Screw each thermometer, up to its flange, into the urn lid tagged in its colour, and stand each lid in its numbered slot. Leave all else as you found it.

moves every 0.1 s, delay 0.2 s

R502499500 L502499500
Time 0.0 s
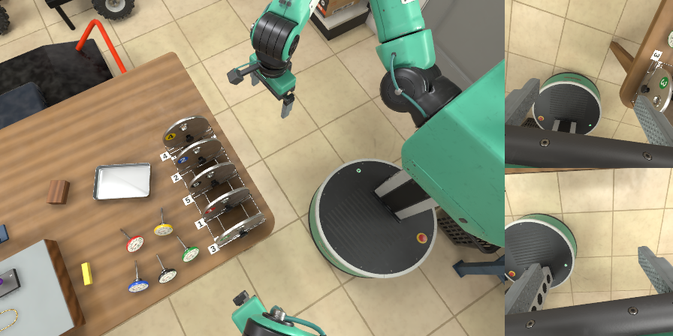C570 R512672357501600500437500578110e560603436 L508657228501600499438501578110e596618205

hold
R501500499499500500500
R500501497498501500500
R500501496497502500500e493511504
R500502494495502500500e492517507
R499504491494502500500e490520507
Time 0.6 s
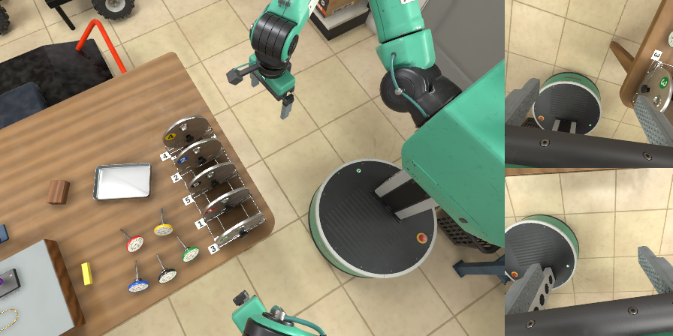C570 R512673356501600497439503579110e559605437 L508657228501600499438501578110e596617205

R498505489493503499500e488523508
R498505486491503499500e487526507
R498506483490503499500e485529507
R499506480490504498500e482533506
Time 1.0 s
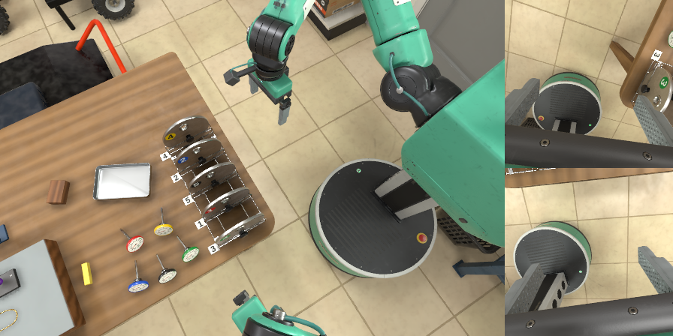C570 R510675351502599486442513580110e555615440 L507657228501600499438501578110e596618205

R498505477489504498500e479537503
R498505473488504497500e477540501
R498504470488504496500e474541497
R497504469488504495500e472542492
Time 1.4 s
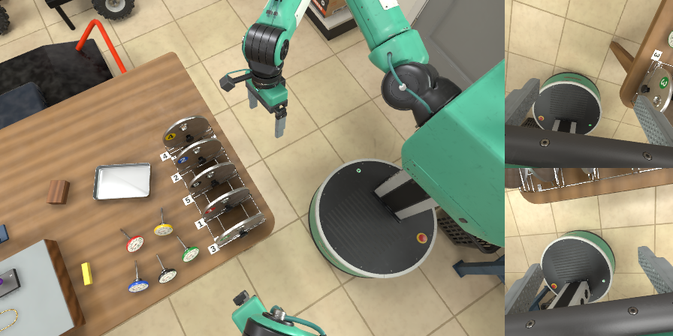C570 R509678341505595469448529580110e547631442 L508657228501600499438501578110e596618205

R497504468489505494500e471541488
R496504469492505492500e470536485
R495504472494505491500e471529483
R494505474497506491500
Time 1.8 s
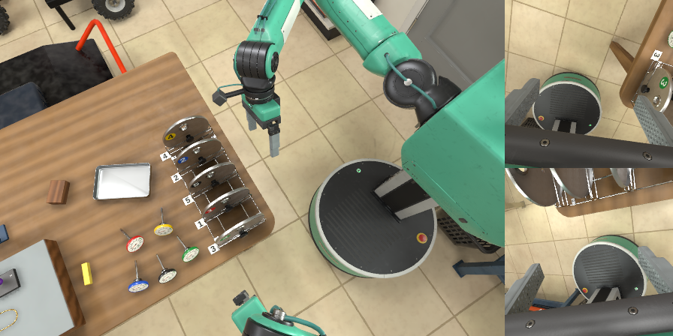C570 R508680327512588455457546578110e535648437 L508657228501600499438501578110e596617205

R494506476499506491500e474521479
R494506477501505491500e476514478 Le498500502
R494506477502505492500e475509477
R493504475504506493500e473505473
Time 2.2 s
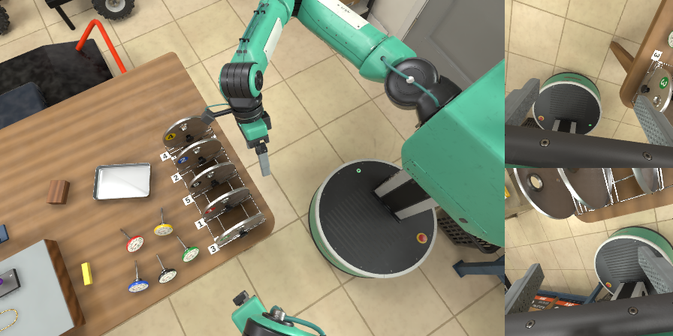C570 R505683317520585452471552580110e524656429 L507657228501600499438501578110e597617205

R493504475506505494500e474500472
R494503476507504495500e476495471 Le498502502
R495502477508505496500e478491471 Le499503502
R494500479509505497500e480487471 Le498503502
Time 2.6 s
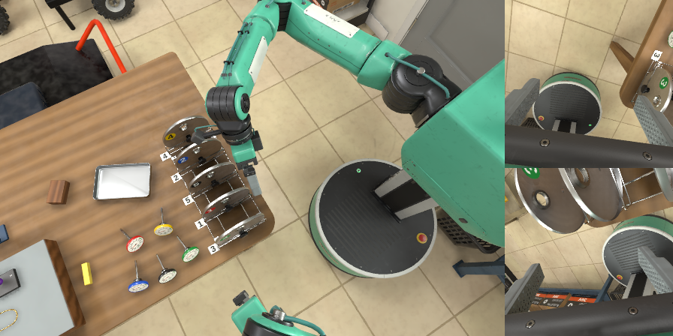C570 R501685305525587457482547586110e514657416 L507657228501600499438501578110e597617205

R493498481509505499500e482484471
R492497483509506500500e485481473
R491497486510507501500e487477473
R490495489510507503500e490474475
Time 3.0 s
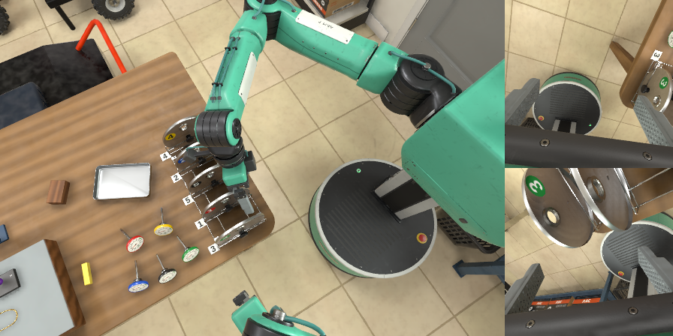C570 R498685297525591468491535593110e506649404 L507657228501600499438501578110e597617205

R489493492510507504500e493473478
R488492496510508504500e495475480
R487491498510508504500e497474482
R486491500509508505500e499474483
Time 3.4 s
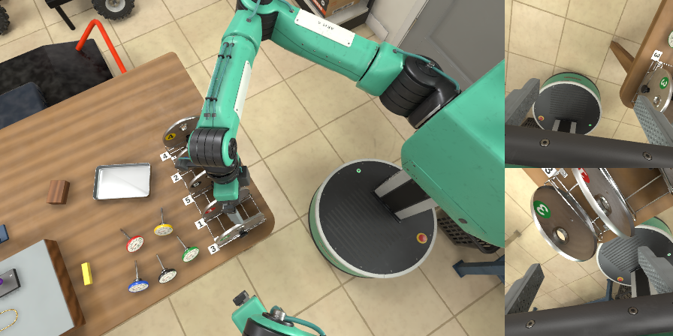C570 R492683293517597481500520598110e503638395 L508657228501600499438501578110e597617205

R487490502508508505500e501476487
R488489503507508505500e502477488
R488488504506508505500e502479489
R489489504506507505500e502482490
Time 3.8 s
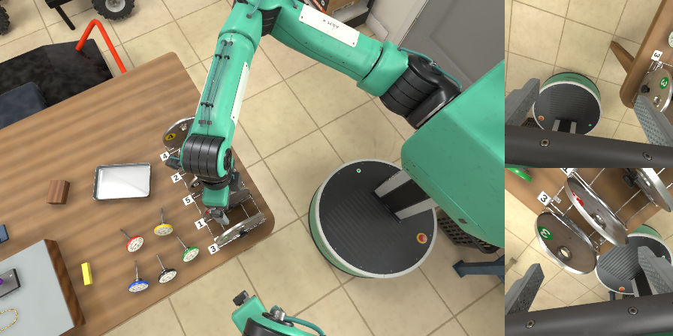C570 R486679294509599491512508599110e504627389 L507657228501600499438501578110e597617205

R491490504505506504500e502485491
R493492504504505503500e502489493
R495493504503504503500e502490494
R497494503502502502500e502492495
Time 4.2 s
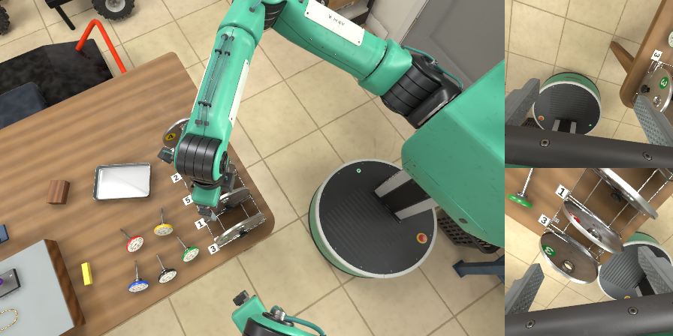C570 R481676295502600498521501598110e505620387 L508657228501600499438501578110e597617205

R499496501501501501500
hold
hold
hold
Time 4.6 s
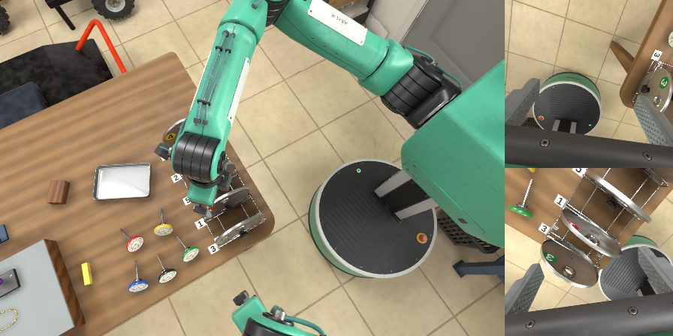C570 R480674296500600500523500597110e506618386 L508657228501600499438501578110e597618205

hold
hold
R503498500
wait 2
R502498500
hold
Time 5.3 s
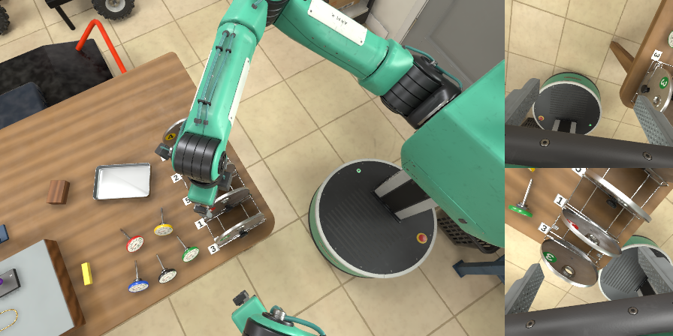C570 R480674296500600500523500597110e506618386 L508657228501600499438501578110e597618205

R501500499500500500460 L502499500500499501464
R497506492500503500460 L505497501501493502500
R493514484500507501460 L508494503501485504500
R487523474500512501476 L512491504502476506500
R483530466500515500500 L516489506504469508500
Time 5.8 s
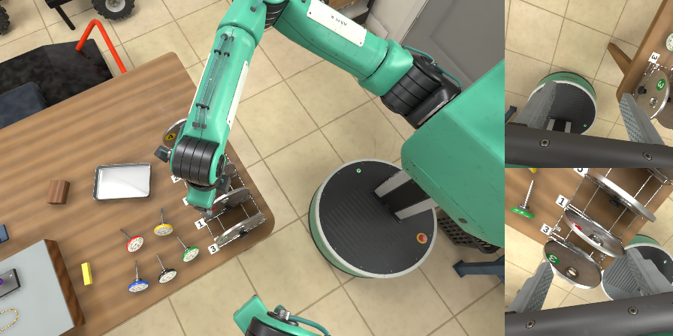C570 R478677293500600500528500596068e505618382 L509656229498600500429499571074e599616203

R480535461500517500500e488507452 L518488507506465509500
R478537459500518501500e489510448 L518487507507462509500
R479536461500517502500e491514449 L517487508509461508500
R481534465500516501500 L516487509511461508500e523485489
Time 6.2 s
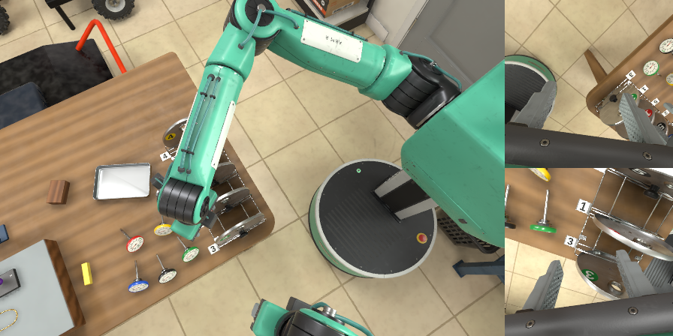C570 R470692276501600500551499586062e500621363 L515652232484599501405484525074e610611195

R484528470499513501500 L515488509512461508500
R487521475499511501500 L515488508513462508500
R490515482499508501500 L515488509515463508500
R494510488500505501500 L514488509516463508500
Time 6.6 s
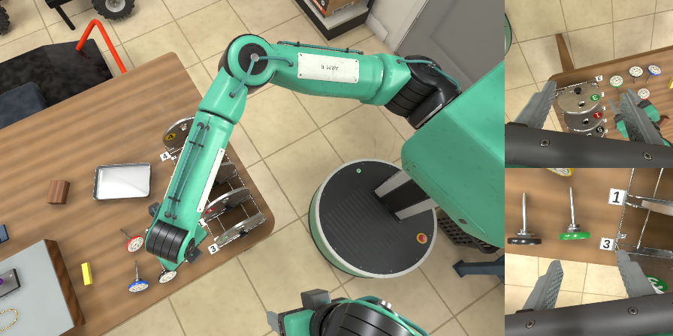C570 R462706262501600500568499573062e499628346 L521647236469595504411472465074e621604190

R498504494500503501500 L512489509518464507500e521488495
L512489509519464507500
R501498500 L511490509520465507500
L510490510522466507500
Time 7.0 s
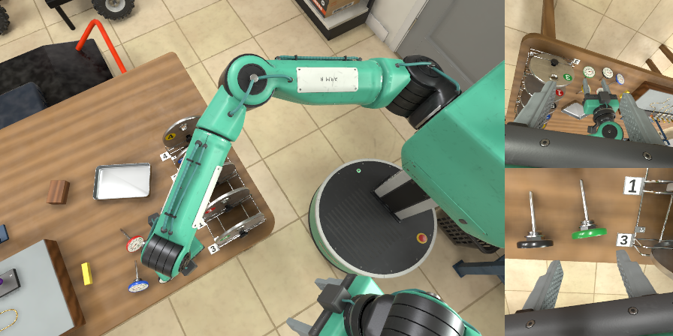C570 R460709259500600500572500570062e498631342 L526643239454589506448479417074e631598188

L509490509524467506500
L508491509524468506500e517488502
L508491510525468506500e517486504
L508491511527469506500e516488504
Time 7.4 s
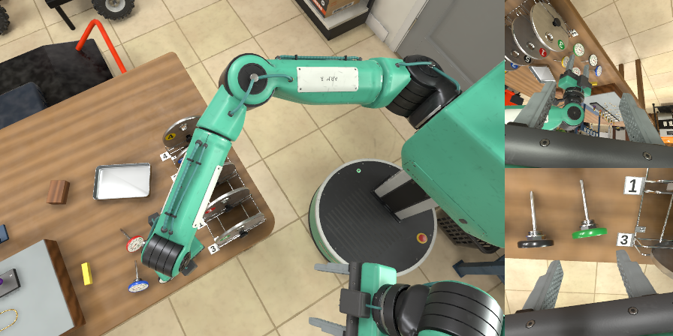C570 R460709259500600500572500570062e499631342 L530639244441580508497508400074e640592188

L507492510528471506500e515489504
L505492510529472505500e513489506
L504492510531473505500
L504493511532473505500
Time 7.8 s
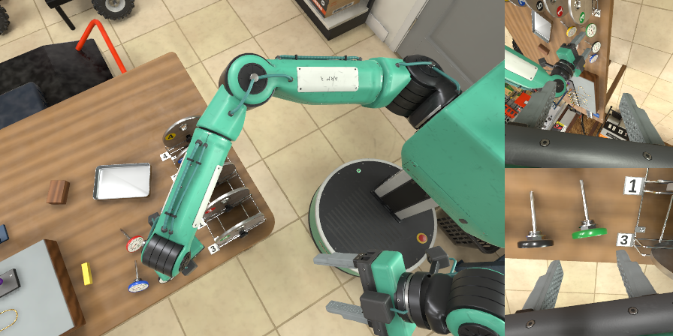C570 R461709259500600500572500570062e499631342 L532635248429569510536548420074e647586191

R501499500 L504493511532475504500
L504494511533477504500
L503494510533478504500
L502495509532480504500
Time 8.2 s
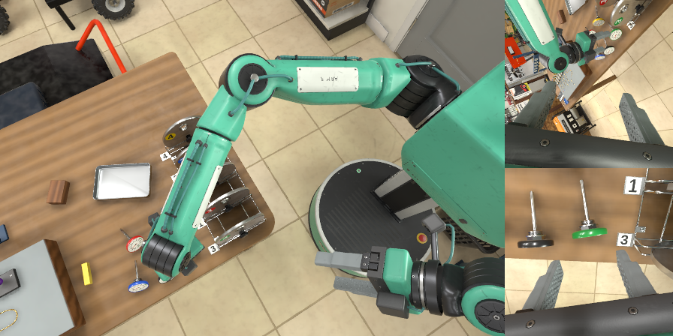C570 R460709259500600500572500570062e499631341 L533633253419557512552580470074e652582194

L501497508525486503500e487522481
L500498507515492502500e476542467
L500498503511494501500e466563459
L501498502510495501500e460578461
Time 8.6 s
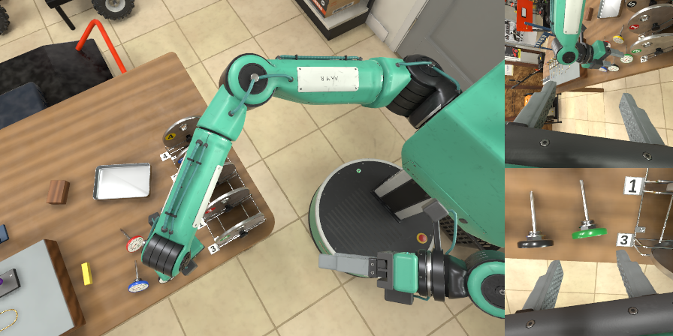C570 R460709259500600500572500570062e499631341 L533631257413548512549586512074e647591187

L501498501510495502500e457585470
L501497502510495502500e454589483
L501497503511494502500e454588495
L500499501508495501500e469560502
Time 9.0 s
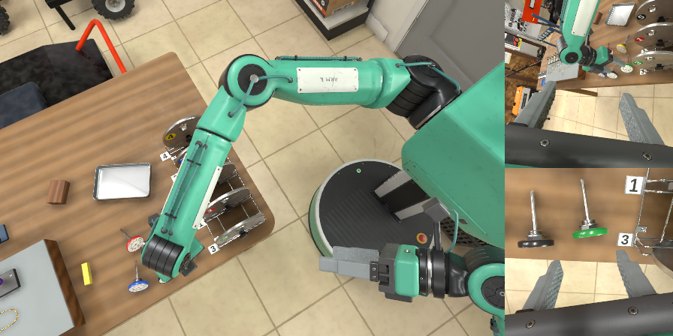C570 R460709258500600500572500570062e498631341 L533630257411544512546584529074e629625174

L500499500503498501500
hold
hold
hold
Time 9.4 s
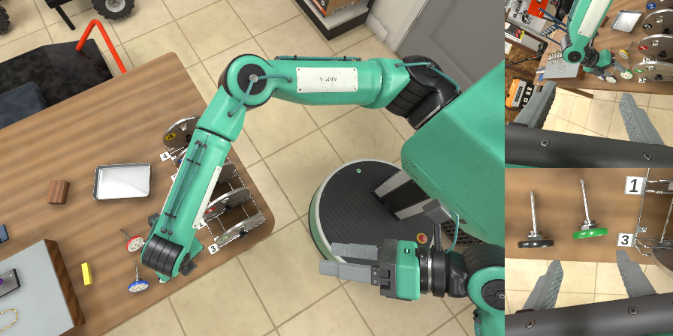C570 R460709259500600500572500570062e499631342 L532630257410542512543582537074e621640174

hold
hold
R500499501 L502499501
hold
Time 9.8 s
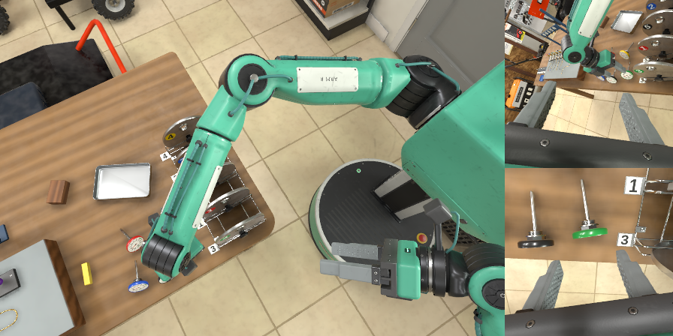C570 R460709259500600500572500570062e499631341 L532630258410542512543582537074e621640174

hold
hold
R498503504497500498462
R495507509493501495500
R490512515490501492500
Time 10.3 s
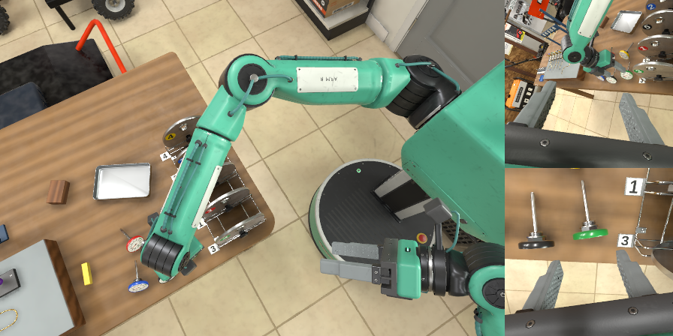C570 R460709259500600500571500570062e498632343 L532630258410542512543582537074e621640174

R487515519489501490500
R487518520489501490500e494524516
R489520516491501492500
R495522508494501495500
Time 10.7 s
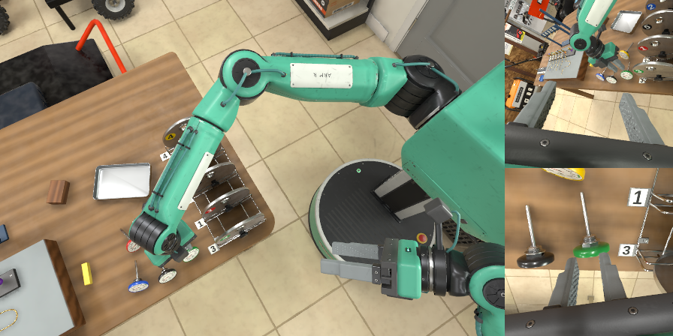C570 R455715266514598485573500569024e495641352 L532630258410542512543582537074e621640174

R502523501497500497500
R505519497
R505513496500500500491
R503507498
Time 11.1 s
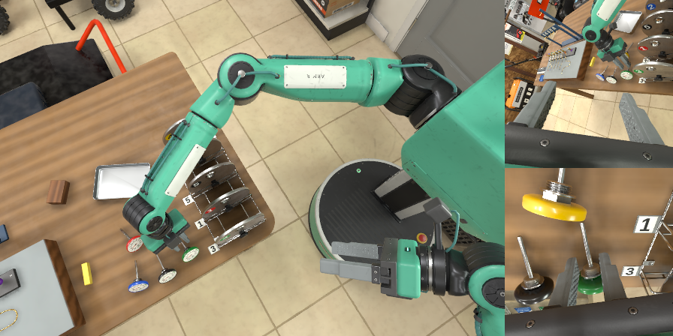C570 R453725268521595478573500568024e495648353 L532630258410542512543582537074e621640174

R502502499
hold
R502499500500500501485
hold
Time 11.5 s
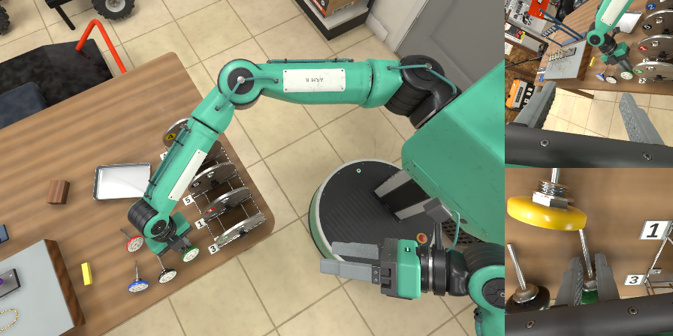C570 R453728267521595478573500568015e495649353 L532630258410542512543582537074e621640174

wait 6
R502499500
hold
R502499500500500500500
hold
hold
R502487499
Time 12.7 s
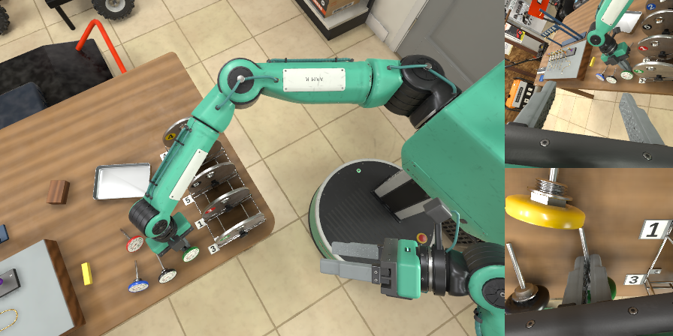C570 R454728267520595477573500568005e494649353 L532630258410542512543582537074e621640174

R504473499e501488500
R512459499e502477505
R521452498e503474510
R530449495499499500500e504475513
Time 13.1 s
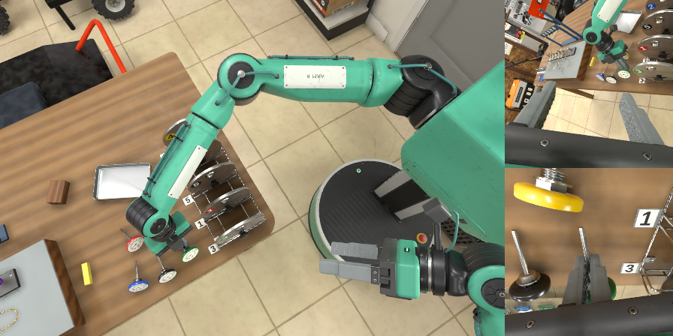C570 R456719267520595478573500568005e495643356 L532630258410542512543582537074e621640174

R537450494497497500500e505476516
R541450493494494501500e506479519
R541449493491492502500e506483521
R541449493490490502500e506486520
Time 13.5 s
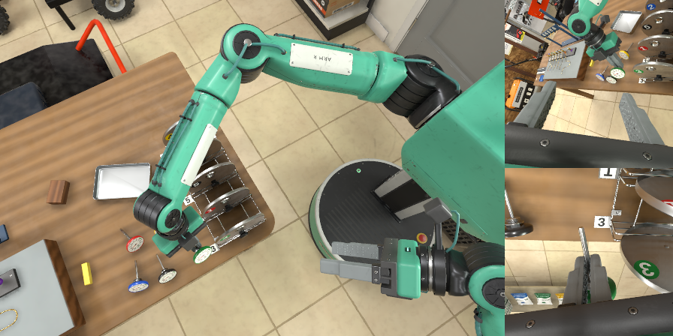C570 R471697265520595474570505571005e497632365 L532630258410542512543582537074e621640174

R541449493489489502500e506487517
R542450492489489502500e506489515
R542449492489489502500e506489512
R542449492489488502500
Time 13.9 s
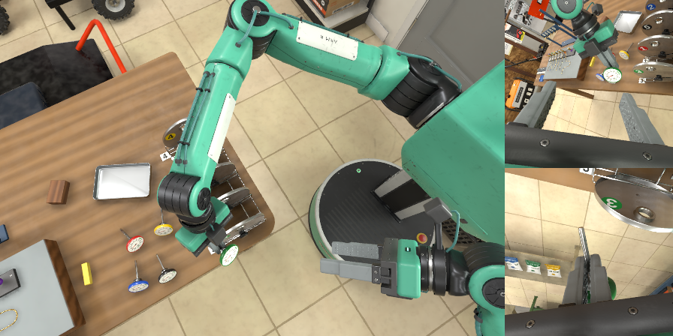C570 R488675263521590462558519579005e500626374 L532630258410542512543582537074e621640174

R541449492489488503500
R539453493489490503500
R536457494490491502500e504490503
R530463495492492501500e504490500
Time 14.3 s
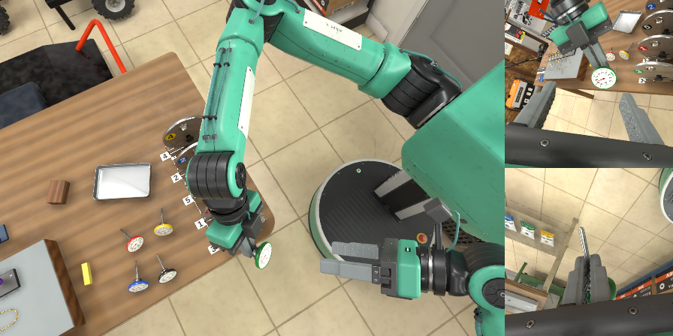C570 R506654260524584452543535583005e503621379 L532630258410542512543582537074e621640174

R524470495494493501500
R518479496495495501500
R513485498497497501500
R507492500
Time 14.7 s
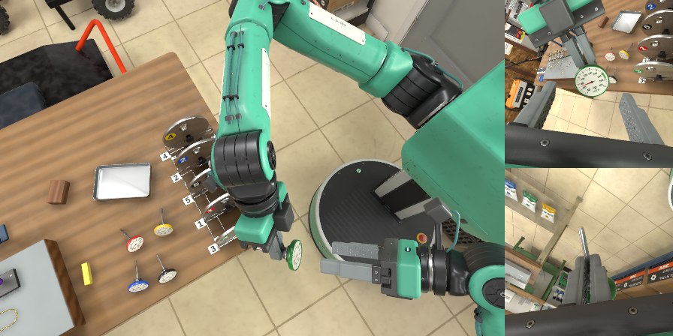C570 R516641259528580446534544583005e504618379 L532630258410542512543582537074e621640174

R503497500499499500500
hold
hold
L494503501e491515503
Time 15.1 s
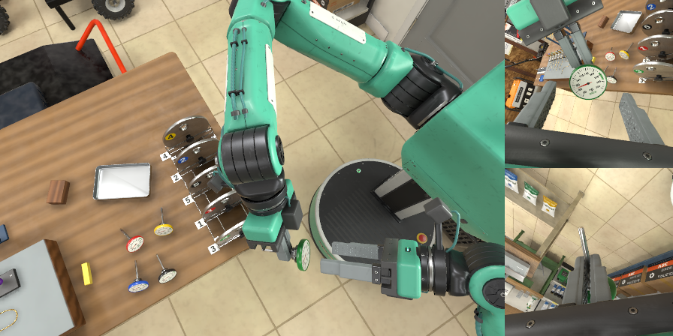C570 R518639259529579446532545583005e504618379 L532630258410542512543582537074e621640174

L486507502e482526508
R501499500 L482509502e481528510
L483509501e482527512
L487507501e486525509
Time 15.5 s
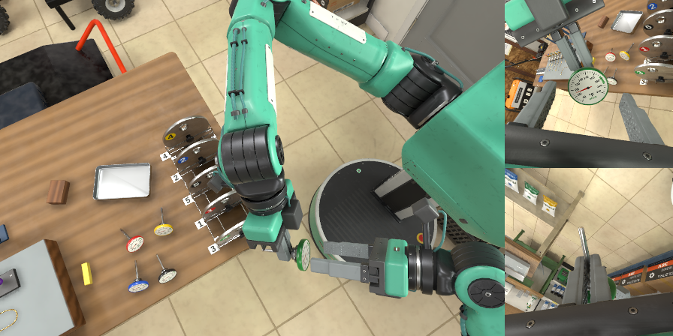C570 R517639259529579446532545583005e504618379 L527633258410542512544582537074e615648177

L491504501500500500468e490516507
L496501500500499500500e493514505
L500500500e495512504
L501499500e498509501
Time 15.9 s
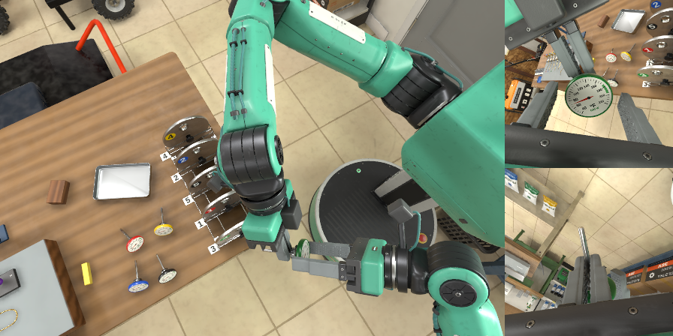C570 R518639259529579446532546583005e504618379 L522636259410543512544582537052e610656181

hold
hold
hold
hold
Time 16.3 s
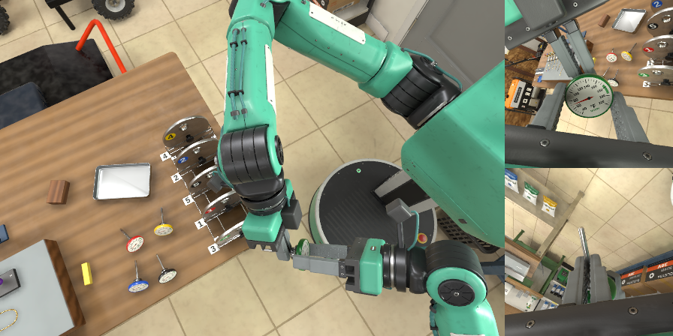C570 R517639259529579446532546583005e504618379 L522635259410543511544582537052e609658181

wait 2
R502499499500500500529
hold
R502499500
hold
R501498501
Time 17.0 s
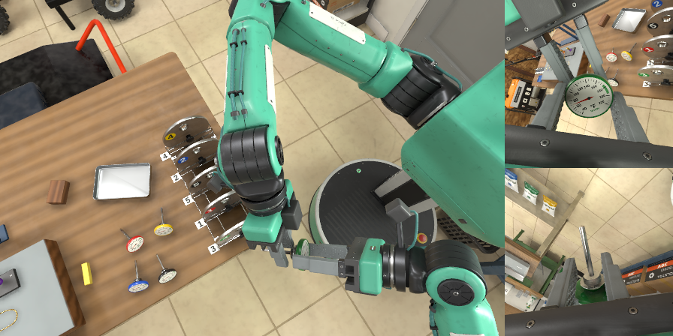C570 R518639259529579446532546583034e504618379 L522636259410543511544582537052e609658181

R497491507
R494486515
R498498526
R504516535501499501500e505513531
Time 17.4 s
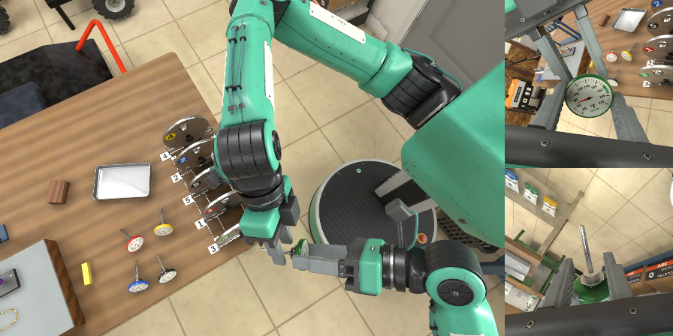C570 R516636262529579446532546583034e505618382 L522636258410543511544582537052e609658181

R508535535504494506500e504514527
R510549529507488512500e501514516
R509558523511483516500e498511505
R507560520513479519500e496507496
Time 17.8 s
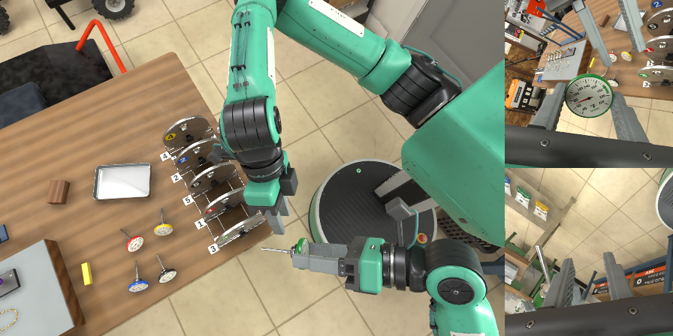C570 R518650276526584452520544588034e506624393 L522635259410543511544582537052e610657181

R505559520514478521500e495505492
R505558520513478522500e495504490
R504553519512479520500e495503489
R504547516511482518500
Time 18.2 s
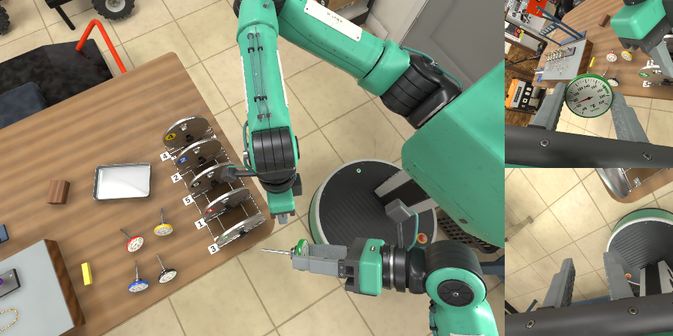C570 R519677285509596475478526594034e505627392 L522636258410543511544582537052e610658181

R503539513510485515500
R502531510508488512500
R502522507505491509500
R502515505504494506500
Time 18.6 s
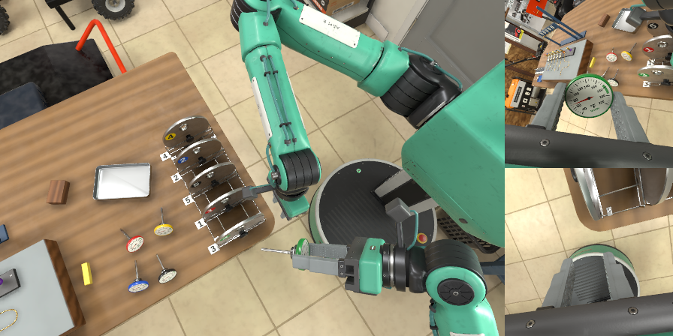C570 R520695291490599489453506588034e502629387 L522636259410543511544582537052e609657181

R502507503502497503500
hold
hold
hold
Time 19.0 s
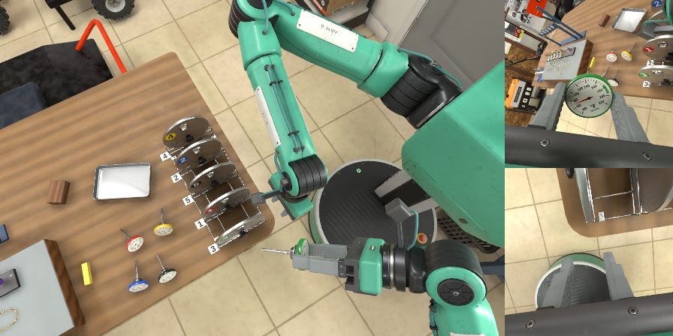C570 R520700293485598491447500585034e502630386 L522636259410543511544582537052e609657181

R496506498500500500496
R490513496
R487518494e497504492
R486519494e497504491
R486519494e496508492
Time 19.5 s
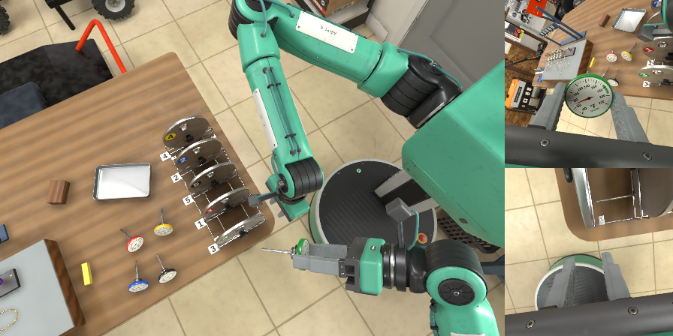C570 R517704291486599491447500585030e501631384 L522636259410543511544582537052e609658181

R486518495
R490514496
R493509497500501501490
R497504498
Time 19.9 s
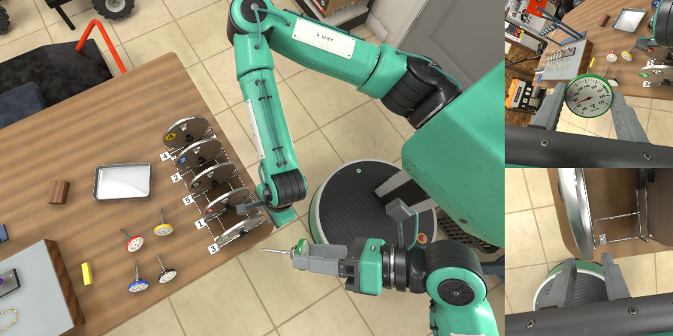C570 R510712289486599491447500585030e499635382 L522636259410543511544582537052e609658181

R500500499500500500477
R501499500
R501500500
hold
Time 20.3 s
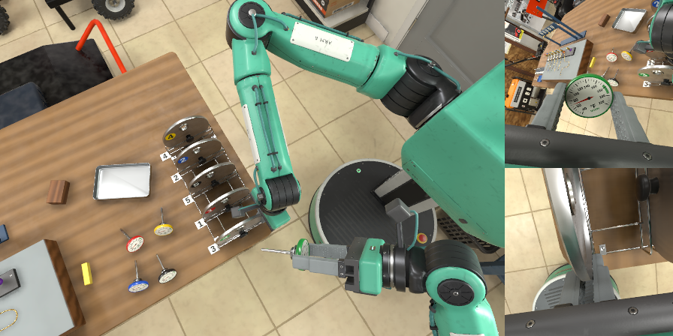C570 R509714288486599491448500585008e499635381 L522636259410543511544582537052e609658181

hold
R501487500
R501474500 L500499501
R501463500 L497498510e488508511
R500458502499499500500 L492498520e477513522
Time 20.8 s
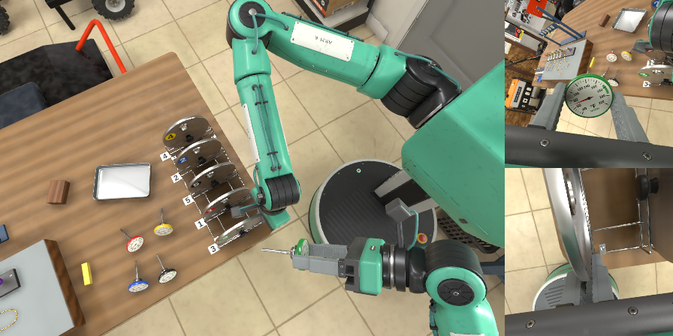C570 R508711288486599491448500585008e500634382 L522636259410543511544582537052e609658181

R492458510496492498500 L484498530
R484460518491485497500 L479498539
R479462524488480495500 L475498546
R476465527487478494500 L474498549e471492537
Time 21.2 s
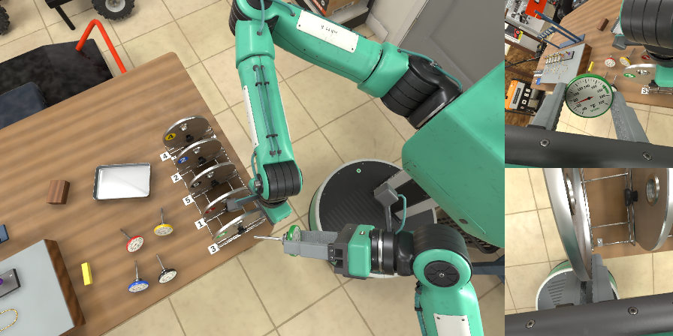C570 R506694291489598486441505580008e504632394 L516635268410543511544582537052e597659193

R475465527486477494500e520516540 L475497547e474490538
R476464527486476494500 L477497543501501501500e477491537
R478465526487477495500 L481497537
R481470524488480495500 L484499531
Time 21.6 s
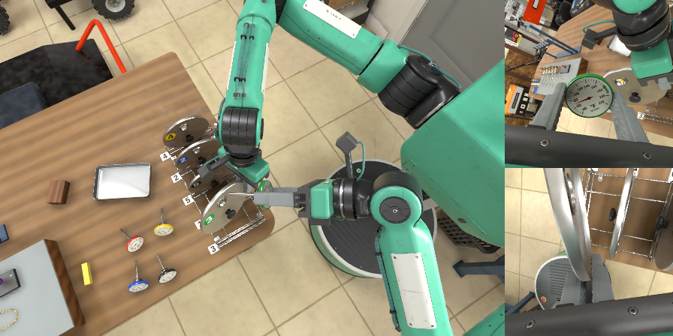C570 R494678302507593465419526553008e512639413 L503635289410543511544582537052e585654210

R484474520490483496500 L488498524
R487478516492486497500 L491498518
R491484511494490498500 L497498509
R495489507496493499500 L501498502
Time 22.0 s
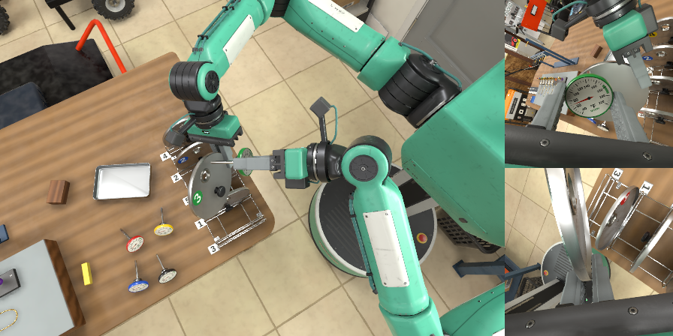C570 R485666312527585455411539522008e515642416 L495635302410542512544582537052e580653220

R499494504498497499500 L502498499
R501497501
hold
hold
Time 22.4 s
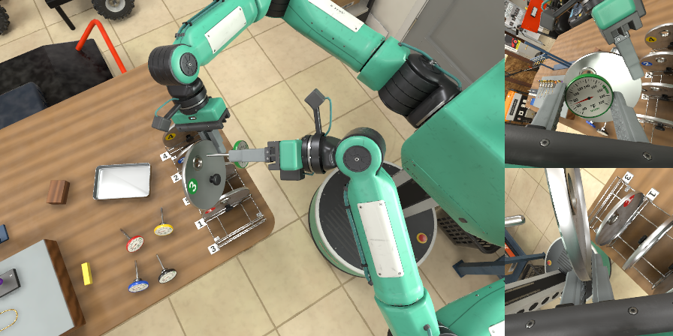C570 R483663315533582453410542512008e514642416 L494635303410542512543582537052e580653221

R502498500499500501500
hold
L503498499
hold
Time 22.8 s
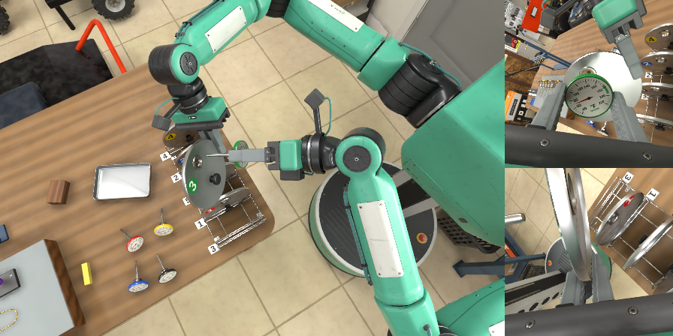C570 R483662315532582453410542512008e515642416 L494635304410542512544582537052e580653221

hold
hold
L496504496500499500500
L488510493
R501499499 L480513495
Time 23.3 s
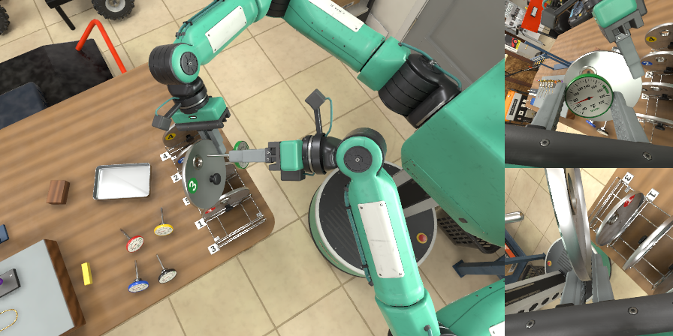C570 R483662315532582453410542512008e515642416 L494635303410542512543582537052e580653221

L476513500e496503509
L476512503499500500500
L479510504
L484507503
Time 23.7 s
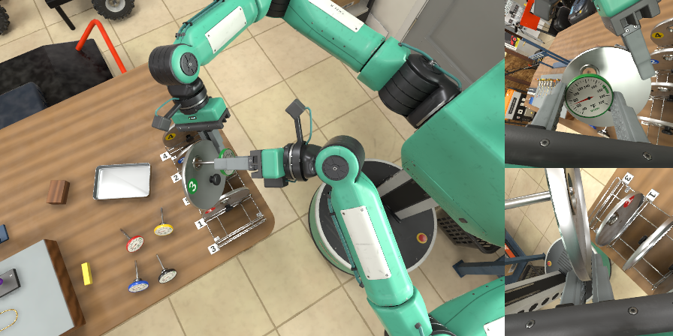C570 R483663315532582453410542512008e515642416 L484641301410543511544582537052e579655224

L489505502
L495501501
L499498501
L501498499
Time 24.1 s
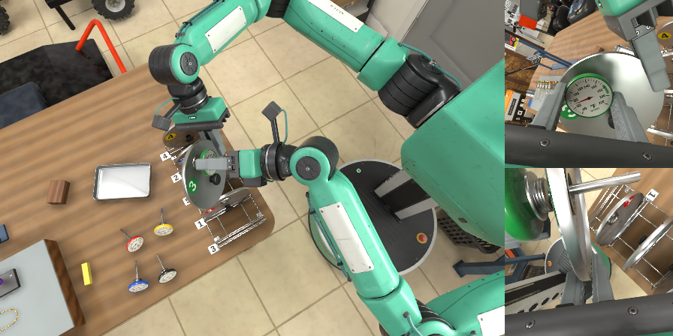C570 R483663315532582453410542512008e515642416 L477644303410543511544582537052e577656227

L502500498
L502500499
L502499501
L501499501
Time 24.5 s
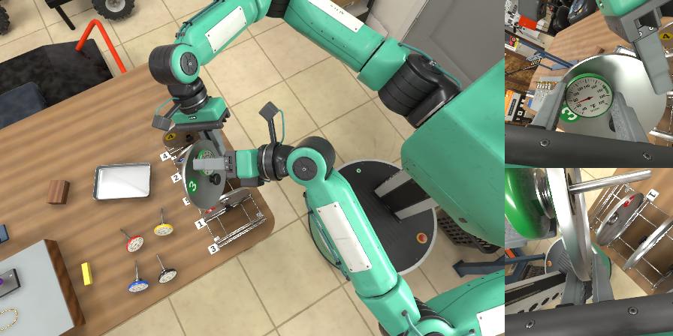C570 R483663315532582453410542512008e515642416 L477645303410543511544582537052e577656227

hold
L501498500
hold
hold
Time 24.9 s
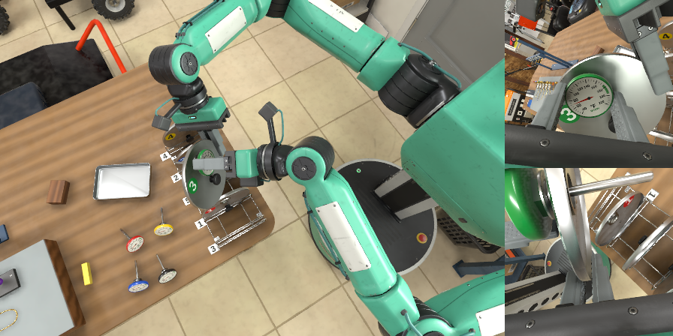C570 R483663315532582453410542512008e515642416 L477645303410543511544582537052e577656227

L501499500481509504500
L501499500461518507500
L501499500454522508500
L502499501454522507500e505462496
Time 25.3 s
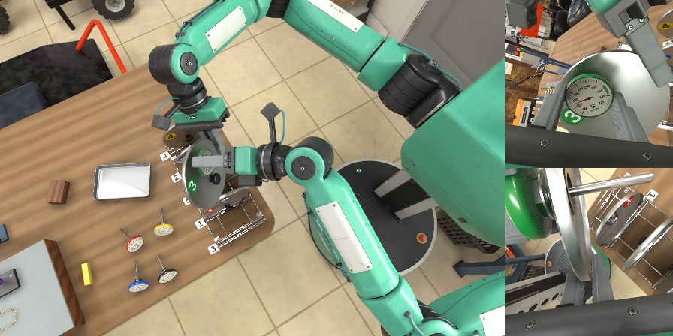C570 R483663315532582453410542512008e515642416 L476645303410543511543590505052e578650225

L502499501454521507500
L502499501453522507500
L502499501453522507500
L502499501454521507500e508464506
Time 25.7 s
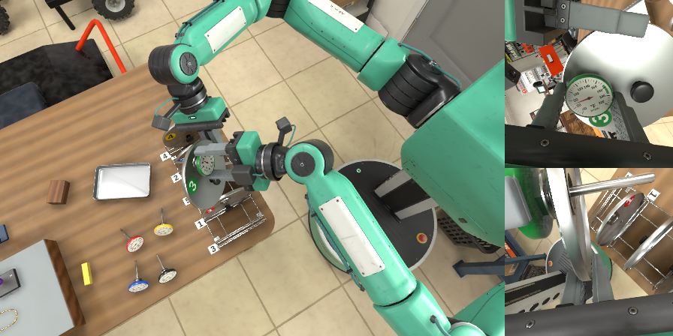C570 R483663315533582453410543512008e515642416 L476645303410542512524570433052e581634223

L502500501453521507500
L502500501453521507500
L502500500453521507500
L502500500453521506500
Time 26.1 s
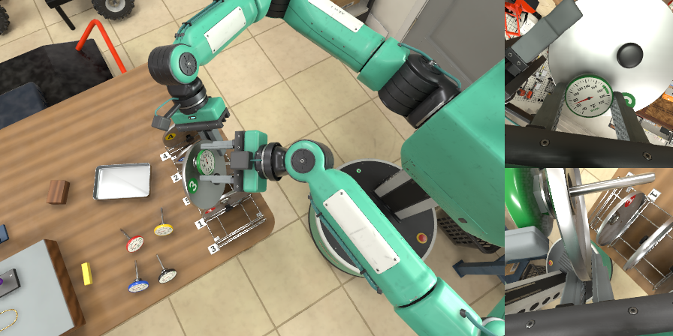C570 R483663315533582453410543511008e515642416 L476645303410541512491509401052e585619224

L502500500452521507500e509469518
L502500501453521507500
L502500501453521507500
L501500501453521508500
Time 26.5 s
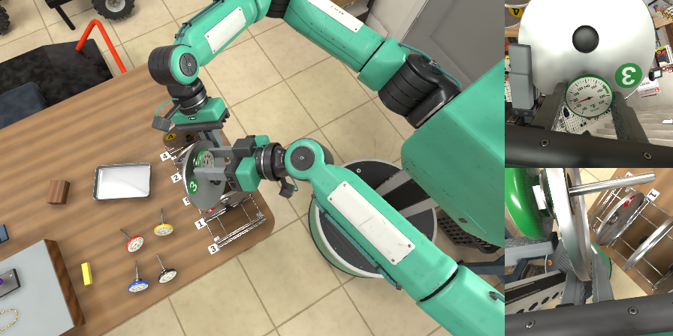C570 R483663315532582453410542512008e515642416 L476645303410543512463442428052e590605230

L501500500453522508500e510476525
L502500500453522508500
L502499501454521508500e505488518
L502499501454521507500e499500506
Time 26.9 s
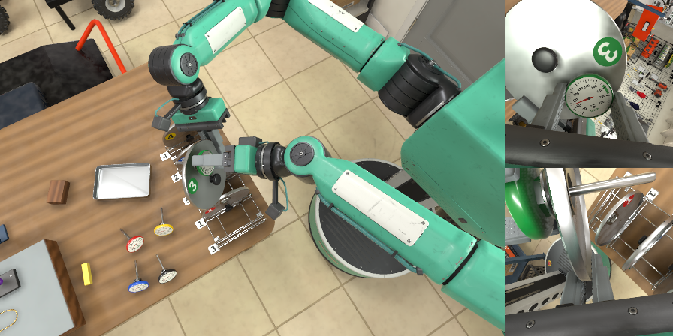C570 R483663315532582453410542512008e514642416 L476645303410542512457410499052e595594240

L502499500454522507500e498502502
L502500499453522507500e497504500
L503499500453522507500e498502502
L503499501454522507500e499499505
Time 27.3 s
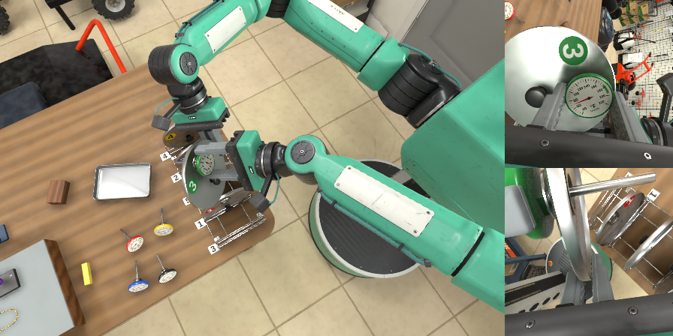C570 R483663315533582453410543512008e514642416 L476645303410542511477432570052e595594241

L503499501454521507500e499500504
L503499501453521507500e497503501
L503499500453521506500e498502502
L503499500454522507500e498503501
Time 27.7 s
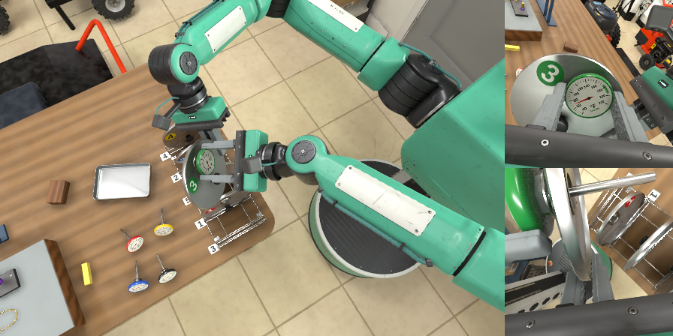C570 R483662315533582452410543511008e515642416 L476644303410542511510495599052e595593241

L503499501453522507500e499501503
L503498501453522507500e498502502
L503498501453522507500e498502502
L503499501457521507500e499500505
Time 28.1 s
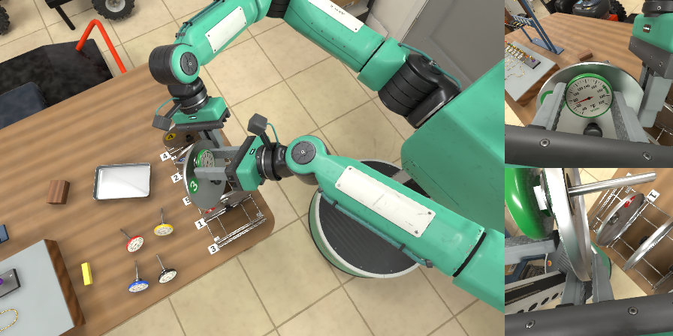C570 R483662315532582453410542511008e515642416 L476644302410542511537561570052e596593241

L503499501474513504500
hold
L503499502499501500500
hold
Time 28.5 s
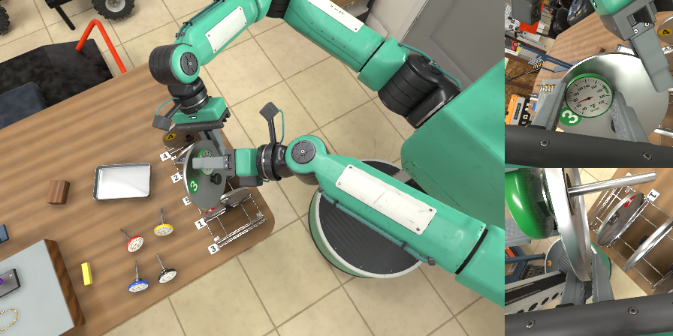C570 R483663315532582453410542511008e515642416 L476644302410542511543585531052e596592242

hold
L504498501
L505498502
hold
hold
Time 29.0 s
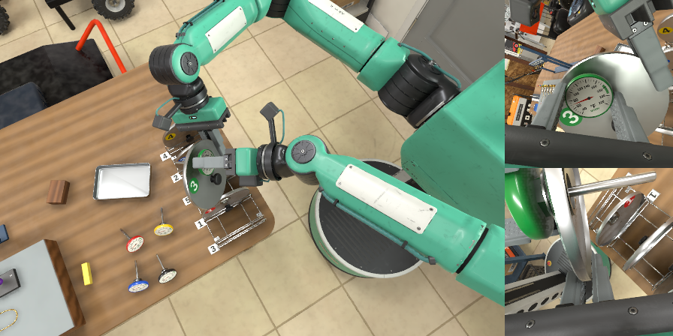C570 R483662315532582453410542511008e515642416 L476644302410542511543585530052e596592242

hold
L502499500500500500500
hold
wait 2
L502499500500500500500
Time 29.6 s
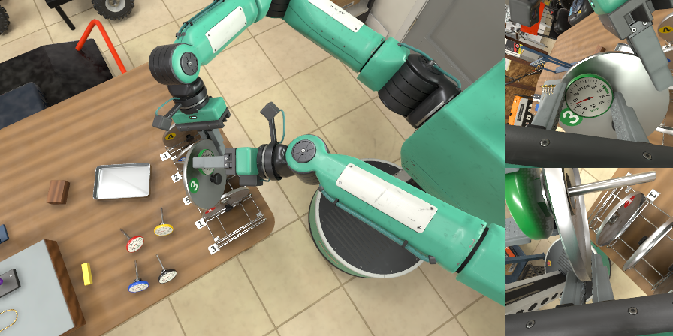C570 R483663315532582453410542511008e515642416 L476644302410542511543585529052e596592242

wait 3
L504498501500500500510
L505498502503499499500
L505498502519491497500
L502498499536483494500
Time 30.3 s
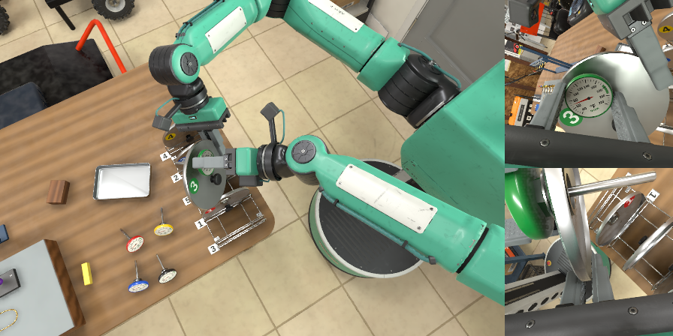C570 R483663315532582453410542512008e515642416 L477644303410542511544585530062e596592242

L501499498544479493500
L501499499545478493500
L501498500545479493500
L501498500545479493500
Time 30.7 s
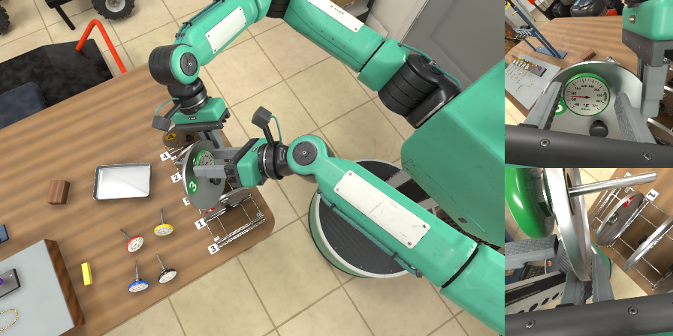C570 R483663315532582453410542512008e514642416 L477644303410543511531545584062e592601233

L502499500546478493500
L502499500545478494500
L501499499545478494500
L501499499545479493500
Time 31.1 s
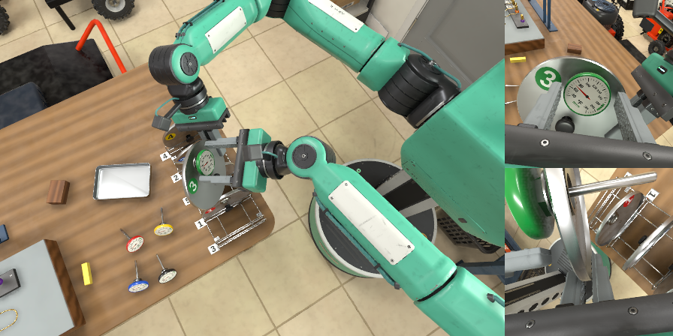C570 R483663315532582453410542512008e515642416 L477644303410543511501477597062e587614226

L501499500545479493500
L502499500545478494500
L502499500546478494500
L501498500546479494500
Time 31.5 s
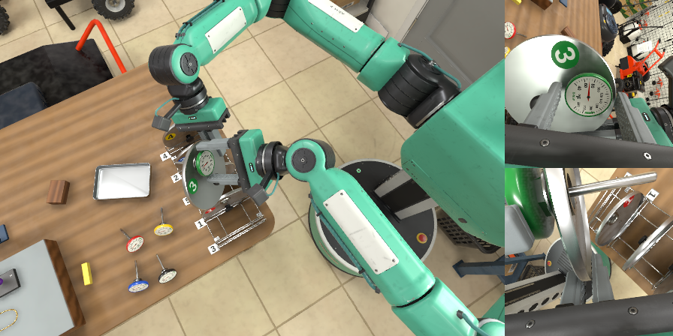C570 R483663315532582453410542512008e515642416 L477645303410543511469423556062e583628223

L501499500545479493500
L501499500545478493500
L502499500545478494500e494530506
L502499500545478494500e497515504
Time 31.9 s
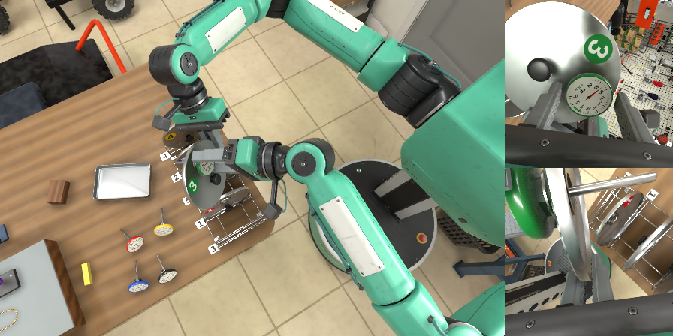C570 R483663315532582453410542512008e515642416 L477645303411543511455412482062e579643224

L502499500545479494500e499503502
L502499500545479493500e500500501
L501498499546478493500e500498501
L501498500545478493500e500501501
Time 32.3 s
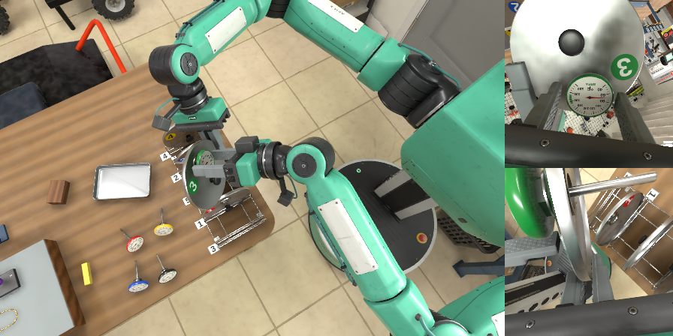C570 R483663315532582453410542512008e515643416 L477645303410543511467452419062e579647224

L502499500545479493500e499500502
L502499500545479493500e499503502
L502499500546478493500e499502502
L502499500545478493500e498502504
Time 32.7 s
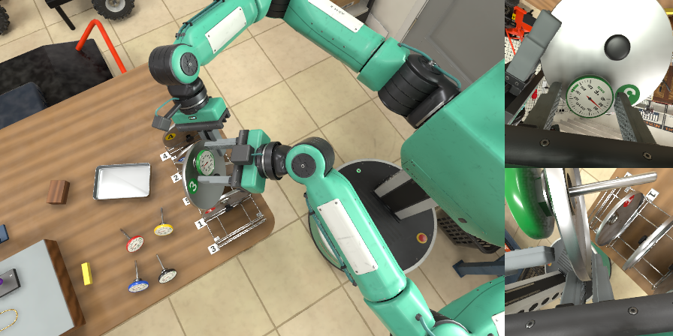C570 R483663315532582453410542512008e515642416 L477645303410543511497520402062e579647224

L501499500545478493500e499501503
L501499500546478493500e500500501
L502498500545478494500e500500501
L502498500545479494500e497510505
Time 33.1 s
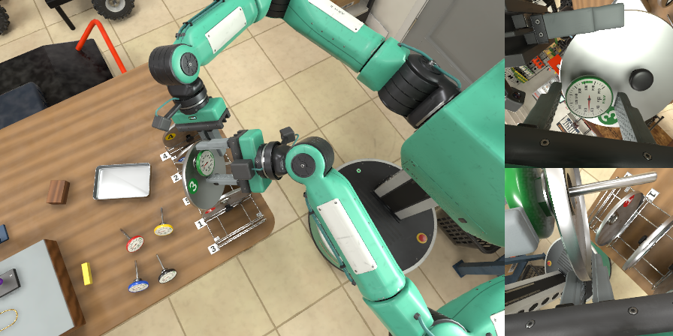C570 R483663315532582453410542512008e515642416 L476645303410543511529576442062e579647225

L502499500546479493500
L501500499544479493500e495530513
L501500500534484495500
L502499500522489497480
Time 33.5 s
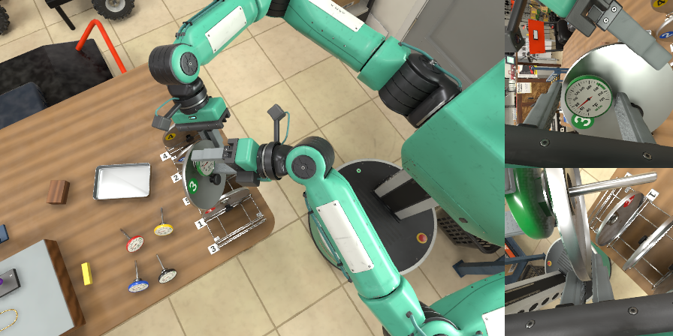C570 R483663315532582453410542512008e515642416 L476645303410543511544589514062e577656227

L503499500510495498500
L502498500498501500500
L502499500481509503500
L502499500465517506500
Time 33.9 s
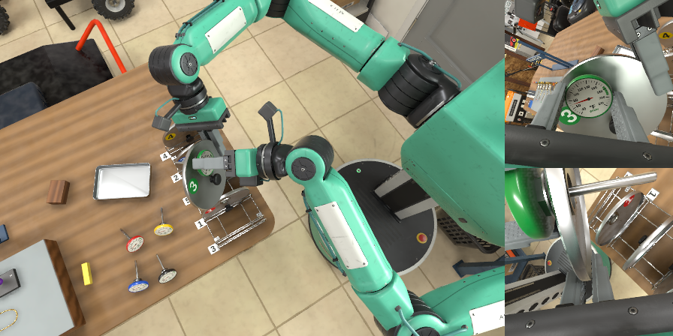C570 R483663315532582453410542512008e515642416 L476645303410543511544583533052e577660229

L502499500457521507500
L502498501454522507500
L502499501454521507500
L502499501454521507500e507461497
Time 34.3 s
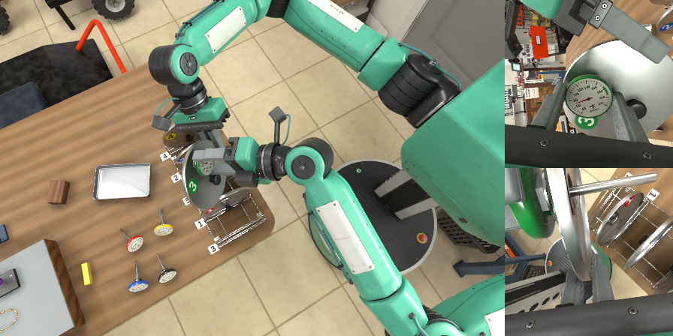C570 R483663315532582453410543512008e515642416 L476645303410542511536587467052e579647224

L502499500454521506500
L503498500453521506500
L503499500454521506500
L502499500454521507500
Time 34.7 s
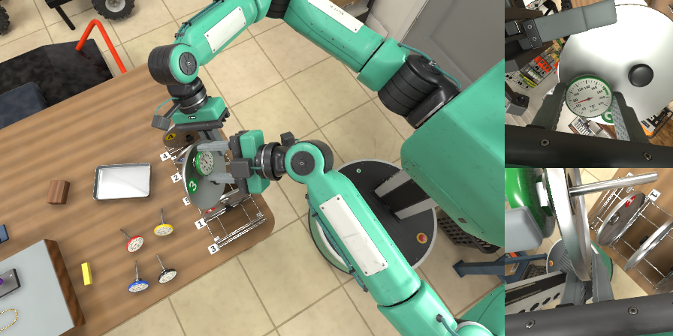C570 R483663315533581452410543511008e515643416 L476645303410542512509544410052e582630223

L502499500454521507500
L502499500453521507500e509466513
L502499501453521507500
L502499501454521507500
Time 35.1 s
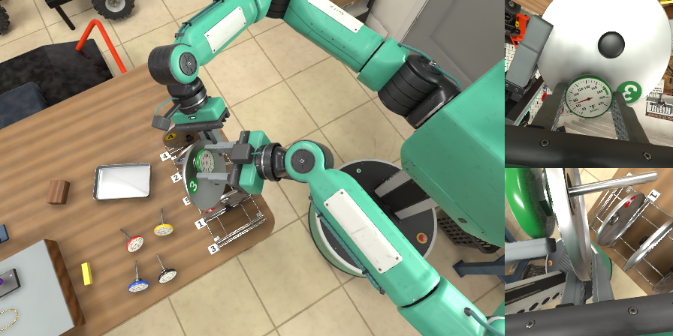C570 R483663315533582453410542511008e515643416 L476645303410542512475475406052e586616225

L502499501454521507500
L502499500454521508500e509473521
L502499501454521508500
L502499501454521508500
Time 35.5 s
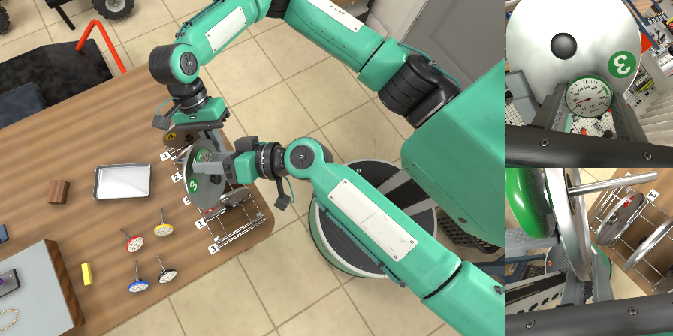C570 R483663315532582453410542512008e515643416 L476645303410543512457421457052e591603232

L502500501454521507500
L502500501454522507500e505487517
L502500501454522507500e500496508
L502500501454522507500e499499505
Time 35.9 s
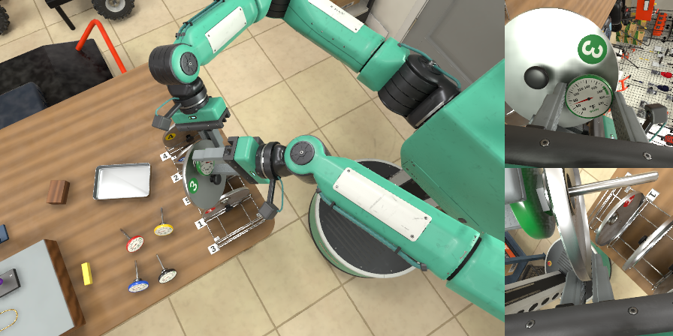C570 R483663315532582453410542512008e515643416 L476645303410543511463413533052e595594240

L502500501454522507500e498502503
L503500501454522507500e498503502
L503500501454522507500e497504501
L503500501454522507500e496505499
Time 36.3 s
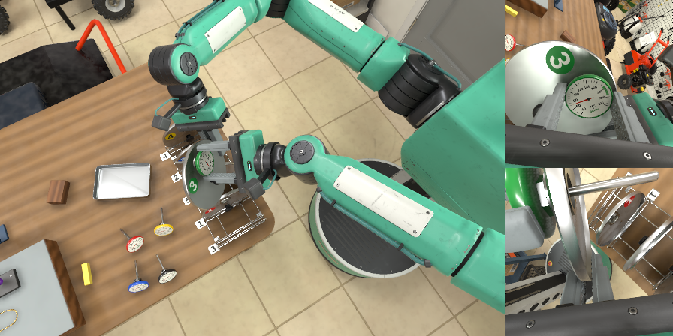C570 R483663315533582453410542512008e515642416 L476645302410542511491456589052e595593241

L502500501454522507500e497504501
L502500501454522507500e499501505
L503499501454521507500e498502503
L503499501454521507500e497503502
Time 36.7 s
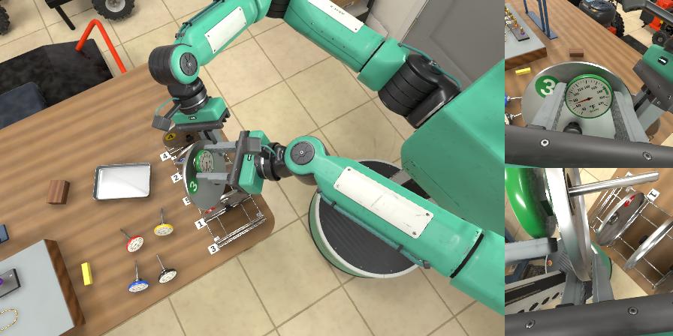C570 R483663315532582453410542512008e515643416 L476645302410542512524525594052e595594241

L502500501454522507500e497503502
L502500501457520506500e498501503
L503500501473512504500
L503500501
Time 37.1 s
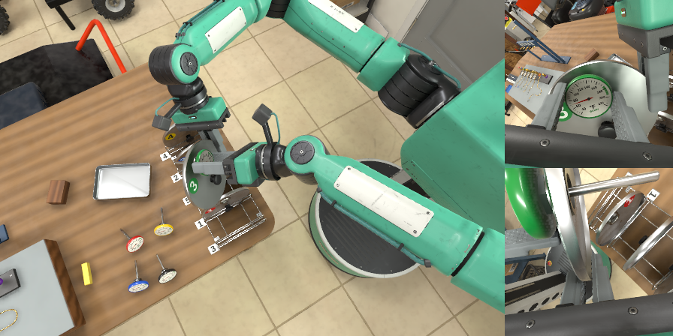C570 R483663315532582453410542512008e515642416 L476645303410542511543579545052e595593241

L503500501499501500500
hold
L502499501500500500510
hold
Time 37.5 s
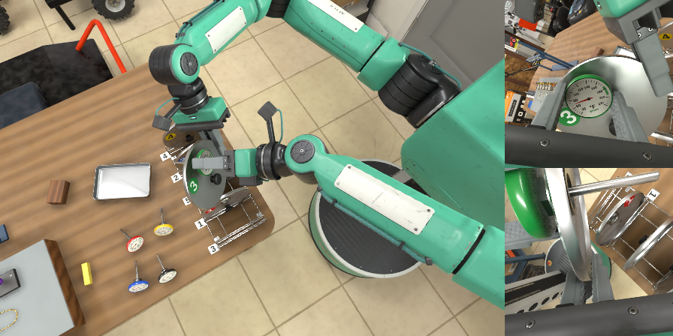C570 R483663315532582453410542512008e515642416 L476645302410542511543583536052e596593242

L503499501502499499500
L502499499519491497500
L502499499538482494500
L501499499547478493500
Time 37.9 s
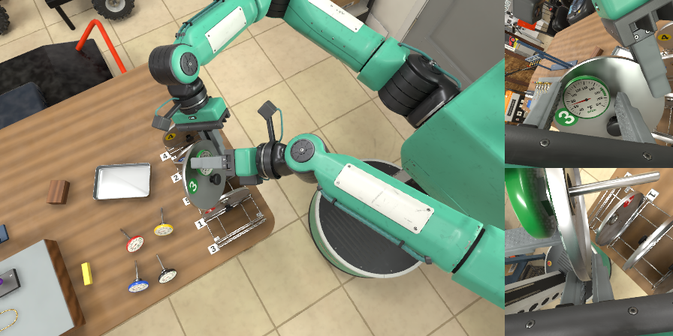C570 R483663315532582453410542512008e514642416 L476645303410542511542577548062e595594240

L501498499548477493500
L501498499547477493500
L502498500548478493500
L502499500548478493500
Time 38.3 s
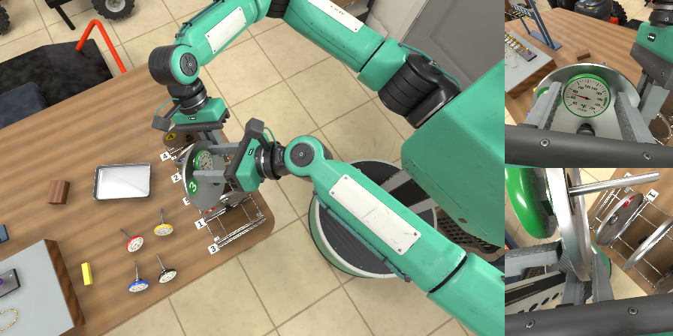C570 R483663315532582453410542512008e514642416 L476645303410543511520519596062e589606231

L502499499548477493500
L501499500548477493500
L501499500548478493500
L502499500548478493500
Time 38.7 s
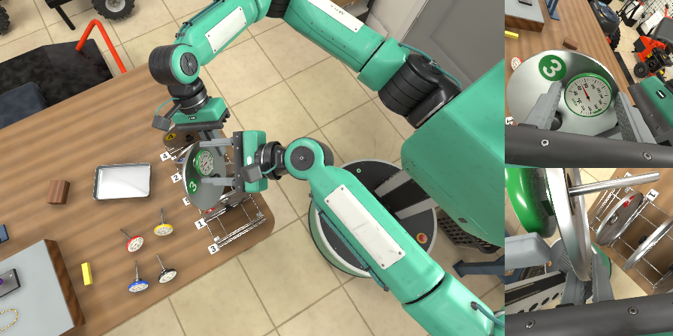C570 R483663315532582453410542512008e515642416 L476645303410543511486448584062e585621225

L502499499547477493500
L502499500547477493500
L501498500548477493500
L501498500548477493500
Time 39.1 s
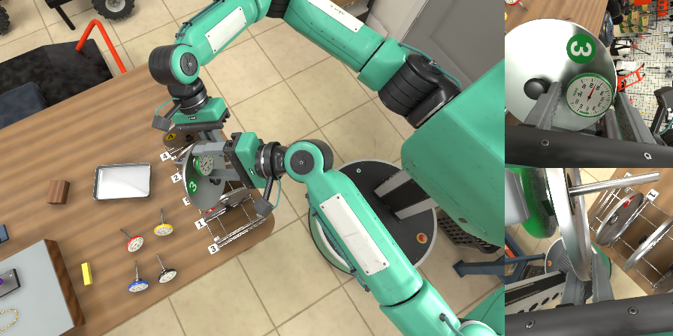C570 R483663315532582453410542512008e515642416 L476645303410543511460411519062e581636223

L501499500548477493500e495525506
L502499500547477494500e498511503
L502498500547477493500e500501501
L502498500548478493500e501497499
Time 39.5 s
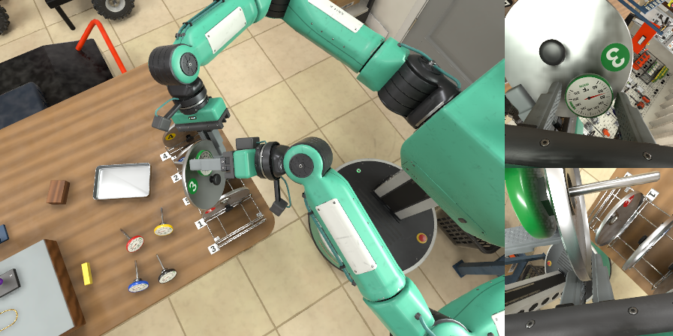C570 R483663315532582453410542512008e515642416 L476645303410543511459429442062e579647225

L502499499548477493500e499501502
L502499499548477493500e499502502
L502499501548477493500e500501501
L501499500548477493500e500502501
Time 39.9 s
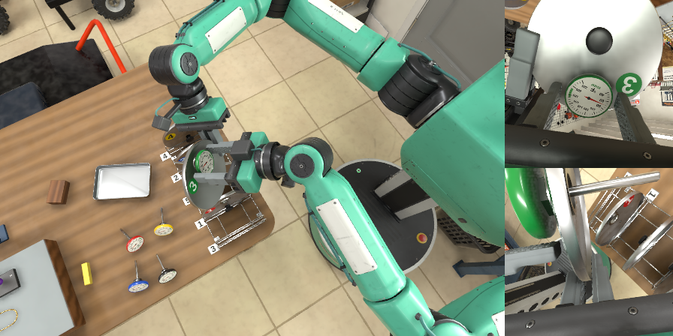C570 R483663315532582453410542512008e514643416 L476645303410543511484493401062e579647225

L502499500548478493500e498503503
L502499500548478493500e498501503
L502499500548477492500e500499501
L502499500548477492500e499501503
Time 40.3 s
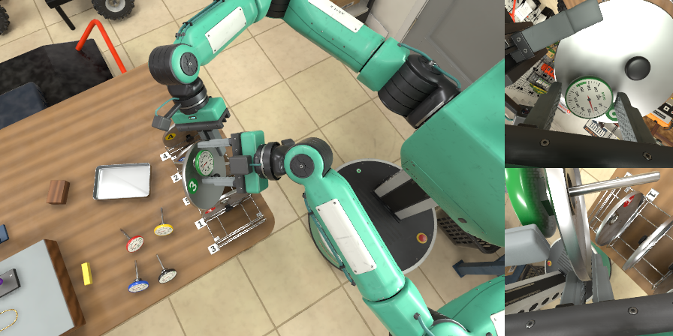C570 R483663315532582453410542512008e515642416 L476645303410542511519561423062e579647225

L501499500548477493500e497511506
L501499500548477493500
L502499500546479493500
L502499500536483494500
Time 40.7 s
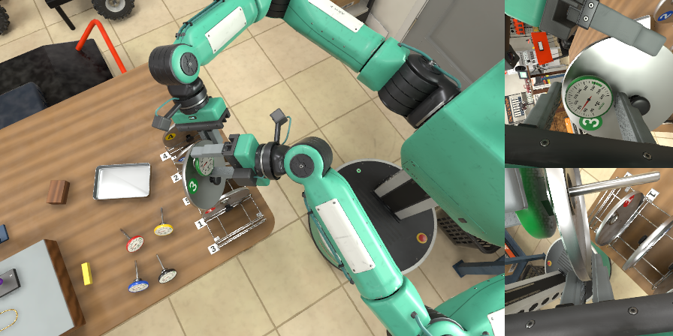C570 R483663315532582453410542512008e515642416 L476645303410542511542591494062e578652226

L502499499523489497480
L502499500510495499500e499505504
L502499500498501500500
L502498500479509503500
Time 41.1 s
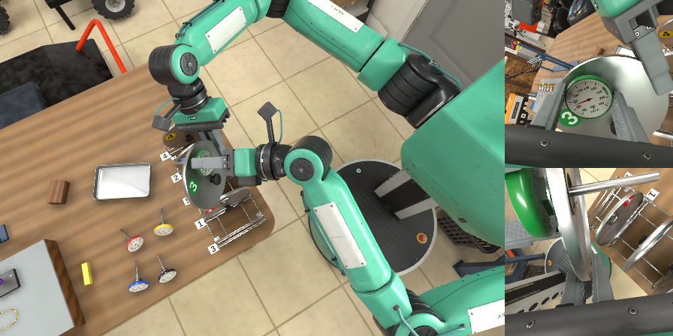C570 R483663315532582453410542512008e514642416 L476645303410543511544583536052e577661230

L502499500463517506500
L502499500455522507500
L502499500453523507500
L502498500452522507500
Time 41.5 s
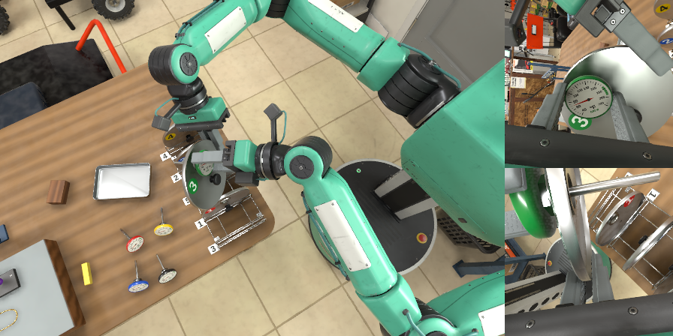C570 R483663315532582453410542512008e515642416 L476645303410542511540590483052e578650225

L502498500452522507500e507460497
L502499500452522507500
L502499500452522507500
L502499500451522507500
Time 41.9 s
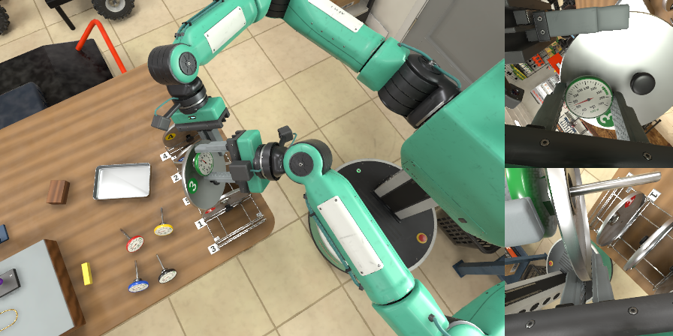C570 R483662315533581452410543511008e515642416 L476645303410542512515555418052e581634223

L502499500451522507500
L502499500451522507500e509465512
L502499500452521507500
L502498500452521508500
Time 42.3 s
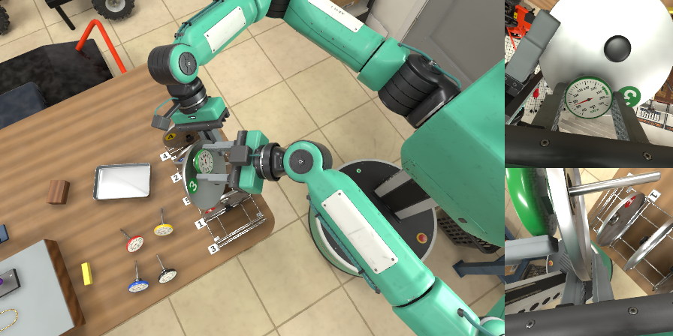C570 R483663315533582452410543511008e515643416 L476645303410542512479484403052e585619225

L502499501452522508500
L502499501451522508500e510470521
L502499501452522508500
L502499501452522508500
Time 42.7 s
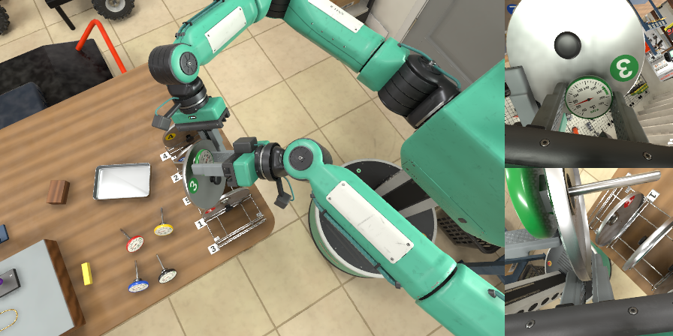C570 R483663315532582453410542511008e515643416 L475645303410542512458424451052e590605231

L502500501452522508500
L502499501452523508500e507483521
L502499501452523508500e501494511
L502500501452522508500e499500506
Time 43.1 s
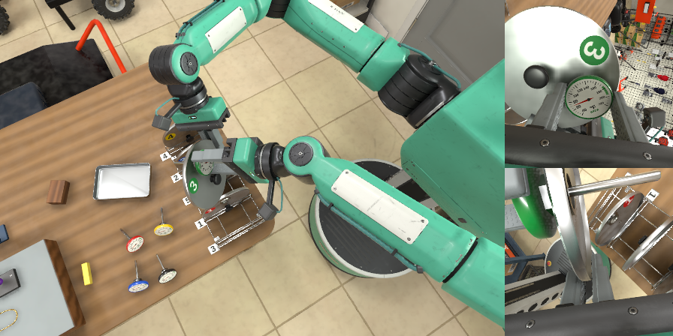C570 R483663315532582453410542512008e515643416 L475645302410542511462412529052e595595240

L502500501452522507500e497502503
L502500501452523507500e497502502
L503500501452523507500e497503502
L503500501452523507500e497504501
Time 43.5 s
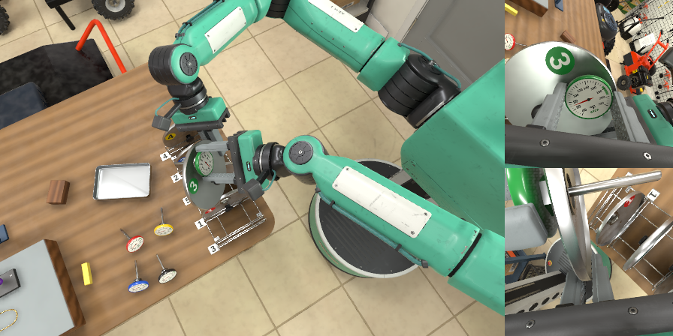C570 R483663315533582453410542512008e515642416 L475645302410542511491456589052e595594241

L503500501452523507500e498503502
L503500500452522507500e499500505
L503500500452522508500e499500504
L503500500452523507500e497503500
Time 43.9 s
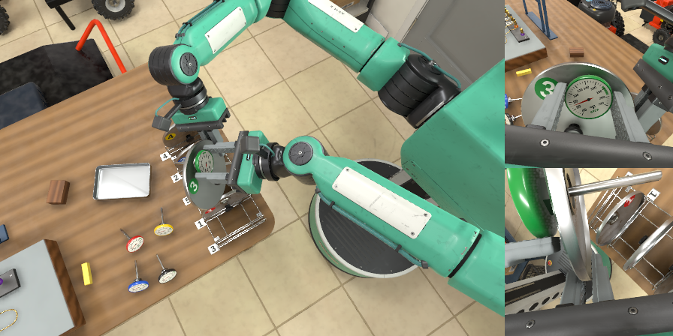C570 R483663315533582453410542512008e514643416 L475645302410542511525528593052e595594241

L503500500454522507500e497504500
L502500500465516505500e499501504
L503500500478510503500e498501503
L503500501489505502500
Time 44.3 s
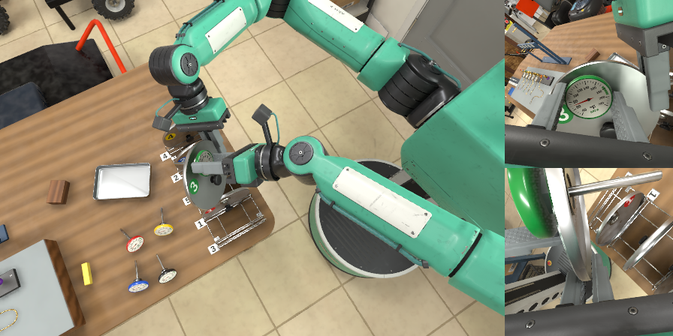C570 R483663315532582453410542512008e515643416 L475645302410542511542578547052e595594241

L503500500496502500500
hold
hold
L503500500499500500510
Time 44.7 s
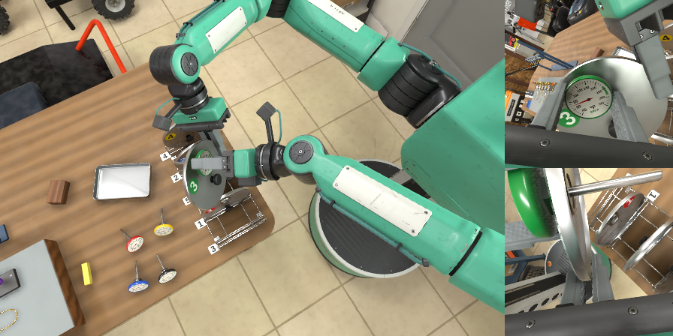C570 R483663315532582452410542512008e515642416 L475645303410542511543582538052e595594241

hold
hold
hold
L503498499
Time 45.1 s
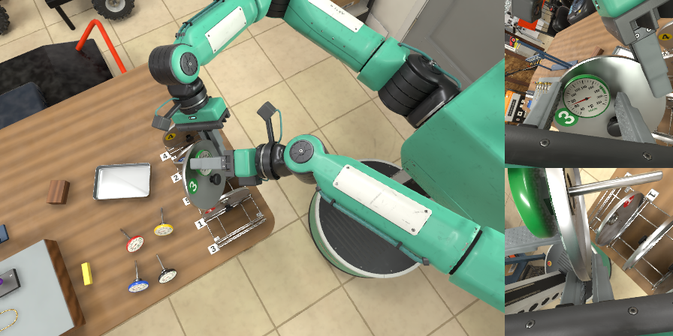C570 R483663315532582453410542512008e514642416 L476645303410542511543582537062e595594241

R500499500 L513494497
R499499500 L525489493501500500512
R499499500 L536485482503499500500
R498500501 L543485471507497499500
L545487463519491496500
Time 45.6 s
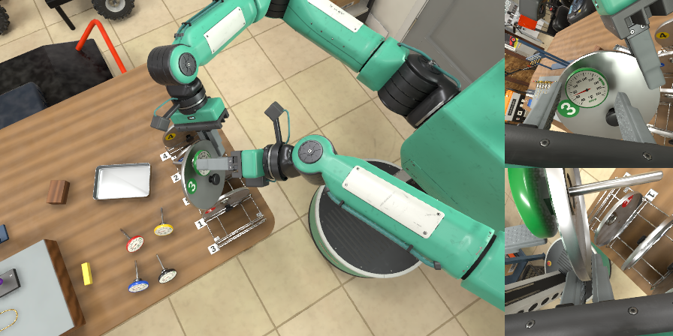C570 R482663315532582453410542512008e514642416 L483642301410542511543582538074e601588235

R500500499 L544489460533485494500
R503504495502503501500 L537491466542480493500
R507509490504507502500 L528493473547477492500
R516516481507513504500 L522495480550477492500
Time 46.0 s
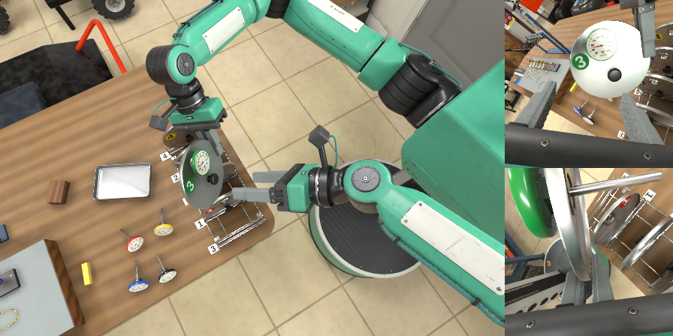C570 R481664315532582453410542513008e514642416 L502637285410542512537560571074e613590211

R526522473510518505500 L519495483550477492500e502533465
R532525468512521506500 L517495484550476492500e501532471
R533527468513523507500 L516496486549476492500e499533475
R531529471513523507500 L514497488549477492500e497535478
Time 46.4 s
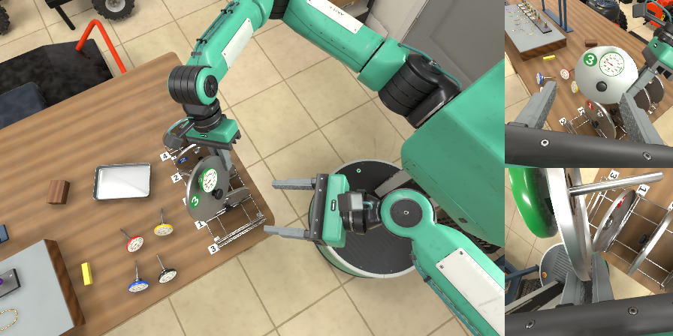C570 R489673306516590460414533538008e512641412 L511635277410543512508489599074e615604194

R528531474512523506500 L512496489550477492500e496535481
R525531477512522506500 L511496489550477492500e496534484
R522529481511521506500 L511497490549477492500
R517527486508516505500e488487460 L511497491549476492500
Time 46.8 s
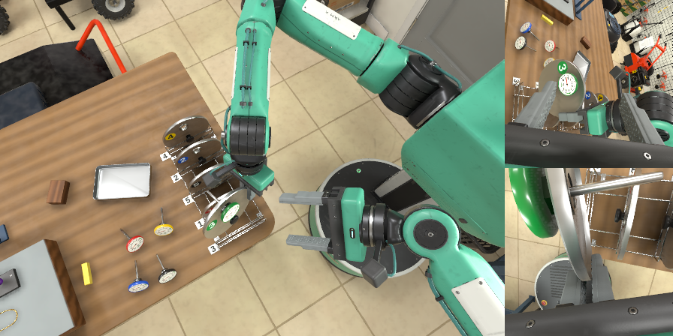C570 R502687294495597477431513571008e505633397 L517634272410543512472425561074e615619186

R512527491505510503500 L511497492549476492500
R507521495502505502500 L510497493549477493500
R504516497 L509497493549477493500
R502510498500500500500 L509497493549477492500
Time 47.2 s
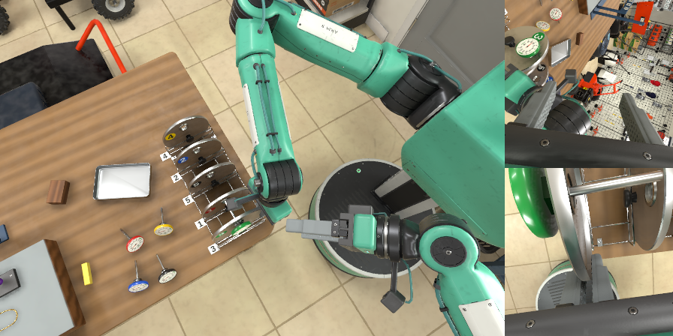C570 R508700288486599491447500585008e501630384 L521633268410543512455412482074e612634182

R502505499 L509497493549476492500
R501501501 L509498493549476492500e493532501
R500499502 L508498493549477492500e493530504
R499498503 L508497493549477492500
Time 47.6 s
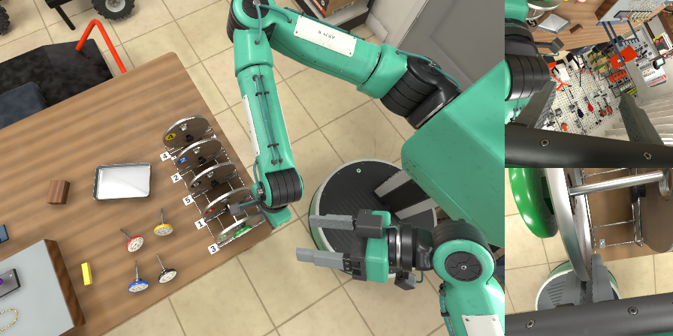C570 R509705288486599491448500585008e500632383 L524632265410543512468458415074e609648182

R499499503500500501500 L508498494550476492500
R501500501 L507498494549476492500
R502501499 L507498494549476492500
L507498494549476492500
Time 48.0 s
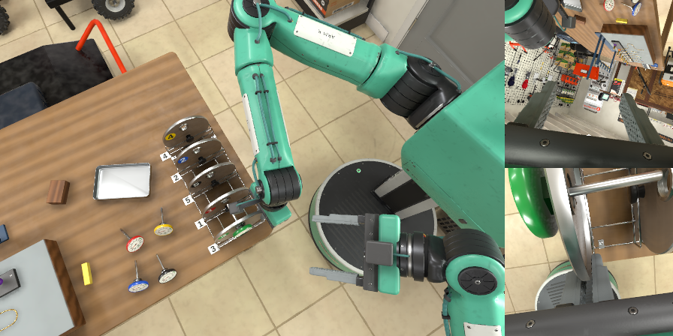C570 R508705288486599490447501585008e501633384 L528631262410543512502532405074e605662186

L507498494549477492500
L507498495548477493500
L507498496546478493500e492522517
L506498496541480493500e496513510
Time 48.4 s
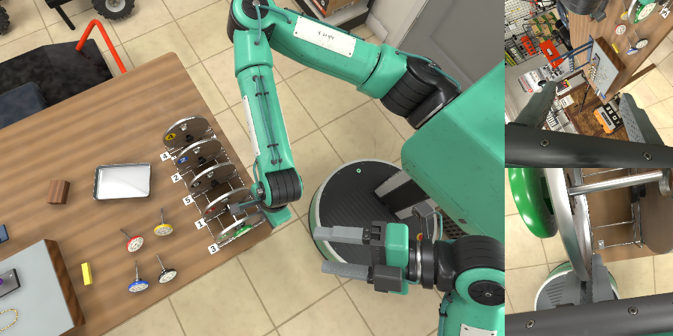C570 R508705288486599491447500585008e500633383 L530631260411543513534585459074e599677194

L506498496534483494500e495512511
L505498497526487496500
L503499498519491497500
L502499499511495498500
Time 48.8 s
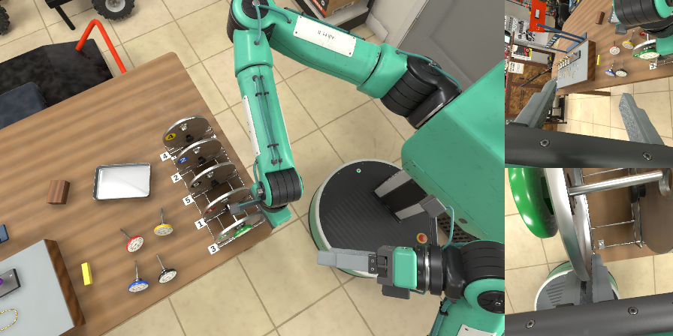C570 R509705288486599491447500585008e500632383 L532631258410543512544587523074e596682200

hold
hold
R501505499
R501512499
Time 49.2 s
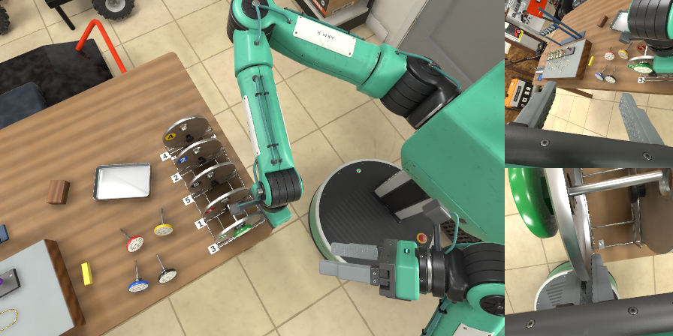C570 R509705288486599491447500585008e500632383 L532630258411543512544582537074e595684202

R501516500
R502515500
R502511500
R501507499
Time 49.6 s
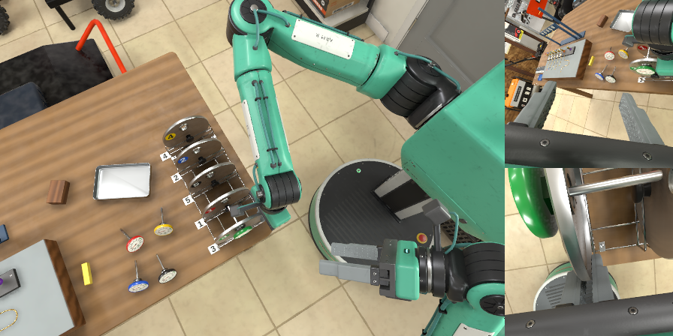C570 R508711288486599491447500585008e499635381 L532630258411543512544582537074e595684202

R501503499e499499496
R502500500
hold
hold
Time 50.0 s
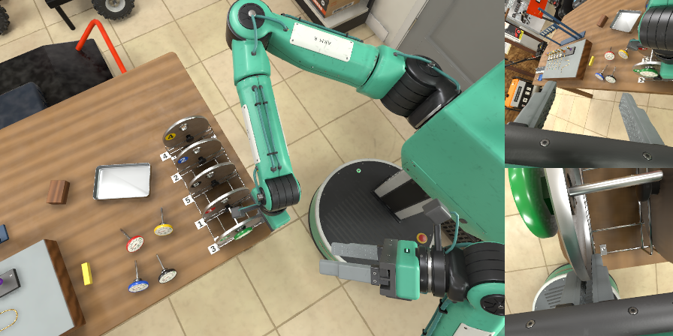C570 R509714288485598491447500585008e499635381 L532630258410543512544582537074e596684201

R501498500500500501500
hold
hold
hold
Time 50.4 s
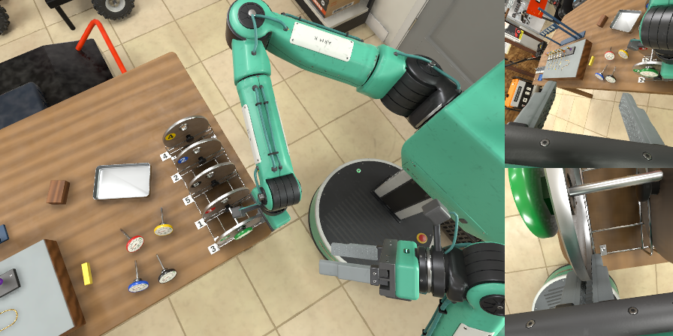C570 R508714288485598491447500585008e499635381 L532630258411543512544582537074e596684201

R501499500500500500522
hold
hold
hold
R502498500
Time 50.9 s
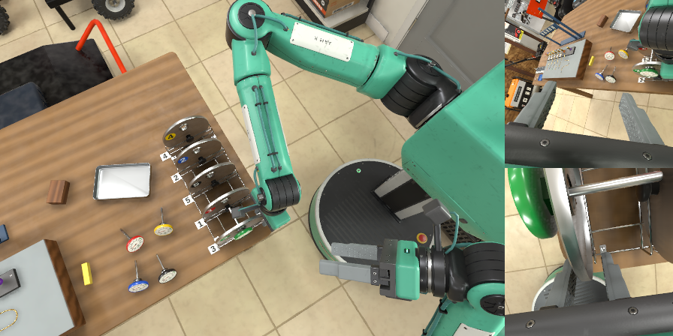C570 R508714288485598491447500585030e499635381 L532630258410543512544582537074e596684201

R507491503
R512481506500500500532
R503467505
R488455500
R473452495500502499500e505484503
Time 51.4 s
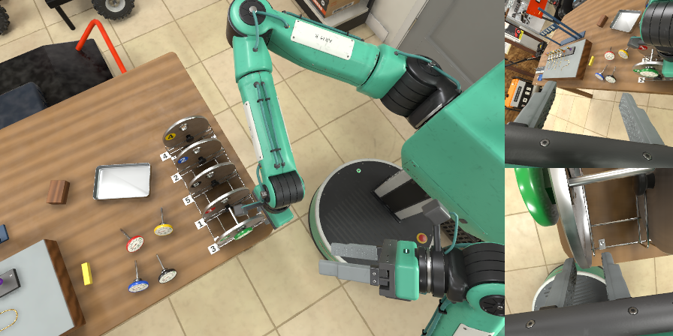C570 R511709289485598491447500585049e500633384 L532630258411543512544582537074e596684201

R462454491500504499500e504482497
R453467488499509499500
R445483487498516498500
R441501487497523497500
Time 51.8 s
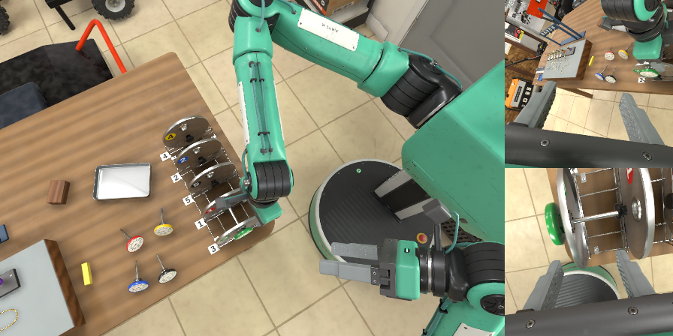C570 R497689286486599491451501587062e502627384 L532630258410543512544582537074e596684201

R441514487496527497500e492506476
R442520487496528497500e491508471
R442520487497528497500e491512468
R442521487497528497500e491515463
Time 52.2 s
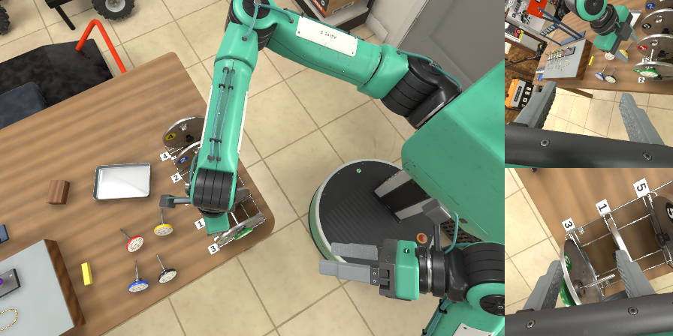C570 R471691280489599491485507599062e499629374 L532630258411543512544582537074e596684201

R442521486496528498500e492516459
R445520487496527498500e494518457
R449519488496525498500e496520455
R457516490497522499500
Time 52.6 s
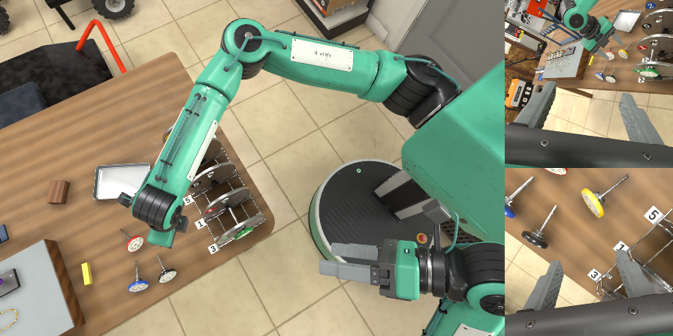C570 R445700273491599491527511596062e496636357 L532630258411543512544582537074e596684201

R465512491498518500500
R475509493498513500500
R484506496499509500500
R492503498
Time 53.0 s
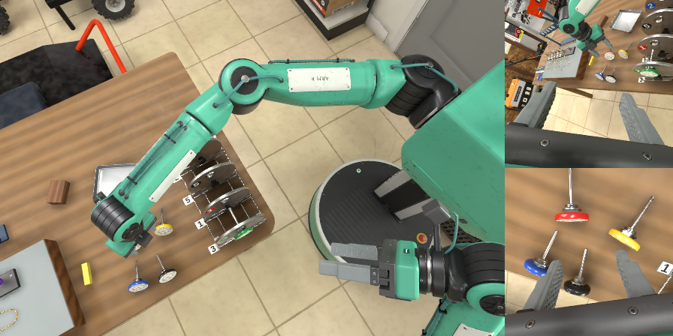C570 R427707268492599489555513582062e496643341 L532630258411543512544582537074e596684201

hold
hold
hold
R496505505497502501460
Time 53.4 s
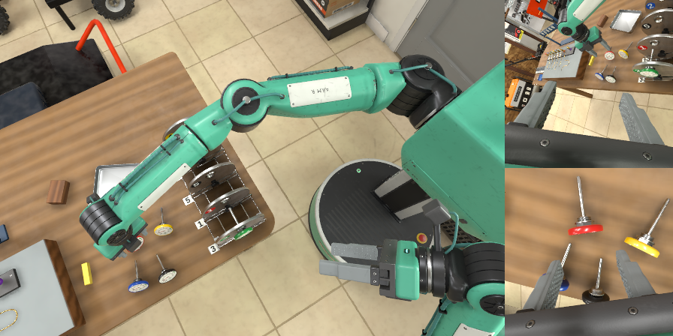C570 R424708267492599489560513579062e497645337 L532630258410543512544582537074e596684201

R489510511494503501460
R484515516491504501465
R482517516489504501500
R484519514491503502500
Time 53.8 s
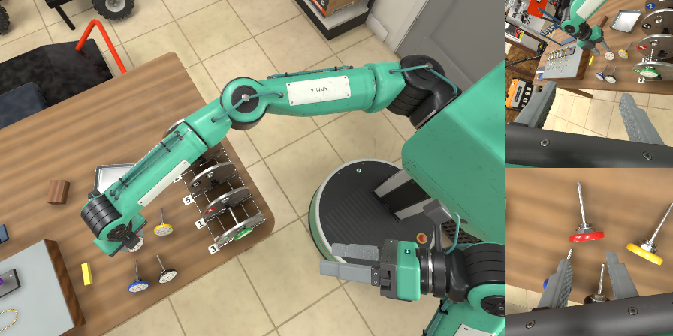C570 R420711270491598483562519576019e496649341 L532630258411543512544582537074e596684202

R488520508493503502500
R493519501496502501500
R497518497
R500515495
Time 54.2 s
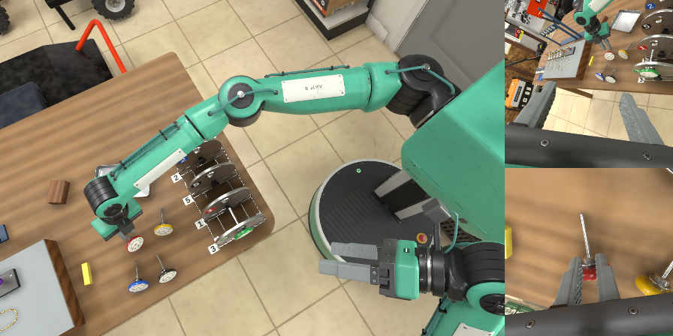C570 R413721275488595472566529570016e495657343 L532630258410543512544582537074e596684201

R501511496
R502506498
R502501499499500500484
hold
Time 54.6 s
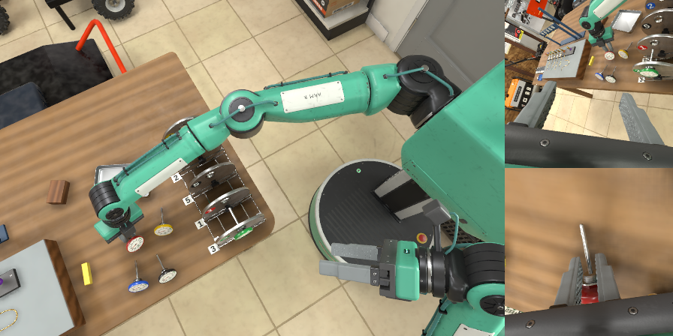C570 R412727273488595471566529570016e496661339 L532630258411543512544582537074e596684201

R503499500
hold
hold
R504487499
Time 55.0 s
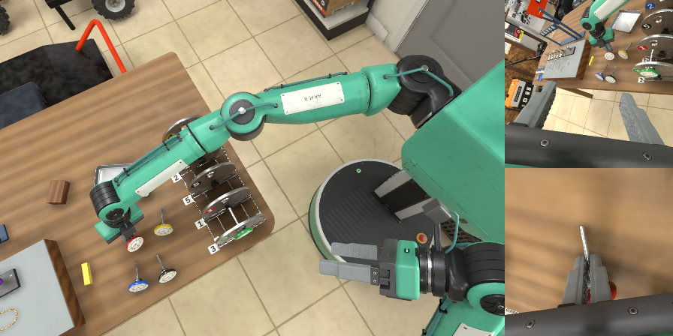C570 R411728273488595471566530569005e496661339 L532630258410543512544582537074e596684201

R506473499500500500500e498484503
R516460499e496472519
R528455497e497468531
R540456496
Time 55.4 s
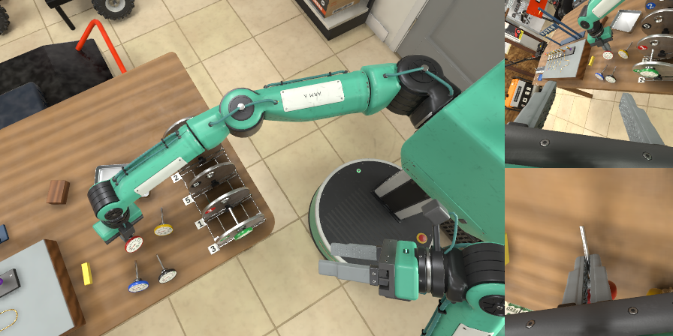C570 R413721272488595471566529570005e495653345 L532631258411543512544582537074e596684201

R549459493
R553461492
R553461492e505476523
R552460492e506476518
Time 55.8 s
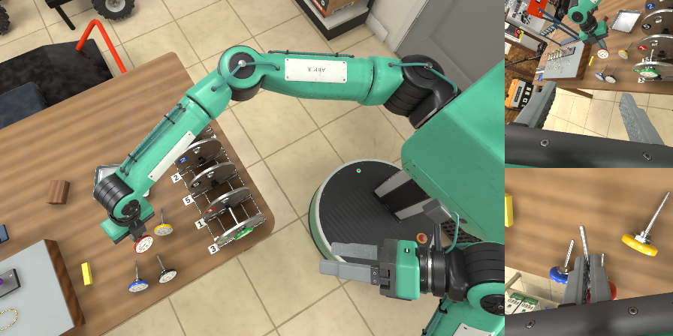C570 R431703270487595471565530570005e496640362 L532630258410543512544582537074e596684201

R552460492e506478513
R553461492e507479511
R552461492499499499500e507481510
R552460491498497499500e506483507
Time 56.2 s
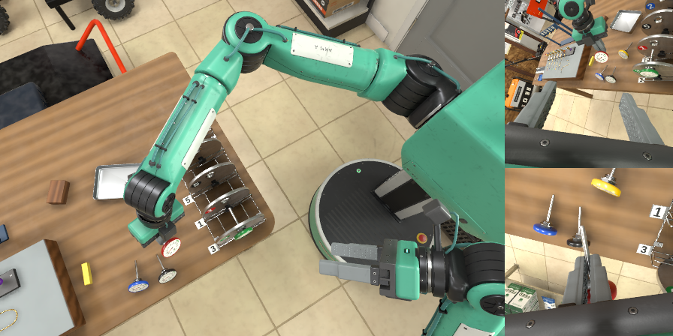C570 R453686268488595471565530570005e499629370 L532630258410543512544582537074e596684201

R553459490497494499500e506484506
R553460490496492499500e506486506
R553460490495490499500e505488505
R554460490494488498500e504491503
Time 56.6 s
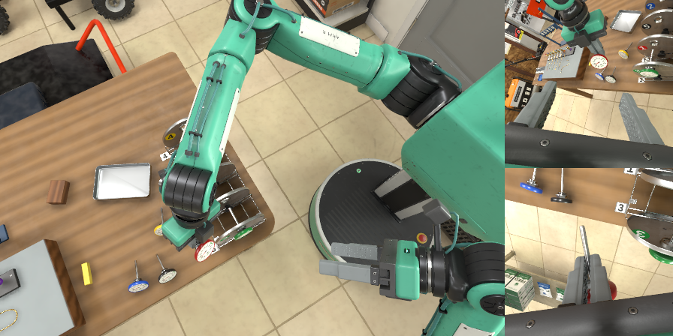C570 R476669265490594467561532573005e502622375 L532630258410543512544582537074e596684201

R554459490493486498500e504491503
R551462490493485499500e504492501
R547465491493486499500e503493499
R540470492494488499500
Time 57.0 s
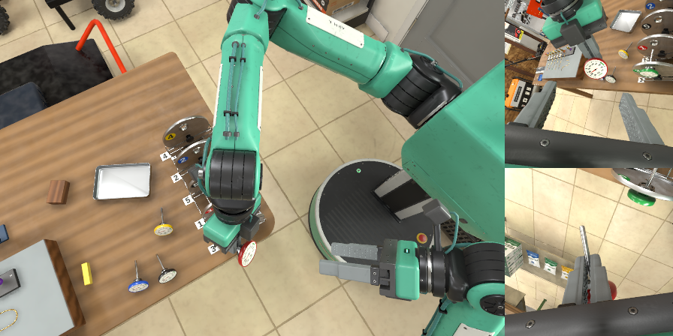C570 R499653262498591458548538579005e504617377 L532630258410543512544582537074e596684201

R532475493495491499500
R523482495496493499500
R516487497497495499500
R509493498
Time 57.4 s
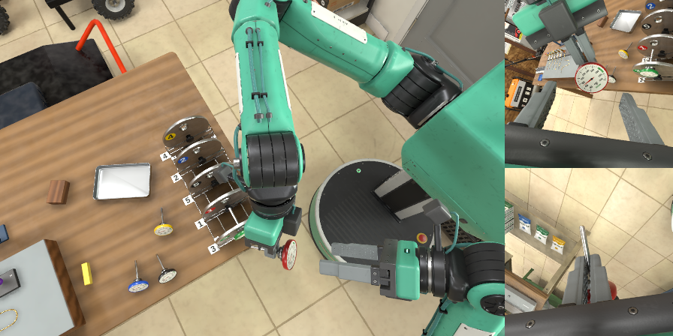C570 R514641259507587451535544583005e505615377 L532630258410543512544582537074e596684201

hold
hold
hold
L495503501
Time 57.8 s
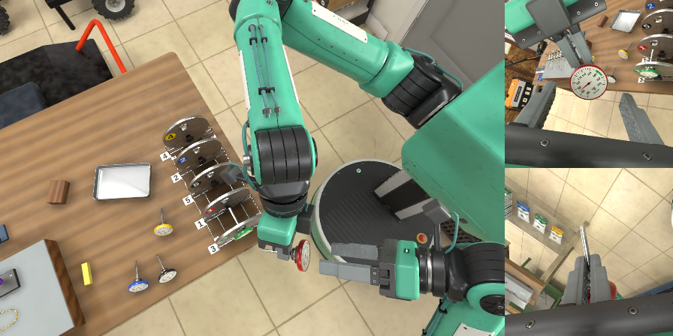C570 R517639259509586450533545583005e505615377 L532630258411543512544582537074e596684201

L487507501
L483509502
L484508502
L488506501500500501500
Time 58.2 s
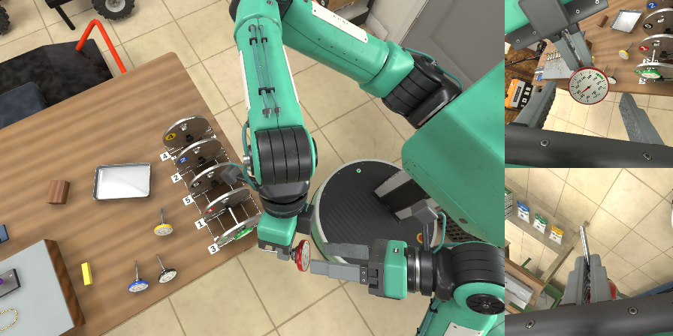C570 R517639259509586450533545583005e505615377 L527633258411543512544582537074e596686203

L492504501500500501468
L497502500
L500500500
R502498500 L501500500
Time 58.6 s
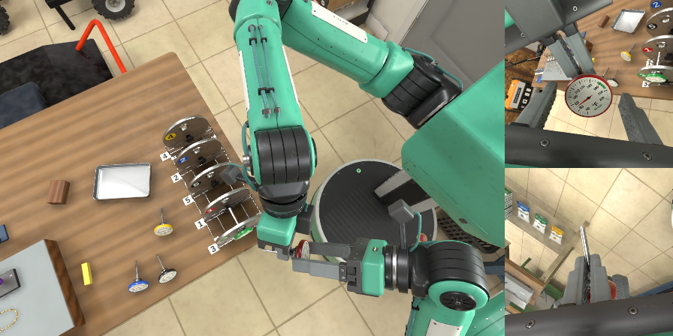C570 R517639259509586450533545583005e505615377 L522636259410542512544582537052e596688203

hold
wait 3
R502498500500500500529
hold
R502499500
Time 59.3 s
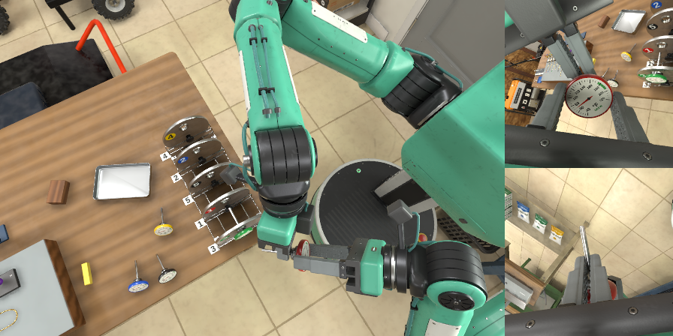C570 R517639259509586450533545583006e505615377 L522636259410542512544582537052e596688204

hold
R500495503
R498486509
R496490519502497502500
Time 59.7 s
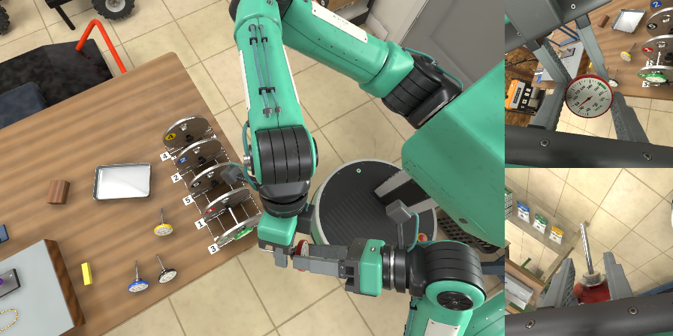C570 R517639259509586450533545583034e505615377 L522636259410543512544582537052e596688204

R495507529505492505500
R494527534507487507500e500514521
R494542534508485509500e500517521
R496549533509484510500e500518519
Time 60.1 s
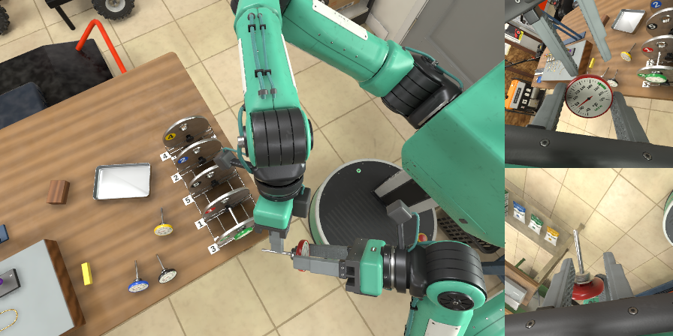C570 R514639269509589454523543587034e505618385 L522636259410542512544582537052e596688204

R497550533510484510500
R496550533510484510500
R495550533510483510500
R495551533510483510500
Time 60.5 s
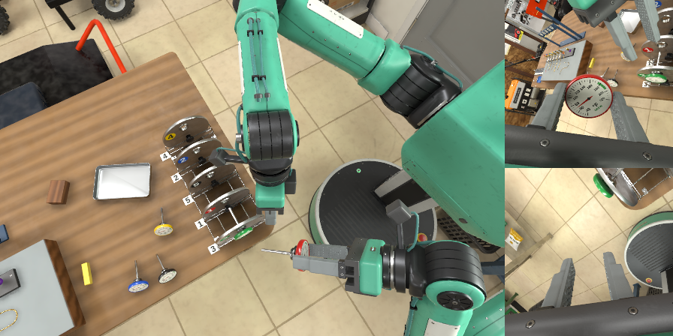C570 R511661283504595468495533594034e505627394 L522636259410543512544582537052e596688203

R495550532510484510500e503518517
R495547531509485510500e505515516
R496542528508486509500
R497536525508488507500
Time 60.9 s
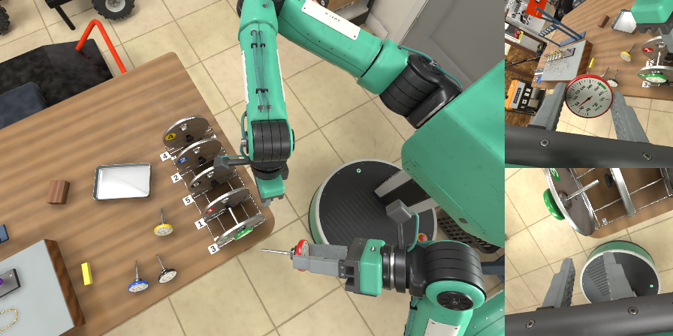C570 R508683298496598481468516593034e507636402 L522636259410543512544582537052e596688203

R497530520506491506500
R498523515505493505500
R499515511503495504500
R500508506502497502500
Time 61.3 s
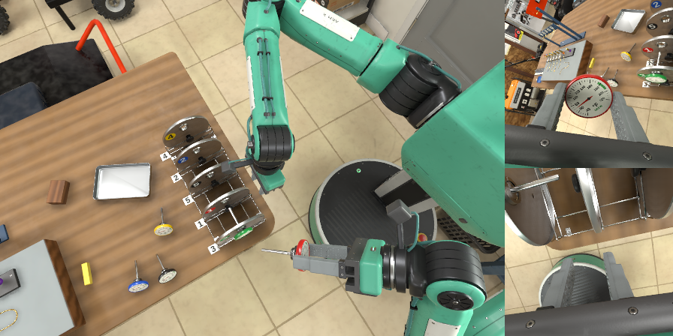C570 R505699308488599489451504587034e509641407 L522636259410543512544582537052e596688203

hold
hold
hold
R496507497500500501496
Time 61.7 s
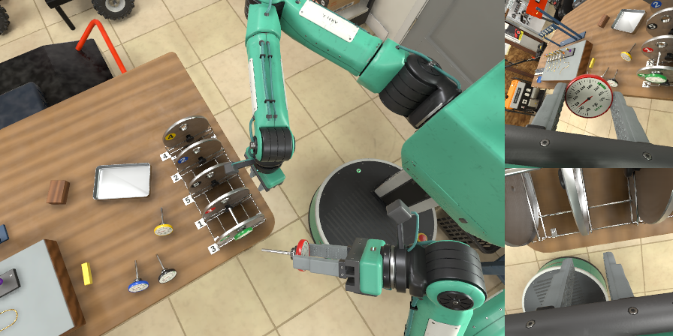C570 R505702310486599491448500585034e509642408 L522636259410542512544582537052e596688203

R491516494
R488521492
R488521492e493501488
R490516494
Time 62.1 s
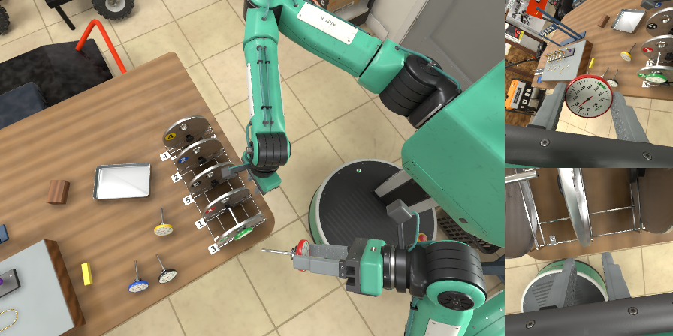C570 R501709308485599491448500585030e507644405 L522636259410543512544582537052e596688203

R494511496500499500490
R497506498
hold
R501499499
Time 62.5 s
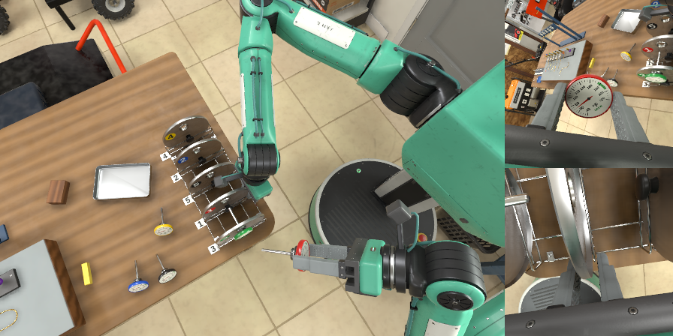C570 R497715306486599491447500585020e506644402 L522636259410543512544582537052e596688203

R501499499500501501480
hold
R501499500500500500500
hold
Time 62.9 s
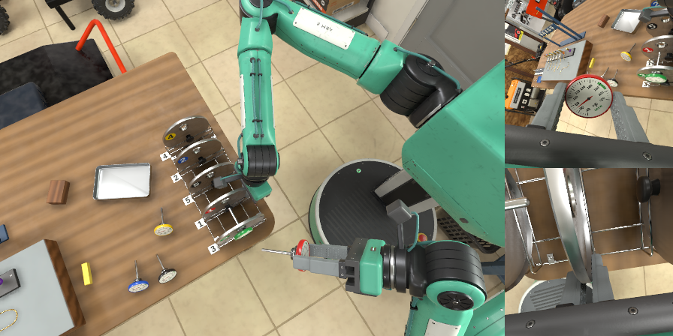C570 R497715305485598491448499585008e505644402 L522636259410542512544582537052e596688203

hold
hold
R501488500
R501476500 L501499501
R501465500 L497498509
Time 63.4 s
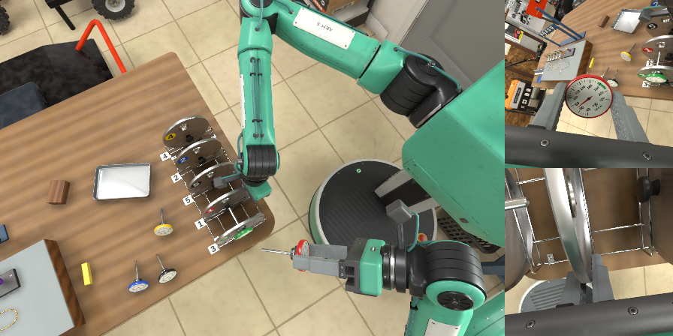C570 R497714306485599491447500585008e506644402 L522636259410543512544582537052e596688203

R501460500499500500500 L491498519
R500456501499499500500e504488504 L484498530
R498454503498497500500e506488506 L479498539
R493458505494490498500e510495515 L476498545
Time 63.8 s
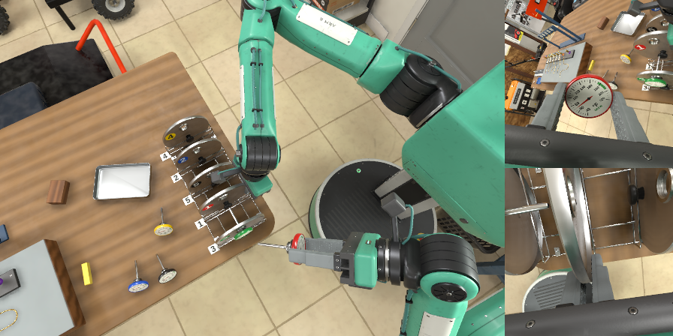C570 R497699306486599491447501585008e507640404 L518636264410543512544582537052e591686209

R487463508489482495500 L474497548e482476521
R484467510487478494500 L474497548e484470517
R485469510487478495500 L476498544e486468516
R487471508487478495500 L480498537e488476519
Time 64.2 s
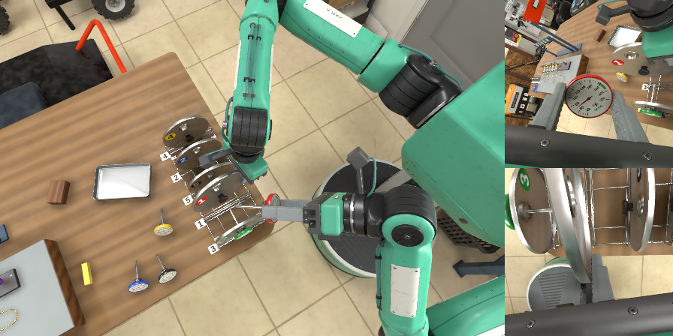C570 R492682309495597477432513572008e513640413 L506635284410543512544582537052e583676219

R489473508486478495500 L484498531e491478515
R491477507487479495500 L488498524e494478509
R492479507489481495500 L491498517500500500500e495482509
R495483505491485496500 L497498509
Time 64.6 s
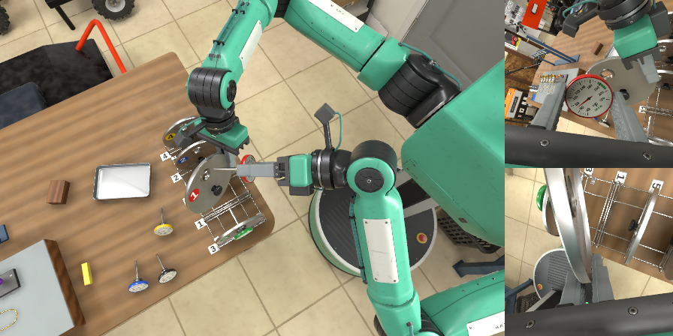C570 R486670312514590460414532541008e515643417 L496635300410542512544582537052e578665225

R496486503493488497500
R498489502495491498500 L502498499
R500493502496494499500
R501496501
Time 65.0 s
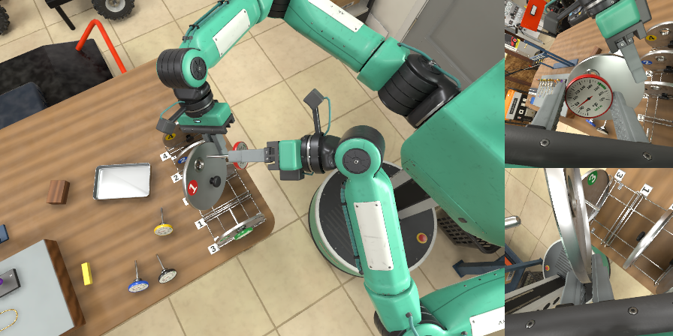C570 R483663314530584454410541516008e514643416 L494635303410543512544582537052e578663227

R501497501499499500500
R501498500 L502499500
hold
hold
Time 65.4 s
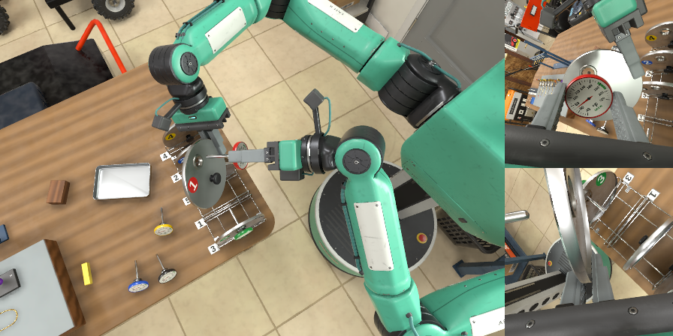C570 R483662315533582453410542512008e514643416 L494635303410543512544582537052e578663227

hold
L495504497
L487509495500499500500
L480512497
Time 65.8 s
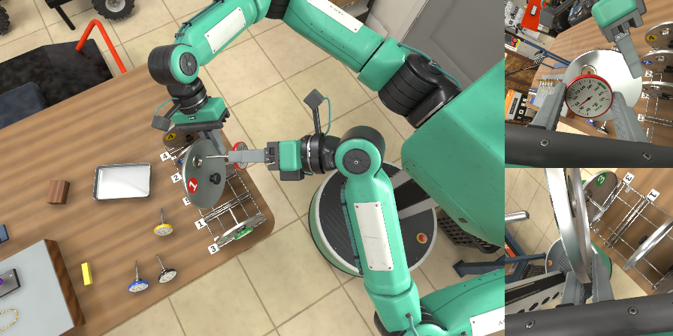C570 R483662315533582453410542512008e514643416 L493636303410543512544582537052e578663227

L476512501
L476511503e498494505
L479510504e499489501
L485507502e499492502
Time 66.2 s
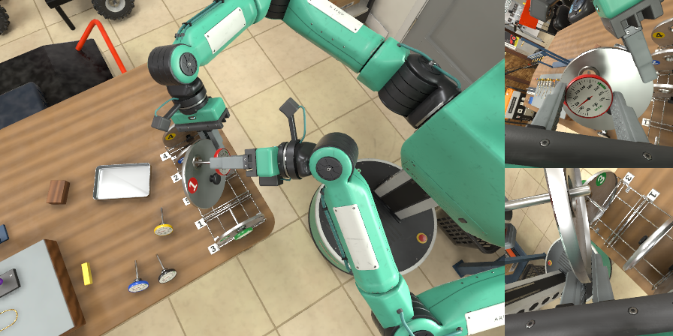C570 R483663315533582453410542512008e514643416 L482642303410543511544582537052e577664229

L490504502
L495500501
hold
L501499499
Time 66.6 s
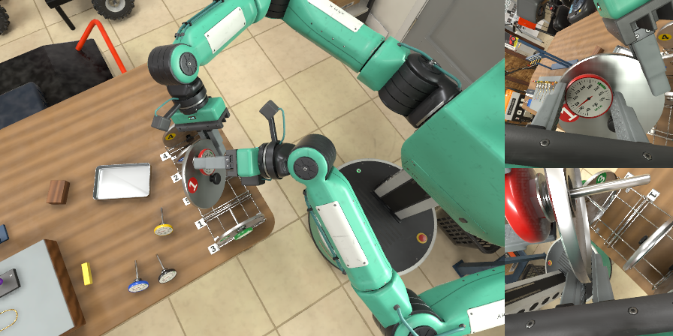C570 R483663315532582453410542512008e514643416 L477644303410543511544582537052e576661230

hold
L502500500
hold
L501499501
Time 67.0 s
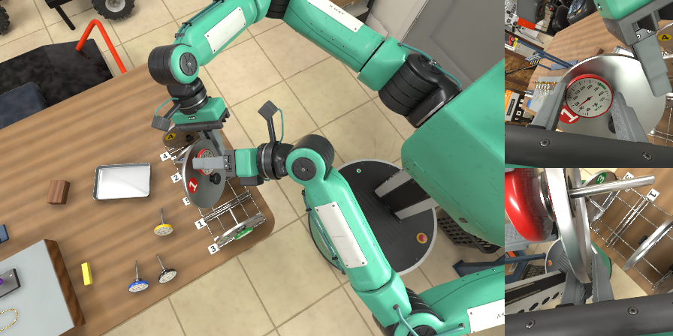C570 R483663315532582453410542512008e514643416 L477645303410543511544582537052e577662230

L500499500
hold
hold
L500499500480509504500
L500499500460518507500
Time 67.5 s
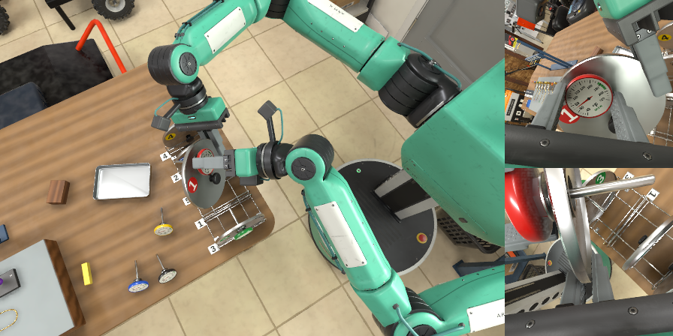C570 R483663315532582453410542512008e514643416 L476645303411543511544582537052e576662230

L501499501453522508500e505450486
L501499500453522508500e508446487
L502499500453522508500
L502499500453522507500
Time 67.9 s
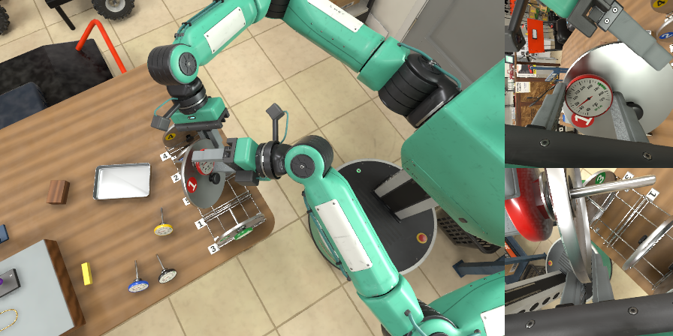C570 R483663315533582453410543512008e514643416 L476645303410543511539589476052e579643224

L501499500453521507500
L501499500453521507500
L501499500453521506500
L501500500453521506500
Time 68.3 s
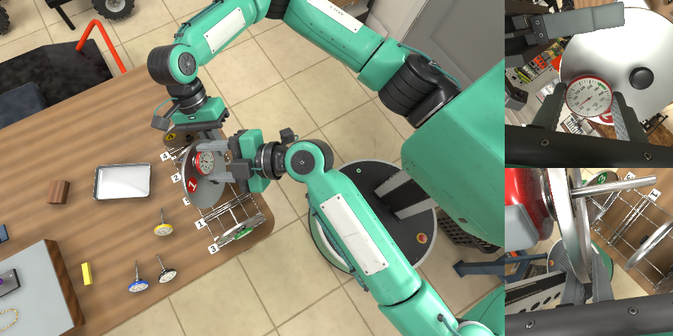C570 R483663315534581453411543511008e514643416 L476645303410542512512550414052e583628223

L501500500453520507500
L501500500453520507500
L501500500453520507500
L501499500453520507500
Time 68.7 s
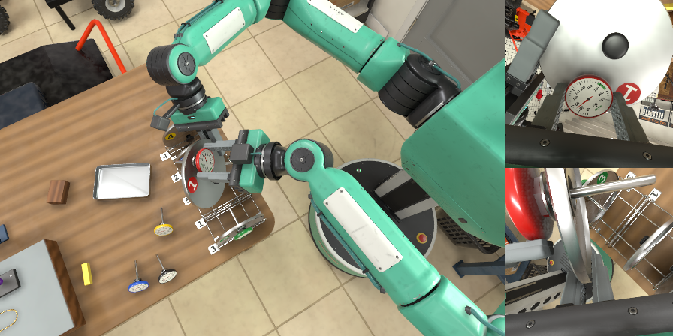C570 R483663315534581453411543511008e514643416 L476645303410542512478482404052e587615226

L501499500452521508500
L501499500453521508500
L501500500453521508500e509475524
L501500500453521508500
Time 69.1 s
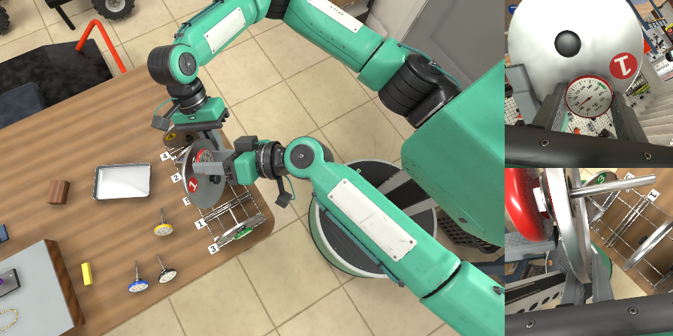C570 R483663315533582453410542512008e514643416 L476644303410543512457424451052e591603232

L501499501454521508500
L502499501454521508500e503491514
L502499500453522508500e500498507
L502500500453522507500e498502503
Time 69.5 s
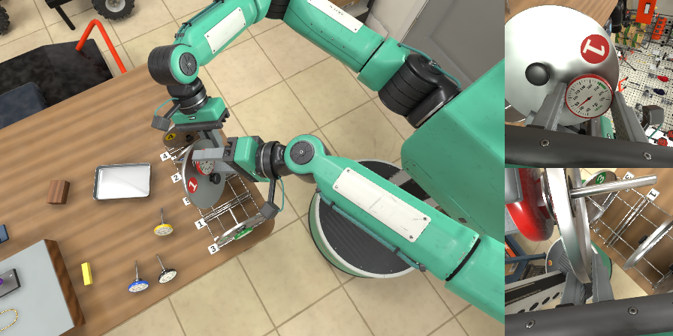C570 R483663315533582453410543512008e514643416 L476644303410543511462412527052e595594240

L502499500453522507500e498502502
L503499501453522507500e498502502
L503499501453522507500e499501503
L503499500454521507500e498502502
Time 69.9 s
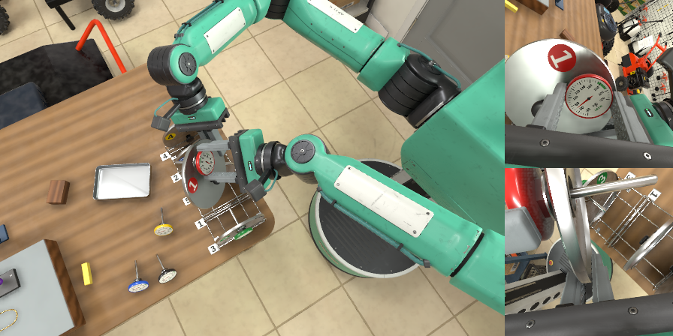C570 R483663315533582453410543511008e514643416 L476644303410542511489453587052e595594240

L503499500454521507500e498500503
L503499500453521507500e499499505
L503499500453521507500e499500504
L503499501453522507500e498503501
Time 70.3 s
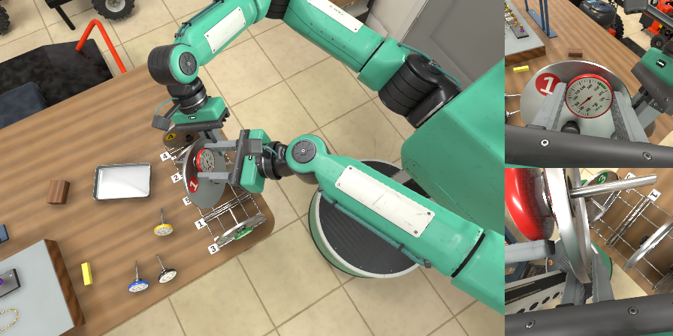C570 R483662315533582453410543511008e514643416 L476644303410542511522521595052e595593241

L503499500453522507500e498503501
L503499500456520507500e500498506
L503498500473512504500
L503498501491504501500
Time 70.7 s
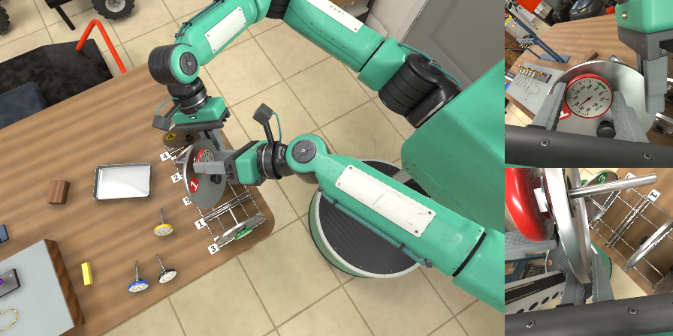C570 R483663315533582453410542511008e514643416 L476644303410542511542578547052e596593241

hold
L503499500500500500500
hold
hold
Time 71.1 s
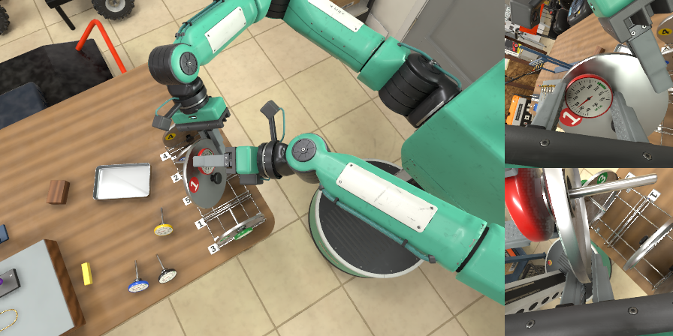C570 R483663315533582453410542511008e514643416 L476644303410542511543585530052e596592242

L503499501499501500510e497505498
L503499501501500499500e495509494
L502498500518491497500e490517485
L501498499536482495500e485528477
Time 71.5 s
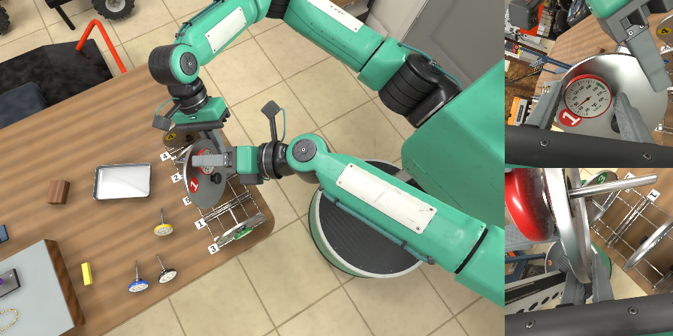C570 R483663315533582453410542512008e514643416 L477644303410543511544585530062e596593241

L501499498544479493500
L501499499546478493500
L502498500546478493500
L503499501546478493500
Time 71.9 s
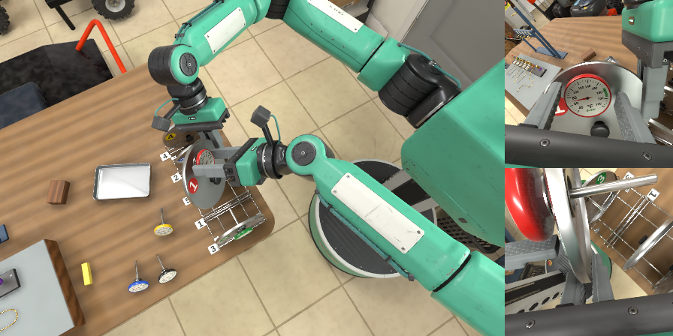C570 R483663315533582453410542512008e514643416 L476644303410543511532545583062e590605231

L502499499545478494500
L501499499545479494500
L501498499546479494500e491527493
L501498500545478493500
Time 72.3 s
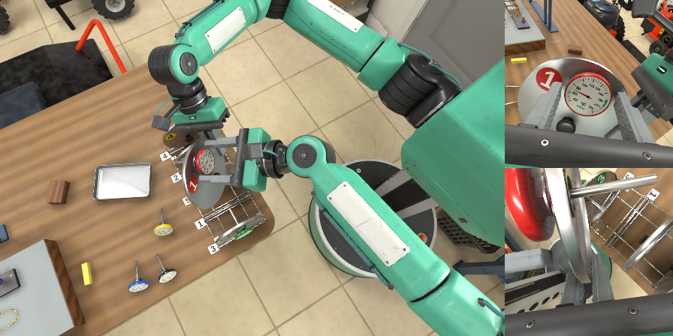C570 R483663315533582453410542512008e514643416 L477644303410543511501477597062e586618225

L502499501545478493500
L502500500545479494500
L502499499546479494500
L501498499546478493500
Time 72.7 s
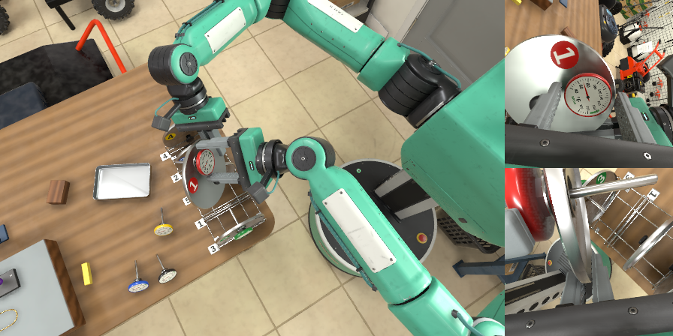C570 R483663315533582453410542512008e514643416 L477644303410543511470423556062e582630223

L501499500545478493500
L502499501545478494500e493530507
L502499501546478494500e496517505
L502499499545479494500e497509504
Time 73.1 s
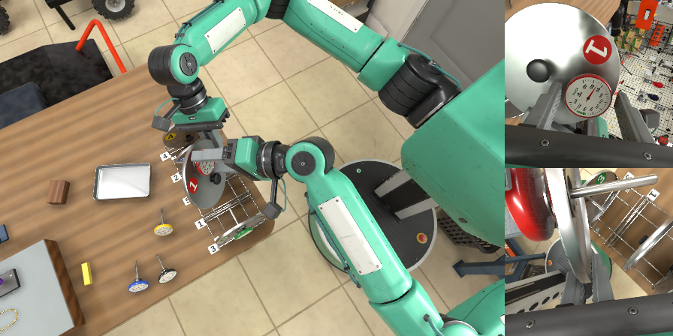C570 R483663315533582453410542512008e514643416 L477644303410543511456412481062e579644224

L502498499545479494500e498503503
L502498500545478493500e501498500
L502499500546478493500e500498501
L501499500546478494500e499502502
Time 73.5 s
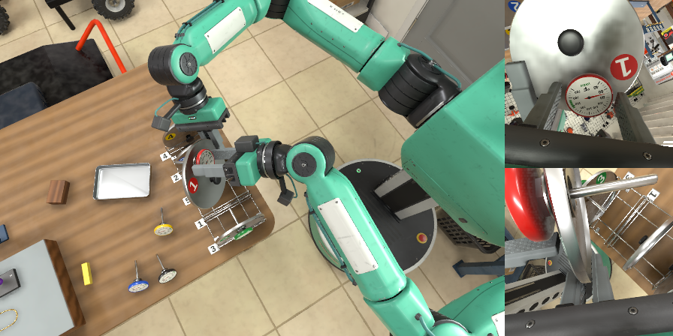C570 R483663315533582453410542512008e514643416 L477644303410543511467452418062e579646225

L501499500545479494500e499499502
L502499500545479493500e500500501
L502499499545478493500e500500501
L502499500546478493500e499504502
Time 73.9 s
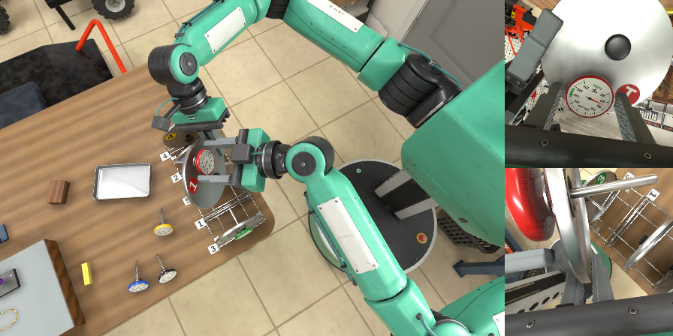C570 R483663315533582453410542512008e514643416 L477644303410542511497520402062e579646224

L502498501546479493500e499501502
L502499500546479493500e499501502
L502499499545478493500e500502501
L502499500545478493500e497513506
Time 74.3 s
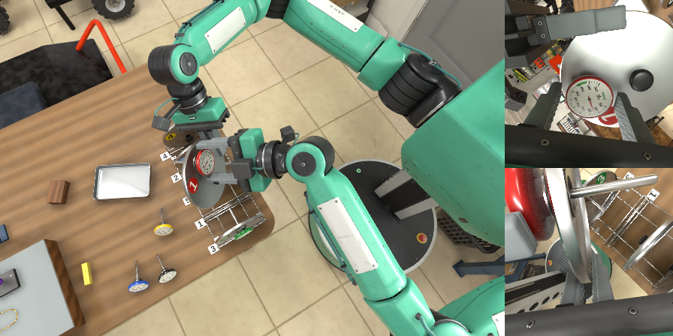C570 R483663315533582453410542512008e514643416 L477644303410543511529576442062e579646224

L502498500545478493500
L501499500544479493500
L501499500534484495500
L502499499522489497480
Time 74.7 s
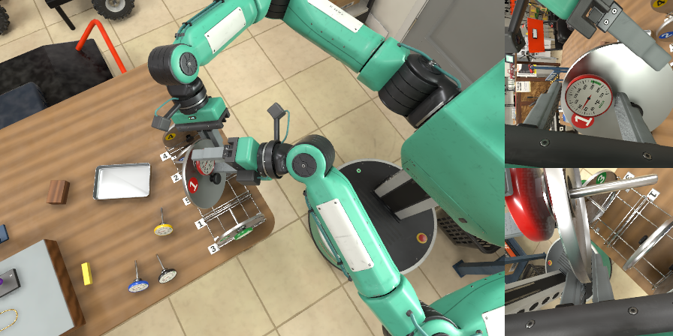C570 R483663315533582453410542512008e514643416 L477644304410543511544588515062e577656228

L503499500510495499500
L502499500499501501500
L502499500481509503500
Re499501499 L502498500464517506500e503470489
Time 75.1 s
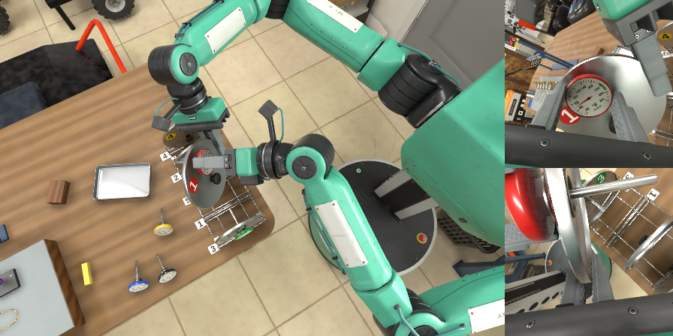C570 R483663315532582453410542512008e514643416 L477645303410543511544583534052e577661230

L502498500456521507500
L502499500455522507500
L502499500454521507500
L502499500454521507500
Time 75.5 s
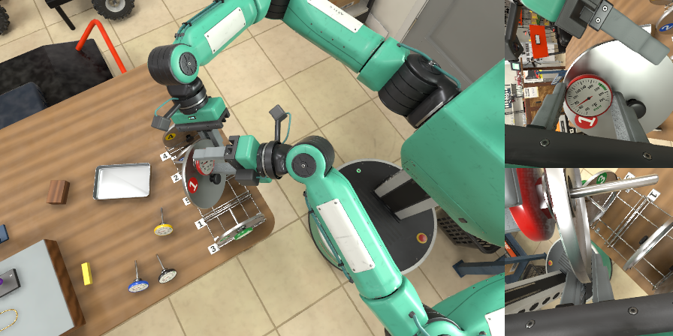C570 R483662315533582453410543512008e514643416 L476644303410542511537587468052e579647224

L502499500454521506500e507462500
L502499500454521506500
L502498500454521506500
L502499500454521507500
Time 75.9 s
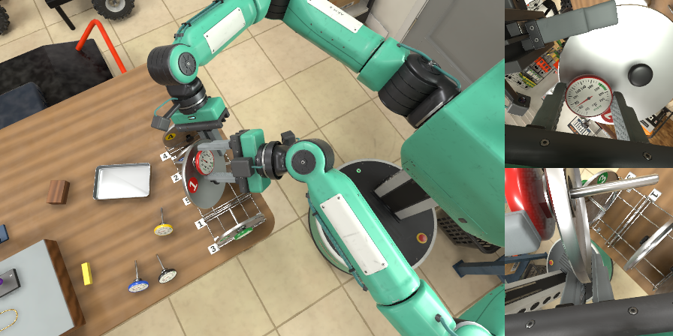C570 R483663315534581453411543511008e514643416 L476644303410542511509544411052e582631223

L502499500453521507500
L502499500453521507500e509465513
L501498500453521507500
L501499500454520507500
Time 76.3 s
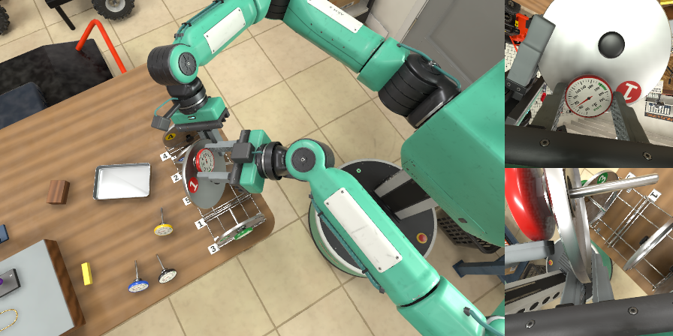C570 R483663315533582453410543511008e514643416 L476644303410542512476475406052e586616225

L501499500454520507500
L501499500454521508500
L502499500454522508500e509475521
L502499500454522508500
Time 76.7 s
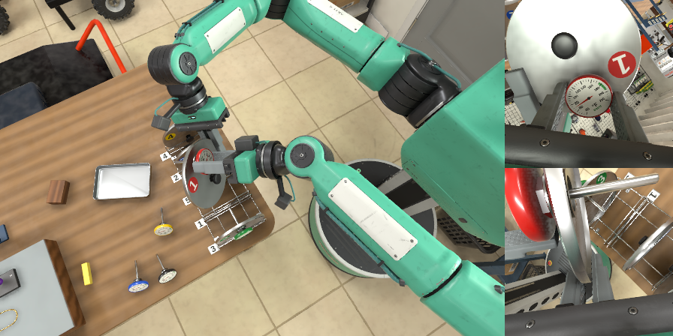C570 R483663315533582453410542511008e514643416 L476644303410543511457421456052e591604232

L502499501454521508500
L502499501454521508500e506486519
L502499501454522507500e503493513
L502499500454522507500e499500504
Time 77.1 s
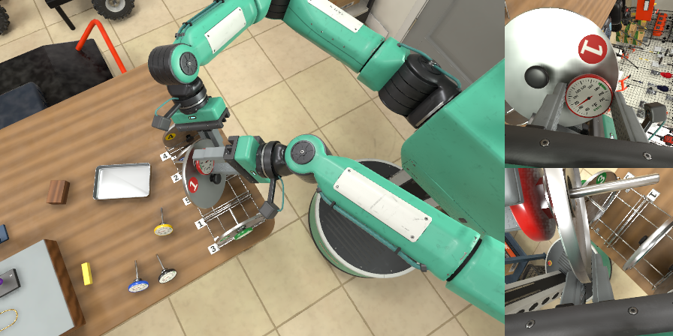C570 R483663315533582453410542512008e514643416 L476644303410542511463413532052e595594240

L502499500454522507500e497503501
L502500500454522507500e497503501
L502500501455522507500e498502502
L502500501455521507500e497504500
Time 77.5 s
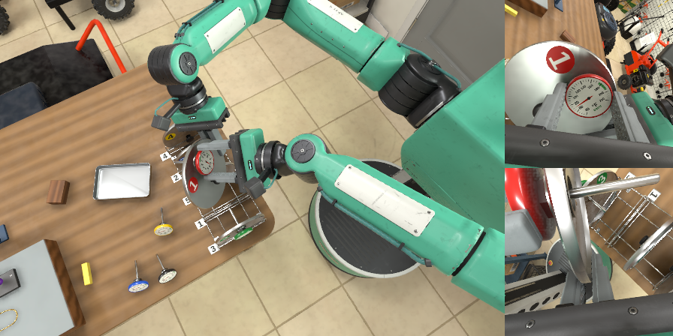C570 R483662315533582453410543511008e514643416 L476644303410542511491456590052e595593241

L502499500454521507500e497503502
L502499500453522507500e499501504
L502499500454521507500e498501504
L502499500454521507500e497504501
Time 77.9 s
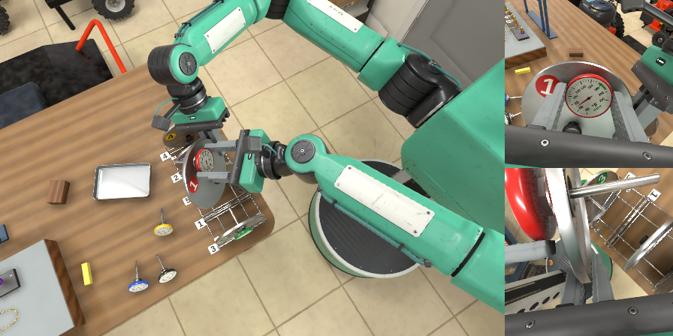C570 R483663315533582453410543511008e514643416 L476644303410542512524525594052e595593241

L502500500454521507500e497504501
L502500500457520507500e497504500
L502499500473513504500
L502499500491504501500e497503501
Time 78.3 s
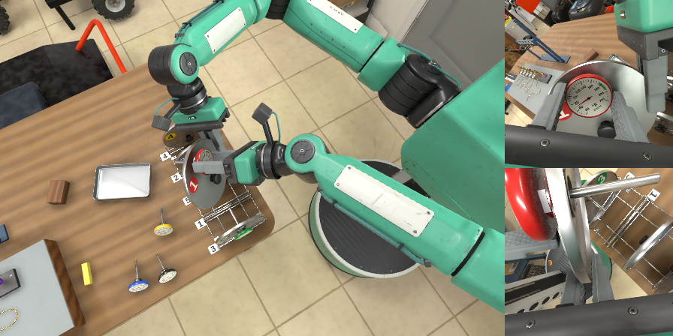C570 R483663315533582453410542511008e514643416 L476644303410542511543578546052e595594241

hold
hold
L502499500499500500510
L502499500501499500500
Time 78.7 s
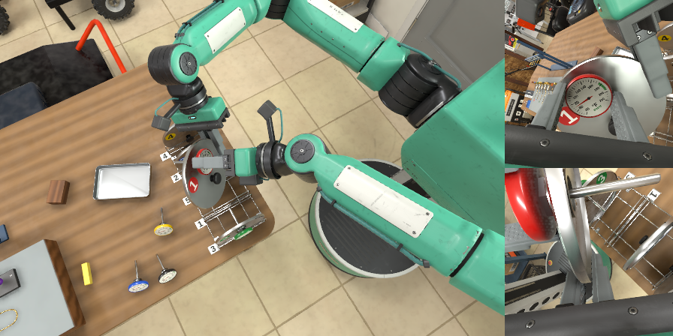C570 R483663315533582453410543511008e514643416 L476644303410543511544582538052e595594240

L502498500518491497500
L502498499537482494500
L502499498546478493500
L502499499548477493500
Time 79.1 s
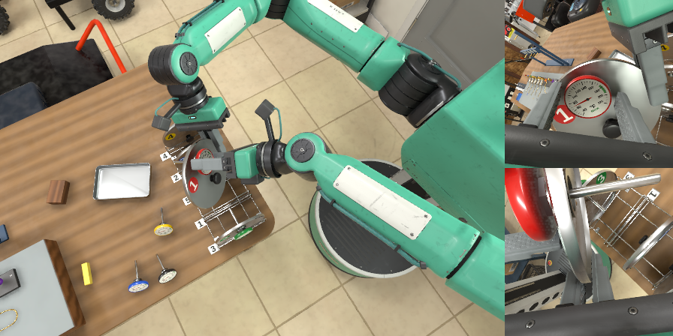C570 R483662315532582453410542512008e514643416 L476644303410543511539566564062e593598237

L501499500548477493500
L501499500548477493500
L502499500548477493500
L502498500547477493500
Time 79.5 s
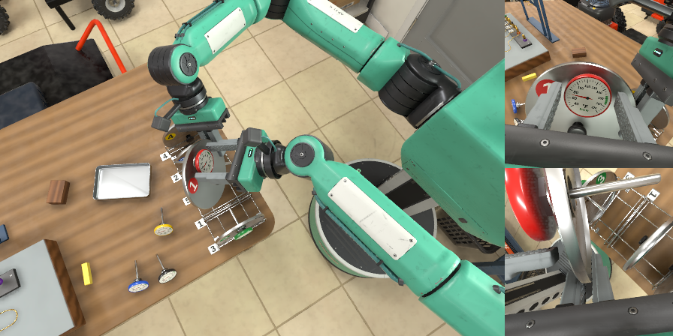C570 R483663315533582453410542512008e514643416 L476644303410543511512500599062e588610228

L502499499547477493500
L501499499548478494500
L501499500548477494500
L502499500547477493500
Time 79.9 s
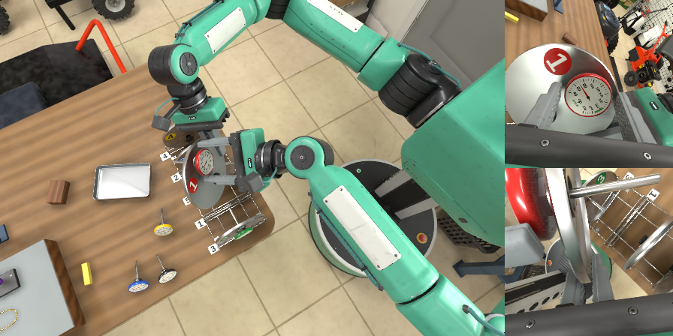C570 R483663315533582453410542512008e514643416 L476644303410543511477434572062e583625224

L502498500548478493500
L502498500548478494500
L502499500547477493500
L501499500547477493500e494523508
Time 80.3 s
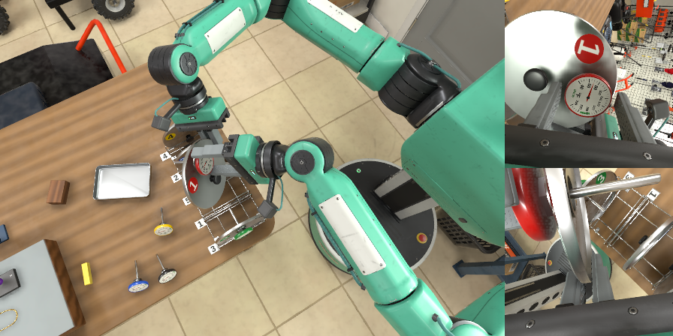C570 R483663315533582453410542512008e514643416 L476644303410543511457410499062e580640223

L501499500547477493500e499507502
L502499500548477494500e499499502
L502499500548477493500e500500501
L502498500548477493500e500501501
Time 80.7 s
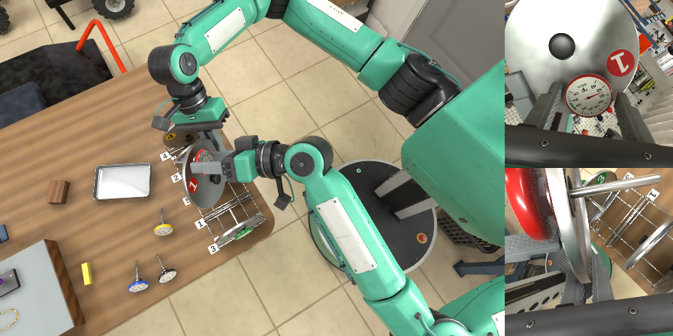C570 R483663315533582453410542512008e514643416 L476645303410543511464442427062e579646225

L502498500548477493500e500498501
L502499500548477493500e499503502
L502499499547477493500e499505502
L502499500547478493500e499501502
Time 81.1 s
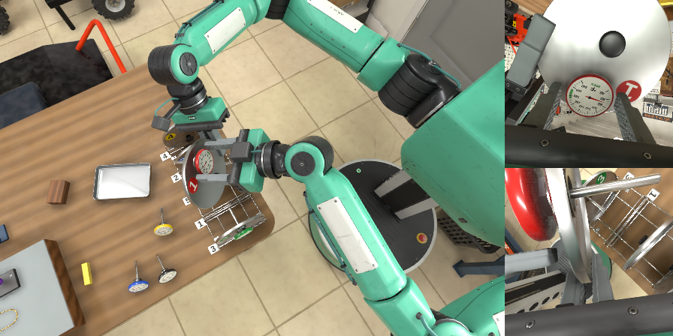C570 R483662315533582453410542512008e514643416 L476645303410543511494512401062e579646225

L502499500548478493500e499501502
L502499500548477493500e500502501
L502499500548477493500e500501501
L502498500548477493500e498502504
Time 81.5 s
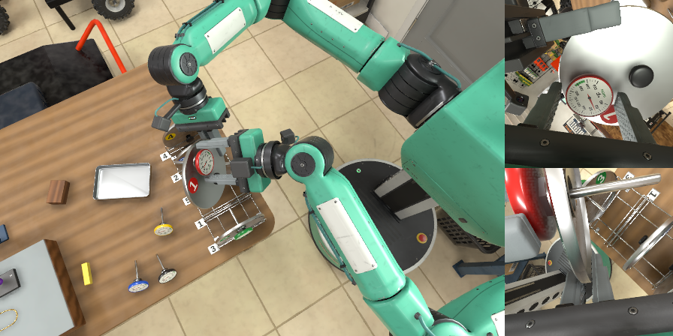C570 R483663315533582453410542512008e514643416 L476645303410543511527573437062e578647225

L502499500548477493500e498512504
L502499500546479493500
L501499500536483494500
L501499500523489496480
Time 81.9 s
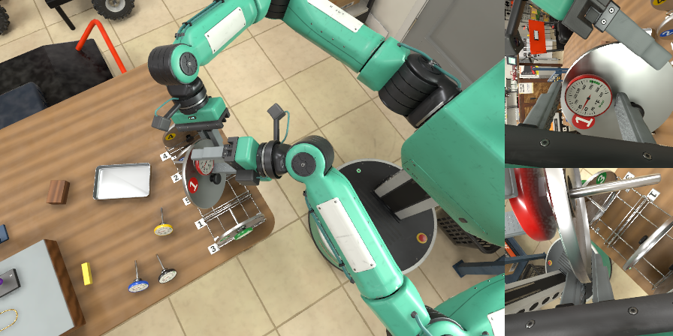C570 R483663315533582453410542512008e514643416 L476645303410542511544589512062e578652226

L502499500510495499500
L502499500498501501500
L502498500480510504500
L502499500463517506500e504468490
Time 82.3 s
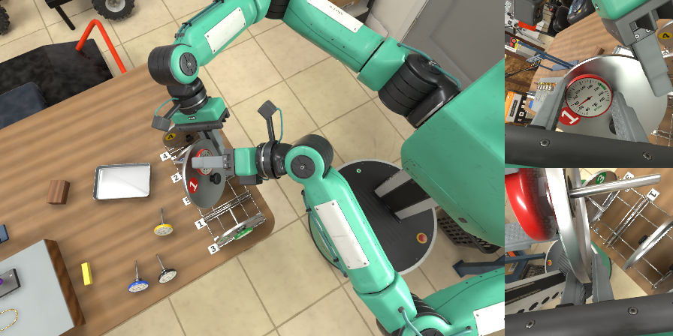C570 R483663315532582453410542512008e514643416 L476645304410543511544584533052e577657228

L502498500455521507500
L502498500452523507500
L502499500452523507500
L502499500453522507500
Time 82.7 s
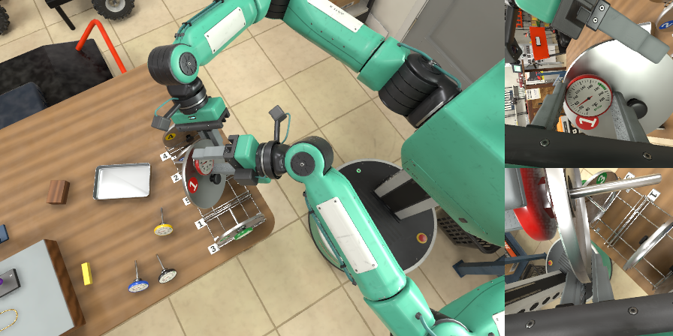C570 R483662315533582453410543512008e514643416 L476645303410542511536586463052e579642224

L502499500453522507500
L502498500452522507500e508463506
L502498500452522507500
L502498500452522507500
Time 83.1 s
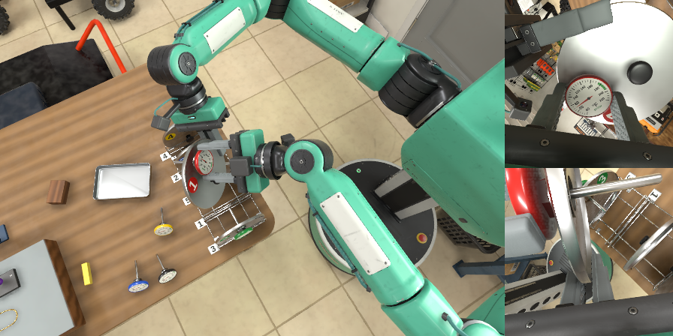C570 R483663315534581452411543511008e514643416 L476645303410542512506538408052e583626224

L502499500451522507500
L502499500452522507500e510467516
L502499500452522508500
L502499500451522508500
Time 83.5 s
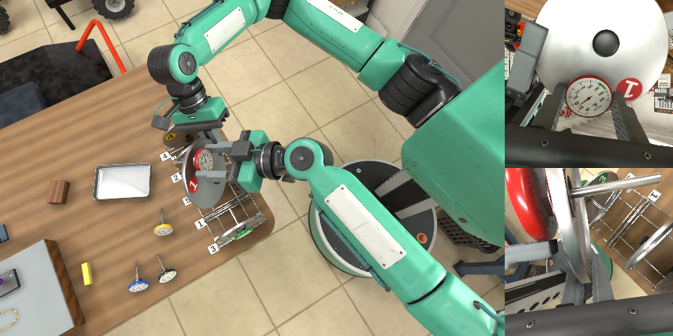C570 R483663315533582453410543511008e514643416 L476645303410543512472467410052e588612228

L502499500452522508500
L501499500452522508500e510474523
L501499500452522508500
L502499501452522508500
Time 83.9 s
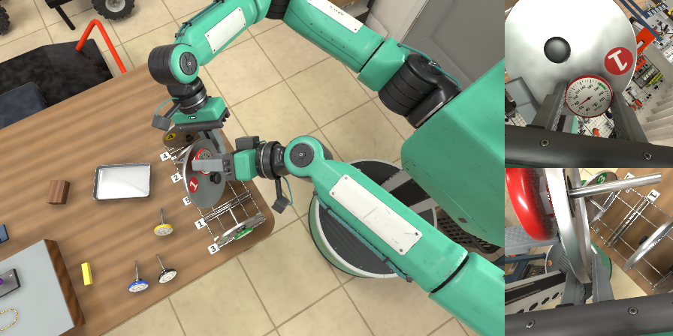C570 R483663315533582453410542511008e514643416 L476645303410543512456416469052e592599235

L502499501452522508500e503492513
L502499500452523508500e499500504
L502500499453523507500e498503501
R502498499500500501500 L502499500453523507500e497504500
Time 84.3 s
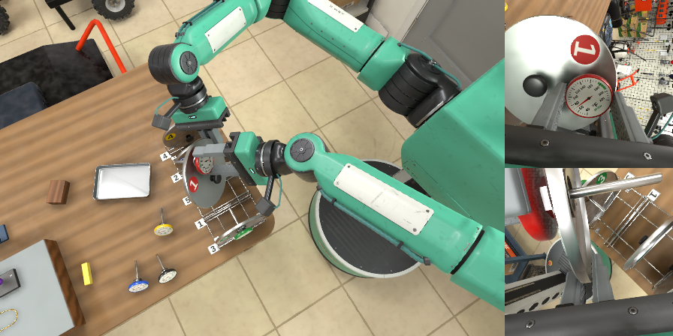C570 R483662315533582453410542512008e514643416 L476644303410542511467419548052e595593241

L502499501452523507500e497503501
L503499501452522507500e497504500
L503500500452522507500e498502502
L502500499452522507500e498502502
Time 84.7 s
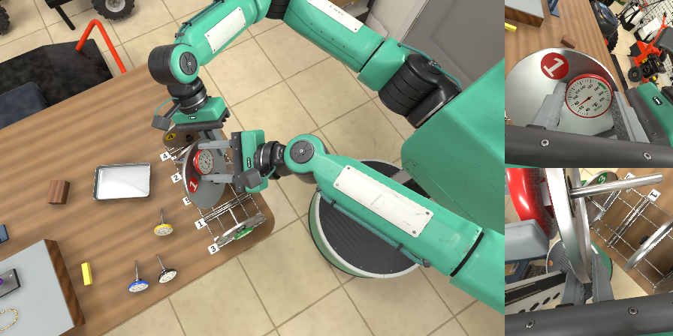C570 R483662315533582453410543511008e514643416 L476644303410542511499473596052e595594241

R501498499 L502500499452522507500e498502503
L502500500452522507500e498502503
L502499500452523508500e497503501
L502500500454522507500e498502502
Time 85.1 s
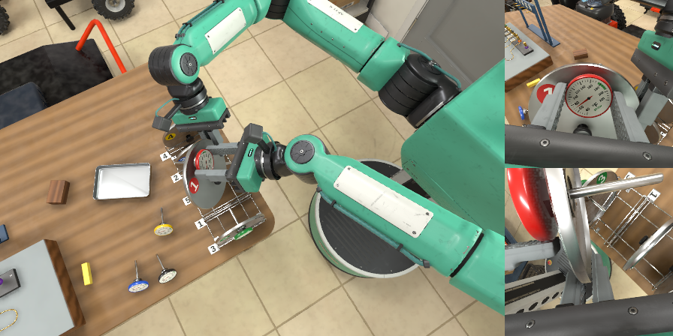C570 R483663315533582453410542511008e514643416 L476644303410542511531544584052e595594241

L502500500465516505500e498503502
L502499500478510503500
L502500500489505502500
hold
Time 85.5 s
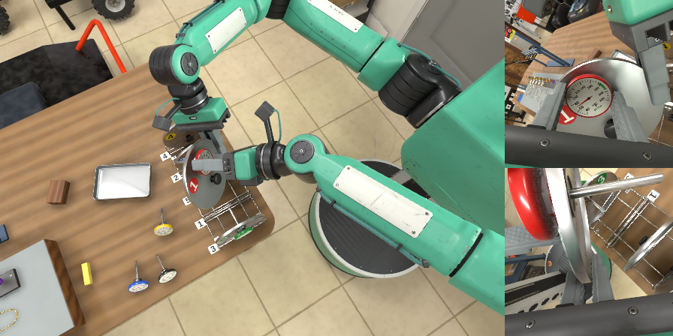C570 R483663315532582452410542512008e514643416 L476645303410542511543580541052e595594241

L503500499
hold
L502500499499501500510
hold
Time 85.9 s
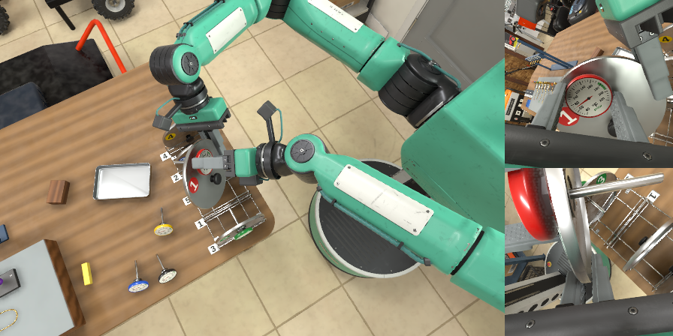C570 R483663315532582452410542512008e514643416 L476644303410542511543582539052e595593241

hold
L502498499499500500500
L504497499
R500499500 L513494498
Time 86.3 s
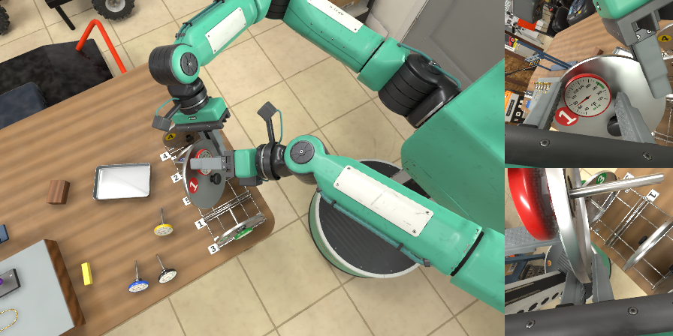C570 R483662315532582453410542512008e514643416 L476645303410542511543582538062e595593241

R499499501 L523489495503498499512
R498500501 L533485488515493498500
R497500500500501500500 L538485481529486496500
R497502499501503501500 L536488477539482494500
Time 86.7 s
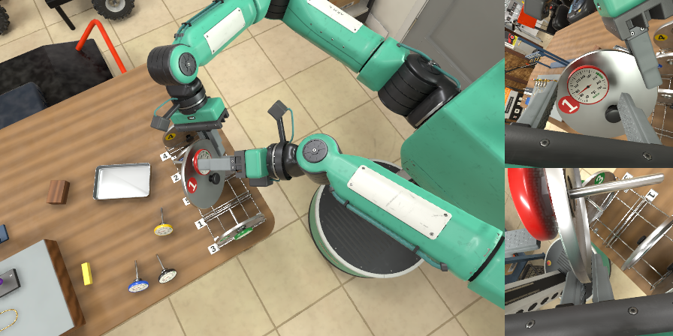C570 R482663315532582453410542512008e514643416 L485641301410542511542577547074e601589235

R497504499503506502500 L530491479545479493500
R500506499506512503500 L523493484547478492500
R503507498509517505500 L517494488547478492500
R507511497511520506500 L515495490548477492500
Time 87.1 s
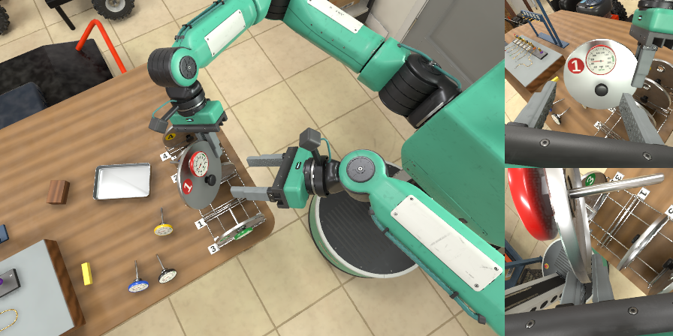C570 R480666315525586455411539524008e514643416 L498637292410542511524527593074e605596215

R511514494512522506500 L514495490547478493500
R516519491513522507500e497492495 L513495490547478493500e494530479
R520525489513522507500 L512496492547478493500e494530483
R525529487512522506500 L512496493547478493500
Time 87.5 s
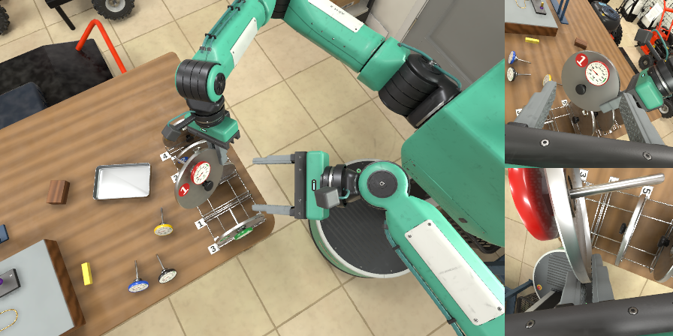C570 R484673312503595468422523558008e514642416 L504635288410543511490456589074e603609203

R527533486512521505500 L511496493547478493500
R524533487510517505500 L510496492547478492500
R519533490507513504500e488495479 L510497493547478493500
R511532495503507502500e493499488 L510496494546478493500
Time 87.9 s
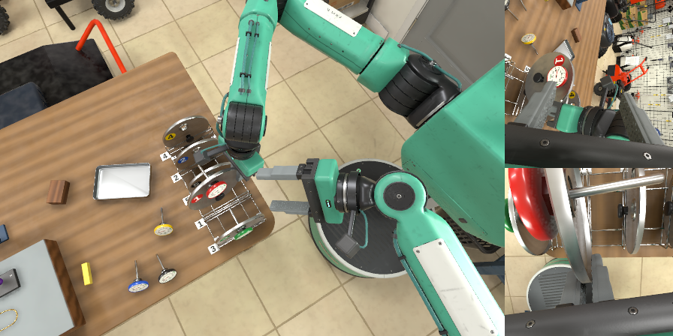C570 R495688307487598487442504582008e509639407 L508634285410543512462413531074e600623197

R505529498 L510496495546478493500
R503523499 L509497495547477493500
R502516498500500501500 L509497495547478493500
R502509498 L509497494547478493500
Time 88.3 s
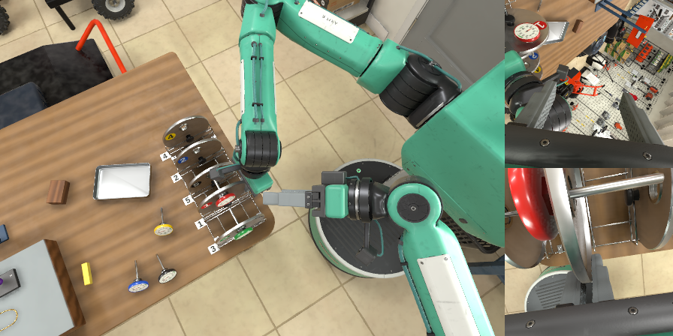C570 R497701306486598490447501585008e507640404 L512633283410543512457422454074e596639196

R502504499 L509497493547478492500
R501501502 L508497495547478492500
R500500503 L508497496546477493500
R499500504 L508497496546477493500
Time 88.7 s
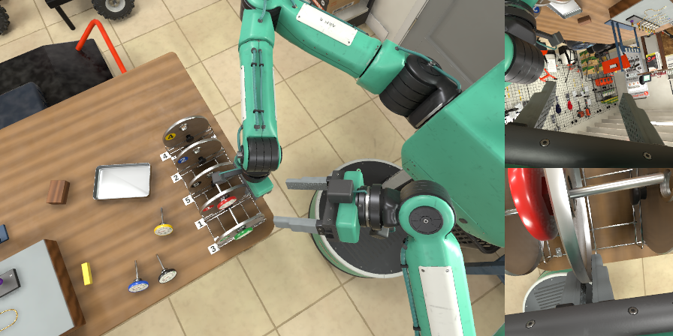C570 R498704305484598490447500585008e507641403 L515632280410543512477480405074e592655199

R499500502 L507497495546478493500
R500500500 L507498494545478493500
R502500499 L507498495543479493500e496520512
R502500499 L507497497538482494500e499510505
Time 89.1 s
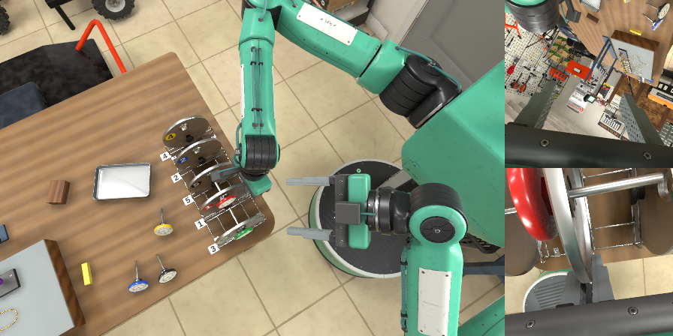C570 R497705306486598490447501585008e507642404 L518631278410543512511548413074e588670207

L506497497532485495500e501503499
L505498498525488496500e501499498
L504498498518491497500e503494493
L503498499509495499500e503494493
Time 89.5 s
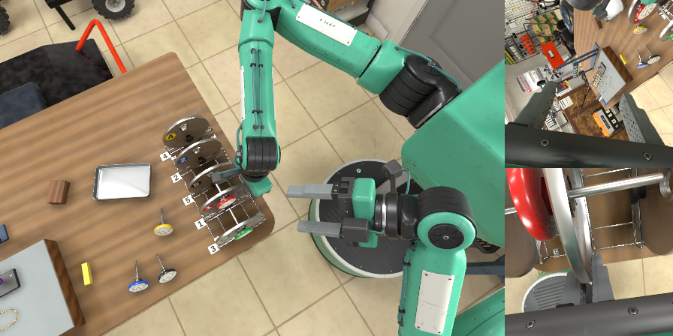C570 R497706306485598491447500585008e507642403 L520630277410543512533582452074e588672208

L503499499502499500500
hold
hold
R501505500
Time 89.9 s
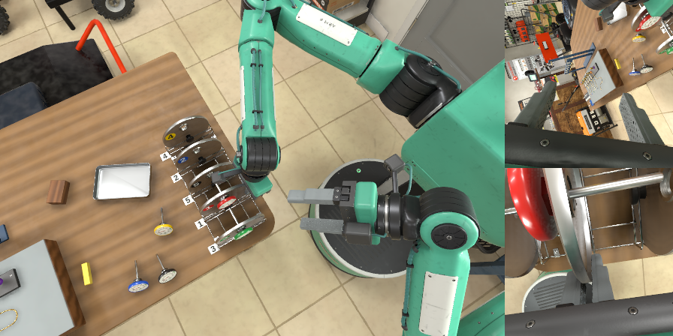C570 R497706306485598491447500585008e506641403 L520630277410543512535585460074e589671206

R502512499
R502515499
R501514500
R501511500
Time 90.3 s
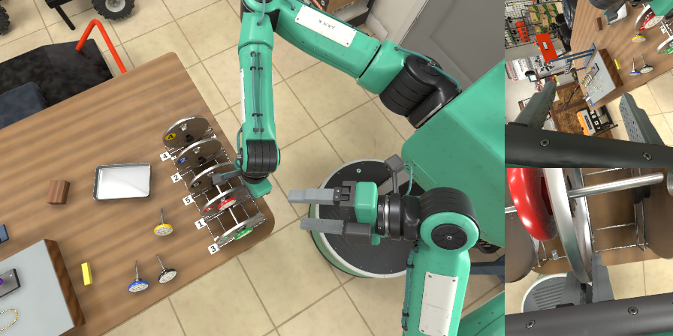C570 R497711305485599491447500585008e506643403 L520630277410543512535585460074e589671206

R502508500
hold
hold
R501499500
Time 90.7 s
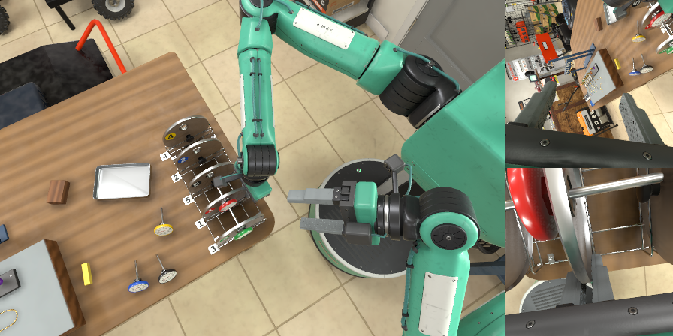C570 R497715305485598490447500585008e506644402 L520630277410543512535585460074e589671206

hold
R501500500500500500522
hold
L501499500
hold
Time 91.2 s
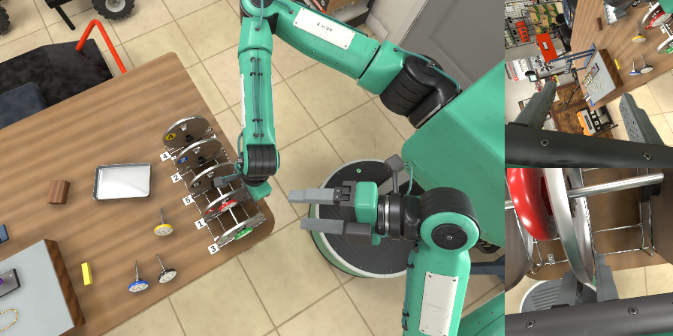C570 R497715305485598490447500585030e506644402 L520630277410543512535585460074e589671206

R503497500
R508488503
R512477505500501500532
R507463499500505499500e502485500
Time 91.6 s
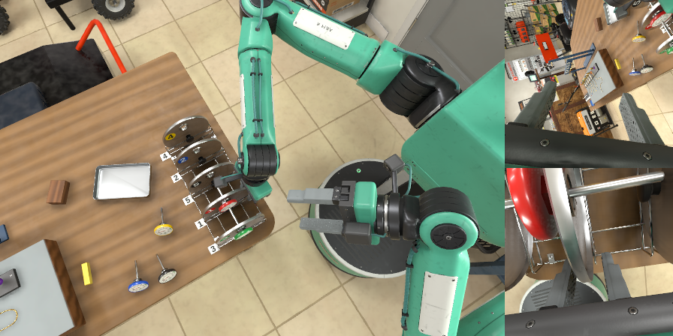C570 R498713306485598491447500585030e506644403 L520630277410543512535585460074e589671206

R497453490500510498500
R486447481500514498500
R479449474500517498500
R472461466499522498500
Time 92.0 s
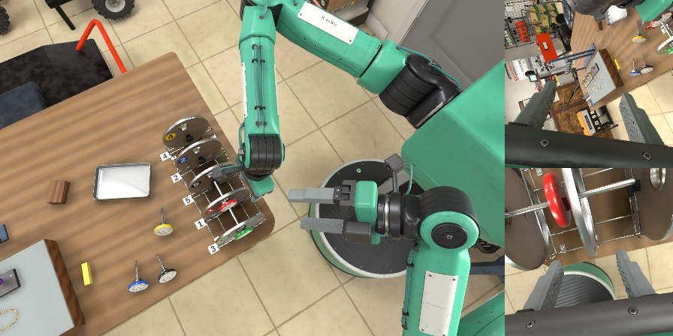C570 R497694302486599492460501591062e506637400 L520630277410543512535585460074e589671206

R466477460499526497500e486481451
R463498457499528497500e486488447
R462514457499529497500e487497446
R462523458499529497500e488506445
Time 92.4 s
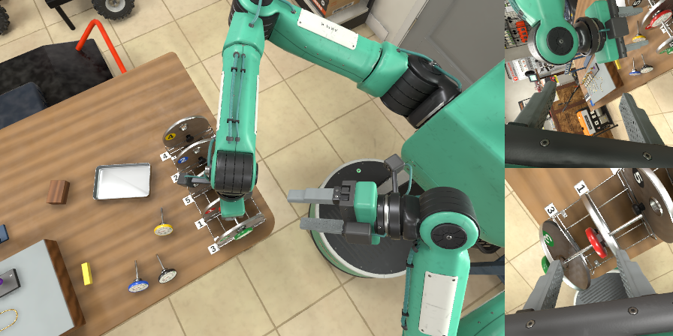C570 R483684285489599496496503600062e500629380 L520630277410543512535585460074e589671206

R462526458499528498500e490511444
R463526457498528498500e493514443
R464526458498528498500e497515441
R465525461499526499500
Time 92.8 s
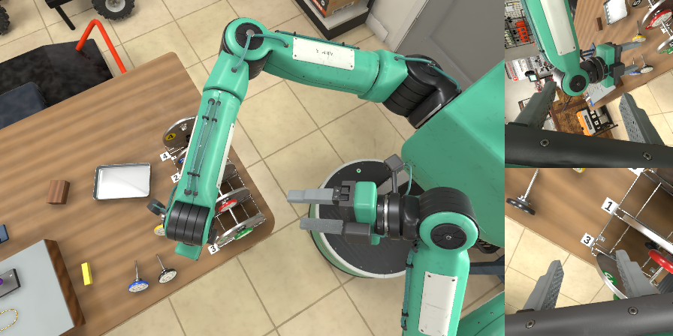C570 R466695266494600499539503592062e497632356 L520630277410543512535585460074e589671206

R468522463499524499500
R474518469499520499500
R479515476499516500500
R485511483499512500500
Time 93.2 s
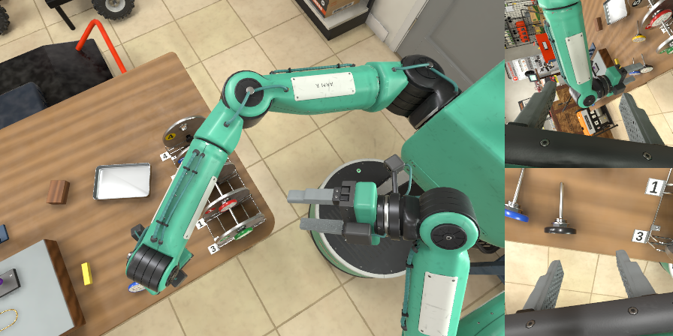C570 R453704249498600500570501572062e499640331 L520630277410543512535585460074e589670206

R490507489499508500500
R496503495
hold
R501499501500500501500
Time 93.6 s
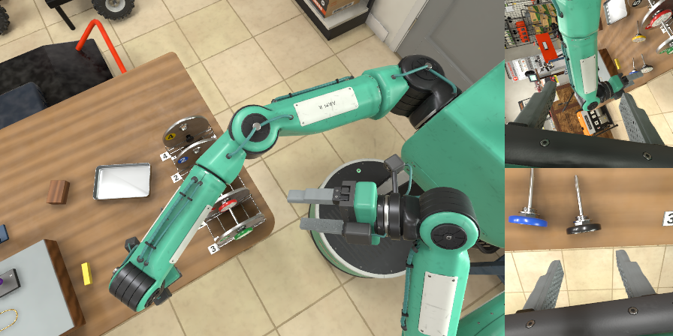C570 R448708243500600499579501562062e502645321 L520630277410543512535585460074e589670206

hold
R501500501500500500462
R497504506497500498500
R492509512494500495500
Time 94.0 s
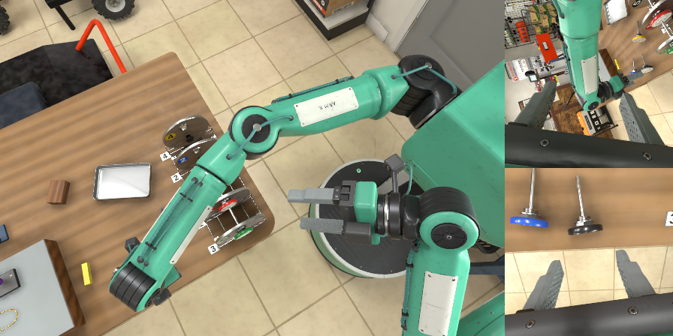C570 R447708244499600499579501562053e502646321 L520630277410543512535585460074e589670206

R487514519491500493500
R485518521488500491500
R486519520488500491500
R490519516491500492500
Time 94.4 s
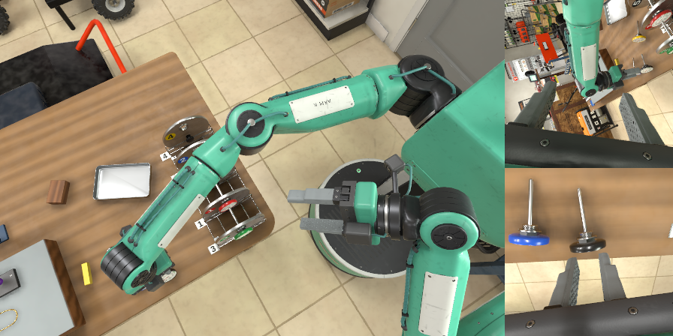C570 R441714250510599486579501562024e499652327 L520630277410543512535585460074e589670206

R496520508494500495500
R502521499497500498500e505514489
R505519497
R505513496500501500491
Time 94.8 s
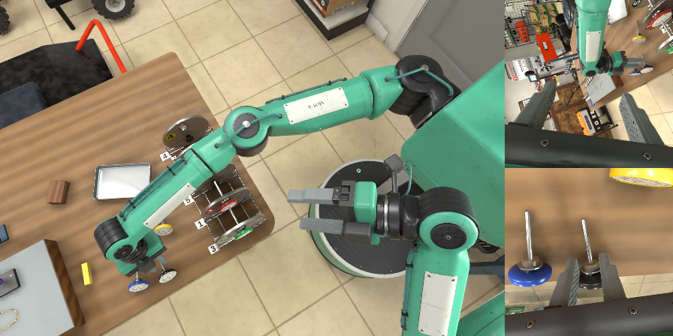C570 R438724254519595476579500562024e499660327 L520630277410543512535585460074e589671206

R504507498
R503502499
R503499500
hold
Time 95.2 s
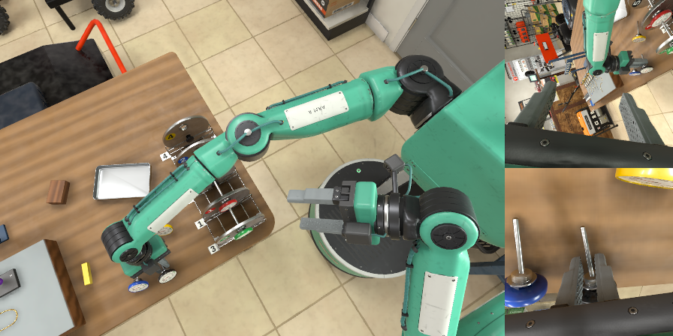C570 R439728253519595476579500561015e500662326 L520630277410543512535585460074e589670206

hold
R502498501500500500485
R502499501
R503499500
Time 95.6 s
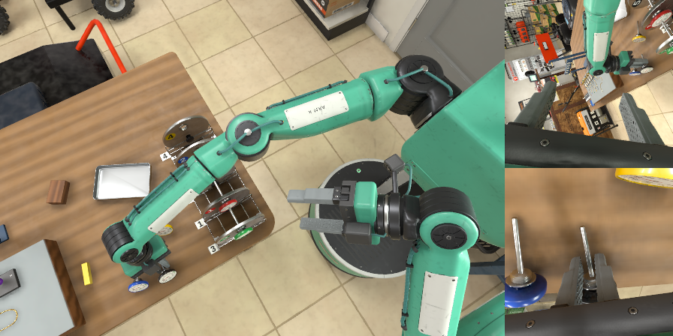C570 R439728253519595476579500561011e500662326 L520630277410543512535585460074e589670206

hold
hold
hold
R503487501
R506473501
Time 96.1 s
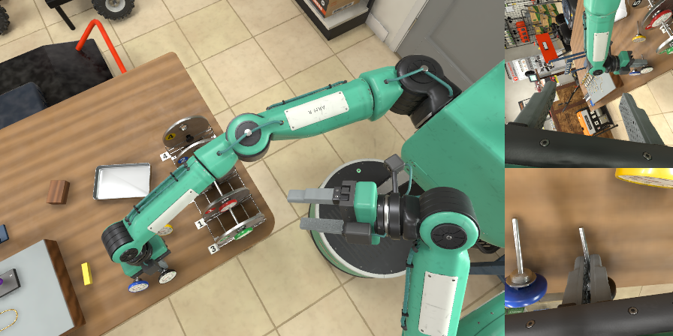C570 R439728253519595476579500561005e500662326 L520630277410543512535585460074e589671206

R514458505
R523450509e492470537
R532448513499500500500e493469544
R540450515e497471546
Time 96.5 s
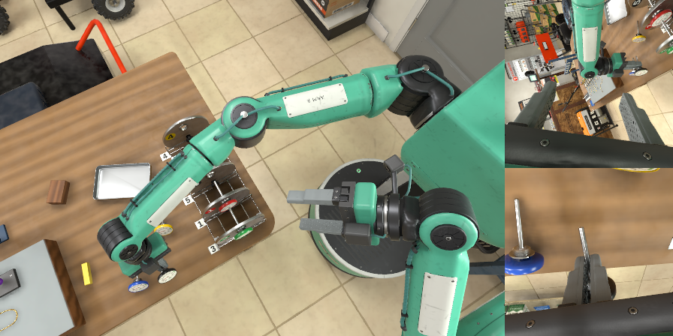C570 R444713255518596476579500561005e496652338 L520630277410543512535585460074e589670206

R543451516498498500500e499476543
R543450515497496500500e502478538
R543450515495493500500e504482536
R543450514493491501500e506485536
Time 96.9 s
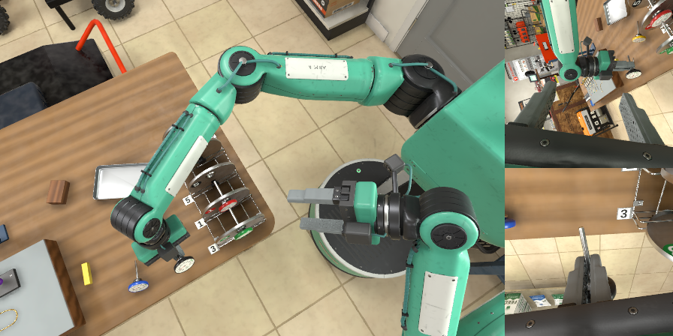C570 R461692262517595474577503563005e495640359 L520630277410543512535585460074e589671206

R543449514490488503500
R543449513488485503500
R543449513486483503500
R543449512486483504500
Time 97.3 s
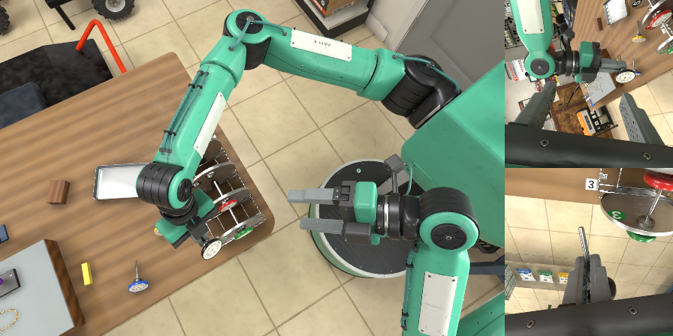C570 R479670269519591464565516574005e498635376 L520630277410543512535585460074e589671206

R542452512487484504500e508496524
R539455511487485504500e508495521
R533462509489487503500e506498516
R526469508492489502500e504499510
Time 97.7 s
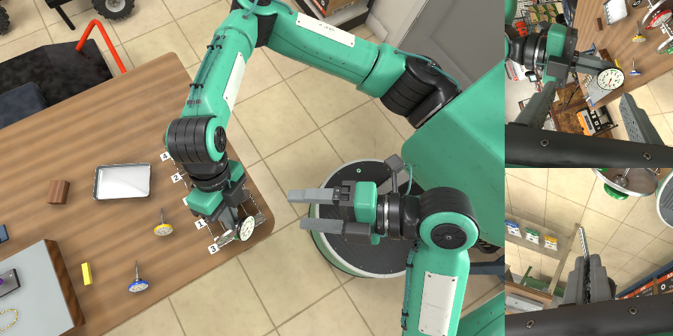C570 R497650275523584451544536582005e502633388 L520630277410543512535585460074e589671206

R519477505494492501500
R513484503496495501500
R508491502
R504496501499499500500
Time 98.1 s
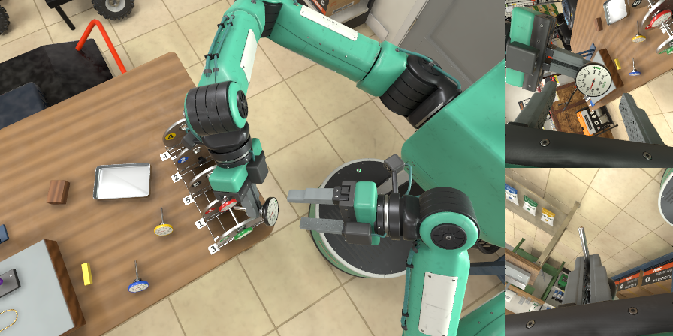C570 R505640278528580446533545583005e503633392 L520630277410543512535585460074e589671206

hold
hold
L495503501
L487507502
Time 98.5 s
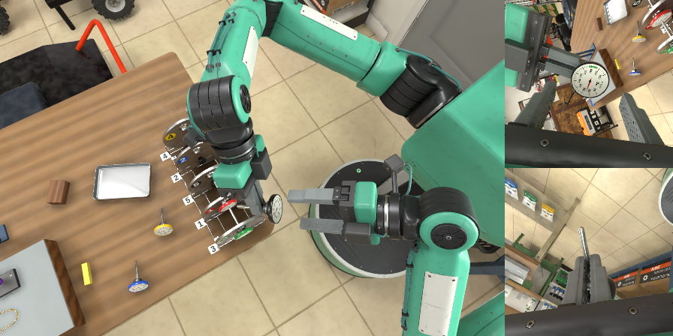C570 R506639278528579446532545583005e503633392 L520630277410543512535585460074e589671206

L484508503501500501500
L484508503
L488507502
L493504501500500500468
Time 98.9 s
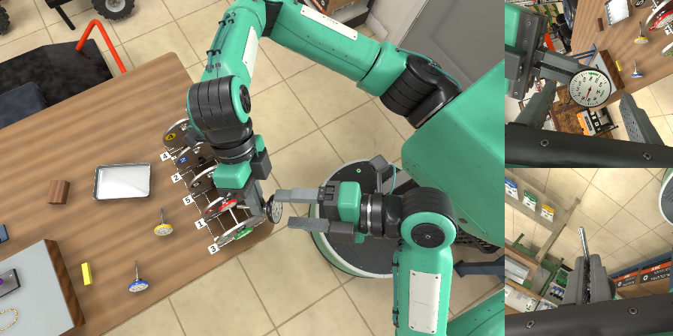C570 R505639278528579446532545583005e503633392 L513634278410542512535585461074e588673208

L497501501
hold
L501500500
hold
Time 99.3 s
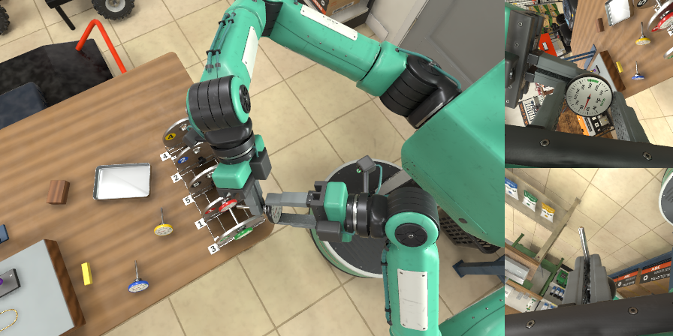C570 R505639278528579446532545583005e503633392 L510635278410542512535585461052e588674208

hold
R502499499500500500529
hold
hold
hold
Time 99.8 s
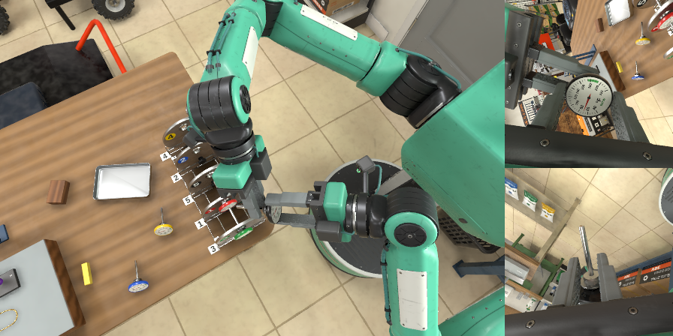C570 R506639278528579446532545583034e503633392 L510636278410542512535585461052e588674208

R501497502
R497490508
R492486516501499502500
R491504527504493506500
R492528536507488511500
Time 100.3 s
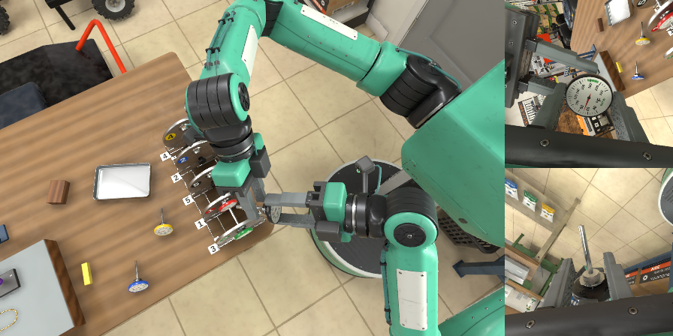C570 R504637280528580446532545583034e504632394 L510636278410542512535585461052e588674208

R494546538509485514500e508514523 L501499500
R496555537510483516500e509514523
R497556536510483516500
R497556536510483516500
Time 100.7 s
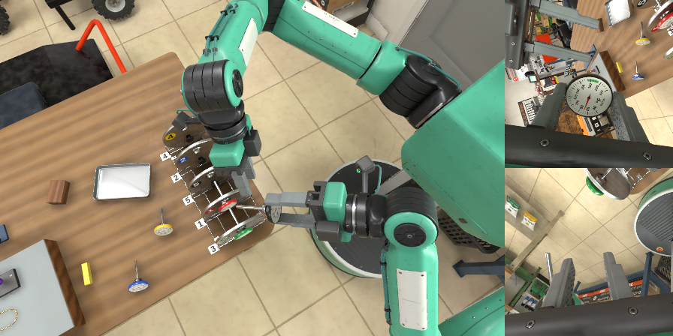C570 R500651296522589459508540591034e507638403 L510636278410542512535585461052e588674208

R496556536510483516500
R495555536511483516500
R496552534510484515500
R496548531509486514500
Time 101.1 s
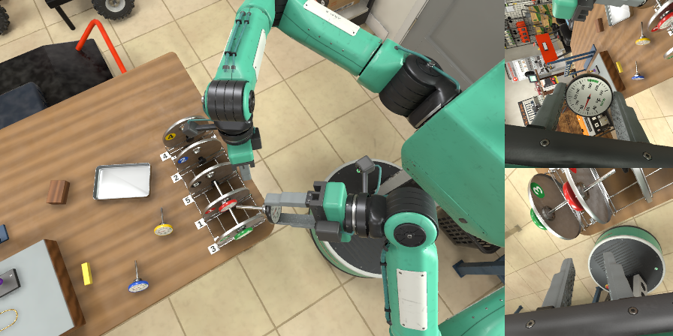C570 R497677311507597476475525594034e512647414 L510635278410542512535585461052e588674208

R497540526508488512500
R498532521506490510500
R499522515504493507500
R500514510503495505500
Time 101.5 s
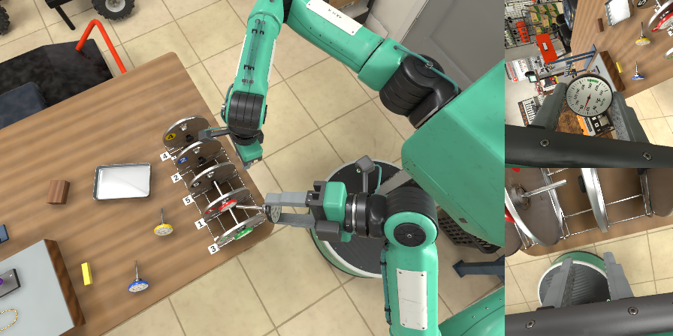C570 R494697324491599488453506588034e518652422 L510635278410542512535585461052e588674208

R500506504
R501501501
hold
hold
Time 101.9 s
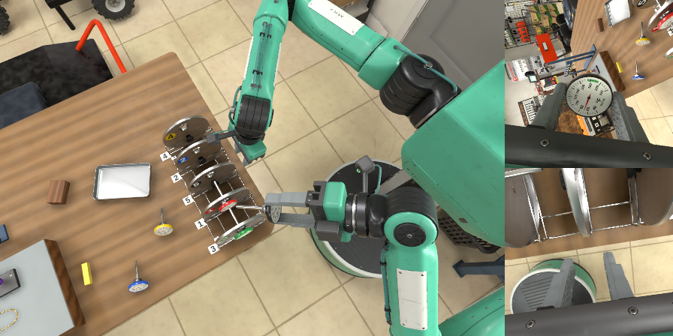C570 R493703328485598490447500585034e520653424 L510636278410542512535585461052e588674208

R497507497500500500496
R491516494
R489520493501500500500e492499490
R488520492e491498490
R491516493
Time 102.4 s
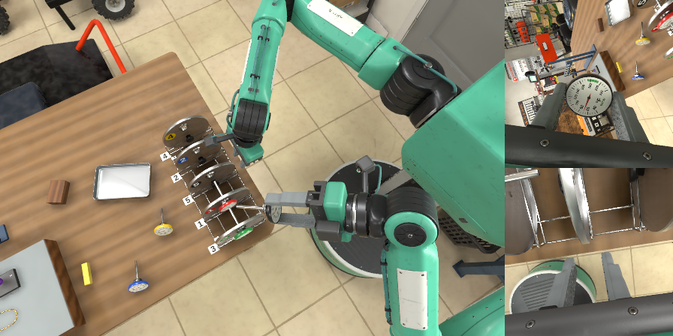C570 R491708326486599491447500585030e518653422 L510635278410542512535585461052e588674208

R494511496500500501490
R497505498
R500501499500500500480
R501500499
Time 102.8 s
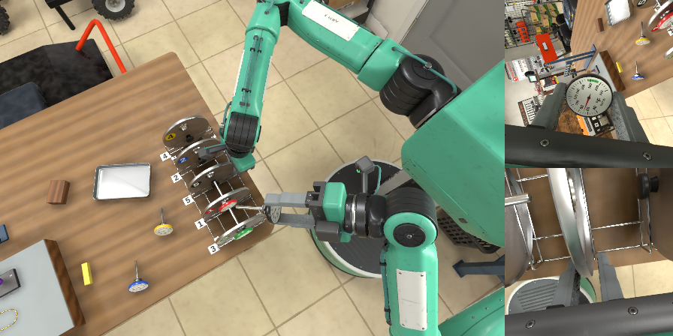C570 R487714324485598491447500585020e516653419 L510636278410542512535585461052e588674208

hold
hold
R501488500 L495499509508496499500
R501476500 L489498521517492498500e489497519
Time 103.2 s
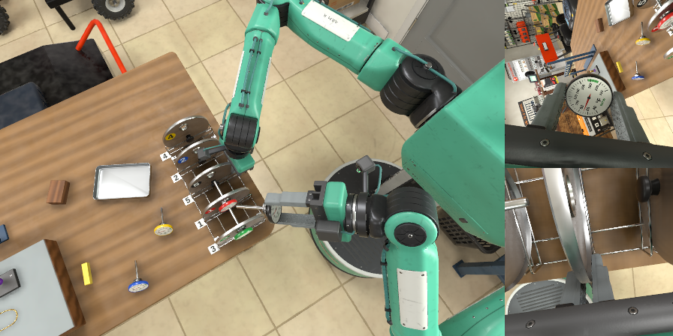C570 R486715323485599491447500585008e516653419 L510635278410542512535585461052e588674208

R501466500 L484498533524489496500e487483519
R501459500499500500500 L481497538529487495500e487472517
R500454500 L480497537530486496500e488472518
R497452500498497500500 L482498533527487496500e488488526
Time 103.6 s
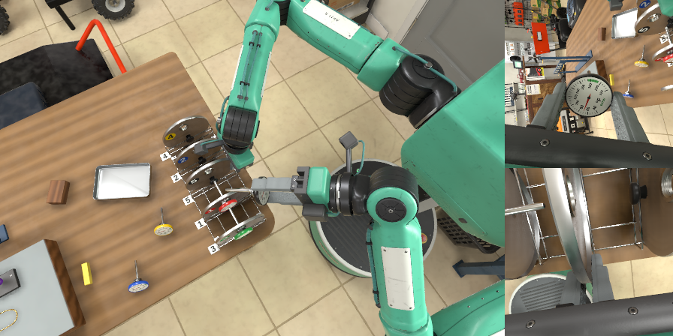C570 R486702324486599491447500585008e516651419 L502635291410543512543590498052e582668217

R490451497494490498500 L486498526522490497500e490495525
R483451495490483495500 L490498520516493498500e494492515
R482454493488479495500 L496498510508496499500
R487459491486478495500
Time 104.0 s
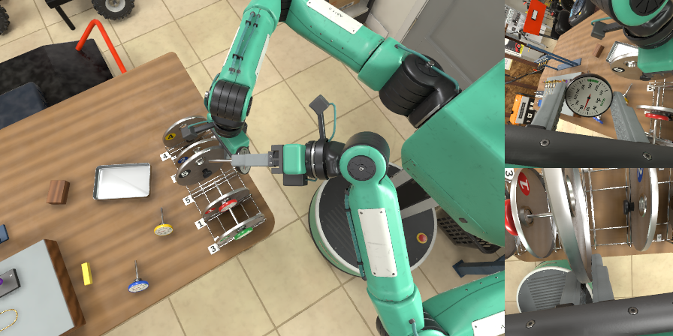C570 R482681323492598481436510576008e516648419 L495635303410542512543583535052e578662226

R496469490486478495500
R503478490487478495500
R508485491487479495500
R510489491488481495500
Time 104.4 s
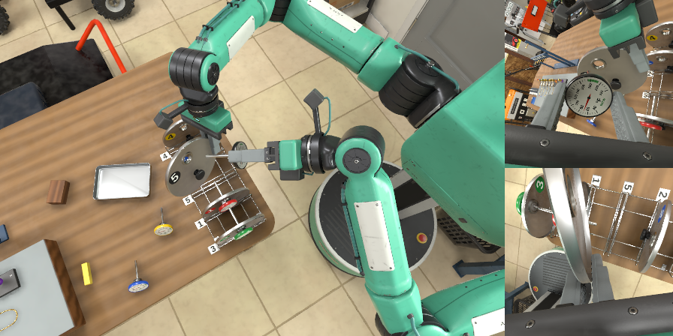C570 R479667319511592462416529546008e514647417 L494635303410542511543582537052e578662226

R509491493491484496500
R508492494493487497500
R506494496494491498500
R504496498496495498500
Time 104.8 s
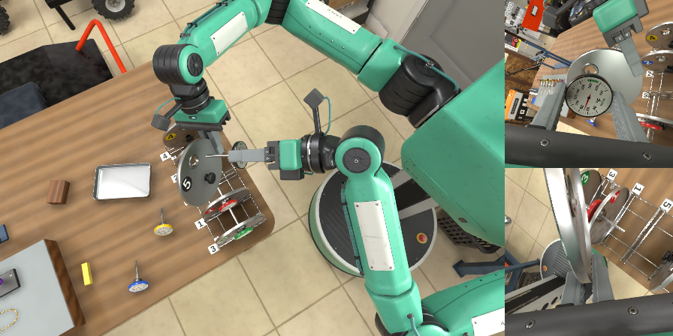C570 R482663315528585455410540518008e513647415 L494635303410542511543582537052e578662226

R503497499498497499500
R503498499499499500500
hold
hold
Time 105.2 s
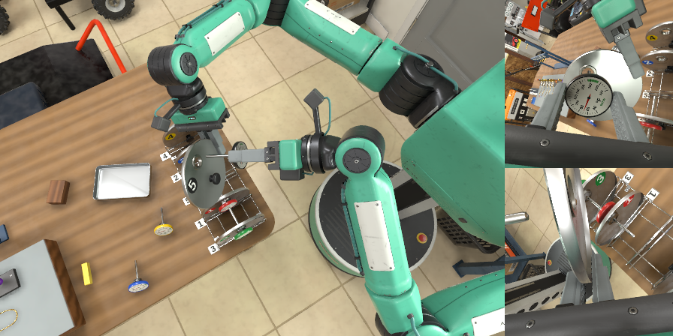C570 R483663315532582453410542512008e513648415 L494635303410542511543582537052e578662226

L495504497
L487509494
L480512496
L477512500
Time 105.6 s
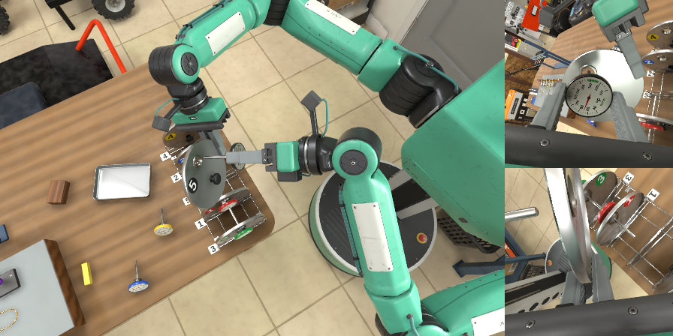C570 R483663315532582453410542512008e513648415 L491637302410542511543582536052e578663226

L478511503
L480510504
L485507503e498495505
L489504501e499492501
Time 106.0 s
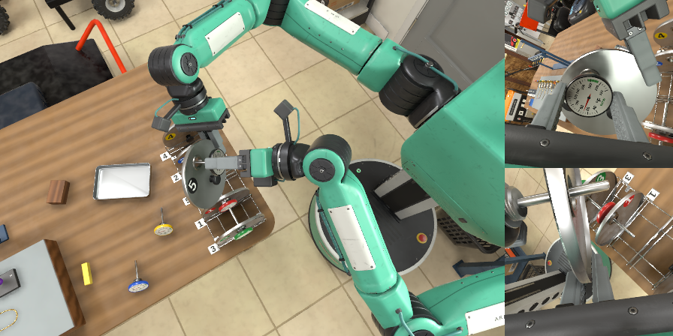C570 R483663315532582453410542512008e513648415 L480643303410542512544582536052e577665230

Re500497499 L495501500e499491501
L500499501500500500500e500490498
L502498500
L502500499
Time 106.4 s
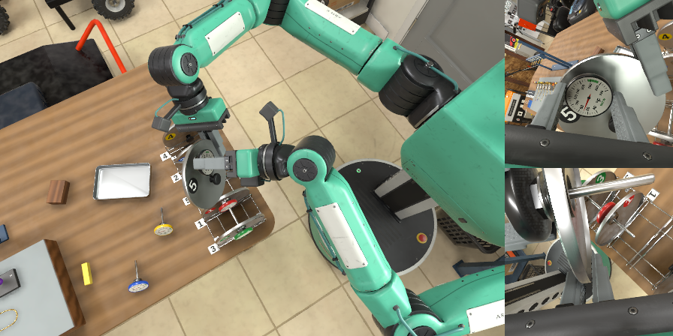C570 R483662315532582453410542512008e513647415 L477644303410543511544582536052e577661229

L502500500
L501499501
hold
L500499501
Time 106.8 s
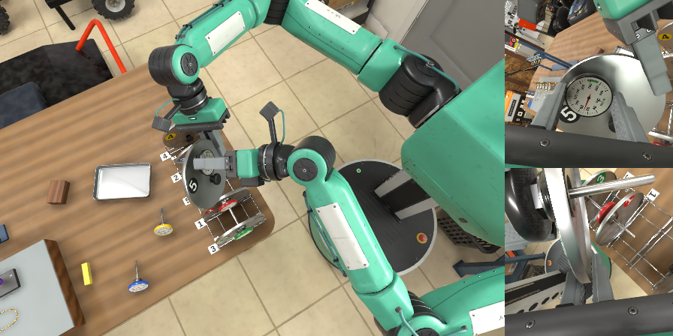C570 R483663315532582453410542512008e513647415 L477644303410543511544582537052e577661229

hold
hold
hold
L501499500480509504500
L501499500461518507500
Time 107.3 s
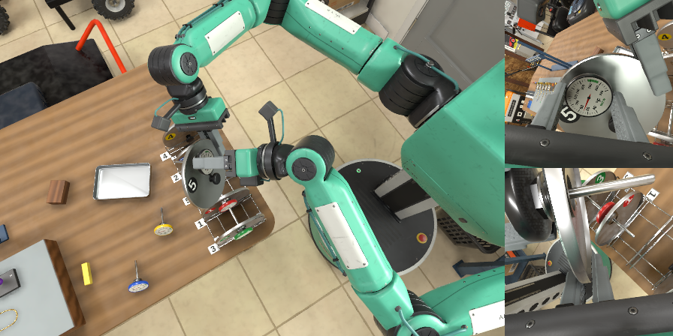C570 R483663315532582453410542512008e513647415 L477644303410543512544582536052e577660229

L501498500454521508500
L501498500453522508500
L501499500453522507500
L502499500454521507500e506461498
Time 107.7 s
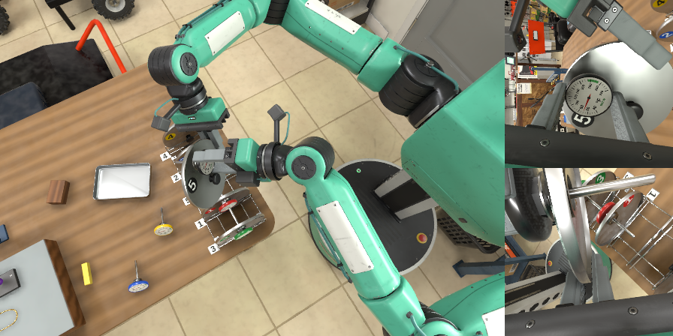C570 R483663315532582453410543512008e513647415 L476644303410542512539589476052e579646224

L502499500453521507500
L502499500453521507500
L501499500453521507500
L501499500453521507500
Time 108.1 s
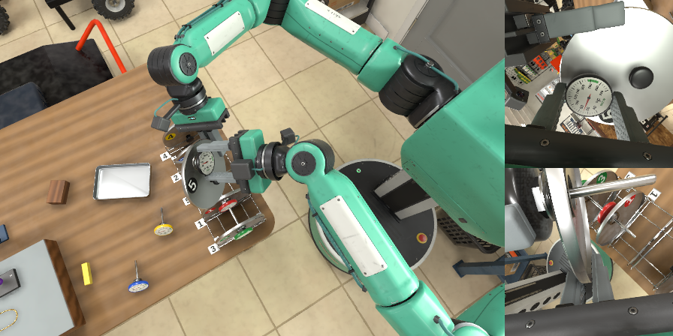C570 R483663315533582453411543511008e513647415 L476644303410542512512550414052e582630223

L501499500453521507500
L501499500453521507500e509466513
L501499500453520507500
L501499500453520508500
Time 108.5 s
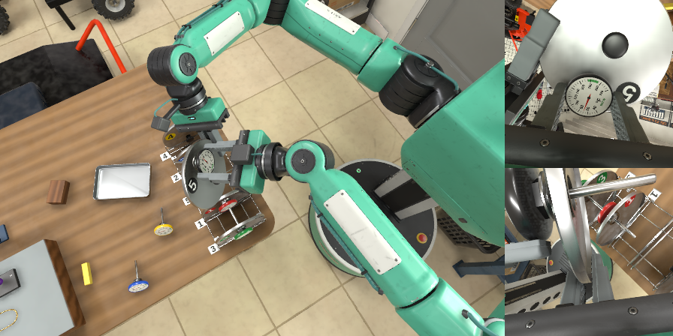C570 R483663315533582453410543511008e513647415 L476644303410542513478482404052e586616225

L501499500453521508500
L501499499453521508500e510473521
L501499499453521509500
L501499500454521509500
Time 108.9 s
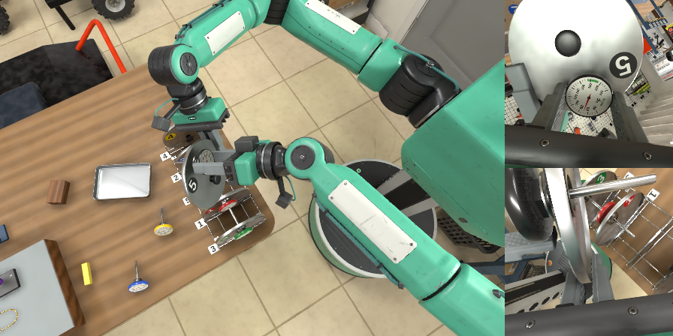C570 R483663315533582453410542512008e513647415 L476644303411543512457424452052e591603232

L501499500453521508500
L502499500453522508500e506485519
L502498500453522508500e502494509
L502499499454522508500e500498506
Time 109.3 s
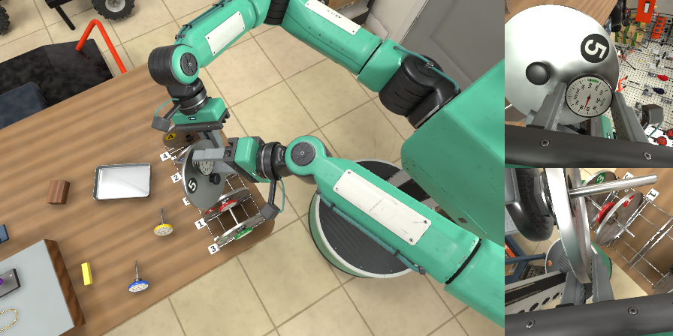C570 R483663315533582453410543512008e513647415 L476644303410542511462412528052e595593240

L503499499454521507500e499500503
L503498500453521507500e499501502
L503498500453522507500e499501502
L503498500453522507500e498502501
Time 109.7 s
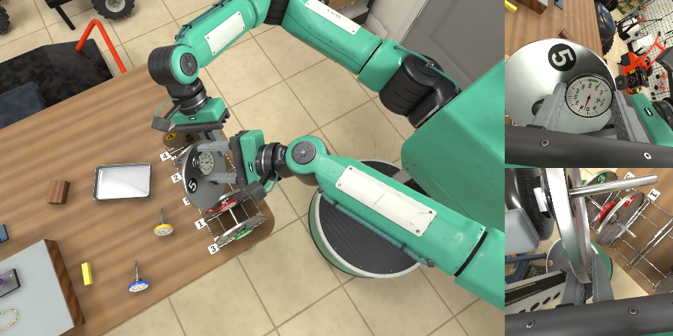C570 R483663315533582453410543511008e513647415 L476644302410542511489453587052e596593241

L503498500453521507500e499501502
L503498499454521507500e498502501
R501499500 L503498500454522508500e499501502
L503498500453522508500e501498504
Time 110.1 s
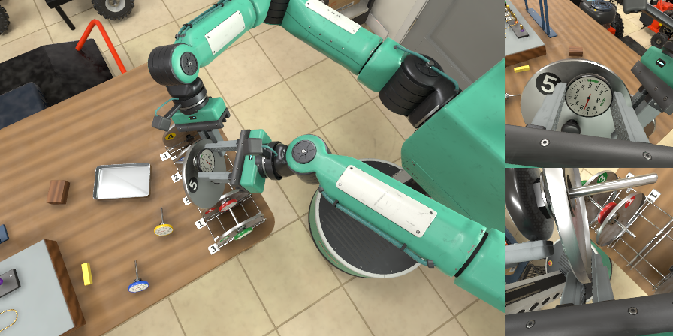C570 R483662315533582453410542511008e513647415 L477644303410542511522522595052e596593241

L504498500453522508500e500499504
L504498500457521507500e500500503
L503498500473513504500e500500503
hold
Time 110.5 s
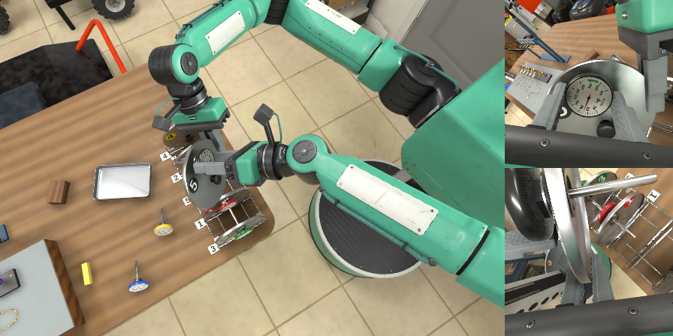C570 R483663315532582453410542511008e513647415 L477644302410542511542578546052e596592242

hold
L504499500500500500500
hold
hold
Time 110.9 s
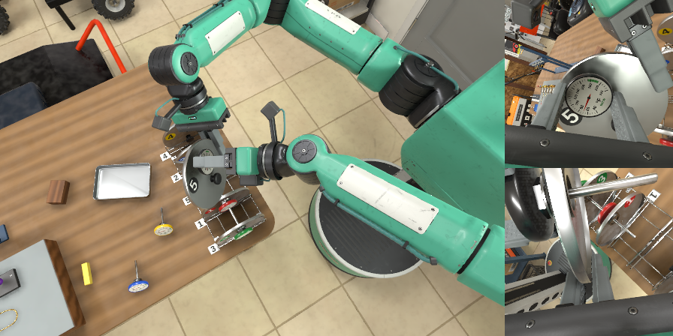C570 R483662315532582453410542511008e513647415 L477644302410542511543585530052e597592242

L502499500500500500500
hold
hold
hold
L502499500
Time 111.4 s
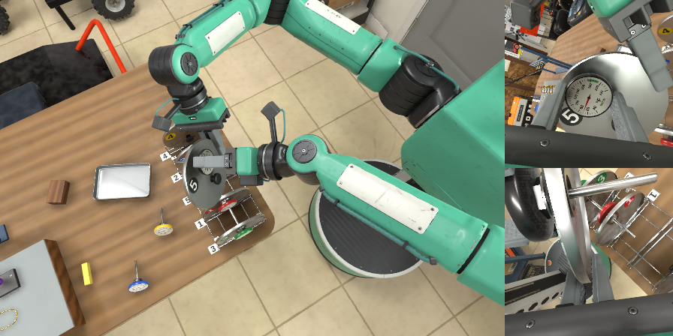C570 R483663315532582453410542512008e513647415 L476644302410542511543585530052e596592242

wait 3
L503498500500500500510
L503498500499500500500e498503499
L504498500501499500500e496506495
L503498499518492497500e491516484
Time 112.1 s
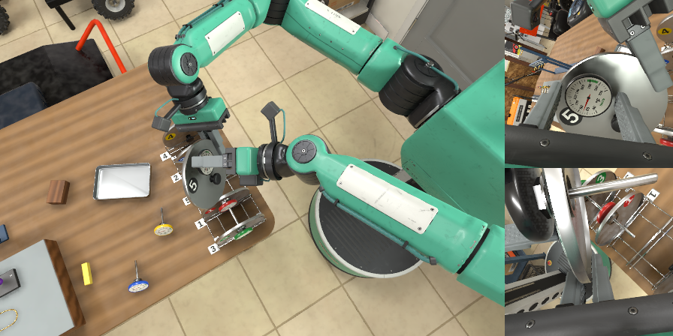C570 R483663315532582453410542512008e513647415 L477644303410542511544585529062e596592242

L502498499536483494500e485528476
L501499499544479493500
L501499499545478493500
L502499500545478493500
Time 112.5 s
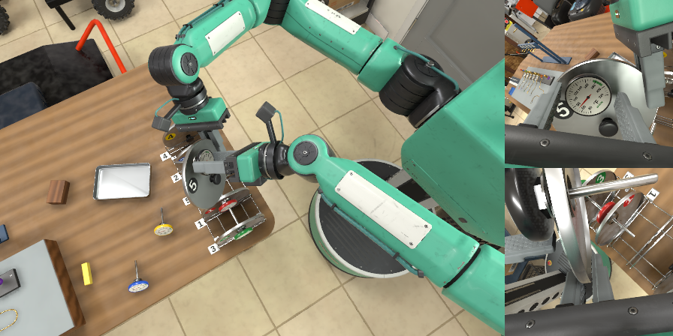C570 R483663315532582453410542512008e513647415 L477644303410543511537560571062e592601233

L502498500545479494500
L502498500545479494500
L501499499546479493500
L501499500546479493500e490527494
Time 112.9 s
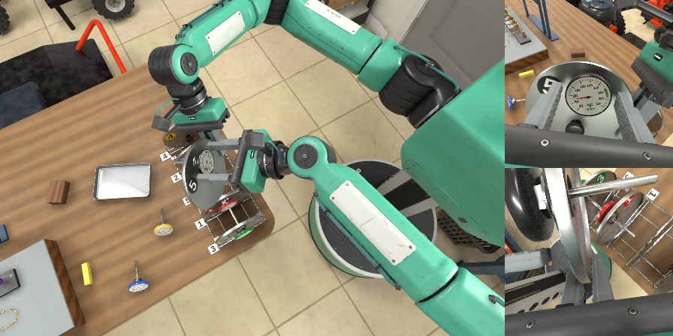C570 R483663315532582453410542512008e513647415 L477644303410542511510495599062e587614226

L502499500545478493500
L502499501545478493500
L502500500545479493500
L501499499545479494500
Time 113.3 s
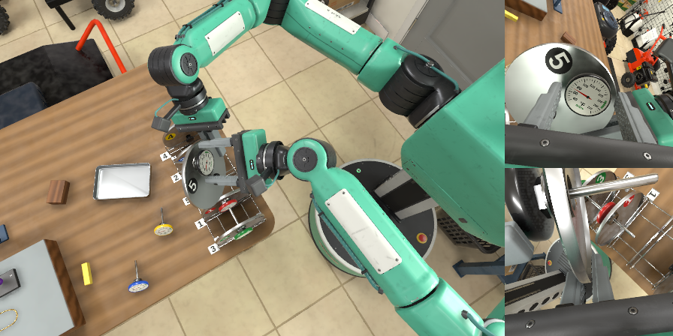C570 R483663315532582453410542512008e513647415 L477644303410543511477433570062e583626223

L502498499546478494500
L502499500546478493500
L502499500545479493500
L501499500545479493500e496522505
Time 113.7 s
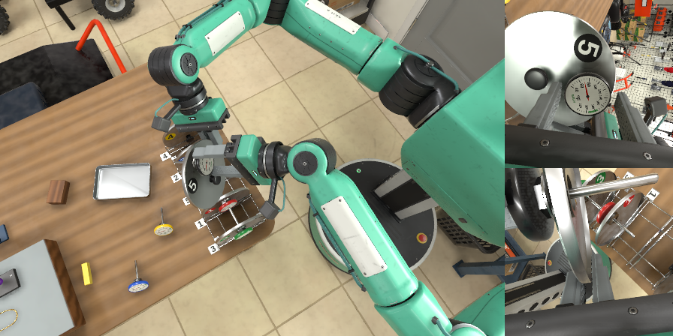C570 R483663315532582453410542512008e513647415 L477644303410543511457410501062e580641223

L501499500545478494500e498505504
L502498500545478494500e499502502
L503499500545479493500e500501500
L502499500546479493500e499499502
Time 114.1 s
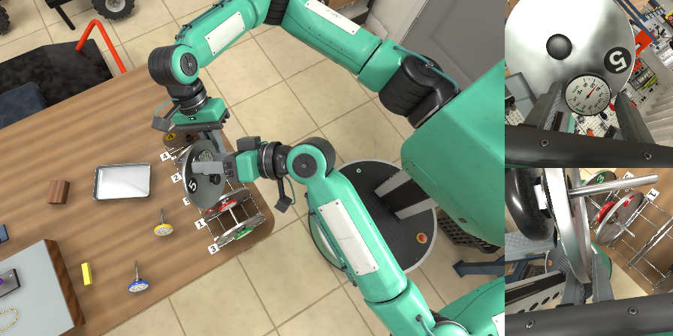C570 R483663315532582453410542512008e513647415 L477644303410542511462438432062e579647224

L501499500546478493500e499499503
L502499500545478493500e499498503
L502499500545479493500e499503502
L502498500545479493500e499503502
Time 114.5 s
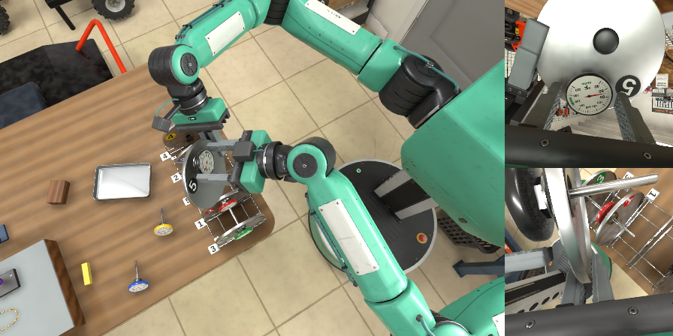C570 R483663315532582453410542512008e513647415 L477644303410543511489502401062e579646224

L502499500546478493500e500503501
L502499500546478493500e499502502
L502499500545479493500e499499502
L502499500545479493500e499496502
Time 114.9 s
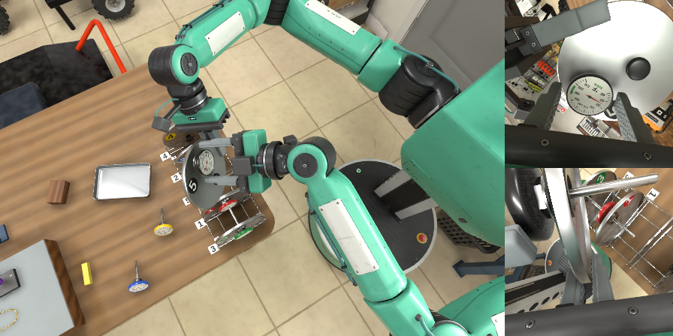C570 R483663315532582453410542512008e513647415 L477644303410542511522565427062e579647224

L502499500546478493500e498508504
L502498500546478493500
L501499499543480493500
L501499499534484495500
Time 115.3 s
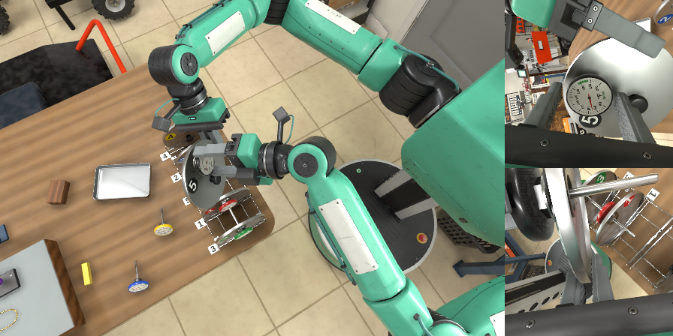C570 R483663315532582453410542512008e513647415 L477644303410542511542591495062e578652226

L502499500523489497480
hold
L502499500498501501500
L502499500481509503500
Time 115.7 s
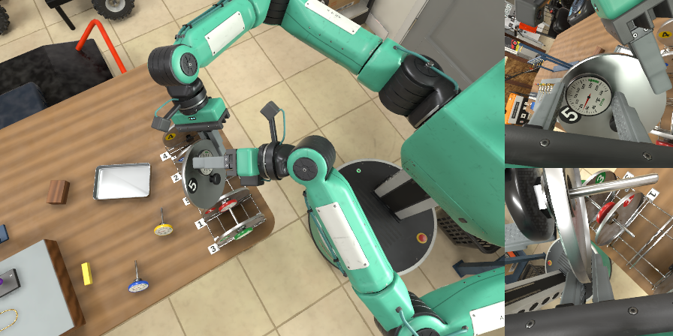C570 R483663315532582453410542512008e513647415 L477644303410542511544583535052e577660229

L501499500465516505500
L501498500456520507500e505463488
L502498500454522507500
L502498500454522507500
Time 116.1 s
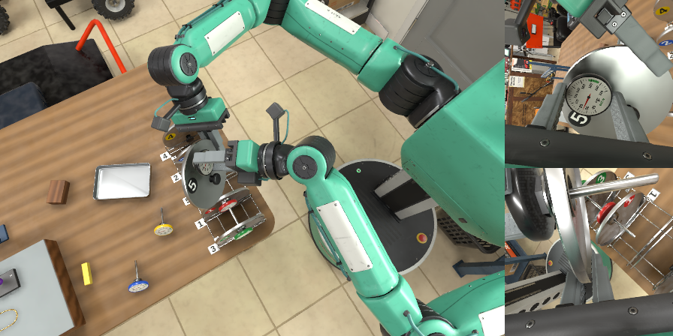C570 R483663315533582453410543512008e513647415 L477644303410542511541590486052e578650225

L502499500454521507500
L502499500454521507500
L502499500454521507500
L502498499453521507500e508463505
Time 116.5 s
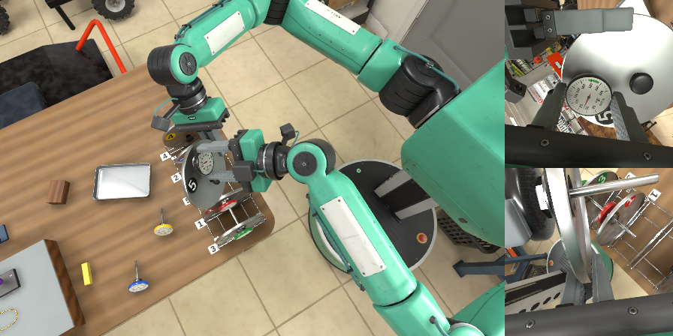C570 R483663315533581453411543511008e513647415 L477644303410542512517559421052e581635222

L502498499453521507500
L502498500454520507500
L501499500454520507500
L501499500453521508500e509468515
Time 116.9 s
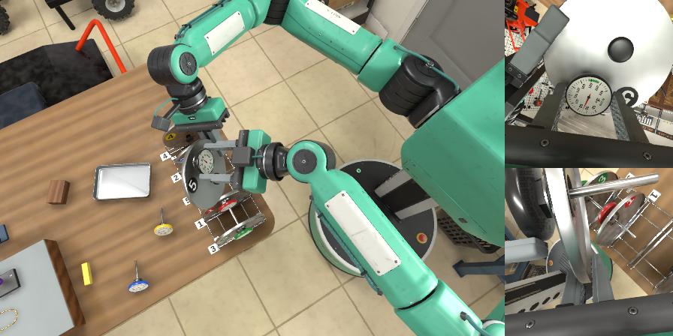C570 R483663315533582453410543511008e513647415 L477644303410542512483493402052e585620224

L501499500454521508500
L501498500454521508500
L501498500454521508500
L501499500454521509500e510474522
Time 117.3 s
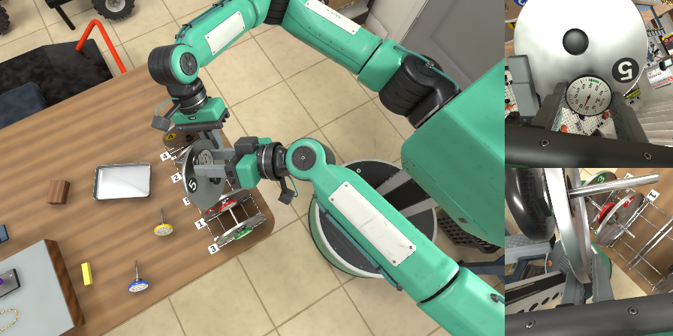C570 R483663315532582453410542512008e513647415 L477644303411543512459431440052e590606229

L502499500454521509500
L502499500453521508500
L502499501454522508500e506486519
L502499500454522508500e502494511
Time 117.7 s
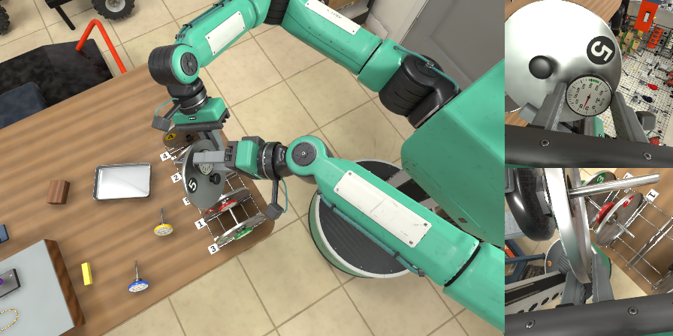C570 R483663315532582453410542512008e513647415 L477644302410543511459410514052e595594239

L502499500454522507500e498501503
L502499500454522507500e497503501
L502499500454522507500e497503502
L502499501454521507500e498502503
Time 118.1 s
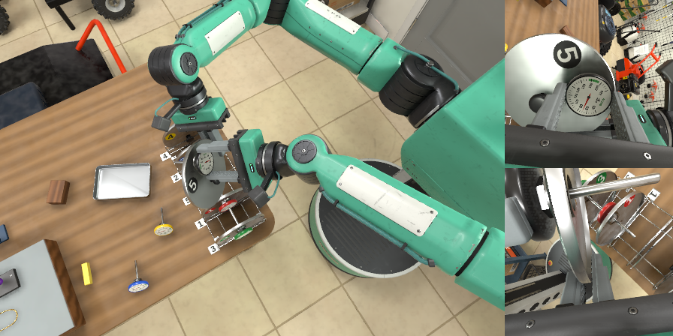C570 R483663315533582453410543512008e513647415 L476644302410542511483442580052e596593241

L502499500455521507500e497503501
L502499500454521507500e498501503
L502499500454521507500e498502502
L502499500454521508500e498502502
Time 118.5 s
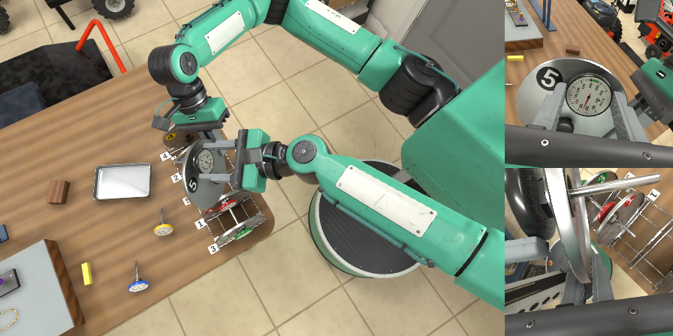C570 R483663315533582453410543512008e513647415 L476644303410542512516508598052e596592241

L502499500454522508500e498503502
L502499500454522507500e497504500
L502499500457520507500e498503502
L502499500473512505500
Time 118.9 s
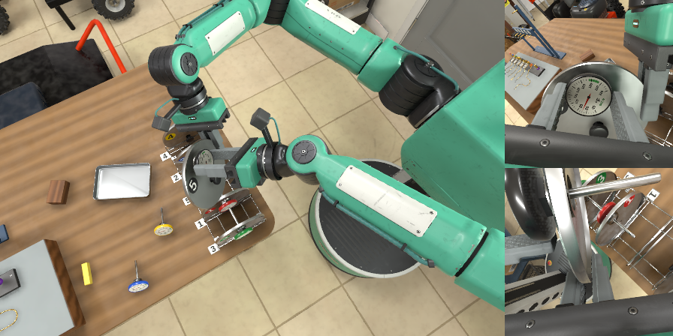C570 R483663315532582453410542512008e513647415 L476644303410543512541569560052e596593241

Le498502502
hold
L502499499500500500500
hold
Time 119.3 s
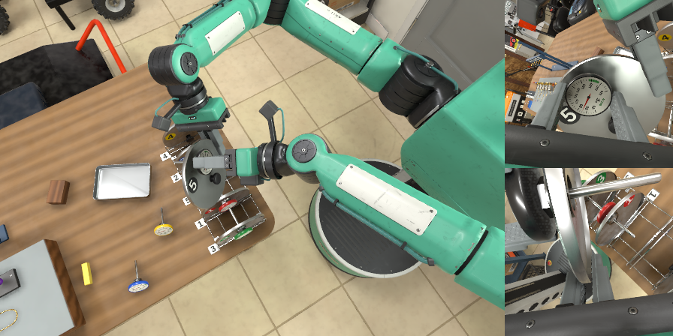C570 R483663315532582453410542512008e513647415 L477644303410542511543582537052e596593241

hold
L502498500499501500510
L502498500501500500500
L502499500518491497500
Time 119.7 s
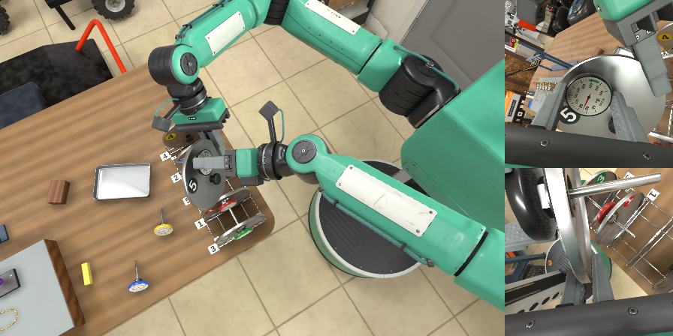C570 R483663315532582453410542512008e513647415 L476644303410542512544582536061e596593241

L502499499538482494500
L501499499547478493500
L501499499547477493500
L502499500547477493500
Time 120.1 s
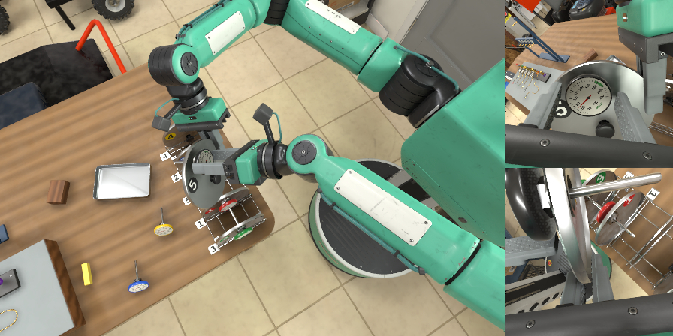C570 R483663315532582453410542512008e513647415 L476644303410542511535553578062e592600234

L502499501548478493500
L502499500548478493500
L501498499548477492500
L501498499548477493500
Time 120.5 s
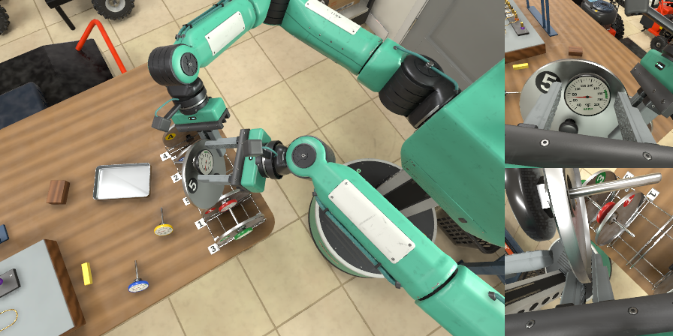C570 R483663315532582453410542512008e513647415 L477644303410542511504483598062e587613227

L502499500547478493500
L502499500548478493500
L502499500548477493500
L502499500547477493500
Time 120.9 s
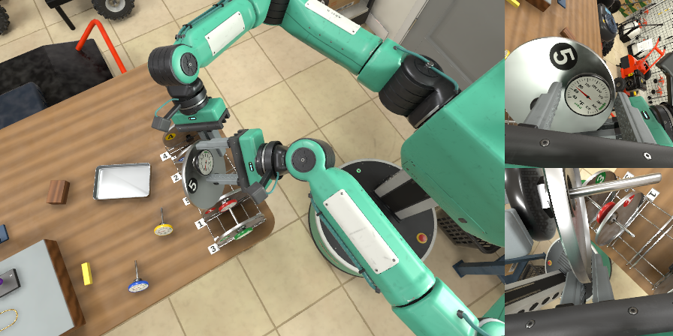C570 R483663315532582453410542512008e513647415 L476644303410543511471423557062e583628223

L502499500547478493500
L501499500548478494500
L501499500548477493500e494526507
L502499500547477493500e497508505
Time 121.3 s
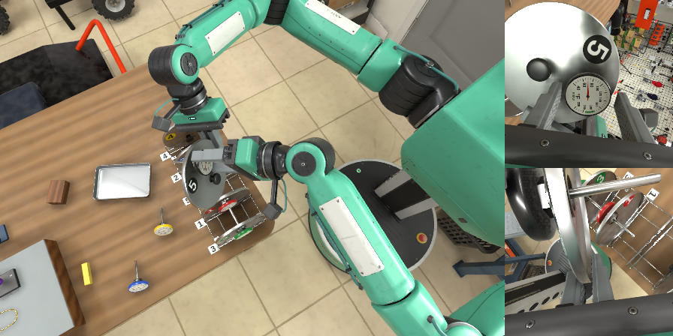C570 R483663315532582453410542512008e513647415 L477644303410543512456413480062e579644224

L502498500547477493500e500498501
L502498500548477493500e500501501
L502499499548478493500e498504503
L502499500548478493500e500501500
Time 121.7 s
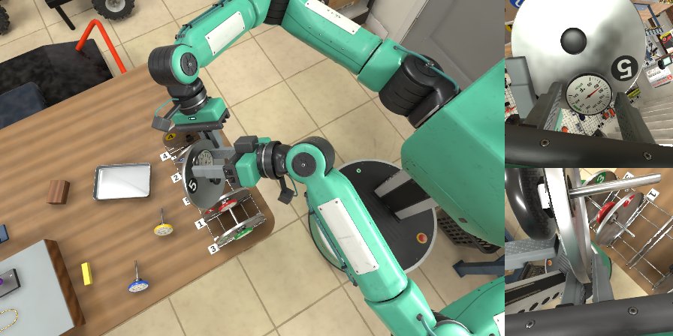C570 R483663315532582453410542512008e513647415 L477644303410543511469457415062e579646224

L502499500547477493500e500501501
L502499500547477493500e498503504
L501499500548478493500e499501502
L501499500548478492500e500498501
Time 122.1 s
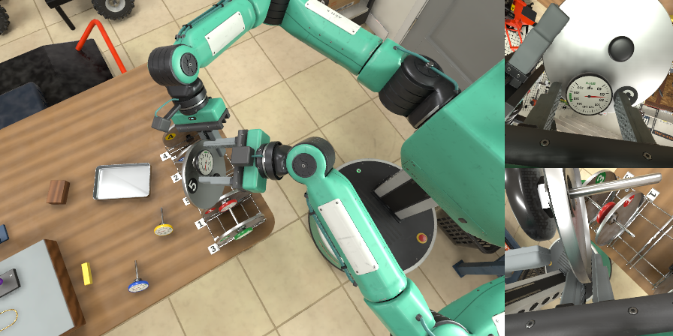C570 R483663315532582453410542512008e513647415 L477644303410542511502528404062e579647224

L502499500548477492500e499501503
L502498500548477493500e499501502
L502499500548478493500e498509503
L502499500547478493500
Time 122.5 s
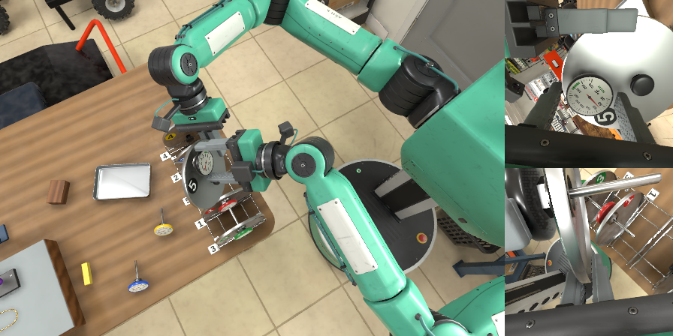C570 R483663315532582453410542512008e513647415 L476644303410542511533582454062e579647224

L502499500545478493500
L501499500536483494500
L502499499523489496480
L502499500510495499500e499505504
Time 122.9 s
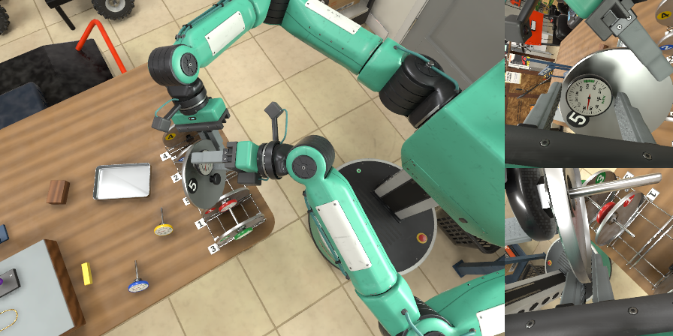C570 R483663315532582453410542512008e513647415 L476644303410543511544587524062e577658229

L502498500498501501500
L502498500480510504500
L501499500463517506500
L502499500455521507500
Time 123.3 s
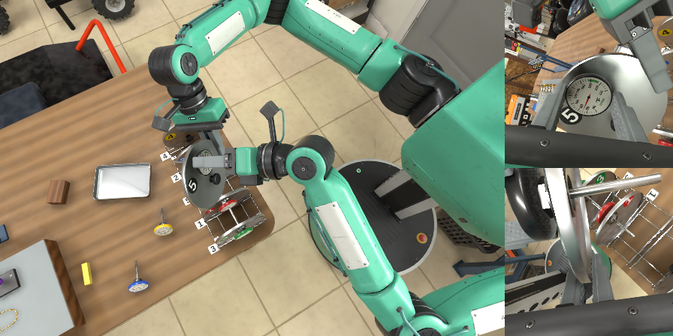C570 R483663315532582453410542512008e513647415 L476644303410543512544588519051e577657228

L502498500453522508500
L502498500452523508500
L502498500452523507500
L502499500452522507500e508461500
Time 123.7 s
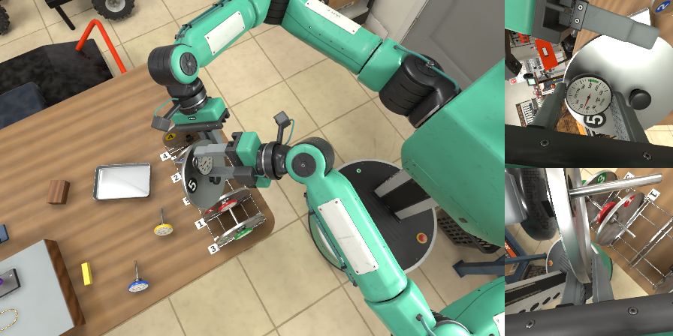C570 R483663315533582453410543512008e513647415 L476644303410542512529578444051e580642223

L502499500452522507500
L502498499452522507500
L501498499452521508500
L501498499452521508500e509465512
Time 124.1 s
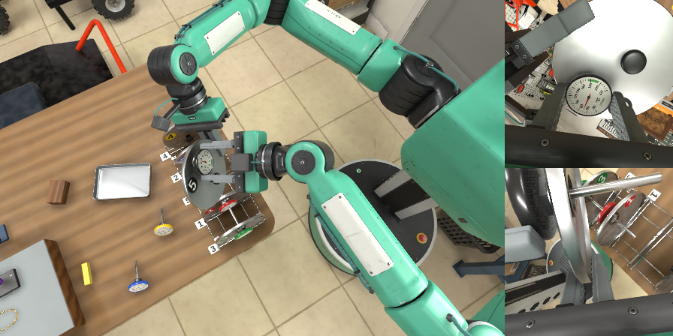C570 R483663315533582453410543511008e513647415 L476644303410542513496520402051e584625223

L501499500452521508500
L501498500452521508500
L501499500452522508500
L501499500452522509500e510472519
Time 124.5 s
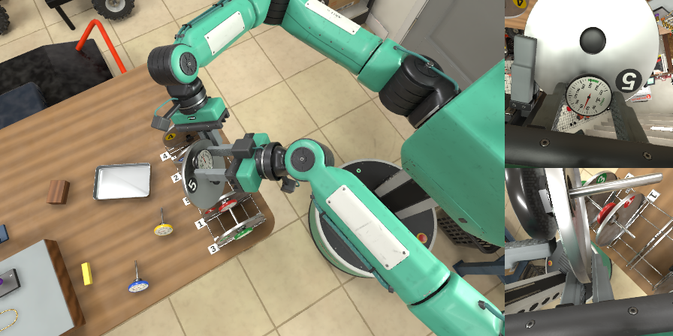C570 R483663315532582453410542512008e513647415 L476644303410543512465450421051e588611227

L502499500452522509500
L502498500452522508500
L502499501452522508500
L502499500452523508500e507484520
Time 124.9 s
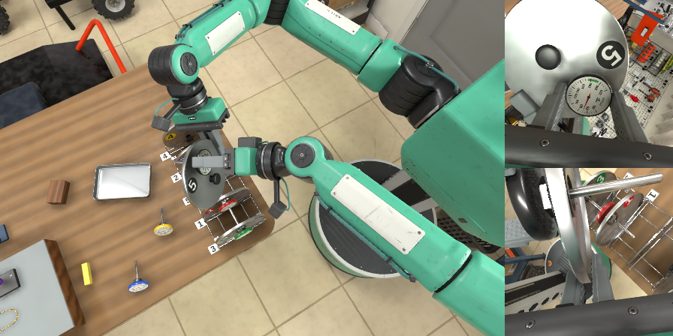C570 R483663315532582453410542512008e513647415 L476644303410543512456411490051e593598236

L502499500452523508500e503491513
L502499500453522508500e499499505
L502499500453522507500e498502503
L502499500452522507500e498503502
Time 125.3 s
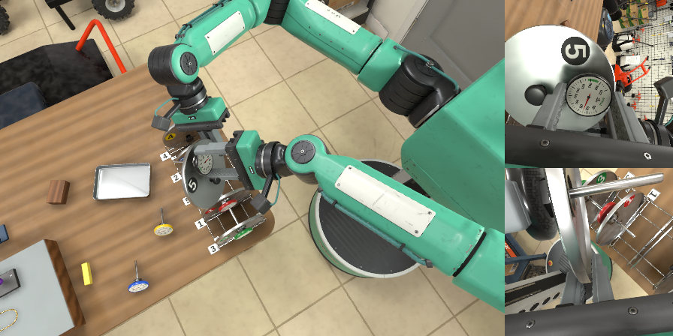C570 R483662315533582453410543512008e513647415 L476644303410542511475428565051e595593241

L502499500452522508500e497503501
L502499500452522507500e498502502
L502500499452522507500e498503501
L502500499452522508500e499501504
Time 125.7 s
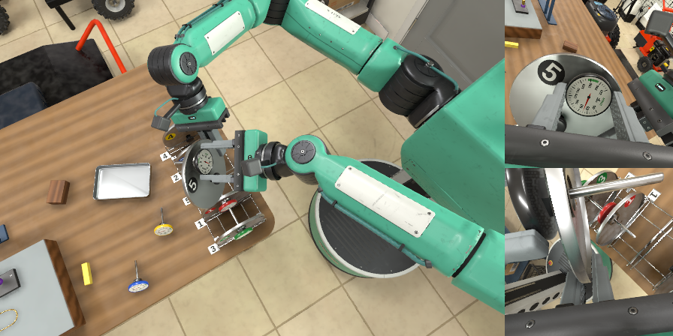C570 R483663315533582453410543511008e513647415 L476644303410542512509491599051e595593241

L502499499452522508500e498501503
L502499500451522508500e498501503
L502499500454521508500e498502502
L502499499465516506500e499501503
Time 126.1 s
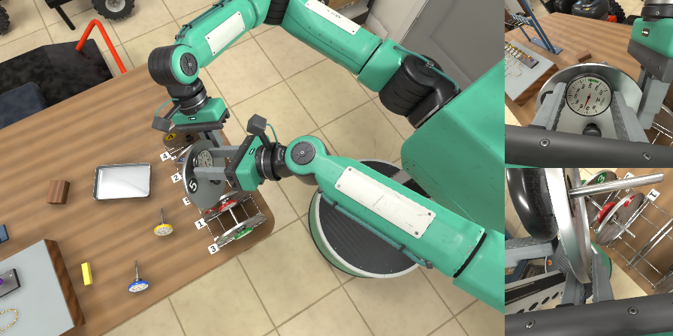C570 R483663315532582453410542512008e513647415 L476644303410542512538560571051e596593241

L502499499478510504500e498502502
R501498500500500500500 L502499499489505502500
hold
hold
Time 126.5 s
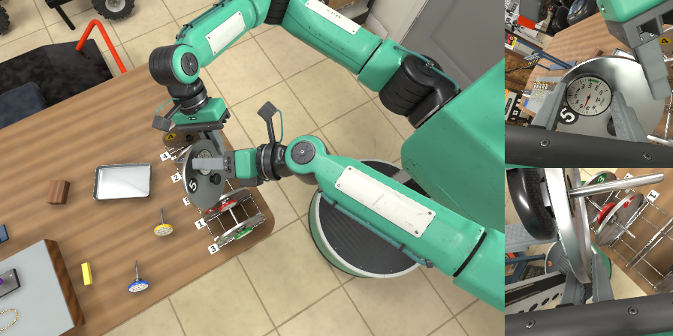C570 R483663315532582452410542512008e513647415 L476644303410542512543582538051e596593241

L503499500498500500511
hold
hold
L502499499
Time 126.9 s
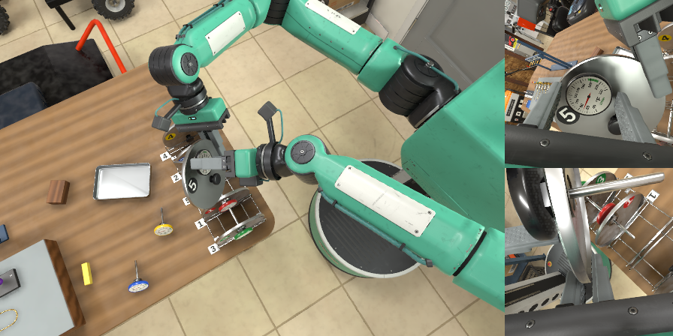C570 R483663315532582453410542512008e513647415 L476644303410543511544582537062e596593241

L504498499
R501498500 L513493498501500500500
R499499500 L523488496505498500512
R498500500 L525488494520491497500
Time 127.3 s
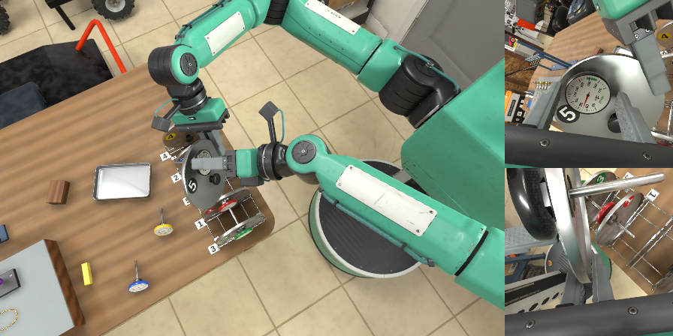C570 R482663315532582453410542512008e513647415 L478643302410543511544582537062e597591240

R497501501 L521491493536483494500
R495503502501503501500 L515494492545478493500
R493505503503506502500 L512495493548477492500
R494508505506511503500 L513495494549477492500
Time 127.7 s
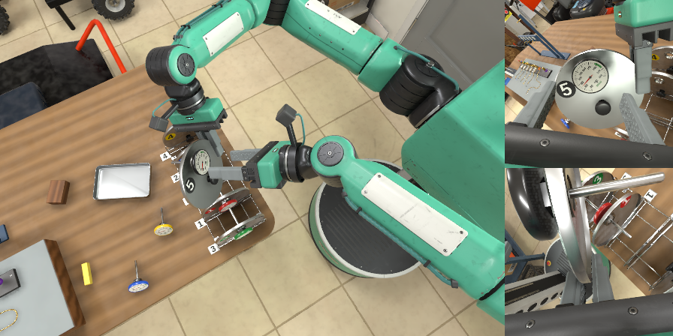C570 R480664315531583453410542514008e513647415 L487640300410542511534551579074e599594228

R495512507510517505500 L513495493550477493500
R495513509512521506500 L513495493550477493500
R495515510512522507500 L513495493550476492500
R500519509512522507500 L512495493550476492500
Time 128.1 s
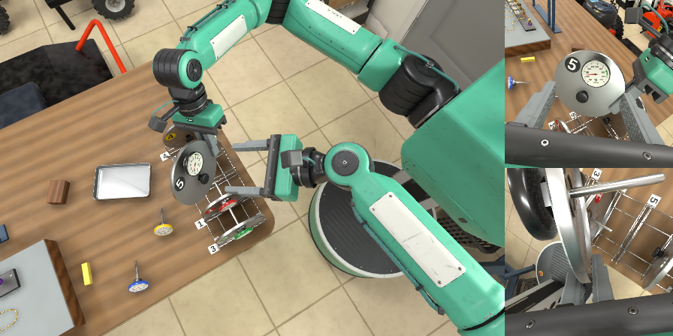C570 R477670318515590460414532541008e514648417 L492638297410542512502478598074e596607215

R507522509513522506500 L512496493549477492500
R516526507513522506500 L512496493550477492500
R522529506512521506500 L513495493550476493500
R522531505510517505500 L513495493549476493500
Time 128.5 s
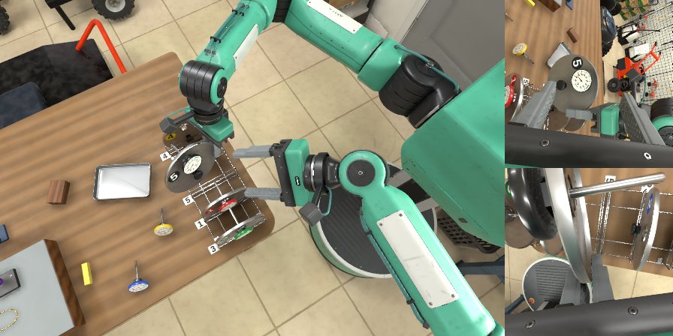C570 R479681322494597477432513572008e516649419 L497637294410543512468420550074e593622207

R518531503507512504500 L512495494549477493500
R511531501504507502500e499502498 L512495493550477492500
R505530499e500502501 L512496493550477492500
R503523498 L512496493549476493500
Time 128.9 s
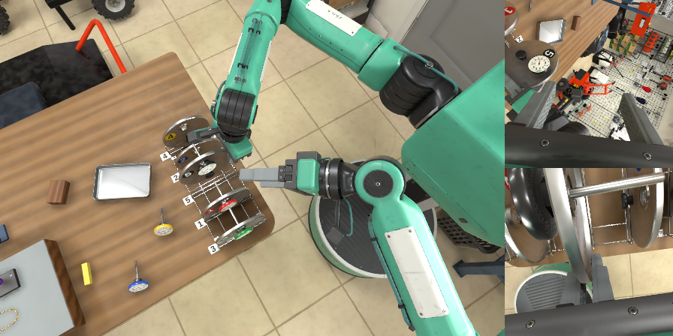C570 R486695324486599491447500585008e516650419 L502635291410543512456416469074e590639205

R503516498 L512495493549476493500
R502509499 L513495494550476492500
R502504500 L513496493550476492500
R501501501 L512496493549476493500e494536516
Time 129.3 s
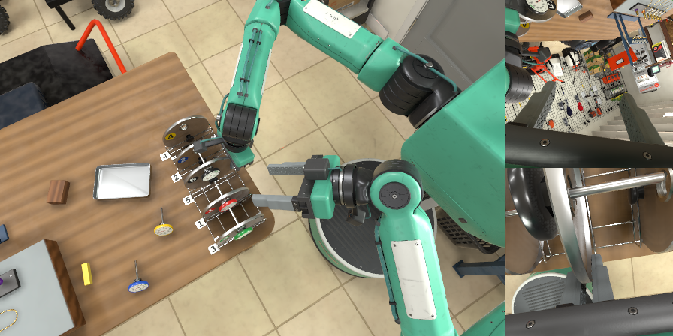C570 R487704323486599491448500585008e516652419 L507633288410543512474470408074e586657208

R500499502 L512495493549477493500e498523508
R499498503 L512495494549477492500e501509500
L512495493547478492500e502501497
R501499501 L511496495541480494500e502502496
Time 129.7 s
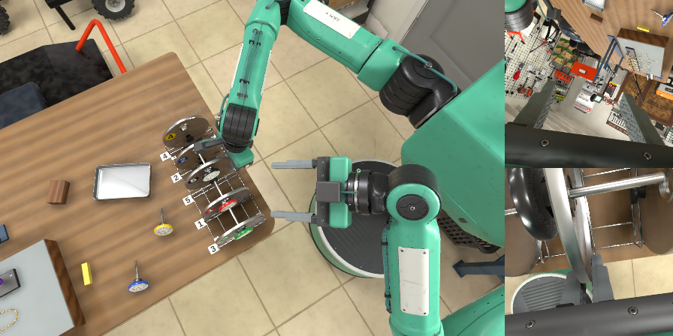C570 R486705324486599490447501585008e516652420 L512632285410542512509544411074e585667211

R502501499 L510497496535483495500e501503499
L507497497527487495500e501503498
L506497497520491497500e502496496
R501498500500500501500 L504498498510495499500e503495493
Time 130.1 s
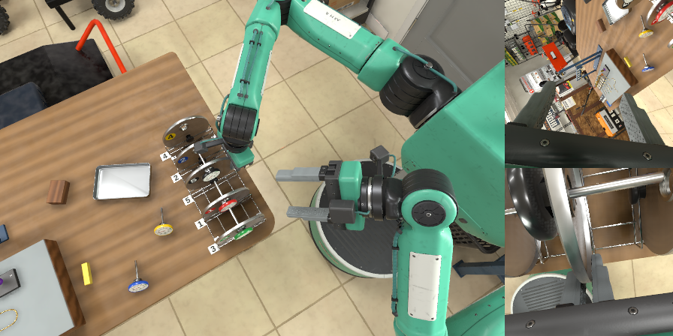C570 R486706324486599491448500585008e516652419 L515631284410542512532581451074e586668210

L503499499503499499500
hold
L502499500500500500500
R501499500
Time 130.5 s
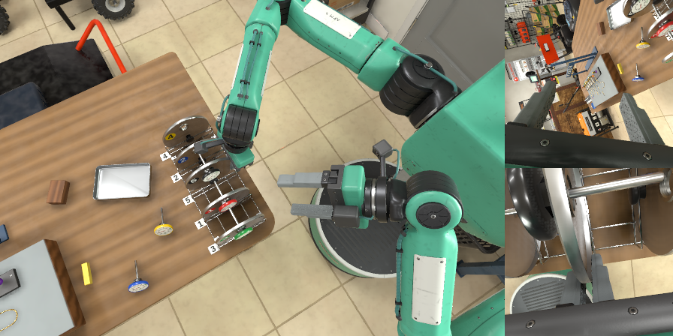C570 R486706324486599491447500585008e516652419 L516630283410543512535585461074e586667209

R502505499
R502511499
R501514499 L501499500
R501515500
R502512500
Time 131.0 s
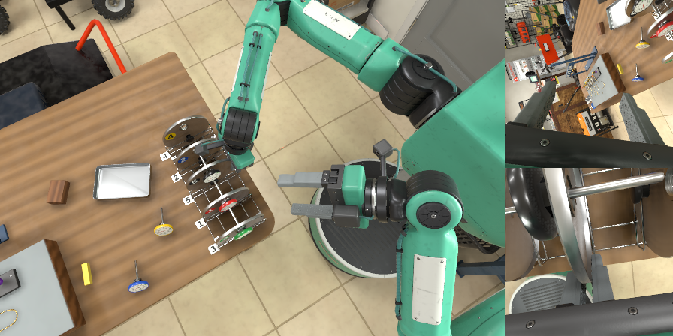C570 R486709323486599491448500585008e516653419 L516630283410542512535585461074e586667209

R502507499
R502502499
hold
hold
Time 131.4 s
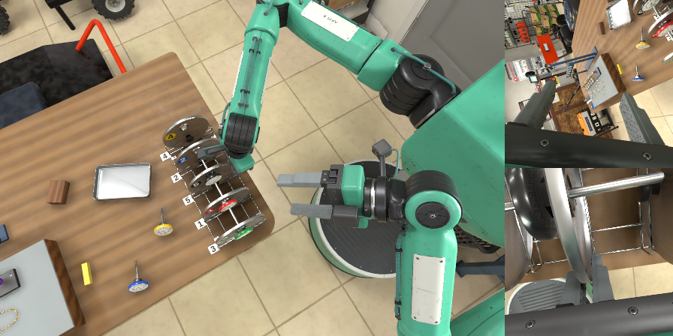C570 R486715323485598491448500585008e516654419 L516630283410542512535585461074e586666209

R501500500500500500522
hold
hold
hold
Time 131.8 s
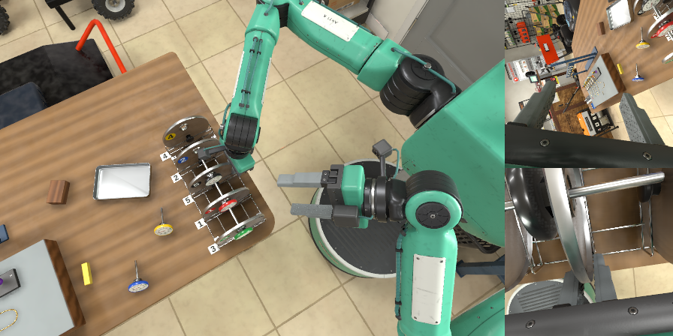C570 R486715323485598491448500585030e516654419 L516630283410542512535585461074e586667209

R505494502
R511485505
R510473502499503500532
R503461493499508500500
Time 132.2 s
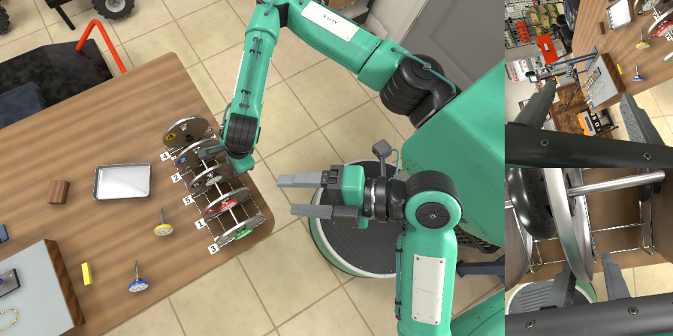C570 R488713324485598491448500585030e517654420 L516630283410542512535585461074e586667209

R493454482498512499500e487487484
R485452474497515499500
R479455468496518499500
R475462462495521499500
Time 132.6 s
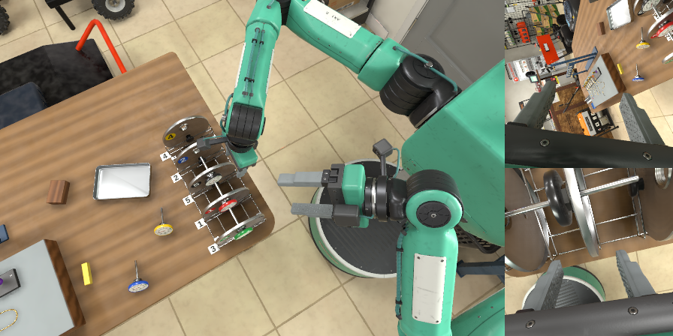C570 R487696319485598490460503591062e512649414 L516630283410542512535585461074e586667209

R470475457495524500500
R468492454495526500500e478489454
R467506452494527500500e480494452
R468515453494526500500e483499453
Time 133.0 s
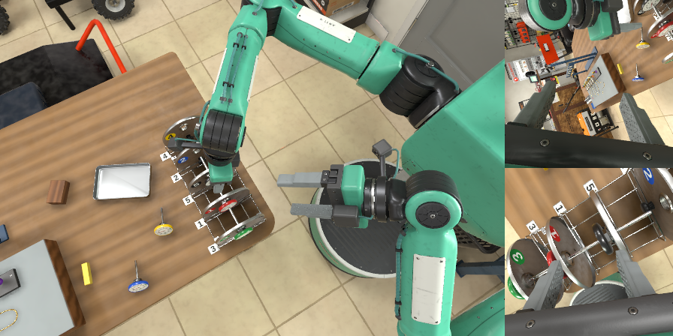C570 R475683302483598489493510599062e503643395 L516630283410542512535585461074e586666209

R468519454494526501500e485504452
R467520454494527501500e487507450
R467520455494526501500e490508450
R468521455493526500500e492508446
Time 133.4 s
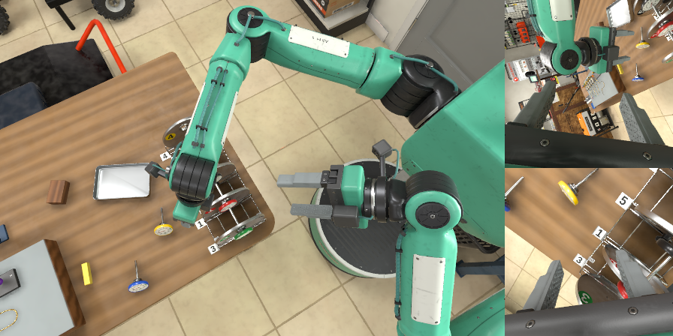C570 R461689280479597488533518593062e496643374 L516630283410542512535585461074e586666209

R468521454493526500500e496509445
R468520454494526501500
R469519457495525501500
R472518461495523501500
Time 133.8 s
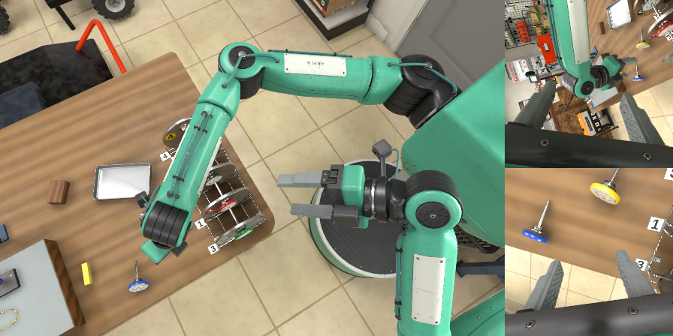C570 R446699260477597488567525570062e495647349 L516630283410542512535585461074e586666209

R476516466495520501500
R480512472496516501500
R485508479497512502500
R490506486498509502500
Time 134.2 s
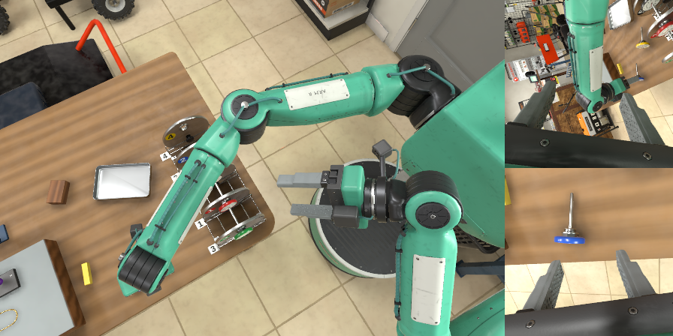C570 R435706243475596490586527543062e500652325 L516630283410542512535585461074e586666209

R494503493498505501500
R498501498499502501500
hold
hold
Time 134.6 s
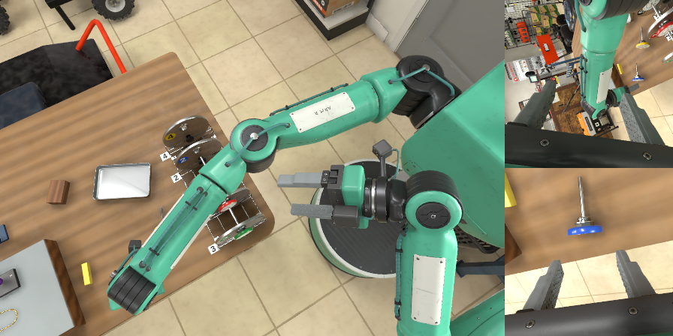C570 R431709237473596490590529532062e503654317 L516630283410542512535585461074e586666209

hold
R499502505497499498460
R496506511493499496460
R493511519489499494460e491509525
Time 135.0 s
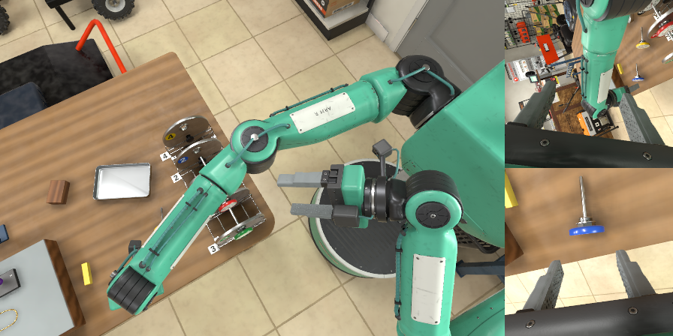C570 R430709237473596490590529532062e502655318 L516630283410542512535585461074e586666209

R490514523486498493476
R489516524487498493500
R490519520489498494500
R493521509493499497500
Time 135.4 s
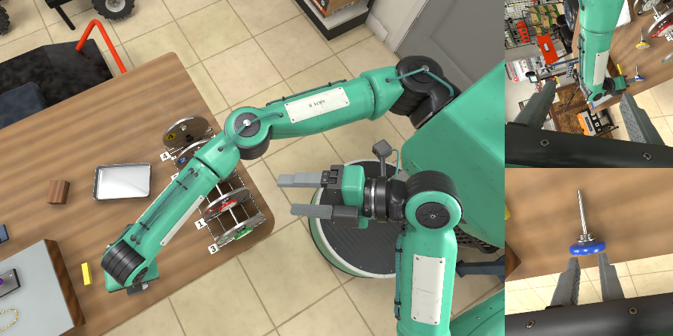C570 R426715245483595473592525529016e498660331 L516630283410542512535585460074e586666209

R496521500496500498500
R499518494
R500513495
R501507497 L502499500
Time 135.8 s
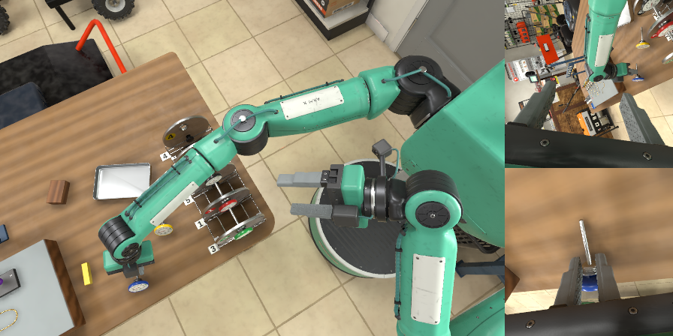C570 R422724248489593464593522528016e499666329 L516630283410542512535585461074e586666209

R501501500500500501500
hold
hold
hold
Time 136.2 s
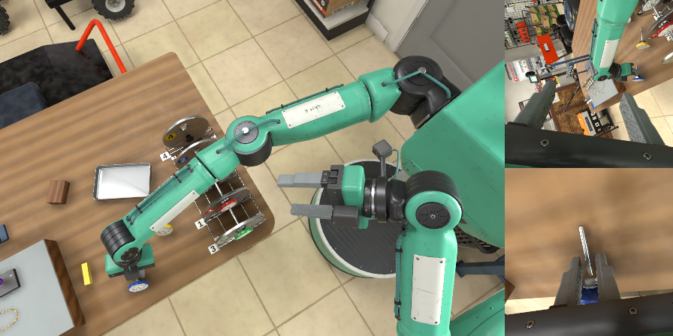C570 R421728247488592464593523528016e500667327 L516630283410542512535585461074e586666209

R503499499500500500484
hold
hold
R502499501
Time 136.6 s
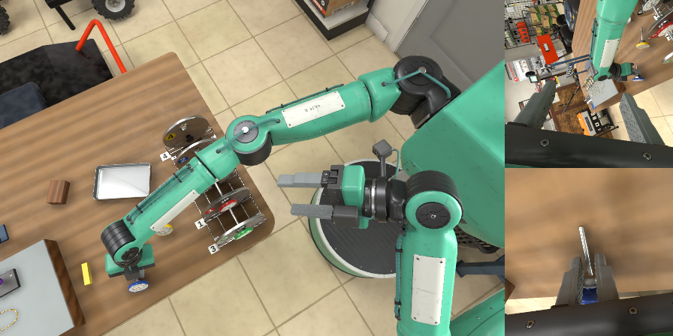C570 R421728246488592464593523528005e500668326 L516630283410542512535585461074e586666209

hold
hold
R503487501
R505473502500499500500
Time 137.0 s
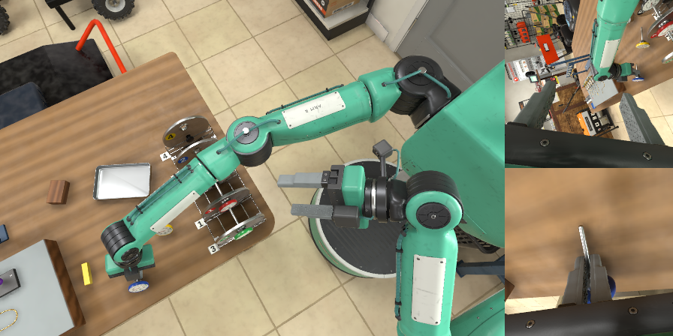C570 R421728246488592464593523528005e500668326 L516630283410542512535585461074e586666209

R514460505499496501500
R525454509497492501500e489482544
R535452515496488500500e491483551
R543454518496486500500e495487553
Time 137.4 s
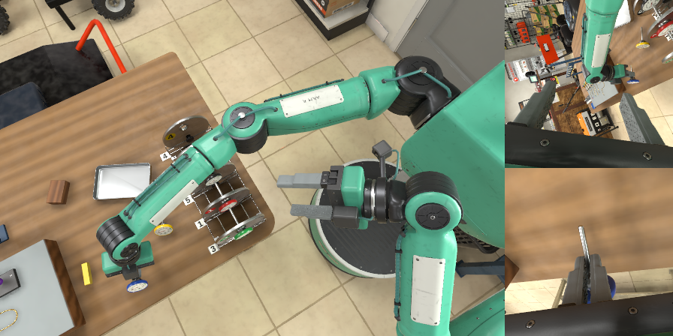C570 R427713249489592462591525533005e496661339 L516630283410542512535585461074e586666209

R545456518496485500500e498489547
R546456518495484500500e501491543
R546455518495484500500e503491538
R547455519495484500500e504491534
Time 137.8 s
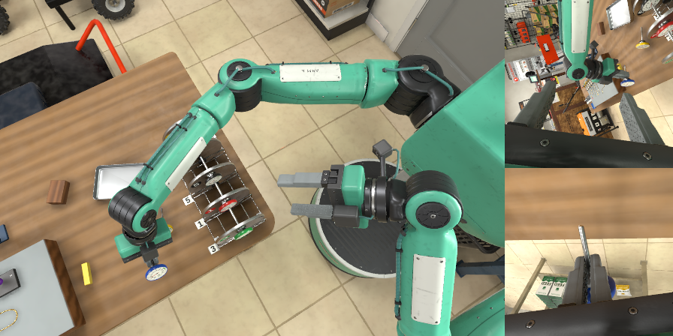C570 R445694257497589454581529550005e494656362 L516630283410542512535585461074e586666209

R547455519496484500500e505491530
R547455519496484500500e506491528
R546455519495484500500
R547456519495484500500
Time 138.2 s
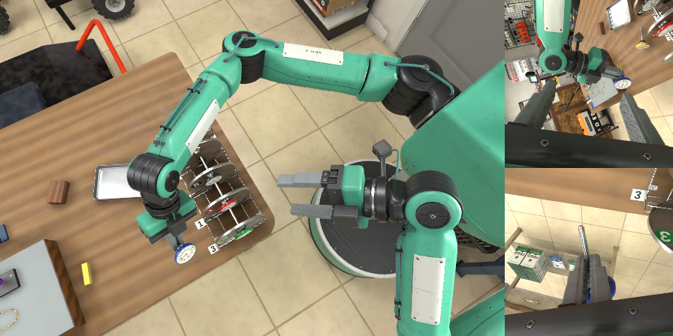C570 R464675267507586449567534566005e496651378 L516630283410542512535585460074e586666209

R547455519496484501500
R546455519496484501500
R544457518495485500500
R540461516496487500500e505492512
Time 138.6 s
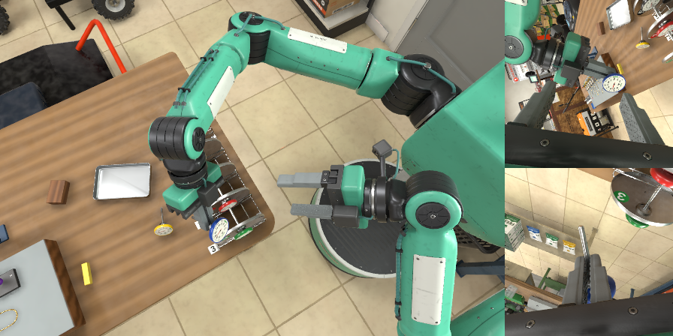C570 R484656276518582446550540577005e499648387 L516630283410542512535585461074e586666209

R534467514497488500500e504490508
R528473511497490500500e502495504
R520480507498493500500e501497502
R514487505499496500500
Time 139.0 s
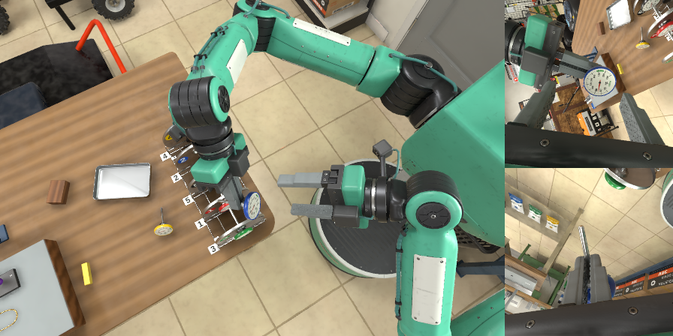C570 R498642283526580446536544582005e501644392 L516630283410542512535585461074e586667209

R508492502499498500500
hold
R502498500
hold
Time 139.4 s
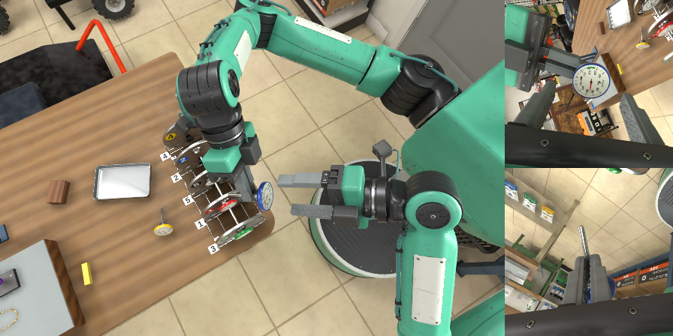C570 R501639284528579446533545583005e501644392 L516630283410542512535585461074e586667209

L501500500
L494503501
L487507502
L484509502
L484509501
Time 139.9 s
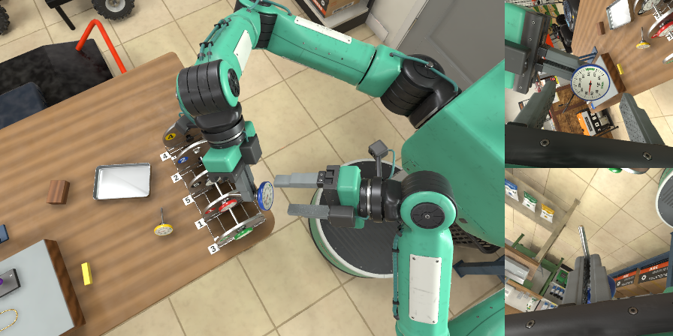C570 R501639284528579446533545583005e501644392 L513632284410543512535585461074e586668210

L488506501500500501500
L492504501500500501468
L497502501
L500500500
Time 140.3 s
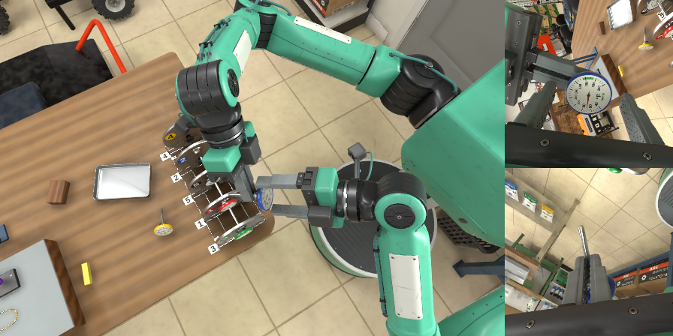C570 R501639284528579446533545583005e501644392 L506636284410542512535585460073e586670211

hold
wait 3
R502498500500500500529
L501499500
hold
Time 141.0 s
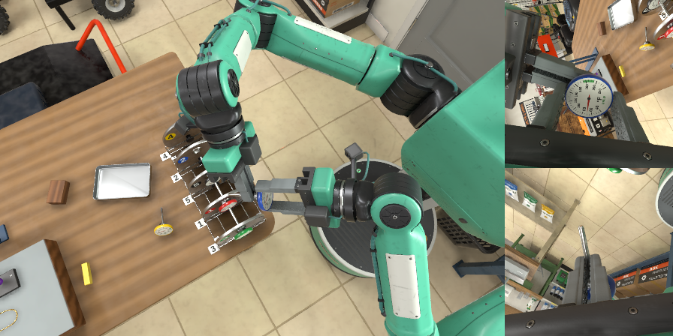C570 R501639284528579446533545583005e501644392 L506636284410542512534585460052e586670211

hold
L502499500
hold
R499495503
R494487510500499500500
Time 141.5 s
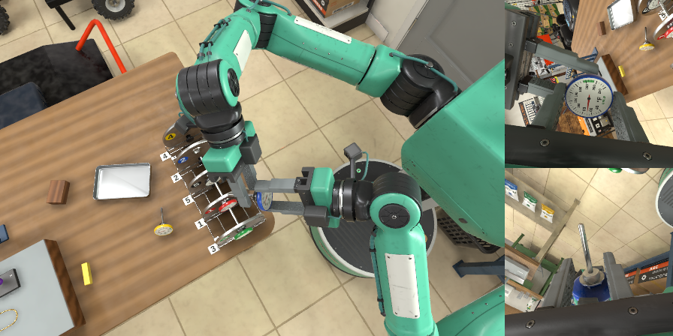C570 R501639284528579446533545583034e501644392 L506636284410542512535585460052e586670211

R490492522502497503500
R489510533504493508500
R490529539506489512500
R492543541508487514500
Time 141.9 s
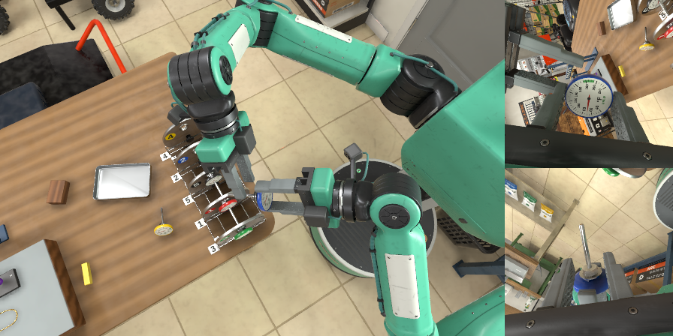C570 R498637291528581448528545585034e503644396 L506636284410542512535585460052e586670211

R493549540509486515500
R493550540509485515500
R493550540509485515500
R492549540509486515500
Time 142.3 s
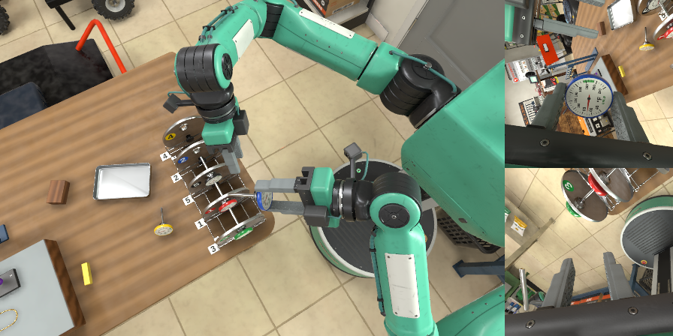C570 R493656309518591462501538592034e509650410 L506636284410542512535585460052e586670211

R492548540509486515500
R492549540509486515500
R492546538509487514500
R493542535508487514500
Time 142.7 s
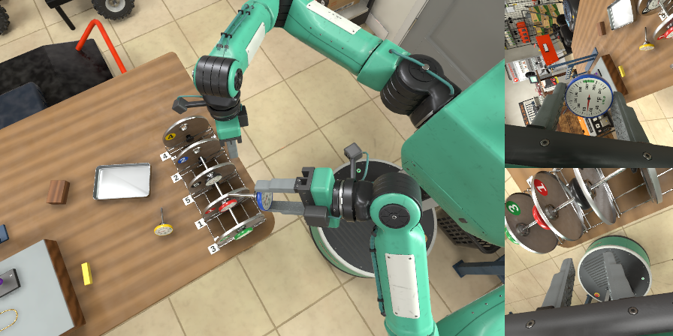C570 R488679327503597476473524593034e520654424 L506636284410542512535585460052e586670211

R494537531507489512500
R495530526506491510500
R497523519504493508500
R498516513503495505500
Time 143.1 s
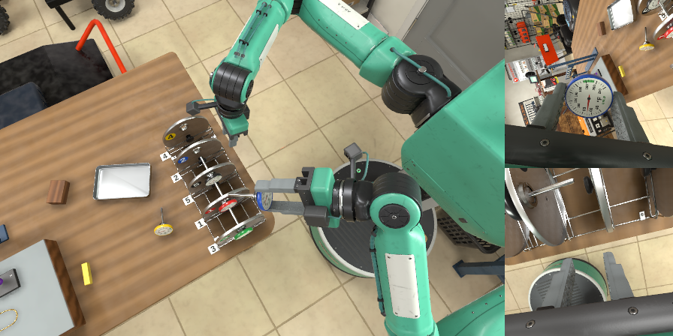C570 R484697341487598486453507588034e530654434 L506636284410542512535585460052e586670211

R499508508502497503500
hold
hold
hold
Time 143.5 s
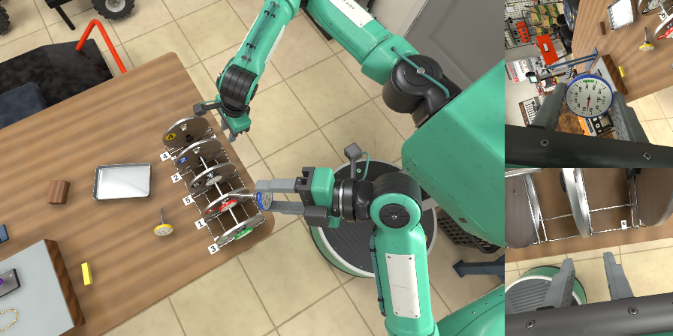C570 R483704346481598488447500585034e533653437 L506636284410542512535585460052e586670211

hold
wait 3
R496507496500500500496
R491515493
R487520491
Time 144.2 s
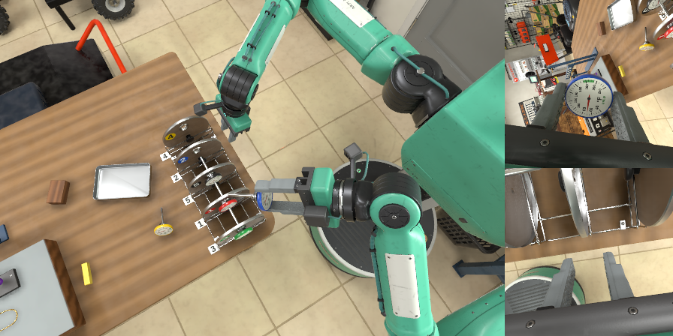C570 R482705345481598488447500585030e533653436 L506636284410542512535585460052e586670211

R487520491
R490516493
R494511496500500501490
R497505497
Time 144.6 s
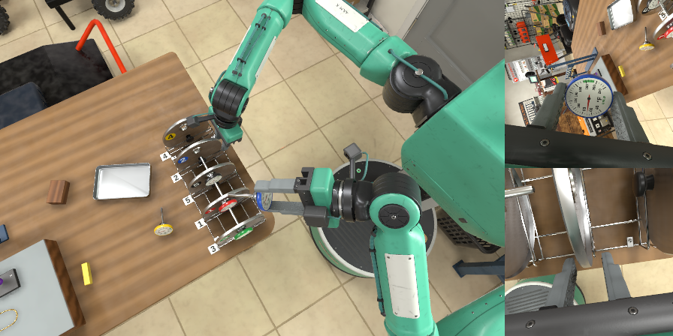C570 R476714342482598488447500585030e528655432 L506636284410542512535585460052e586670211

R499501498500501501480
hold
R501499500500500500500
hold
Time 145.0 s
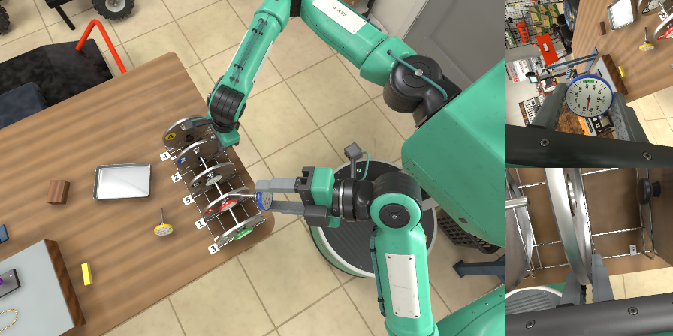C570 R475715341481597488448500585008e527656431 L506636284410542512535585460052e586670211

hold
R501488500 L497498507508496499500e496499507
R501475500 L493498516517492497500e493492511
R501465500 L489497525525489496500e491480513
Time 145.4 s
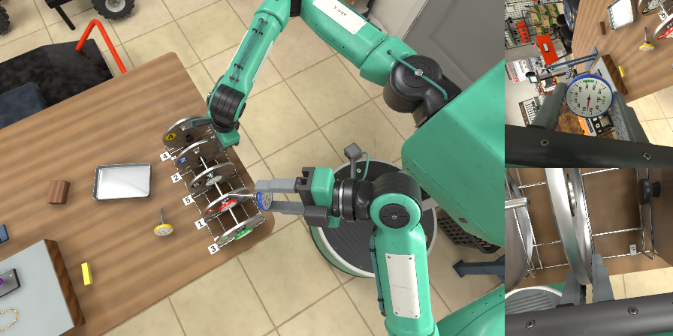C570 R475714341481598489448500585008e527656431 L505636285410542512536587466052e585670212

R501460500 L486496529530486496500e490480516
R500455500499499500500 L487497528529486495500e489487522
R498452500498497500500 L488498525526488496500e490493523
R494450499494490498500 L490497520522490497500
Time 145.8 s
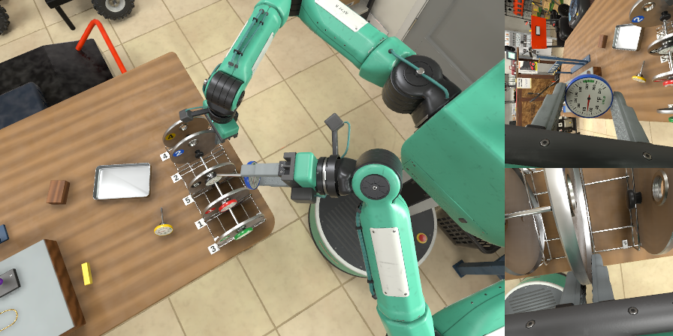C570 R475697341481598488447500585008e526655431 L498635297410543511544589510052e581662219

R491451498490483495500 L494497514516493498500
R491452495487479494500 L498498508509496499500
R494456490486478495500e490495490
R502464480486477495500e487494487 Le499500500
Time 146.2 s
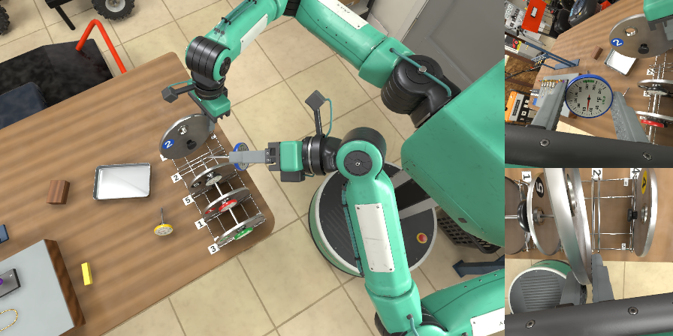C570 R471676340493596472430515569008e524654429 L494635304410542512544582537052e578663227

R511474470487478495500
R517482463488480495500
R521491461489481495500
R520495465490484496500
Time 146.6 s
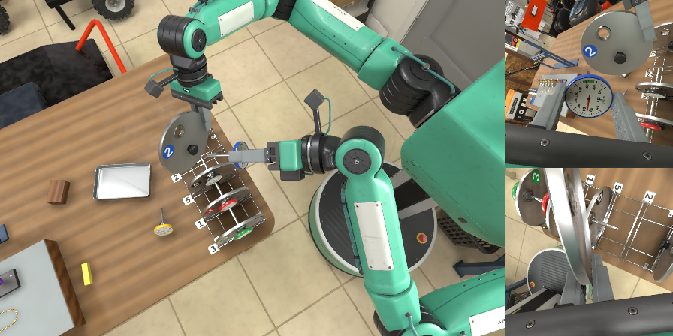C570 R475664329514588455413533538008e518652422 L494635303410542512543582537052e578663227

R517496471491488496500
R514496479494491497500
R510497486496494499500
R506498492
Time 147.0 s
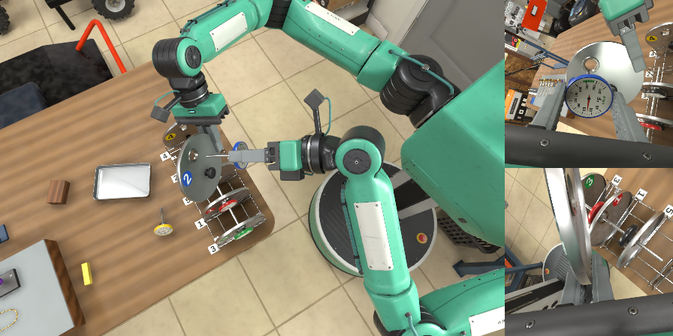C570 R482663316529581449410541515008e514653416 L494635303410542512544582537052e578663227

R503498498499499500500
R501498500
hold
L500500499
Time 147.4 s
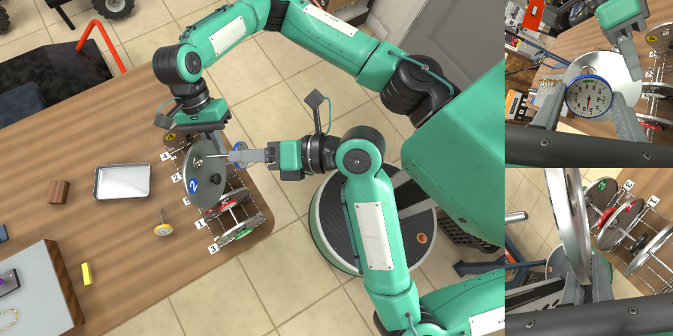C570 R483663314531580449410542512008e513653415 L494635303410542512543582537052e578663227

L495504496
L488508494499499499500
L481511497
L477512501e499497503
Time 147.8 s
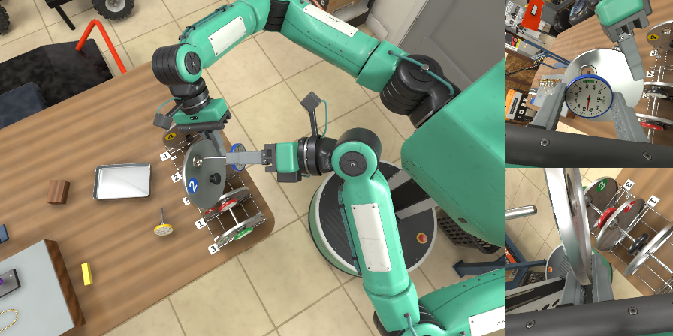C570 R483663314531580449410542512008e513653415 L491637302410543511544582537052e578664227

L477511503e499490501
L480509503e498493505
L485506503e498498507
L490504502
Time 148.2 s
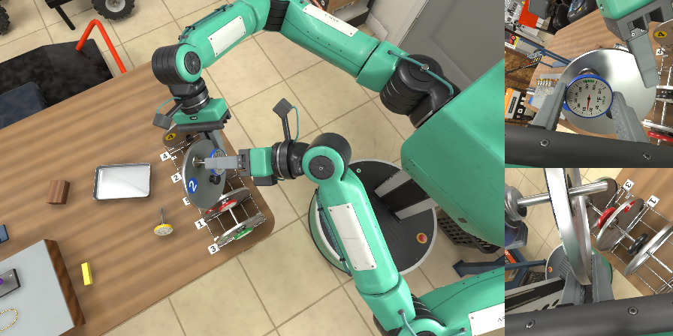C570 R483663314531580449410542512008e513653415 L481643303411544510544582537052e577662229

L495501501
hold
L502498499
L502499498
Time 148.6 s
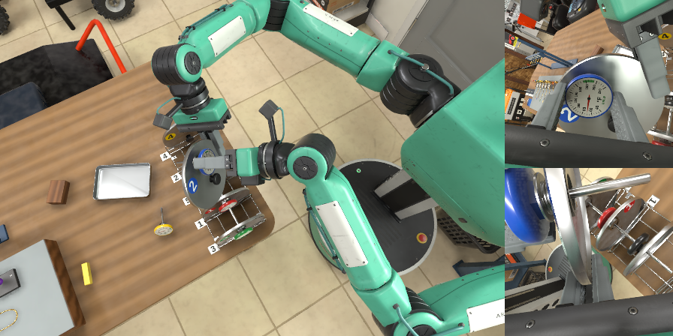C570 R483663314531580449410542512008e513653415 L477644303411543511544582537052e576662231

L502499500
L502499501
L501499501
L500499500
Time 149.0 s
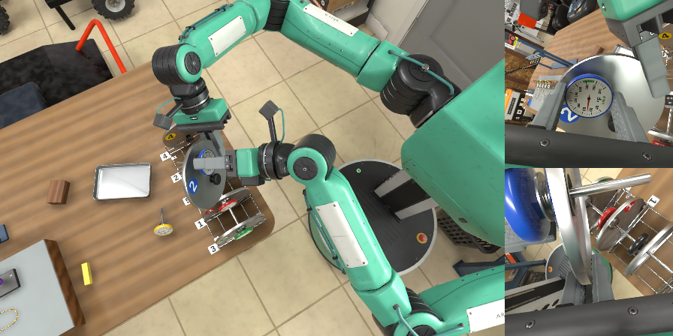C570 R483663314531580449410542512008e513653415 L477644303411543511544582537052e576662231

hold
hold
L501499500480509504500
Re500500499 L501499500461519506500e503466486
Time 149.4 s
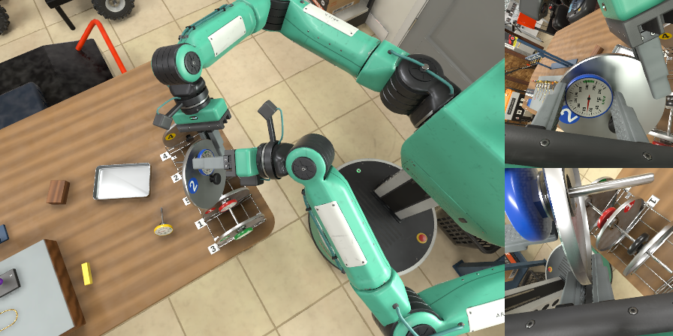C570 R483663314531580449410542512008e513653415 L477644303411544511544582537052e576662231

L502498500454522507500e507449482
L502498500454522507500
L502498500454522507500e506460496
L502499500454522507500
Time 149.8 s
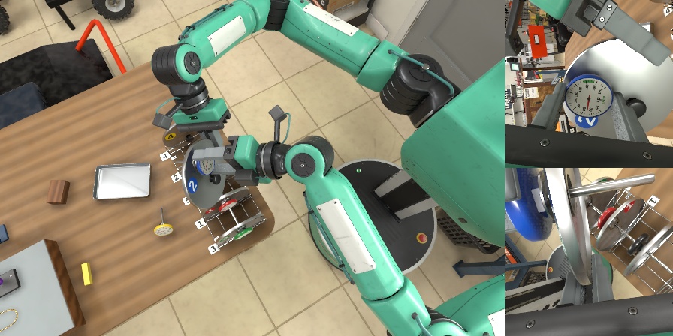C570 R483663314531580448410542512008e513653415 L476644303410543511537586466052e579644224

L502499500454522506500
L502499500454522506500
L502499500453522506500
L502499500453522506500
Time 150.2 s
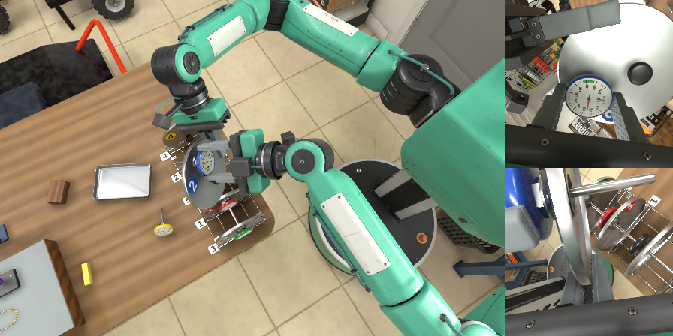C570 R483663314532580448410543511008e513653415 L476644303410543511509542410052e582629223

L502499500453521507500
L502499500453521507500
L501499500454521506500
L501499499454522507500
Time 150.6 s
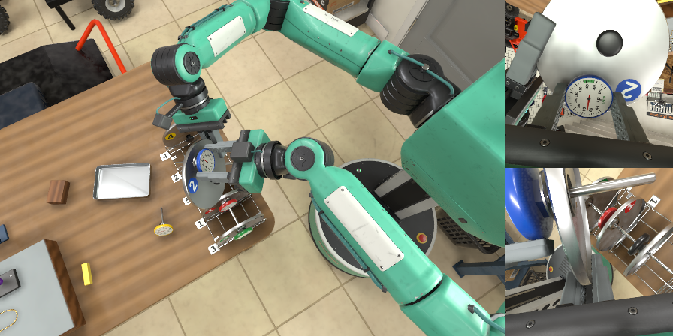C570 R483663314531580449410542511008e513653415 L476644303410543511476472407052e586615226

L502499499453522507500
L502498499453522507500
L502498500454522507500e509476520
L502499500454522507500
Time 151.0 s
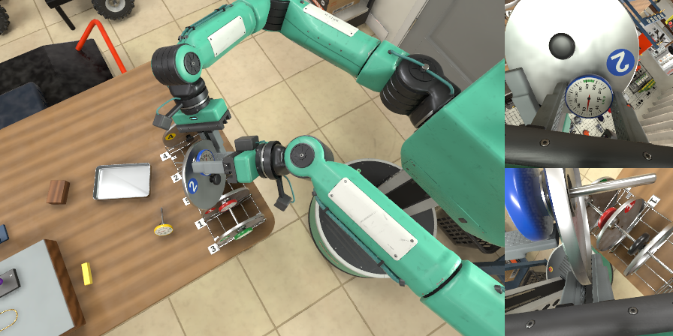C570 R483663314531580449410543512008e513653415 L476644303410543510456419460052e591604232

L502499500453522506500
L502499500454522506500
L503499499454522506500e504491513
L503499499454521506500e499501502
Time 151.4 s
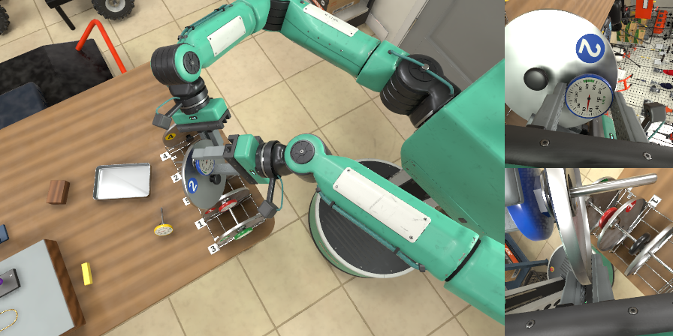C570 R483663314532579448411543512008e513653415 L476644303410542511464414537052e595594240

L503499499453522506500e498502501
R501499500501501502500 L503499499453522505500e499500503
L503498500453521506500e499501503
L503498500453521507500e498501503
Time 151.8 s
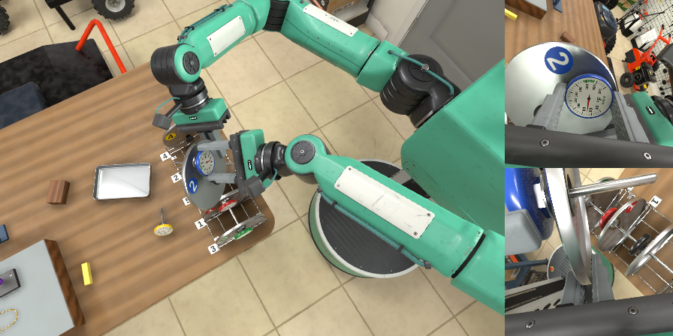C570 R483663314532580448410543511008e513653415 L476644302411543511492460591052e595593240

L502499499453522507500e499500504
L502499499453522507500e500499505
L503498499453521507500e499501503
L503498500453522507500e499501502
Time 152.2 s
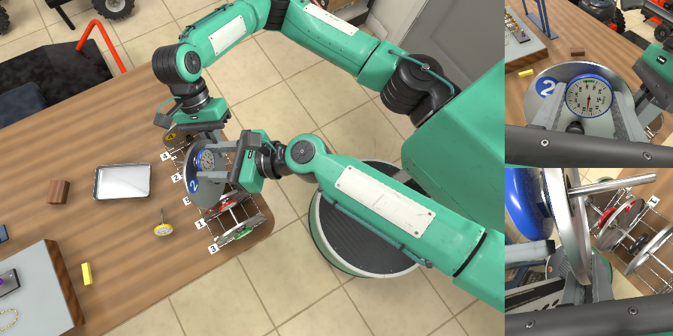C570 R483663314531580449410542512008e513653415 L476644303411543511526530592052e596593241

L503498500453522507500e500500503
L503498499457521506500e499500502
L503498499473513503500
L503499499491505501500
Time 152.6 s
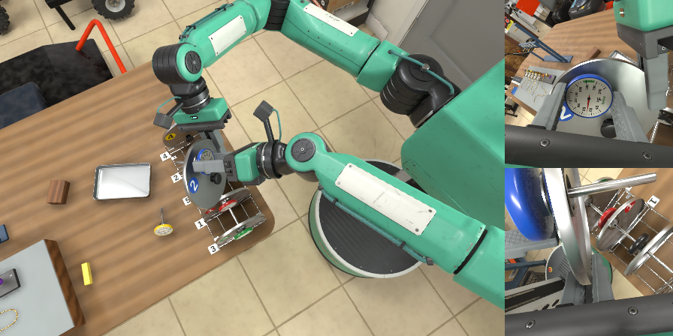C570 R483663314531580449410542512008e513653415 L476644303410543510543581539052e596593242

hold
hold
L503498500499501500510
L503498500501500500500
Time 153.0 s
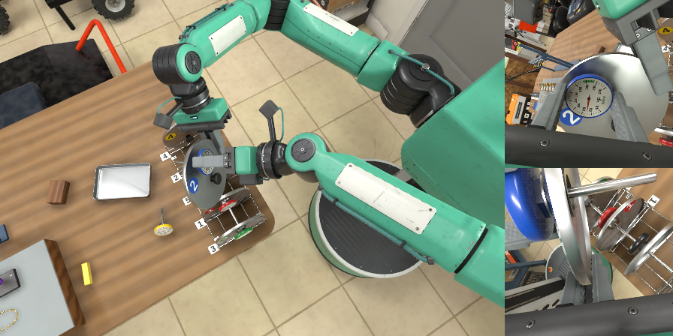C570 R483663314531580449410542512008e513653415 L476644302410543510544585530052e596592242

L503499500518492497500
R502498499 L502499499536483494500
L501499498544479493500
R501498499499500500500 L502499500546478493500
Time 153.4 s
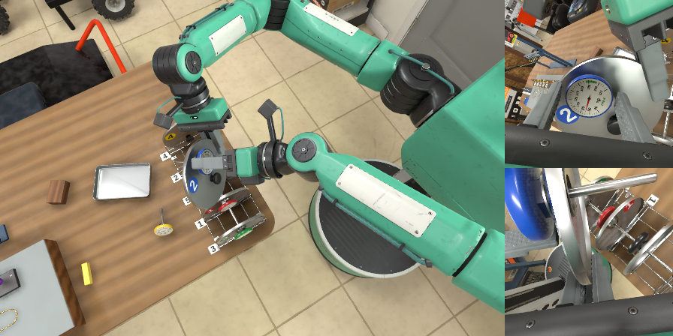C570 R483663314530581449410542512008e513653415 L477644303410543510541572556062e594596238

L502499500545478493500
L502499500545478494500
L502499500545478494500
L502499500545478493500
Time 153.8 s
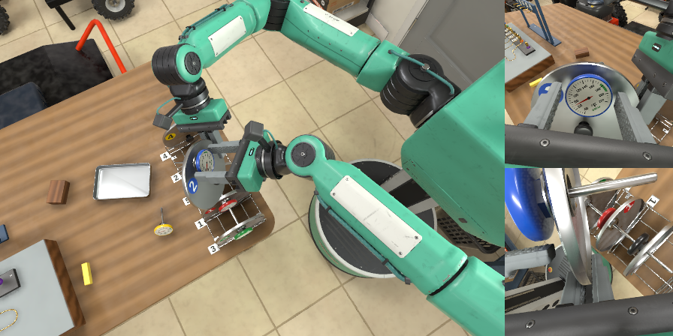C570 R483663314530580449410542512008e513653415 L477644303410543510517513598062e589607230

L501499499546478493500
R502498500 L501499500545478494500
L502499500545478494500
L502499500545478494500
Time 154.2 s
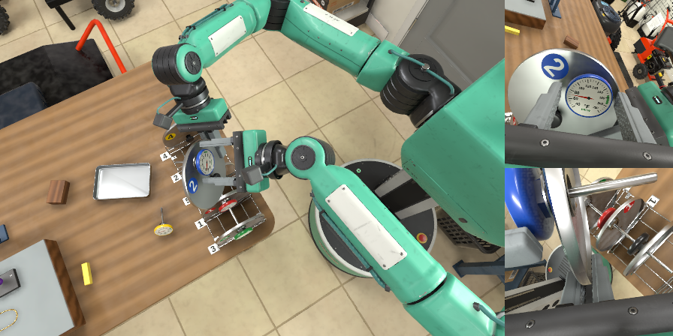C570 R483663314530580449410542512008e513653415 L476644303411544510483446583062e585620225

L502499500545478494500
L501499500545478494500
L501499500545478494500
L502499500545478494500
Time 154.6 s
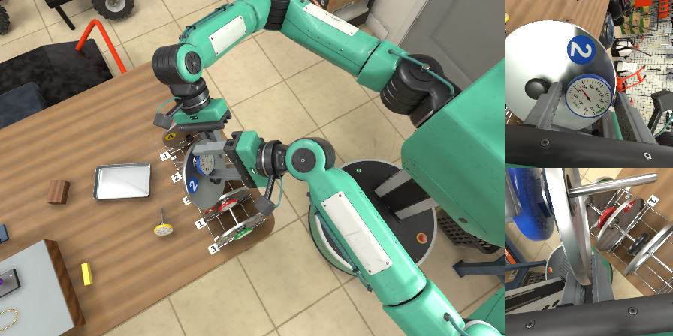C570 R483663314530580449410542512008e513653415 L477644303411544510459411520062e581634223

L502498500545478494500e495529504
L502498500545478494500e497516504
L502499500545478494500e499507502
L502499500545478494500e499501502
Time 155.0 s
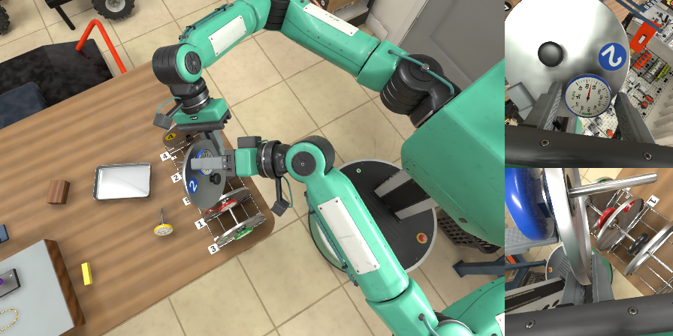C570 R483663314530580449410542512008e513653415 L477644303411544510458427446062e579645225

L502498500545478494500e499501502
L502499500545478494500e500498501
L501499500545478494500e499500503
L501498500545479494500e499505502
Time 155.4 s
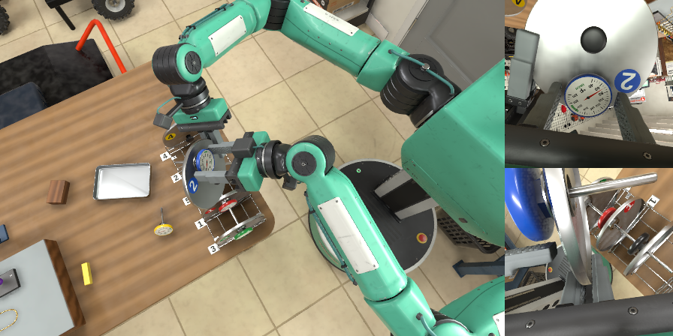C570 R483663314530580449410542512008e513653415 L477644303410543510481484403062e579645225

L502499500546479493500e498504503
L502499499546478493500e499500502
L502499500545478493500e500500501
L502499500545478494500e500498501
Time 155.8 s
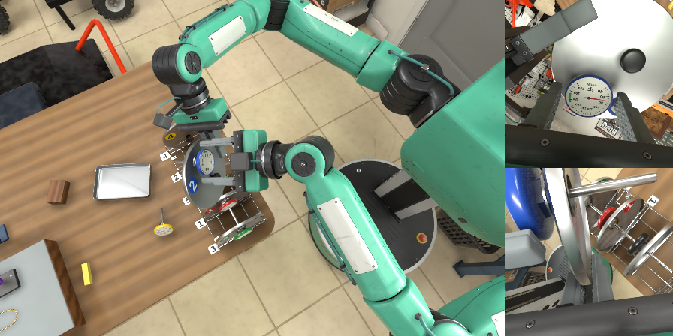C570 R483663314530580449410542512008e513653415 L476644303411543511515551416062e579646225

L502499500545478493500e499501502
L502499500545478493500e498506504
L502499500545478494500
L502499500543479494500e495530511
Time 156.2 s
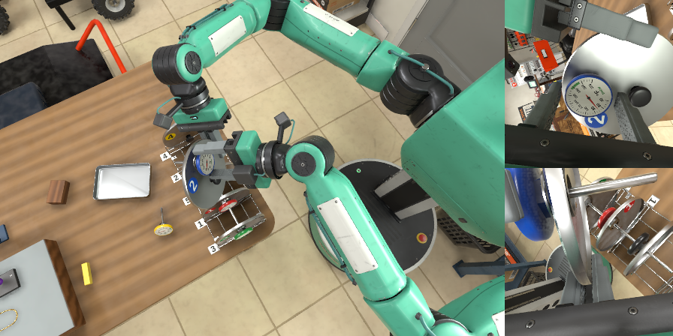C570 R483663314530580449410542512008e513653415 L477644303411543510540588476062e578647225

L501499500535484495500
L501499500523489497480
L502499500510495499500
R502498500499500500500 L503498500498501501500
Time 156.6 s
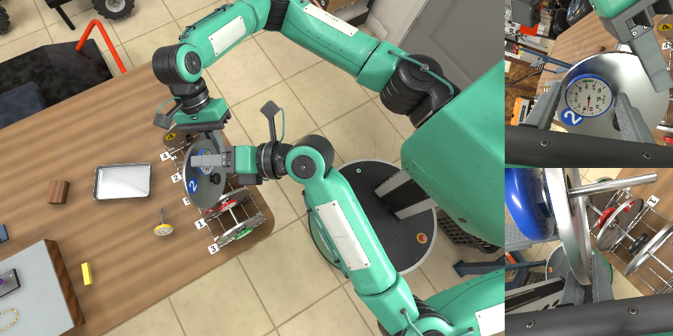C570 R483663314530580449410542512008e513653415 L476645303411543511544583533052e577658229

L502498500481509503500
L502498500465517505500e503470491
L502498500456521507500
L503498500454522507500
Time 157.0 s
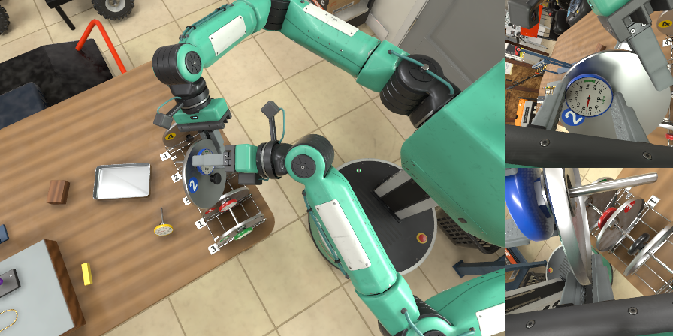C570 R483663314531580448410542512008e513653416 L476644303410543510544590505051e578652226

L503499500454522507500
L502499500455522506500
L502499500454522506500
L503498499454522506500e508463503
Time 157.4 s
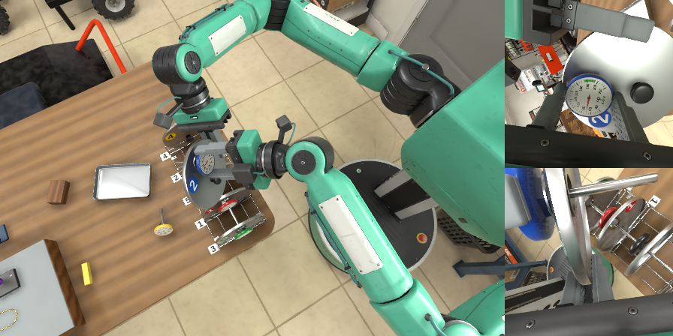C570 R483663314531580448410543512008e513653416 L476644303410542511525571434051e580637223

L503499499454522506500
L502498499454521506500
L502499499454521506500
R501498500 L502499499453521507500
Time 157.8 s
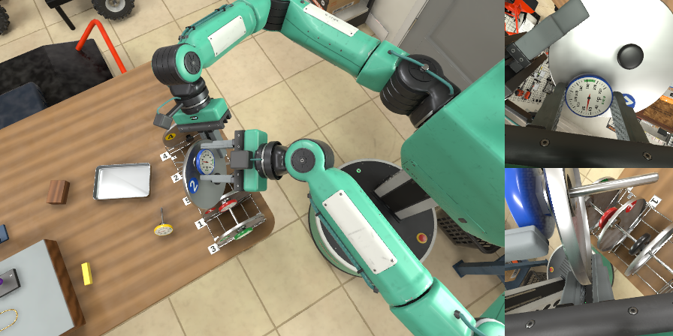C570 R483663314532580448410543511008e513653415 L476644303410543511492510401051e584622224

L502499499453521507500e509469514
L502499499453521507500
L502499500454521507500
L502499499454521507500
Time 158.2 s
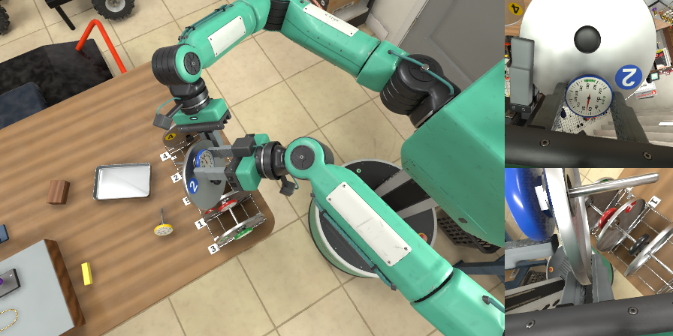C570 R483663314531580448410542511008e513653415 L476644303410543511464443426051e589608229

L502499499454521507500
L502499499454521507500e510476523
L502499500453522507500
L502498500453522507500e507486519
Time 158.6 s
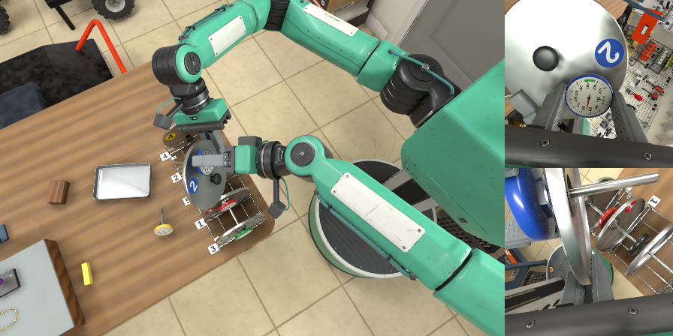C570 R483663314531580448410543512008e513653415 L476644303410543511457410494051e593598236

L502499499454521507500e502494511
L502499498455521506500e498501503
L502499498454521506500e497503501
L502499499454521507500e497504501
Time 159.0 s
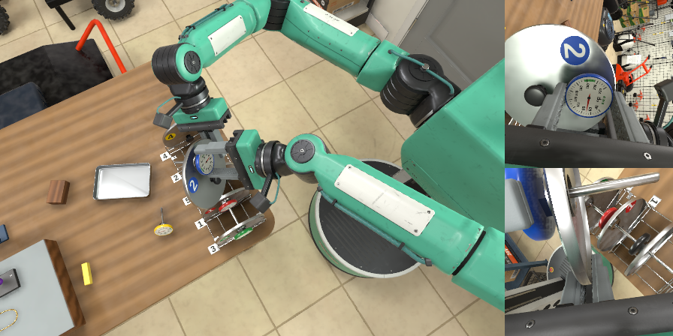C570 R483663314532579448410543511008e513653415 L476644303410543511475429566051e595593241

L503498500453521507500e498502502
L503498500453521507500e499500504
L502499499453522507500e499499505
L502499499454521506500e499501503
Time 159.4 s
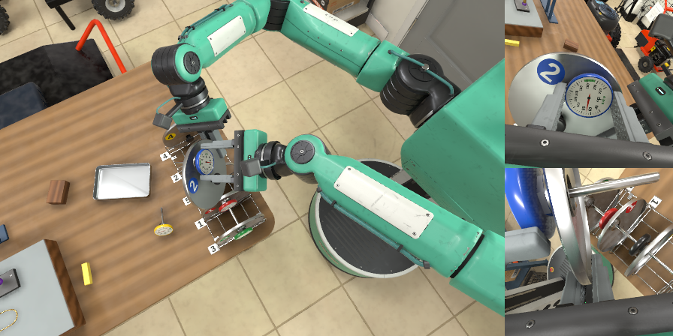C570 R483663314532579448410543511008e513653415 L476644303410543511508490599051e595594240

L502499499454521507500e498502503
L502499500454522507500e499501504
L502498500453522507500e498502502
L503498500457520507500e497504500
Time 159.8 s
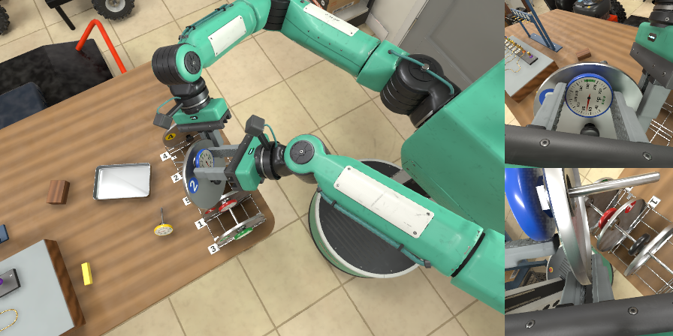C570 R483663314531580448410542511008e513653416 L476644303411543511536556574051e595593241

L502499499474512504500
L502499499491504501500
hold
hold
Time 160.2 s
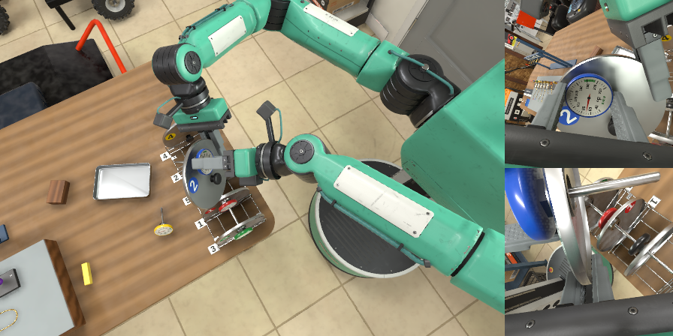C570 R483663314531580448410543511008e513653415 L476644302410543511544582537051e595593241

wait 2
L503499500498501500510
L503499500501499500500
L502499500518491497500
L502499500537482494500
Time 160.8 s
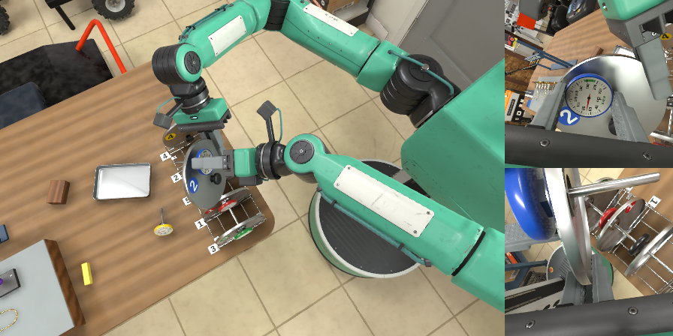C570 R483663314531580448410542512008e513653415 L476644303410543511544582536061e595593241

L501499499546477493500
L501499499547477493500
L502498499548477494500
L502498500548477494500
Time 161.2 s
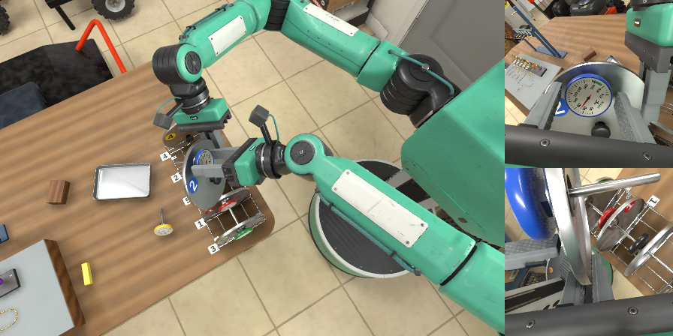C570 R483663314531580448410542512008e513653415 L476644303411544510532545583061e591603233

L502499500547477493500
L501499500547477493500
L502499500548477493500
L502499499548477493500
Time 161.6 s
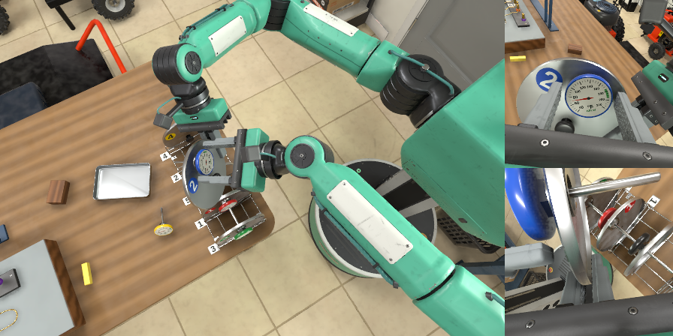C570 R483663314531580448410542512008e513653415 L476644303411544510499474597061e586615227

L502498499547477494500
L501499500547477494500
L501499501548477493500
L502499500547477493500
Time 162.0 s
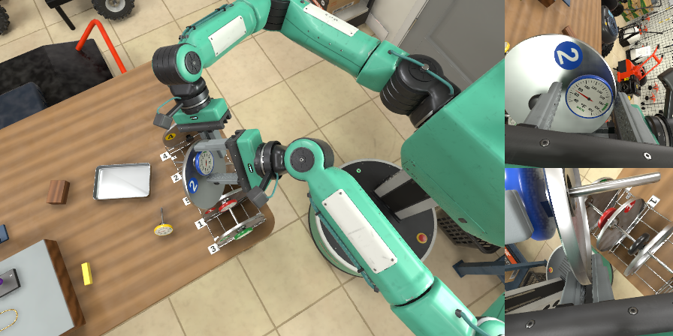C570 R483663314531580448410542512008e513653415 L476644303410543510467420549061e582630223

L502499500547477494500
L502499500547477494500e494529505
L502499500548477494500e496517505
L502498500547477494500e498508503
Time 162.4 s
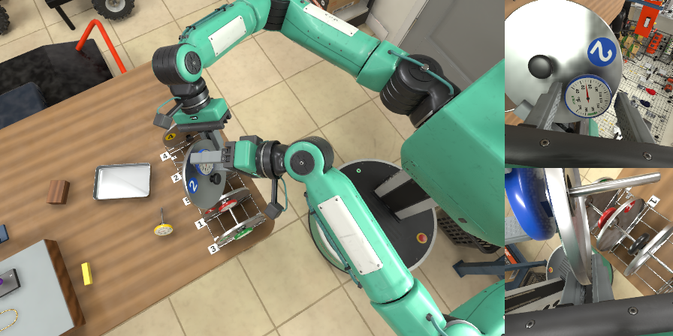C570 R483663314531580448410542512008e513653416 L476645303411544511455415471061e579644224

L502499500547477493500e500500501
L502498500548477493500e500499501
L501499500548477493500e500502501
L501499500548477493500e499501502
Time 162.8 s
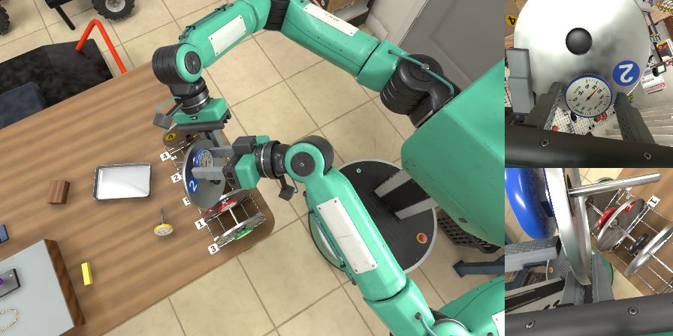C570 R483663314531580448410542512008e513653415 L476645303411543510472464411061e579646225

L502499500547477493500e499502502
L502499500547477493500e500500501
L502499500547477493500e500498501
L502498500547477493500e500502501
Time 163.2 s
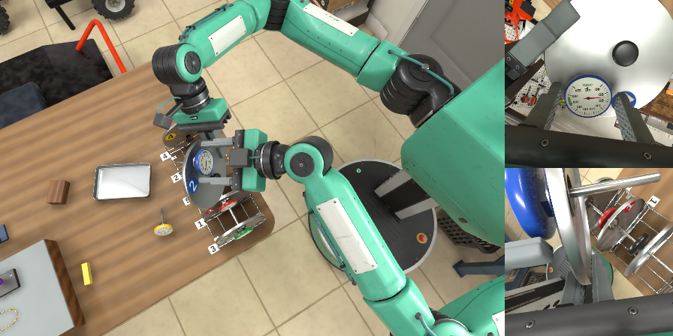C570 R483663314531580448410542512008e513653416 L476645303411543511506536407061e579646225

L502498500548477493500e499503502
L502499500548477493500e499504502
L502499500547477493500
L502499500545478493500
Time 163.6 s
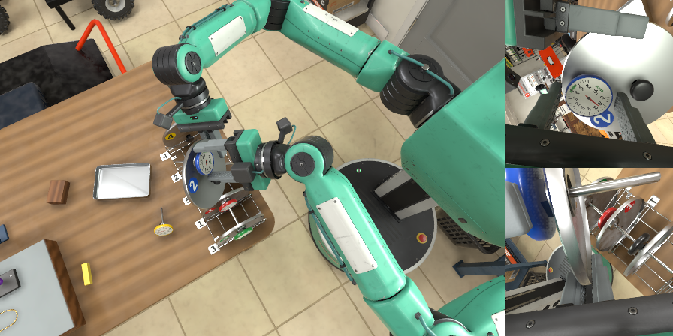C570 R483663314531580448410542512008e513653416 L476644303411543511536585461061e578647225

L501499500535483495500e496525511
L501499500524488497481
L502499500
L502499500498501501500
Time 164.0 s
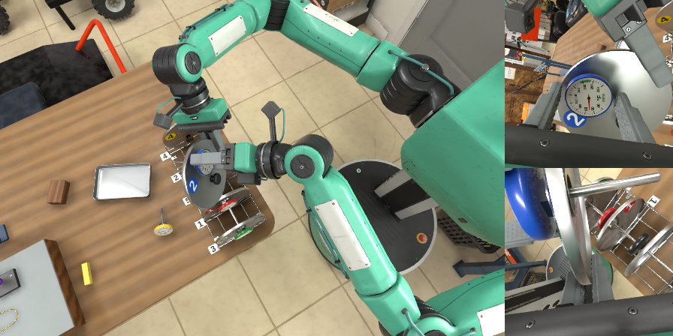C570 R483663314531580448410542512008e513654415 L476645303411543511545585527061e577657229

L502498500480510503500
L502498500463518506500
L502499500455521507500
L502499500453522507500
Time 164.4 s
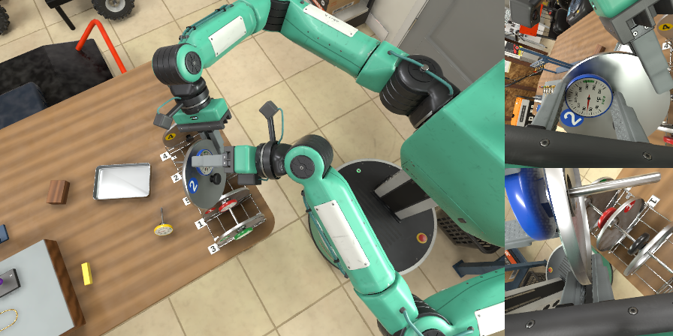C570 R483663314531580448410543512008e513654415 L476645303411543511544589510052e578651226

L502499500452523507500e506461496
L502499499452523506500
L503498499452522506500
L502499500453522507500
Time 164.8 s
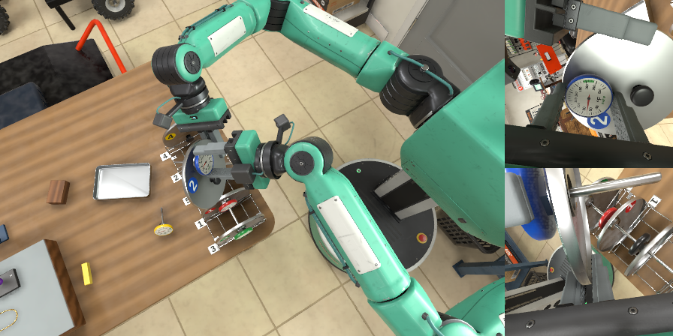C570 R483663314532579448411543512008e513653416 L476645303410542511526572435052e581635223

R501498500501501502500 L502499500452522507500
R501498500 L502499499452522506500
L502499499452522506500e509465512
L502499500452522507500
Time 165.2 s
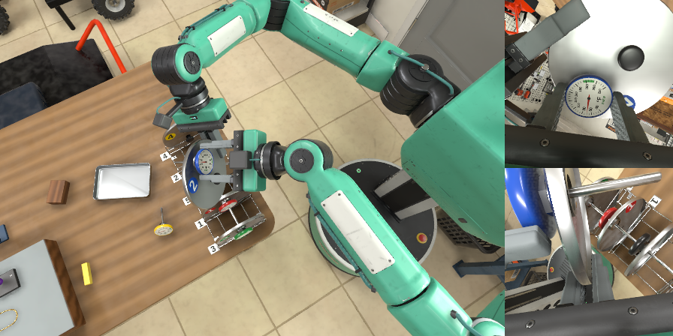C570 R483663314531580448410543511008e513653415 L476645303410542511492510401052e585621225

L502498500452522508500
L502499500452522508500
L502499499452522507500
L502499499452522507500e510474521
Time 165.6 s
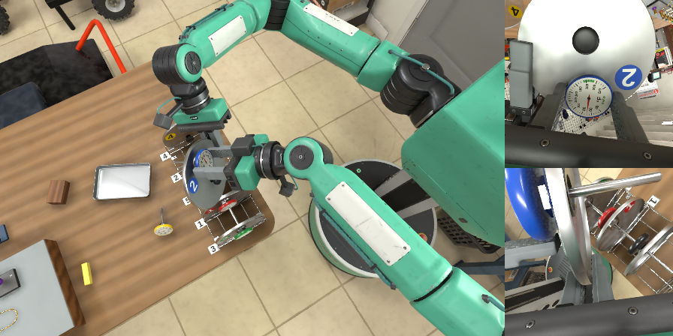C570 R483663314530580448410542512008e513653415 L476644303410543511463441428052e589607230

L502499500452523507500
L502499500453523507500
L502499500453522507500e507485518
L503499500452522507500e503492513
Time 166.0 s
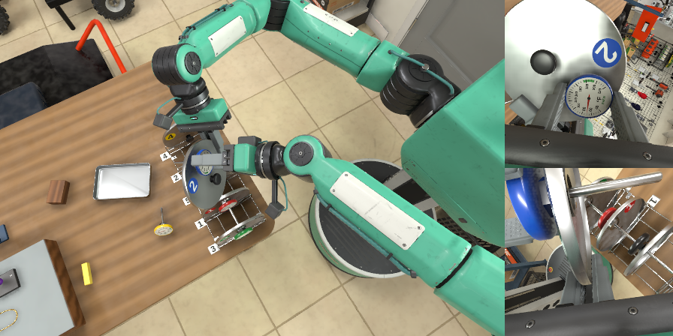C570 R483663314531580448410542512008e513653415 L476644303410543511457410501052e594596238

L503499500452522506500e501497507
L502499499452522506500e499501503
L502499499452523506500e497504500
L503499499452522506500e498503501
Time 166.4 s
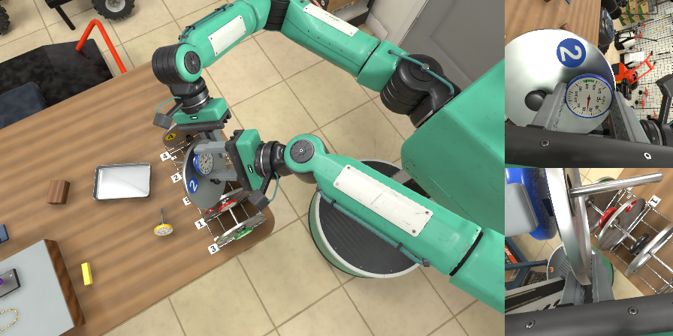C570 R483663314532579448410543511008e513653415 L476644303410542511478435572052e595594241

L503499499452522507500e499500505
L503499500452522507500e499498506
L503499500451522507500e498501503
L502500499452522507500e497504500
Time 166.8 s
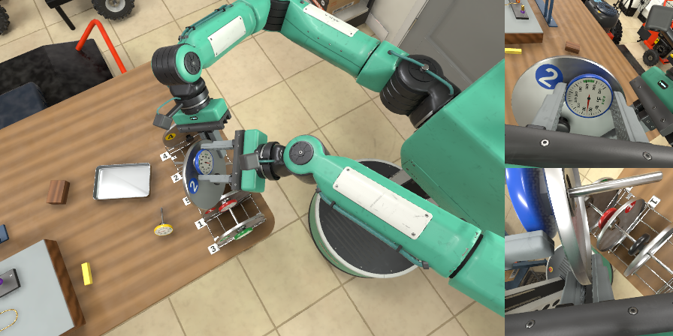C570 R483663314531580449410542512008e513653415 L476644303410543511513501599052e595594241

L502500499453523507500e498504500
L502499499454522507500e500499504
L503499499465517505500e500499505
L503499500478510503500
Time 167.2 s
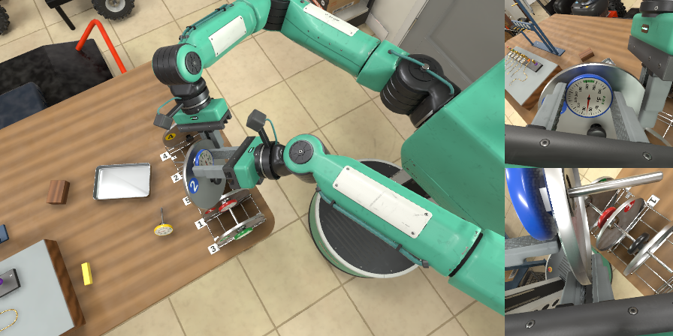C570 R483663314530580449410542512008e513653415 L476645302410543511539566564052e595594241

L503500499489505501500
L503499499496502500500
hold
hold
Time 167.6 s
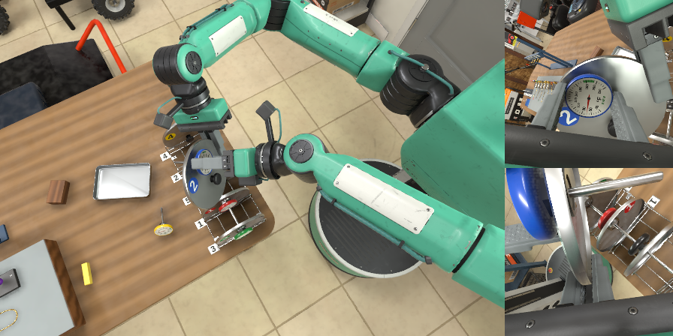C570 R483663314530580448410542512008e513653415 L476644303410543511543582538052e596593242

L503499500499500500510
hold
hold
L502499499
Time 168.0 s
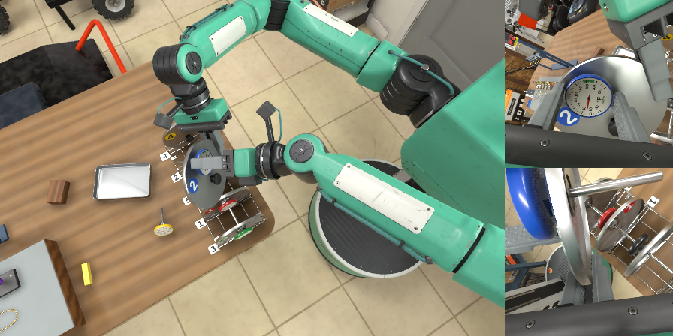C570 R483663314530580449410542512008e513653415 L476644303410543510543582537062e596593243

L504498499
R501499500 L514494498501500500500
R498499501 L523489497505498499512
R493501506501502501500 L522488497520490497500
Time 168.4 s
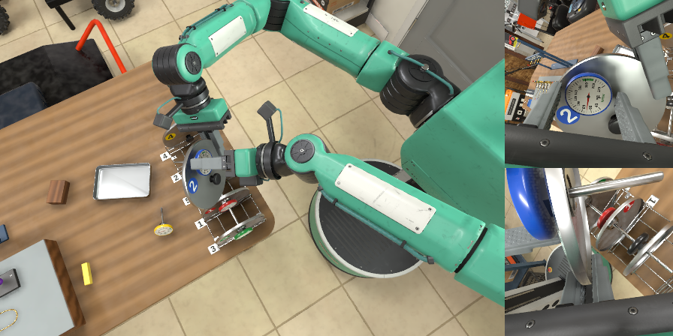C570 R483663314530580449410542512008e513653415 L478644302410543511544582537062e597591241

R488503513503505502500 L517491498535483494500
R483503527506511503500 L511495499544479493500
R482501539509517504500 L508495499548477493500
R484502544511521506500 L508495500549477493500
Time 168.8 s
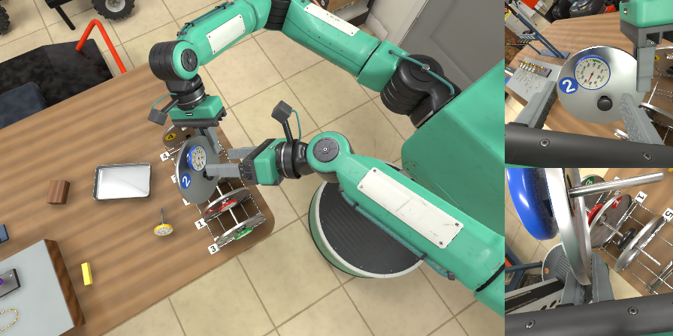C570 R477665320524584451411539523008e515653418 L485640301410543510534552578074e598594232

R488507541513522507500 L509495500549476493500
R494517532513523507500 L508495499549476493500
R500528522513523506500 L507496499549477493500
R507537512513522506500 L507496500549477493500
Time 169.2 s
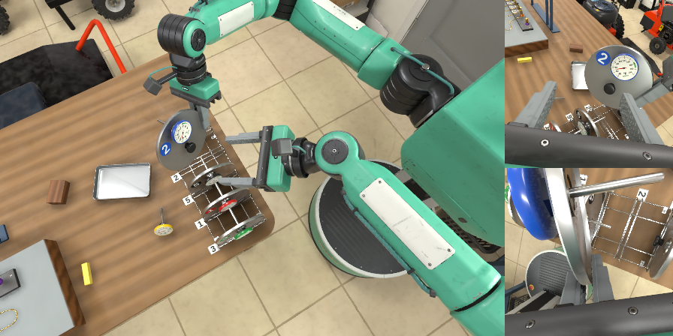C570 R470670338501593463422523558008e522653427 L488638302410543510501480598074e594605222

R511541505513521506500 L507496499549476493500
R512541501510517506500 L508496499549476493500
R511538500507512504500 L508496500549477493500
R507535500504507502500 L507495500550477493500
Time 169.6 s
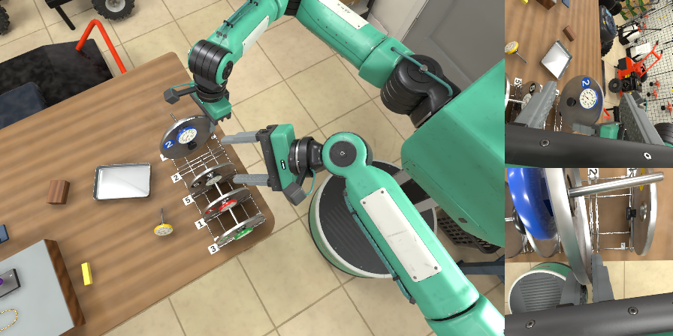C570 R473688341483597484443504582008e526654430 L491637302410543510468421552074e589619217

R504531499 L507495500549477493500
R503523499 L507496500549477493500
R503515498 L508496500549476493500
R502509498 L508496500549476493500
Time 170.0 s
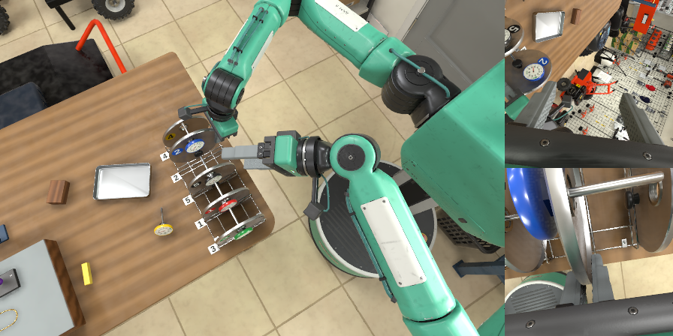C570 R475702341481598488448500585008e527655431 L493636302410543512456415472074e584635215

R501504499 L508496500549476493500e492530509
R501501501 L508496499549477492500e497511504
R501500503 L508495500549477493500e500501500
R500500504 L507495500550476493500e500500500
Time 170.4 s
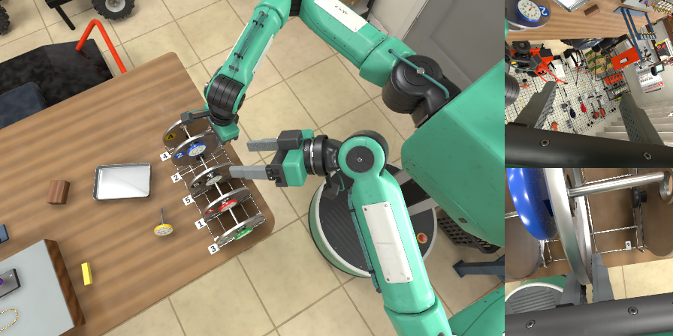C570 R475705340481597487448501585008e527655431 L496635302411543512472466410074e581647218

R499501503 L507496500549477492500e499501502
R500500500 L508496500549477492500e500502499
R502500498 L508496500550476492500e500500500
L508495500549476492500e500500500
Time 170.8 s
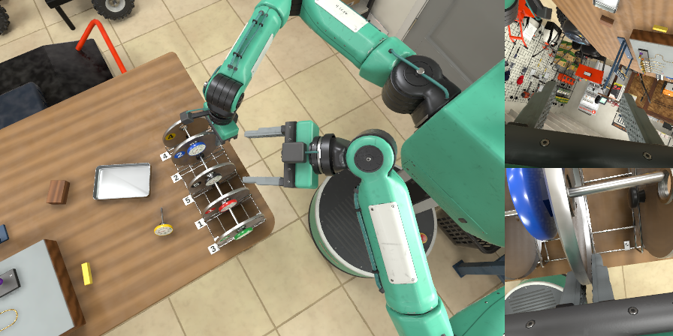C570 R475706341482598488447501585008e527655431 L499633302410543512507540409074e582647217

L508496500549477492500e500501500
L508496500548477493500e498509503
L508496499546478493500e494524511
L507496500541481493500e493530516
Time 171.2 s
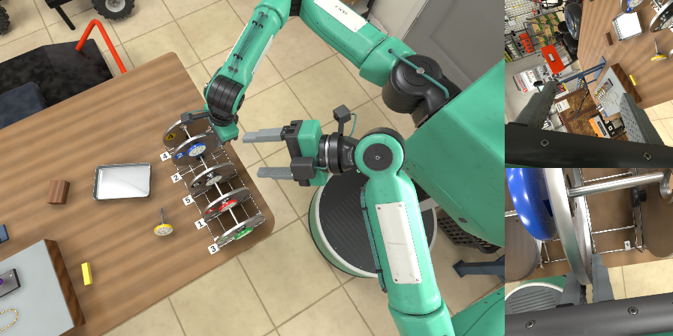C570 R475706341481598488448500585008e527655431 L502632302410542512537587468074e581649217

L505497500535484494500e494528516
L504497500526487496500e496519512
L504498500519490497500e497514510
L504498499510495499500
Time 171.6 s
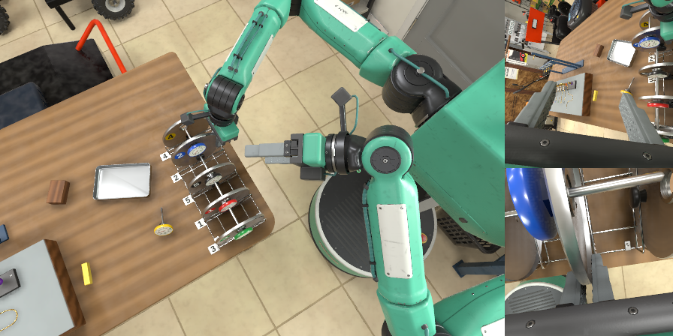C570 R475706341481598488448500585008e527655431 L503631302410543512544586527074e579660223

L502499499503499500500
hold
L502499500
hold
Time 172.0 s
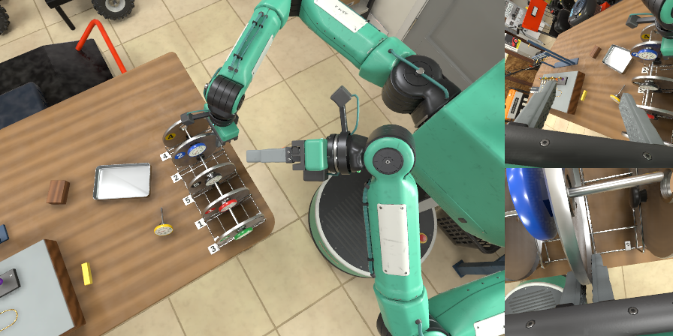C570 R475706341481598488448500585008e527655431 L504631302410543512544582537074e578662225

hold
L502498501
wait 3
R502505500
R502512500500500501500
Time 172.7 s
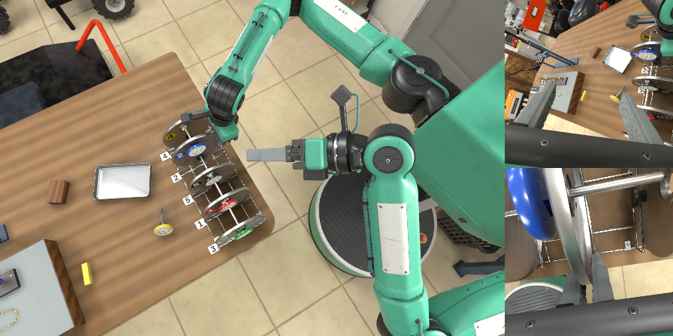C570 R475706341481598488448500585008e527655431 L504630302410543512544582536074e578662225

R502515499 L502499500
R501514499
R501511499
R502507499
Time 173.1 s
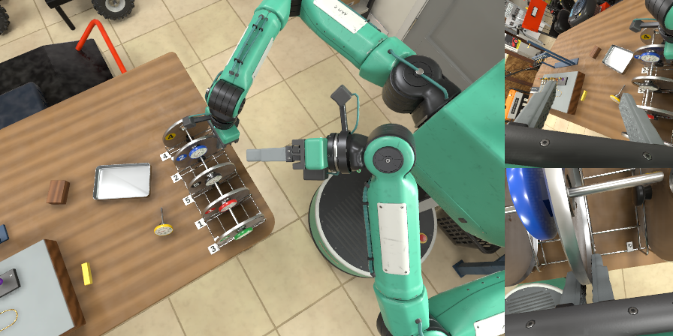C570 R475712341481598489448500585008e527656431 L504630302410543512544582536074e578662225

R502503500
hold
hold
R502500500500500500522
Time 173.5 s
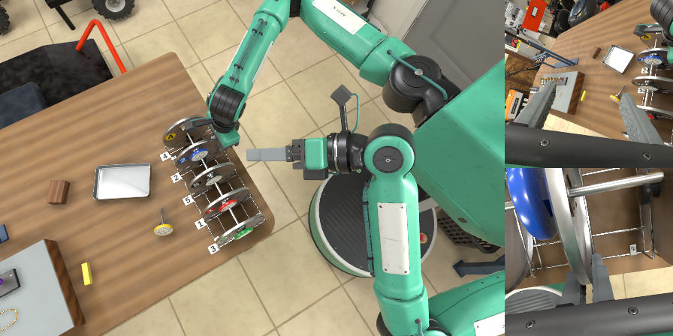C570 R475715341481597488448500585008e527656431 L504630303410543512544582536074e578662225

hold
hold
hold
R504493501
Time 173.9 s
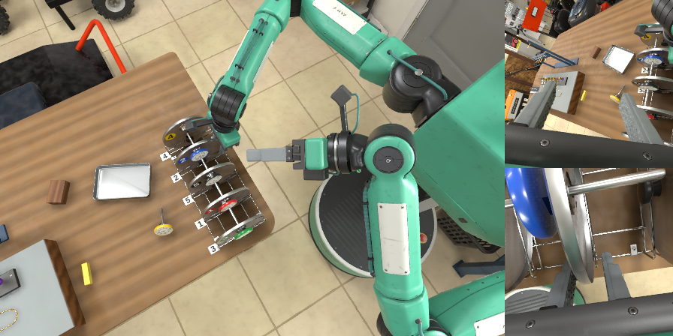C570 R475716341481597488448500585030e527656431 L504630302410543512544582536074e578662225

R510485504
R511473503500502500532
R506459497500507499500
R498451489499512498500
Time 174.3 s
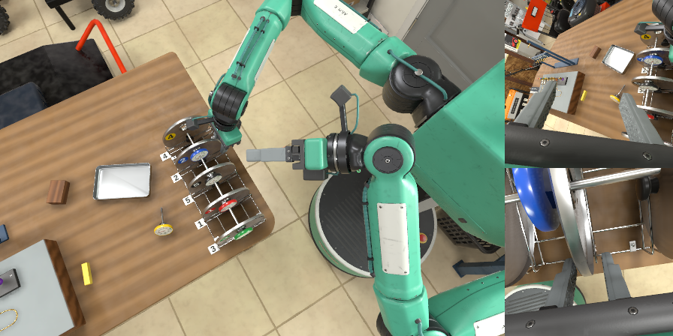C570 R478712342481597488448500586030e529655433 L504630302410543512544582536074e578662225

R491447481499515498500e475499478
R486449475499519497500e467496467 Le500499499
R482455468499524497500e464494457
R478469463499528497500
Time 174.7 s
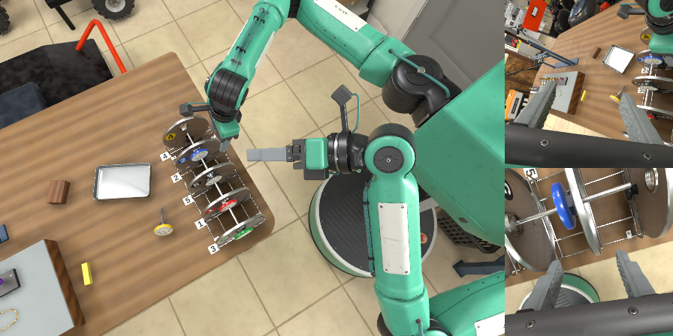C570 R476690336481598490466503594062e519654424 L504630302410543512544582536074e578661225

R476488459499531496500
R475506458499532496500
R474519458498533497500
R474525458498533497500e478506453
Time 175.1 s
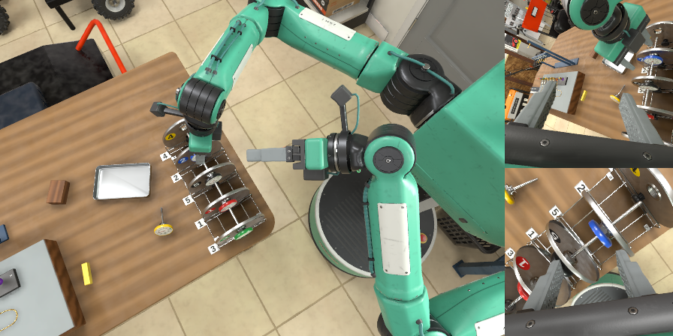C570 R466680320485599497509505599062e505653402 L504630302410543512544582536074e578661225

R475527457498533497500e481506450
R475527457498533497500e484507449
R474527457498533497500
R475526459498532497500
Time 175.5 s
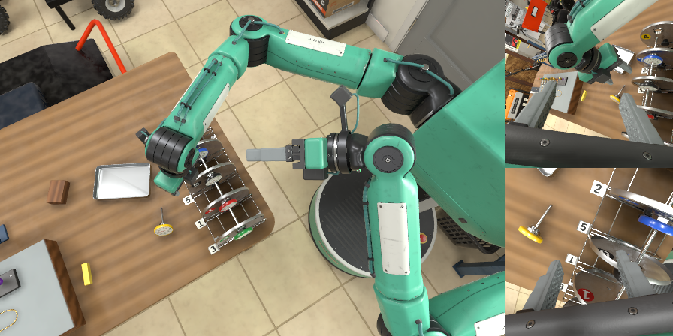C570 R454691300491600501557505582062e497656380 L504630302410543512544582536074e578661225

R478524462498529498500
R481520468498525499500
R485516474498520499500
R488512480499515499500
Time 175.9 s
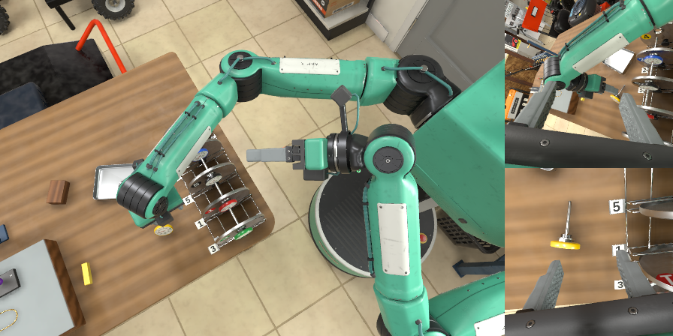C570 R444702282498600501588501548062e494660358 L504630302410543512544582536074e578661225

R492509486499511500500
R496505492499507500500
hold
hold
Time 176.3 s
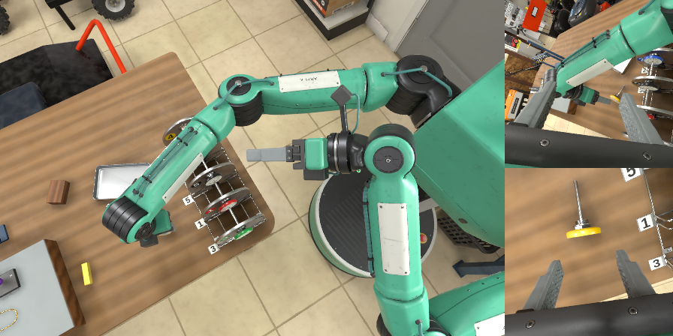C570 R439708274500600500596500528062e495661348 L504630302410543512544582536074e578661225

R501499500
hold
hold
R500502505497499498462
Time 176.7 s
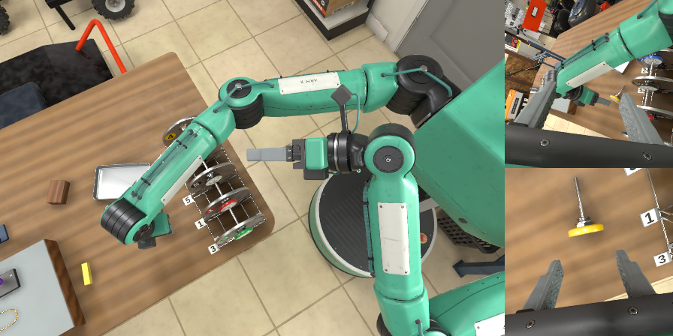C570 R439708274500600500596500527062e495661348 L504630302410543512544582536074e578661225

R498507511493499495500
R495512519489498493500
R493514523487498491500
R493517524488498491500e502510516
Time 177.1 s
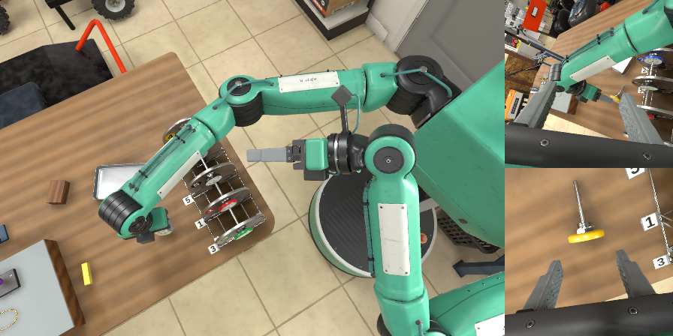C570 R437711278507599491596496529062e495665354 L504630302410543512544582536074e578661225

R495520521489498493500e501511512
R498521513493499495500
R502522503496499497500
R505519496
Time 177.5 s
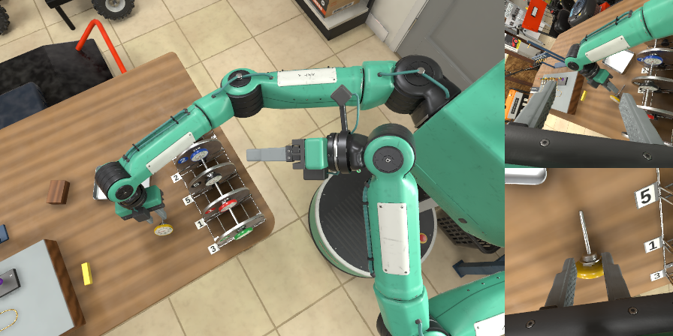C570 R434720287519595476594489532024e495670360 L504630303410543512544582536074e578661225

R505514495500500500491
R504508497 L502499500
hold
R502499500
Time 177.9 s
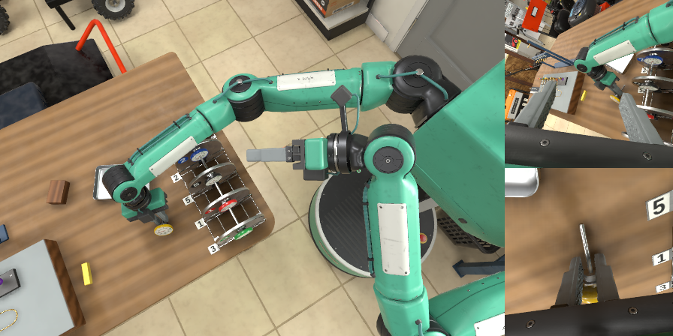C570 R435727285521595475594488533015e496673359 L504630302410543512544582536074e578661225

R502498500500500500485
R502499500
hold
hold
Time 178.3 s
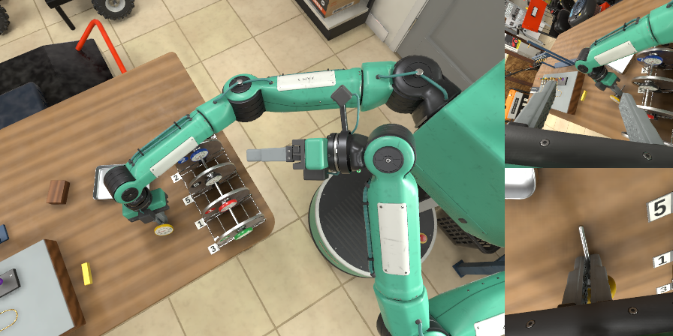C570 R435728286521595475594488533005e496674359 L504630302410543512544582536074e578661225

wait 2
R502488499
R504474500499500501500
R509461502497497502500
R516453505496493503500
R525449507493489504500e502486531
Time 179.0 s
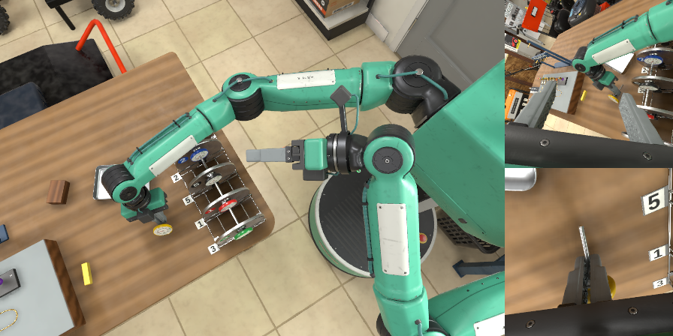C570 R436721285520595474594490534005e496671363 L504631302410543512544582536074e578661225

R533449508491485504500e504487535
R536450510490484505500
R536449510490484505500
R536449510490484505500
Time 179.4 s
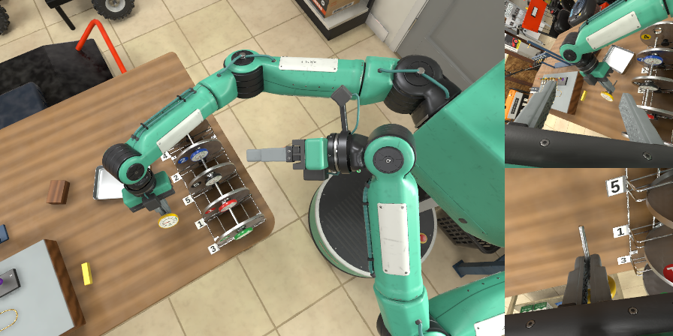C570 R447699289519593467586501551005e497665379 L504630303410543512544582536074e578661225

R536449509490483505500
R536448509490483505500
R537448510490483505500e506489518
R537449510489484505500e506488517
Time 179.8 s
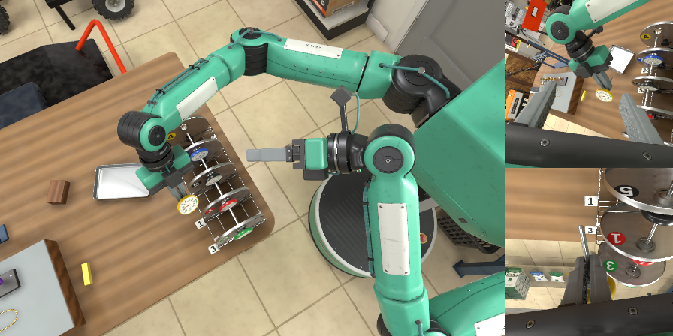C570 R462677294520589458571517569005e500661391 L504630302410543512544582536074e578661225

R536449510489484505500
R534452509491485505500
R531457508492486504500
R526463506493488503500
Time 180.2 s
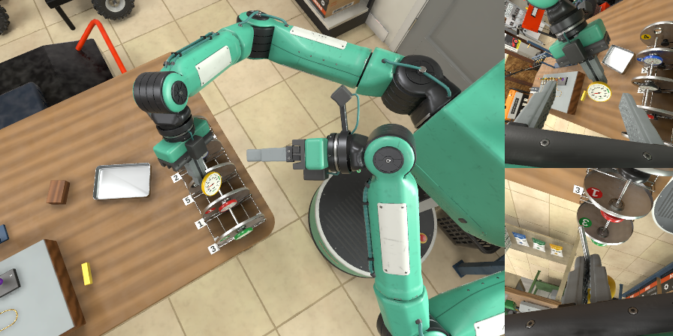C570 R478656299523583450551533580005e503657398 L504630303410543512544582536074e578661225

R521470505494490503500
R516478504495493502500
R512485503497496501500
R507492501
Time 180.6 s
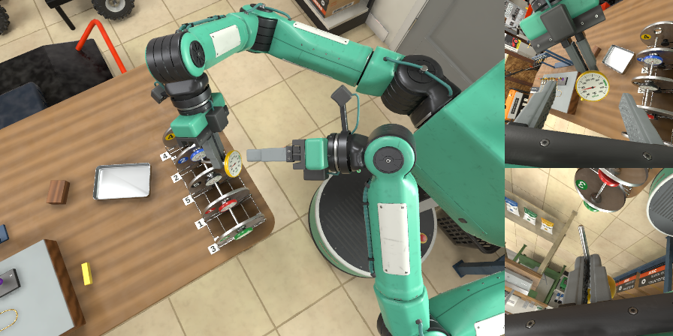C570 R488642302527580446535544583005e503655399 L504630302410543512544582536074e578662225

R503496500500499500500
hold
hold
L495503501
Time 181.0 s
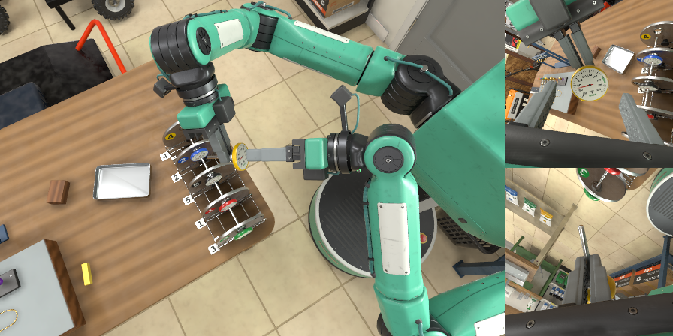C570 R489639303529579446533545583005e503654399 L504630302410543512544582536074e578662225

L487507502
L484509502
L484509501
L488507501
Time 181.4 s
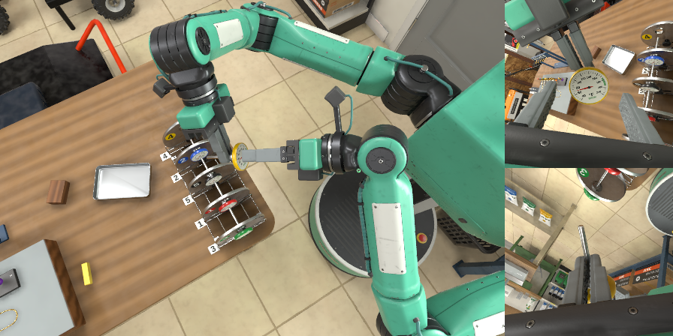C570 R489639303529579446533545583005e503654399 L500633303410543512544582536074e578663226

L493505501500500501468
L497502500
hold
R502498499 L501500500
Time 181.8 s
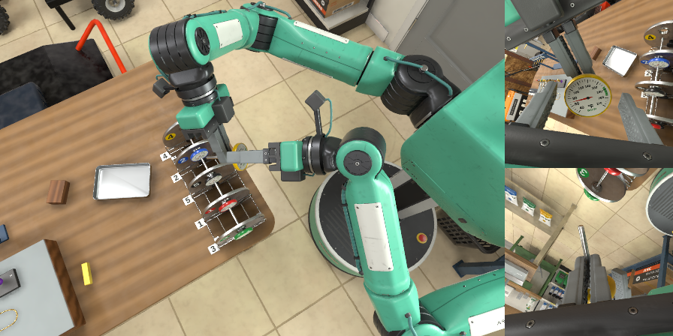C570 R489639303529579446533545583005e503654399 L494636303410542512543583536052e578664227

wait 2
R502499500
hold
R502498500
hold
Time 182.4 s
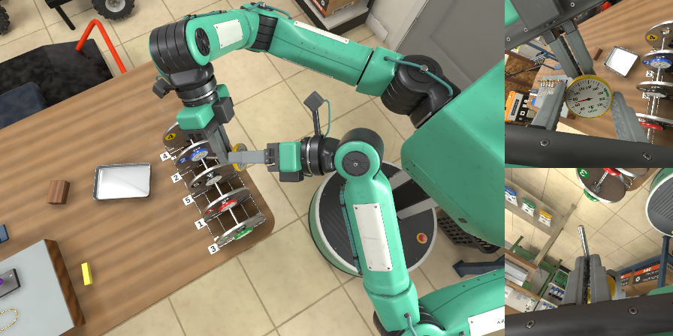C570 R489640303529579446533545583005e503654399 L494636303410542512543583536051e578664227

R502499500
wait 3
R502498499500500500529
hold
hold
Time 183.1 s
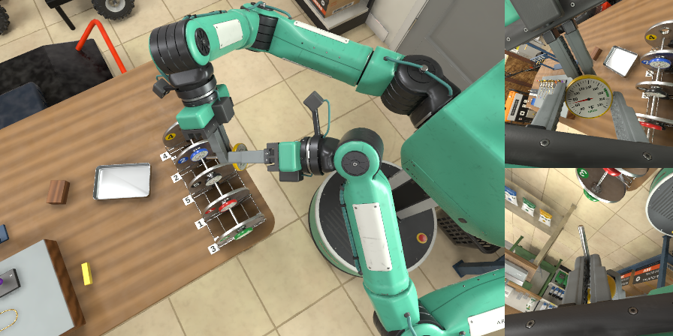C570 R489640303529579446533545583009e503654399 L494636303410542512544583536051e578664227

hold
R500497502
R497490508
R493486516500499502500
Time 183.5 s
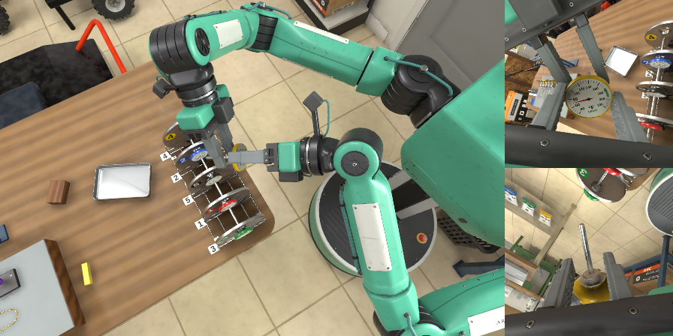C570 R489639303529579446533545583034e503654399 L494636303410542512544582536051e578664227

R490501528503494506500
R490521537506490510500
R491538540507488513500
R493547540508486515500
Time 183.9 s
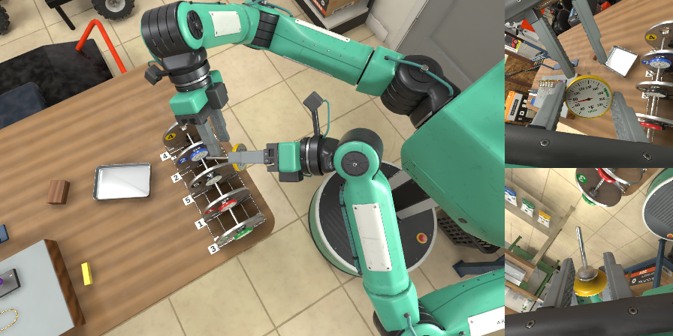C570 R485639312527582450525544586034e506654403 L494636303410542512544582536051e578664227

R494550539509486516500
R494550539509486515500
R493550539509485515500
R493549539509486515500
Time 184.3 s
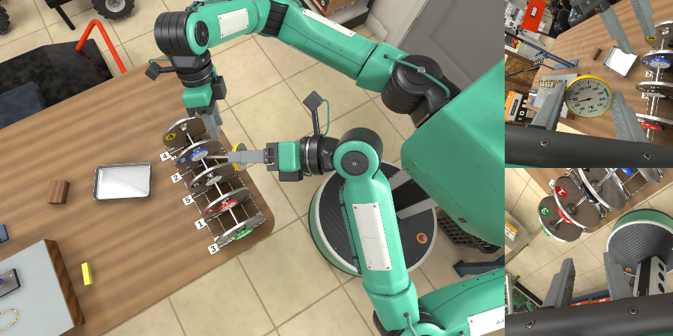C570 R481660330516592464497537593034e516657419 L494636303410542512544582536051e578664227

R492549539509486516500
R493547539509486515500
R493544536508487514500
R494539532507488513500
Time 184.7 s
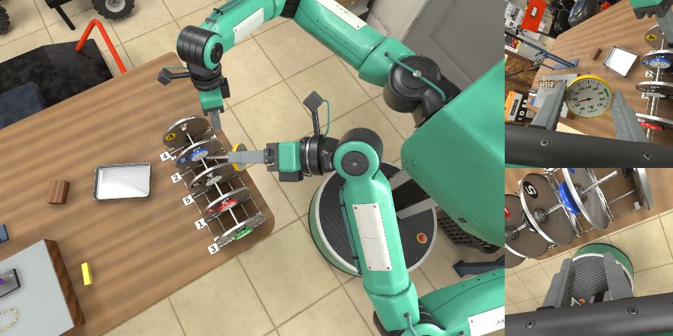C570 R476683347500598478470521593034e530653434 L494636303410542512544582536051e578664227

R495533527506490511500e521490514
R496525521505492509500e515493509
R498517515504495506500e510495506
R499511510502497504500e506496503
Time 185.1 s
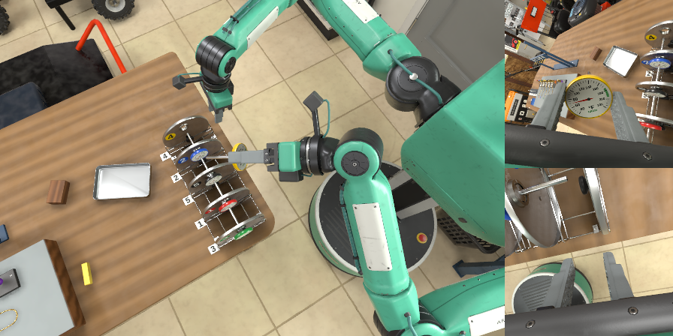C570 R473699360485598486452505587034e540648441 L494636303410542512544582536051e578665227

R500505505501498502500e503498502
Re500502501
R501498499
hold
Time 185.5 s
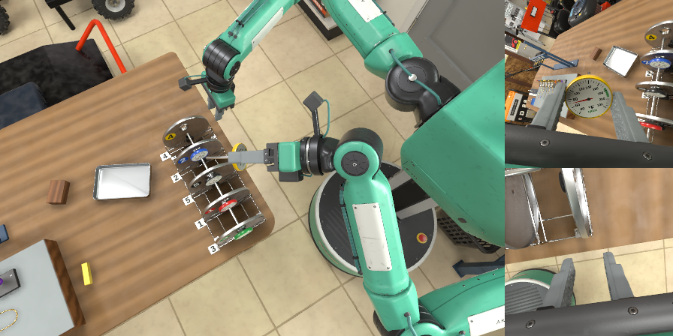C570 R472704364481597488447500585034e542647442 L494636303410542512544582536051e578664227

R500501499500500500496
R496507496
R491514494
R487519492
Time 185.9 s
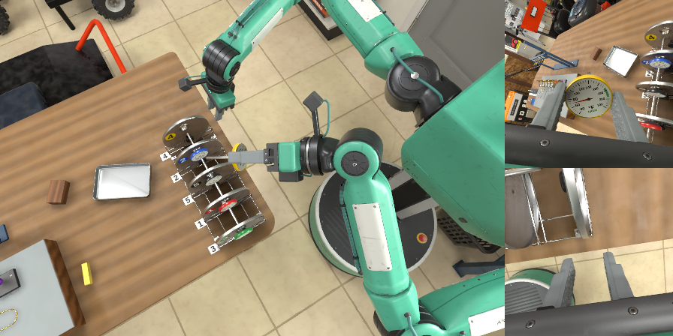C570 R471705363481597488447500585034e541648441 L494636303410542512544582536051e578664227

R487520491500501501500
R490515493
R494510496500500501490
R498504498
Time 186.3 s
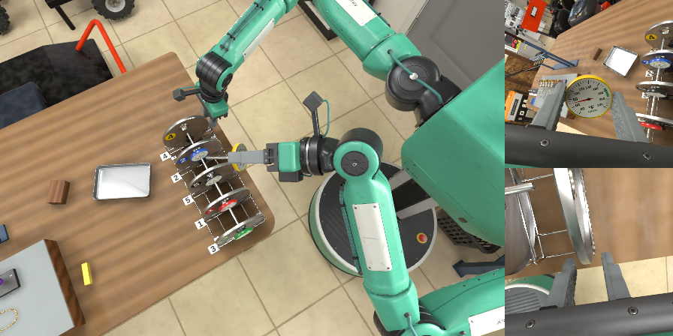C570 R466713359481597488448500585030e535651438 L494636303410542512544582536051e578664227

R500501499500500500480
hold
R501500499
hold
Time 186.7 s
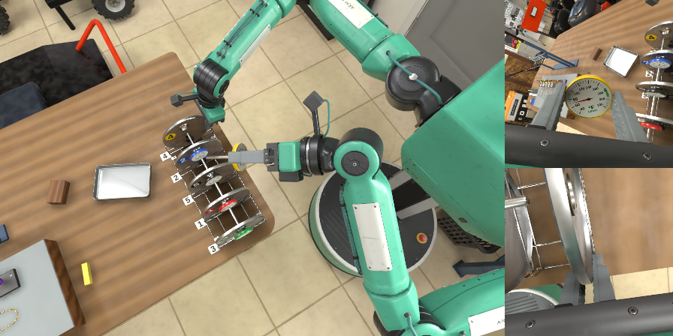C570 R464716359481597488448500585008e534652437 L494636303410542512544582536051e578664227

hold
R500487499
R500474499
R501463500
R501456501
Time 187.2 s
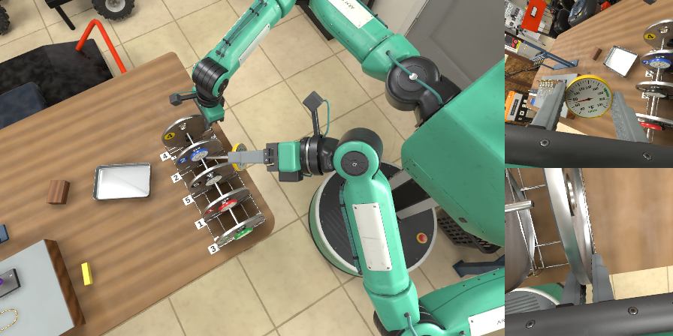C570 R464711358481597488448500585008e534652437 L494636303410542512544582536051e578664227

R497453499499498500500
R490453496498496500500
R476458487495492498500
R467464477491486496500 L501499499
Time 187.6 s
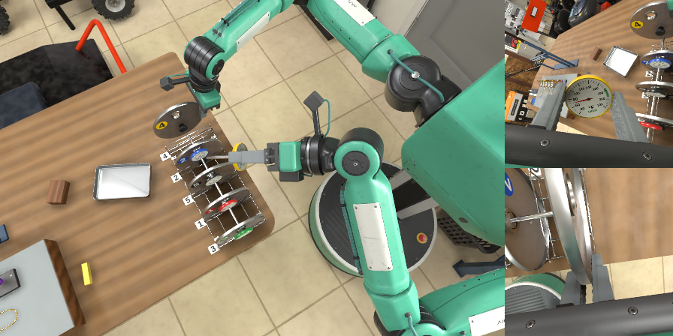C570 R462691358482597486445501584008e532652435 L494636303410542512543582536051e578664227

R484469465489481495500
R511472455487478495500
R532474450486477496500
R542476450485477495500
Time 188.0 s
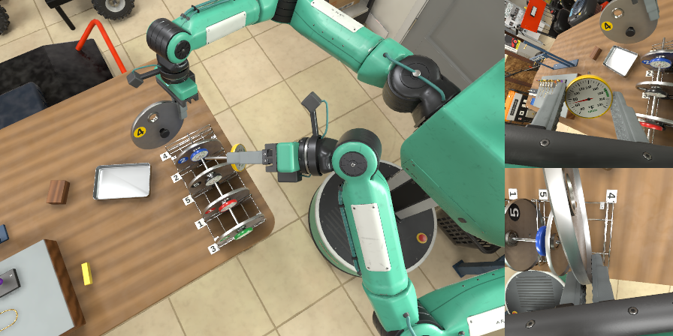C570 R456678344496595468426519564008e520657424 L493636303410542512544582536051e578664227

R542479453486478494500
R538482457488480494500
R533484463490483495500e488503485
R528487470491486496500
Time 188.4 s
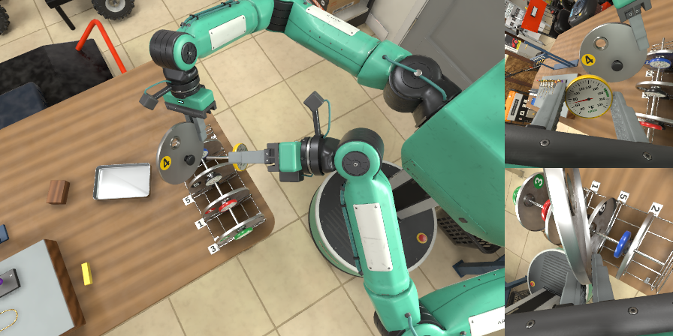C570 R473669324518586453412535531008e515660418 L494636303410542512544582536051e578664227

R521489479493490497500
R514493487496494498500
R507496493498497499500
R503498498
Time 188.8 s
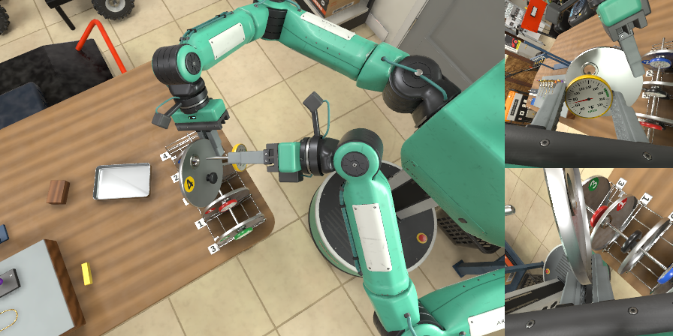C570 R482665314530580449410542513008e512661413 L494636303410542512544582536051e578664227

hold
hold
L495504497500499500500
L488510494
L481512496
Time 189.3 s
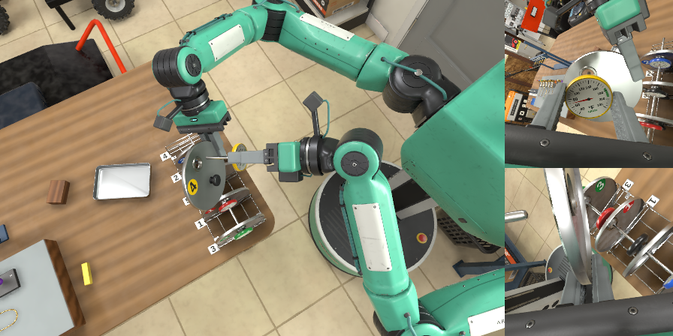C570 R483665314531580448410542512008e511661413 L494636303410542512543582536051e578665227

L477512500
L477511503e498496505
L480510504e498488502
L485507502e498491503
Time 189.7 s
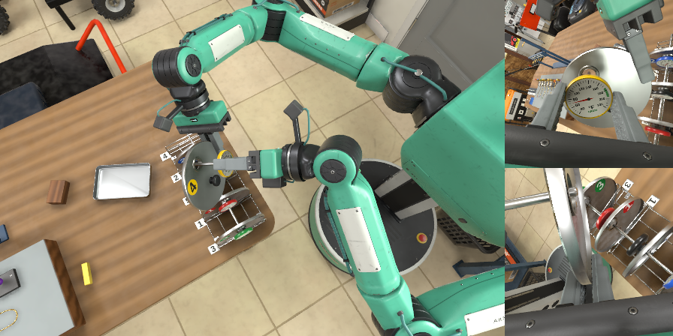C570 R483665314531580448410542512008e511661413 L484642302410543511544582537051e577666229

L490504502e498496505
L495501501
L499498501
L501499499
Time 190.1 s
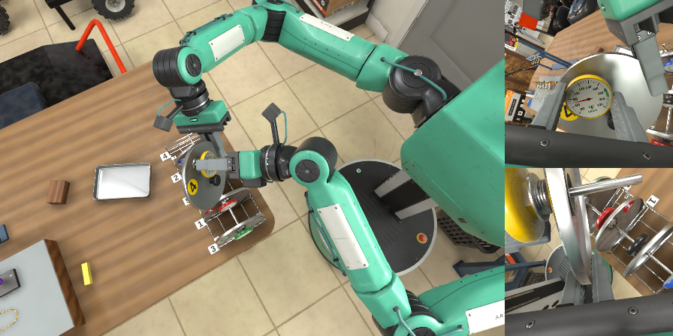C570 R483665314531580448410542512008e511661413 L477646303410542511544582537051e577663230

hold
L502500499
L502499501
L501499501
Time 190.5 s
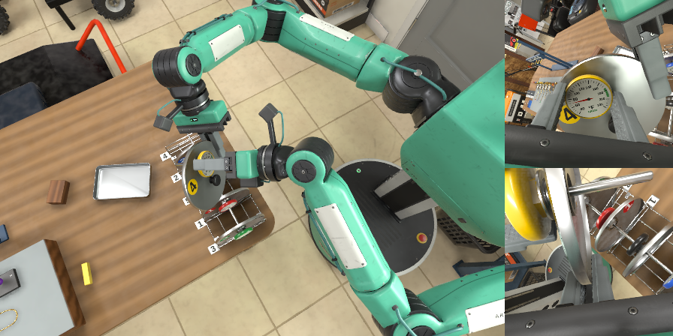C570 R483665314531580449410542512008e511661413 L477646303410542511543582537051e577663230

L501499500
L501499500
hold
hold
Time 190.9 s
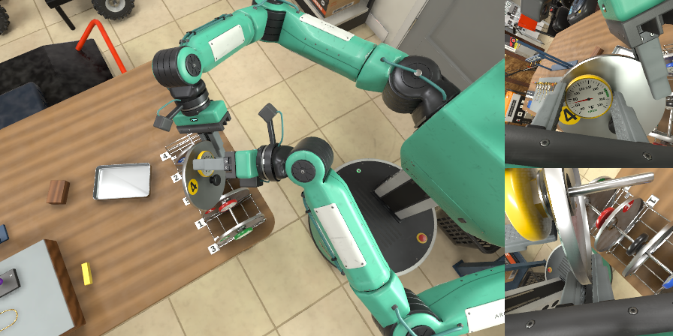C570 R483665314531580449410542512008e511661413 L476646303410543512544582536051e577663230

L501499500480508504500
L501499500460518507500
L502498500454521508500e506450483
L502498500454521508500e508445486
L502498500453521507500
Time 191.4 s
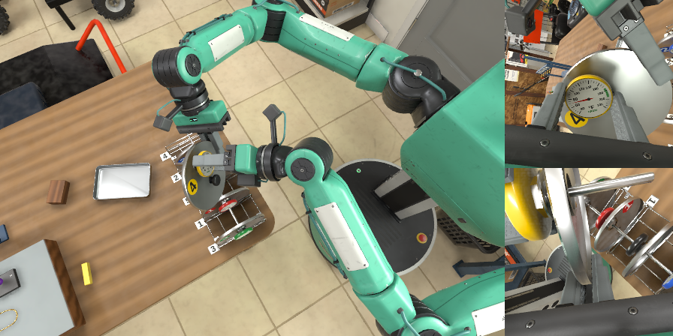C570 R482665314531580448410542512008e511661413 L476646303410542511542591495051e578650225

L501499500453521507500
L501499500453521507500
L501499500453521507500
L502498500453521507500
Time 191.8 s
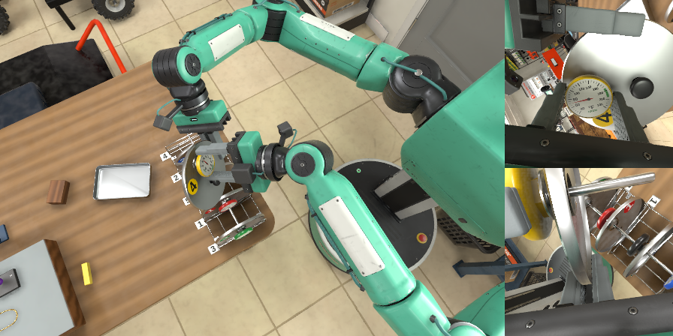C570 R483665314531579448410543512008e511661413 L476646303410542511520564426051e582632223

L502498500453521507500
L501499500453521507500
L501499500453521507500
L501499500453520508500
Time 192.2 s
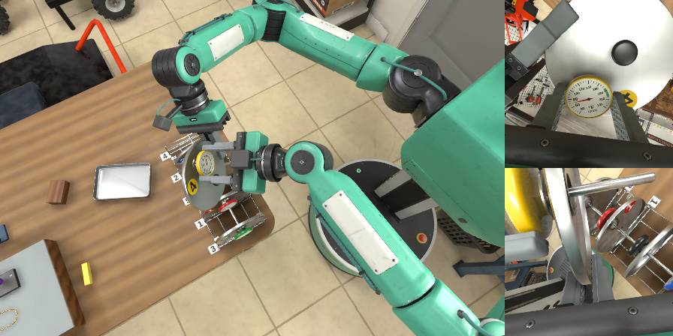C570 R483664314532579448410543511008e511661413 L476646303410542512486499401051e586618225

L501499500453520508500
R502498499500501501500 L501499500452521508500
L501499500453521508500
L501499501453521508500e510474525
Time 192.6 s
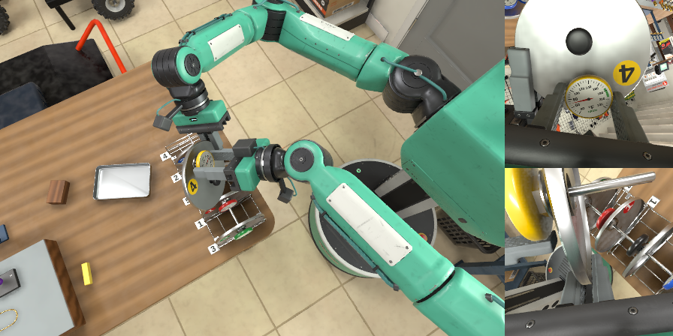C570 R482665314531580448410542511008e512661413 L476646302410543512460435436051e590606230

L502499501453521508500
L502499501454521508500
L502499501454521508500e503492513
L502499501454521508500e499500504
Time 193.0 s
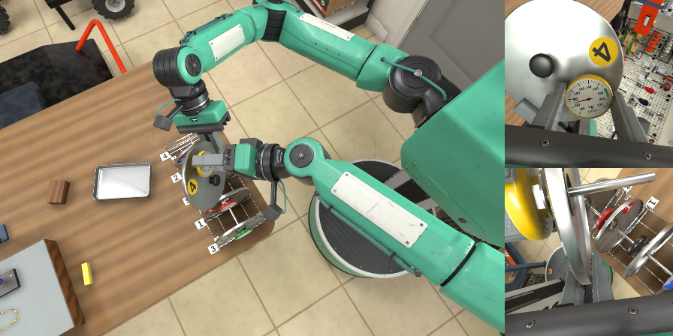C570 R483665314530580448410542512008e512661413 L476645302410542511459409509051e595594240

L502500500454522507500e497503501
L503500500453522507500e499501503
R502498500 L503499501453522507500e498502503
L503499501453522507500e497503500
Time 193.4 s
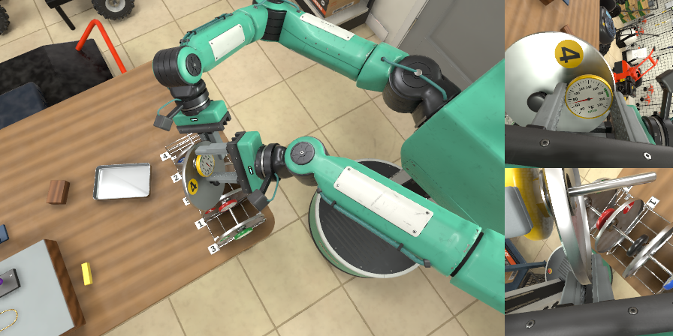C570 R483665314531580448410542512008e511661413 L476645302410542511481438576051e595593241

L503499501454521507500e498502501
L503499500453521507500e499502503
L503499500453522507500e498502502
L503499500453522507500e499501502
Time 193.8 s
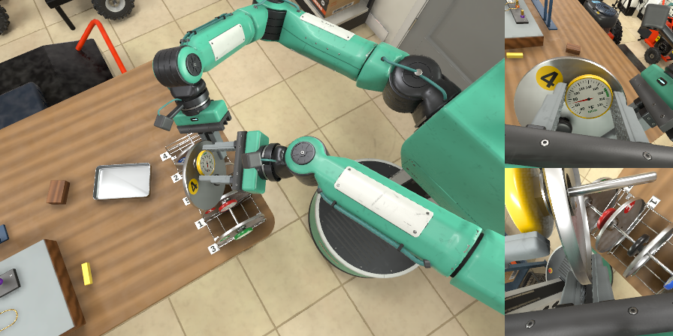C570 R483665314531579448410542511008e512661413 L476645302410542511514504599051e595594241

L503499500453521507500e498501502
L503499500453521507500e499500504
L503499500457520507500e500499505
L503499500473512504500e500500504
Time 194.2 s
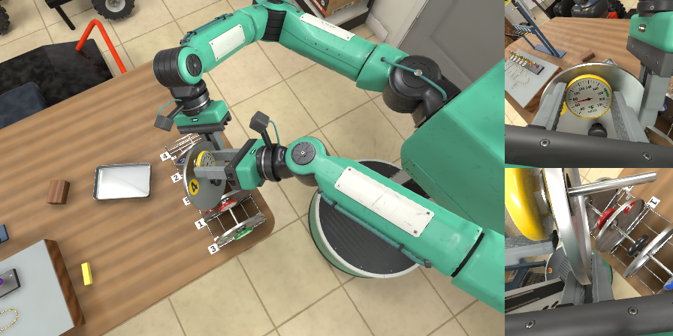C570 R483665314531580448410542511008e512661413 L476645302410542511539568562051e595593241

L503498500490504501500
hold
hold
L503498500499500500510
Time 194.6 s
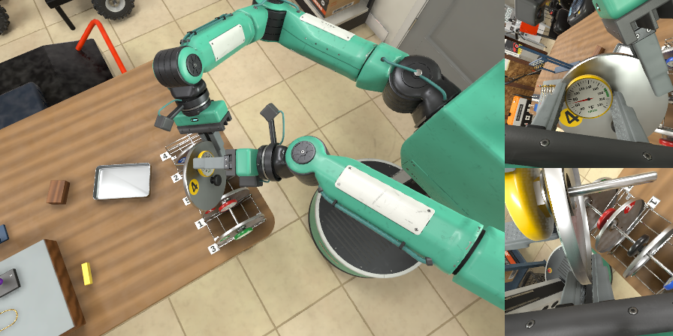C570 R483665314531580448410542511008e511661413 L476645302410542511543585529051e596593242

L503498500501499500500
L503498500518491497500
L502499499537483494500
L501500498545479493500
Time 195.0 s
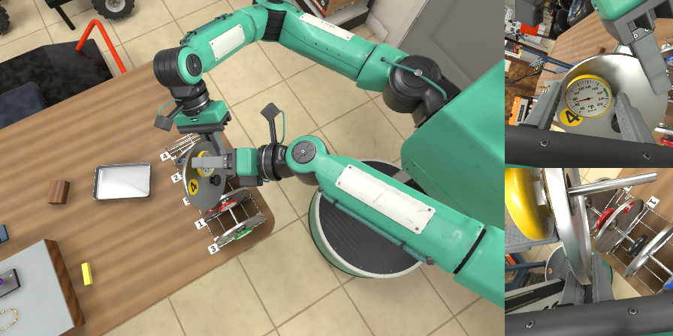C570 R483665314530580448410542512008e511661413 L477645303410542511543584533061e595594240

L501499499545478493500
L501498500545479493500
L502498501546479494500
L502499500545479494500
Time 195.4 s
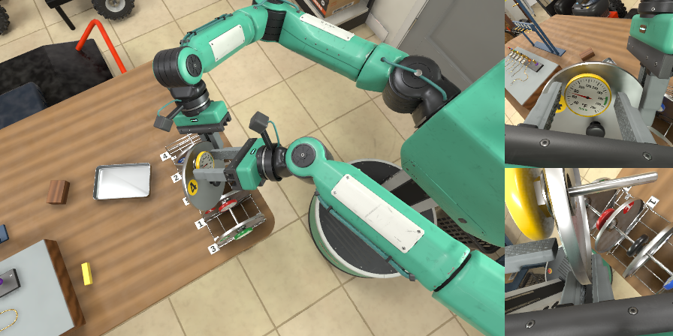C570 R483665313530580448410542512008e511661413 L476645302410543511528538588061e590606230

L502499499545479493500
L501499499545478493500
L501499500546478494500
L502499501546479494500
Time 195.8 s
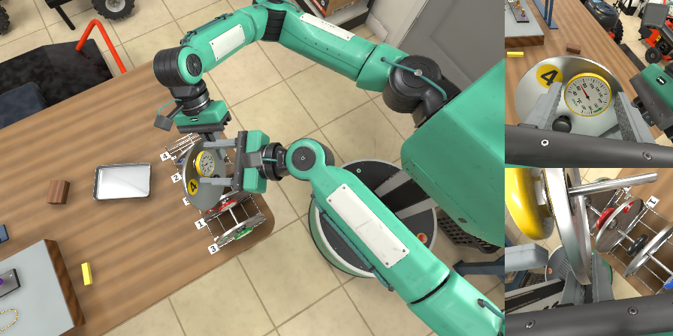C570 R483665314530580448410542512008e512661413 L477645302410543511497470595061e585619225

L502499500545479494500
L502498499545479493500
L501499500545479493500
L501499499545478494500
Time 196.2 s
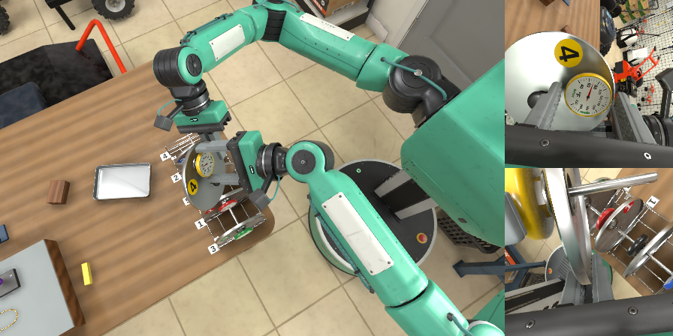C570 R483665314530580448410542512008e512661413 L477646303410542511467418547061e581634223

L502499500545478494500
L502499500545479494500e496519505
L501499500545479494500e499504502
L502498499546478494500e499501502
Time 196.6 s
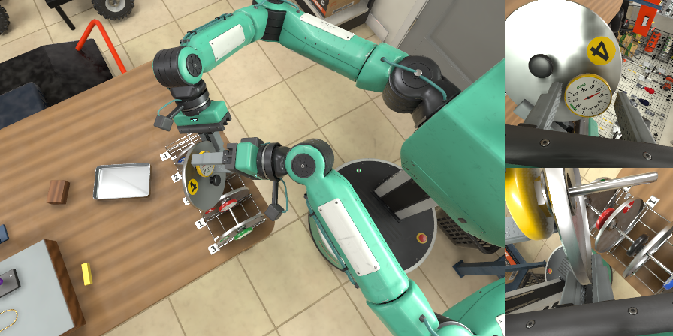C570 R483665314530580448410542512008e511661413 L477646303410543511456414473061e579647224

L502499500546479493500e499500502
L502499500546479493500e499498502
L502499500545478493500e500502501
L502499500545478494500e500502501
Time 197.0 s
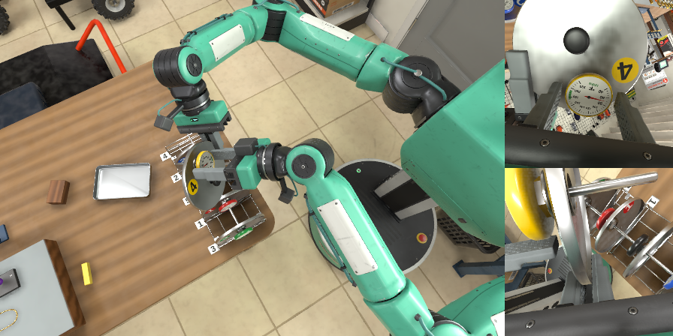C570 R483665314530580448410542512008e511661413 L476646303410542511470460414061e579647224

L502499500546479494500e498503503
L502498500546479493500e499502502
L502499500545479493500e500499501
L501499500545479493500e500498501
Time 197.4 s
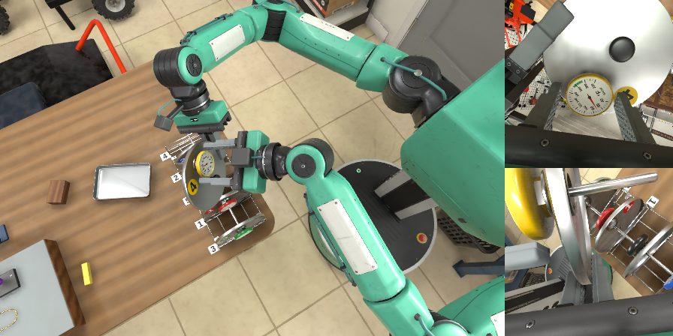C570 R483665314530580448410542512008e512661413 L476646303410542511502528404061e579648224

L501499500546479493500e499500502
L502499500546478493500e500500501
L502499500546478493500e498507504
L502499500545479493500
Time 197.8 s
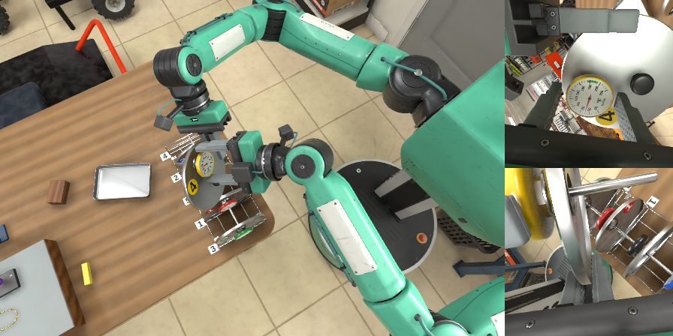C570 R483665314530580448410542512008e512661413 L476646303410542511532581450061e579647224

L502499500544480494500
L502499500534484495500
L501499500523489497481
hold
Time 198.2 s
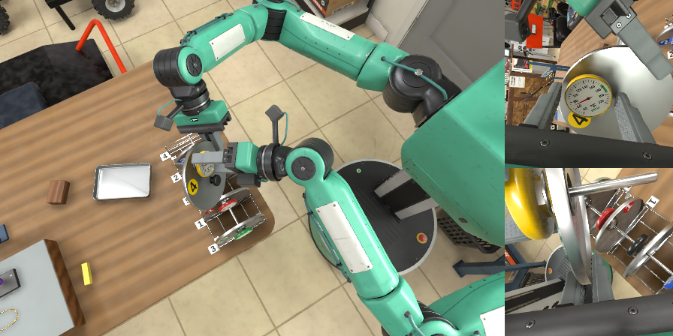C570 R483665314530580448410542512008e512660413 L476646303410542511544588521061e577659228

L502498500498500500500e500495500
L502498500480509503500e501481494
L502499500464517506500
L502499500457520507500
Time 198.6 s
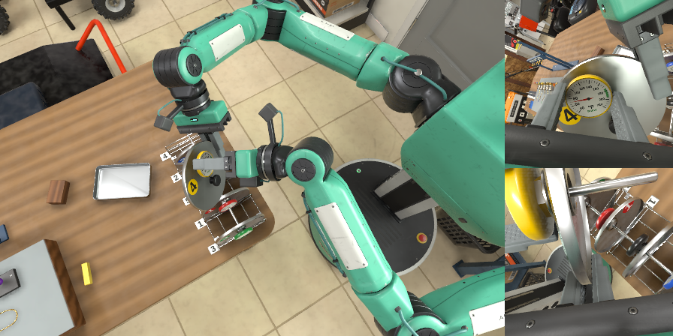C570 R483665314531580448410542512008e512661413 L476646303410542511544585530051e577657227

L502499500455521507500
L502498500453521507500
L502498500453521507500e507460498
L502498500454521507500
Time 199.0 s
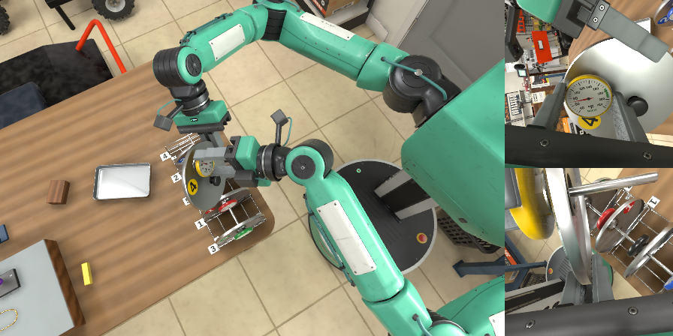C570 R483665314531579448410543512008e512661413 L476646303410542512534585458051e580642223

L502498499454521506500
L502498499453520507500
L502499499453520507500
L501499500453520507500e508465513
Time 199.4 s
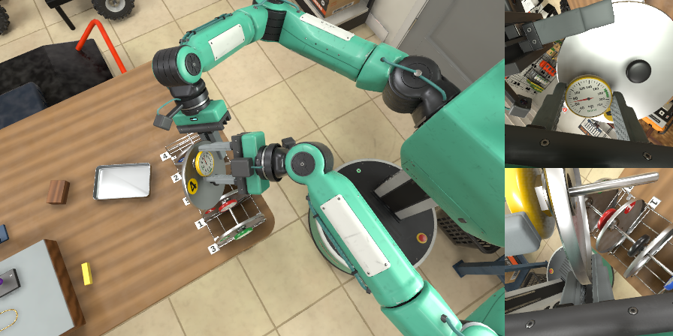C570 R483664314531579447410543511008e512661413 L476646303410542512504536407051e583627223

L501499500454520507500
L502498500453520507500
L501499500453520507500
L501499500453521508500e509471521
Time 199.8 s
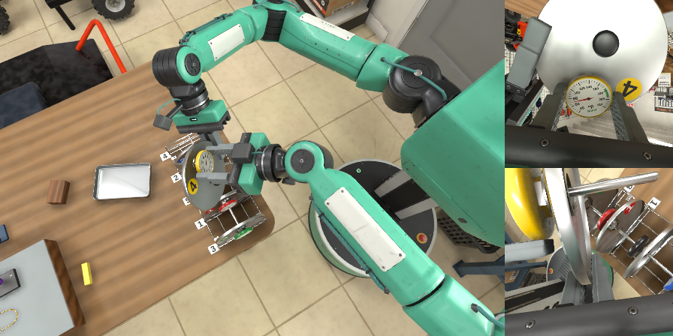C570 R483665314531579447410542511008e512661413 L476646303410542512472467410052e588612227

L501499500454521508500
L502499500454521508500
L502499501454521508500e510476526
L501499501454521508500e507483522
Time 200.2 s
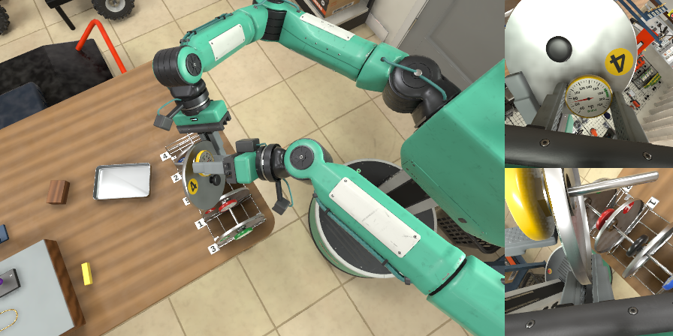C570 R483665314530580447410542512008e512661413 L476646302410543512456417466051e593599235

L502499501454521508500e503492514
L502499500454521508500e499500505
L502499500454522507500e497502502
L502499501454522507500e497503502
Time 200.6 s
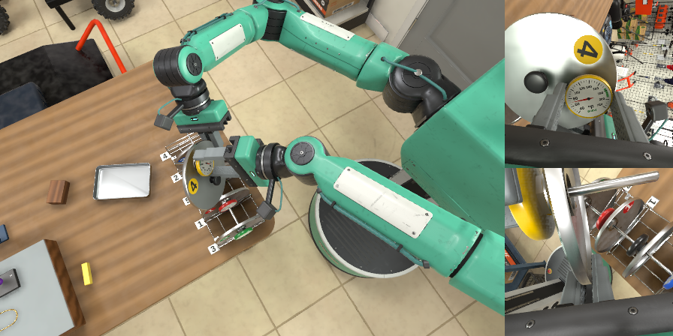C570 R483665314530580448410542512008e512661413 L476645302410542511466416542051e595594241

L502500501454522507500e497504501
L502500501454522507500e498503502
L502499501454522507500e497503501
L502499500454521507500e498501503
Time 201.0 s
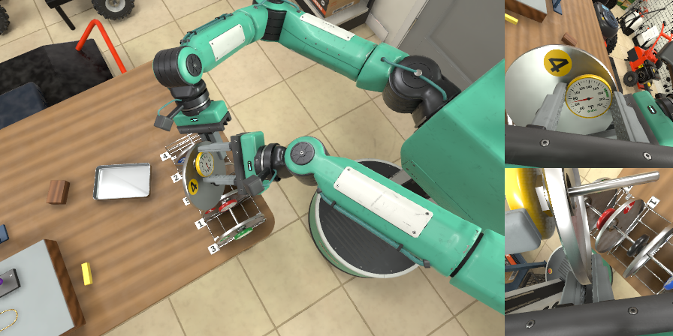C570 R483665314531580448410542512008e512661413 L476645302410542511495464593051e595594241

L503500500454521507500e498501503
L503500500454521507500e499501503
L502500500454521507500e498502503
L502499500454521507500e497503501
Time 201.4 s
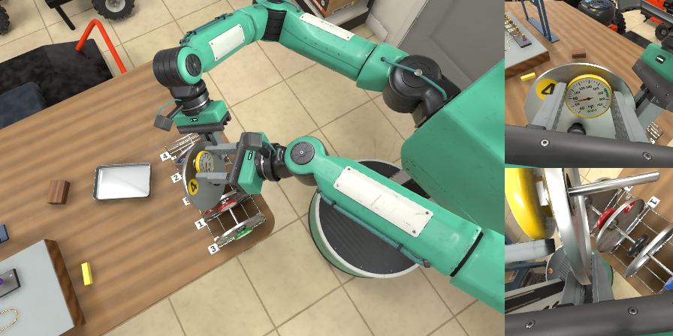C570 R483665314531580448410542511008e512661413 L476645302410542511527534590051e595594241

L502499500457520506500e498502503
L502499500473512504500
L502499500490504502500
hold
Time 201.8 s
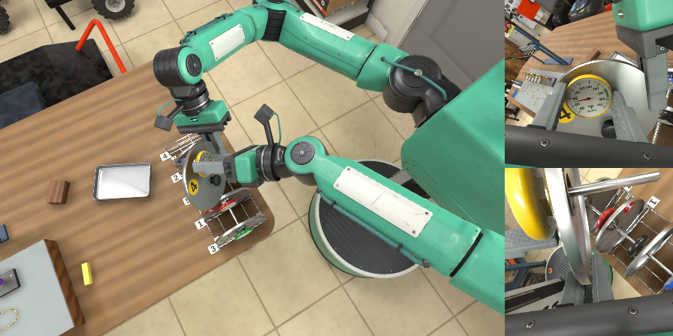C570 R483665314531580448410542512008e512661413 L476645302410542511543581541051e595593242

hold
L502499499499500500510
L502499500501499500500
L502498500518491497500
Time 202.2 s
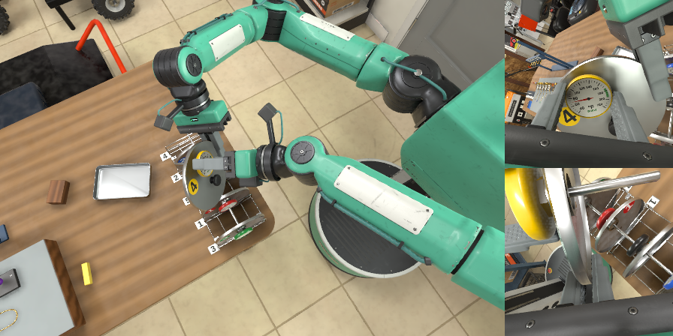C570 R483665314530580448410542512008e511661413 L476645302410542511543583537055e596593242

L502498499538482494500
L501499498546478493500
L501499499547478493500
L502499500548478493500
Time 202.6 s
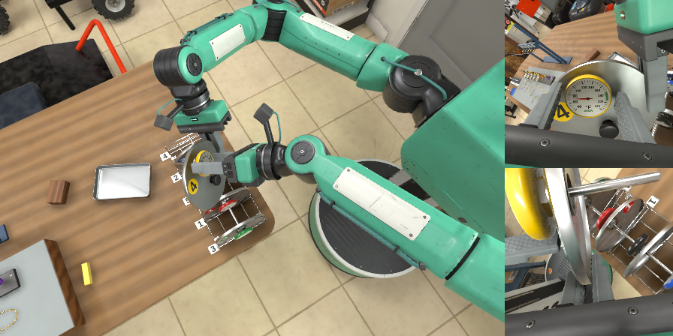C570 R483665314530580448410542512008e511661413 L476645302410542511537560571061e592600235

L502499500548478493500
L502499500547477493500
L501498499547477493500
L501498500548478494500
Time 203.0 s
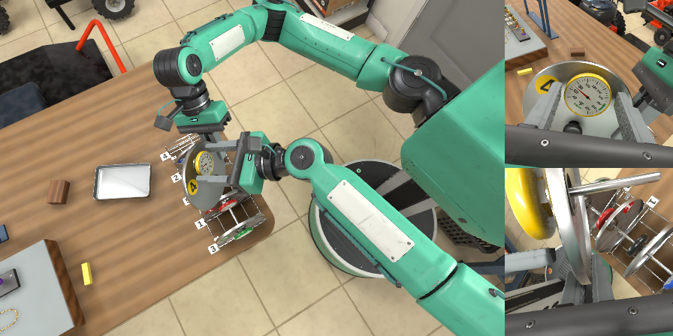C570 R483665314530580448410542512008e512661413 L476646303410542511508492599061e587614227

L502499499548478494500
L502499500547478493500
L502499500547478493500
L502499500548478493500
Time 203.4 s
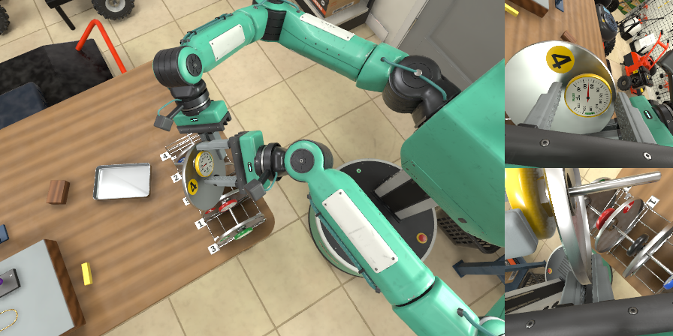C570 R483665314530580448410542512008e511661413 L476646302410542511474429565061e583629223

L501499500548478493500
L501499500547477493500
L502499500547477494500e495523506
L502499500547478494500e499508501
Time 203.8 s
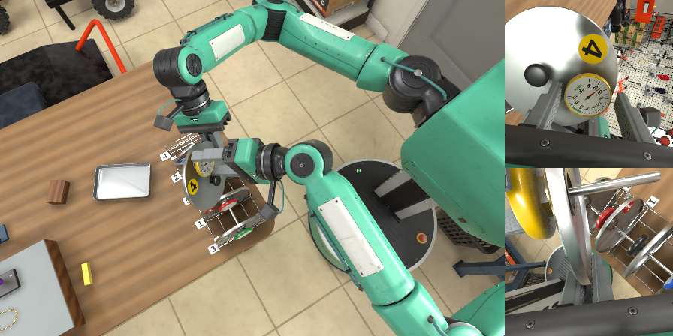C570 R483665314530580448410542512008e512661413 L476646303410543511456411490061e579645224

L502498500547478493500e499503502
L502499500548478493500e499501502
L502499500548477493500e500499501
L501499500548477493500e501498500
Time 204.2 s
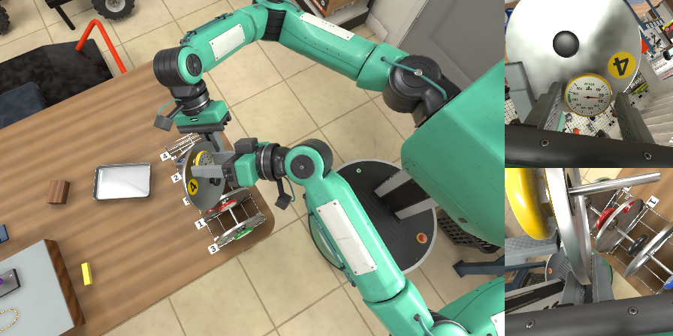C570 R483665314530580448410542512008e512660413 L476646303410543511466448422061e579647224

L502499500547478493500e499503502
L502499500547478493500e499504502
L502499500548478493500e499500502
L502499500548477493500e500501501
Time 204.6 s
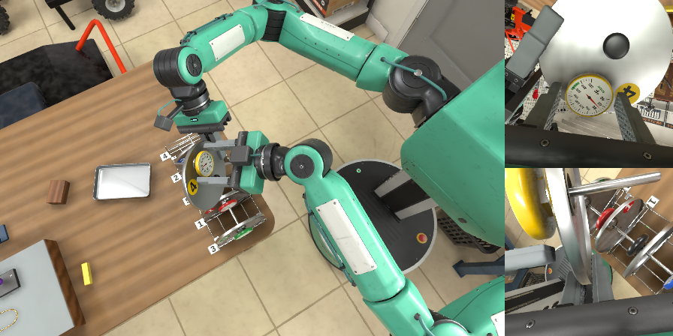C570 R483664314530580448410542512008e512660413 L476646303410542511496517402061e579648224

L502498500548477493500e499502503
L502499500548478493500e499502502
L501498500548478493500e500499501
L502498500547478493500e497511506
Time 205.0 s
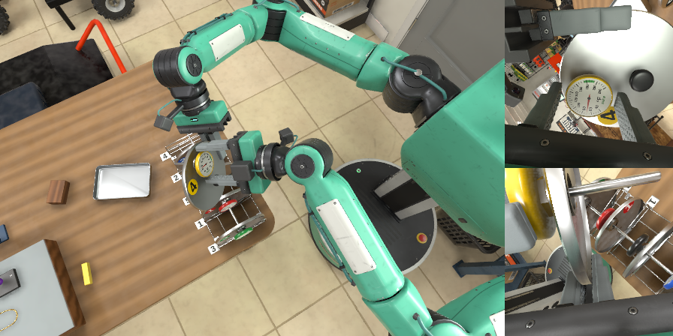C570 R483665314530580448410542512008e511661413 L476646303410542511529577443061e579648224

L502499500546479493500
L501499500536483495500
L501500500523489496480
L502499499510495498500
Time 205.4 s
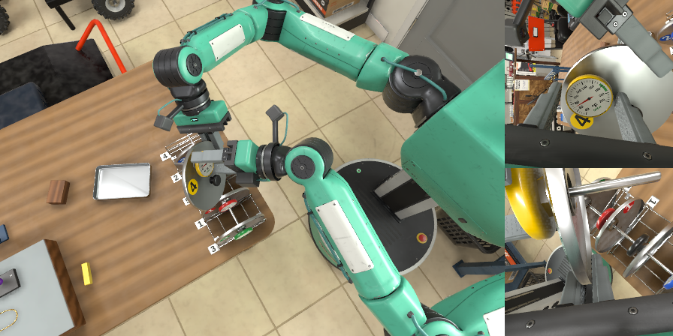C570 R483665314530580448410542512008e512661413 L476646303410542511543589516061e577657227

L503499500498501501500
Re500501500 L502498500480509504500e502482494
L502498500463517506500
L502498500455521507500
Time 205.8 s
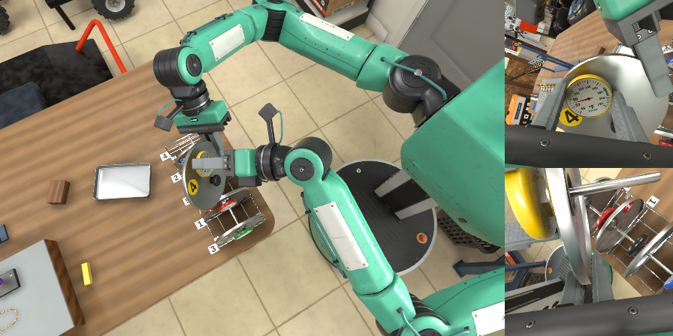C570 R483665314530580448410542512008e512661413 L476646303410542511543587525052e577655227

L502499499453522507500
L502499499452522507500
L502498500452522507500e507460500
L502498500452522507500
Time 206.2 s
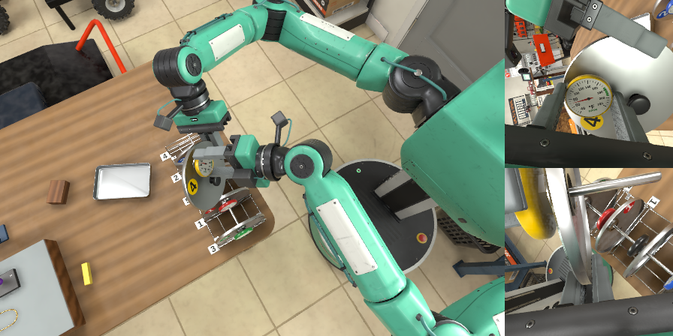C570 R483665314531579448410543512008e512661413 L476646303410542511532582452052e580640223

L502498500452521507500
L502499499452521507500
L502499499452521507500e509464511
L502499499452521507500
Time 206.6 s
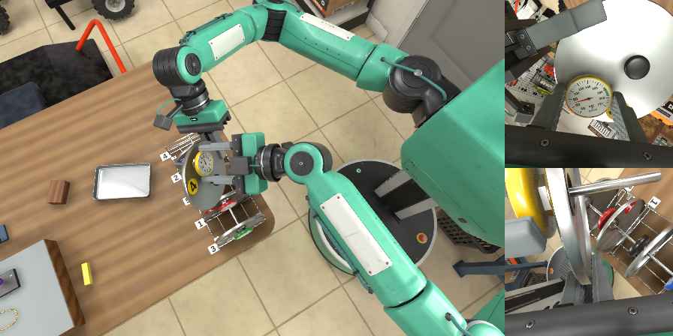C570 R483664314531579447410543511008e512661413 L476646303410541512500528404052e584624224

L502498500452521507500
R501498500501501501500 L501498500451521508500
L501499500452521508500e510470521
L502499500452521508500
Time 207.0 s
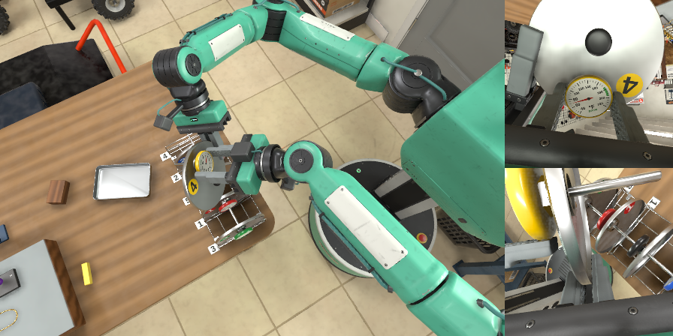C570 R483665314531579447410542511008e512661413 L476646302410542512468456416052e589609229

L502499500452522508500
L502499501452522508500
L502499501453522508500e507483521
L502499501452522508500e502493511
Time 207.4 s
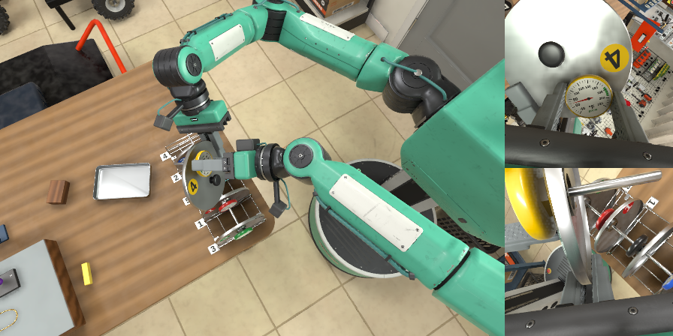C570 R483665314530580448410542512008e511661413 L476646302410542511456412481052e594597238

L502499501452522508500e500499506
R502499499 L502500500453522507500e499501503
L503500500452523507500e498503500
L503499501452523507500e498502501
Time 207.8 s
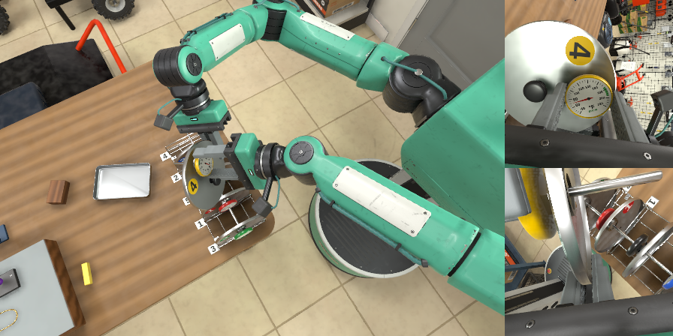C570 R483665314530580448410542512008e512661413 L475646302410542511471423557052e595594241

L502499500452522507500e498502503
L502499500453522507500e498503501
L503500500452522507500e497504500
L503500499452522507500e498501502
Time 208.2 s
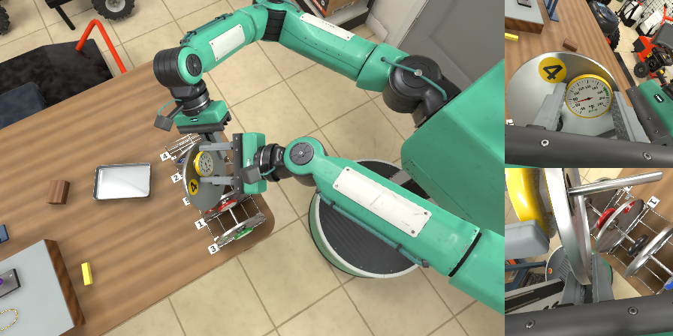C570 R483665314531580448410542512008e511661413 L475646302410542511504483598052e595594241

L503499499452522507500e498501502
L502499500452522507500e497503501
L502499500454521507500e499500504
L502499499466516505500e500500504
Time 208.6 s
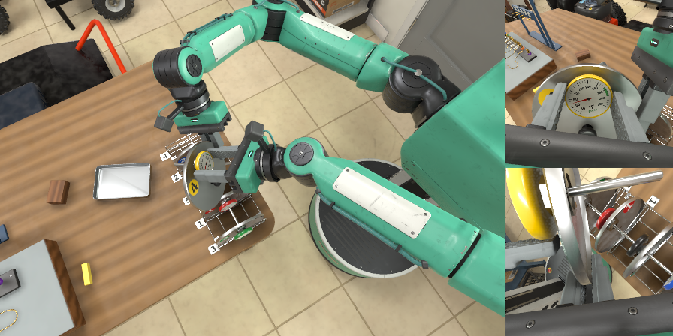C570 R483665314530580448410542512008e511661413 L476646302410542511534553578052e595594240

L503499499478510503500e498503501
L503499499489505502500
hold
hold
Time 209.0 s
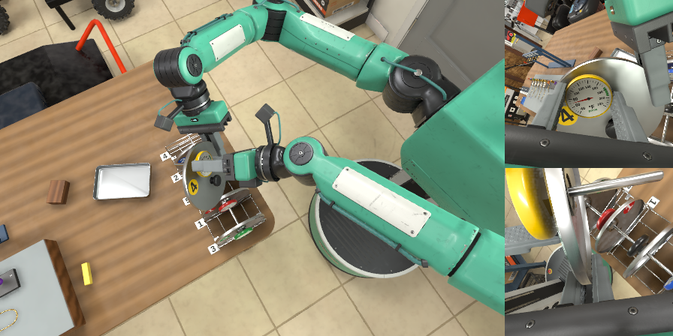C570 R483665314530580448410542512008e512661413 L476646302410542511543582539052e595595240

hold
L503499499499500500510
hold
hold
hold
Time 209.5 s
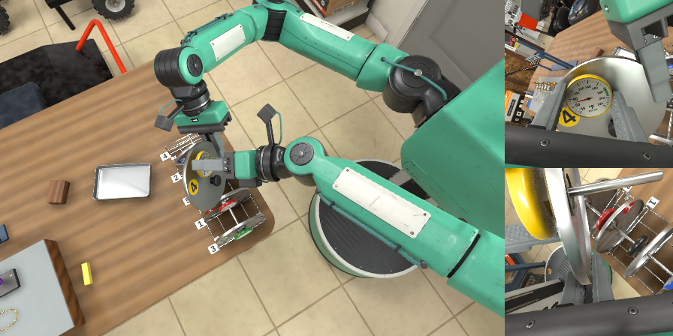C570 R483665314530580448410542512008e511661413 L476646302410542511543582538061e595594240

R501498500 L508496499
R499499500 L518491498
R495501503500501500500 L531484497500500500512
R488505508501503501500 L544477497
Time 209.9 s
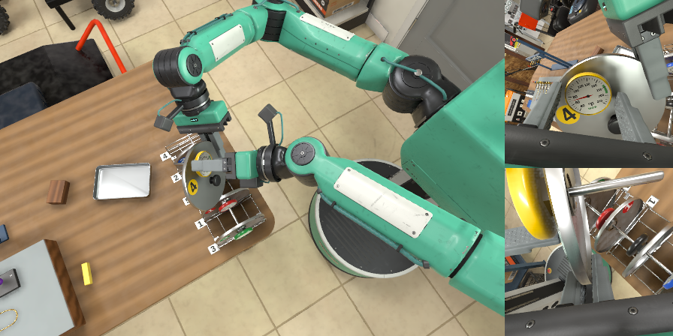C570 R482665314530580448410542512008e511661413 L478645302410542511543582537062e597592239

R479509520505509503500 L550473497
R471513533509516505500 L550472498
R465515544511521506500 L545475499
R463517549513523507500 L538479500
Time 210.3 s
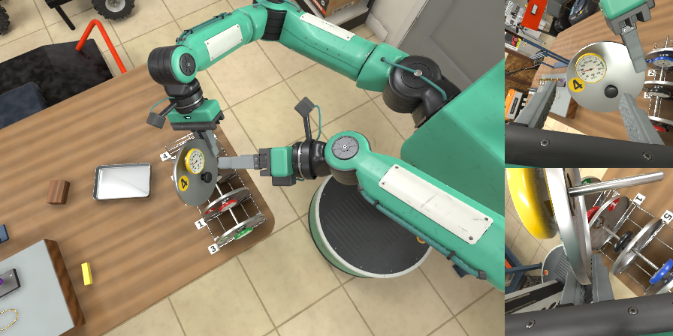C570 R474668320523584450411539524008e514660416 L496635301410542511542582537074e611581233

R461518551514524507500 L529484499
R463518551514524507500 L520489499
R478520548514523507500 L513493499
R503524542513522507500
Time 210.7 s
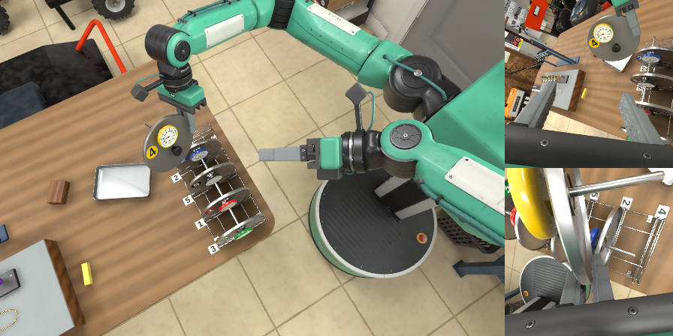C570 R457677341499593464423522560008e519658423 L511627301410542511542582537074e621574230

R523526531511518506500
R533527520507513504500
R528529510504508502500
R515531504502503501500
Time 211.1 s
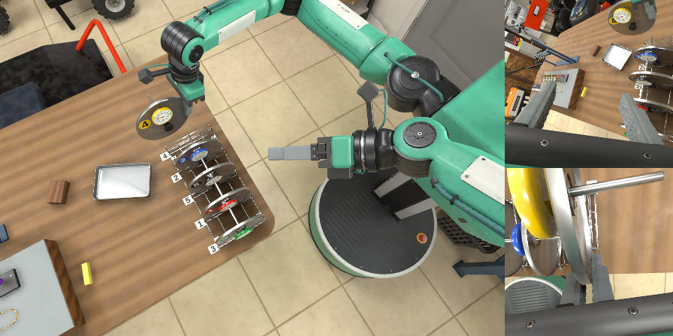C570 R459689357482597484444503583008e531652435 L513626301410542511543582537074e622574229

R505529499
R502522498
R502513498
R502506499 L503498500
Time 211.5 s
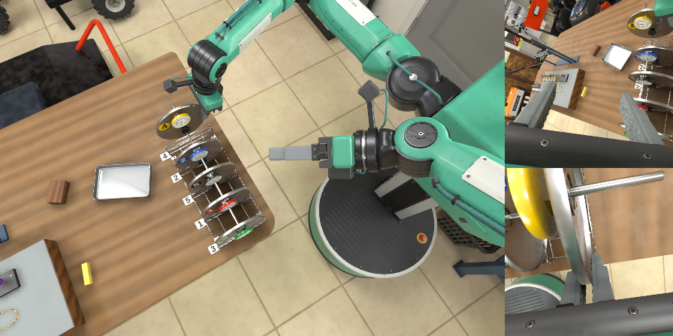C570 R464702358481597488447500585008e534651437 L513626301410542511543582537074e622574229

R502502500
R501500502
R500500503
R499500503
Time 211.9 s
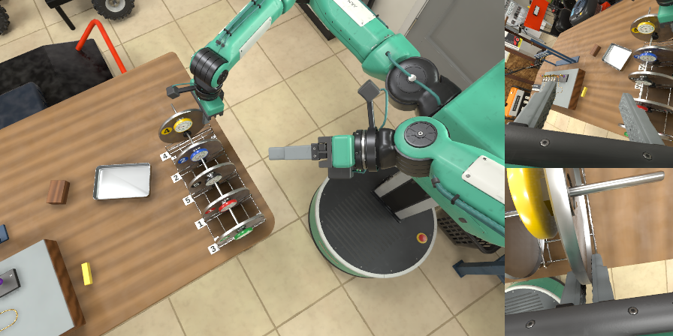C570 R464705358480597487447501585008e535650437 L513626301410542511543582537074e622574229

R500500501
R502500499
hold
R502498498
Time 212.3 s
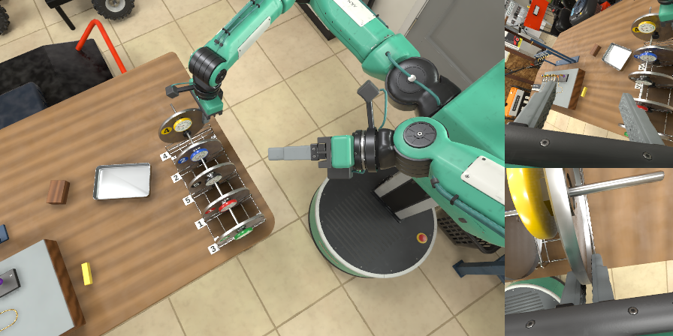C570 R464706359481597487447501585008e535650437 L513626301410542511543582537074e622574229

hold
hold
hold
hold
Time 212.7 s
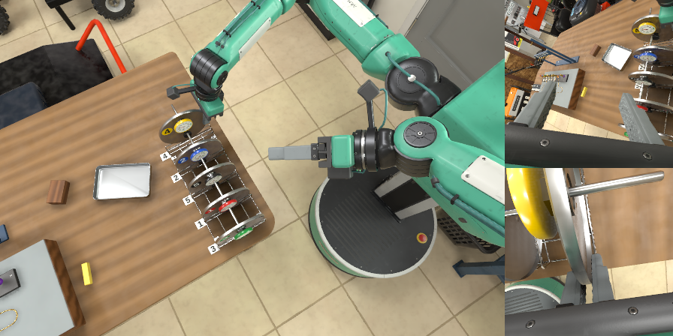C570 R464707359481597488447500585008e534651437 L513626301410542511543582537074e622574229

R501498500
L502499499
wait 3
R502505500
R502512500500500501500
R501515500
R501514499
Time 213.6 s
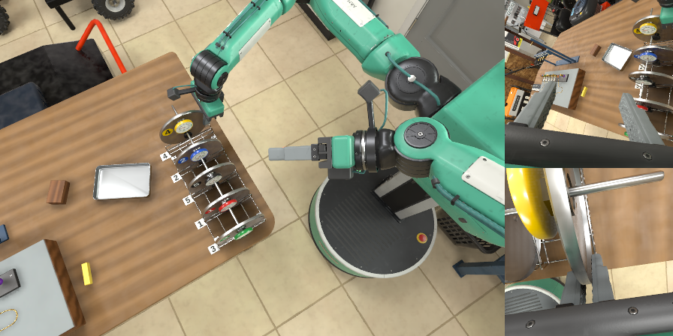C570 R464710359481597488447500585008e534651437 L513626301410542511543582537074e622574229

R501511499
R502507500
R502502500
hold
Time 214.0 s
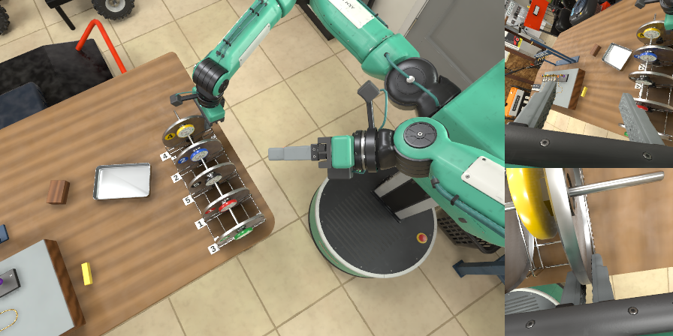C570 R464715359480597488447500585008e534651437 L513626301410542511543582537074e622574229

R501499500
hold
R501499500500500500522
hold
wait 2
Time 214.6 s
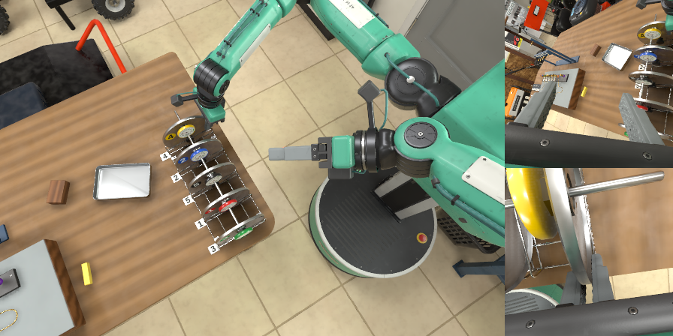C570 R464716359480597488447500585025e534651437 L513626301410542511543582537074e622574229

R503497500
R508489504
R514478507500500500540e511496508
R518466509
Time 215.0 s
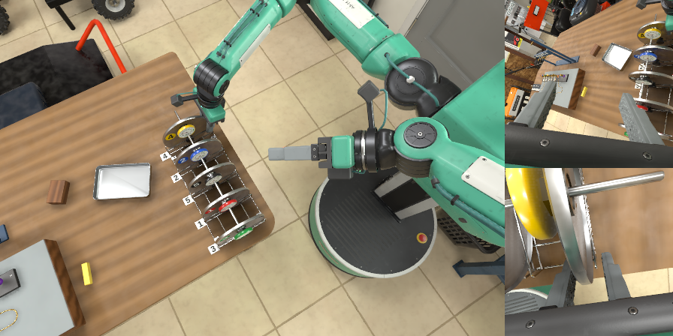C570 R465715359480597488447500585030e535650438 L513626301410542511543582537074e622574229

R519458509
R516459508
R512464506
R508473504
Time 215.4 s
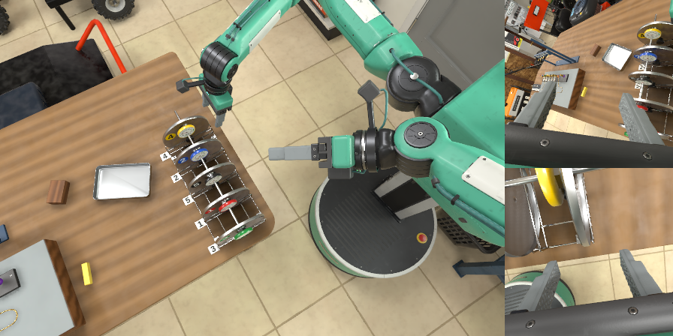C570 R472700363480597488447500585070e542647442 L513626301410542511543582537074e622574229

R506482503
R504490501
hold
hold
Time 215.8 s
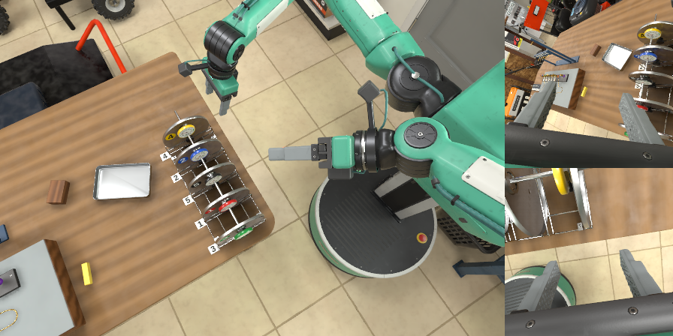C570 R475690365480597488447500585070e544646443 L513626301410542511543582537074e622574229

hold
hold
hold
hold
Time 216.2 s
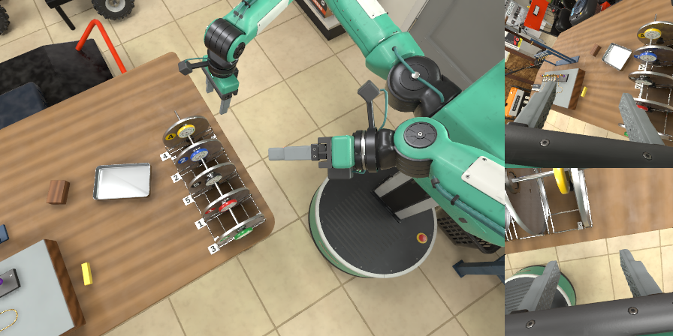C570 R475690365480597488447500585070e544646443 L513626301410542511543582537074e622574229

hold
hold
hold
hold
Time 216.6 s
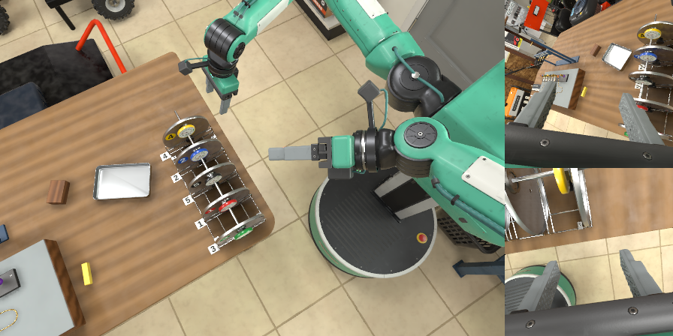C570 R475690365480597488447500585070e544646443 L513626301410542511543582537074e622574229

done
